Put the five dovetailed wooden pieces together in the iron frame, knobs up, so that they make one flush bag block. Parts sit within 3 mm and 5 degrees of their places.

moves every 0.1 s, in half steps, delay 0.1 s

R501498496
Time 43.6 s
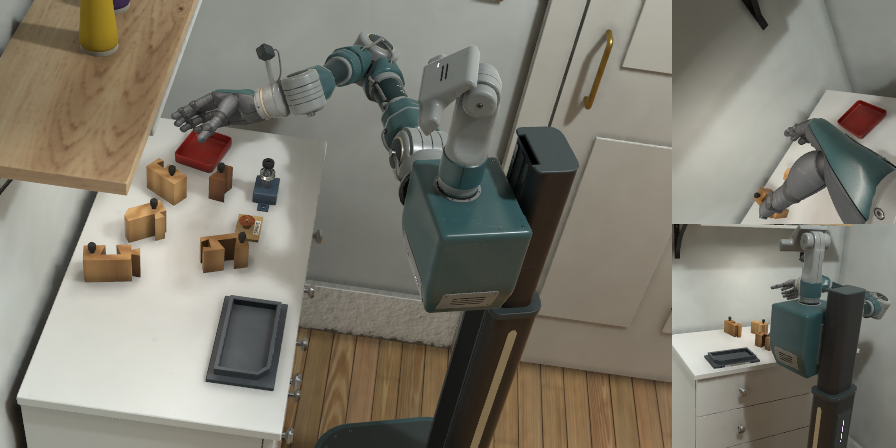C543 R465801630424536445454530584096t515488623i521606624m504606625r487607622l472604602e552803701

R501492496
R501480496e498492498
R501462496e500474500
R501448496e500458500
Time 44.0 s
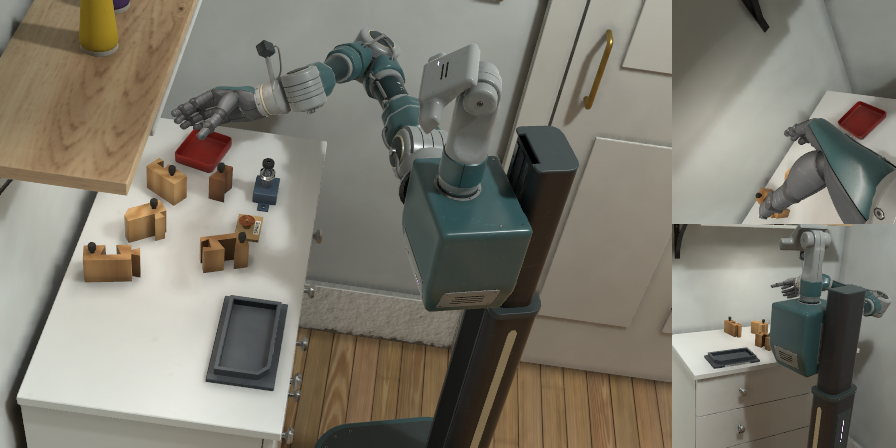C543 R465797630424536445454530584096t515488623i521606624m504606625r487607622l472604602e552798701

R501444496e500450500
R501454496e500462498
R501456496e498468498
R501460494e498476498
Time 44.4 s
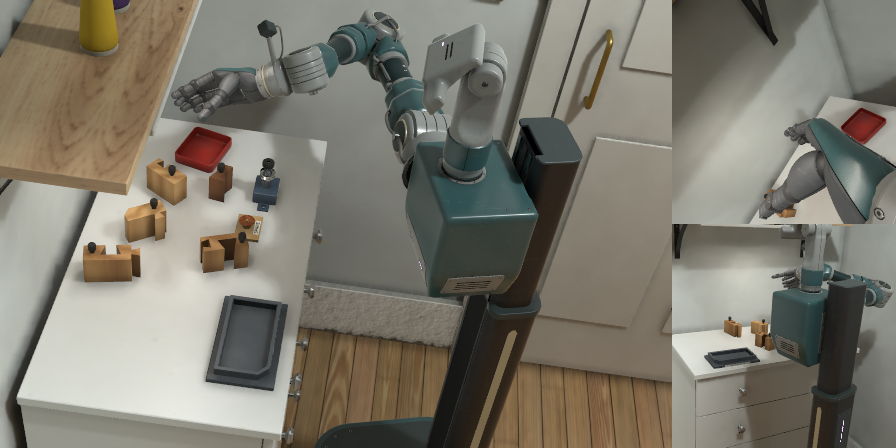C543 R465787630424536446454530584096t515488623i521606624m504606625r487607622l472604602e552787701

R501470494e493494497
Re496512499
R501498496
hold
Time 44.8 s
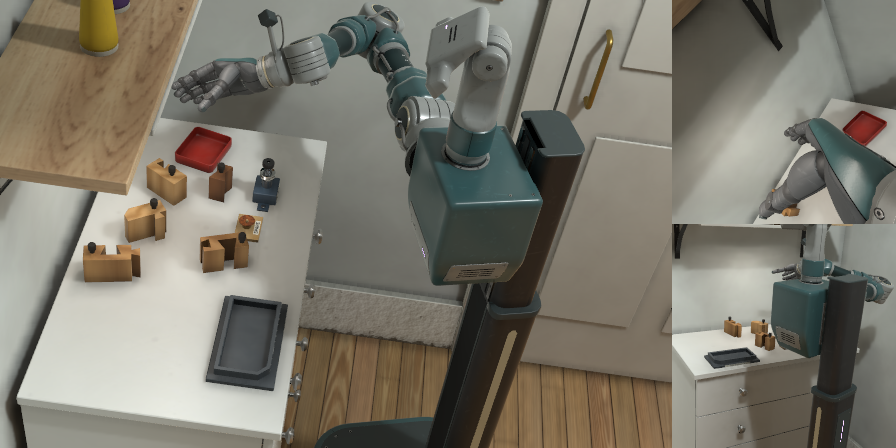C543 R465784630425536445454531584096t515488623i521606624m504606625r487607622l472604602e552785701

hold
hold
R501496496 B499500497
B493501485
B485503467
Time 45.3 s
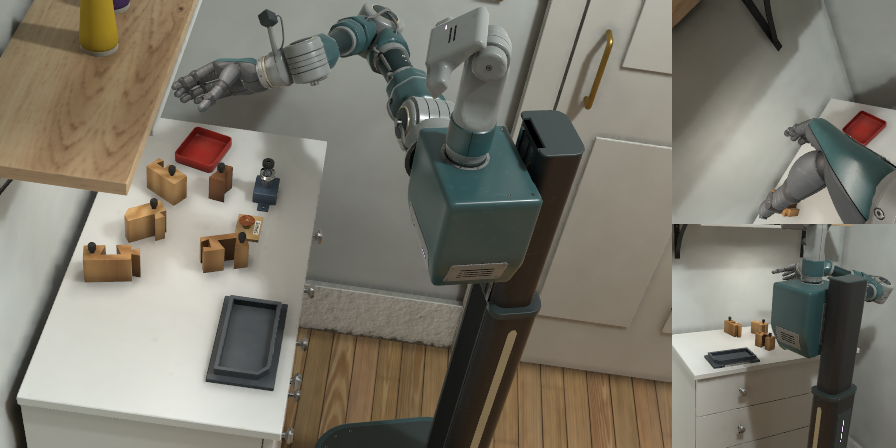C543 R465784631424536446455530584096t515488623i521606624m504606625r487607622l472604602e554785702

B477505450
B473506439
B471506436
B474506440
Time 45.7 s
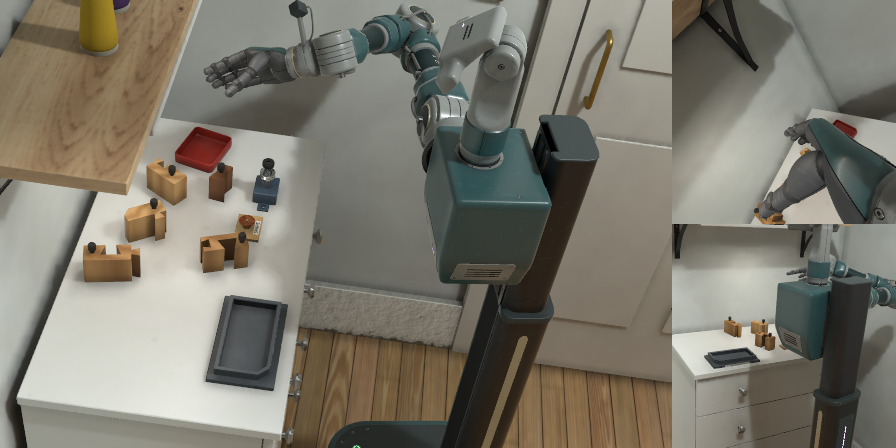C543 R484783649417536457467530590096t515488623i521606624m504606625r487607622l472604602e585786706

B479505452
B487503470
hold
hold
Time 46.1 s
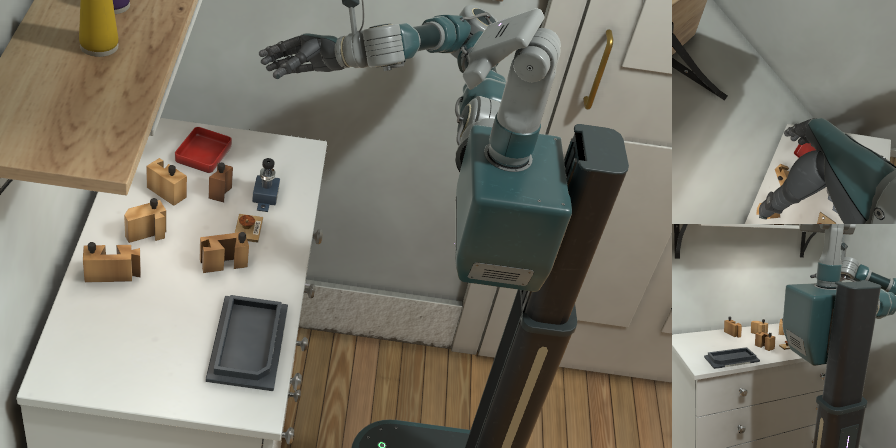C543 R502783661412536468479530593096t515488623i521606624m504606625r487607622l472604602e604785706

hold
hold
hold
hold
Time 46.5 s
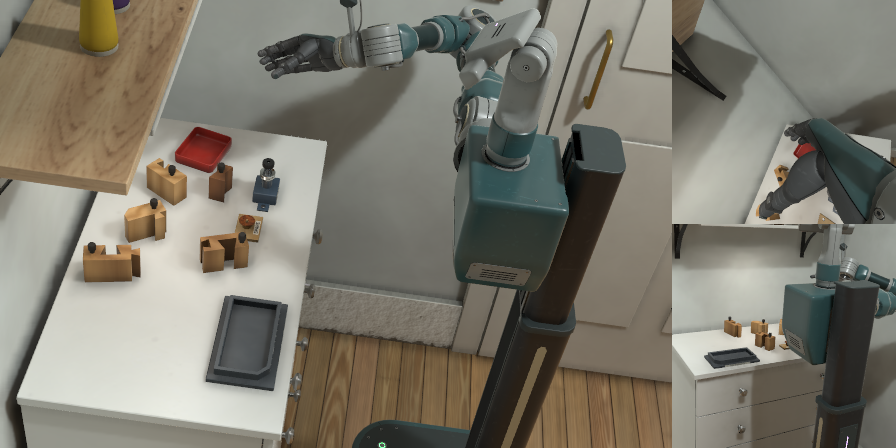C543 R500784661413536468478531593096t515488623i521606624m504606625r487607622l472604602e603785706

hold
hold
hold
hold
Ri501500500r500487501l500497502
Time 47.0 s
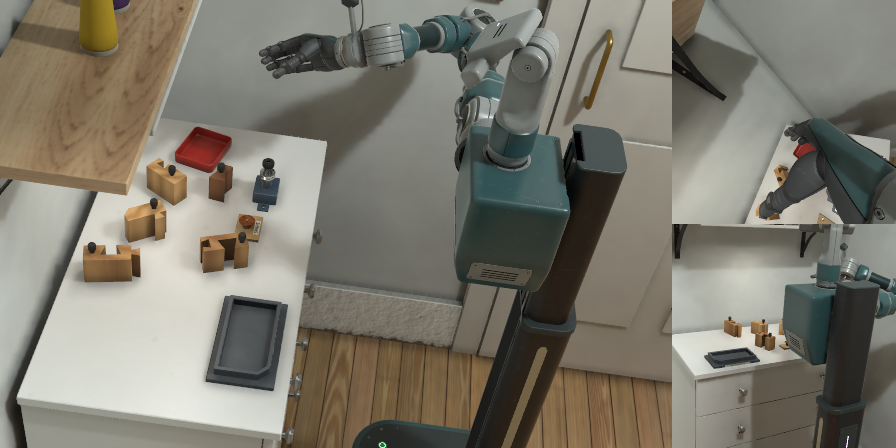C543 R500783661413536468478530593096t515488623i521606624m504606625r487606622l472604602e603785706

Ri502500500m501500500r500460494l502476507
Rm502500500r502439468l506444494
Ri502500500m502500500r503448451l507439465
Rr502475452l504461454
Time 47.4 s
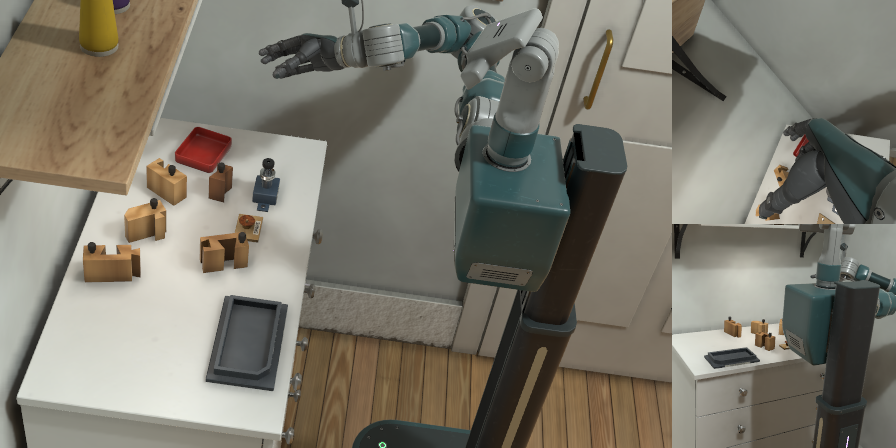C543 R500783661413536468478530593096t515488623i523605624m506606625r489545593l477549597e603785706

Rr501495473l502490464
Rl500500488
Rl501500498
R499500494l501500498
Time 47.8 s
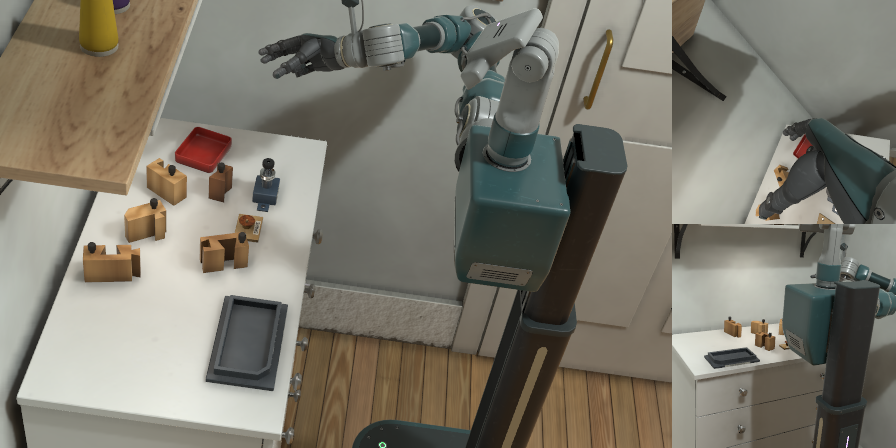C543 R500783661413536468478530593096t515488623i524605624m506606625r490540567l478538563e603785706

R499504487496498500500l500501497
R496508478488494499500l500501497
R493514466481488498500
R491522453473484495500e493530499
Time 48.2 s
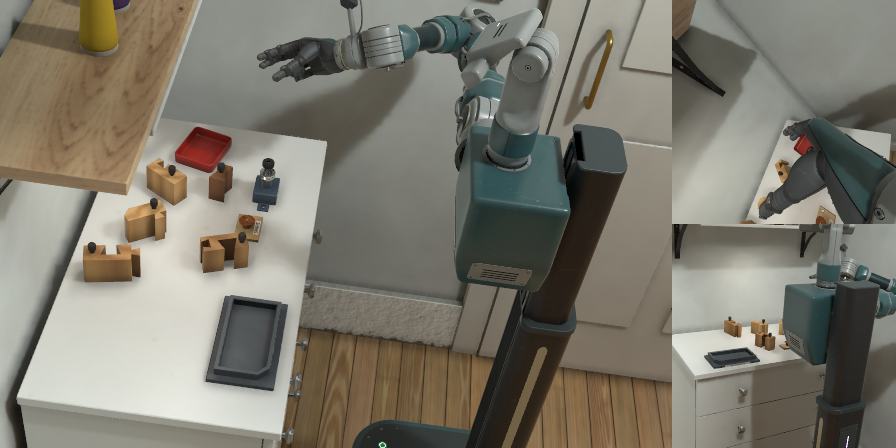C543 R499786656415534459474540588096t515488623i524605624m506606625r490540566l478539560e603786706

R492526440464480495500
R490526427455478494500e487530495
R492524416447476491500e488518497
R496520407439476489500e486520498
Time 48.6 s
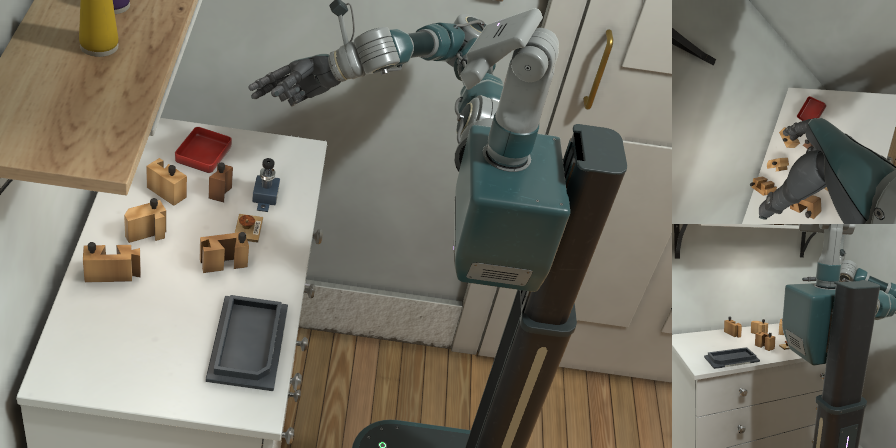C543 R498791643423523440465564569096t515488623i524605624m506606625r490540566l479539560e600791705

R501512398430474486500e485526496
R504502395423474485500e485526496
R507488393415476482500e480520494
R507476397408478477500e479520497
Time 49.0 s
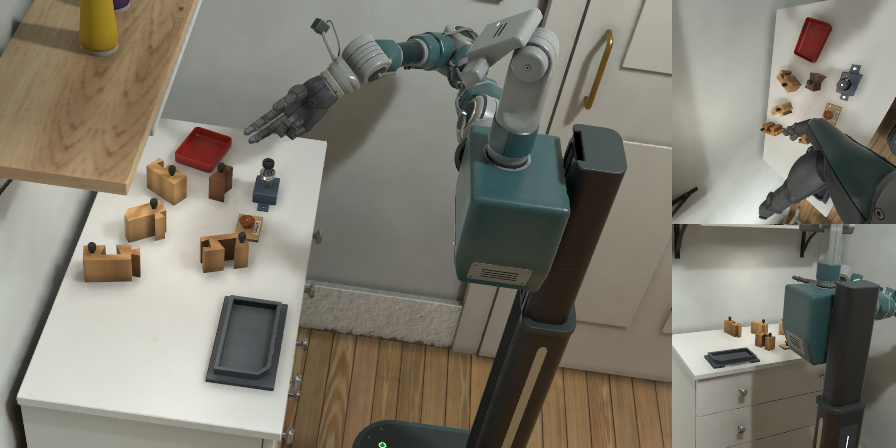C543 R500790619437487423468594511096t515488623i524605624m506606625r490540566l479539560e595797704

R505462407401480471500e476518496
R501450422396482467500e472516493
R493442437395486463500e467518491
R482438456395492459500e462520489
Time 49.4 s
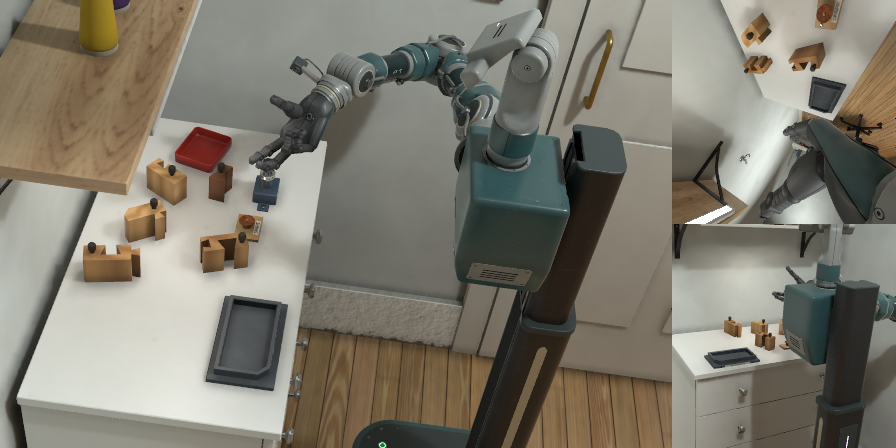C543 R499780606438454437490585448096t515488623i524605624m506606625r490540566l479539560e589801702

R467440471395496454500e454518486
R450446488396500452500e445516482
R435458497398504448500e440516480
R423476505406508445500e436516477
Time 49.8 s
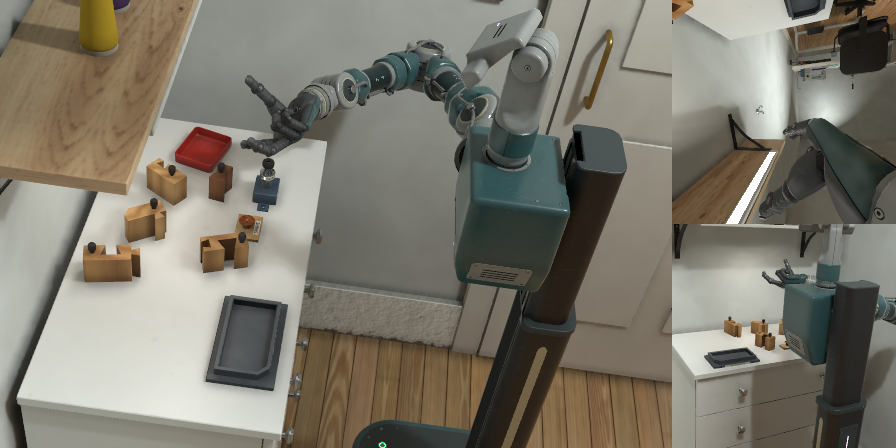C543 R489768604419446477510526404096t515488623i524605624m506606625r490540566l479539560e577803699

R417500508413512441500e432508472
R415522507421518440500e433502474
R418544503431522437500e431490470
R427564499443524434500e433480470
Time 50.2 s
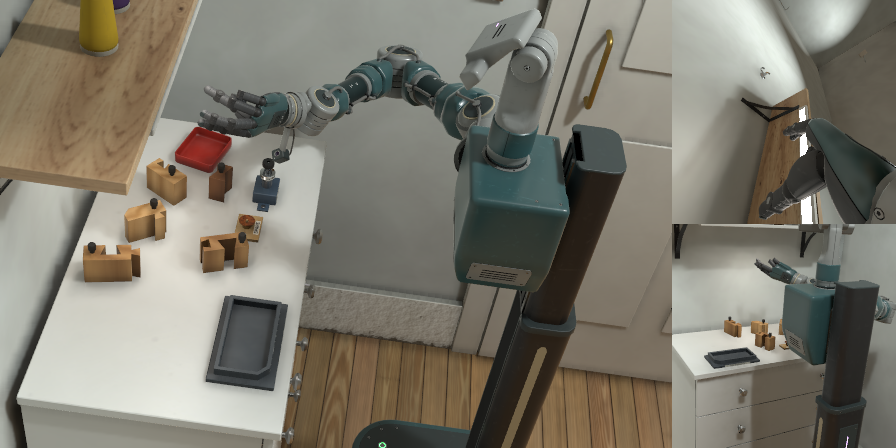C543 R470774607402482510496468405096t515488623i524605624m506606625r490540566l479539560e562803693

R440580495454526435500e437474470
R453590493463530435500e440470471
R469594495473532438500e444464469
R485594496484532441500e448460469
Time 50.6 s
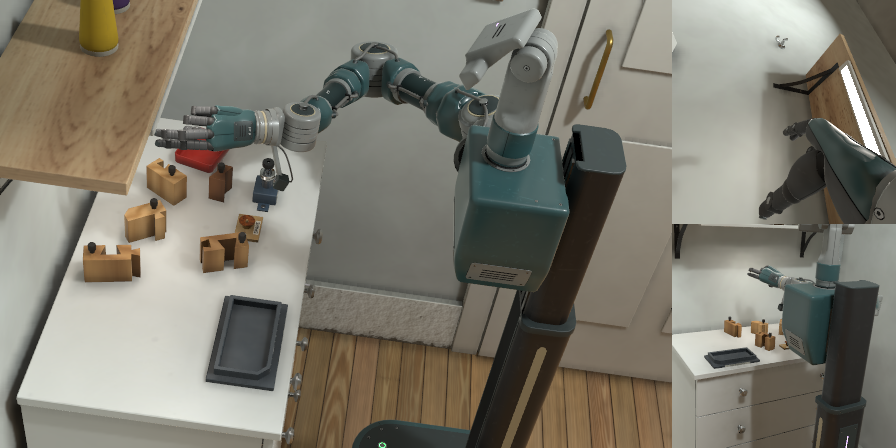C543 R459797607412537530454455423096t515488623i524605624m506606625r490540566l479539560e549797687

R501588502493532446500e456462472
R511578506499532450500e461462474
R518568511503532454500e463458473
R524558513506530462500e468460475
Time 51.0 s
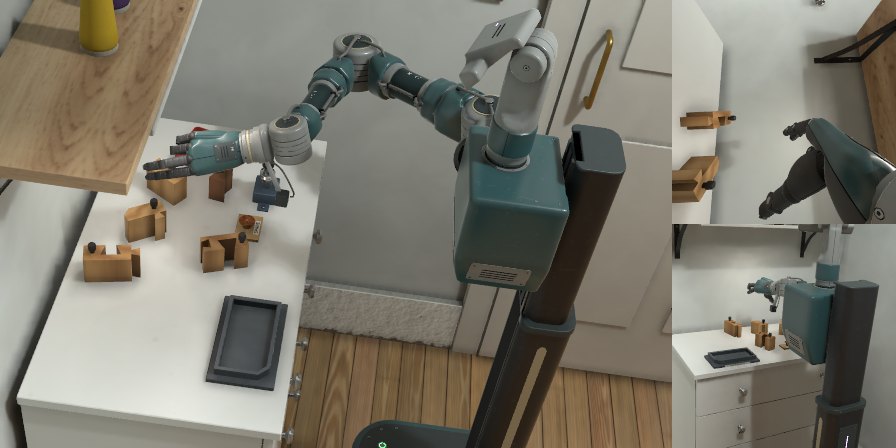C543 R461812609435562545429473435096t515488623i524605624m506606625r490540566l479539560e541789681

R527546516509526467500e476468478
R527532516509522472500e480470481
R525526515510520478500e483474483
R521518512509516482500e487480486
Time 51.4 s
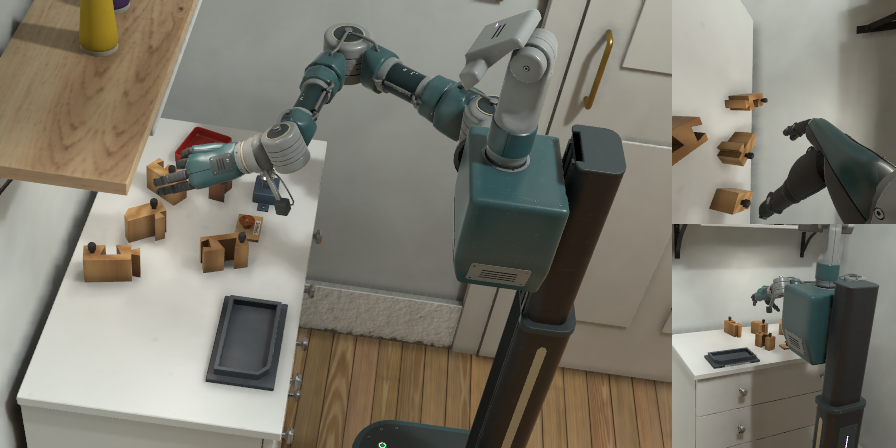C543 R467821614458569559415493447096t515488623i524605624m506606625r490540566l479539560e536783676

R515508508506512489500e491480491
R511508504503508492500
hold
R504500498502500499500
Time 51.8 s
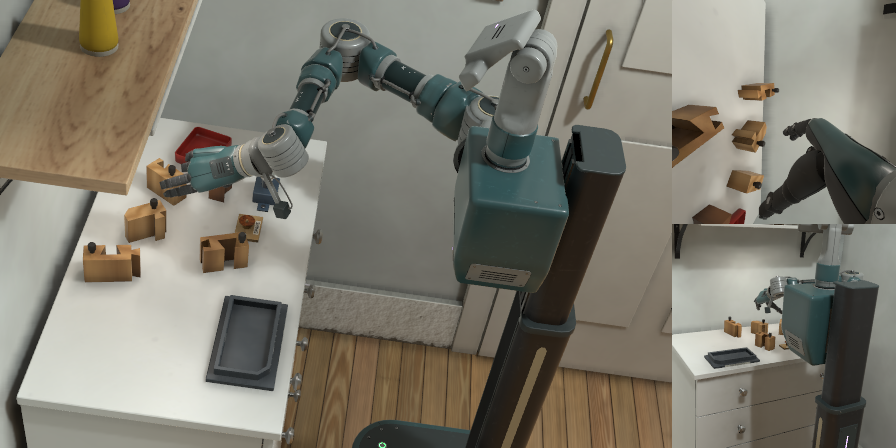C543 R469823616466570563412500453096t515488623i524605624m506606625r490540566l479539560e535780675

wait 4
R501498497
R503498496
hold
R503498496
hold
hold
R479490497i500497501
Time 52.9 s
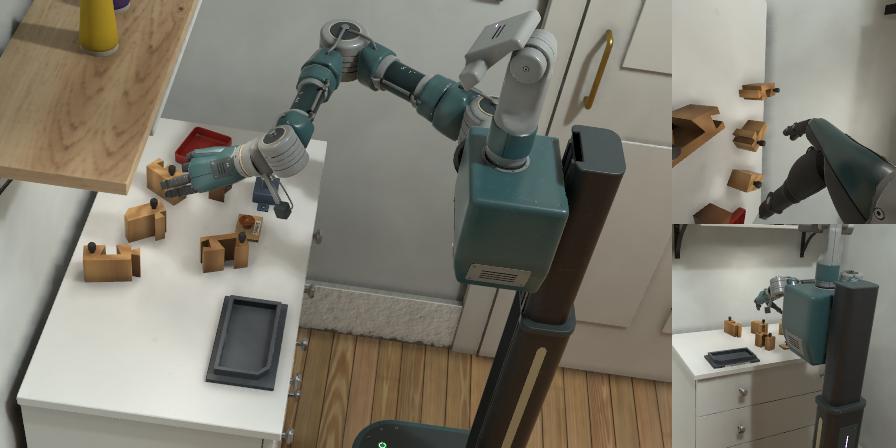C543 R470823615466570563412500452096t515488623i524605624m506606625r490540566l479539560e535780675

R452484496t500509502i500493502m500496500r500500499l500500499
R427490494t500502501i500498501m500498500l501500500
R413502492t500509502i500496501m500494500l500500499
R416518495t500498500i500502500m500499500l501500500e475506465
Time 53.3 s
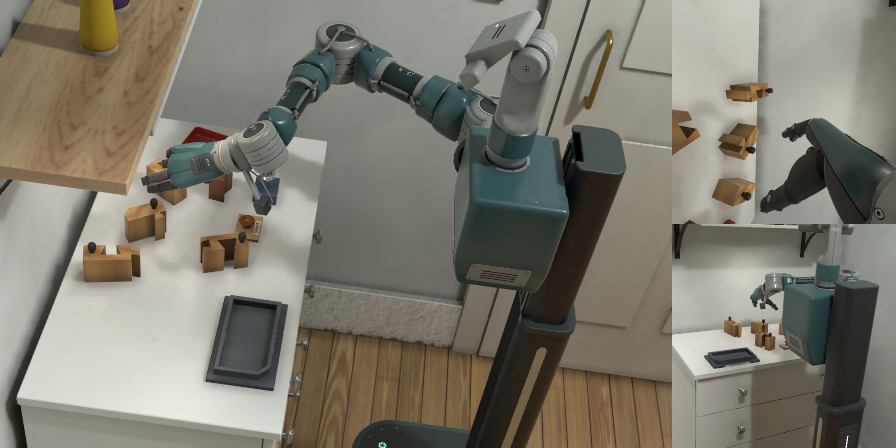C543 R456821615466570563412501453094t515493624i524601626m506603625r490540566l479539559e531780670

R429530495
R456538496r500500501
R479538497
R495524498
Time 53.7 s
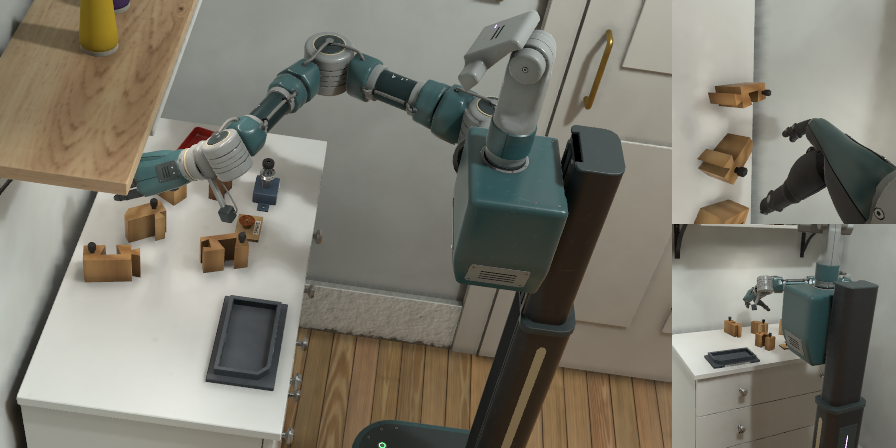C543 R445828614466570563412501453096t515491624i524602625m506603625r490540566l479539559e528783665

R499510498
hold
hold
hold
R506518499
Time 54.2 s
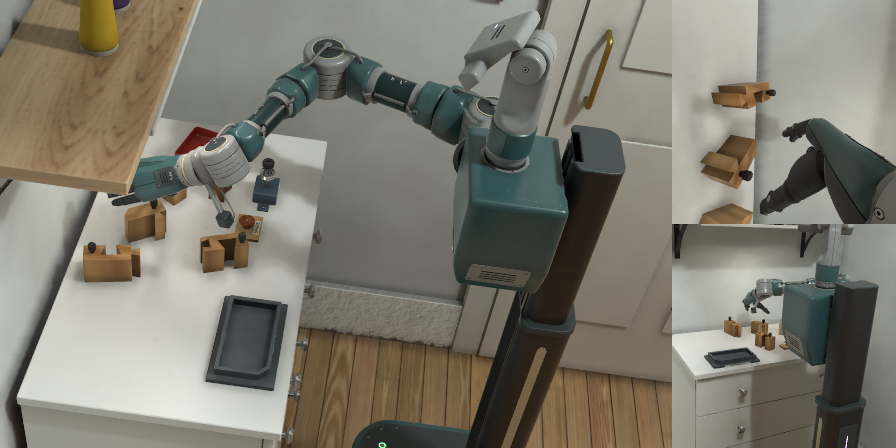C543 R444830614466570563412500452096t515491624i524602625m506603625r490540566l479539559e528784664

R512538503500498500500
R515556504
R515560504499498498500
R510558502
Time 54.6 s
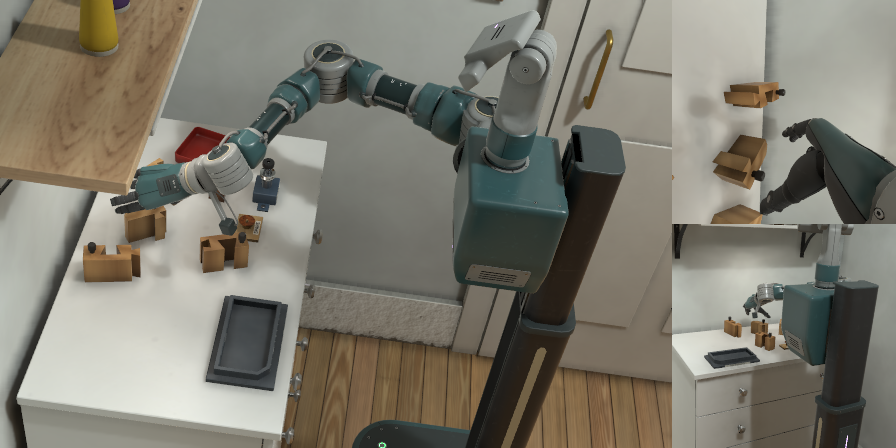C543 R446838615465570563413500451096t515491624i524602625m506603625r490540566l479539559e529790666

R507550501e505522502
R504538500e501514497
R504524498e502510499
R504514498e503510501
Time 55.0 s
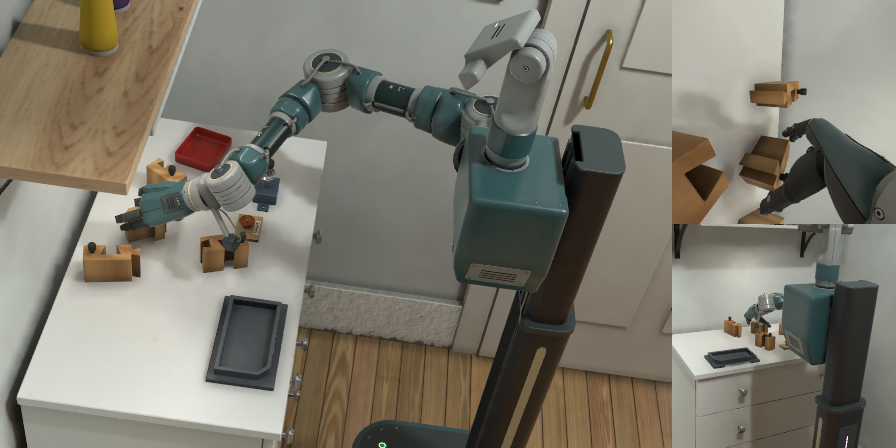C543 R448849615466570562413501451096t515491624i524602625m506603625r490540566l479539559e529793666

Re499502498
hold
R501498497
hold
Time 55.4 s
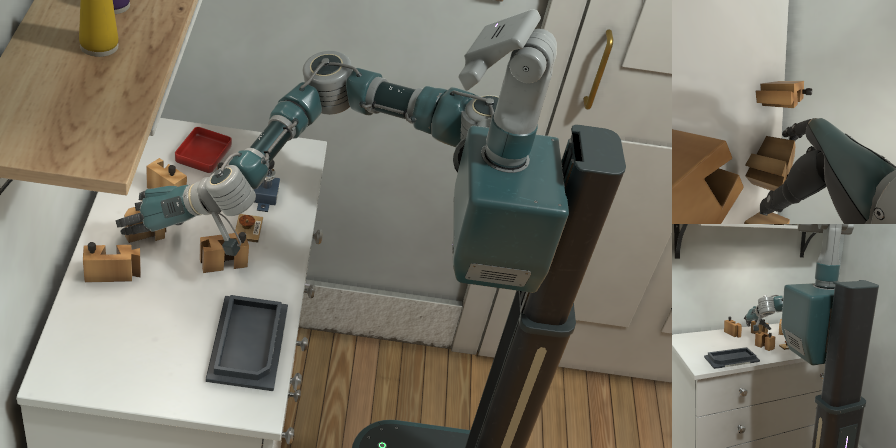C543 R448849615466570562413501451096t515491624i524602625m506603625r490540566l479539559e529793665

hold
Rt500506500i500495500m500495500
hold
Rt500505500i500496500m500495500
Rt500505500i500496500m500495500
Rt500506500i500495500m500495500
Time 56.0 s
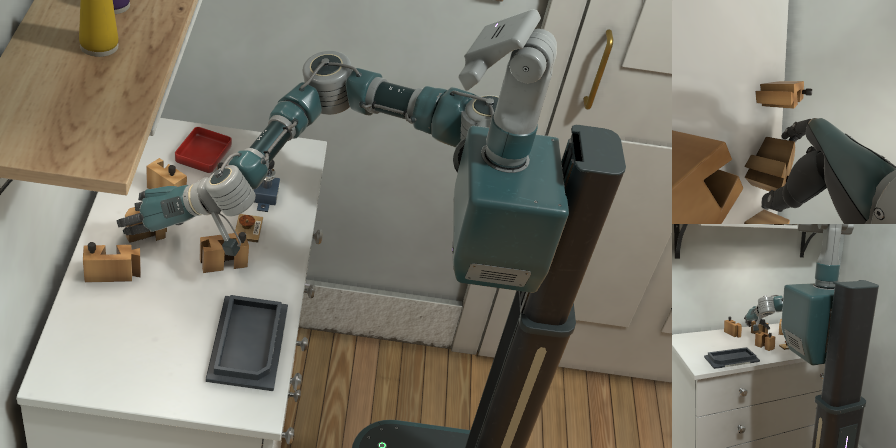C543 R448849615466570562413501451085t515497624i524597626m506598625r490540566l479539559e529794665

Rt500506500m501500500
Rt500506500i500496500m500502500
Rt500502500i499500500m500499500
Rt500508501i499497501m500494500r500500499l500500499
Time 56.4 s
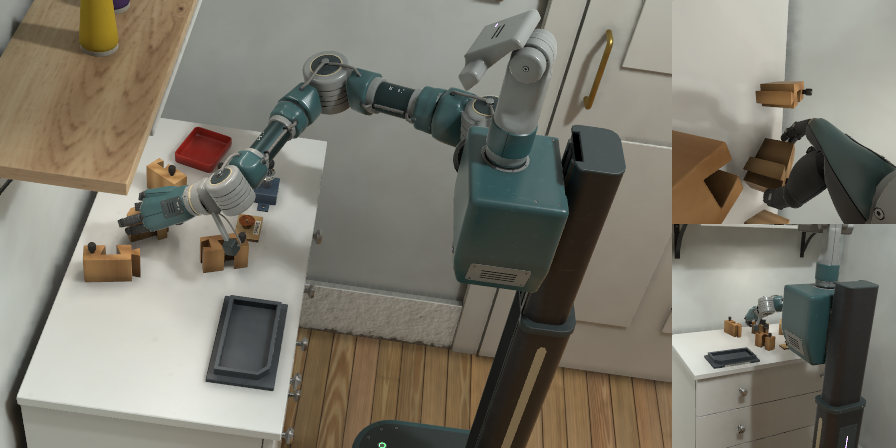C543 R448849615466570562413501451076t515504624i524592625m506597625r490540566l479539559e529794665

Rt500514501i499494501m500490500r500500497l500500497
Rt500519500i500491501m500489500
Ri500493500r500500497
R501490497i500497500m500487499r500500497l501501498
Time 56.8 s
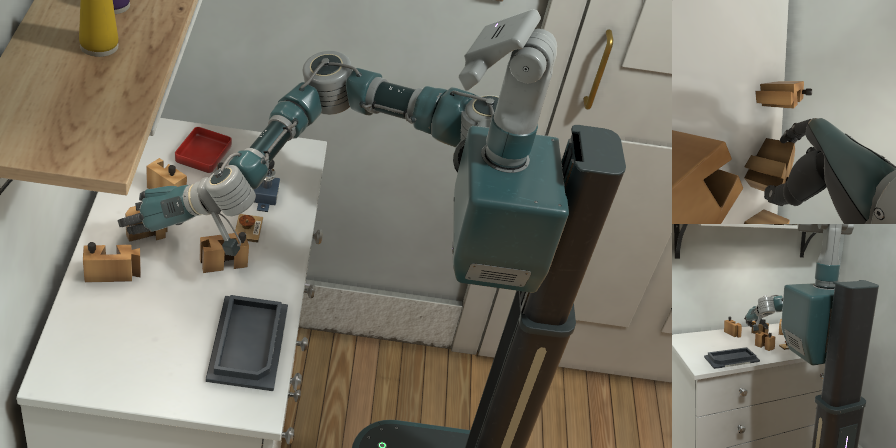C543 R448849615466570562413501451070t515507625i523588626m506596625r490540564l479539557e529794665

R503472496501498502500l501501498
R508450489501492502500r500500497l501501498
R518434481500482500500r500500497l500500498
R528432465500468500500
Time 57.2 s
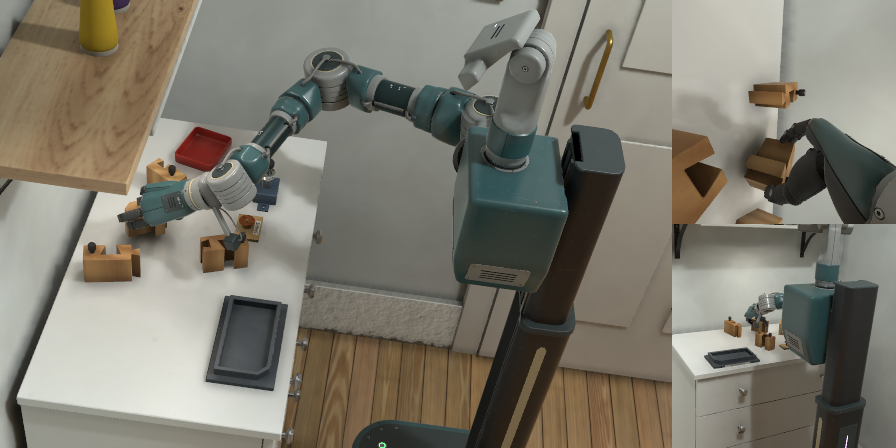C543 R448843614463570561415500448070t516507625i523588626m506596625r490540560l479540554e530790668

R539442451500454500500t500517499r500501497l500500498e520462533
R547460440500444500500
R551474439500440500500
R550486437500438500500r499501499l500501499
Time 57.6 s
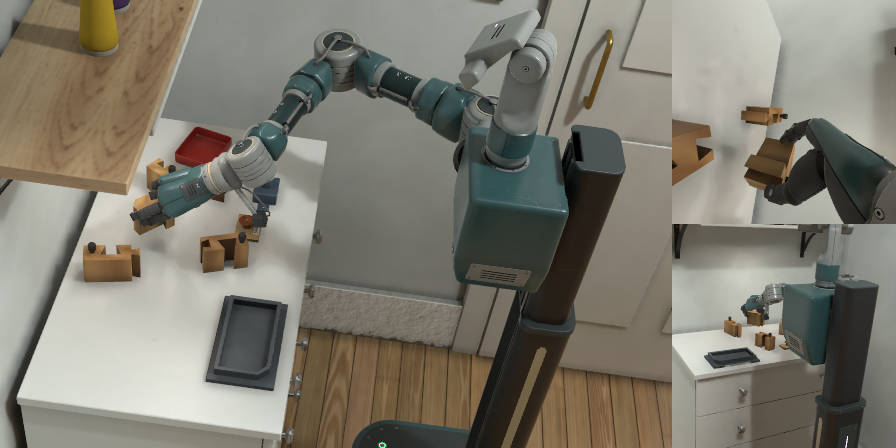C543 R456832604444570545437500422070t516507625i523588626m506596625r490541557l479540552e535784675

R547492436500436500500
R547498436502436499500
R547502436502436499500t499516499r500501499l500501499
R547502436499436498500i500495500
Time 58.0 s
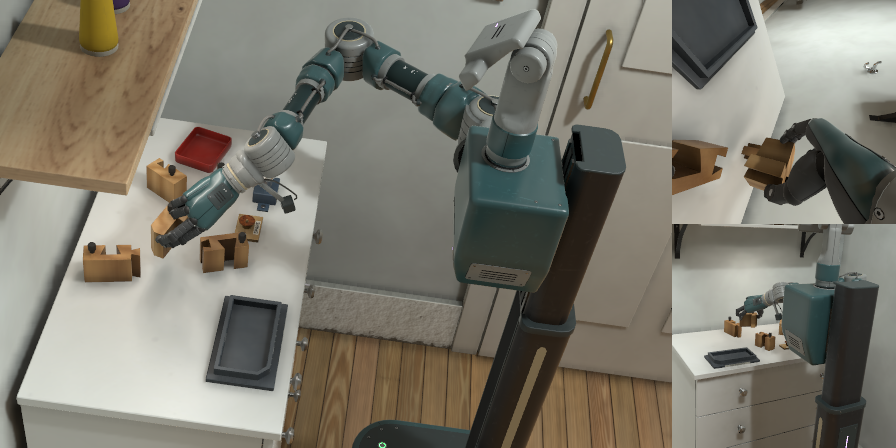C543 R465830590430569516478501403057t516515625i523586626m506589625r490541557l478541552e538780679

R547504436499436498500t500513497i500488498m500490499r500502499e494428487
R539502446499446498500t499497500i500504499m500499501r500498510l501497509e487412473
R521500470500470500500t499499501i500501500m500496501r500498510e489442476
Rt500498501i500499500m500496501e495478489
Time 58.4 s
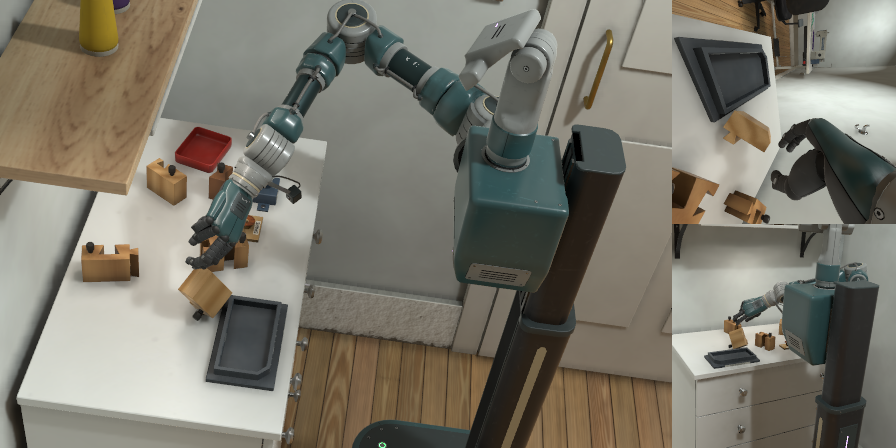C543 R474830577429570487519500402044t515523624i523584626m506580625r490540563l479539557e537767676

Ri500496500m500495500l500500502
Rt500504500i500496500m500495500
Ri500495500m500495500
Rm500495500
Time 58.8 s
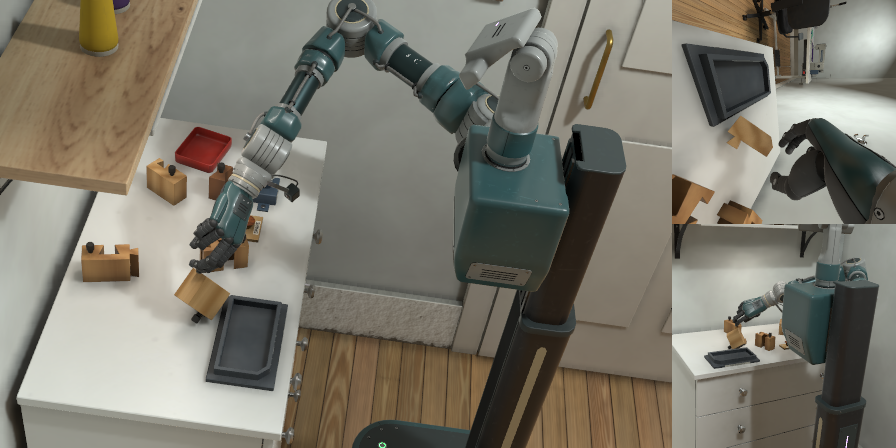C543 R474831578430570486519500402036t515526624i523579626m506574625r490540566l479539560e537766676

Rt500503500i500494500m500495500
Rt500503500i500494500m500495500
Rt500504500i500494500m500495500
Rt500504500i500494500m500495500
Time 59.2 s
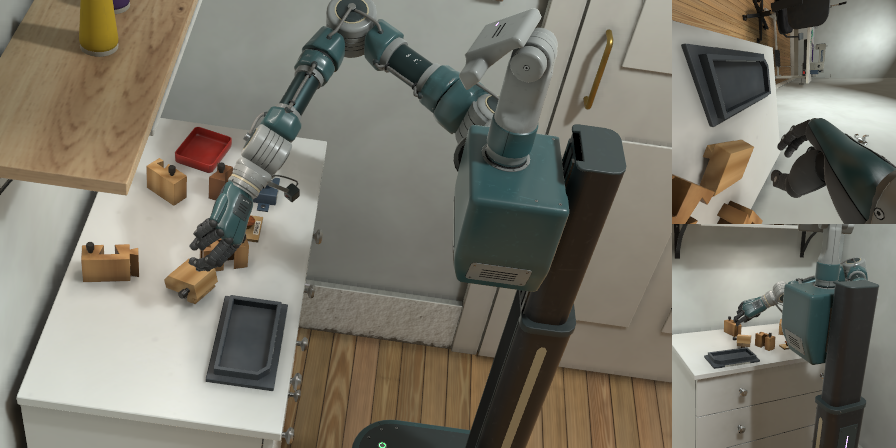C543 R474831577430570486519500402026t515529624i523571626m506568625r490540566l479539560e537766676

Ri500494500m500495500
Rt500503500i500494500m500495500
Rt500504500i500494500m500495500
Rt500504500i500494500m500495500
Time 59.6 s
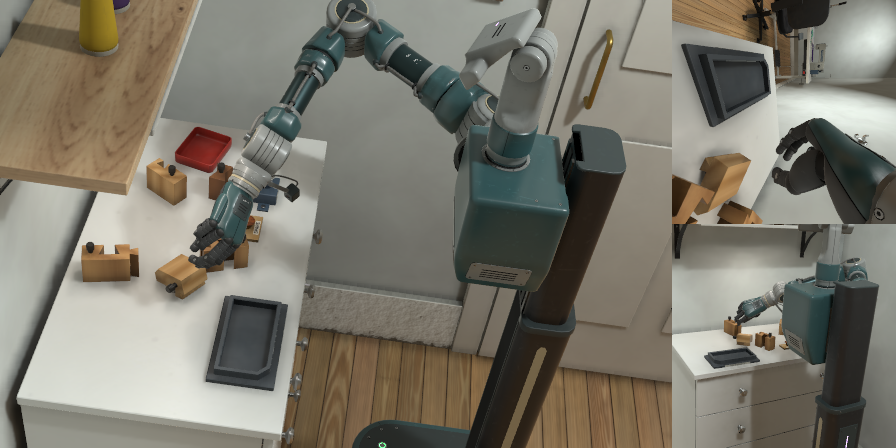C543 R474831577430570486519500402014t515533624i523563626m506561625r490540566l479539560e537766676

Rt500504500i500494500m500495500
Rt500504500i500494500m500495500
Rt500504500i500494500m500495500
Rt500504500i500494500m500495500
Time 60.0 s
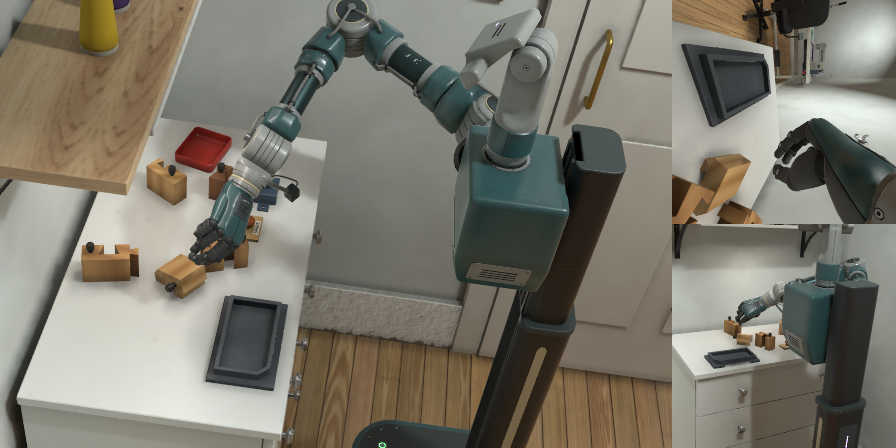C543 R474831577430570486519500402004t515537624i523557626m506556626r490540566l479539560e537766676

R500496500501504497500t500495500i500505500m500506500
R495486504502512486500t500488500i501514500m500513500
R489482510502522475500t500482500i500516500m500518500
R483484515502530466500t500481500i500518500m500518500
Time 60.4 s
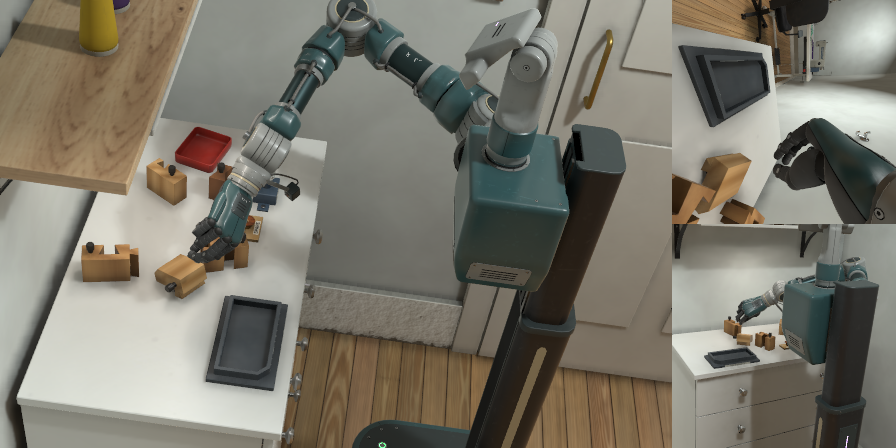C543 R473829579436576492511500401021t515529625i524566626m506565625r490540566l479539560e536762674

R481492516500534458500t500481500i500517500m500518500
R479494516499538454500t500482500i500519500m500518500
R479498516496540453500t500484500i500516500m500516500
R477496517492540455500i500510499
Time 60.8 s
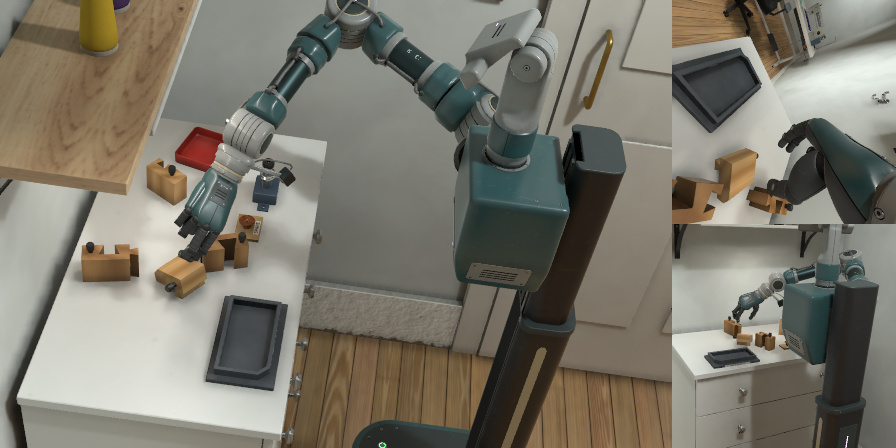C543 R469829583459591504488499401061t515509625i524585626m506585626r490540566l479539560e534758669

R477498517489538457500
R477498517485538458500e489516490
R478504519483540459500e490520493
R478510519480540461500e489530496
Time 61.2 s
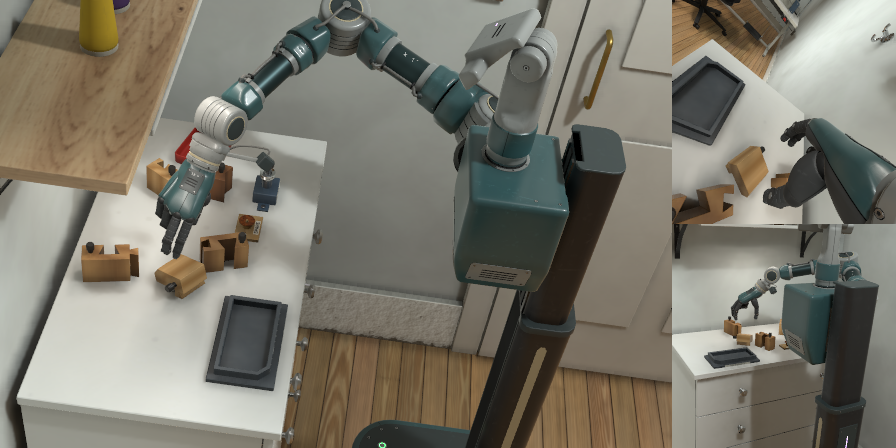C543 R465829587490599503461499408075t515502625i524592625m506592626r490540566l479539560e531762667

R479522521477536464500e492538502
R482536519478532468500
R486546513482526475500
R492550506489518485500
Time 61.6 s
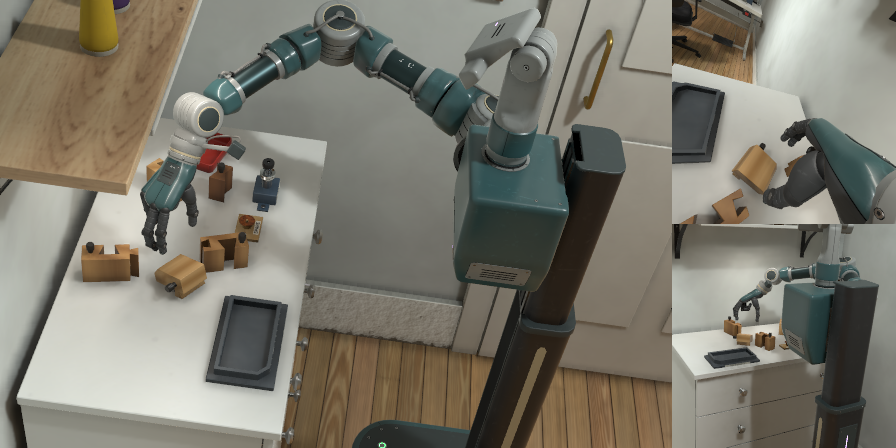C543 R462835591515598487439499421075t515501625i524592625m506592626r490540566l479539560e530770667

R497542504495508494500
R501522502
R502506499
hold
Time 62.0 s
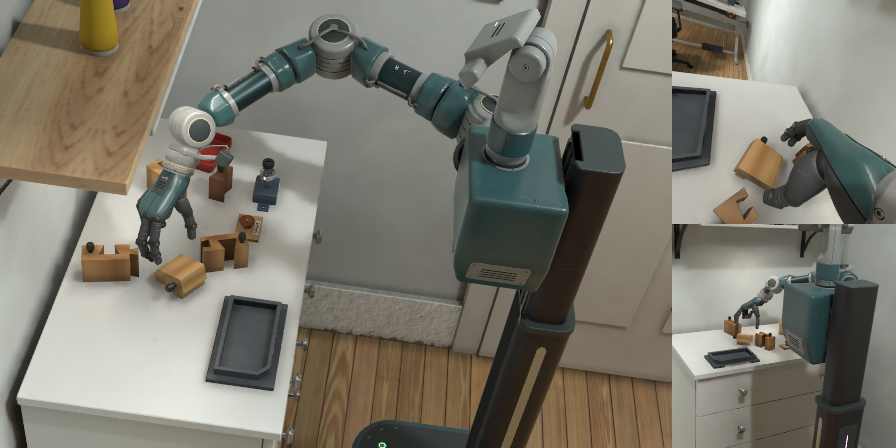C543 R461842592519597482434499425075t515501625i524592625m506592626r490540566l479539560e530774668

R503500496
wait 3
R507514492499502498500
R514528487
R517538485499500498500
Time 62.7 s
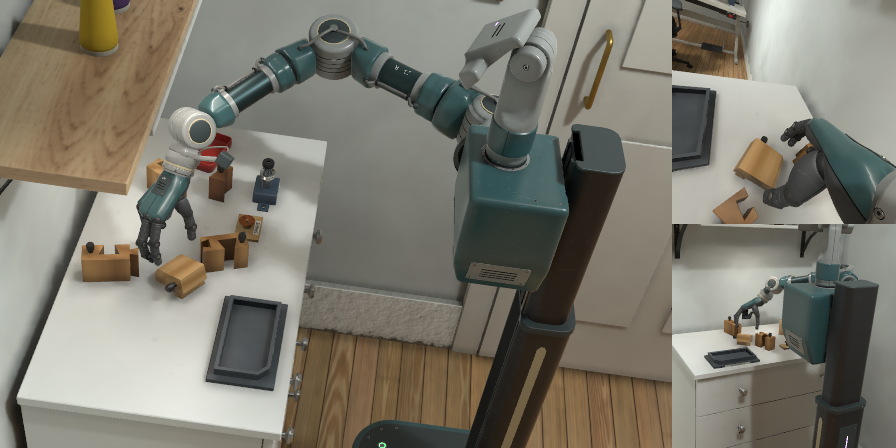C543 R462845591520596482434499425075t515501625i524592625m506592626r490540566l479539560e529776667

R514536487
R507530492e497512495
R505520496
R502510499
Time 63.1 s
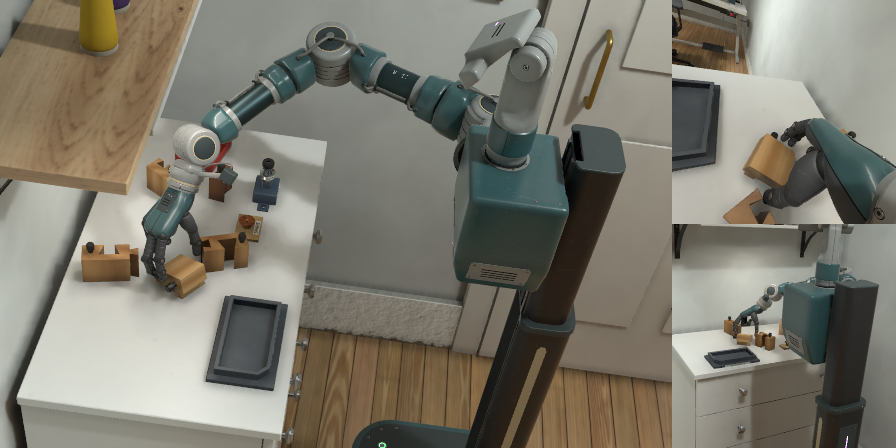C543 R464851589520596482434499425075t515501625i524592625m506592626r490540566l479539560e529778667

hold
R502500499
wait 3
Rt500502500i500497500m500498500
Rt500504500i500494500m500495500
hold
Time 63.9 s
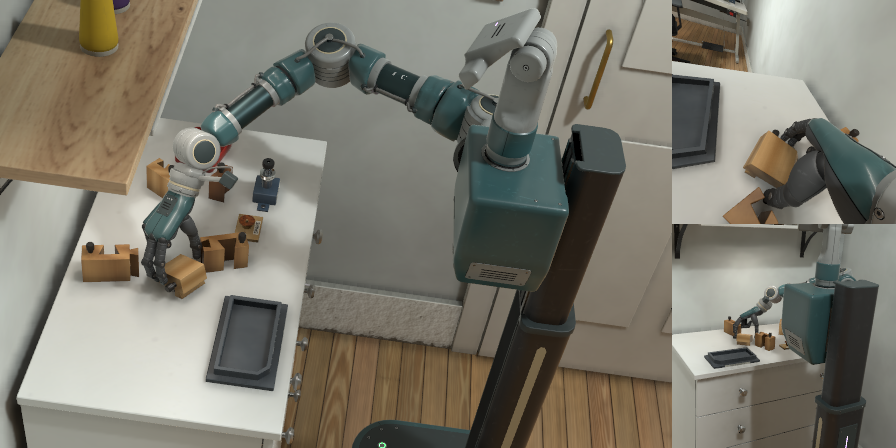C543 R464852589520596482434499425073t515502625i524590625m506591626r490540566l479539560e529778667

Rt500504500i500494500m500495500
Rt500503500i500494500m500495500
Rt500504500i500499500m500495500
Ri500502500m500495500
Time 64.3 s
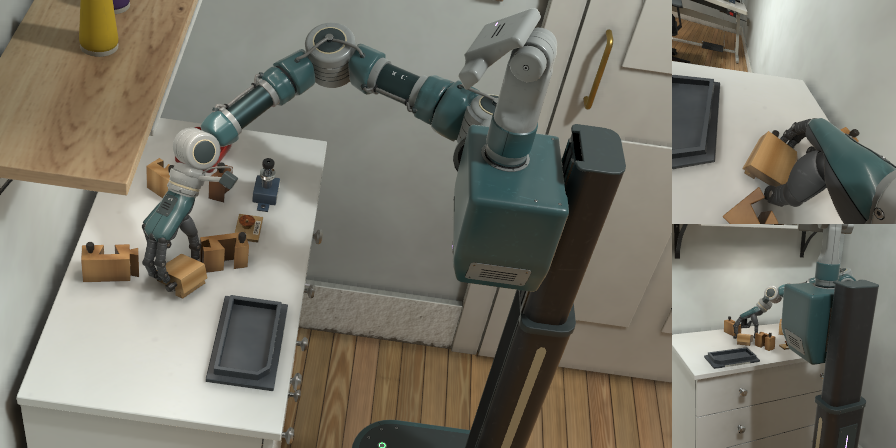C543 R464852589520596482434499425062t515507625i524584625m506585626r490540566l479539560e529778667

Rt500504500m500495500
Rt500504500m500495500
Rt499500500i500499500m500499500
Rt500507500i499495500m500497499r500500499l500500499
Rt500514499i499492500m500494498r500500497l501500497
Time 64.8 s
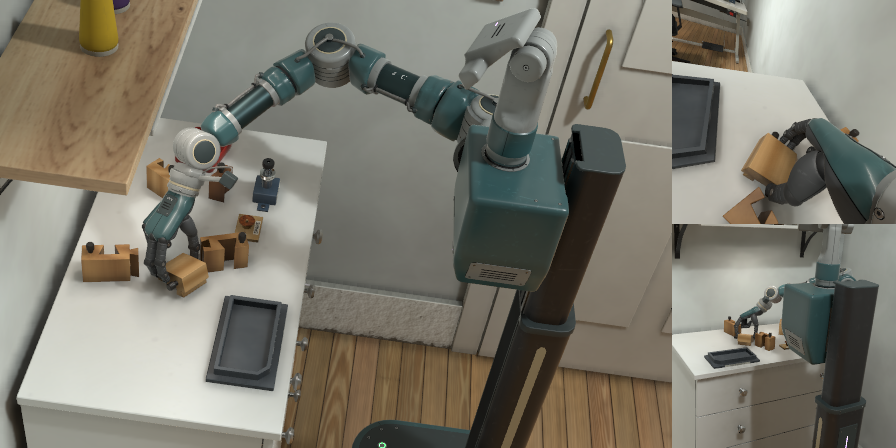C543 R464852589520596482434499425059t515509625i524585625m506581626r490540566l479539559e529778667

R501496497t501518498i499491500m500491498
R502486495500504500500i500494500r500500497
R502474490500510500500t501518498i500492500m500488498r500500497l501500497
R502476481500524500500
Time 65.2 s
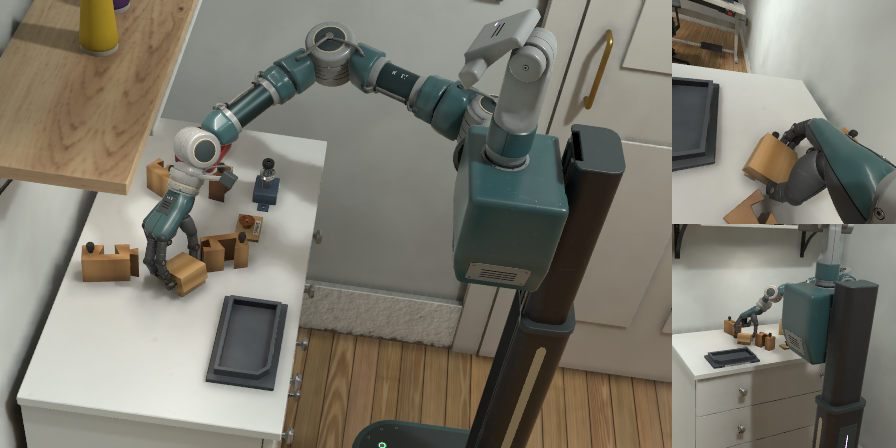C543 R464849589520596481432500427055t516511625i524582626m506581625r490540562l479539556e529776667

R502486471503538501500i499492499r500500497
R503494463503546501500r500501497l500500498e486408451
R502496462501546502500e483384415
R503496468501542502500e487378387
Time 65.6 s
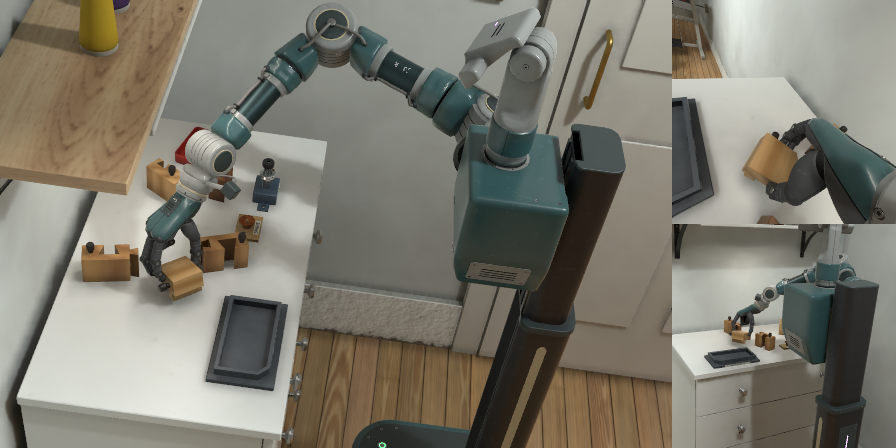C543 R463848582513596477414500450055t516511625i523581625m506581626r490541559l479539553e527758657

R501496479500534500500r500501498l500501499e494412401
R505498487499524498500e497464451
R506500489499520498500
R503500488500518500500r499501499l500501499
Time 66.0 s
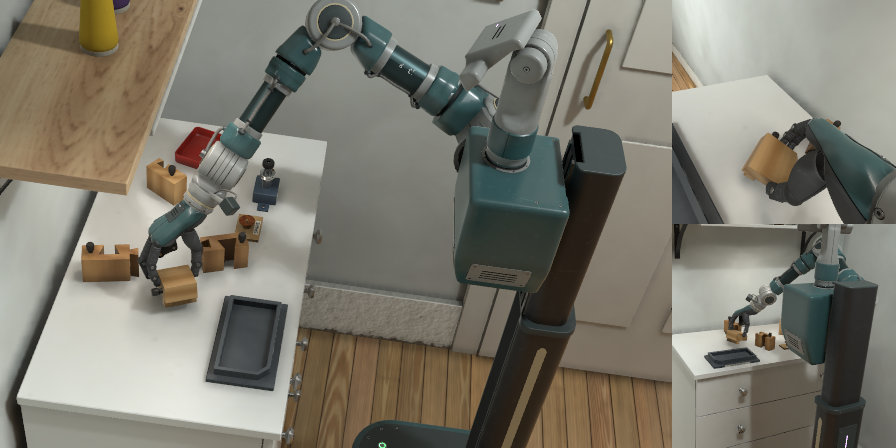C543 R464848579510596475406501467055t516511625i523581625m506581626r490542557l479540552e526746644

R502500486501518502500
R502500486501518502500
R503500483500522500500e493536519
R504500471500536500500e487560519
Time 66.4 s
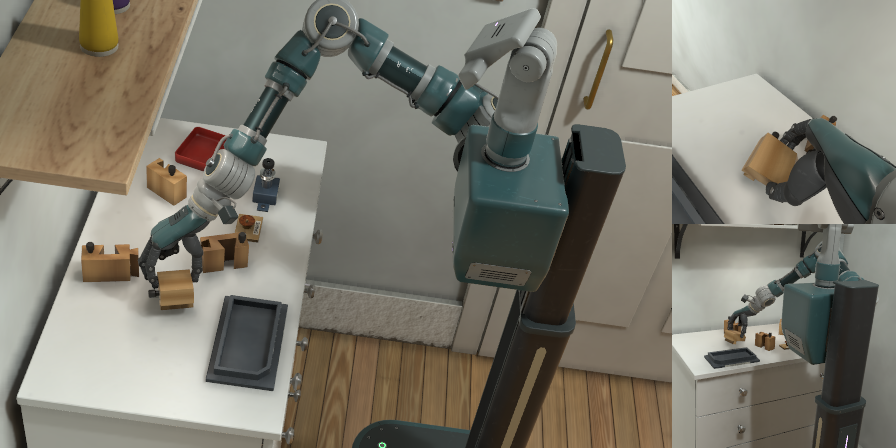C543 R464848575505597474401501483055t516511625i523581625m506581626r490542557l478541552e525752648

R505498463499552503500e480560496
R505498454499562503500e475544461
R505498449501562502500e473546446
R506500451500562500500e473564446
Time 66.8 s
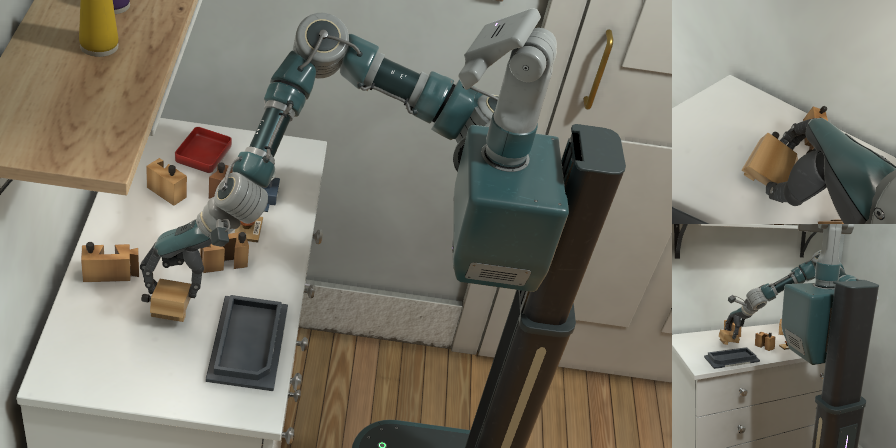C543 R464848567494597475402500520055t516511625i523581625m506581626r490542557l478541552e520763643

R506500455500564500500e476558434
R504500456500564500500e480532410
R504500452501562502500e486522399
R505502454501556502500e491546414
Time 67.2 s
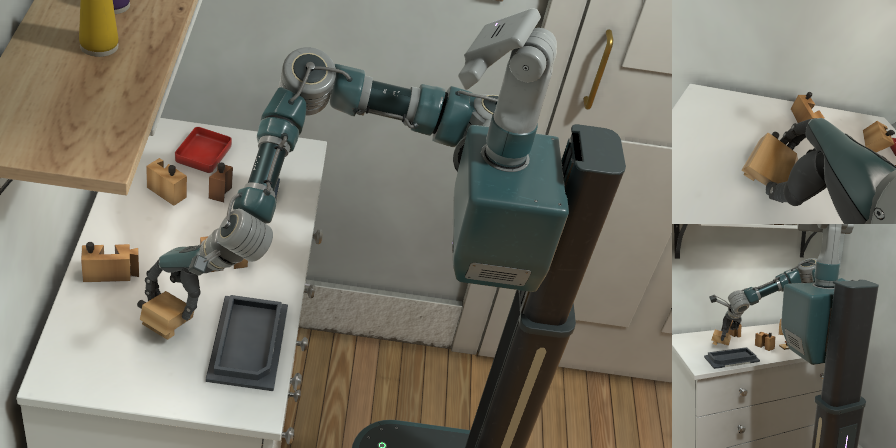C543 R464848558484597479421500561055t516511625i523581625m506581626r490542557l478541551e516771627

R506508462501546502500e495566432
R503520479500530500500
R502526490500516500500e502556475
R501518497e502546495
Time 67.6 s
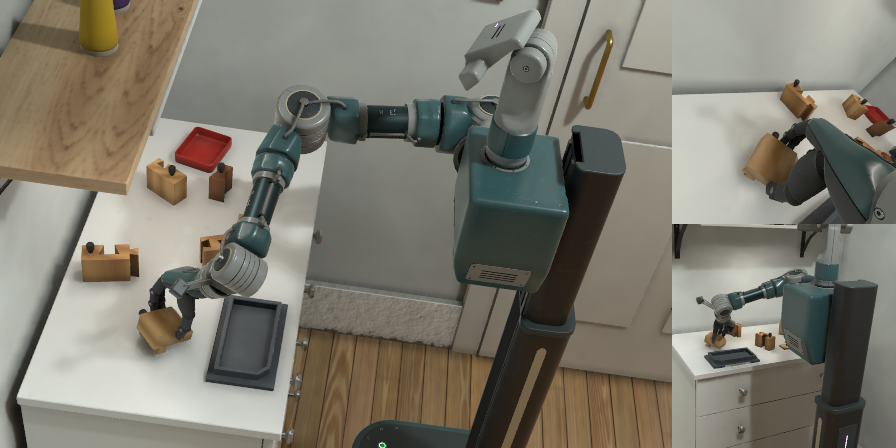C543 R464851553479597484438500578055t516511625i523581625m506581626r490542556l478541551e516783617

Re502532504
R503504501
Re501518502
hold
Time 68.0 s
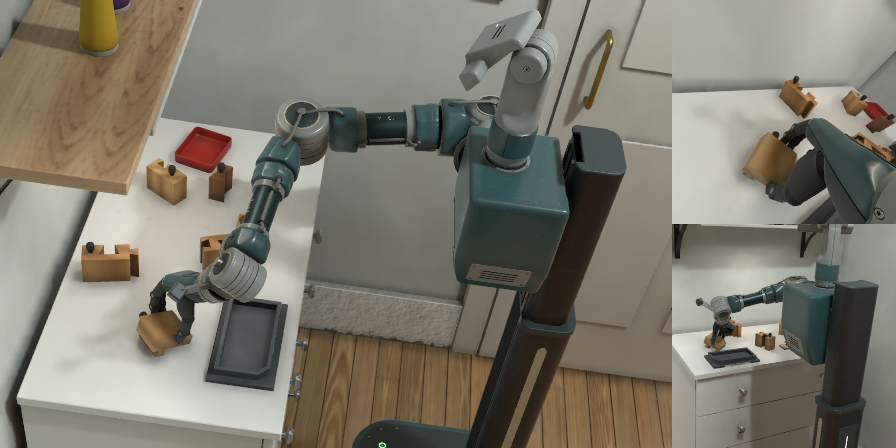C543 R464852553479596484438500579055t516511625i523581625m506581626r490542556l478541551e516788617

Rt499518498i500493500r500501499l500501499
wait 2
R502506499t499509499i500496499m500494499
Rt501500500i499500500m500499500r500499501l500499501e501516497
Rt500499500i500501500m500501500
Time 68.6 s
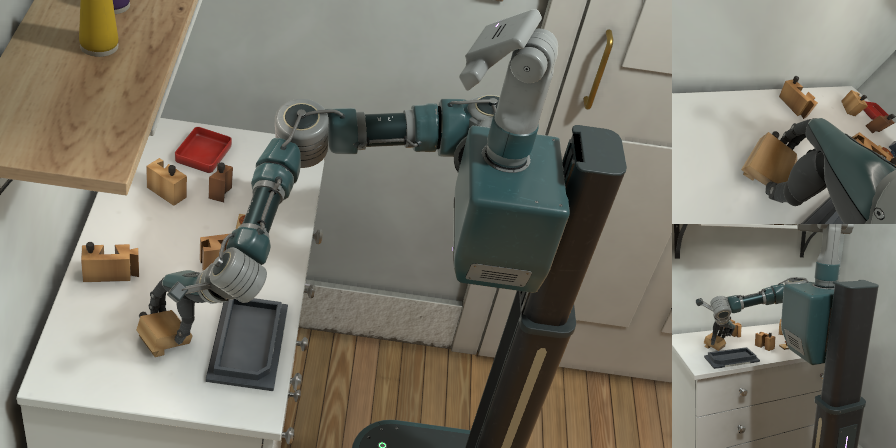C543 R464852553479596484439500579055t516510624i524581625m506581626r490543556l478542551e516789617

R502504499500500500500t500499500i500502500m500502500e503522501
R502498499t500498500i500502500m500502500e503522501
R503494501t500498500i500503500m500503500e503518505
R502480499t500492500i500508500m500509500r500500502l501499502e501510502
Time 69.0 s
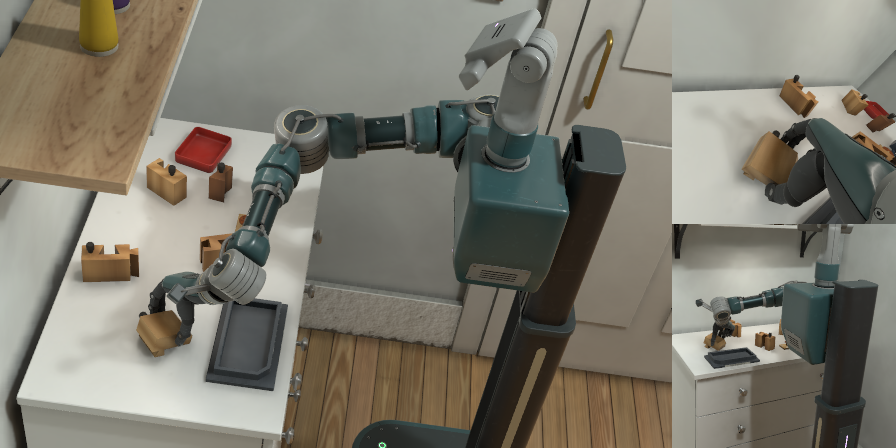C543 R464852553479596484439500579060t516508625i523584625m506583626r490542557l478541552e517793618

R502466499t499493500r500499506l501499504
R502446499t499495500l501499503
R502430499i500502500r500499503l501498503
R504426498r500500502l501499503e495448503
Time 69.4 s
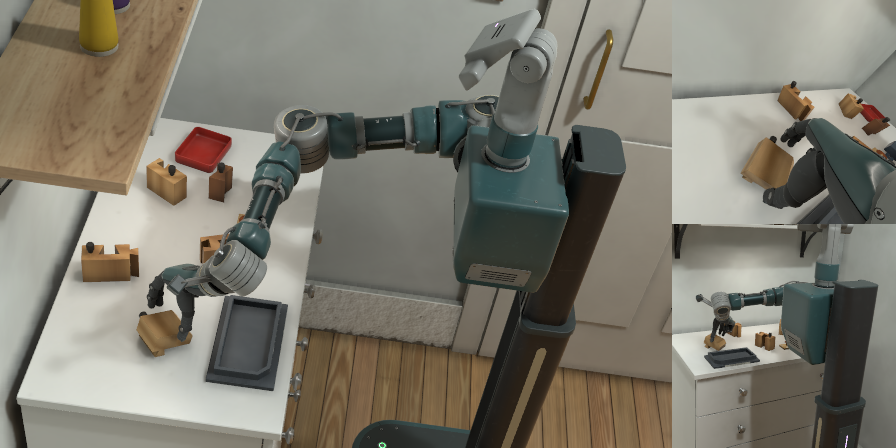C543 R464842553479596484438500579075t515501625i523591625m506592626r490541562l478539555e516790619

R504434498r500500502l501499503
R502458499r500500502
Rr500500502l500500502
Rr500500502
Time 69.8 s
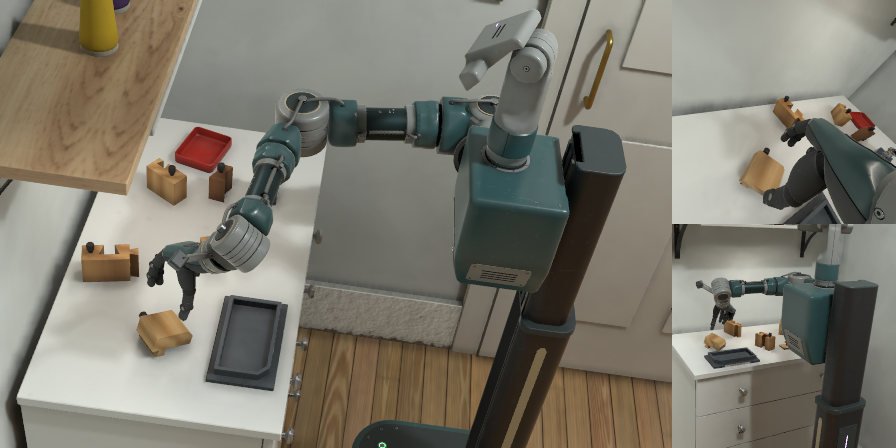C543 R464833553479596484438500579075t515501625i524592625m506592626r490541564l479538558e516784619

hold
hold
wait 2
R504500500
hold
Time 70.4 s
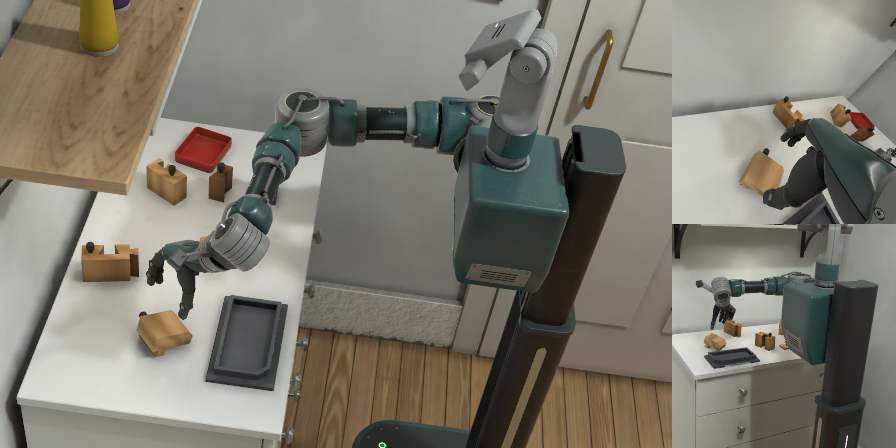C543 R464833553479596484438500579075t515501625i524592625m506592626r490541566l479538559e516784619

hold
hold
R494492505505486496500t500505500i500495500m500495500
R486484513507472492500t500510500i500489500m500490500
R479486521512460488500t500502500i500499500m500499500
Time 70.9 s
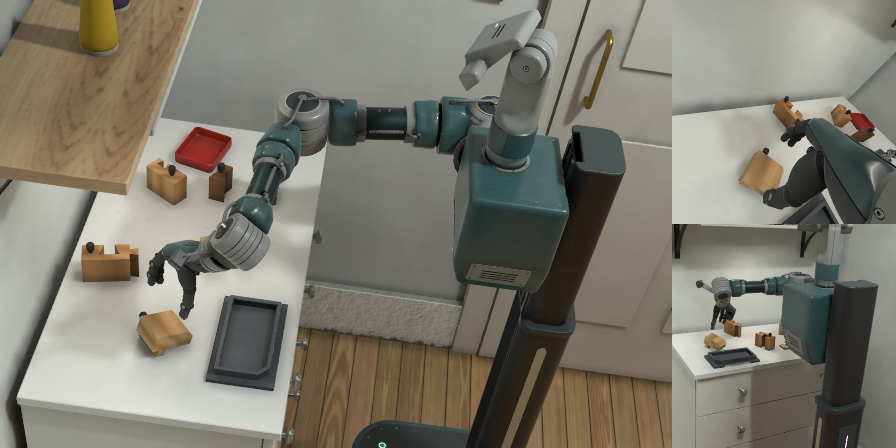C543 R463832554483597485431499573067t515505625i524587625m506587626r490541566l479538559e516782622

R477494522515450484500t500508500i500497500m500496499r500500498l500501499
R473498523517446485500t500502500i500497500m500496500r500499500l500501500
R473498523519444489500t500503500i500496500m500495500
R475498523520442491500i501500500m500499500r500500501
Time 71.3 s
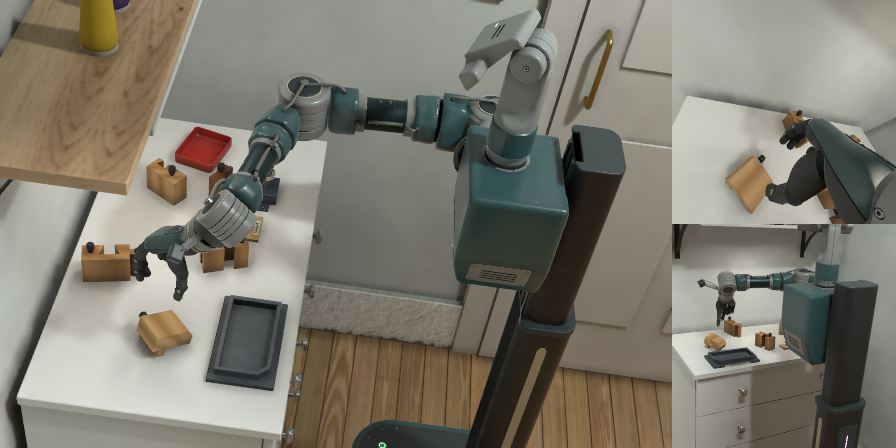C543 R458831559496600492412500547058t515510625i524583626m506583625r490540565l478539559e516779629

R475498523521442493500t500508499i500497499m500497499r500500499l501500500e503480525
R477500522522444496500t500501500i500498500m500499500r500500501l501500500
R477500522523444498500t500502500m500498500r500500501
R479500521524444500500t500498500m500501500r500500501
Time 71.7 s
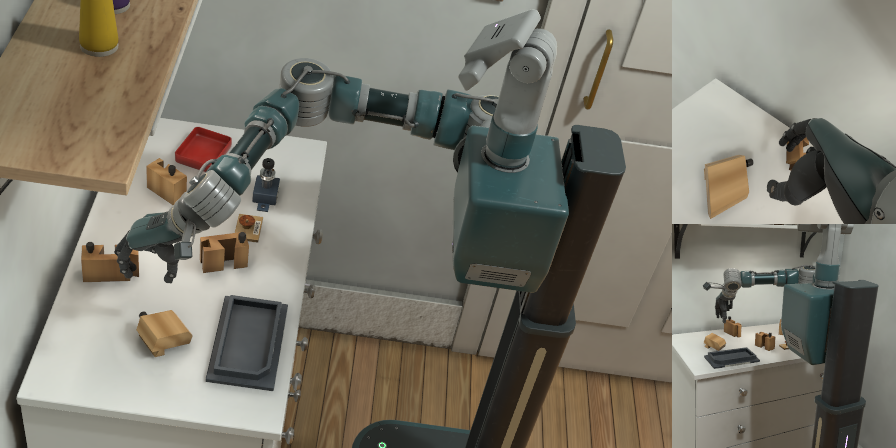C543 R452832565500600509400500502053t515513624i524581625m506581625r490540566l479539559e517776634

R477498522523444502500m500501500
R480500523522442505500e506490528
R481502525523442507500
R482500522522444510500
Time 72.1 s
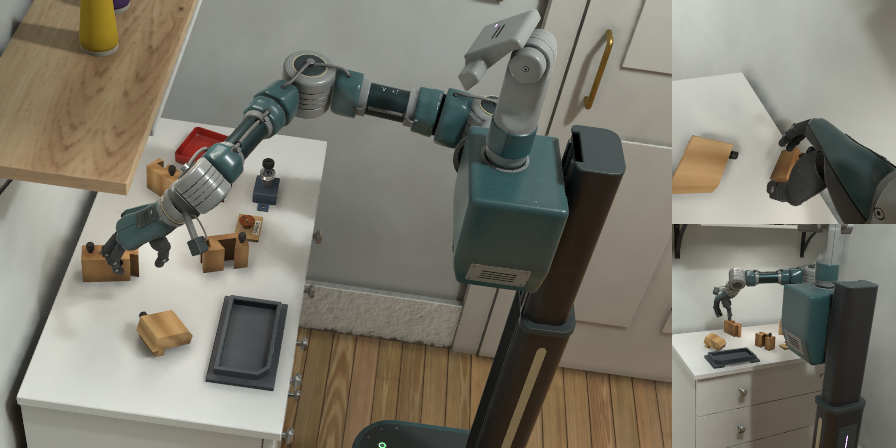C543 R448832570492597522406500467054t515513624i524581626m506581625r490540566l479539559e518774640

R482500522520444510500
R482500524519444513500
R482502524518444516500
R481502526517442517500e511506537
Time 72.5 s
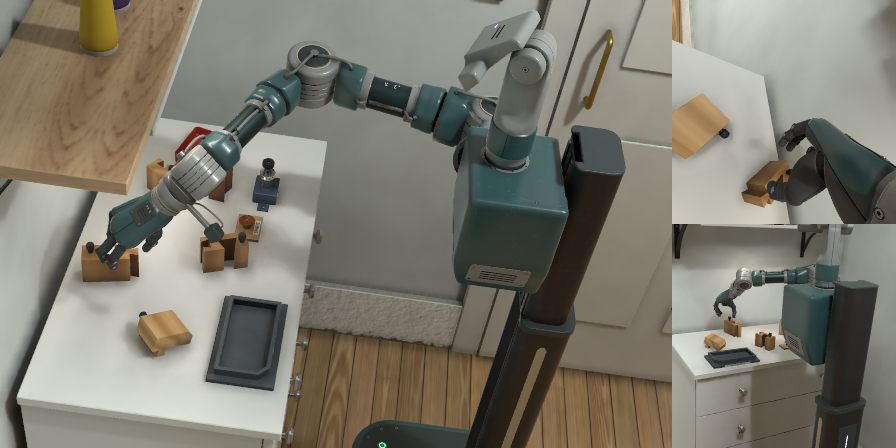C543 R443831575473592529426500432054t515512624i524581626m506581625r490540566l479539559e520775647

R481502526515442517500e514504540
R482502528513444518500e517506541
R484504527510444522500e516512539
R481500526507446521500e513522533
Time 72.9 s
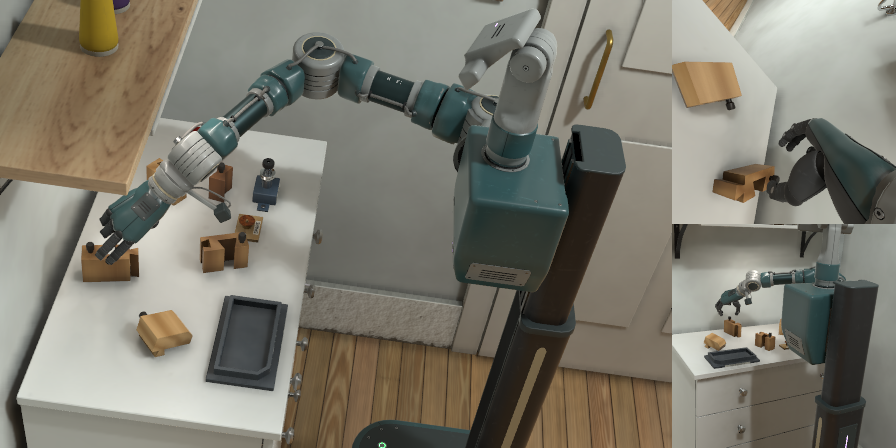C543 R437832581448583520464500407054t515512624i524581626m506581625r490540566l479539559e523776656

R483502525507448519500e512530530
R485504525505450520500
R485506525503450521500
R487510519501458517500
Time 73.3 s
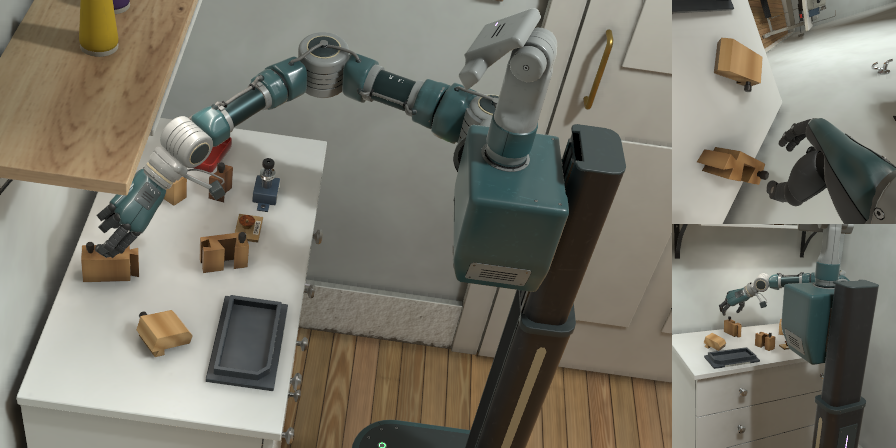C543 R433832586434575503495500400054t515512624i524581626m506581625r490540566l479539559e526784662

R491516513500470513500
R495514504500482509500
hold
R503500496501496502500
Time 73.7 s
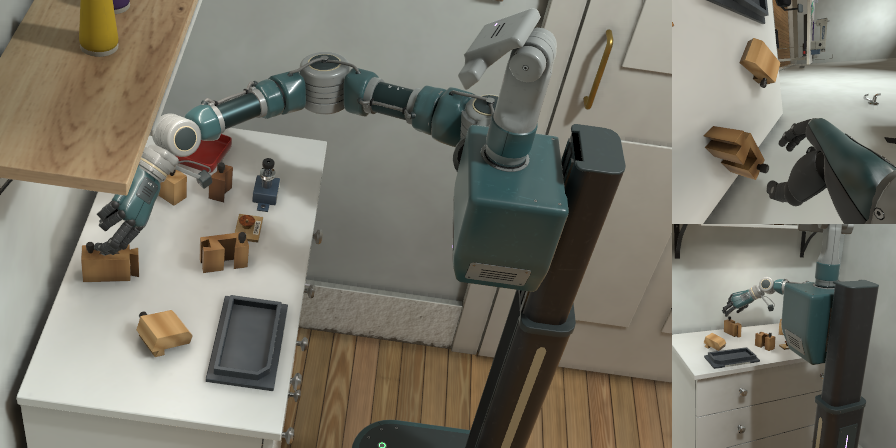C543 R430834588429570490513500401054t515512624i524581626m506581625r490540566l479539559e527792662

hold
R502500499
hold
hold
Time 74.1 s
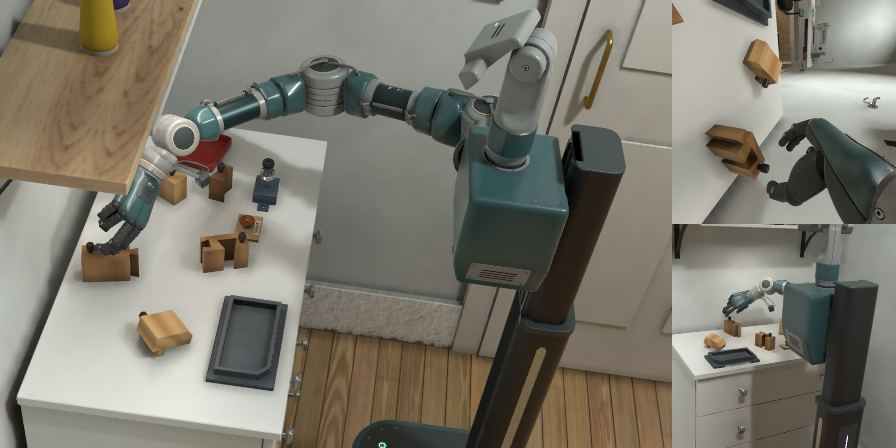C543 R430835588429569490514500401054t515512624i524581626m506581625r490540566l479539559e527793662

hold
hold
R503498496
hold
R503498496
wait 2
R500500504
R498506510
R497522508
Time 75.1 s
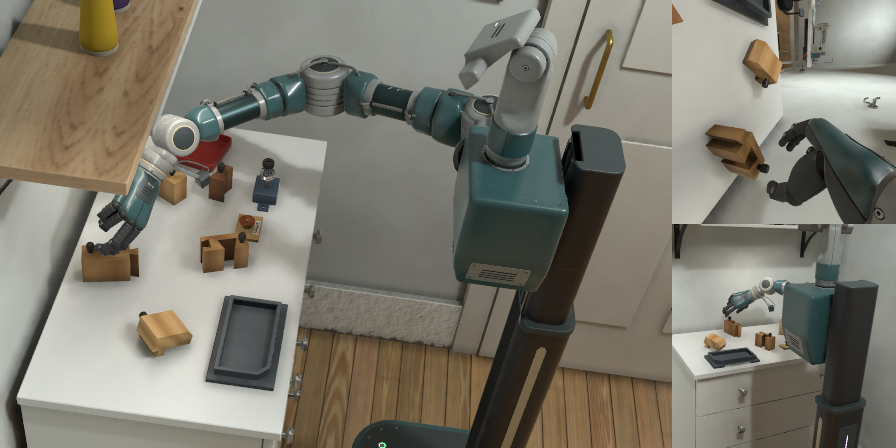C543 R430835589429569490514500401054t515512624i524581626m506581625r490540566l479539559e527793662

R499540503499500498500
R501552497
R504552498e502528490
R504542498e500520491
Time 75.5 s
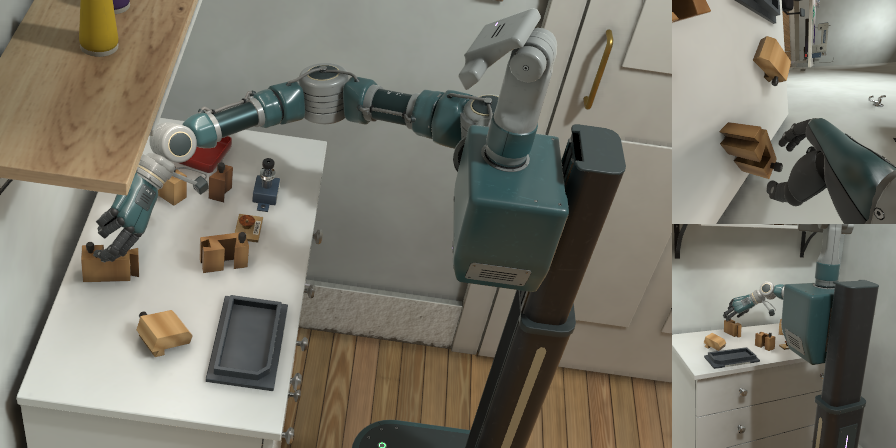C543 R429843590429570489514499401054t515512624i524581626m506581625r490540566l479539559e528799660

R504532498
R503518496
R503506496
hold
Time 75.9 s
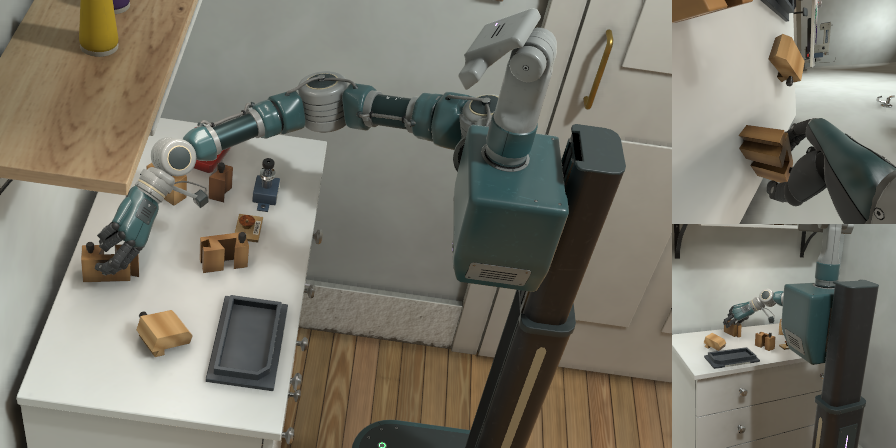C543 R429849590429570489514499401054t515512624i524581626m506581625r490540566l479539559e528801659

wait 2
Rt500505500i500495500m500495500
hold
Rt500505500i500495500m500495500
Rt500504500i500495500m500495500
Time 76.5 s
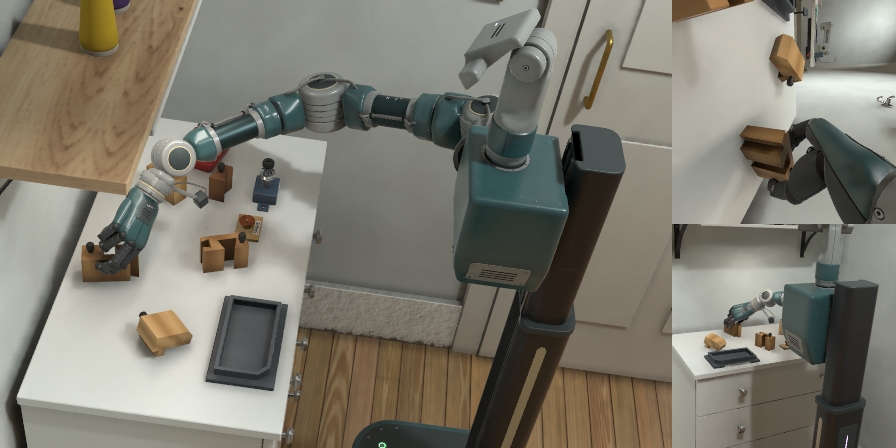C543 R430849590429570489514499401045t515517624i524577626m506577625r490540566l479539559e528801659

Rt500504500i500498500m500495500
Rt500504500i500500499m500495500
Rt500504500i500501500m500495500
Rt500504500m500501500
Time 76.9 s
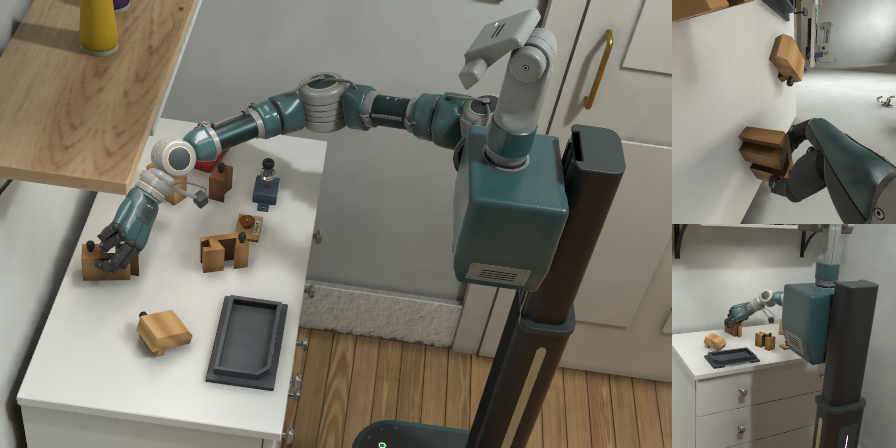C543 R430849590429570489514499401038t515520624i524575625m506572626r490540566l479539559e528801659

Ri500498500m500498499r500500499
Rt500509498i499494499m500495498r500500497l500500498
Rt501513497i499492499m500491498
Rt501514497m500491498r500500497l500500497
R503490496t501515497i500492499m499490498r500500497
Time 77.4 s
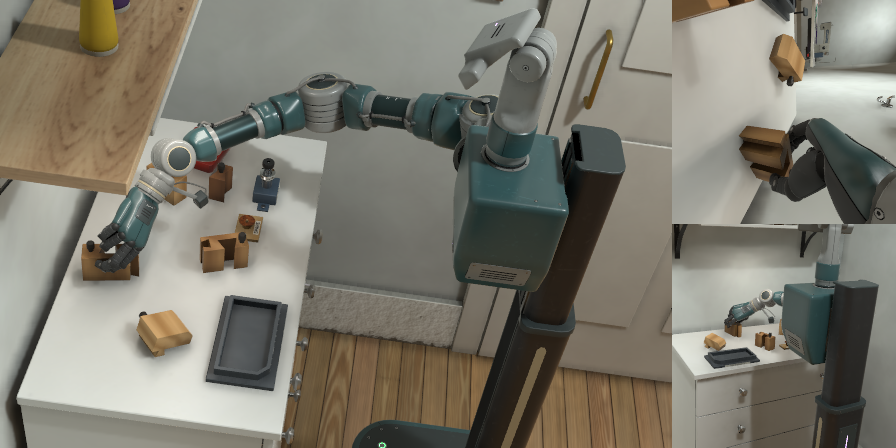C543 R430849590429570489514499401035t515522624i523573625m507572625r490540563l479540557e528801659

R503472496r500500497l501501498
R518452492501492502500r500500497l501501498
R540440481501480502500r500500497l501501498
R569442468500468500500
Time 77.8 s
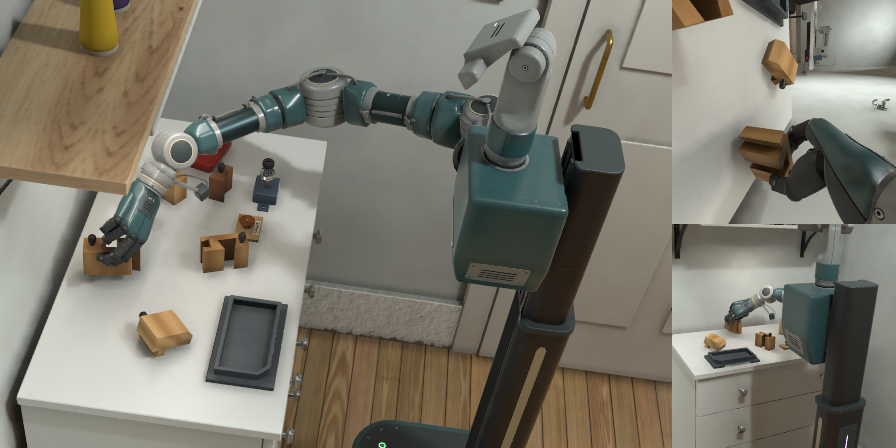C543 R433841588430569485520500402034t516522624i524572625m506571626r490540560l479540554e528798662

R591454453500454500500r500501497l500500498e509492520
R605470446500446500500e509502515
R610482442500442500500t500516496l500500498e504510505
R612494443501442497500e504516498
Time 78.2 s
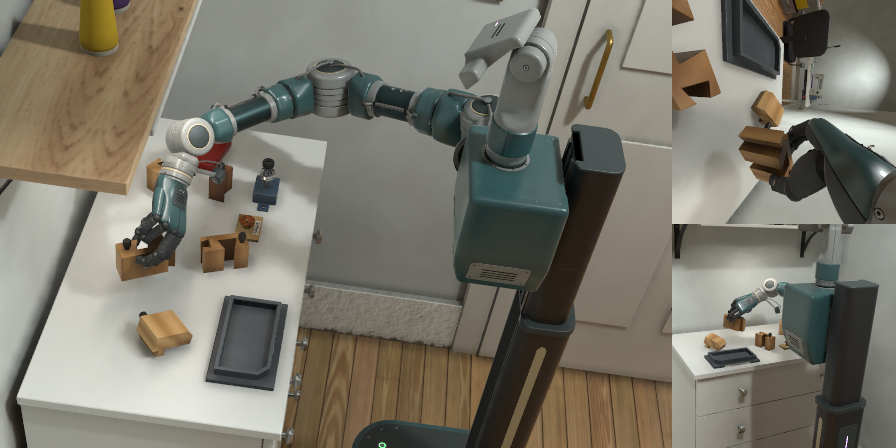C543 R454834578439569462553500415034t516522624i524572625m506571626r490541557l479541552e531797666

R613498440501440497500r499501499l500501499e497516488
R613500439500440500500e492514482
R613500439500440500500e489512476
R611500439501442497500r500502499e486512469
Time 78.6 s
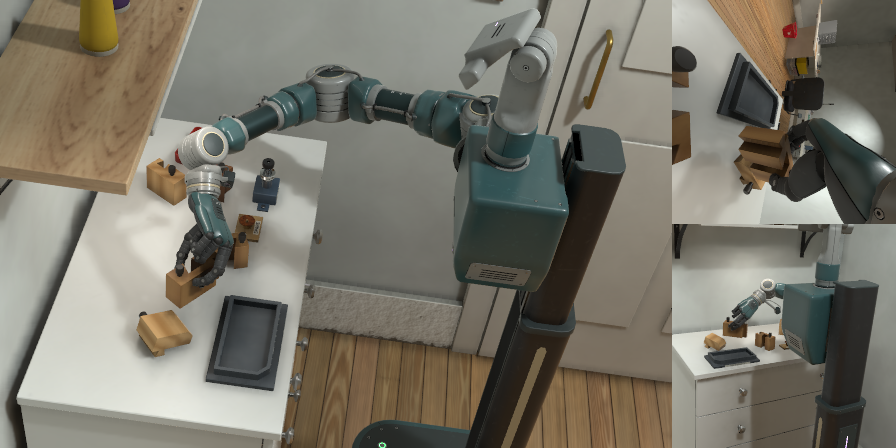C543 R477834565460569440583501444034t516522624i524572625m506571626r490541556l478542551e530800664

R611500439501442497500e480508461
R604506443500444500500e480512457
R593512448500450500500e481512454
R569520459501462497500
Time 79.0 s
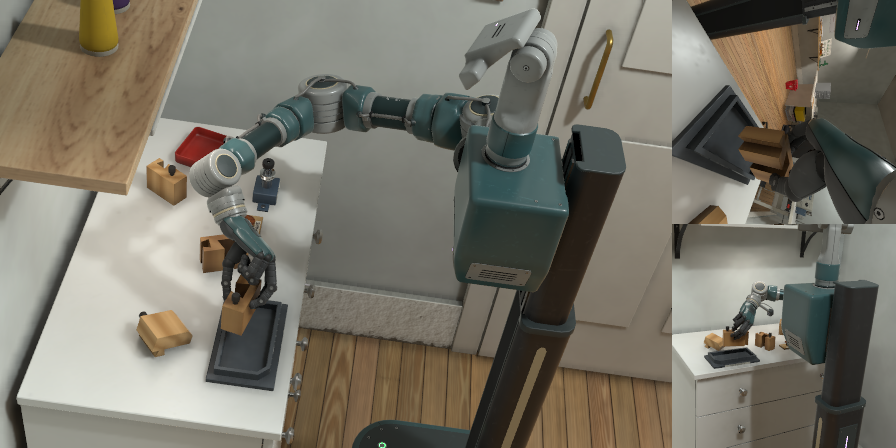C543 R502835552488570429599500484034t516522624i524572625m506571626r490543556l478542551e527802656

R542528476501478497500
R519526489500490500500
R509516496
hold
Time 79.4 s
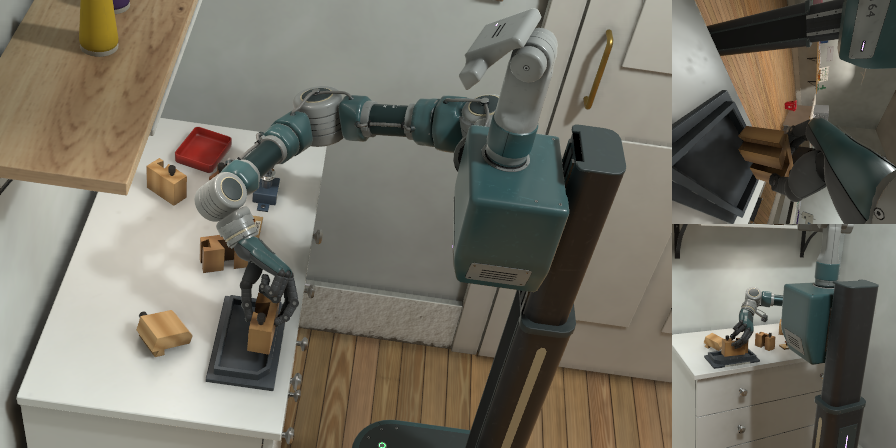C543 R505840550493569428600500491034t516522624i524572625m506571626r490543556l478542551e526805653

hold
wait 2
R496500502501498497500
R493502503503494496500
R490502502
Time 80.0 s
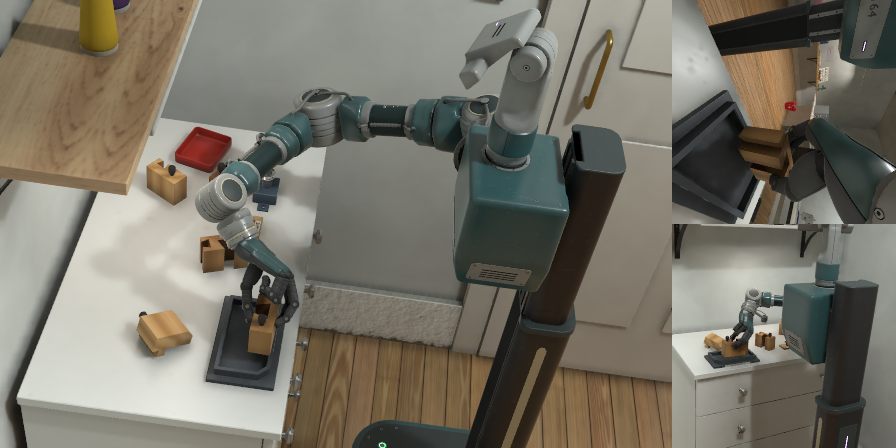C543 R505840551496570429600499493034t516522624i524572625m506571626r490543556l478542551e525805651

R494502501501496497500
R496506502
R500510500
R502512499
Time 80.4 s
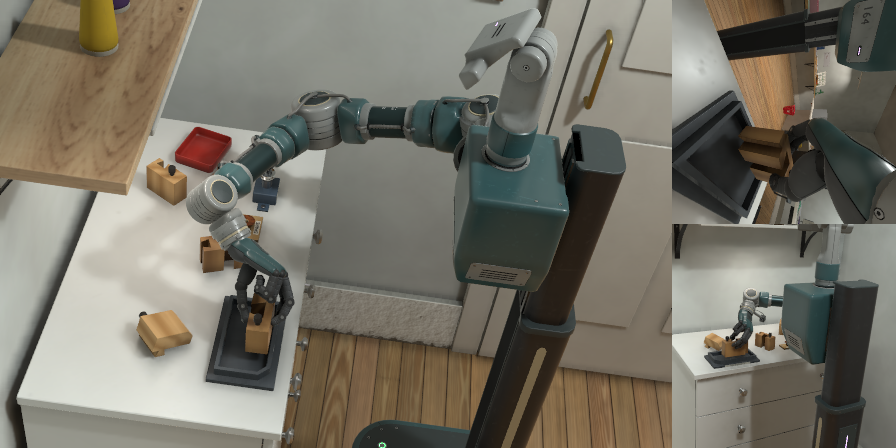C543 R503841551498570429600497494034t516522624i524572625m506571626r490543556l478542551e525806650

R504510498
R503512496
R501514497
R504514498
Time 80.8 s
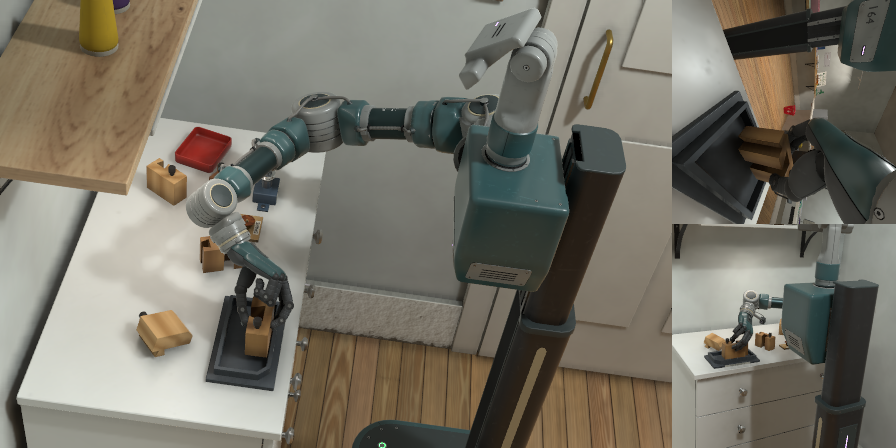C543 R504844551498570429600498494034t516522624i524572625m506571626r490543556l478542551e526807650

R508510498t499515497m500491497
R506508499
R504506498e497496499
hold
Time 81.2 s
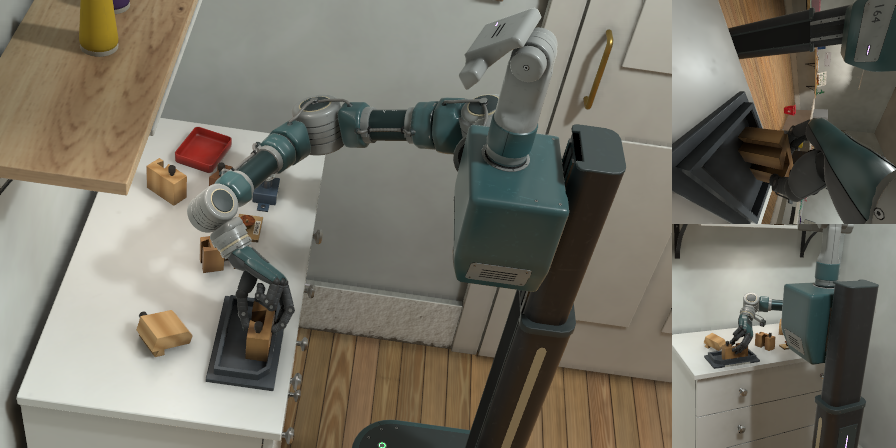C543 R504846551498570429600498494034t515522624i524571625m506571626r490543556l478542551e526808650

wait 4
R503502496t501508499i499497500m500496499
Rt501500500i500499500m500499500
Rt500499500i500501500m500501500
R501504497t500499500i500502500m500502500
Rt500499500i500503500m500503500
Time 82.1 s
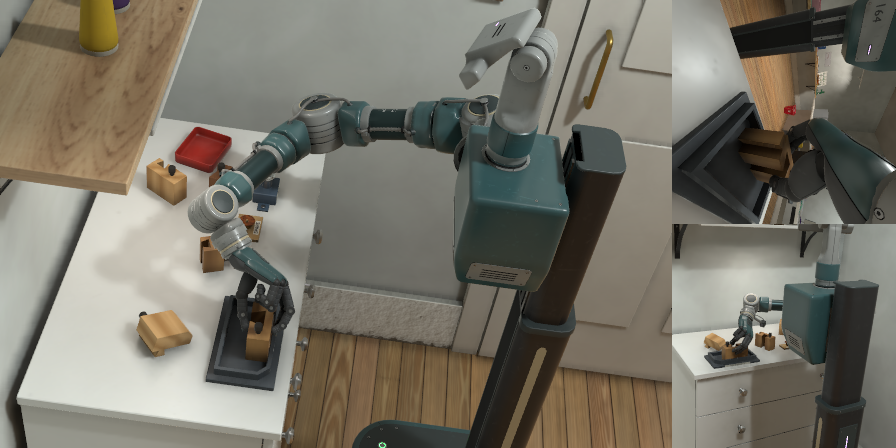C543 R504847551498570429600498494037t514520625i524572626m506572626r490543556l478542551e526807650

R502500499t500498500i500503500m500503500
Rt500492500i500508500m500508500r500498504l500499501
Rr500499504l500498505
Rt501495500r500498507l500499504
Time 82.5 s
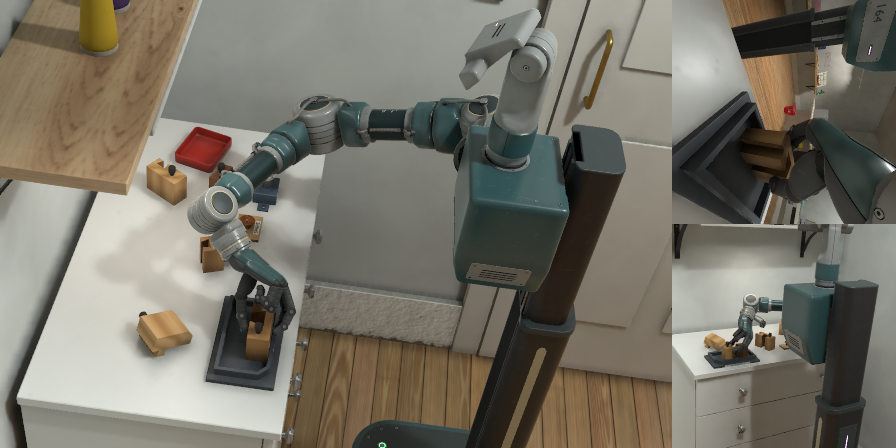C543 R504847551498570429600497494048t514515625i524578626m506578626r490542558l478541552e526808650

Rl500499503
Rr500500503l500500502
Rr500500502
Rr500500502l501500502
R501498497
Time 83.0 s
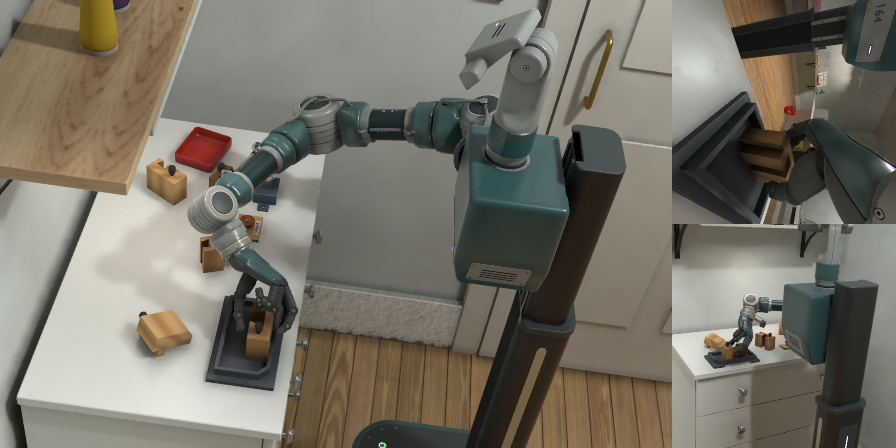C543 R504847551498570429600498494054t515512625i524581626m506581626r490541565l478540557e526808650

Rr500500502l500500502
R503496496l500500502
R504486498
R502466499
R500450504503510501500l501499500
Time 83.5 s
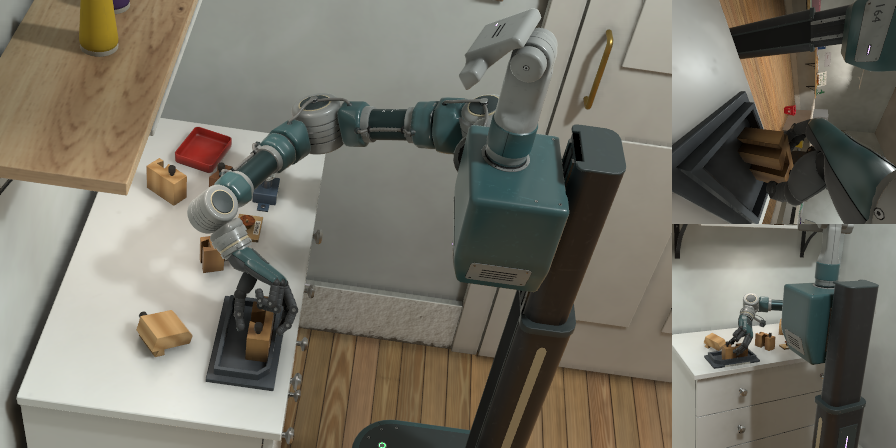C543 R504845551498570429600498494054t515512625i524581626m506581626r490541566l478540559e525806651

R496446511507526501500
R494454520513542499500e514466553
R491470528514554496500e520464561
R489486529515560495500e524466561
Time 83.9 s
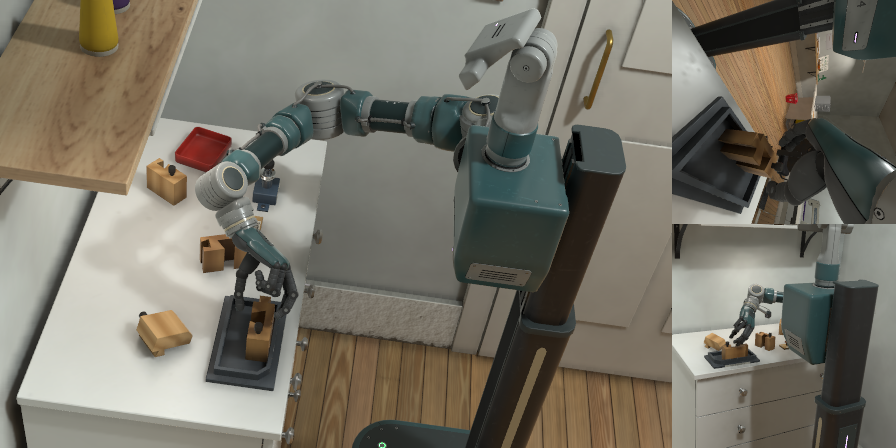C543 R502835555484575436596498473054t515512625i524581626m506581626r490541566l479539559e528799660

R489494529514562493500e526468556
R489498527514562491500e526466550
R485498529513562490500e522462543
R485498529512562488500e519458535
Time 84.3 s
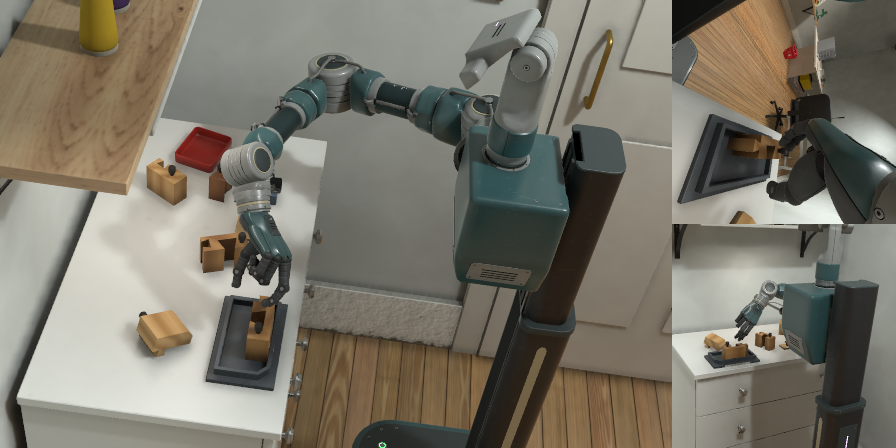C543 R499834562463582456575498434054t515512625i524581626m506581626r490541566l479539559e533792670

R485496529510562489500e516456530
R485496529509562487500e513454523
R485498529508562485500e510456517
R482496528506564484500e509460514
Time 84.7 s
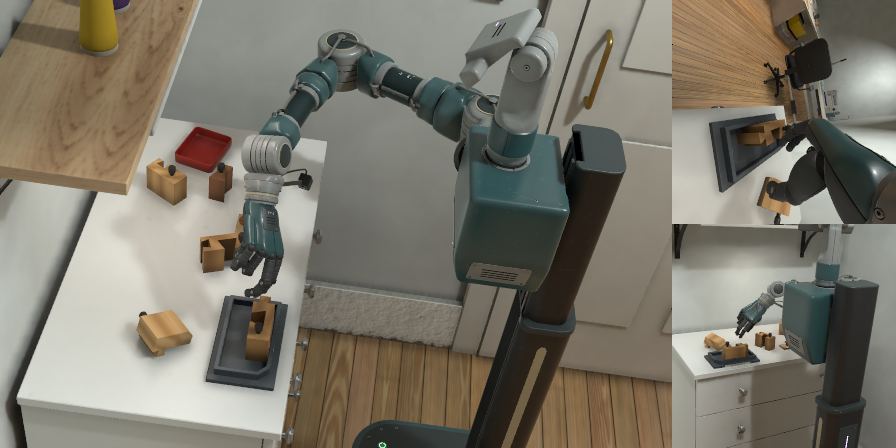C543 R495834570457588480540499408054t515512625i524581626m506581626r490541566l479539559e535782675

R482498528503564483500
R483496530501564484500
R481498531500564485500
R481498531497562484500
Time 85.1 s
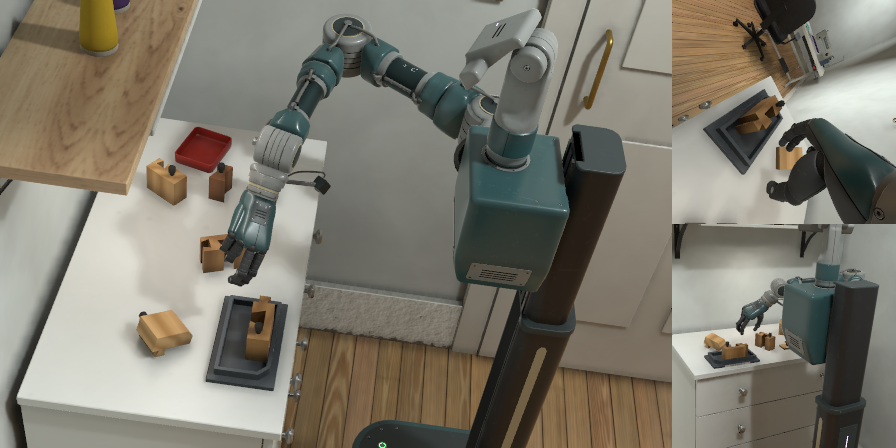C543 R491834577464593500496499400054t515512625i524581626m506581626r490541566l479539559e537778677

R481498531497562484500
R482498533495564485500
R481498531493564486500
R480498533491562486500e504502505
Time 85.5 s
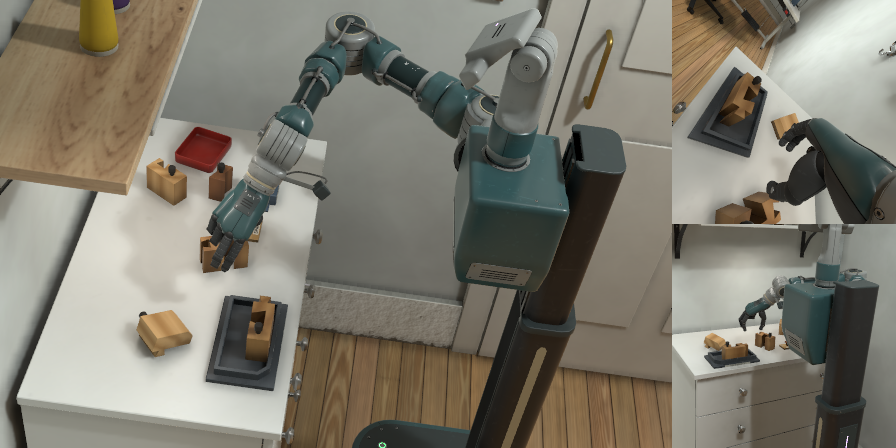C543 R487834585480597511447499415054t515512625i524581626m506581626r490541566l479539559e537779678

R480498533490562487500e503502505
R481496535488562488500e505504506
R481498535487562491500e505508506
R483500534486560493500e505508506
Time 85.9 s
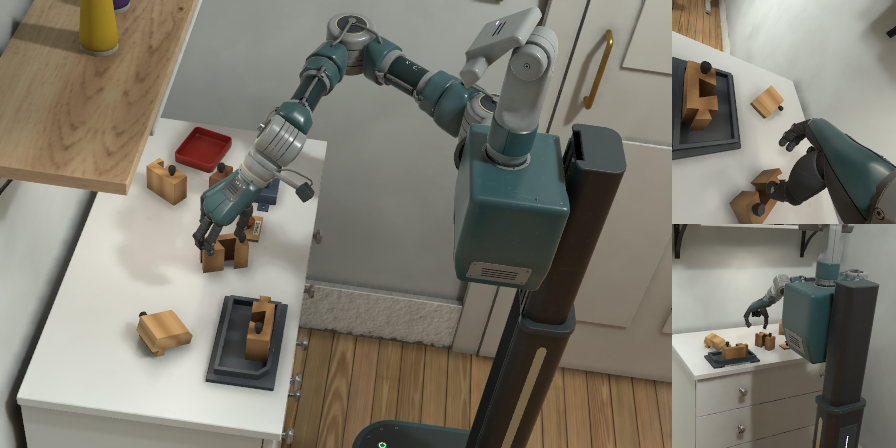C543 R483834593494599509416500446054t515512625i524581626m506581626r490541566l479539559e538779679

R484500532486558493500e503504505
R488502526489548494500e502506504
R491510519492536497500
R494510511496522500500
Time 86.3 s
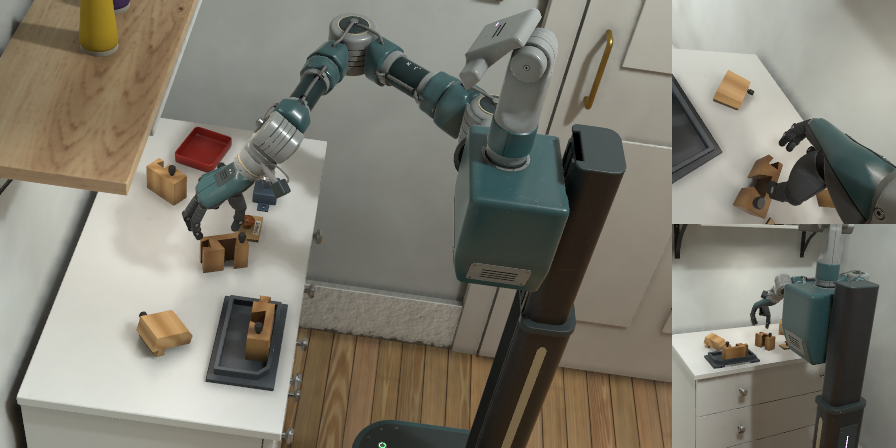C543 R480834598500600502403500475054t515512625i524581626m506581626r490541566l479539559e539781680

R498506505498510501500
hold
R503500496500500500500
hold
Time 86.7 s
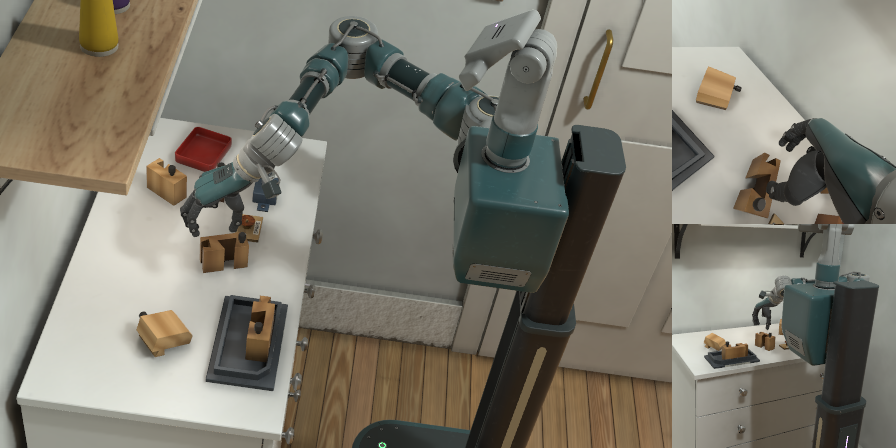C543 R479836600500600500402500483054t515512625i524581626m506581626r490541566l479539559e539782680

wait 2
R499500498500498500500t500501500i500499500m500499500
R496504497497498499500t500506500i500497500m500496499r500500499
R498518496497498499500t500502500i500498500m500497500r500499500
R501532497t500504500i500498500m500498500
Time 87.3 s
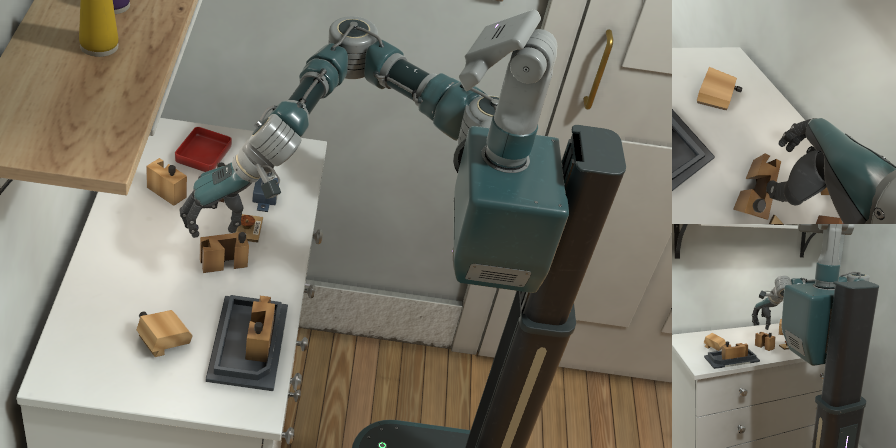C543 R479836599500600499402500482049t515515625i524580626m506579625r490541566l479539559e539783680

R502542499t500509498i500495499m500495499r500500498l500501498
R502544499t500500499i500499500m500499500r500501500l500501500
R503536496t500498500m500501500l500500501
R503526496r500500501
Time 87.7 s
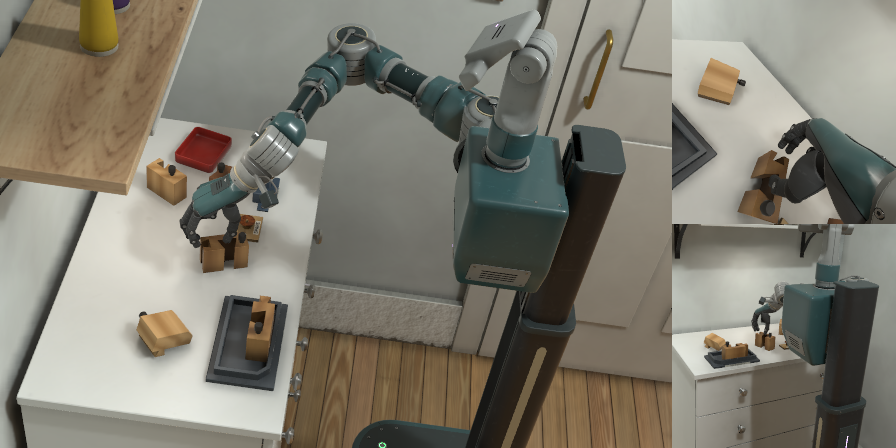C543 R479845599501600499402500481042t515519624i524577625m506576625r490541565l479539559e540787680

R501512497
R502504499
hold
R501500497
R501500497
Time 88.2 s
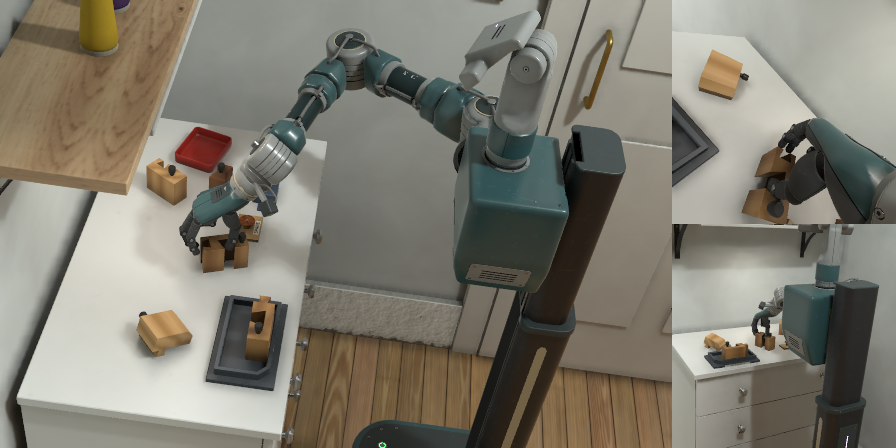C543 R479848599500600499402500481047t515516624i524578626m506578625r490540566l479539560e540788680

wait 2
Rt500506500i500495500m500495500
hold
Ri500495500m500495500
Rt500504500i500494500m500495500
Rt500504500i500494500m500495500
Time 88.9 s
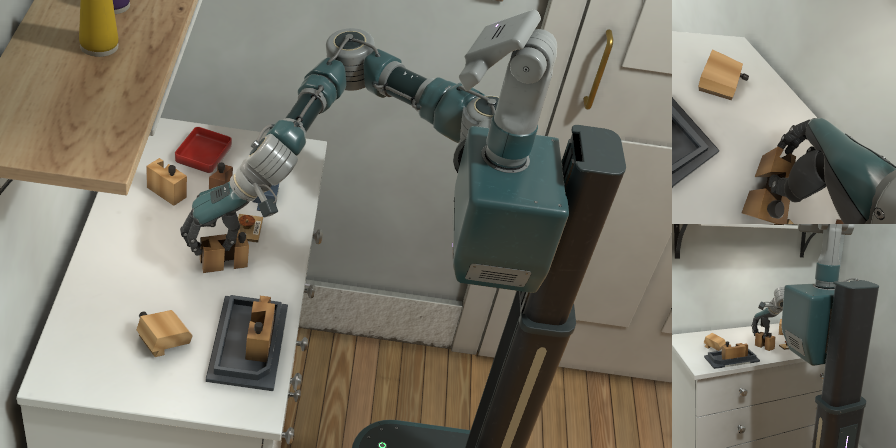C543 R479848599500600499402500481037t515521624i524573626m506574625r490540566l479539560e540788680

Ri500494500m500500499
Rt500501500i500499500m500499500
Rt500507499i499497499m500497499r500500499l500500499
Rt501512497i499495498m500494498r500500497l501500497
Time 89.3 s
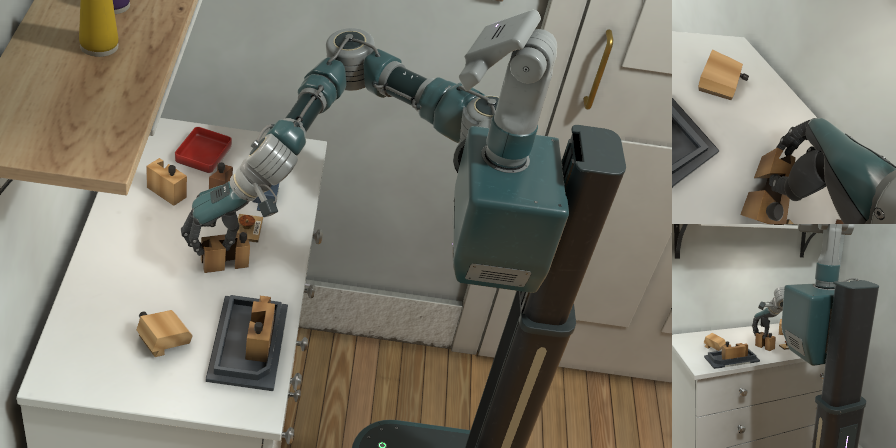C543 R479847599500600499402500481033t515522625i524569626m506571625r490540566l479539560e540788680

Rt501513497i499494498m500494498
R503490496t502513497i499492498m500493498r500500497
R502472495500498500500r500500497l501500497
R505456482500490500500e498474501
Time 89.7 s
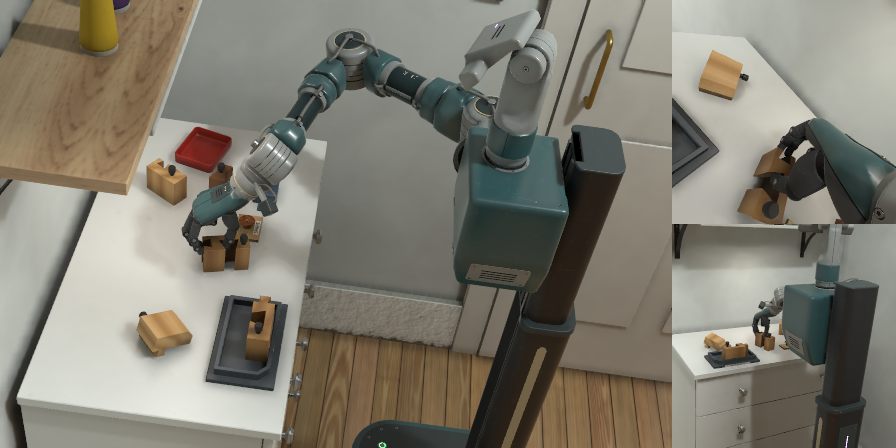C543 R479845599501600498402500481030t515524624i523569625m506569625r490540562l479539556e540788680

R510448464500476500500r500500497e493468494
R516454440500462500500t501513497m500495499r500500497l500500498e484474485
R518468421503448501500e474480472
R520482411503440501500t500513497r500501497l500501498
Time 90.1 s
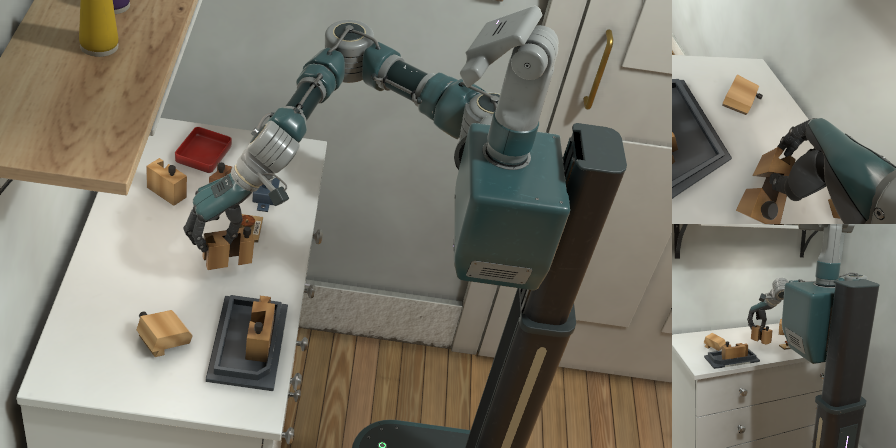C543 R481837589500600499410500457030t516524624i523568625m507569625r491540559l479539553e536782676

R521488408500438500500
R521496408500438500500
R523498408500438500500r499501499l500501499
R523500408500438500500
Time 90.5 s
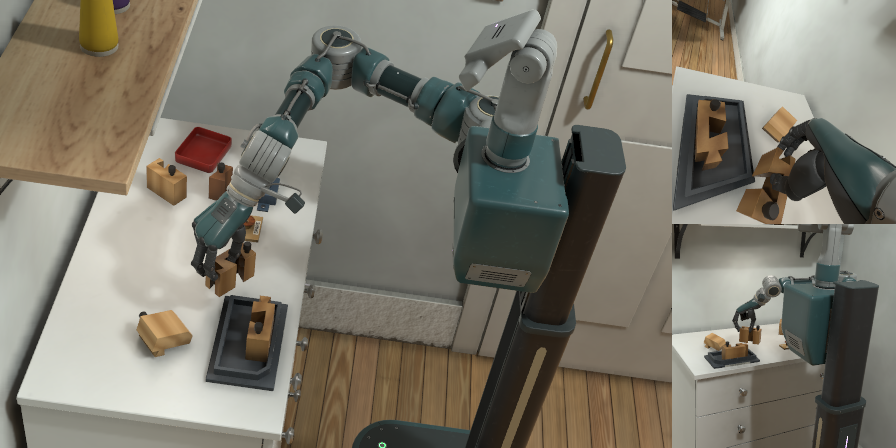C543 R486835567500600500442500419030t515524624i523568625m507569625r490541557l479540552e529782667

R522498410502438499500e465502439
R522500415502442499500r500501499l500501499
R519500423500448500500
R516508440500458500500
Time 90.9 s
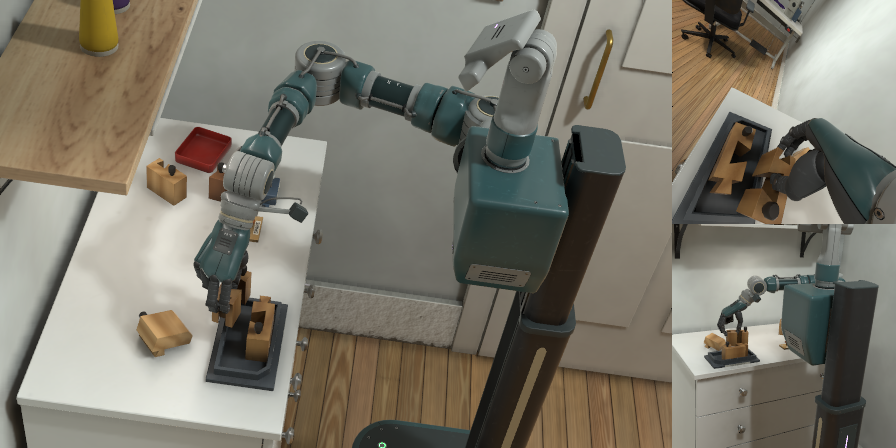C543 R490836552500600500474501403030t515524624i523568625m507569625r490542556l478541551e522783653

R511516462500474500500
R506516480500486500500
R503510492
hold
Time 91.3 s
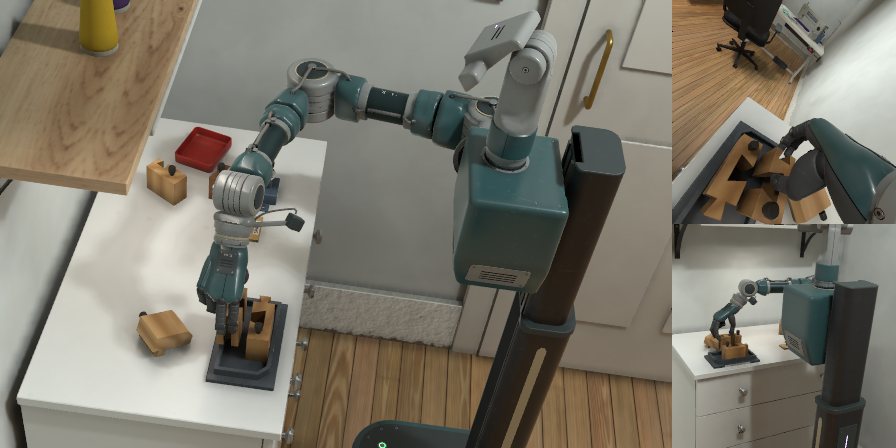C543 R491838547501600500487500401030t515524624i523568625m507569625r490542556l478542551e520787648

R504500498501500502500
hold
hold
hold
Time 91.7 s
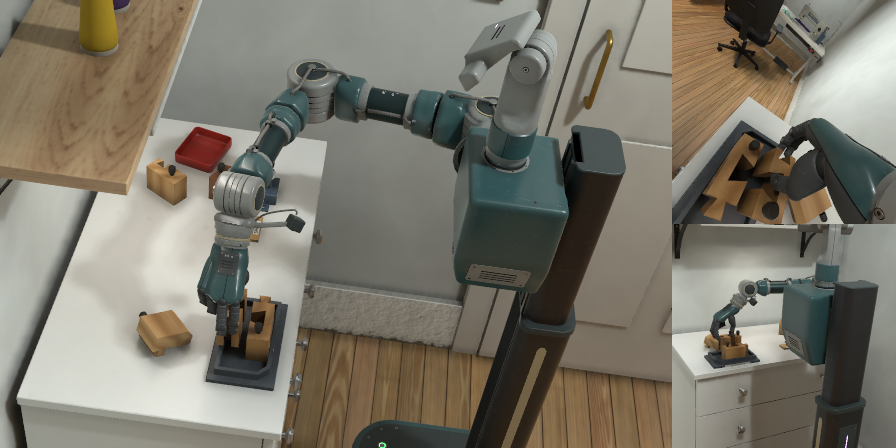C543 R491838547500600500487500401030t515524624i523568625m507569625r490542556l478542551e520787648

R511500495501500502500
R518502492502498504500
R522504490
R518504492
R511506495501500502500
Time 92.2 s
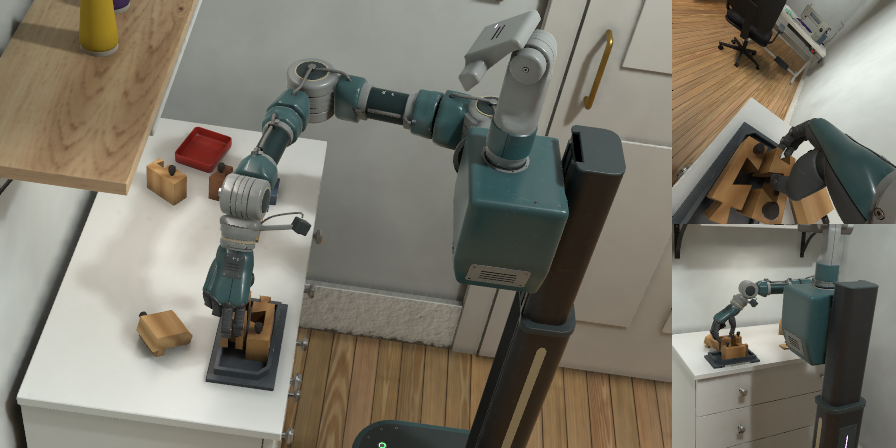C543 R494839546498600501488501401030t515524624i523568625m507569625r490542556l478542551e520787648

R504508498t502513497i500493499m499495498r500501500
R502508499
R502508499
R503512496e500498500
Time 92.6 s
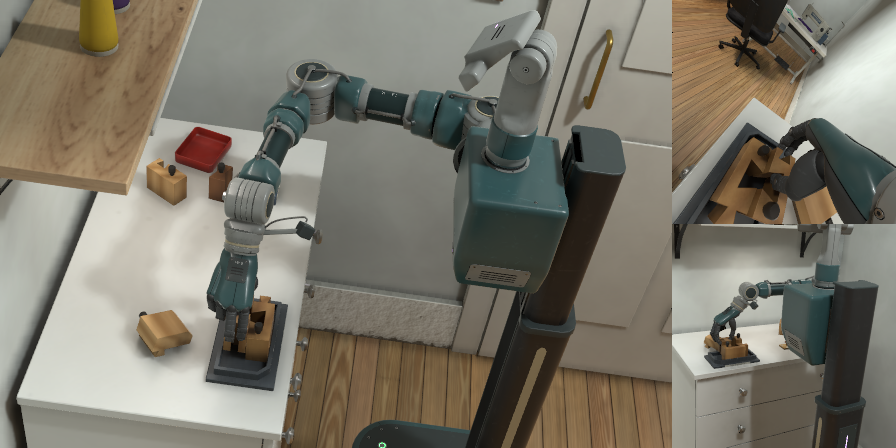C543 R494841546498600501488501401030t515524624i524568626m506569625r490543556l478542551e520787648

R503516496e499502494
R499514498
R497512499
R497510499
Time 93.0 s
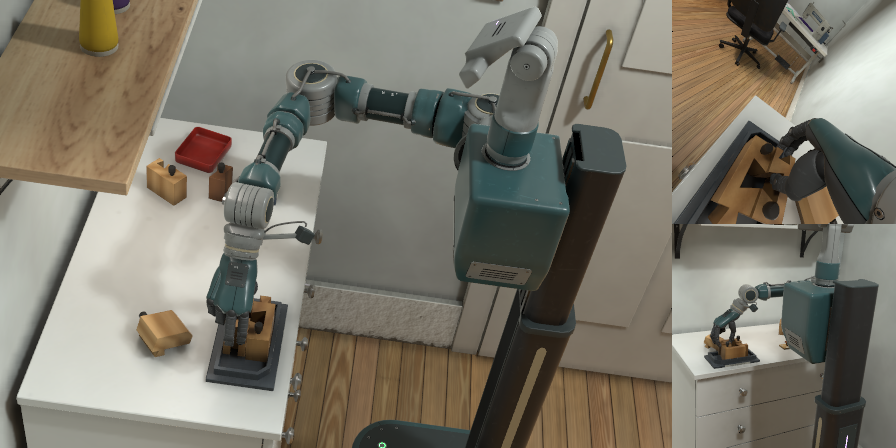C543 R494844546498600501488501401030t515524624i524568626m506569625r490543556l478542551e520788648

R499504498
R501502497
hold
hold
hold
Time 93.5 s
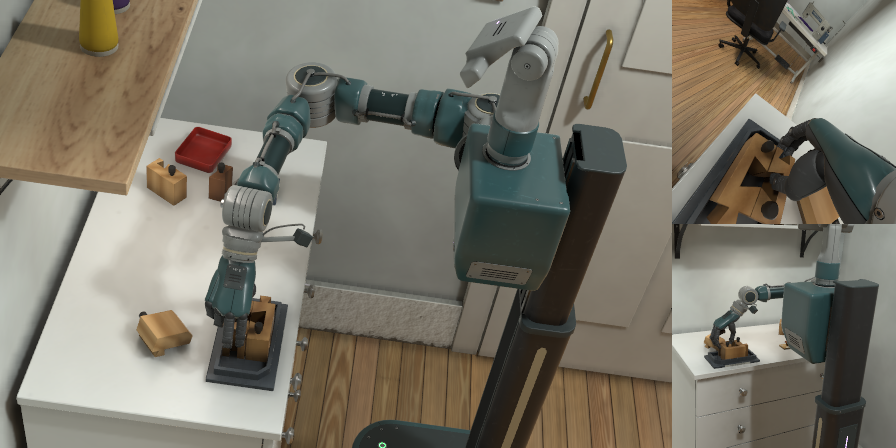C543 R494845546498600501488501401031t516523624i524569626m506569625r490543556l478542551e520789647

hold
R502502499t500506499i499497500m500498500
Rt499500500i500499500m500499500
R502504499t500499500i500501500m500501500
Rt500498500i500501500m500502500
Rt500498500i500502500m500503500
Rt500497500i500503500m500503500
Rt500494500i500507500m500504500r500498503l500499503
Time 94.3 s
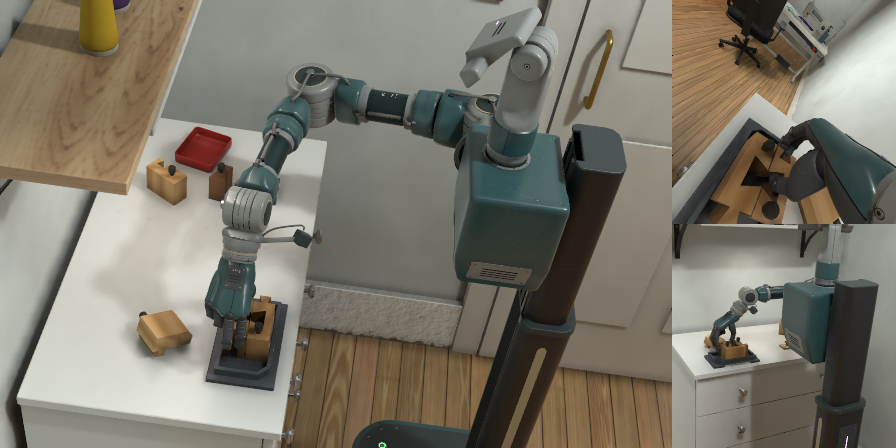C543 R494845546498600501488501401037t516521624i524572626m506573625r490543556l478542551e520789647

Rt499494500m500504500r500497504
Rt499497500i500503499r500498506l501498506
Rl500499504
R503498496
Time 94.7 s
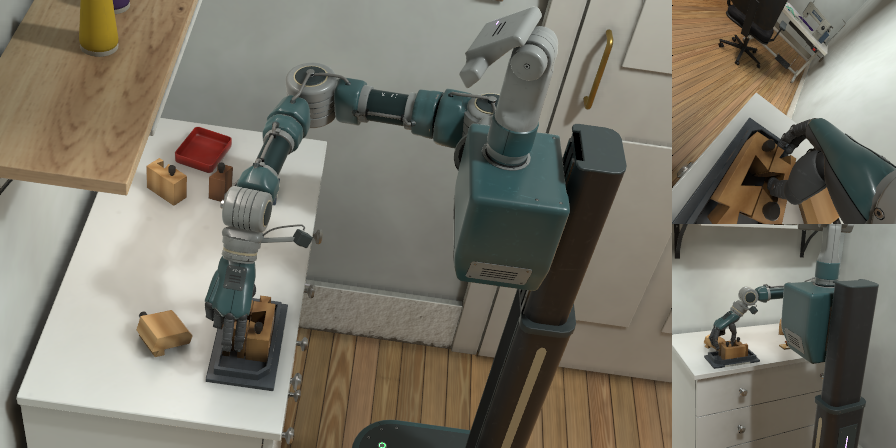C543 R494845546498600501488501401045t515516624i524576625m506576625r490540562l478540556e520789648

Rr500500502l500500502
R501496497r500500502
Rr500500502
R501488497r500500502l500500502
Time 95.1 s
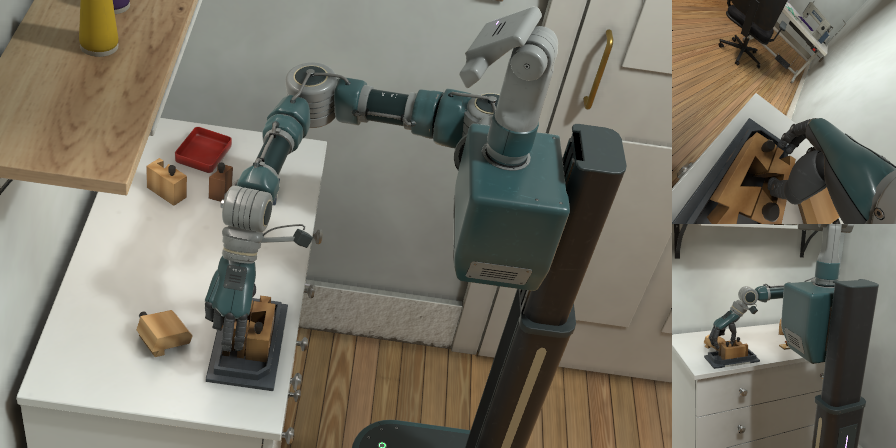C543 R494845546498600501488501401045t515516624i524576625m506576625r490540564l478539558e520789647

R504472498
R504454498
R501442497r500500501
R501450497t500501500l501500500
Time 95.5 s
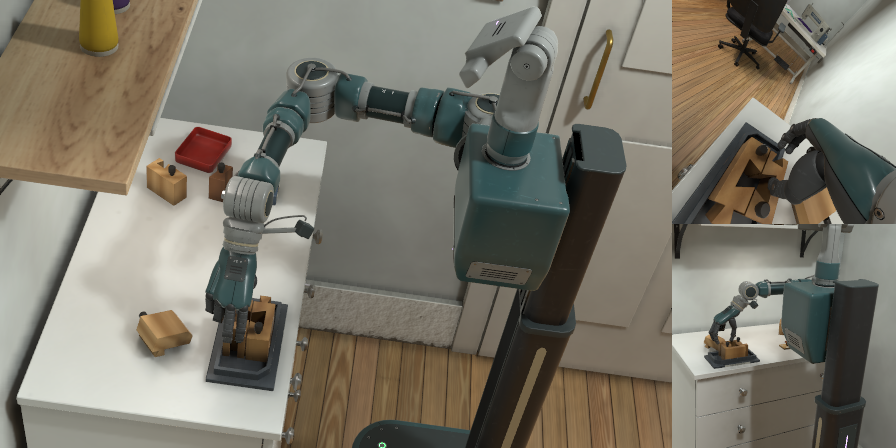C543 R494837546498600501488501401045t515516624i524576625m506576625r490540566l478539560e520785648

R503472496
hold
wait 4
R501502497
hold
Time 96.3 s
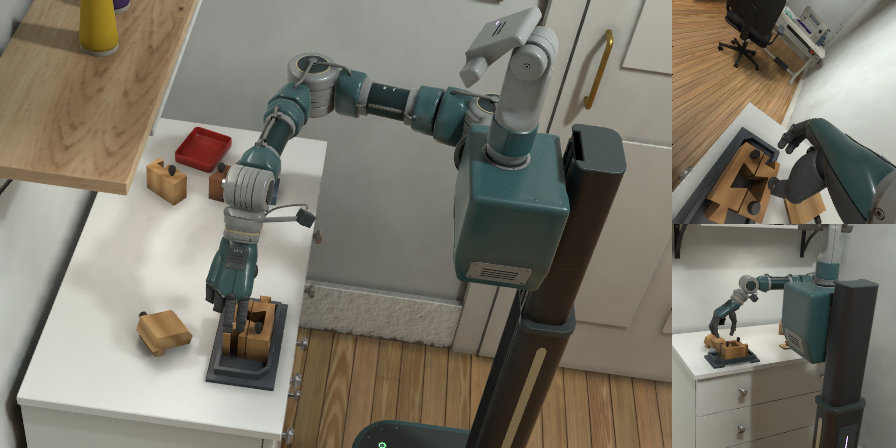C543 R494833546498600501488501401044t515517624i524576625m506576625r490540566l479539560e520783648

hold
hold
R483492510494510492500t500494500i499506500m500506500
R461486520487520482500t500489500i499512500m500511500
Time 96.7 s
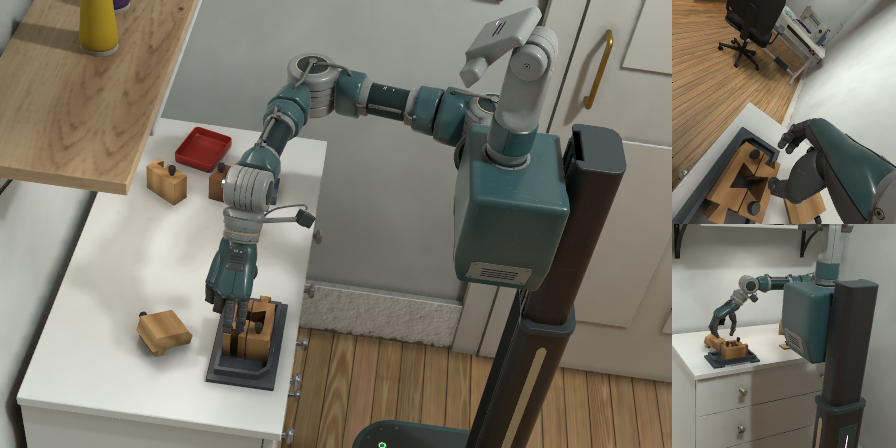C543 R491832547501600498484499401049t515515624i524579625m506579625r490540566l479539560e520784648

R439488535479530474500t500484500i500516500m500516500e510522526
R428496540475534470500t500482500i500517500m500517500
R424500544470538470500t500483499i500515500m500516500
R424502544467540471500i500509500
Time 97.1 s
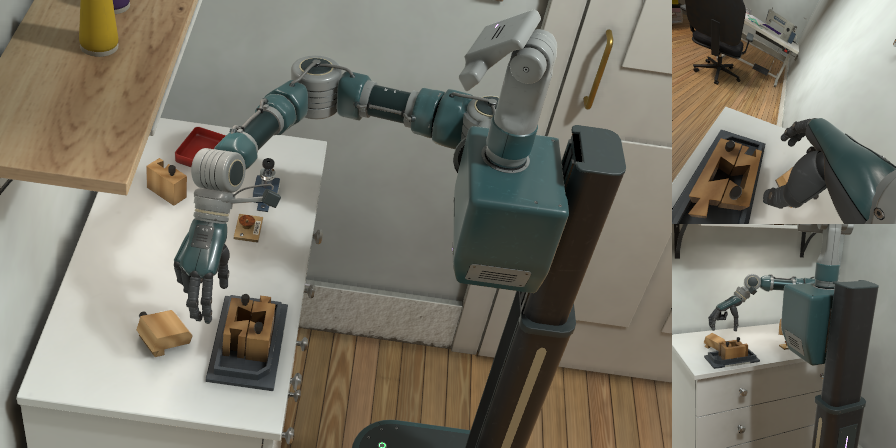C543 R479832554518596481462489408087t515496624i524598625m506598625r490540566l479539560e523790654

R424504544465542477500i500504500
R425506544464540479500t500499500i500501500
R433514540464538484500e521550517
R441522534467534487500e520548510
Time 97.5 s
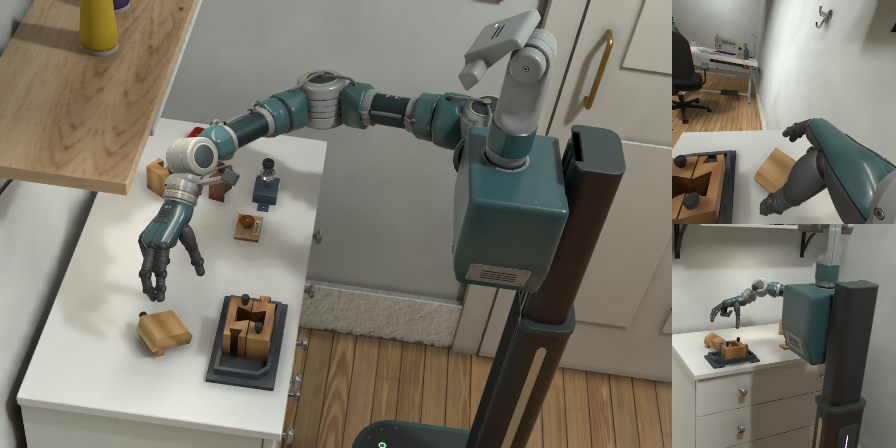C543 R463833562523584451435476428096t515491624i524603625m506602625r490540566l479539560e527801659

R459530526476526491500
R475534514485516496500
R489524505
R497510499498502501500
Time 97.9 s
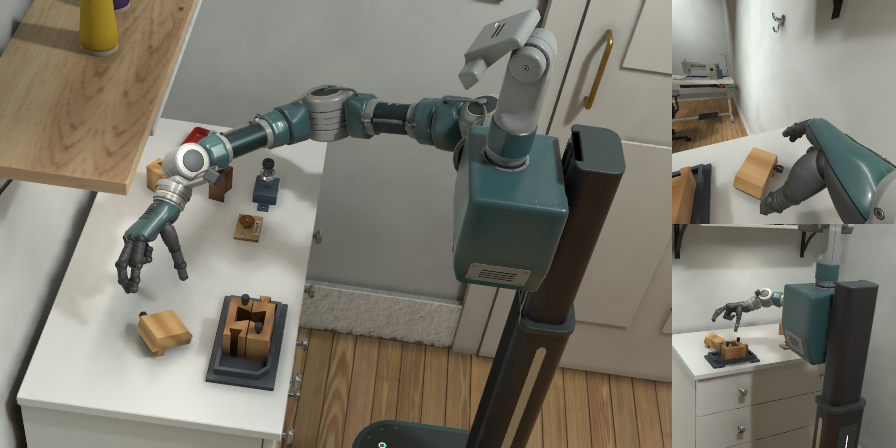C543 R456839566519576438425470441096t515491624i524603625m506602625r490540566l479539560e530809659

hold
hold
hold
R508516479497502499500
R514536460497506499500
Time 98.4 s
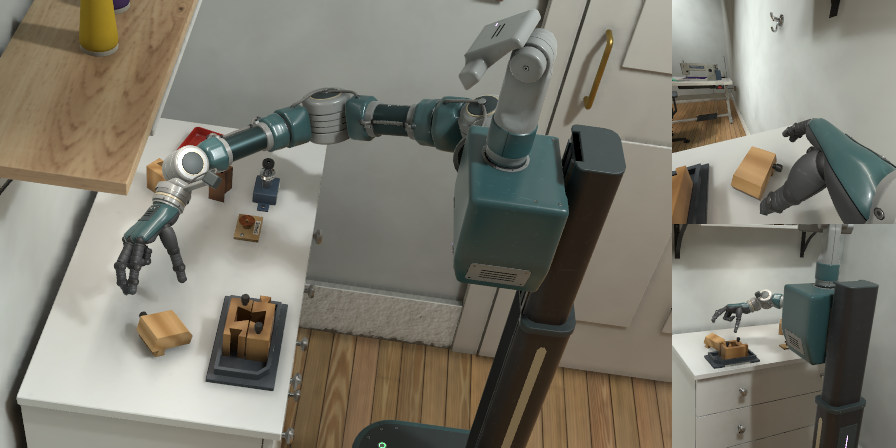C543 R456839566519576438425470441096t515491624i524603625m506602625r490540566l479539560e530810659

R519554451
R515554457499504498500
R512550470
R507536486
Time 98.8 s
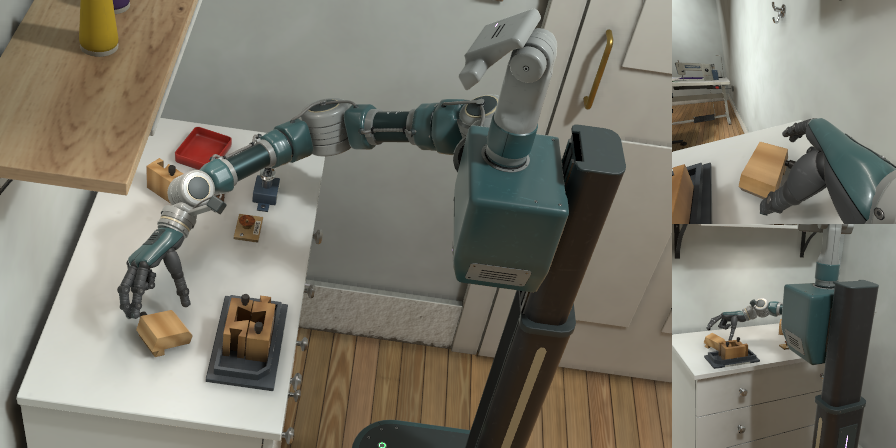C543 R459849557518575436423470444096t515491624i524603625m506602625r490540566l479539560e531816654

R505520496e501508493
hold
R502500499501500502500
R501498497
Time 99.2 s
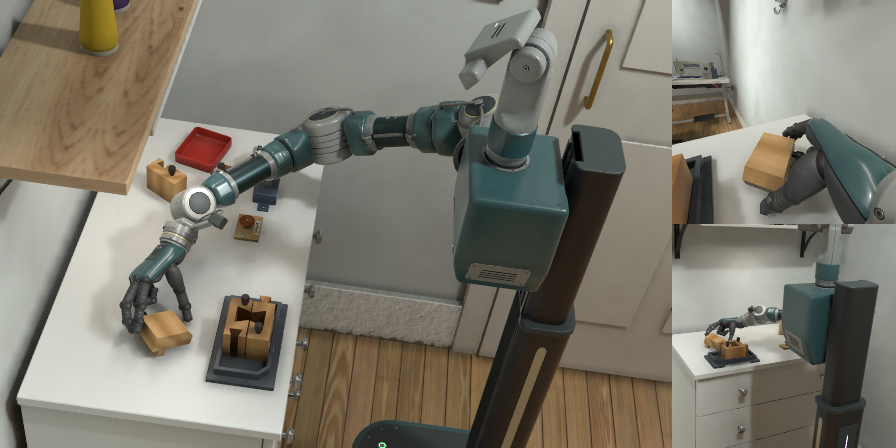C543 R460853556518575436423470444096t515491624i524603625m506602625r490540566l479539560e531817654

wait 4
R502498499
hold
hold
hold
Rt500507500i500494500m500495500
hold
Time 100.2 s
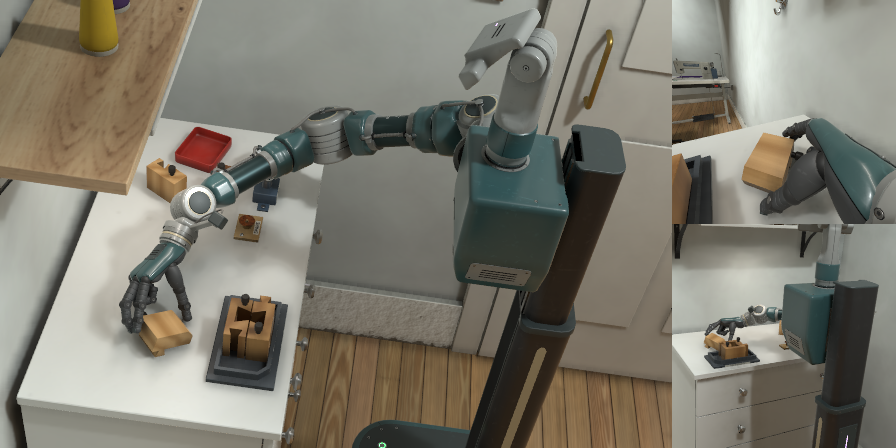C543 R459853556517575436423470444094t515493624i524601625m506602625r490540566l479539560e531817654

Rt500506500i500495500m500495500
Rt500506500i500495500m500495500
Rt500507500i500495500m500495500
Rt500507500i500495500m500495500
Rt500501500i500501500m500495500
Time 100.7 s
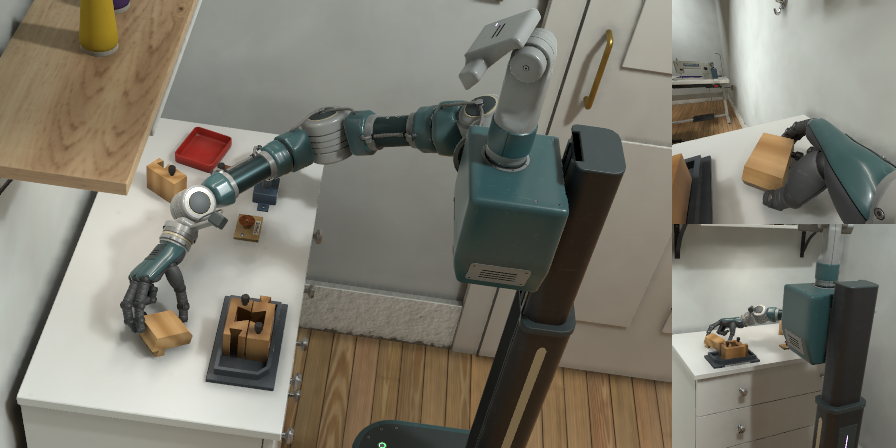C543 R459853556517575436423470444077t515502624i524593625m506594625r490540566l479539560e531817654

Rt500505500i500498500m500499500
Rt500513501i500494501m500496500r500500498l500500498
Rt501521500i499490501m500492500r500500497
R503488496t501522500i499490501m500490500l500500497
R503472496i499489500r500500497
R502456495506500504500m500490499r500500497l501500498
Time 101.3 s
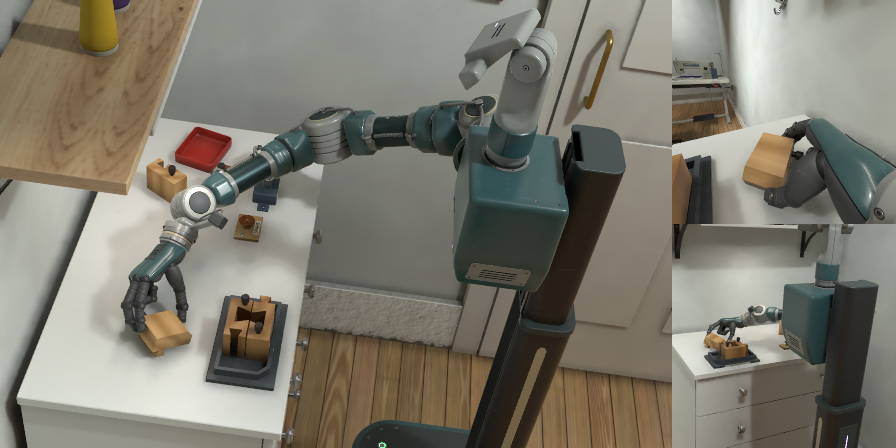C543 R460852556518575436423470444074t515504624i523593626m506593625r490540563l479540557e531815654

R504446489518498509500l501501498
R507444481530498517500r500500497l501501498e468408506
R509456476541498523500e462386494
R511470475548498528500t502521499r500500497l500500498e463386478
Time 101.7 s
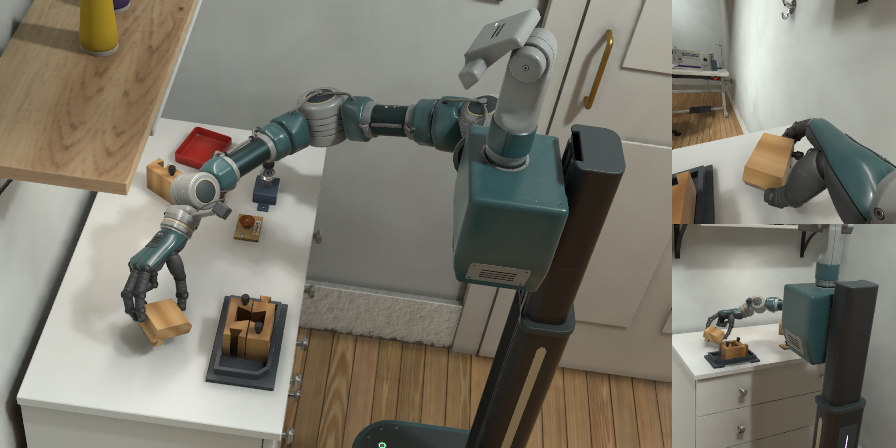C543 R460842554511585448426472439074t515503624i523592625m506592625r491540560l479540554e525798656

R511482473552498531500
R511490473550498532500r499501498l500500498
R511496471549498534500
R511498471549496534500
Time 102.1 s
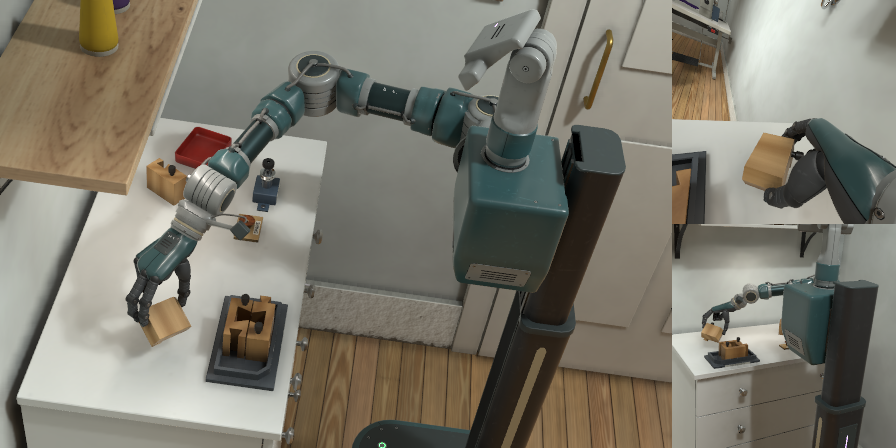C543 R461840550492598481433481429074t515503624i523592625m506592625r490541558l479540552e520780647

R511496471548496537500t501521499r500501499l500501499
R511498473548498537500
R511500473546498538500
R513502472546496538500t500521499r500501499
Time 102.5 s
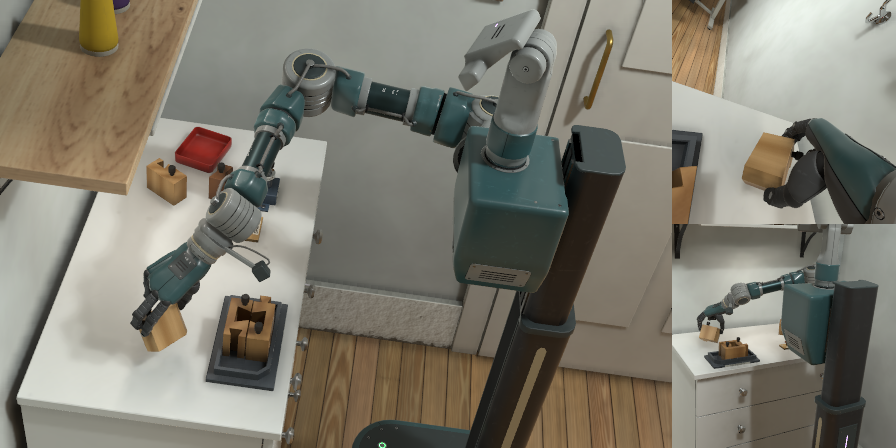C543 R462840546466593515438490422074t515503624i523592625m506592625r490542557l478541551e517774633

R511502473545496541500
R512506474542496538500e496514429
R511508477536498534500e497544446
R508516485525498526500e496556464
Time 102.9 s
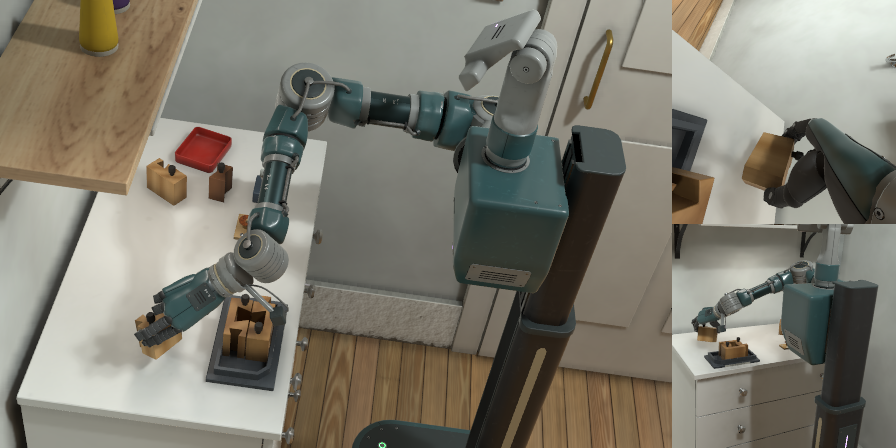C543 R464840541440569541442499418074t515503624i524592625m506592625r490542556l478542551e516776619

R506522493516498515500
R504522498508500507500e502548499
R502512499e502546504
Re502536510
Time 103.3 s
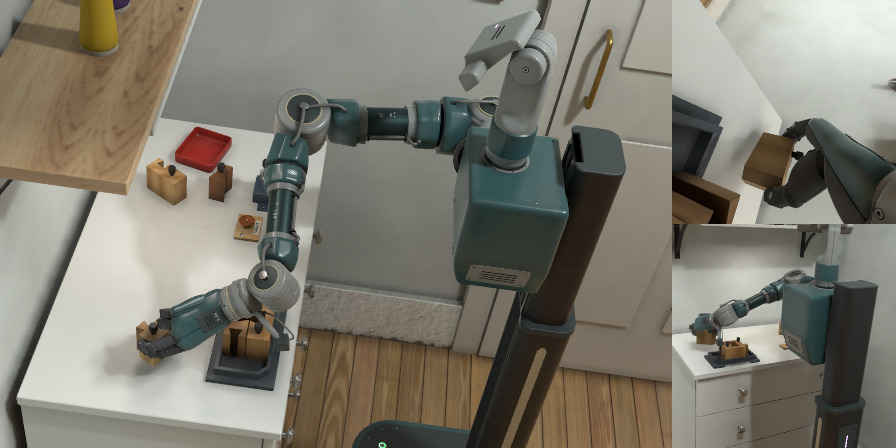C543 R464844540435561545443500418074t515503624i524592625m506593625r490542556l478542551e516786617

hold
Re501514502
hold
hold
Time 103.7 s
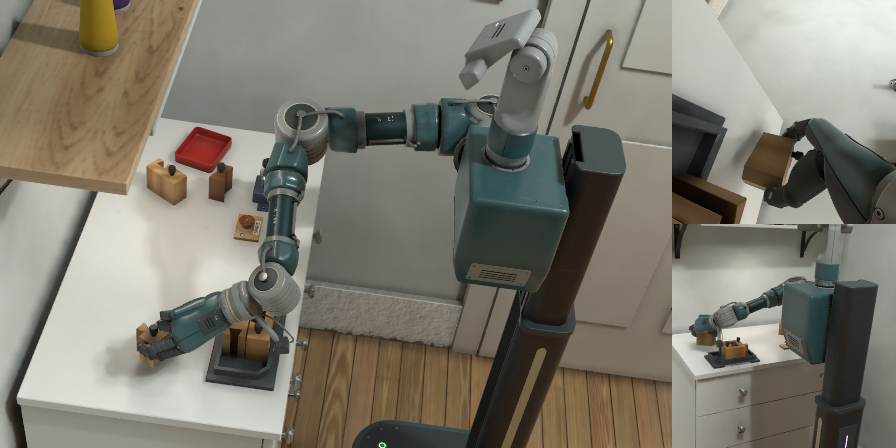C543 R464844540435561545443500418074t515503624i524592625m506593625r490542556l478542551e516789618

hold
R504500500
hold
R503506501501500502500e502512504
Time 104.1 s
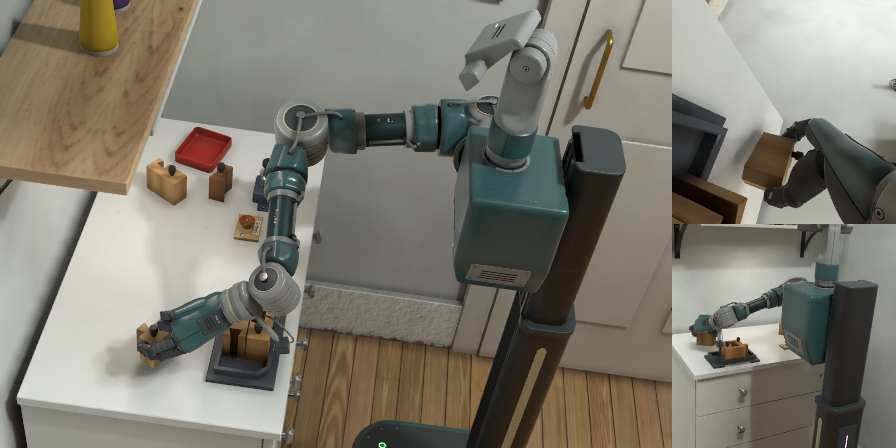C543 R464844540435561545443500418074t515503624i524592625m506593625r490542556l478542551e516789618

R504514503502500504500e504528503
R504518503e504532505
R503518501e504530500
R502514499e504526500
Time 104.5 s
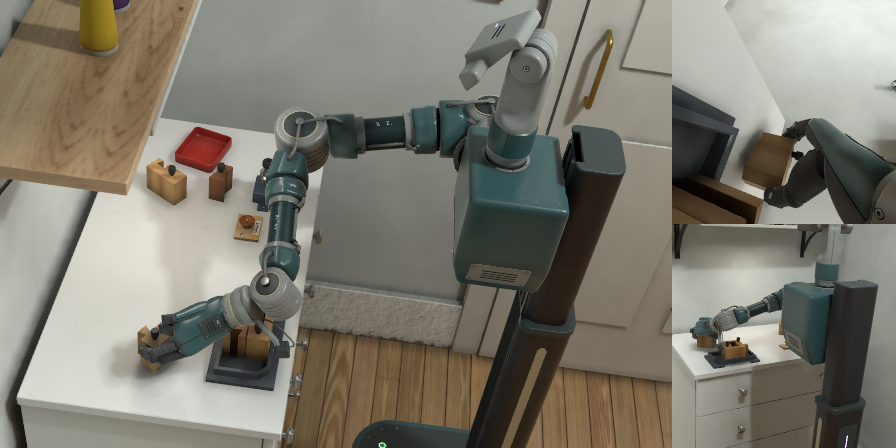C543 R464847541435560546443500418074t515503624i524592625m506593625r490542556l478542551e517794618

R502512499e505528502
R502506499e504524500
R503504501e504524500
Re504518503
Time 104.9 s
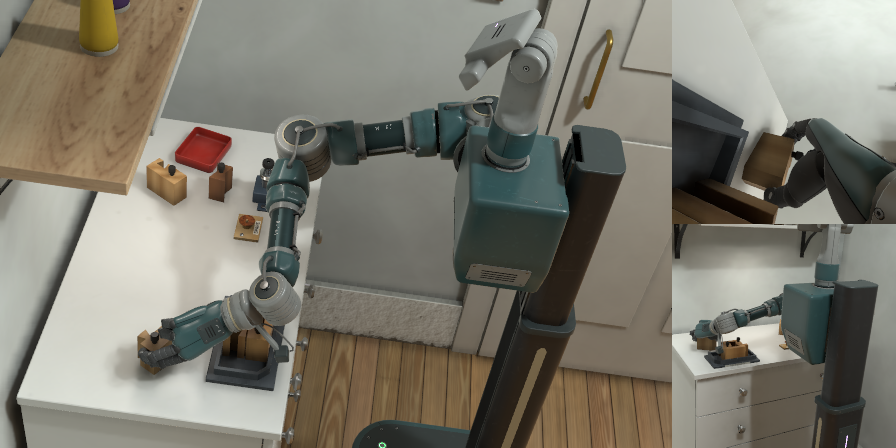C543 R464849541435560546443500418074t515504624i524592625m506593625r490542556l478542551e518799619

R502500499500500500500
R502500499e503512501
hold
hold
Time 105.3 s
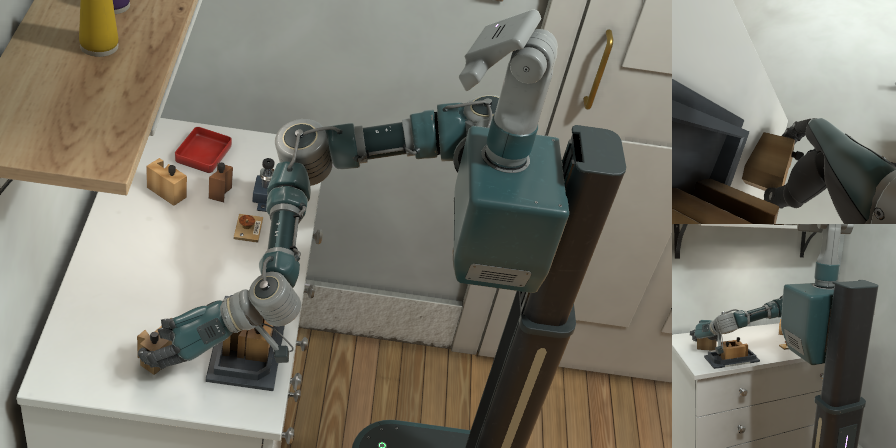C543 R464849541435560546443500418074t515504624i523592625m506593625r490542556l478542551e518802619

hold
Rt500510500i500495501m500495500
R502502499t501500500i500500501m500499500e504512498
Rt500499500i500501500m500501500e504516500
Rt500499500i500502500m500502500
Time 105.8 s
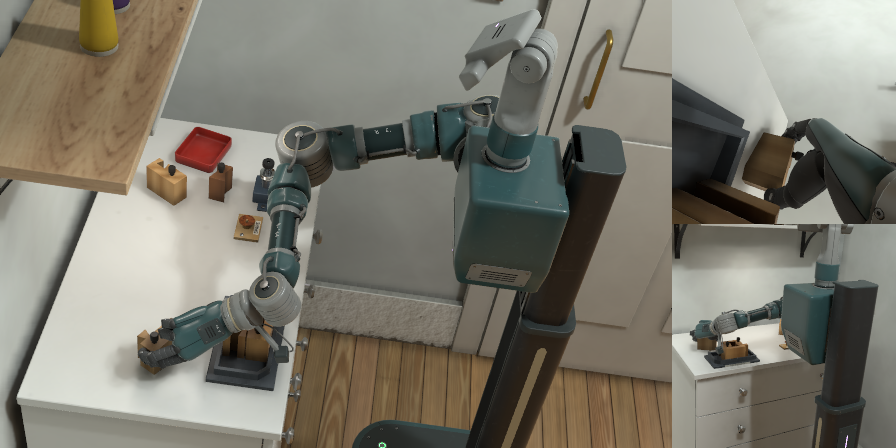C543 R464850541435560546443500418077t514501624i523594626m506593625r490542556l478542551e519803620

Rt500499500i500502499m500502500
Rt500498500i500503500m500503500
Rt500491500i500507500m500508500r500500503l500499501
Rt501490500i500507500m500508500r500499504l500498505
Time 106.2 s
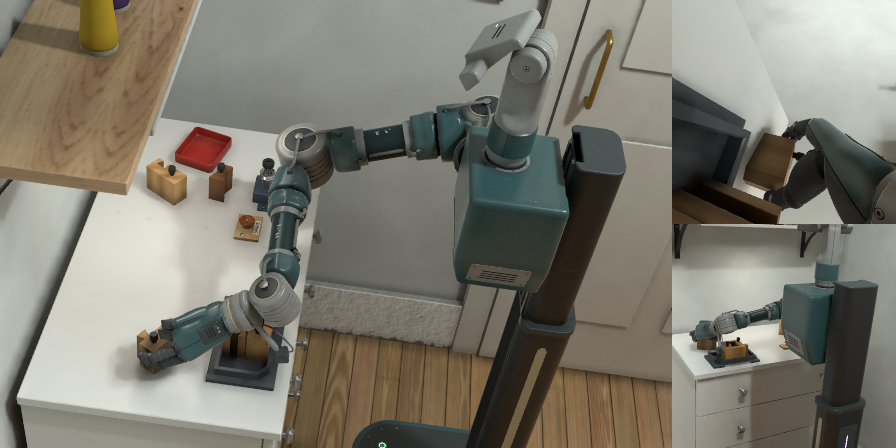C543 R464850541435560546443500418085t514498624i524598625m506598625r490542557l478541551e519804620

Rm500505500r500497505
Rr500499506l500499503
Rl500500502
Rr500501503
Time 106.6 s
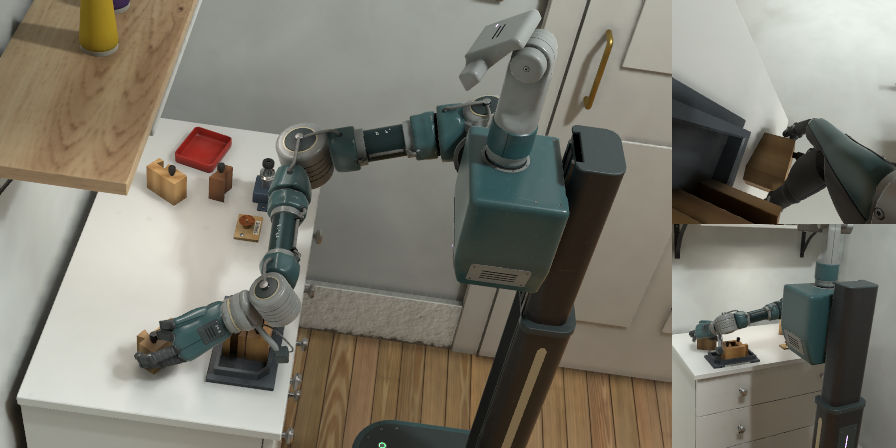C543 R464850541435560546443500418096t515490624i524603625m506603625r490540563l478539556e519803620

Rr500500502l501500502
R502498499e504514500
Rl500500502e503510501
R503498501r500500501l500500502
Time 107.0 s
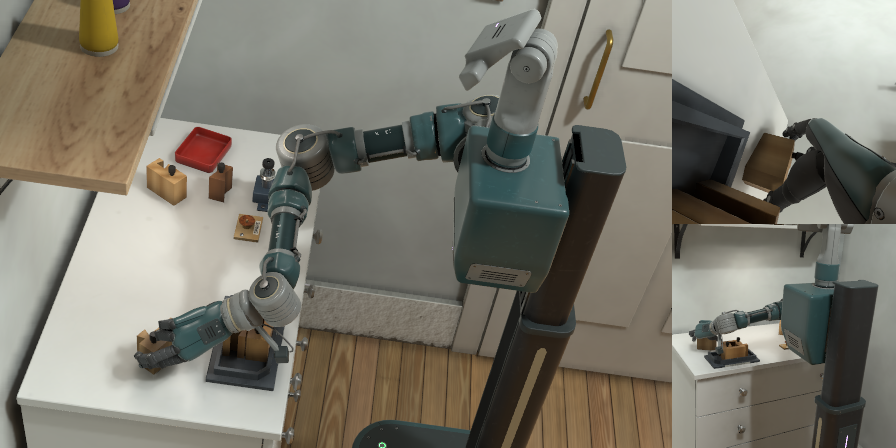C543 R464850540435560546443500418096t515490624i524603625m506603625r490540565l479539558e519805620

R503484501e495484498
R504464498e493472503
R502446499494500492500
R497434504486502480500
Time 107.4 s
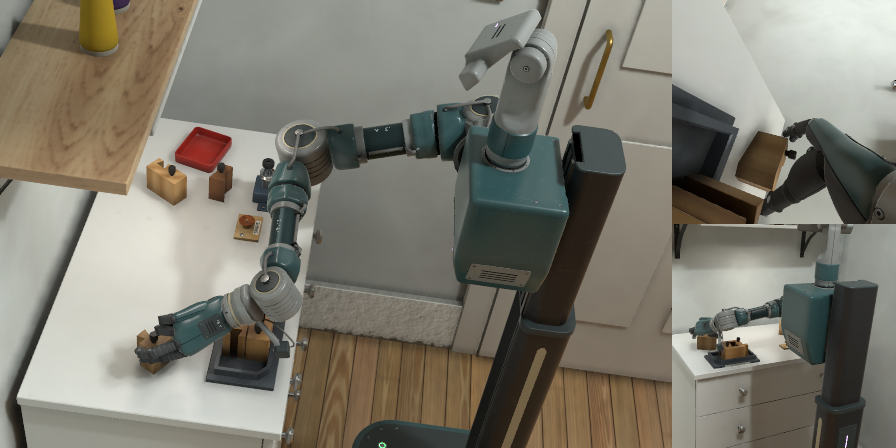C543 R464843540436562545443500418096t515490624i524603625m506603625r490541566l479539560e518800621

R495438504476502467500
R494454505468500455500
R492474506463500449500
R490486507462500447500
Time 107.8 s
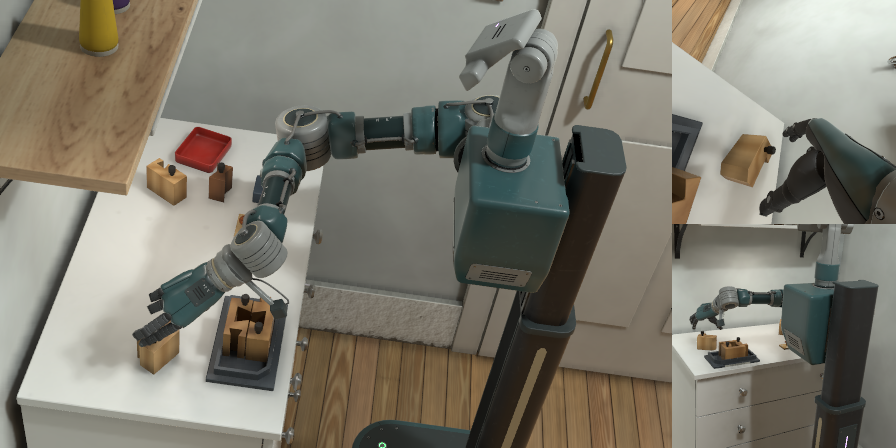C543 R463834541458586530442500419096t515490624i524603625m506603625r490541566l479539560e518798627

R490494507463500449500e503508521
R490496507464500451500
R494500505469500457500
R497510504477500469500
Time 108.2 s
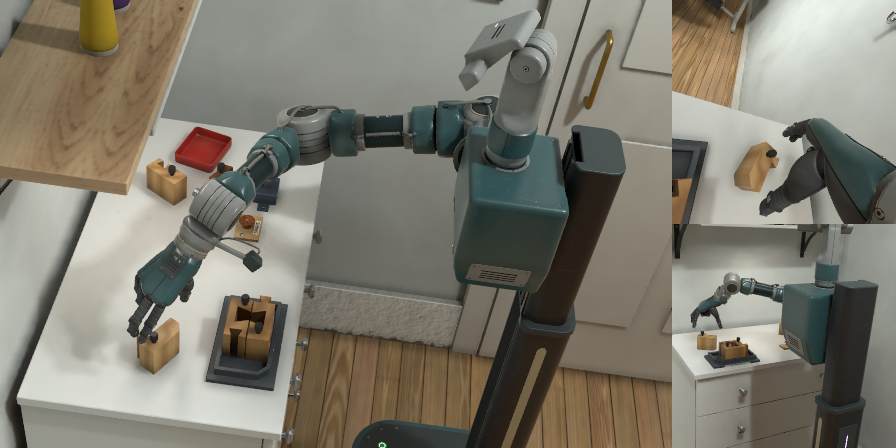C543 R462834542494600505442500419096t515490624i524603625m506603625r490541566l479539560e518800630

R498512501487502482500
R500508500494502492500
hold
hold
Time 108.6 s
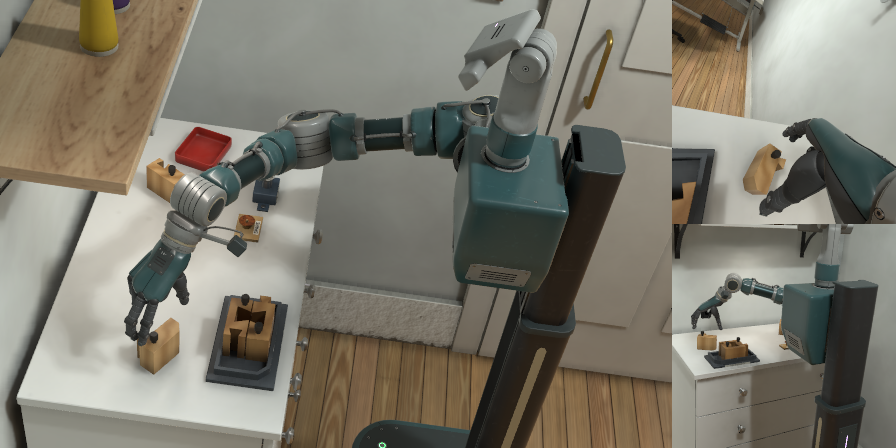C543 R462836542500600500441500419096t515490624i524603625m506603625r490541566l479539560e519802630

hold
hold
R502516499499500498500
R500534500496498497500
R500546500
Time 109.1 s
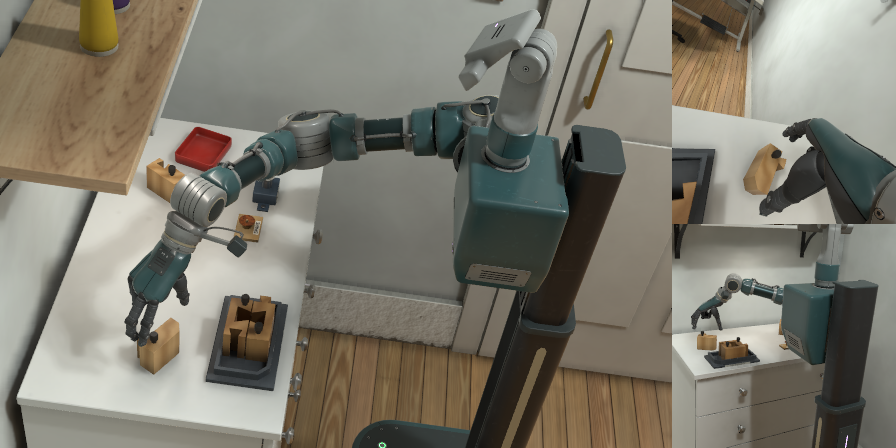C543 R462838542500600500441500419096t515490624i524603625m506603625r490541566l479539560e520804630

R500544500
R502538499
R504528498
R504514498
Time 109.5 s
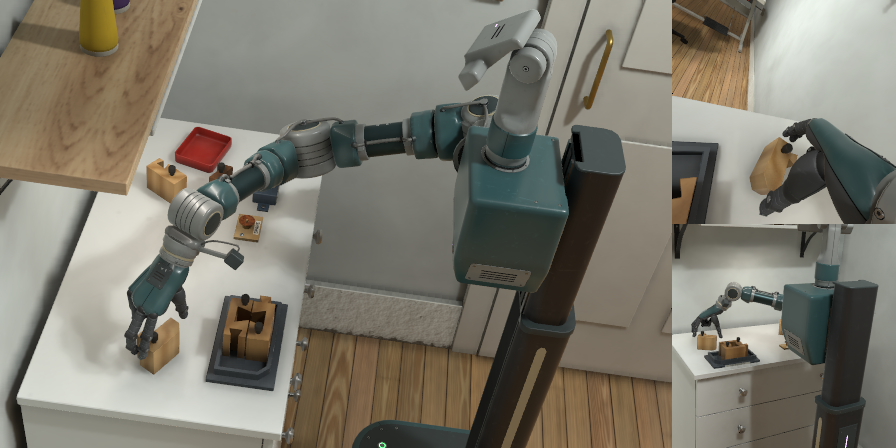C543 R462847542501600498442499419096t515490624i524603625m506603625r490541566l479539560e521808630

R502504499
hold
R502500499
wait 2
Rt500507500i500494500m500495500
hold
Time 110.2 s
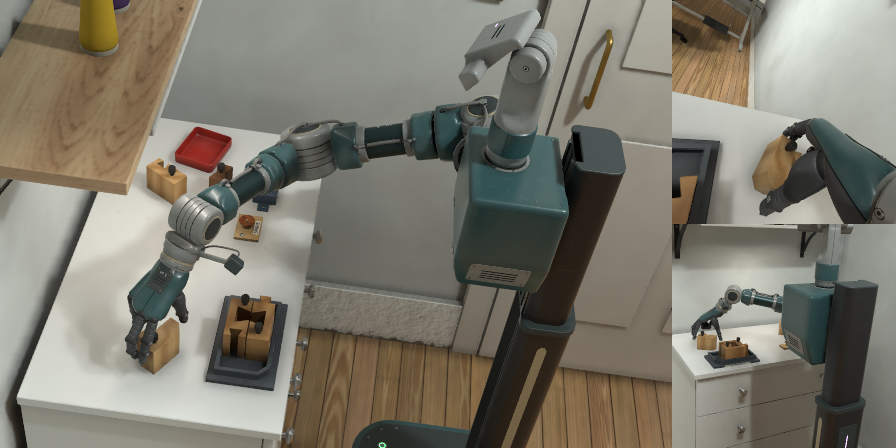C543 R462848542501600499442499419096t515491624i524602625m506603625r490541566l479539560e521809630

Rt500506500i500495500m500495500
Rt500506500i500495500m500495500
Rt500507500i500494500m500495500
Ri500494500m500495500
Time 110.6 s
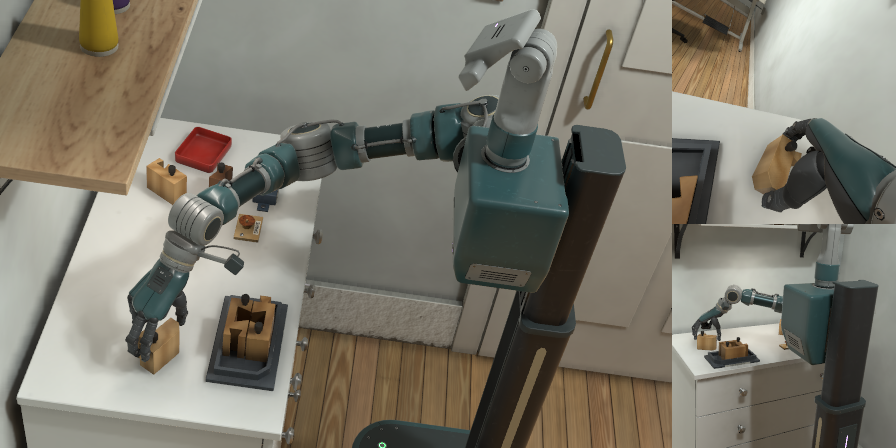C543 R462848542501600499442499419080t515500624i523595625m506596625r490541566l479539560e521809630

Rt500503500i500501500m500495500
Rt500501500i500501500m500499500
Rt500510501i500495501m500498500r500500499l500500499
Rt500517501i500490501m500494500r500500497l500500497
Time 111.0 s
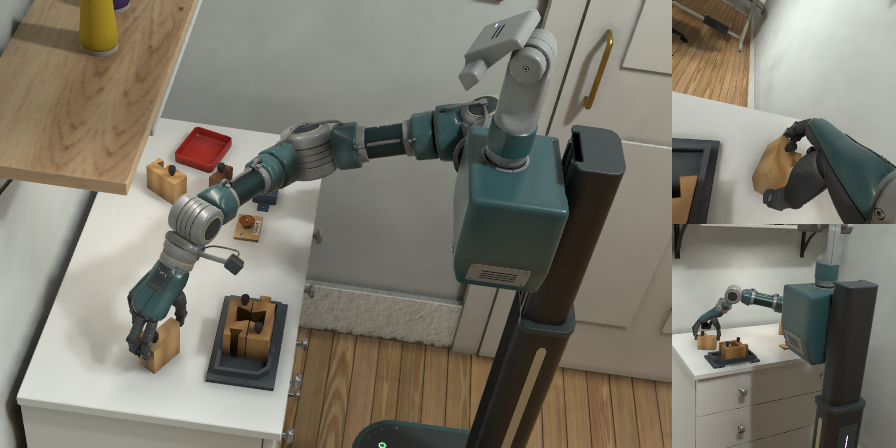C543 R461848542501600499442499419077t515501624i524594625m506593625r490541566l479539560e521809630

Rt500523500i499488501m500490500l501500497
Rr500500497
R502490499t501521499m500490499r500500497l501501498
R504474498l500500498
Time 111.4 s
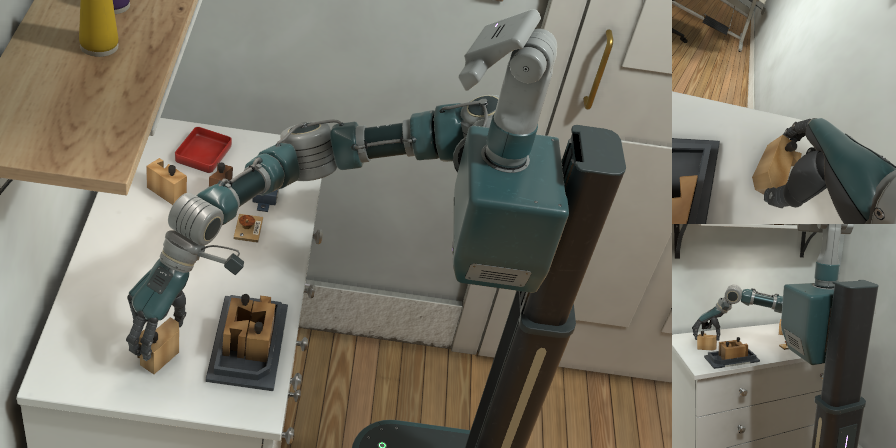C543 R461848542501600499442499419074t515504625i523593626m506593625r490540563l479539557e521809630

R507450497500504500500r500500497l500500498
R514428496500512500500r500500497l500500498
R527420496500522500500e489460510
R545420492500536500500t502520499r500501497l500501498
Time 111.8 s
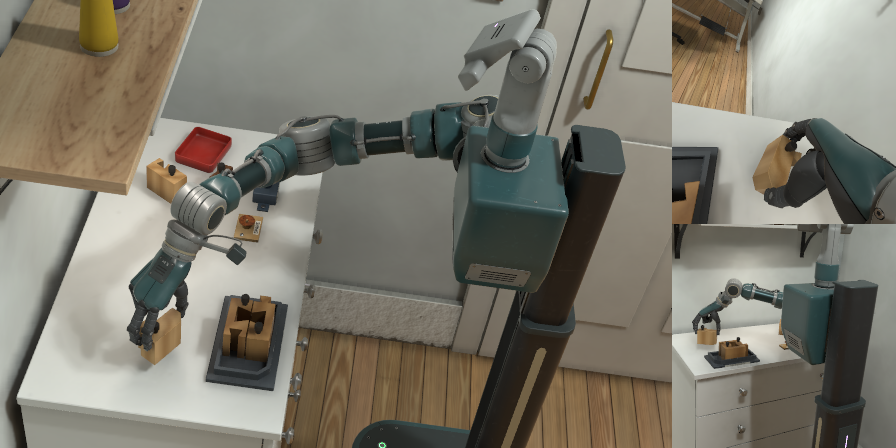C543 R463837542501600498437499422074t515504625i523593626m506593625r491540559l479540554e519803632

R559434490503546501500
R567450488503554501500
R572466489501558502500r499501499l500501499
R574478488500560500500
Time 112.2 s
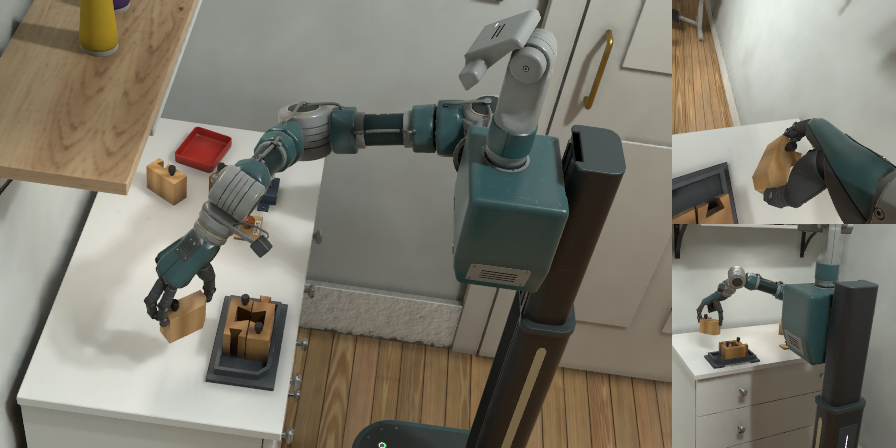C543 R475824541500600499415500447074t516503624i523593626m506593625r491541557l479541552e518798631

R576486487502562499500e494490454
R575492485502562499500r500501499l500500499e491466451
R571498487503558501500e490448454
R562508491503550501500e491442458
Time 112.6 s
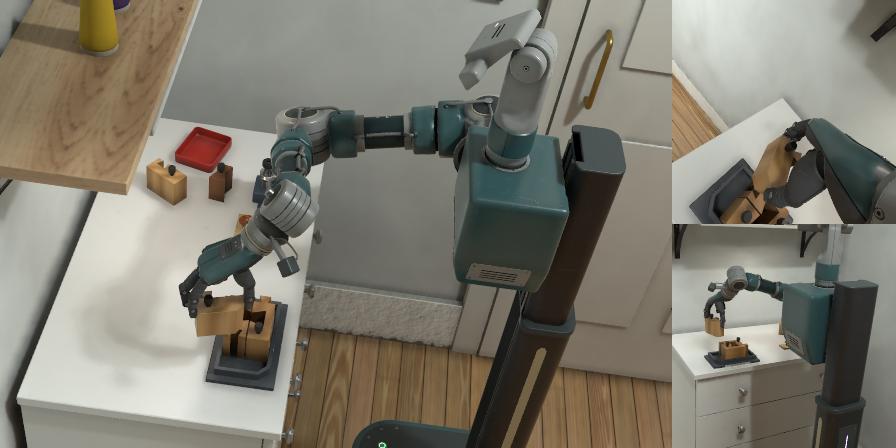C543 R492822538500600499400500493074t516503624i523593626m506593625r490542556l478542551e516792622

R545520492503536501500e495454469
R522530496502520499500e498470481
R508526498e499478494
R503514501e499480503
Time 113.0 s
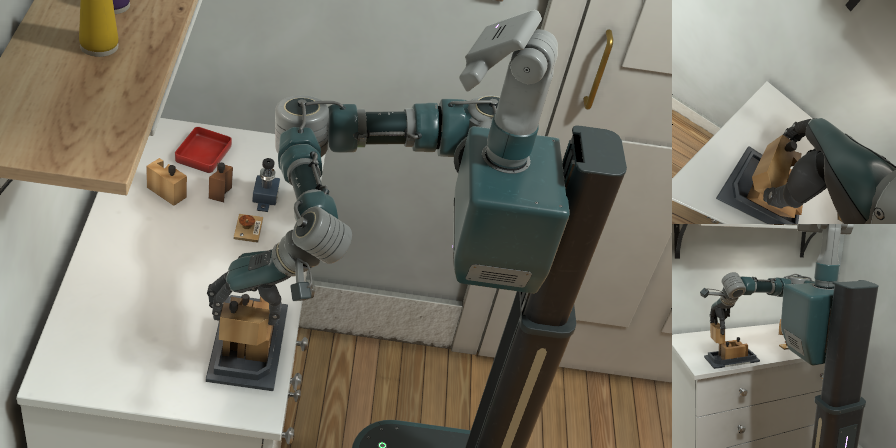C543 R498827537500600500401500510074t516503624i523593626m506593625r490543556l478541551e516785618

R502504499500500500500e499482503
Re499482503
hold
hold
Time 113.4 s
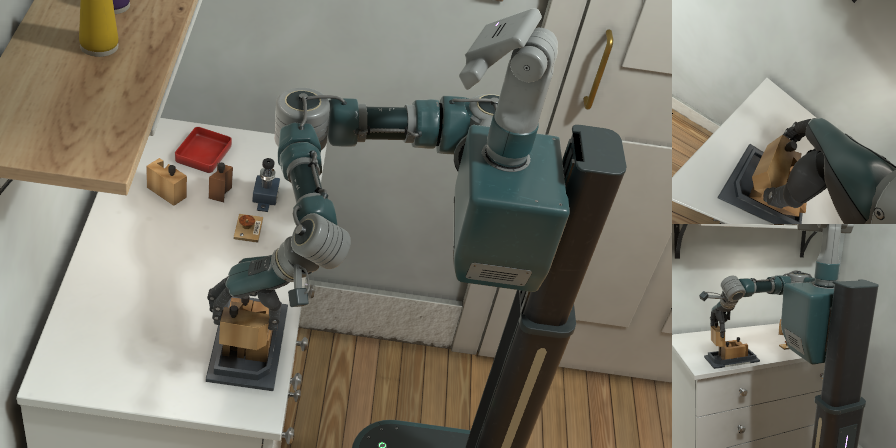C543 R498828537500600500401500511074t516503624i523593626m506593625r490543556l478541551e516781618

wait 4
R503500501
hold
hold
Rt500520499i500489500
hold
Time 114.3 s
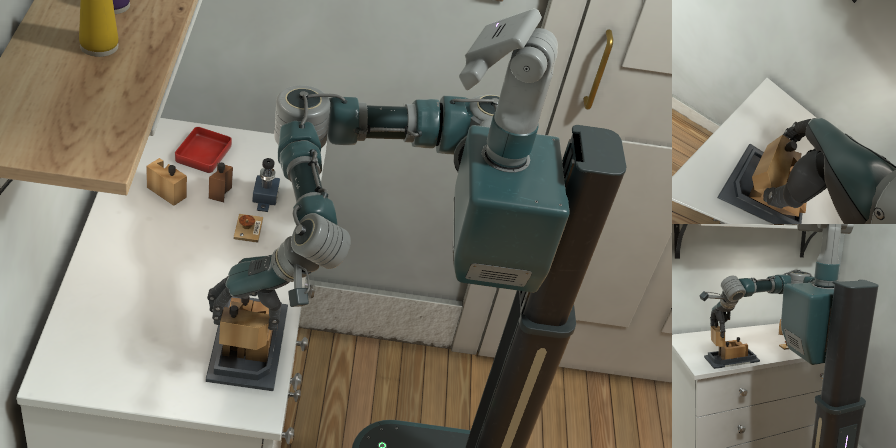C543 R498828538500600500401500510074t515503624i524592625m506593625r490543556l478541551e516781618

R502500499498500501500
R504502500496500500500
R504504500493498499500
R503506501
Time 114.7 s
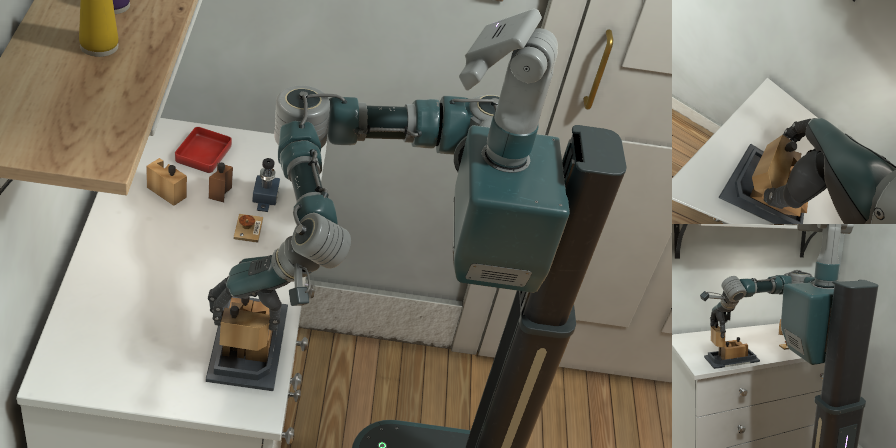C543 R498829538500600498401501510074t515503624i524592625m506592625r490543556l478541551e516782620

R501508502
R502508499
R502508499
R502508499
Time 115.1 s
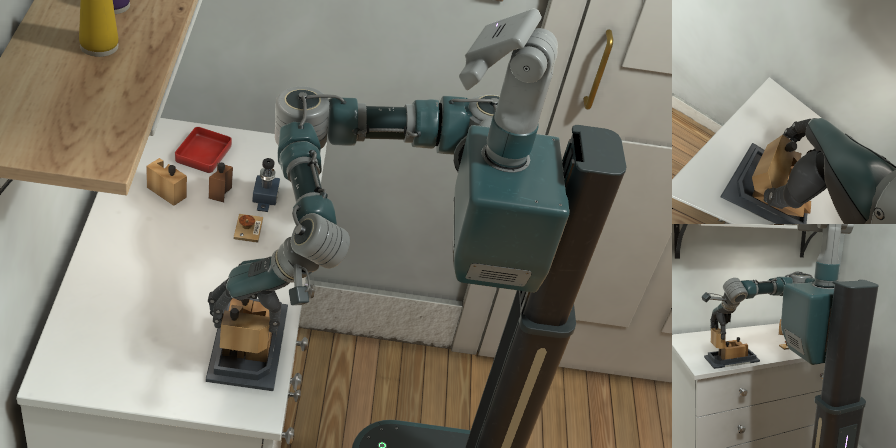C543 R498830538501600497400501510074t515503624i524592625m506592625r490543556l478541551e516784620

R502508499e500500500
Re500498500
hold
hold
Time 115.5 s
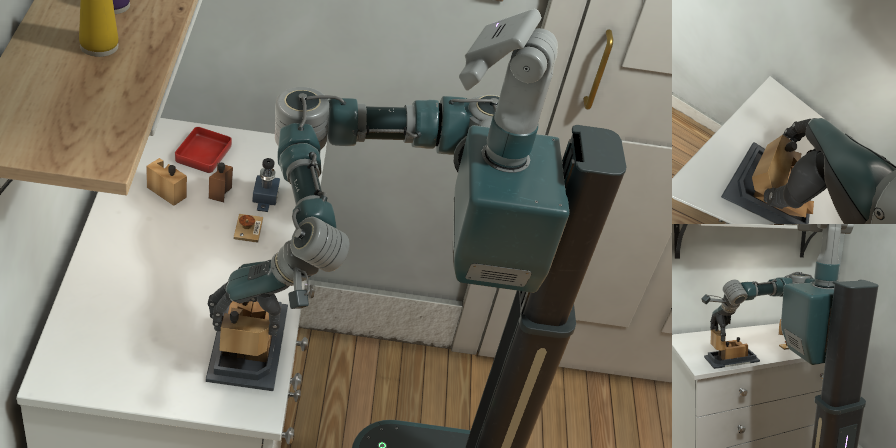C543 R498832538501600497400501510074t515503624i524592625m506592625r490543556l478541551e516784620

R502500499
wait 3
R502510499
R503524501
R503536501502500499500t502521500m500491500
R502540499
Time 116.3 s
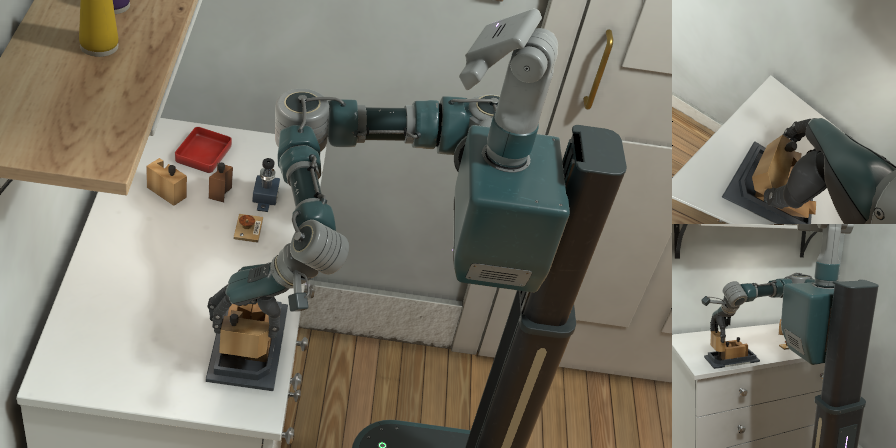C543 R498835538501600497400501510074t515503624i524592625m506592625r490543556l478541551e516786620

R502540499502498499500
R504538498
R502530499
R502522499
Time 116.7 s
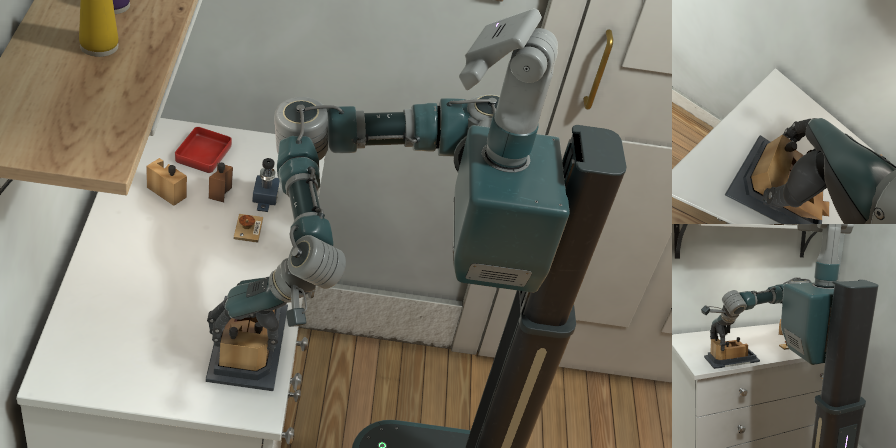C543 R498843538501600498400502509074t516503625i524592625m506593625r490543556l478541551e516791620

R502512499e504526503
R502504499e504528500
hold
hold
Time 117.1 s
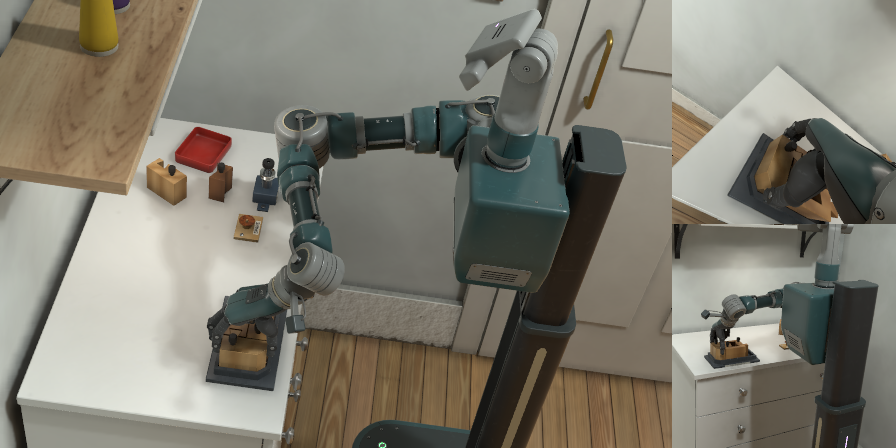C543 R498846538501600498400502509074t516503625i524592625m506593625r490543556l478541551e517795620

hold
R502502499t500510500i499494500m500495500
R502504499t500499500i500499500m500499500
Ri500501500m500501500
Rt500499500i500502500m500502500
Rt500499500i500503500m500503500
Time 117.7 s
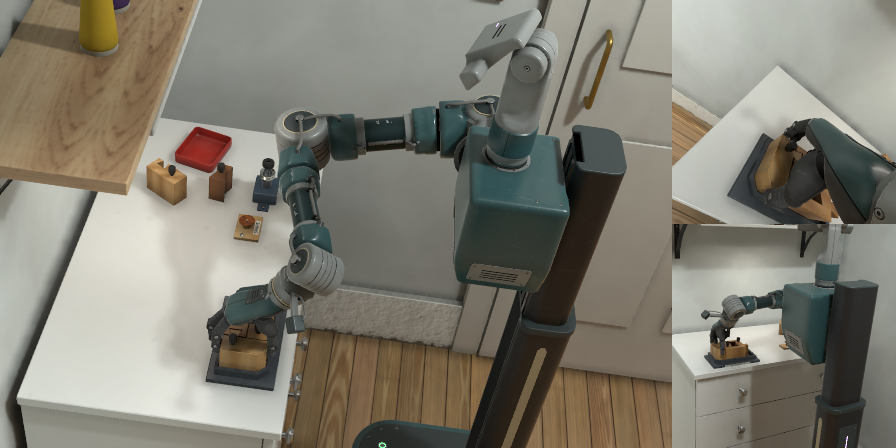C543 R498846538501600498400502509078t516501624i524594625m506594625r490543556l478541551e517795620

Rt500498500i500503500m500503500
Rt500492500i500508500m500508500r500500503l500499503
Rt500491500i499504501r500499504
Ri499503501r500498507l501498506
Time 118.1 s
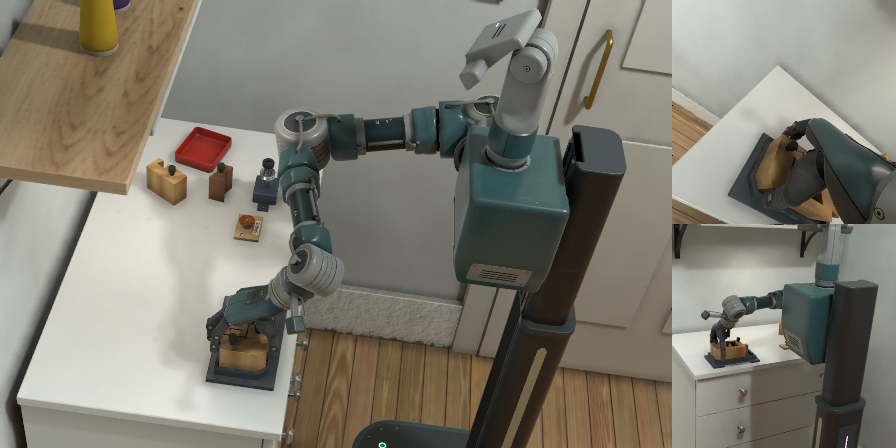C543 R498846538501600498400502509093t516494625i524601625m507601625r490542558l478541553e517795620

Ri500501500
Rt500499500r500500504l500500503
R502498499r500500502l500500502
R502496499i500501500r500500502
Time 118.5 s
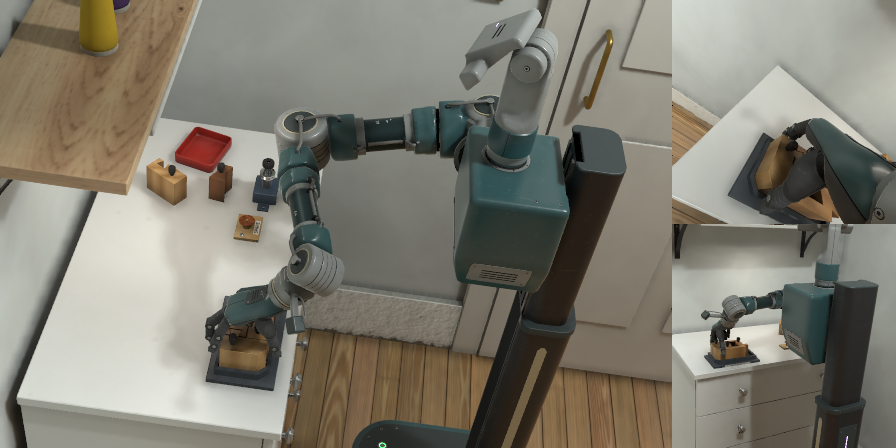C543 R498846538501600498400502509096t515491624i524602625m507603625r490541564l478539558e517795620

Rl501500502
R502488499r500500502
R502470499r500499501
R497450512501502502500
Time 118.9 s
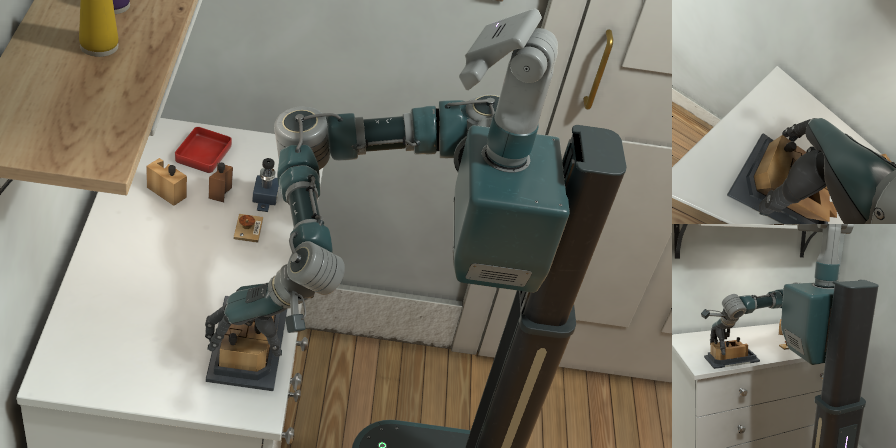C543 R498843538501600498400502509096t515491624i524603625m507603625r490541566l479540559e517794620

R489440534503506501500
R476444562504510498500e498468547
R465458587506514499500e501468568
R459474605506516499500e507476581
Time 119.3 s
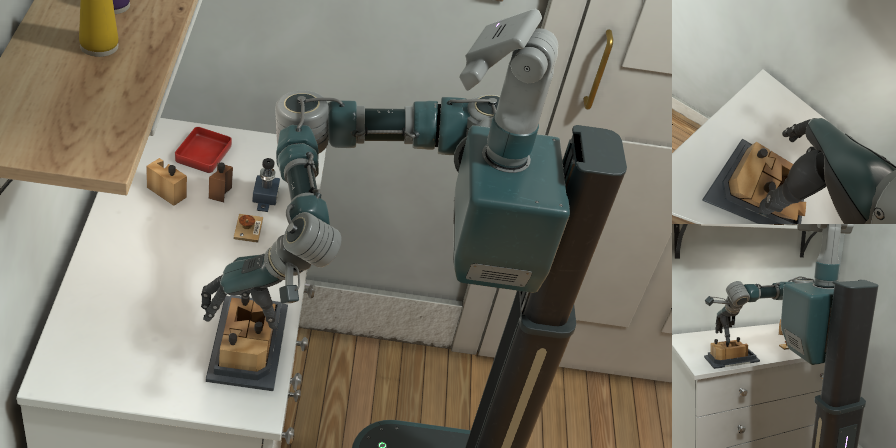C543 R492832552501600501401501517096t515491624i524603625m507603625r490540566l479540559e516787629

R459486610506516499500
R457494611506516499500
R456498609508516498500
R456498609508516498500e524492575
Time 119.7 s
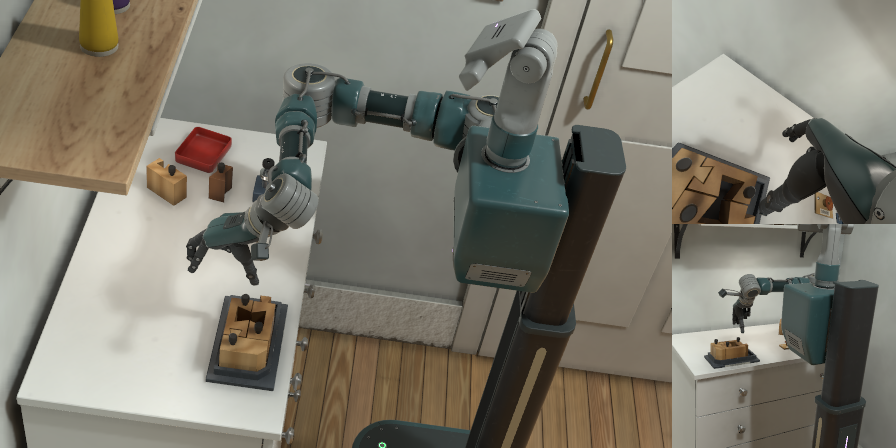C543 R484831573502600505404501527096t515491624i524603625m507603625r490540566l479540559e520786647

R455498607508518498500e524490566
R458500608506518499500e527492562
R458500608505516497500e529490562
R456498609507516497500
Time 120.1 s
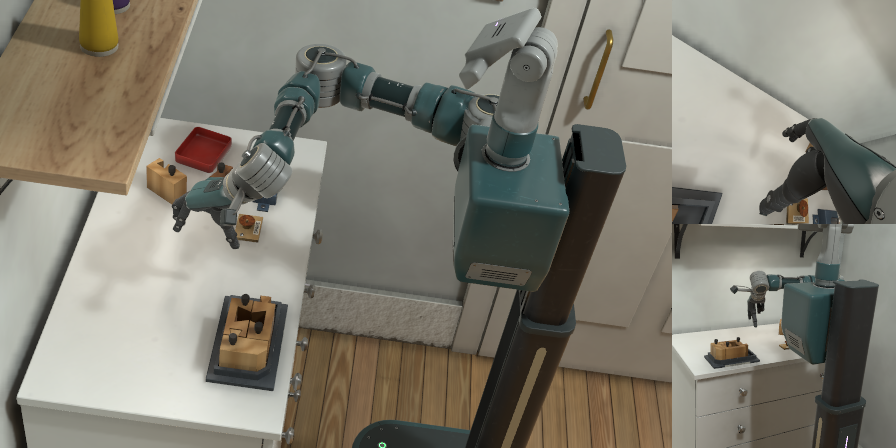C543 R473831599505599509408501539096t515491624i524603625m507603625r490540566l479540559e525783660

R455496607508518498500
R455496607506518499500
R458500608505516497500
R456498609505516497500e521490530
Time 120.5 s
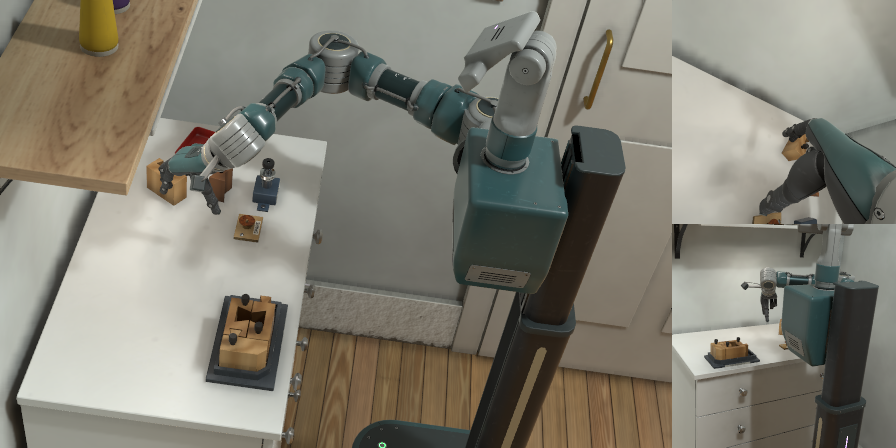C543 R463831622509599513414501550096t515491624i524603625m507603625r490540566l479540559e531783670

R455498607508516498500
R458500604506516499500
R463508597505514497500
R470514578505512497500
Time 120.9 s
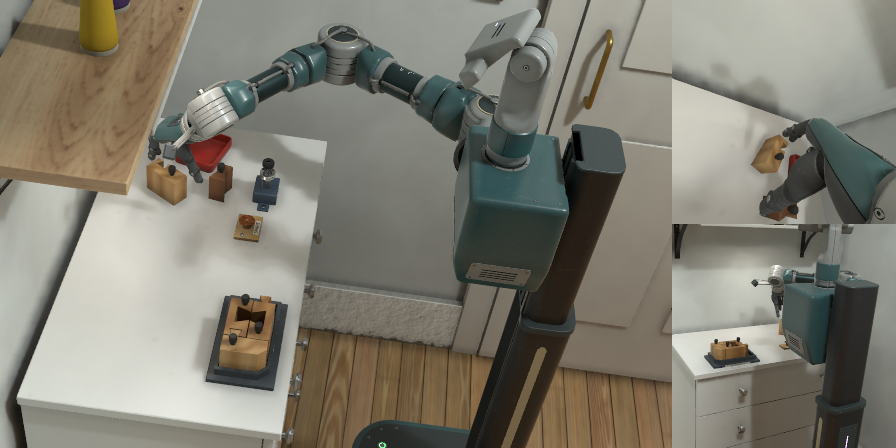C543 R454832644512598515420501560096t515491624i524603625m507603625r490540566l479540559e534782674

R480524551504508500500
R489522527503506501500
R496512511
R500502500
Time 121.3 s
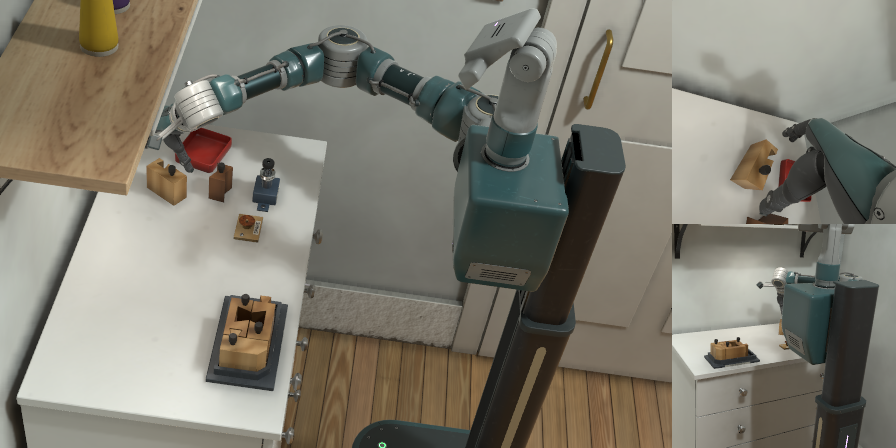C543 R452835649513598516422500562096t515491624i524603625m507603625r490540566l479540559e534784674

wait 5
R503498496
hold
hold
hold
R496500495499498498500
R490506493
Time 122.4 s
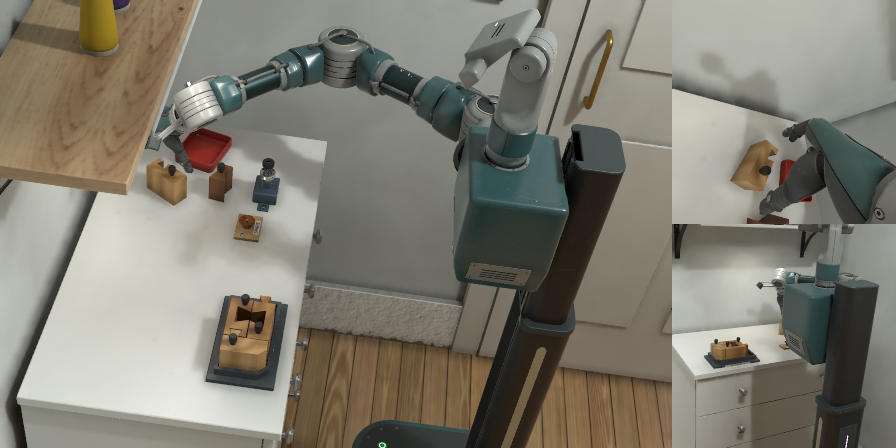C543 R451836649513598516422500562096t515491624i524603625m507603625r490540566l479540559e534784674

R493522494e494502492
R498536496e497512495
R502542499500500500500e497522495
R504544498e497524495
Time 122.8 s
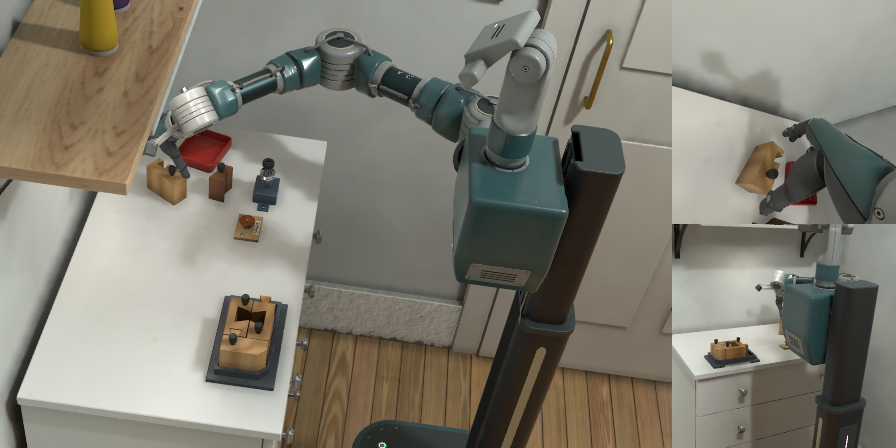C543 R450841649514598516421501562096t515491624i524603625m507603625r490540566l479540559e533786672

R504538498e498518496
R501526497
R501512497
R501506497
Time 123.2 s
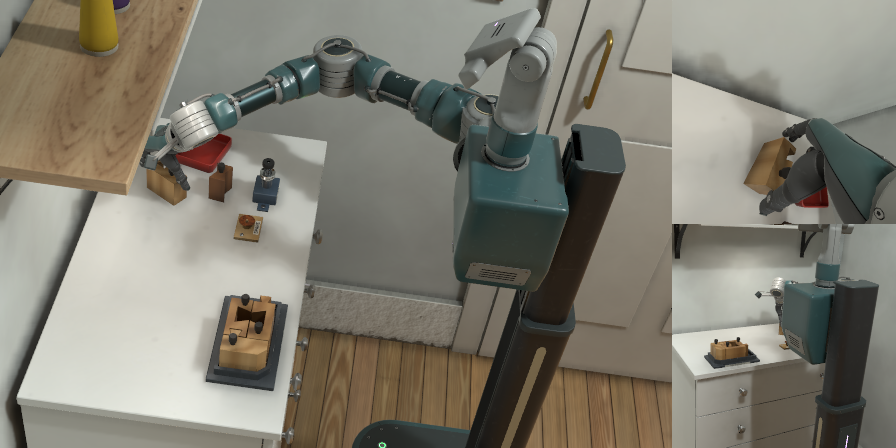C543 R450848649514598516421501562096t515491624i524603625m507603625r490540566l479540559e533789672

R502500499
hold
hold
Rt500506500i500496500m500495500
hold
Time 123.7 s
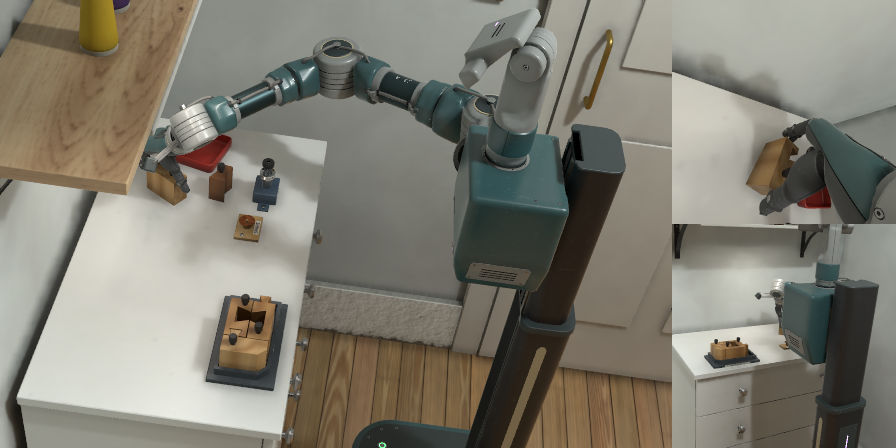C543 R450849649514598516421501562095t516492624i524602626m507602625r490540566l479540559e533789672

Rt499506500i500496500m500495500
Rt499505500i500496500m500495500
Rt500506500i500495500m500495500
Rt500506500m500495500
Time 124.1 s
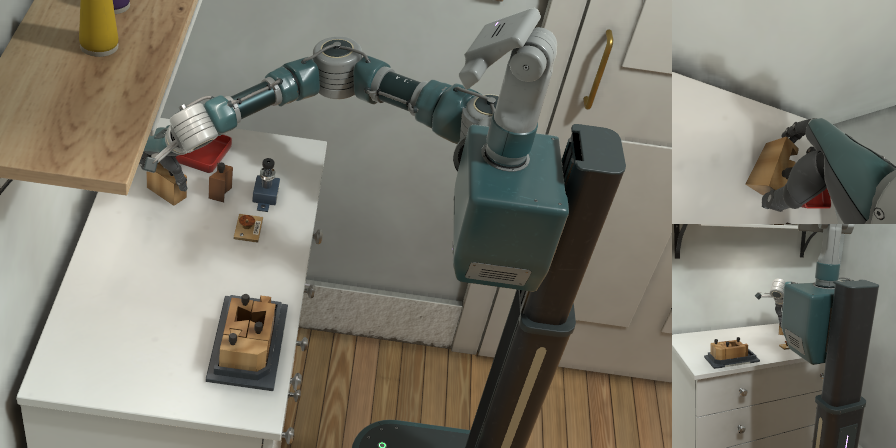C543 R450849649514598516421501562080t515500624i524595626m506595625r490540566l479540559e533789672

Rt500506500i500496500m500495500
Rt500501500i500496500m500499500
Rt500505501i500499500m500498500
Rt500513501i500496501m500495500r500501498l500500498
Rt501521500i499493501m500491500r500500497
Rt501521499i499491500m500490499l501500497
R503488496i499490500r500500497
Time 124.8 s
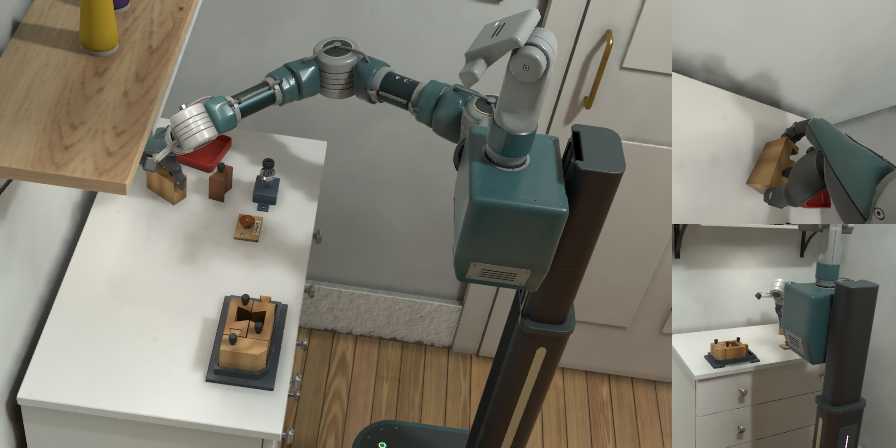C543 R450849649514598516421501562074t515504625i524593626m506593625r490540564l479540558e533789672

R503472496r500500497l501501498
R504446494500494500500r500500497l500500498
R507424488500486500500r500500497l500500498
R517414479500476500500
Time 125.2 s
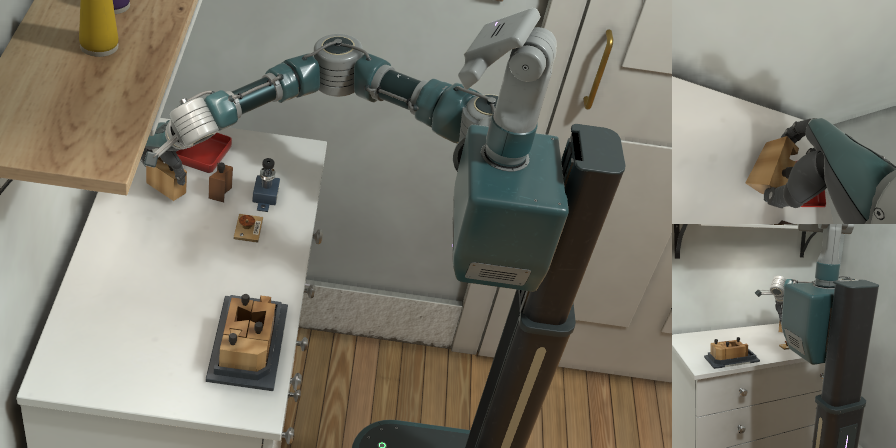C543 R451839648513598516419501558074t515504624i523593625m506593625r490540560l479540555e534785674

R524420467500462500500r500501497l500501498e519462526
R527434459500450500500e525470530
R529450453500442500500e530478532
R533464452500438500500i500491501r499501499l500501498
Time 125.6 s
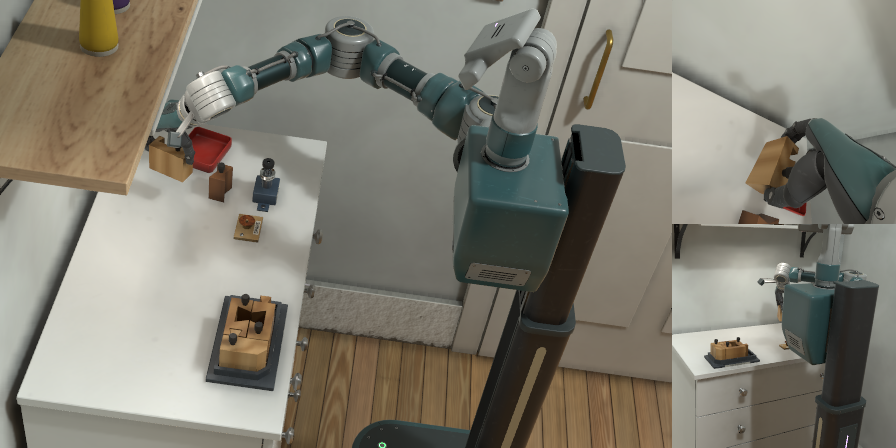C543 R455825640507598520404501528074t515504624i523593625m506593625r491541558l479541553e539779680

R533474452500438500500
R532482450500438500500
R532488450500438500500r500501499
R534494451499436498500
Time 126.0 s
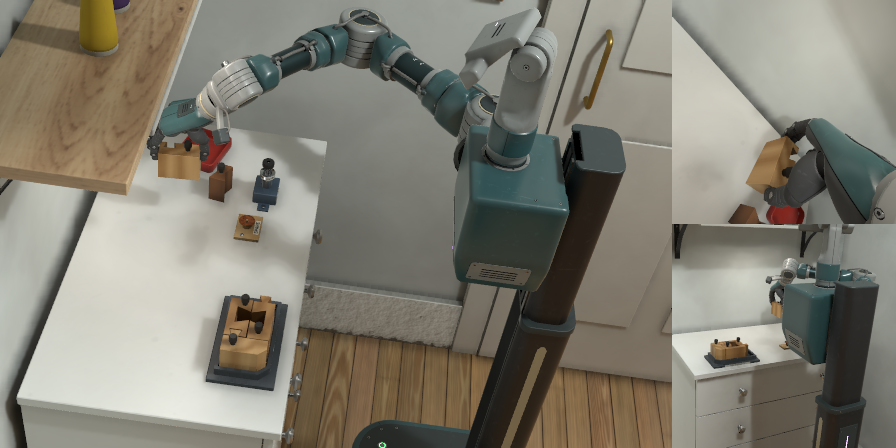C543 R461821632498598521401500489074t515504624i524593625m507593625r490541557l478542551e545778685

R534494451499436498500
R533498452500436500500
R533498452498436501500e515502513
R533498452500436500500e511500510
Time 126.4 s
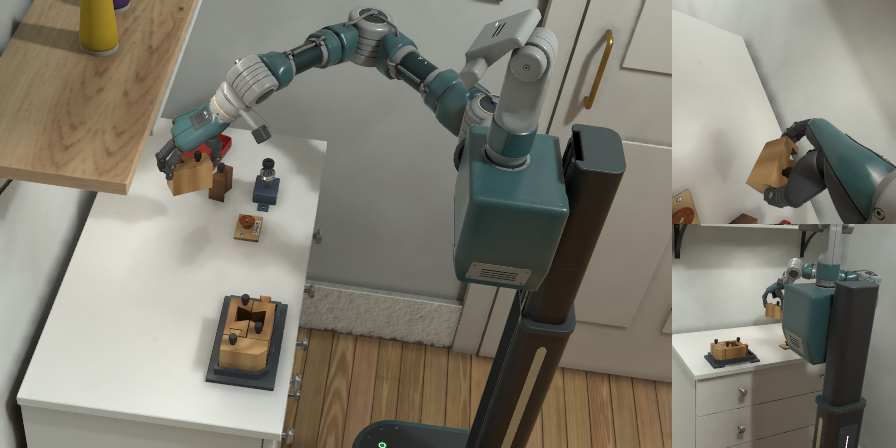C543 R467821622489598518416501446074t515504624i524593625m507593625r490542556l478542551e548779688

R533498452500436500500e504504505
R533500452499436498500e497508499
R533498452499436498500
R533498452500436500500
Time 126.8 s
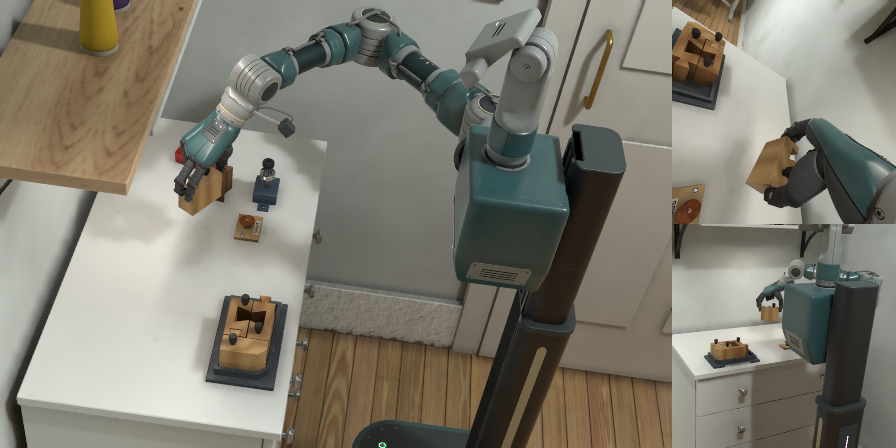C543 R473821612482598511449500414074t515504624i524593625m507593625r490542556l478542551e548780688

R533500452500436500500
R533500453500436500500
R531498453500436500500
R531498453502436499500
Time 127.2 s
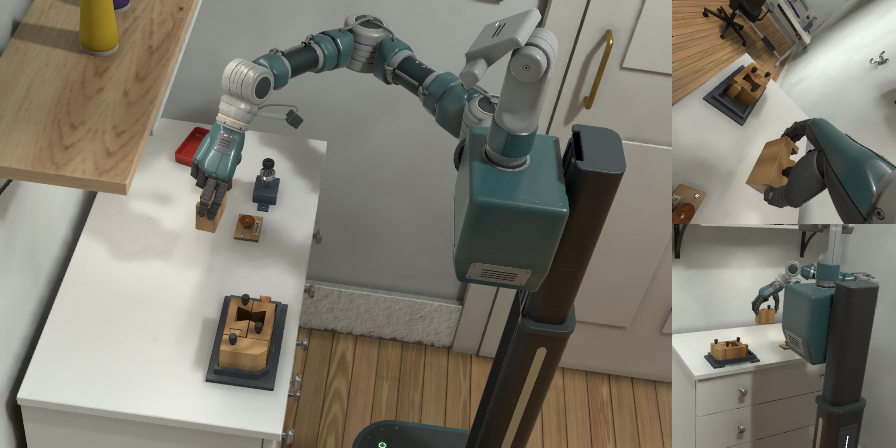C543 R481821601479598500498500400074t515504624i524593625m507593625r490542556l478542551e543784684

R531498453502436499500e463510462
R533498452500436500500e465504463
R531498453500438500500
R531498453500436500500
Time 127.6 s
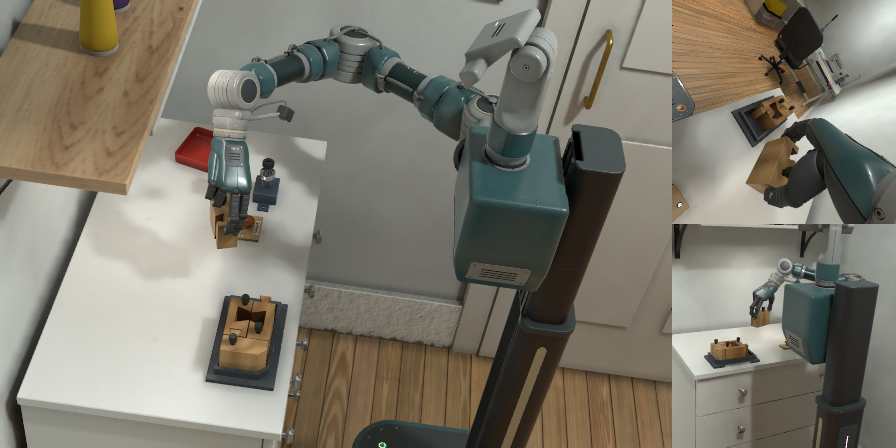C543 R486820592480598492537500407074t515504624i524593625m507593625r490542556l478542551e536785676

R531498453500436500500
R530500451502436499500
R528498452502438499500
R528498452500438500500e463498435
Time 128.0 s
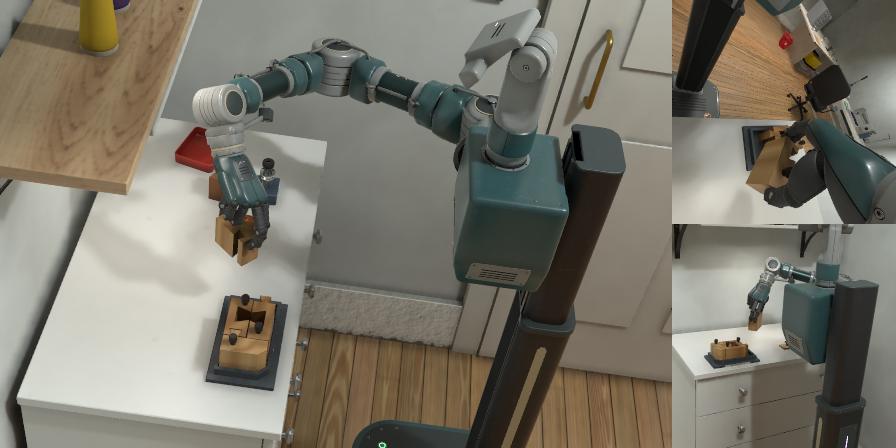C543 R492820583486598485575500433074t515504624i524593625m507593625r490542556l478542551e527787663

R529498453500438500500e463492431
R530498455502440499500e467490429
R527500459502446499500
R520504467500458500500
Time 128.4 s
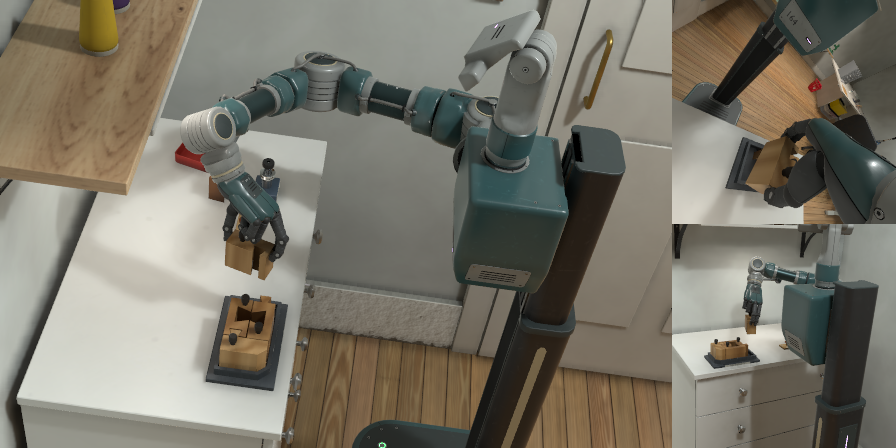C543 R499820572495598480597500476074t515504624i524593625m507593625r490542556l478542551e521785650

R514516478500472500500
R507516488501486502500
R505510496
hold
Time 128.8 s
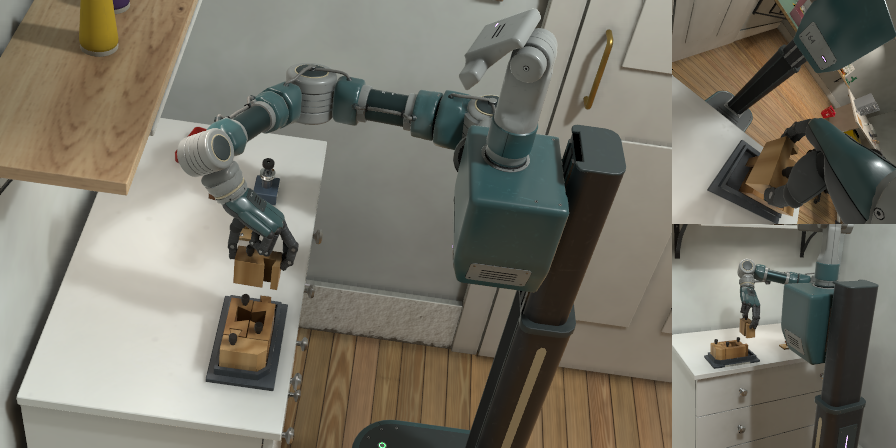C543 R501823569497598479599501489074t515504624i524593625m507593625r490542556l478542551e519787645

R503500496500500500500
hold
hold
hold
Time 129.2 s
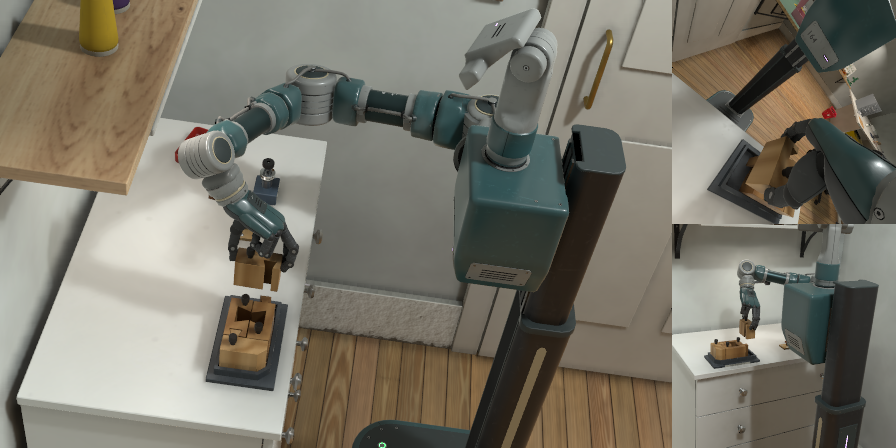C543 R501823569497598479599501489074t515504624i524593625m507593625r490542556l478542551e519787645

hold
R500504500
R499508498
R499518498
R501524497
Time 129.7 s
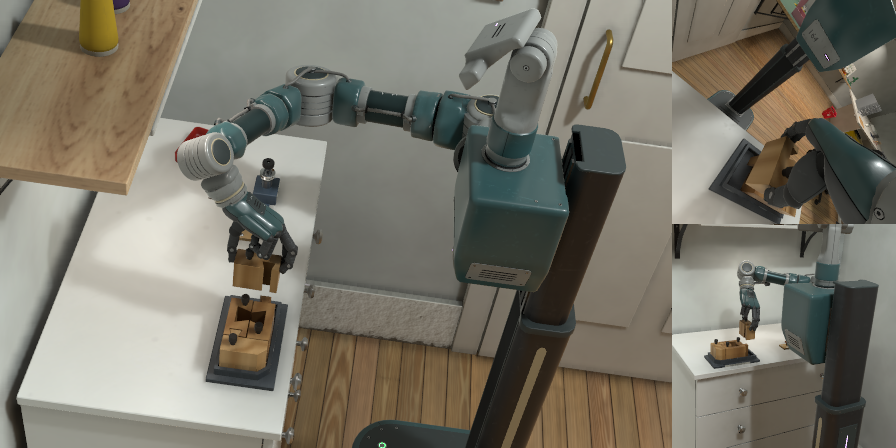C543 R500825569497598479599501489074t515504624i524593625m507593625r490542556l478542551e519788645

R504526498
R504522498
R502516499
R501510497
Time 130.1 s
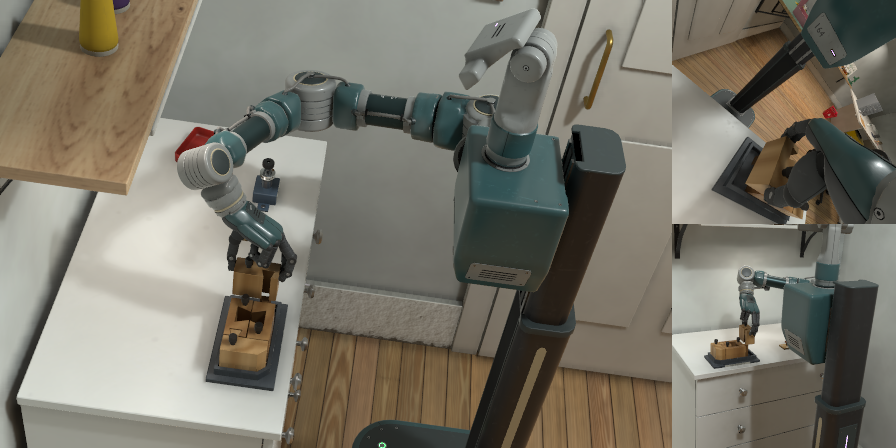C543 R500830569497598479599501489074t515504624i524593625m507593625r490542556l478542551e520791645

R501508497
R503506496
R504504498
hold
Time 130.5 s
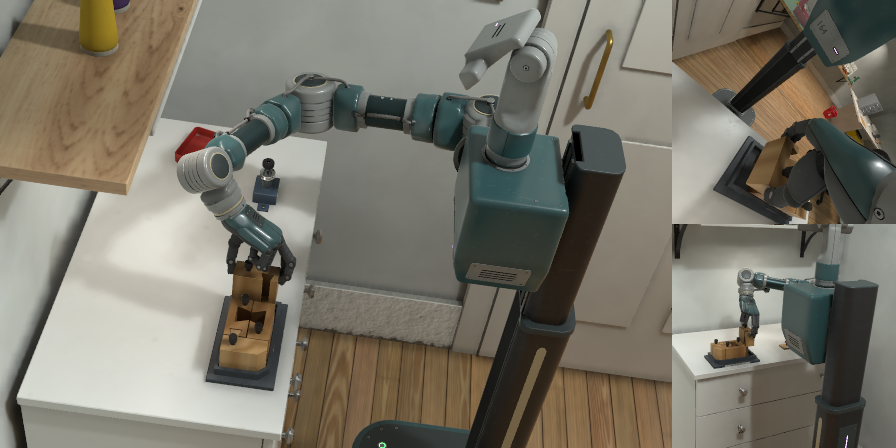C543 R500832569497598479599501489074t515504624i524593625m507593625r490542556l478542551e520792645

R502500499
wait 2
R501512497e499500498
R501524497497498499500e503510501
R501534497e501516497
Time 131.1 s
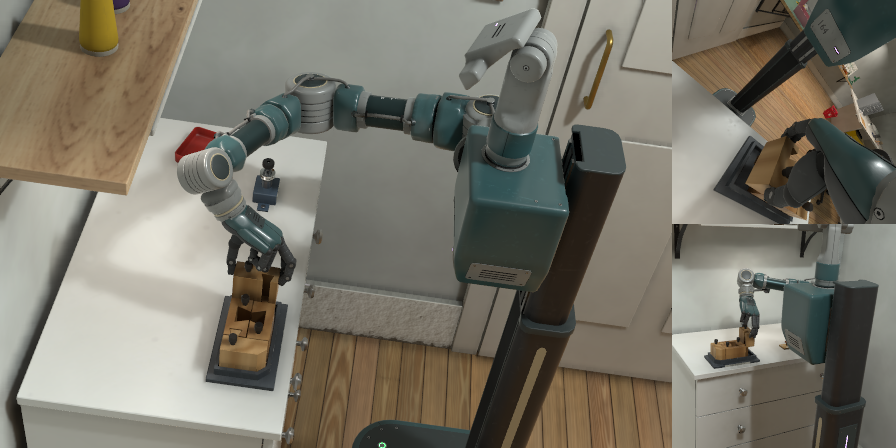C543 R500834569497598478599500490074t515504624i524593625m507593625r490542556l478542551e520792645

R501538497497498499500
R501542497
R502540499
R502532499
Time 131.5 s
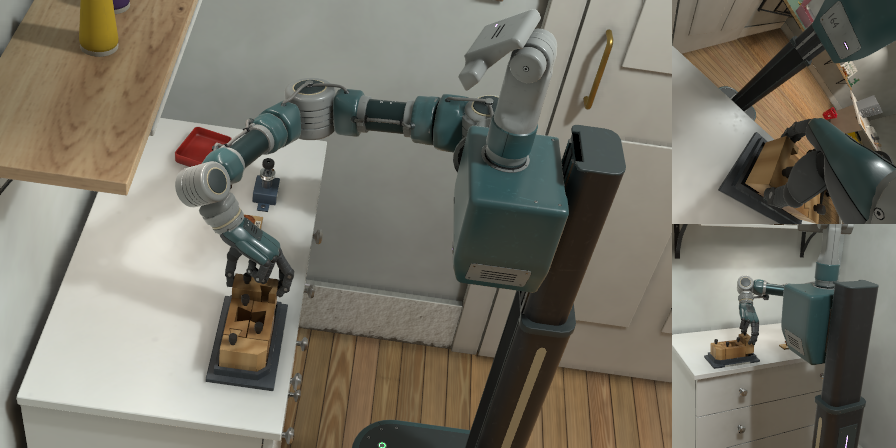C543 R500842569498597477600500491074t515504624i524593625m507593625r490542556l478542551e521797645

R502522499
R502512499
hold
hold
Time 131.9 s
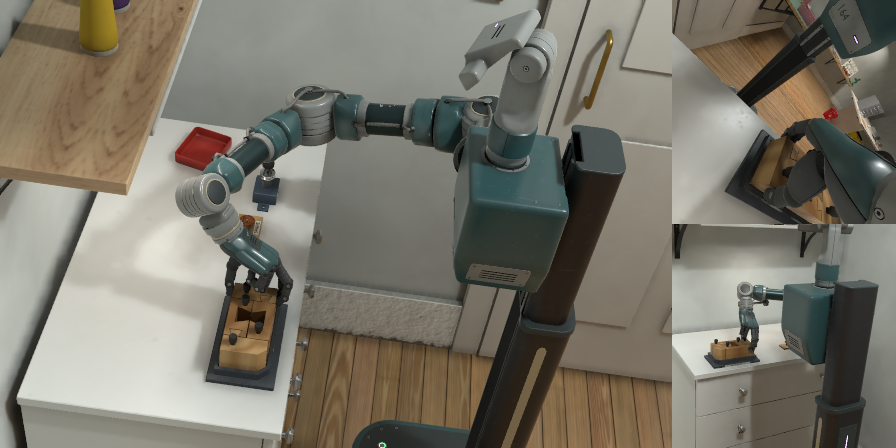C543 R500846569498597477600500491074t515504624i524593625m507593625r490542556l478542551e521798645

R501502497
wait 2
Rt501509500i499495500m500495500
R501504497t500499500i500499500m500499500
Ri500501500m500501500
R501502497t500499500i500502500m500502500
R502498499t500499500i500502500m500502500
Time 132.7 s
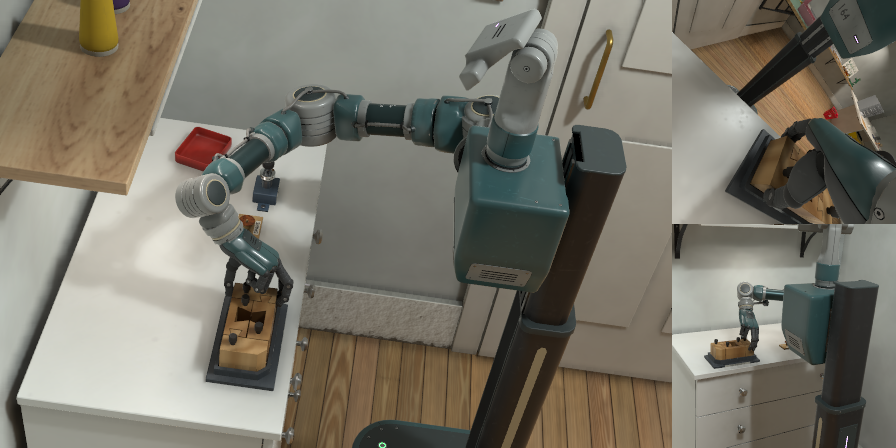C543 R500846569498597477600500491078t515502624i524595625m507595625r490542556l478542551e521799645

R502492499t500498500i500503500m500503500
R504478498t500490500i500506500m500508500r500500503l500499503
R503462496t500489500i500504501r500499504
R503446496i500504500m500504500r500497505l501498506e493468499
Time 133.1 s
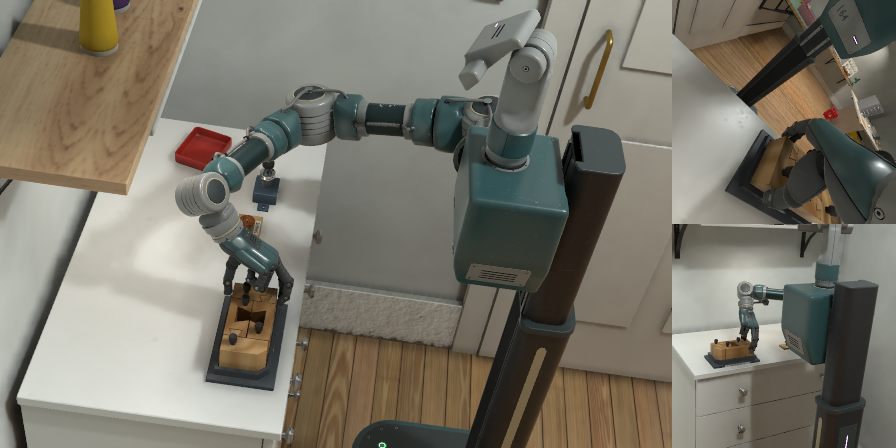C543 R500843569498597477600500490090t515496625i524600625m507601625r490542558l478541552e521797645

R503440496r500499505
R502458499r500500504l500500503
R502484499r500501503l500500502
Rr500500502l500500502
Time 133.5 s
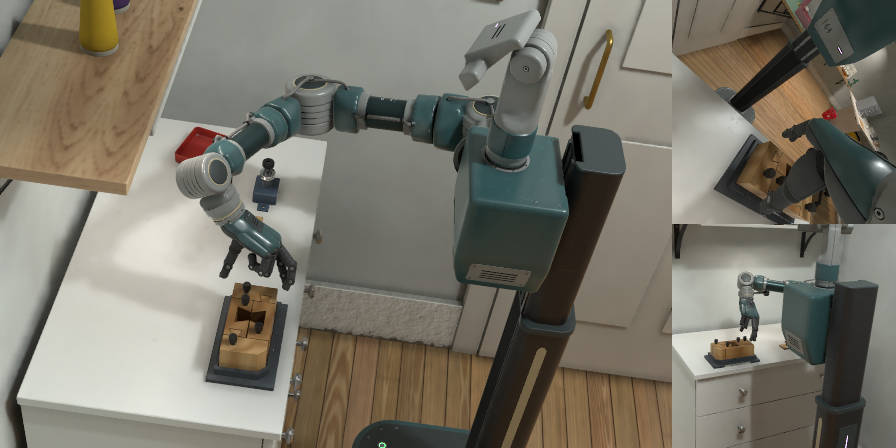C543 R500834569498597477600500491096t515491624i524601626m507603625r490541564l478540558e520792645

Rr500500502
hold
Rr500500501
Rl500499501
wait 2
R497494526502512499500t500507500i500498499m500494500
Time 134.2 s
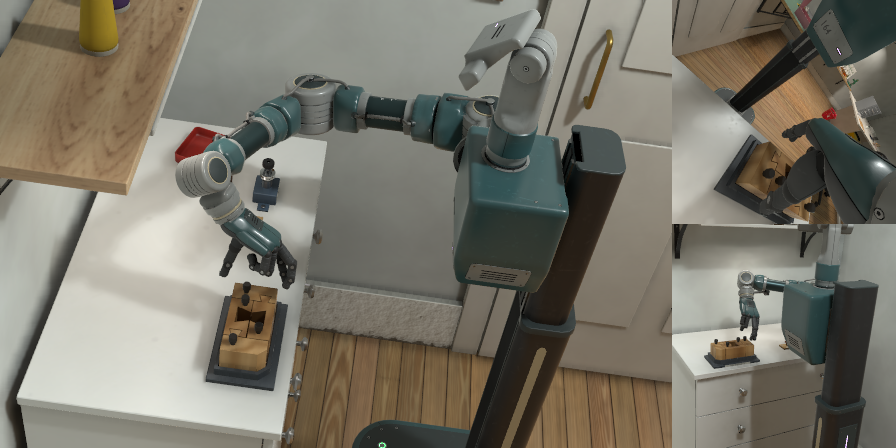C543 R500834569498597477600500491096t515490624i524601626m507603625r490540566l478539560e520792645

R487486557504526498500t500513500i500492499m500488500
R480486589506538499500t500513500m500488500
R476494604508544498500t500512500i500495498m500488500e537488584
R475498611509548496500t500513500i500494499m500488500
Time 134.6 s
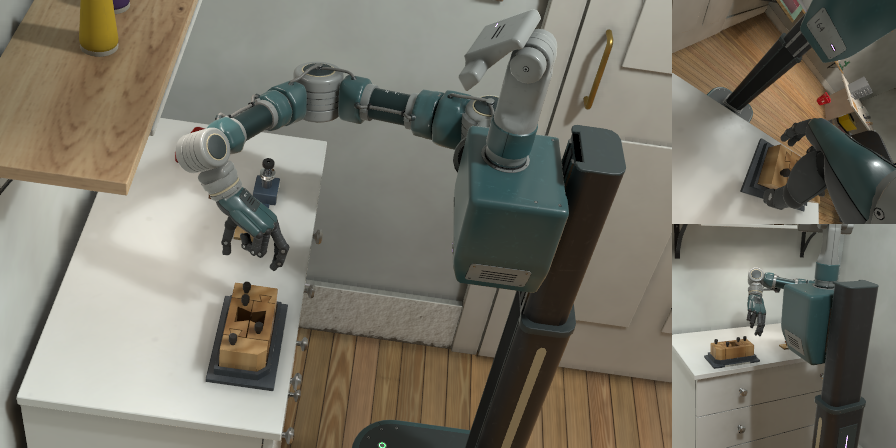C543 R496832586494598482594500467071t515505624i524592625m507590625r490540566l478539560e526791660

R474498614509550496500t500513500i500489500m500488500
R474498614509550496500t500512500i500487500m500488500
R472498615509550496500t500510500i500488500m500488500e548492564
R472498615508550494500t500509500i500488500m500490500e547484558
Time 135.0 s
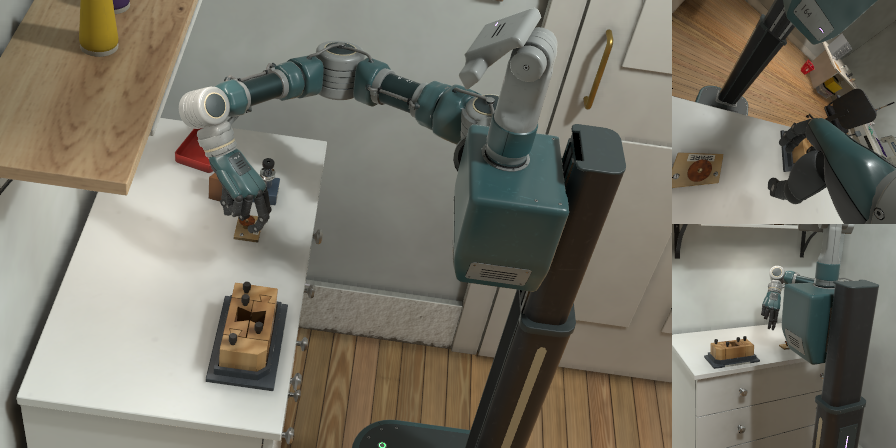C543 R489832614493599492573499432039t515521624i524577625m507573625r490540566l478539560e536790675

R472498615508550494500t500503500i500489500m500495500
R474498614506550495500t500502500i500495500m500497500
R473498612506550493500t500498500i500501500m500499500
R475502607506546493500t500505499i500499499m500496499r500500499l501501499
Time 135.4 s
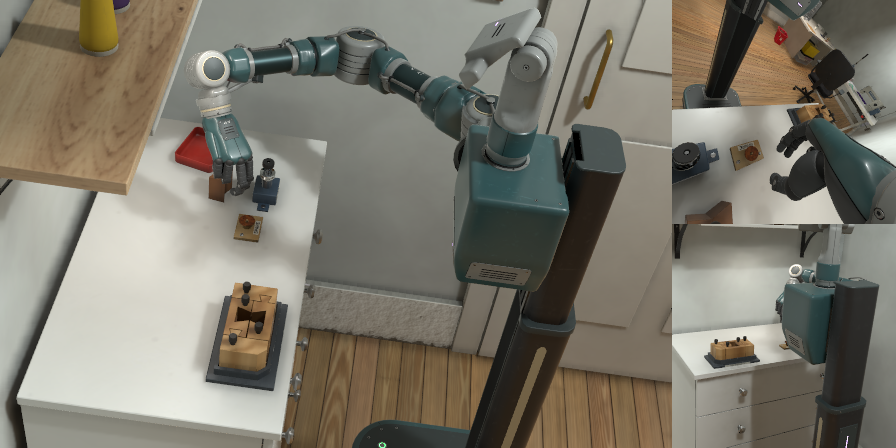C543 R483832635496600497548499412031t515523624i524570625m507568625r490540566l478539560e545788685

R476508595506542493500t500501500i500498500m500499500r499500500l501500500e522492518
R482516570503532496500t500504500i500498500m500498500r500500499l500500499
R490522544501520497500t501509498i499495499m499496499r500500498l500500498
R497518521502510499500t500501500i500500501m499500500r500500501l500501500
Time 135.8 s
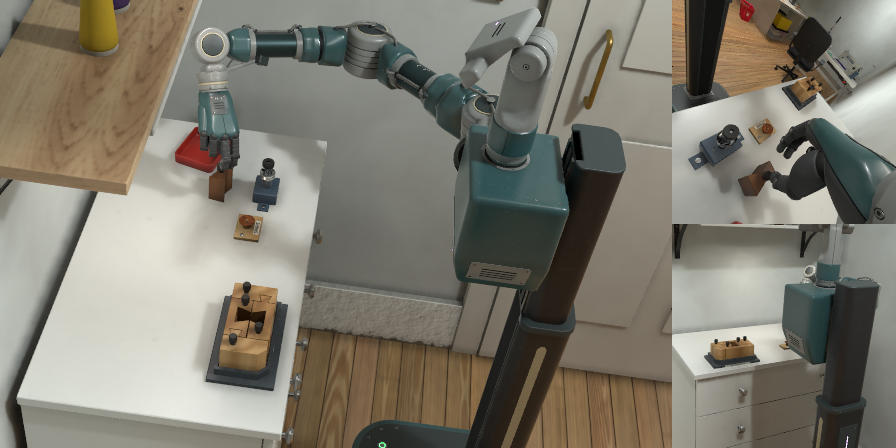C543 R479835651500600499526499404024t515528624i523568625m506566625r490540565l479539559e549788688

Rm500502500r500500501l500500501
Rt499495501i501502501
hold
hold
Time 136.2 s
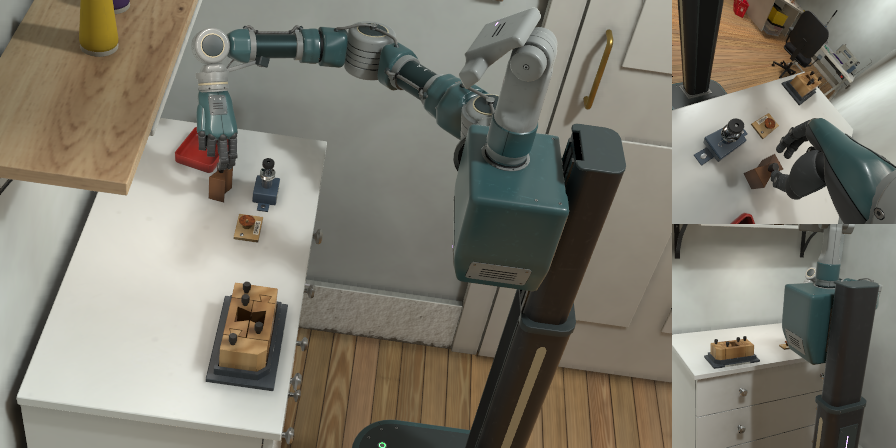C543 R479836652500600500525500403027t515526624i524568626m506568625r490540566l478539560e549788688

hold
hold
R501498497
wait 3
R500498500499500498500
R496502502
R496514502
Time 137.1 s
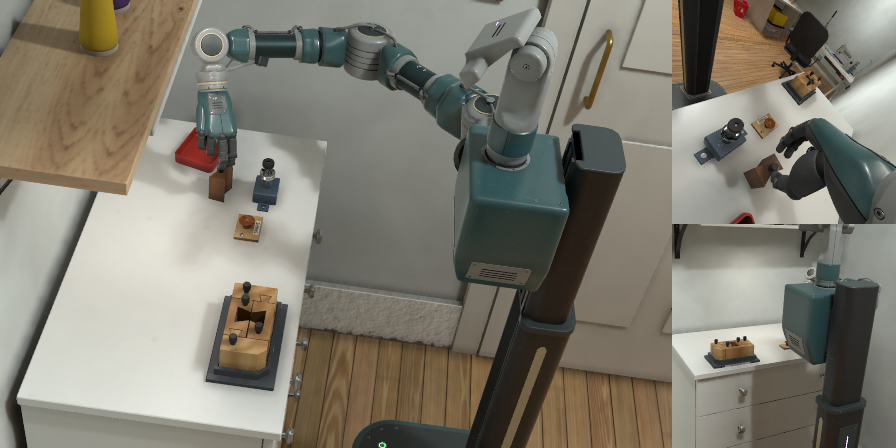C543 R478836653500600500525500403027t515526624i524568626m506568625r490540566l478539560e548788687

R500524500
R502524499
R503518496
R503512496
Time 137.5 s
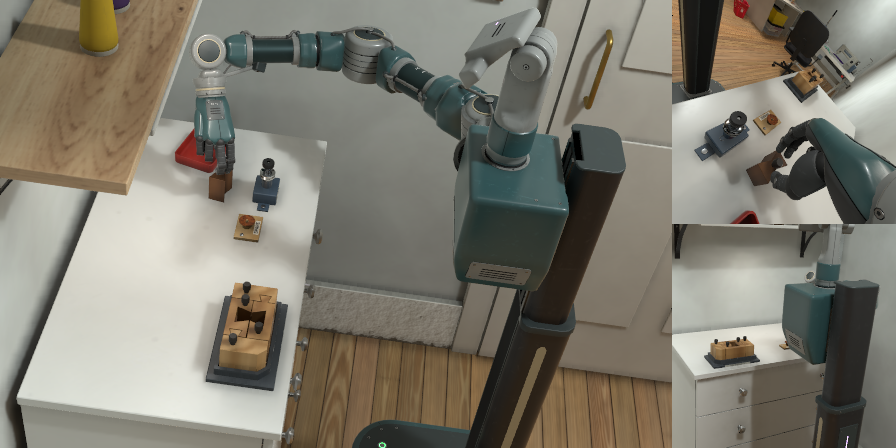C543 R478841653501600500525500403027t515526624i524568626m506568625r490540566l478539560e548790687

hold
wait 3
Rt500505500i500494499m500496500
hold
Ri500494500m500496500
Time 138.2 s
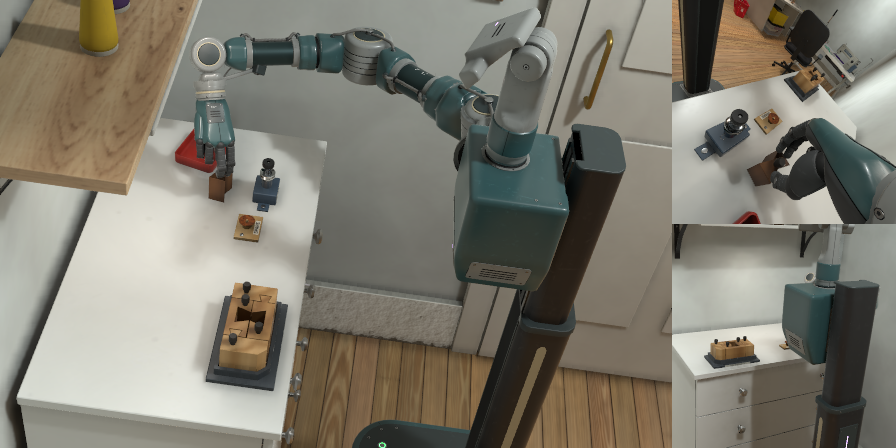C543 R478842653500600500525500403023t515528624i524565625m506566625r490540566l478539560e548791687

Rt500504500i500496500m500496500
Ri500496500m500496500
Rt500503500i500495500m500496500
Rt500503500i500496500m500496500
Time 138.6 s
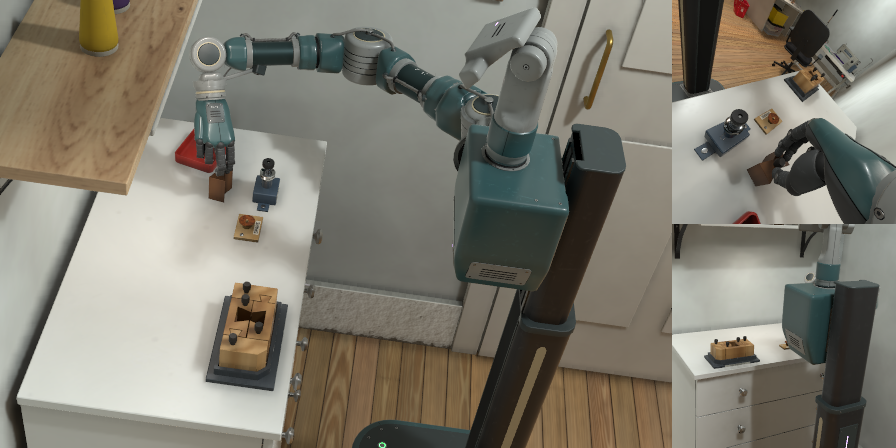C543 R478842653500600500525500403013t515532624i524560625m506561625r490540566l478539560e548791687

Rt500504500i500495500m500496500
Rt500499500i499499500m500495500
Rt500502499i499499499m500499499
Rt501507498i499497499m500498499r500500498l501500498
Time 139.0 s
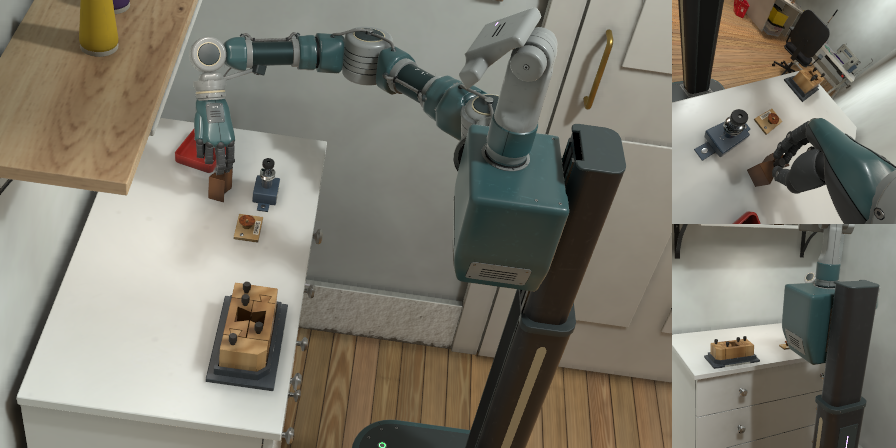C543 R478842653500600500525500403009t515532624i524557625m506557625r490540566l478539560e548791687

Rm500500499r500500497
R503490496t500506498i500498499l501500497
R503474496t500505499i499497499m500498499r500500497l501500497
R504452489498504501500r500500497
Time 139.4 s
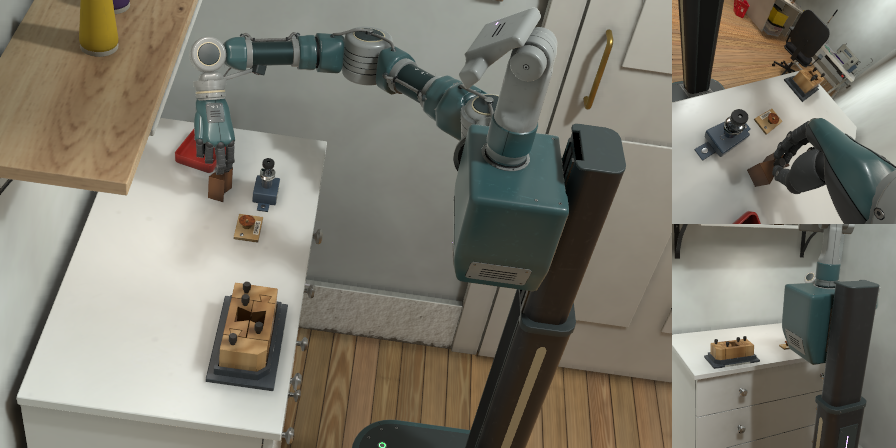C543 R478840653500600500525500403008t515535624i524557625m507558625r490540563l479539557e548790687

R507432477498508501500l500500498
R512422455500516500500t501506499r500501498l500501498e510468511
R517422428502528499500t501507498i499496499m499497499r500501498
R522432406502538499500r500501498l500501498
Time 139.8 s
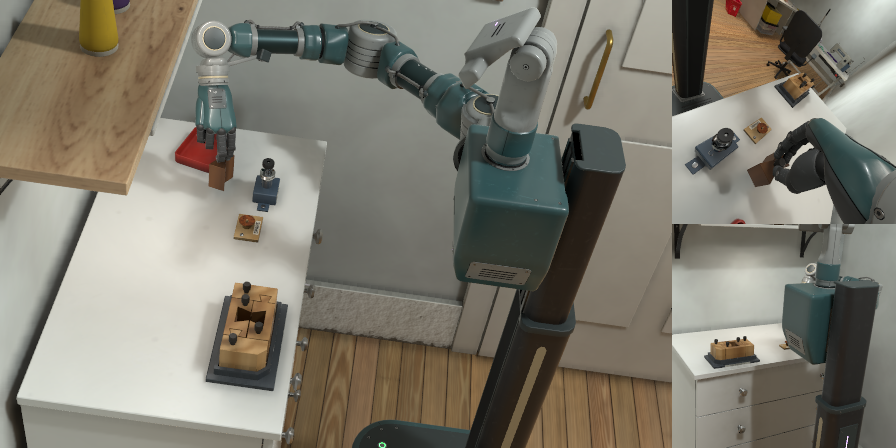C543 R479827647500600499516499401008t515534624i524557626m507558625r490540560l479540554e551784690

R524448391500544500500r500501498l500501498
R525462384500546500500r500501498
R526472380500548500500e501482502
R525480378498550501500e494478496
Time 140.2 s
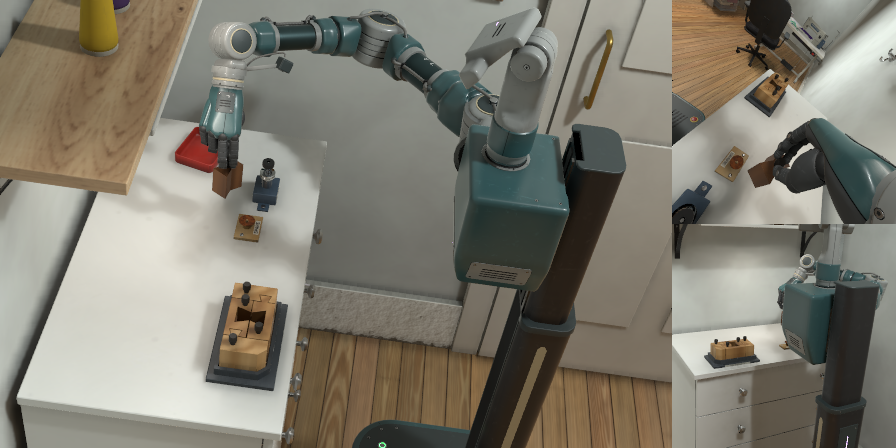C543 R484817624501600500486500401007t515535624i524557626m506558625r490542558l479541552e552781691

R525486378498550501500t500506498r499501499l500501499
R527490377500550500500
R527494377500550500500
R527496377498550501500
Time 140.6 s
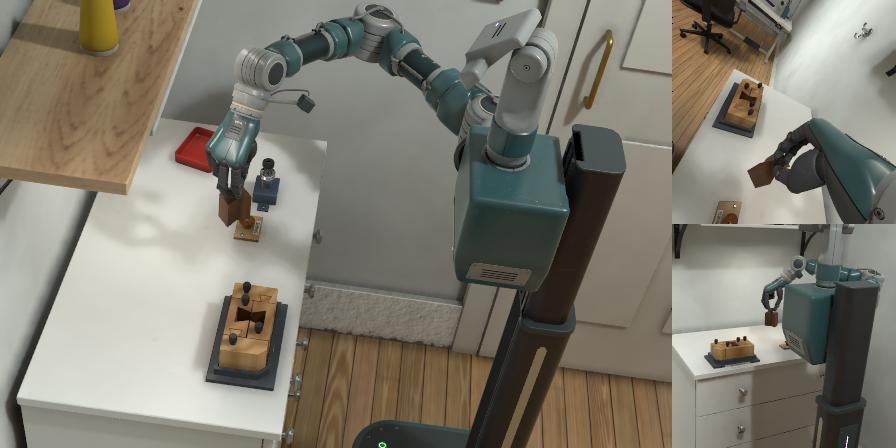C543 R490814596501600500449501414007t515535624i524557626m506558625r490542557l478542551e545776685

R527498377498550501500
R527498377498550501500e430462416
R527498377498550501500
R524498385498548501500
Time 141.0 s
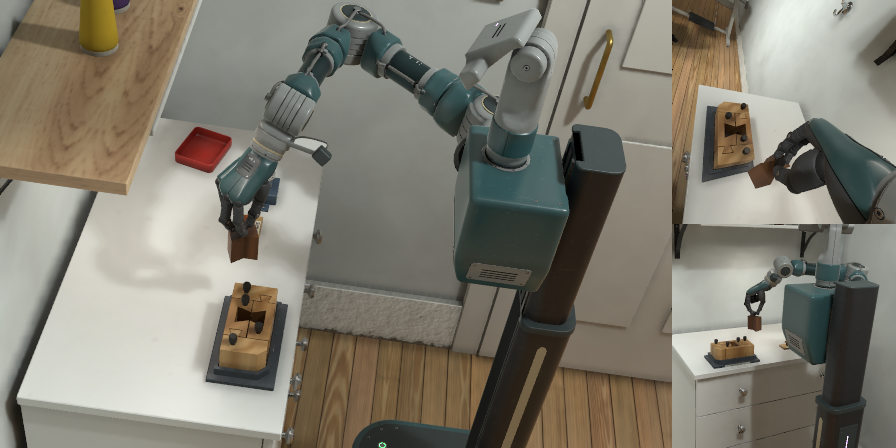C543 R495814574501600500425500434007t515535624i524557626m506558625r490542557l478542551e531768669

R522500397500542500500
R516506422500532500500
R512514450500522500500
R507516477498512501500
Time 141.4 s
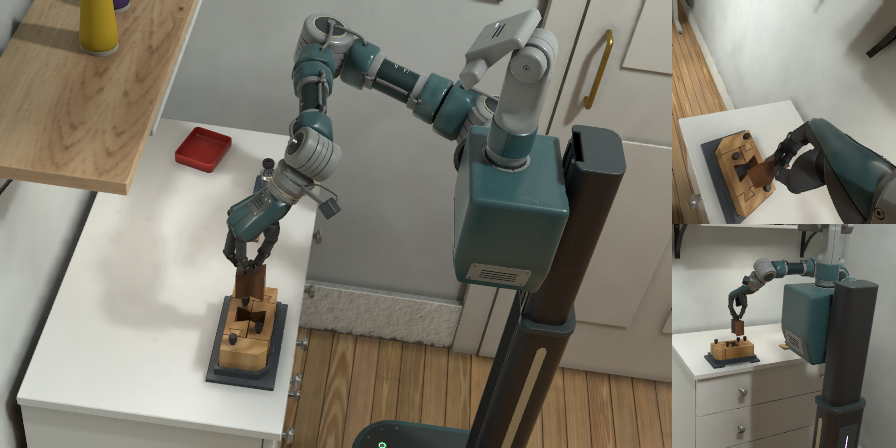C543 R499815555501600500410501456007t515535624i524557626m506558625r490542557l478542551e522766650

R505508491
R503502496
hold
hold
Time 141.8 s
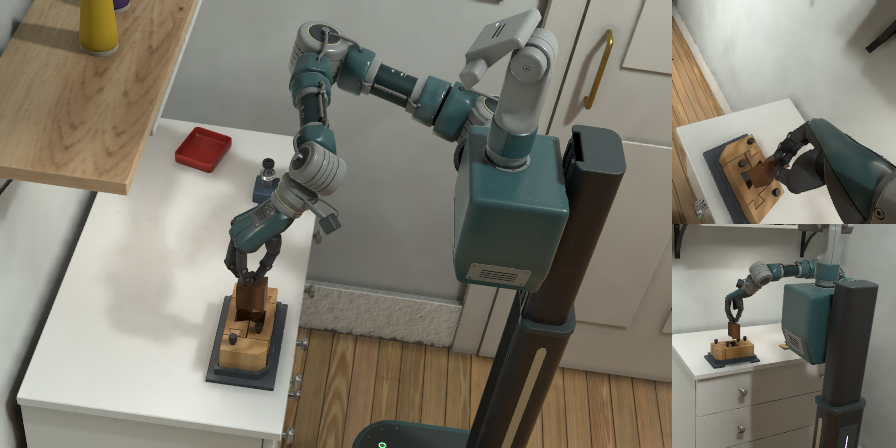C543 R499817553500600499409500459007t515535624i524557626m506558625r490542557l478542551e521766648

hold
hold
hold
R502500499
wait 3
R504510498499498503500
R507520501496496506500
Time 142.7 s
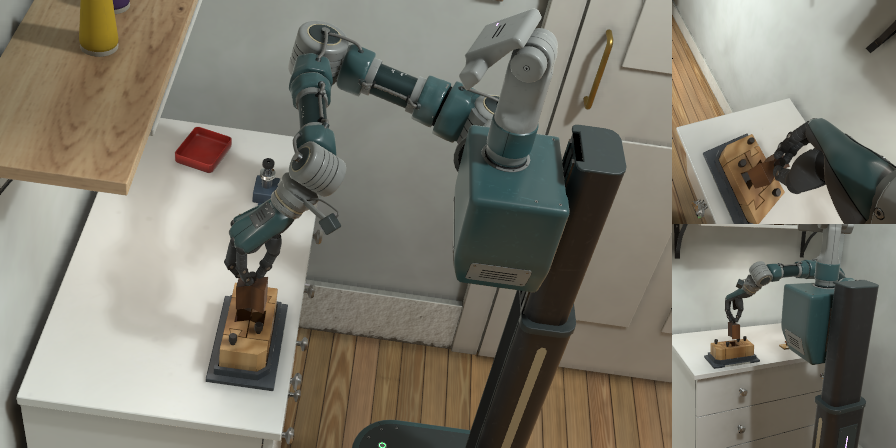C543 R499817554500600499409500458007t515535624i524557626m506558625r490542557l478542551e521767649

R507526501495496504500e503514516
R504522500
R503512496
R503506496
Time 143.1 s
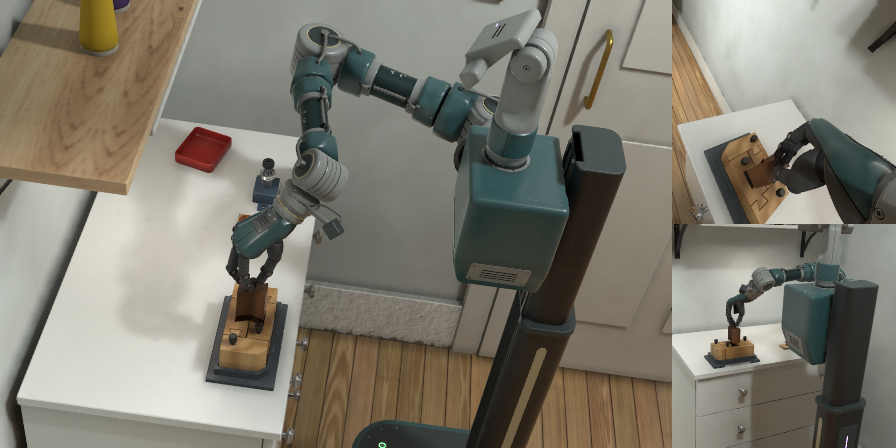C543 R500822554498600496410497457007t515535624i524557626m506558625r490542557l478542551e522769650

hold
hold
hold
hold
hold
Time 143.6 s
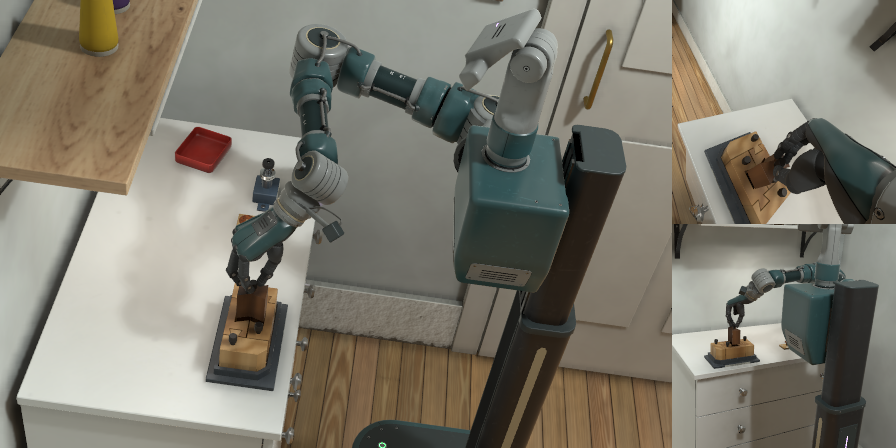C543 R500822554498600496410497457007t515535624i524557626m506558625r490542557l478542551e522769650

R500500496t500505498m500496498
R502502495
R502504495
R503504496
R502506499
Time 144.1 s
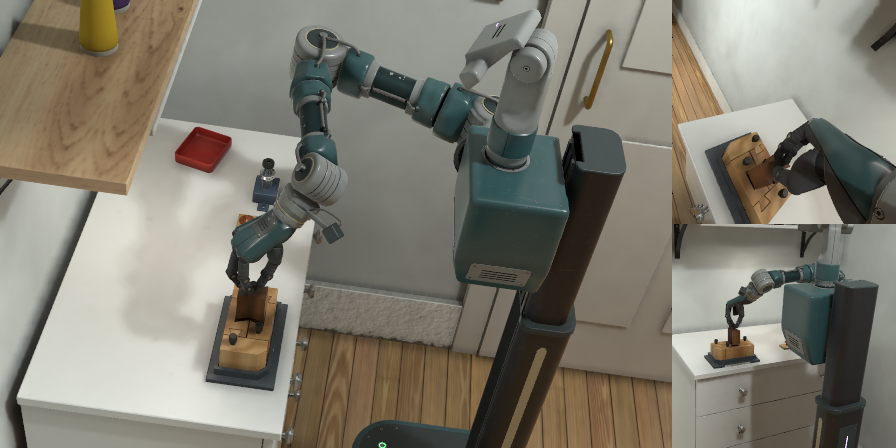C543 R500823553498600496410497456007t514534624i523556626m506557625r490542557l478542551e521770650

R502508499
R502508499
R501506497
R501504497
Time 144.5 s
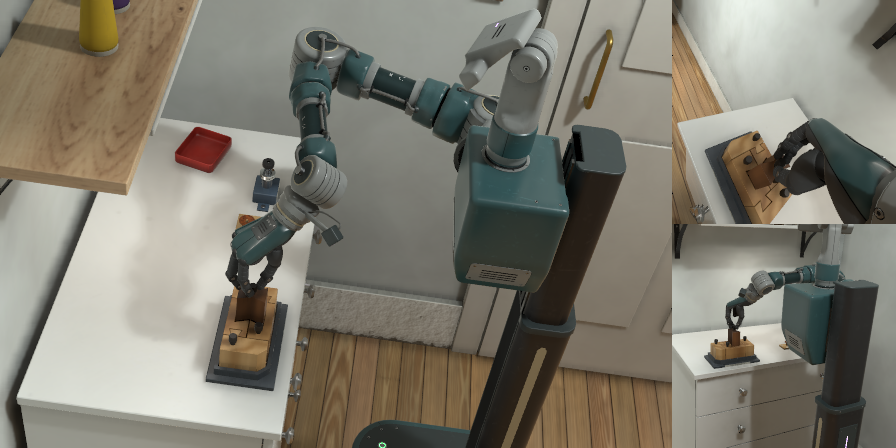C543 R500824554498600496410497456007t514534624i523556626m506557625r490542557l478542551e521771650

R501504497
hold
R502504499
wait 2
R504492498
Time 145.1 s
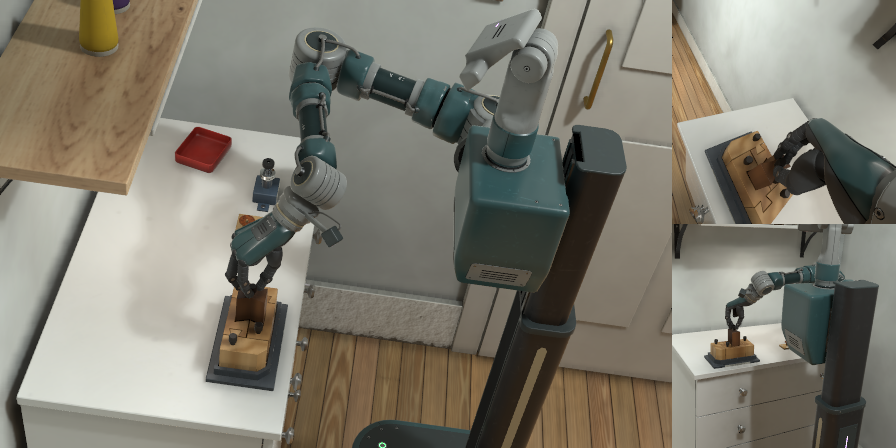C543 R500825553498600496410497456007t514535623i523556626m506557624r490542557l478542551e521771650

R504484498
R501484497
hold
hold
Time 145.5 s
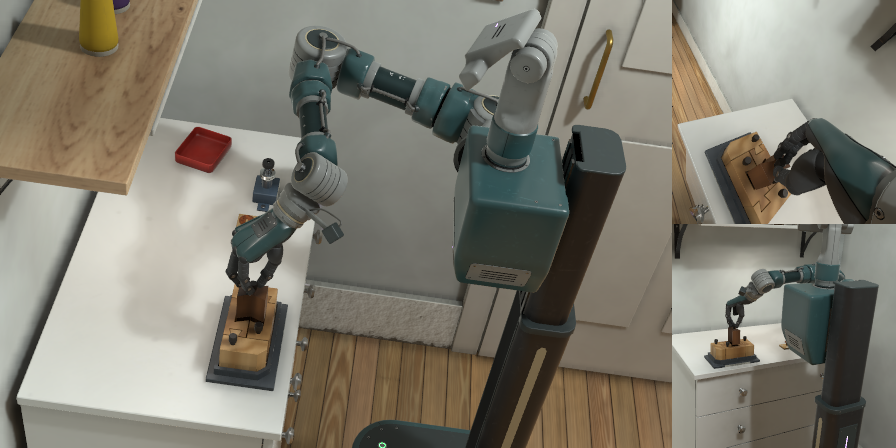C543 R500822554498600496410497457007t514534624i523556626m506557625r490542557l478542551e521770650

R504498498
hold
hold
R501500497t500506499i500496498m500498499
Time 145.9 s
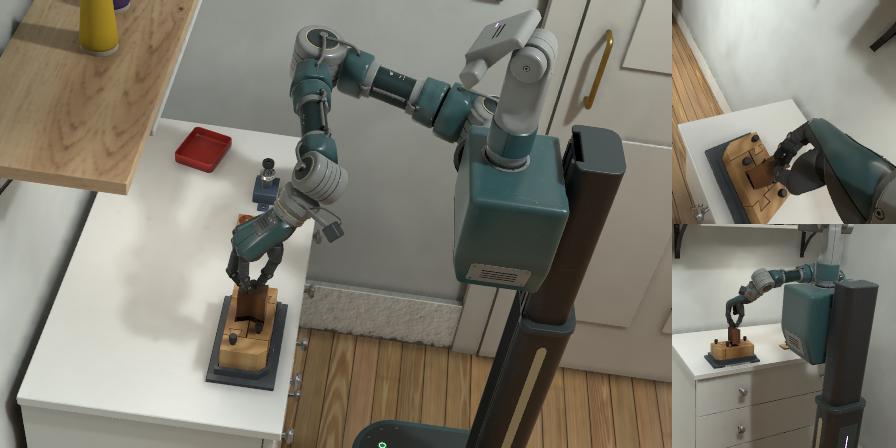C543 R500822554498600496410497457007t514534624i523556626m506557625r490542557l478542551e521770650

hold
hold
hold
hold
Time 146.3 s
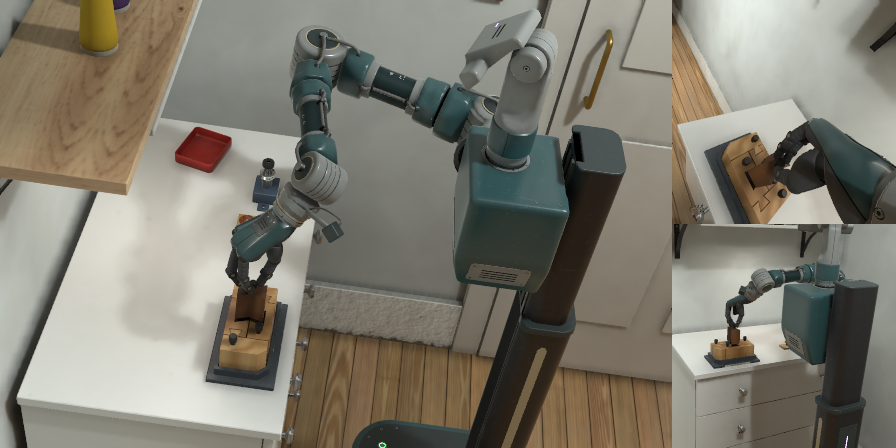C543 R500822554498600496410497457007t514534624i524555625m506558625r490542557l478542551e521770650

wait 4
R501498497500502500500
R501500497502504499500
R501500497501504497500
hold
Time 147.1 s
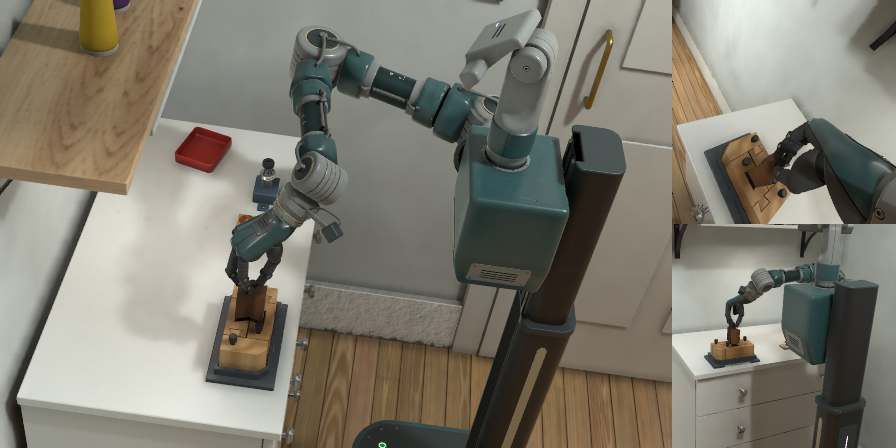C543 R500822553499600497409497458007t514534624i524555625m506558625r490542557l478542551e521770649

R502500499502502499500
hold
hold
hold
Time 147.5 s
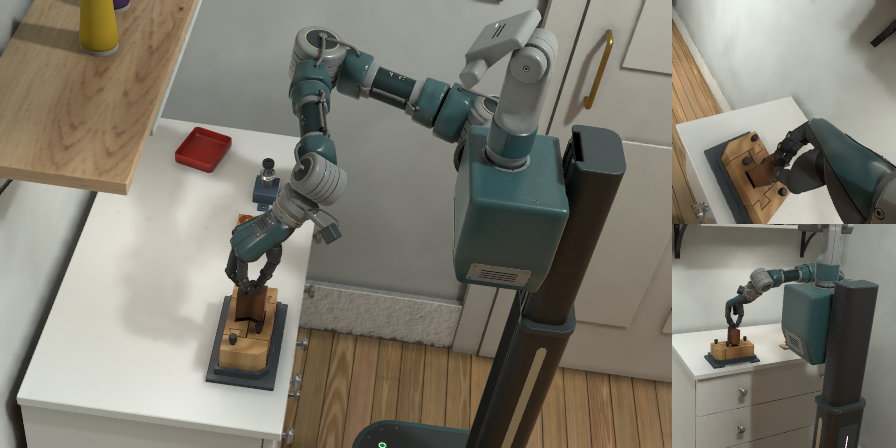C543 R500822554499600498409498459007t514534624i524555625m506558625r490542557l478542551e521769649

hold
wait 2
R504502498
R504506498
R504508498t502506498
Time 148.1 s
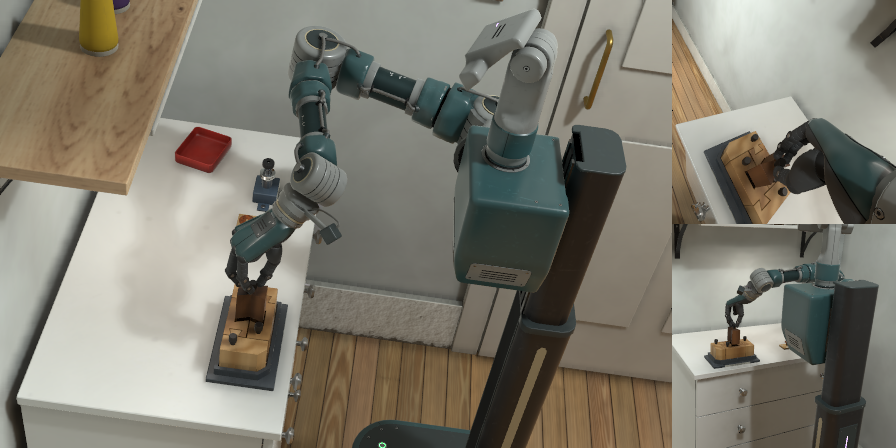C543 R500823554499600498409498459007t514534624i524555625m506558625r490542557l478542551e521770649

R501508497
R501508497
R501508497
hold
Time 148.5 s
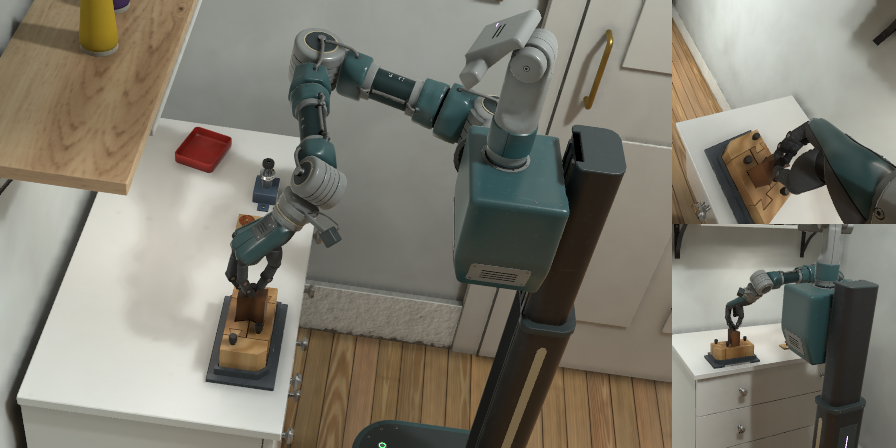C543 R500825554499600498409499459007t515535624i524556625m506558625r490542557l478542551e521771649

R504502498
hold
hold
R501500497
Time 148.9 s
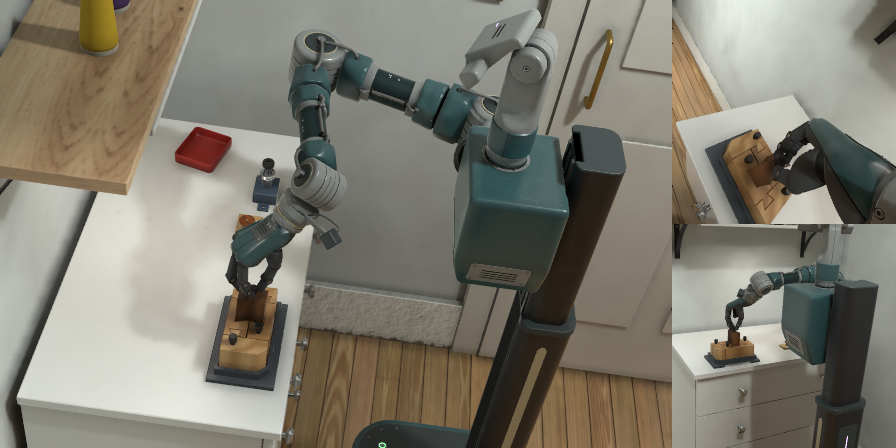C543 R500825554499600498409498459007t515535624i524556625m506558625r490542557l478542551e521771649

hold
hold
hold
R502512499500498500500
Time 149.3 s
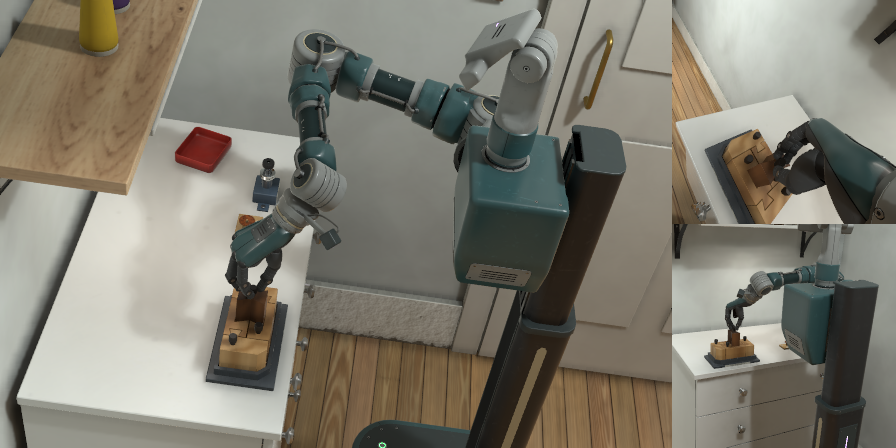C543 R500825554499600498409498459007t515535624i524556625m506558625r490542557l478542551e521771649

R499524498499496498500
R499536498499496498500
R499540498e499522503
R502542499500498500500e500520504
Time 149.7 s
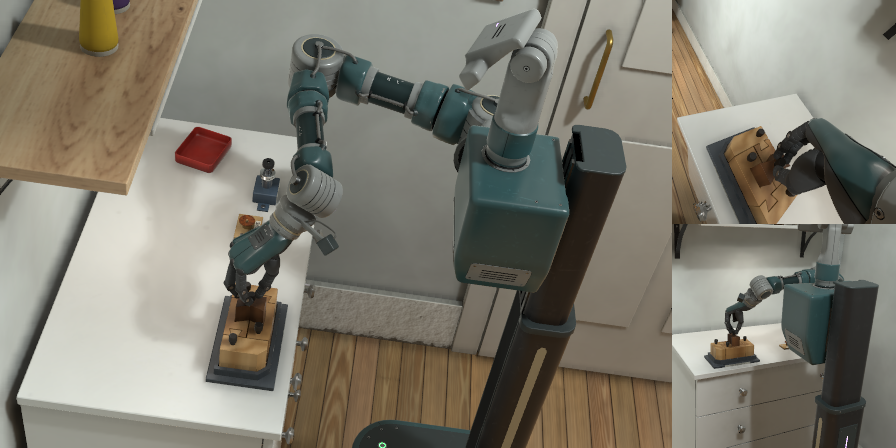C543 R500832554500600497410499457007t515535624i524556625m506558625r490542557l478542551e521776650

R502540499
R502534499
R501522497
R503512496
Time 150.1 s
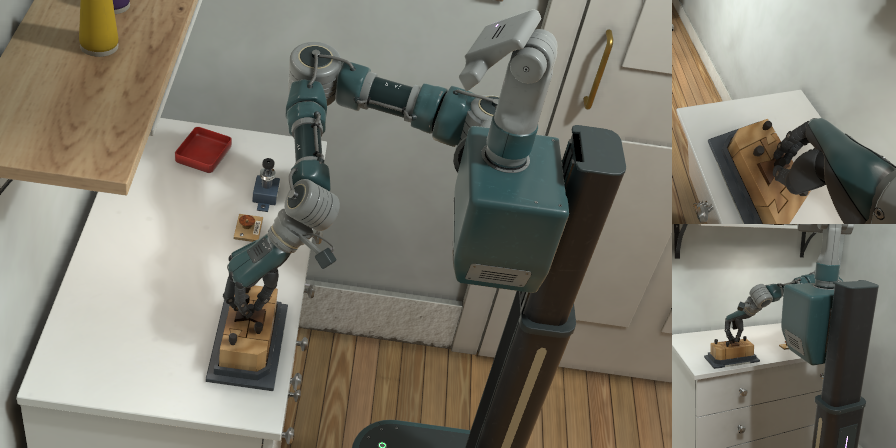C543 R500839554501600497410499456007t515535624i524556625m506558625r490542557l478542551e520780649

hold
R502502499
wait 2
R501502497t500503500i499498500m500499500
R501504497t500499500i499500500m500500501
Ri500501500m500501500
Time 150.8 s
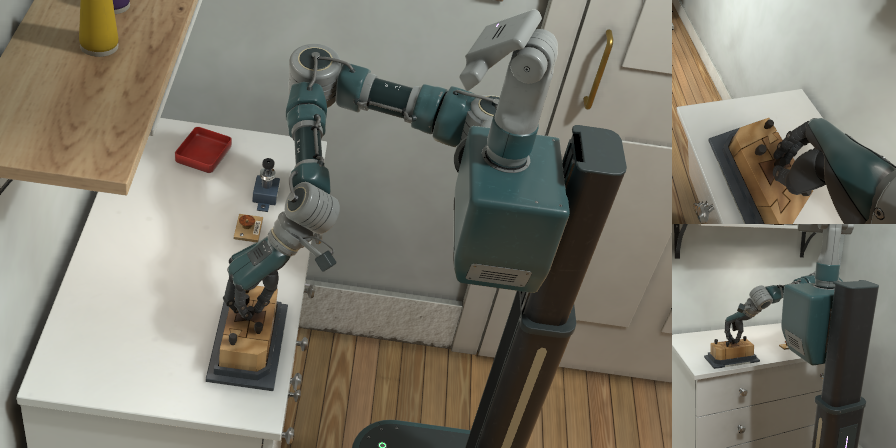C543 R500840554500600497410499456008t515534624i524556625m506558625r490542557l478542551e520780649

Rt500499500i500502500m500502500
Rt500498500i501503500m500503500
Rt500497500i500503500m500503500
Rt500493500i500509500m500508500r500500502l500498502
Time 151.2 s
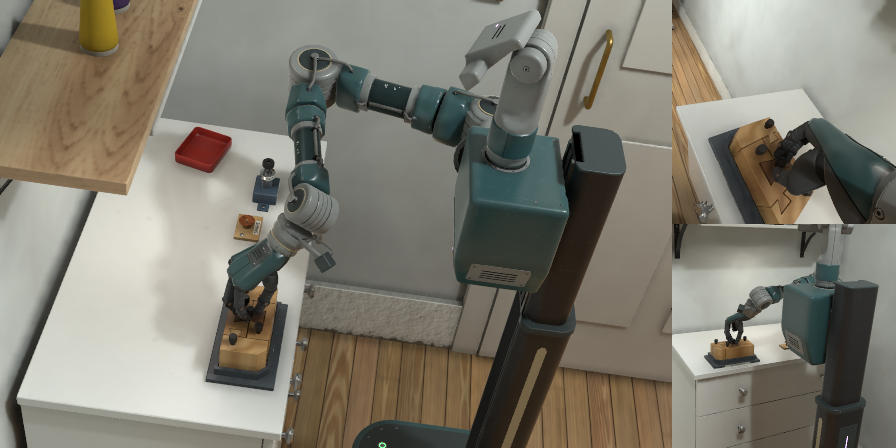C543 R500840554501600497410499456012t515532624i524558625m506560625r490542557l478542551e520780649

Rt500495500r500500504l500499503
Ri500507500r500499504l501498505
Rr501497504l501499503
Rm500501500r500498504l500500502
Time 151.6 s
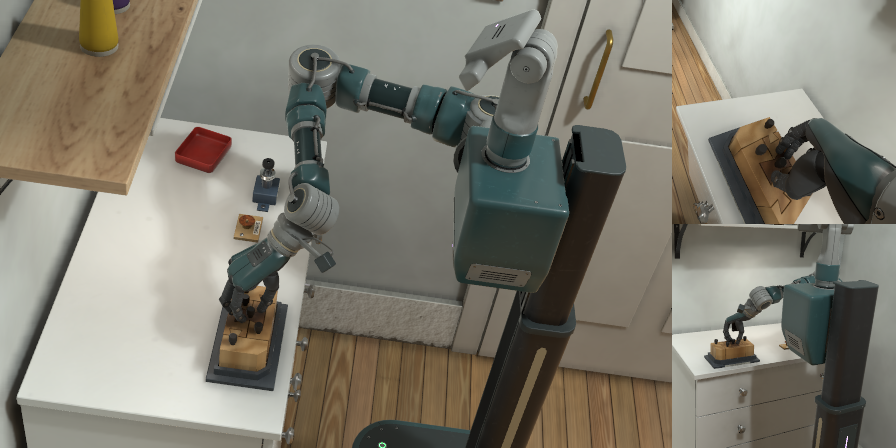C543 R500840554501600497410499456026t514526624i524567625m506567625r490541561l478540556e520780649

Rr500499504l500500502
Ri499500500
R502498499r500500502
Rl501500502
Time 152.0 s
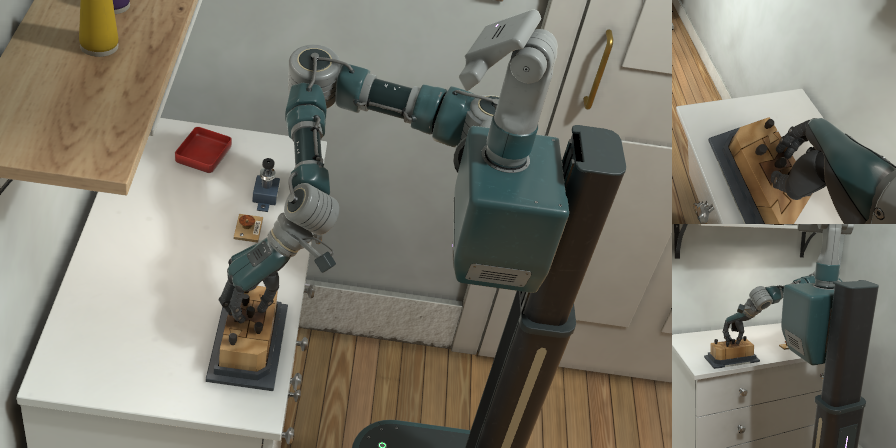C543 R500840554501600497410499456027t514526624i524568625m506568625r490540565l478540558e520780649

R502496499
hold
R503496496
R503488496l500499500
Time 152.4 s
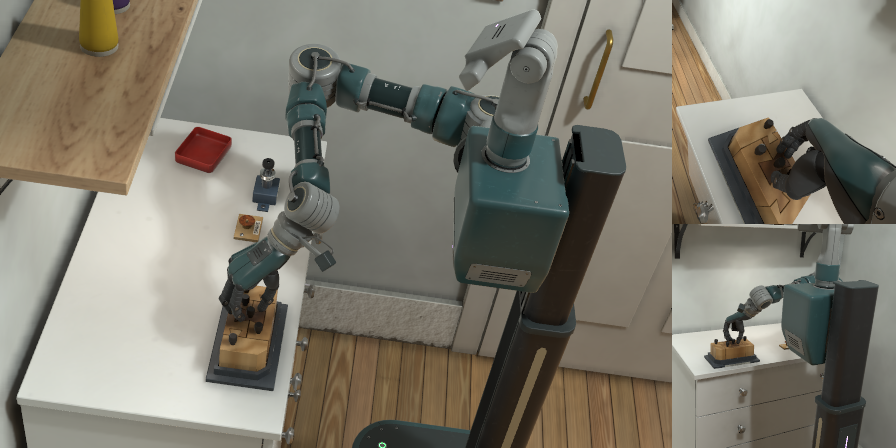C543 R500839554500600497410499456026t514526624i523568625m506568625r490540566l479540559e521780650

R503474496
R503452501
R504430505e506454513
R510414517e513444523
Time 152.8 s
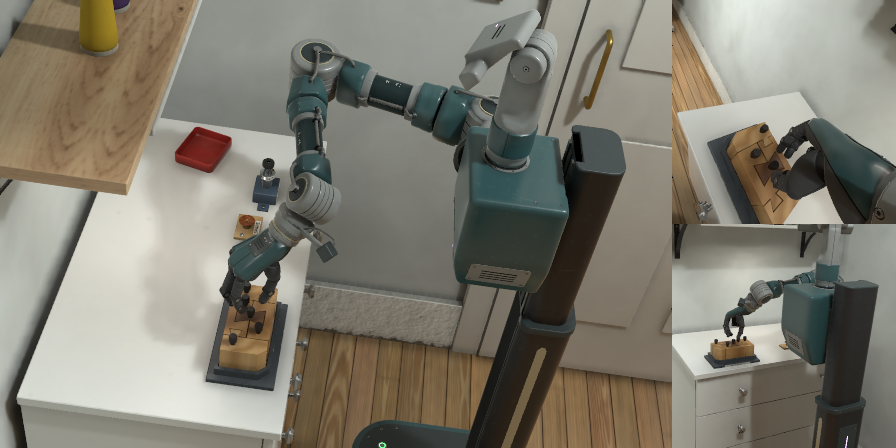C543 R500830554500600497410499456026t514526624i523568625m506568625r490540566l479539559e521774650

R520408537e524442542
R525422559
R530446574499500498500
R529474571
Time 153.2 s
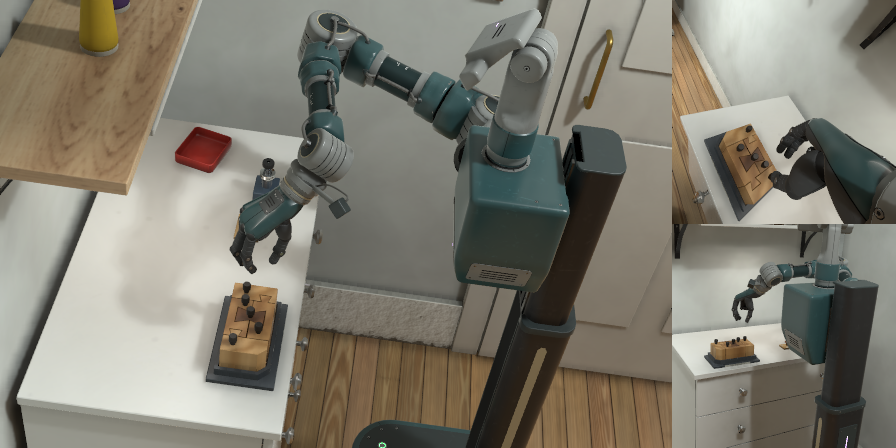C543 R504814566500600497410499456026t514526624i523568625m506568625r490540566l479539559e528765662

R524490557
R518498534
R509500515
hold
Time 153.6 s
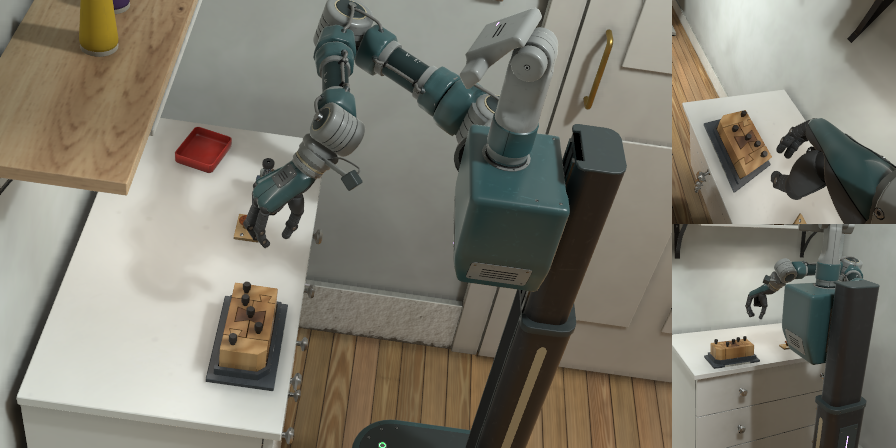C543 R508813575501600496410499456026t514526624i523568625m506568625r490540566l479539559e533766671

hold
hold
hold
hold
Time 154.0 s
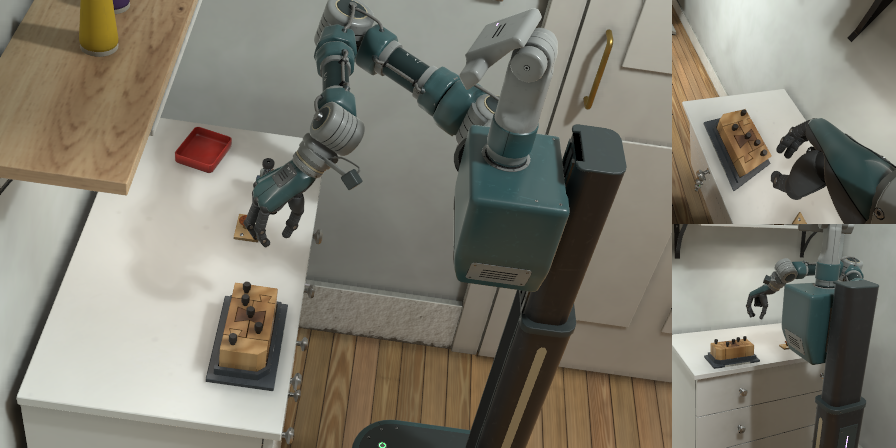C543 R508813575501600497410499456026t514526624i523568625m506568625r490540566l479539559e533766671

hold
hold
hold
hold
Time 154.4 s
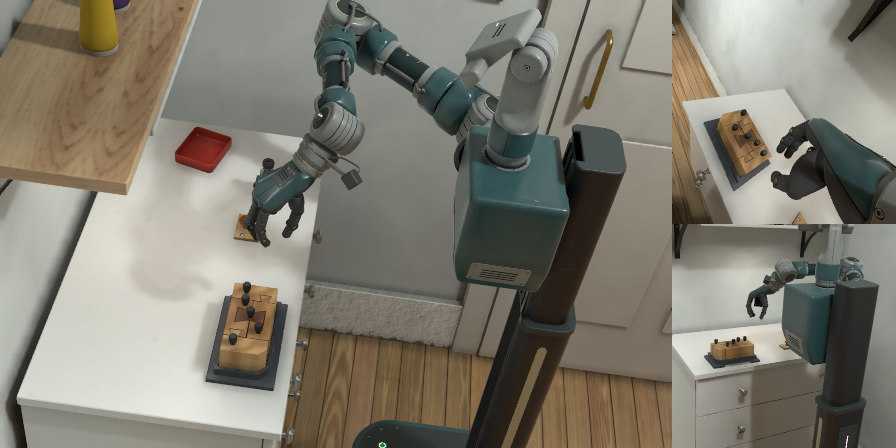C543 R508813575501600497410499456026t514526624i523568625m506568625r490540566l479539559e533766671

done
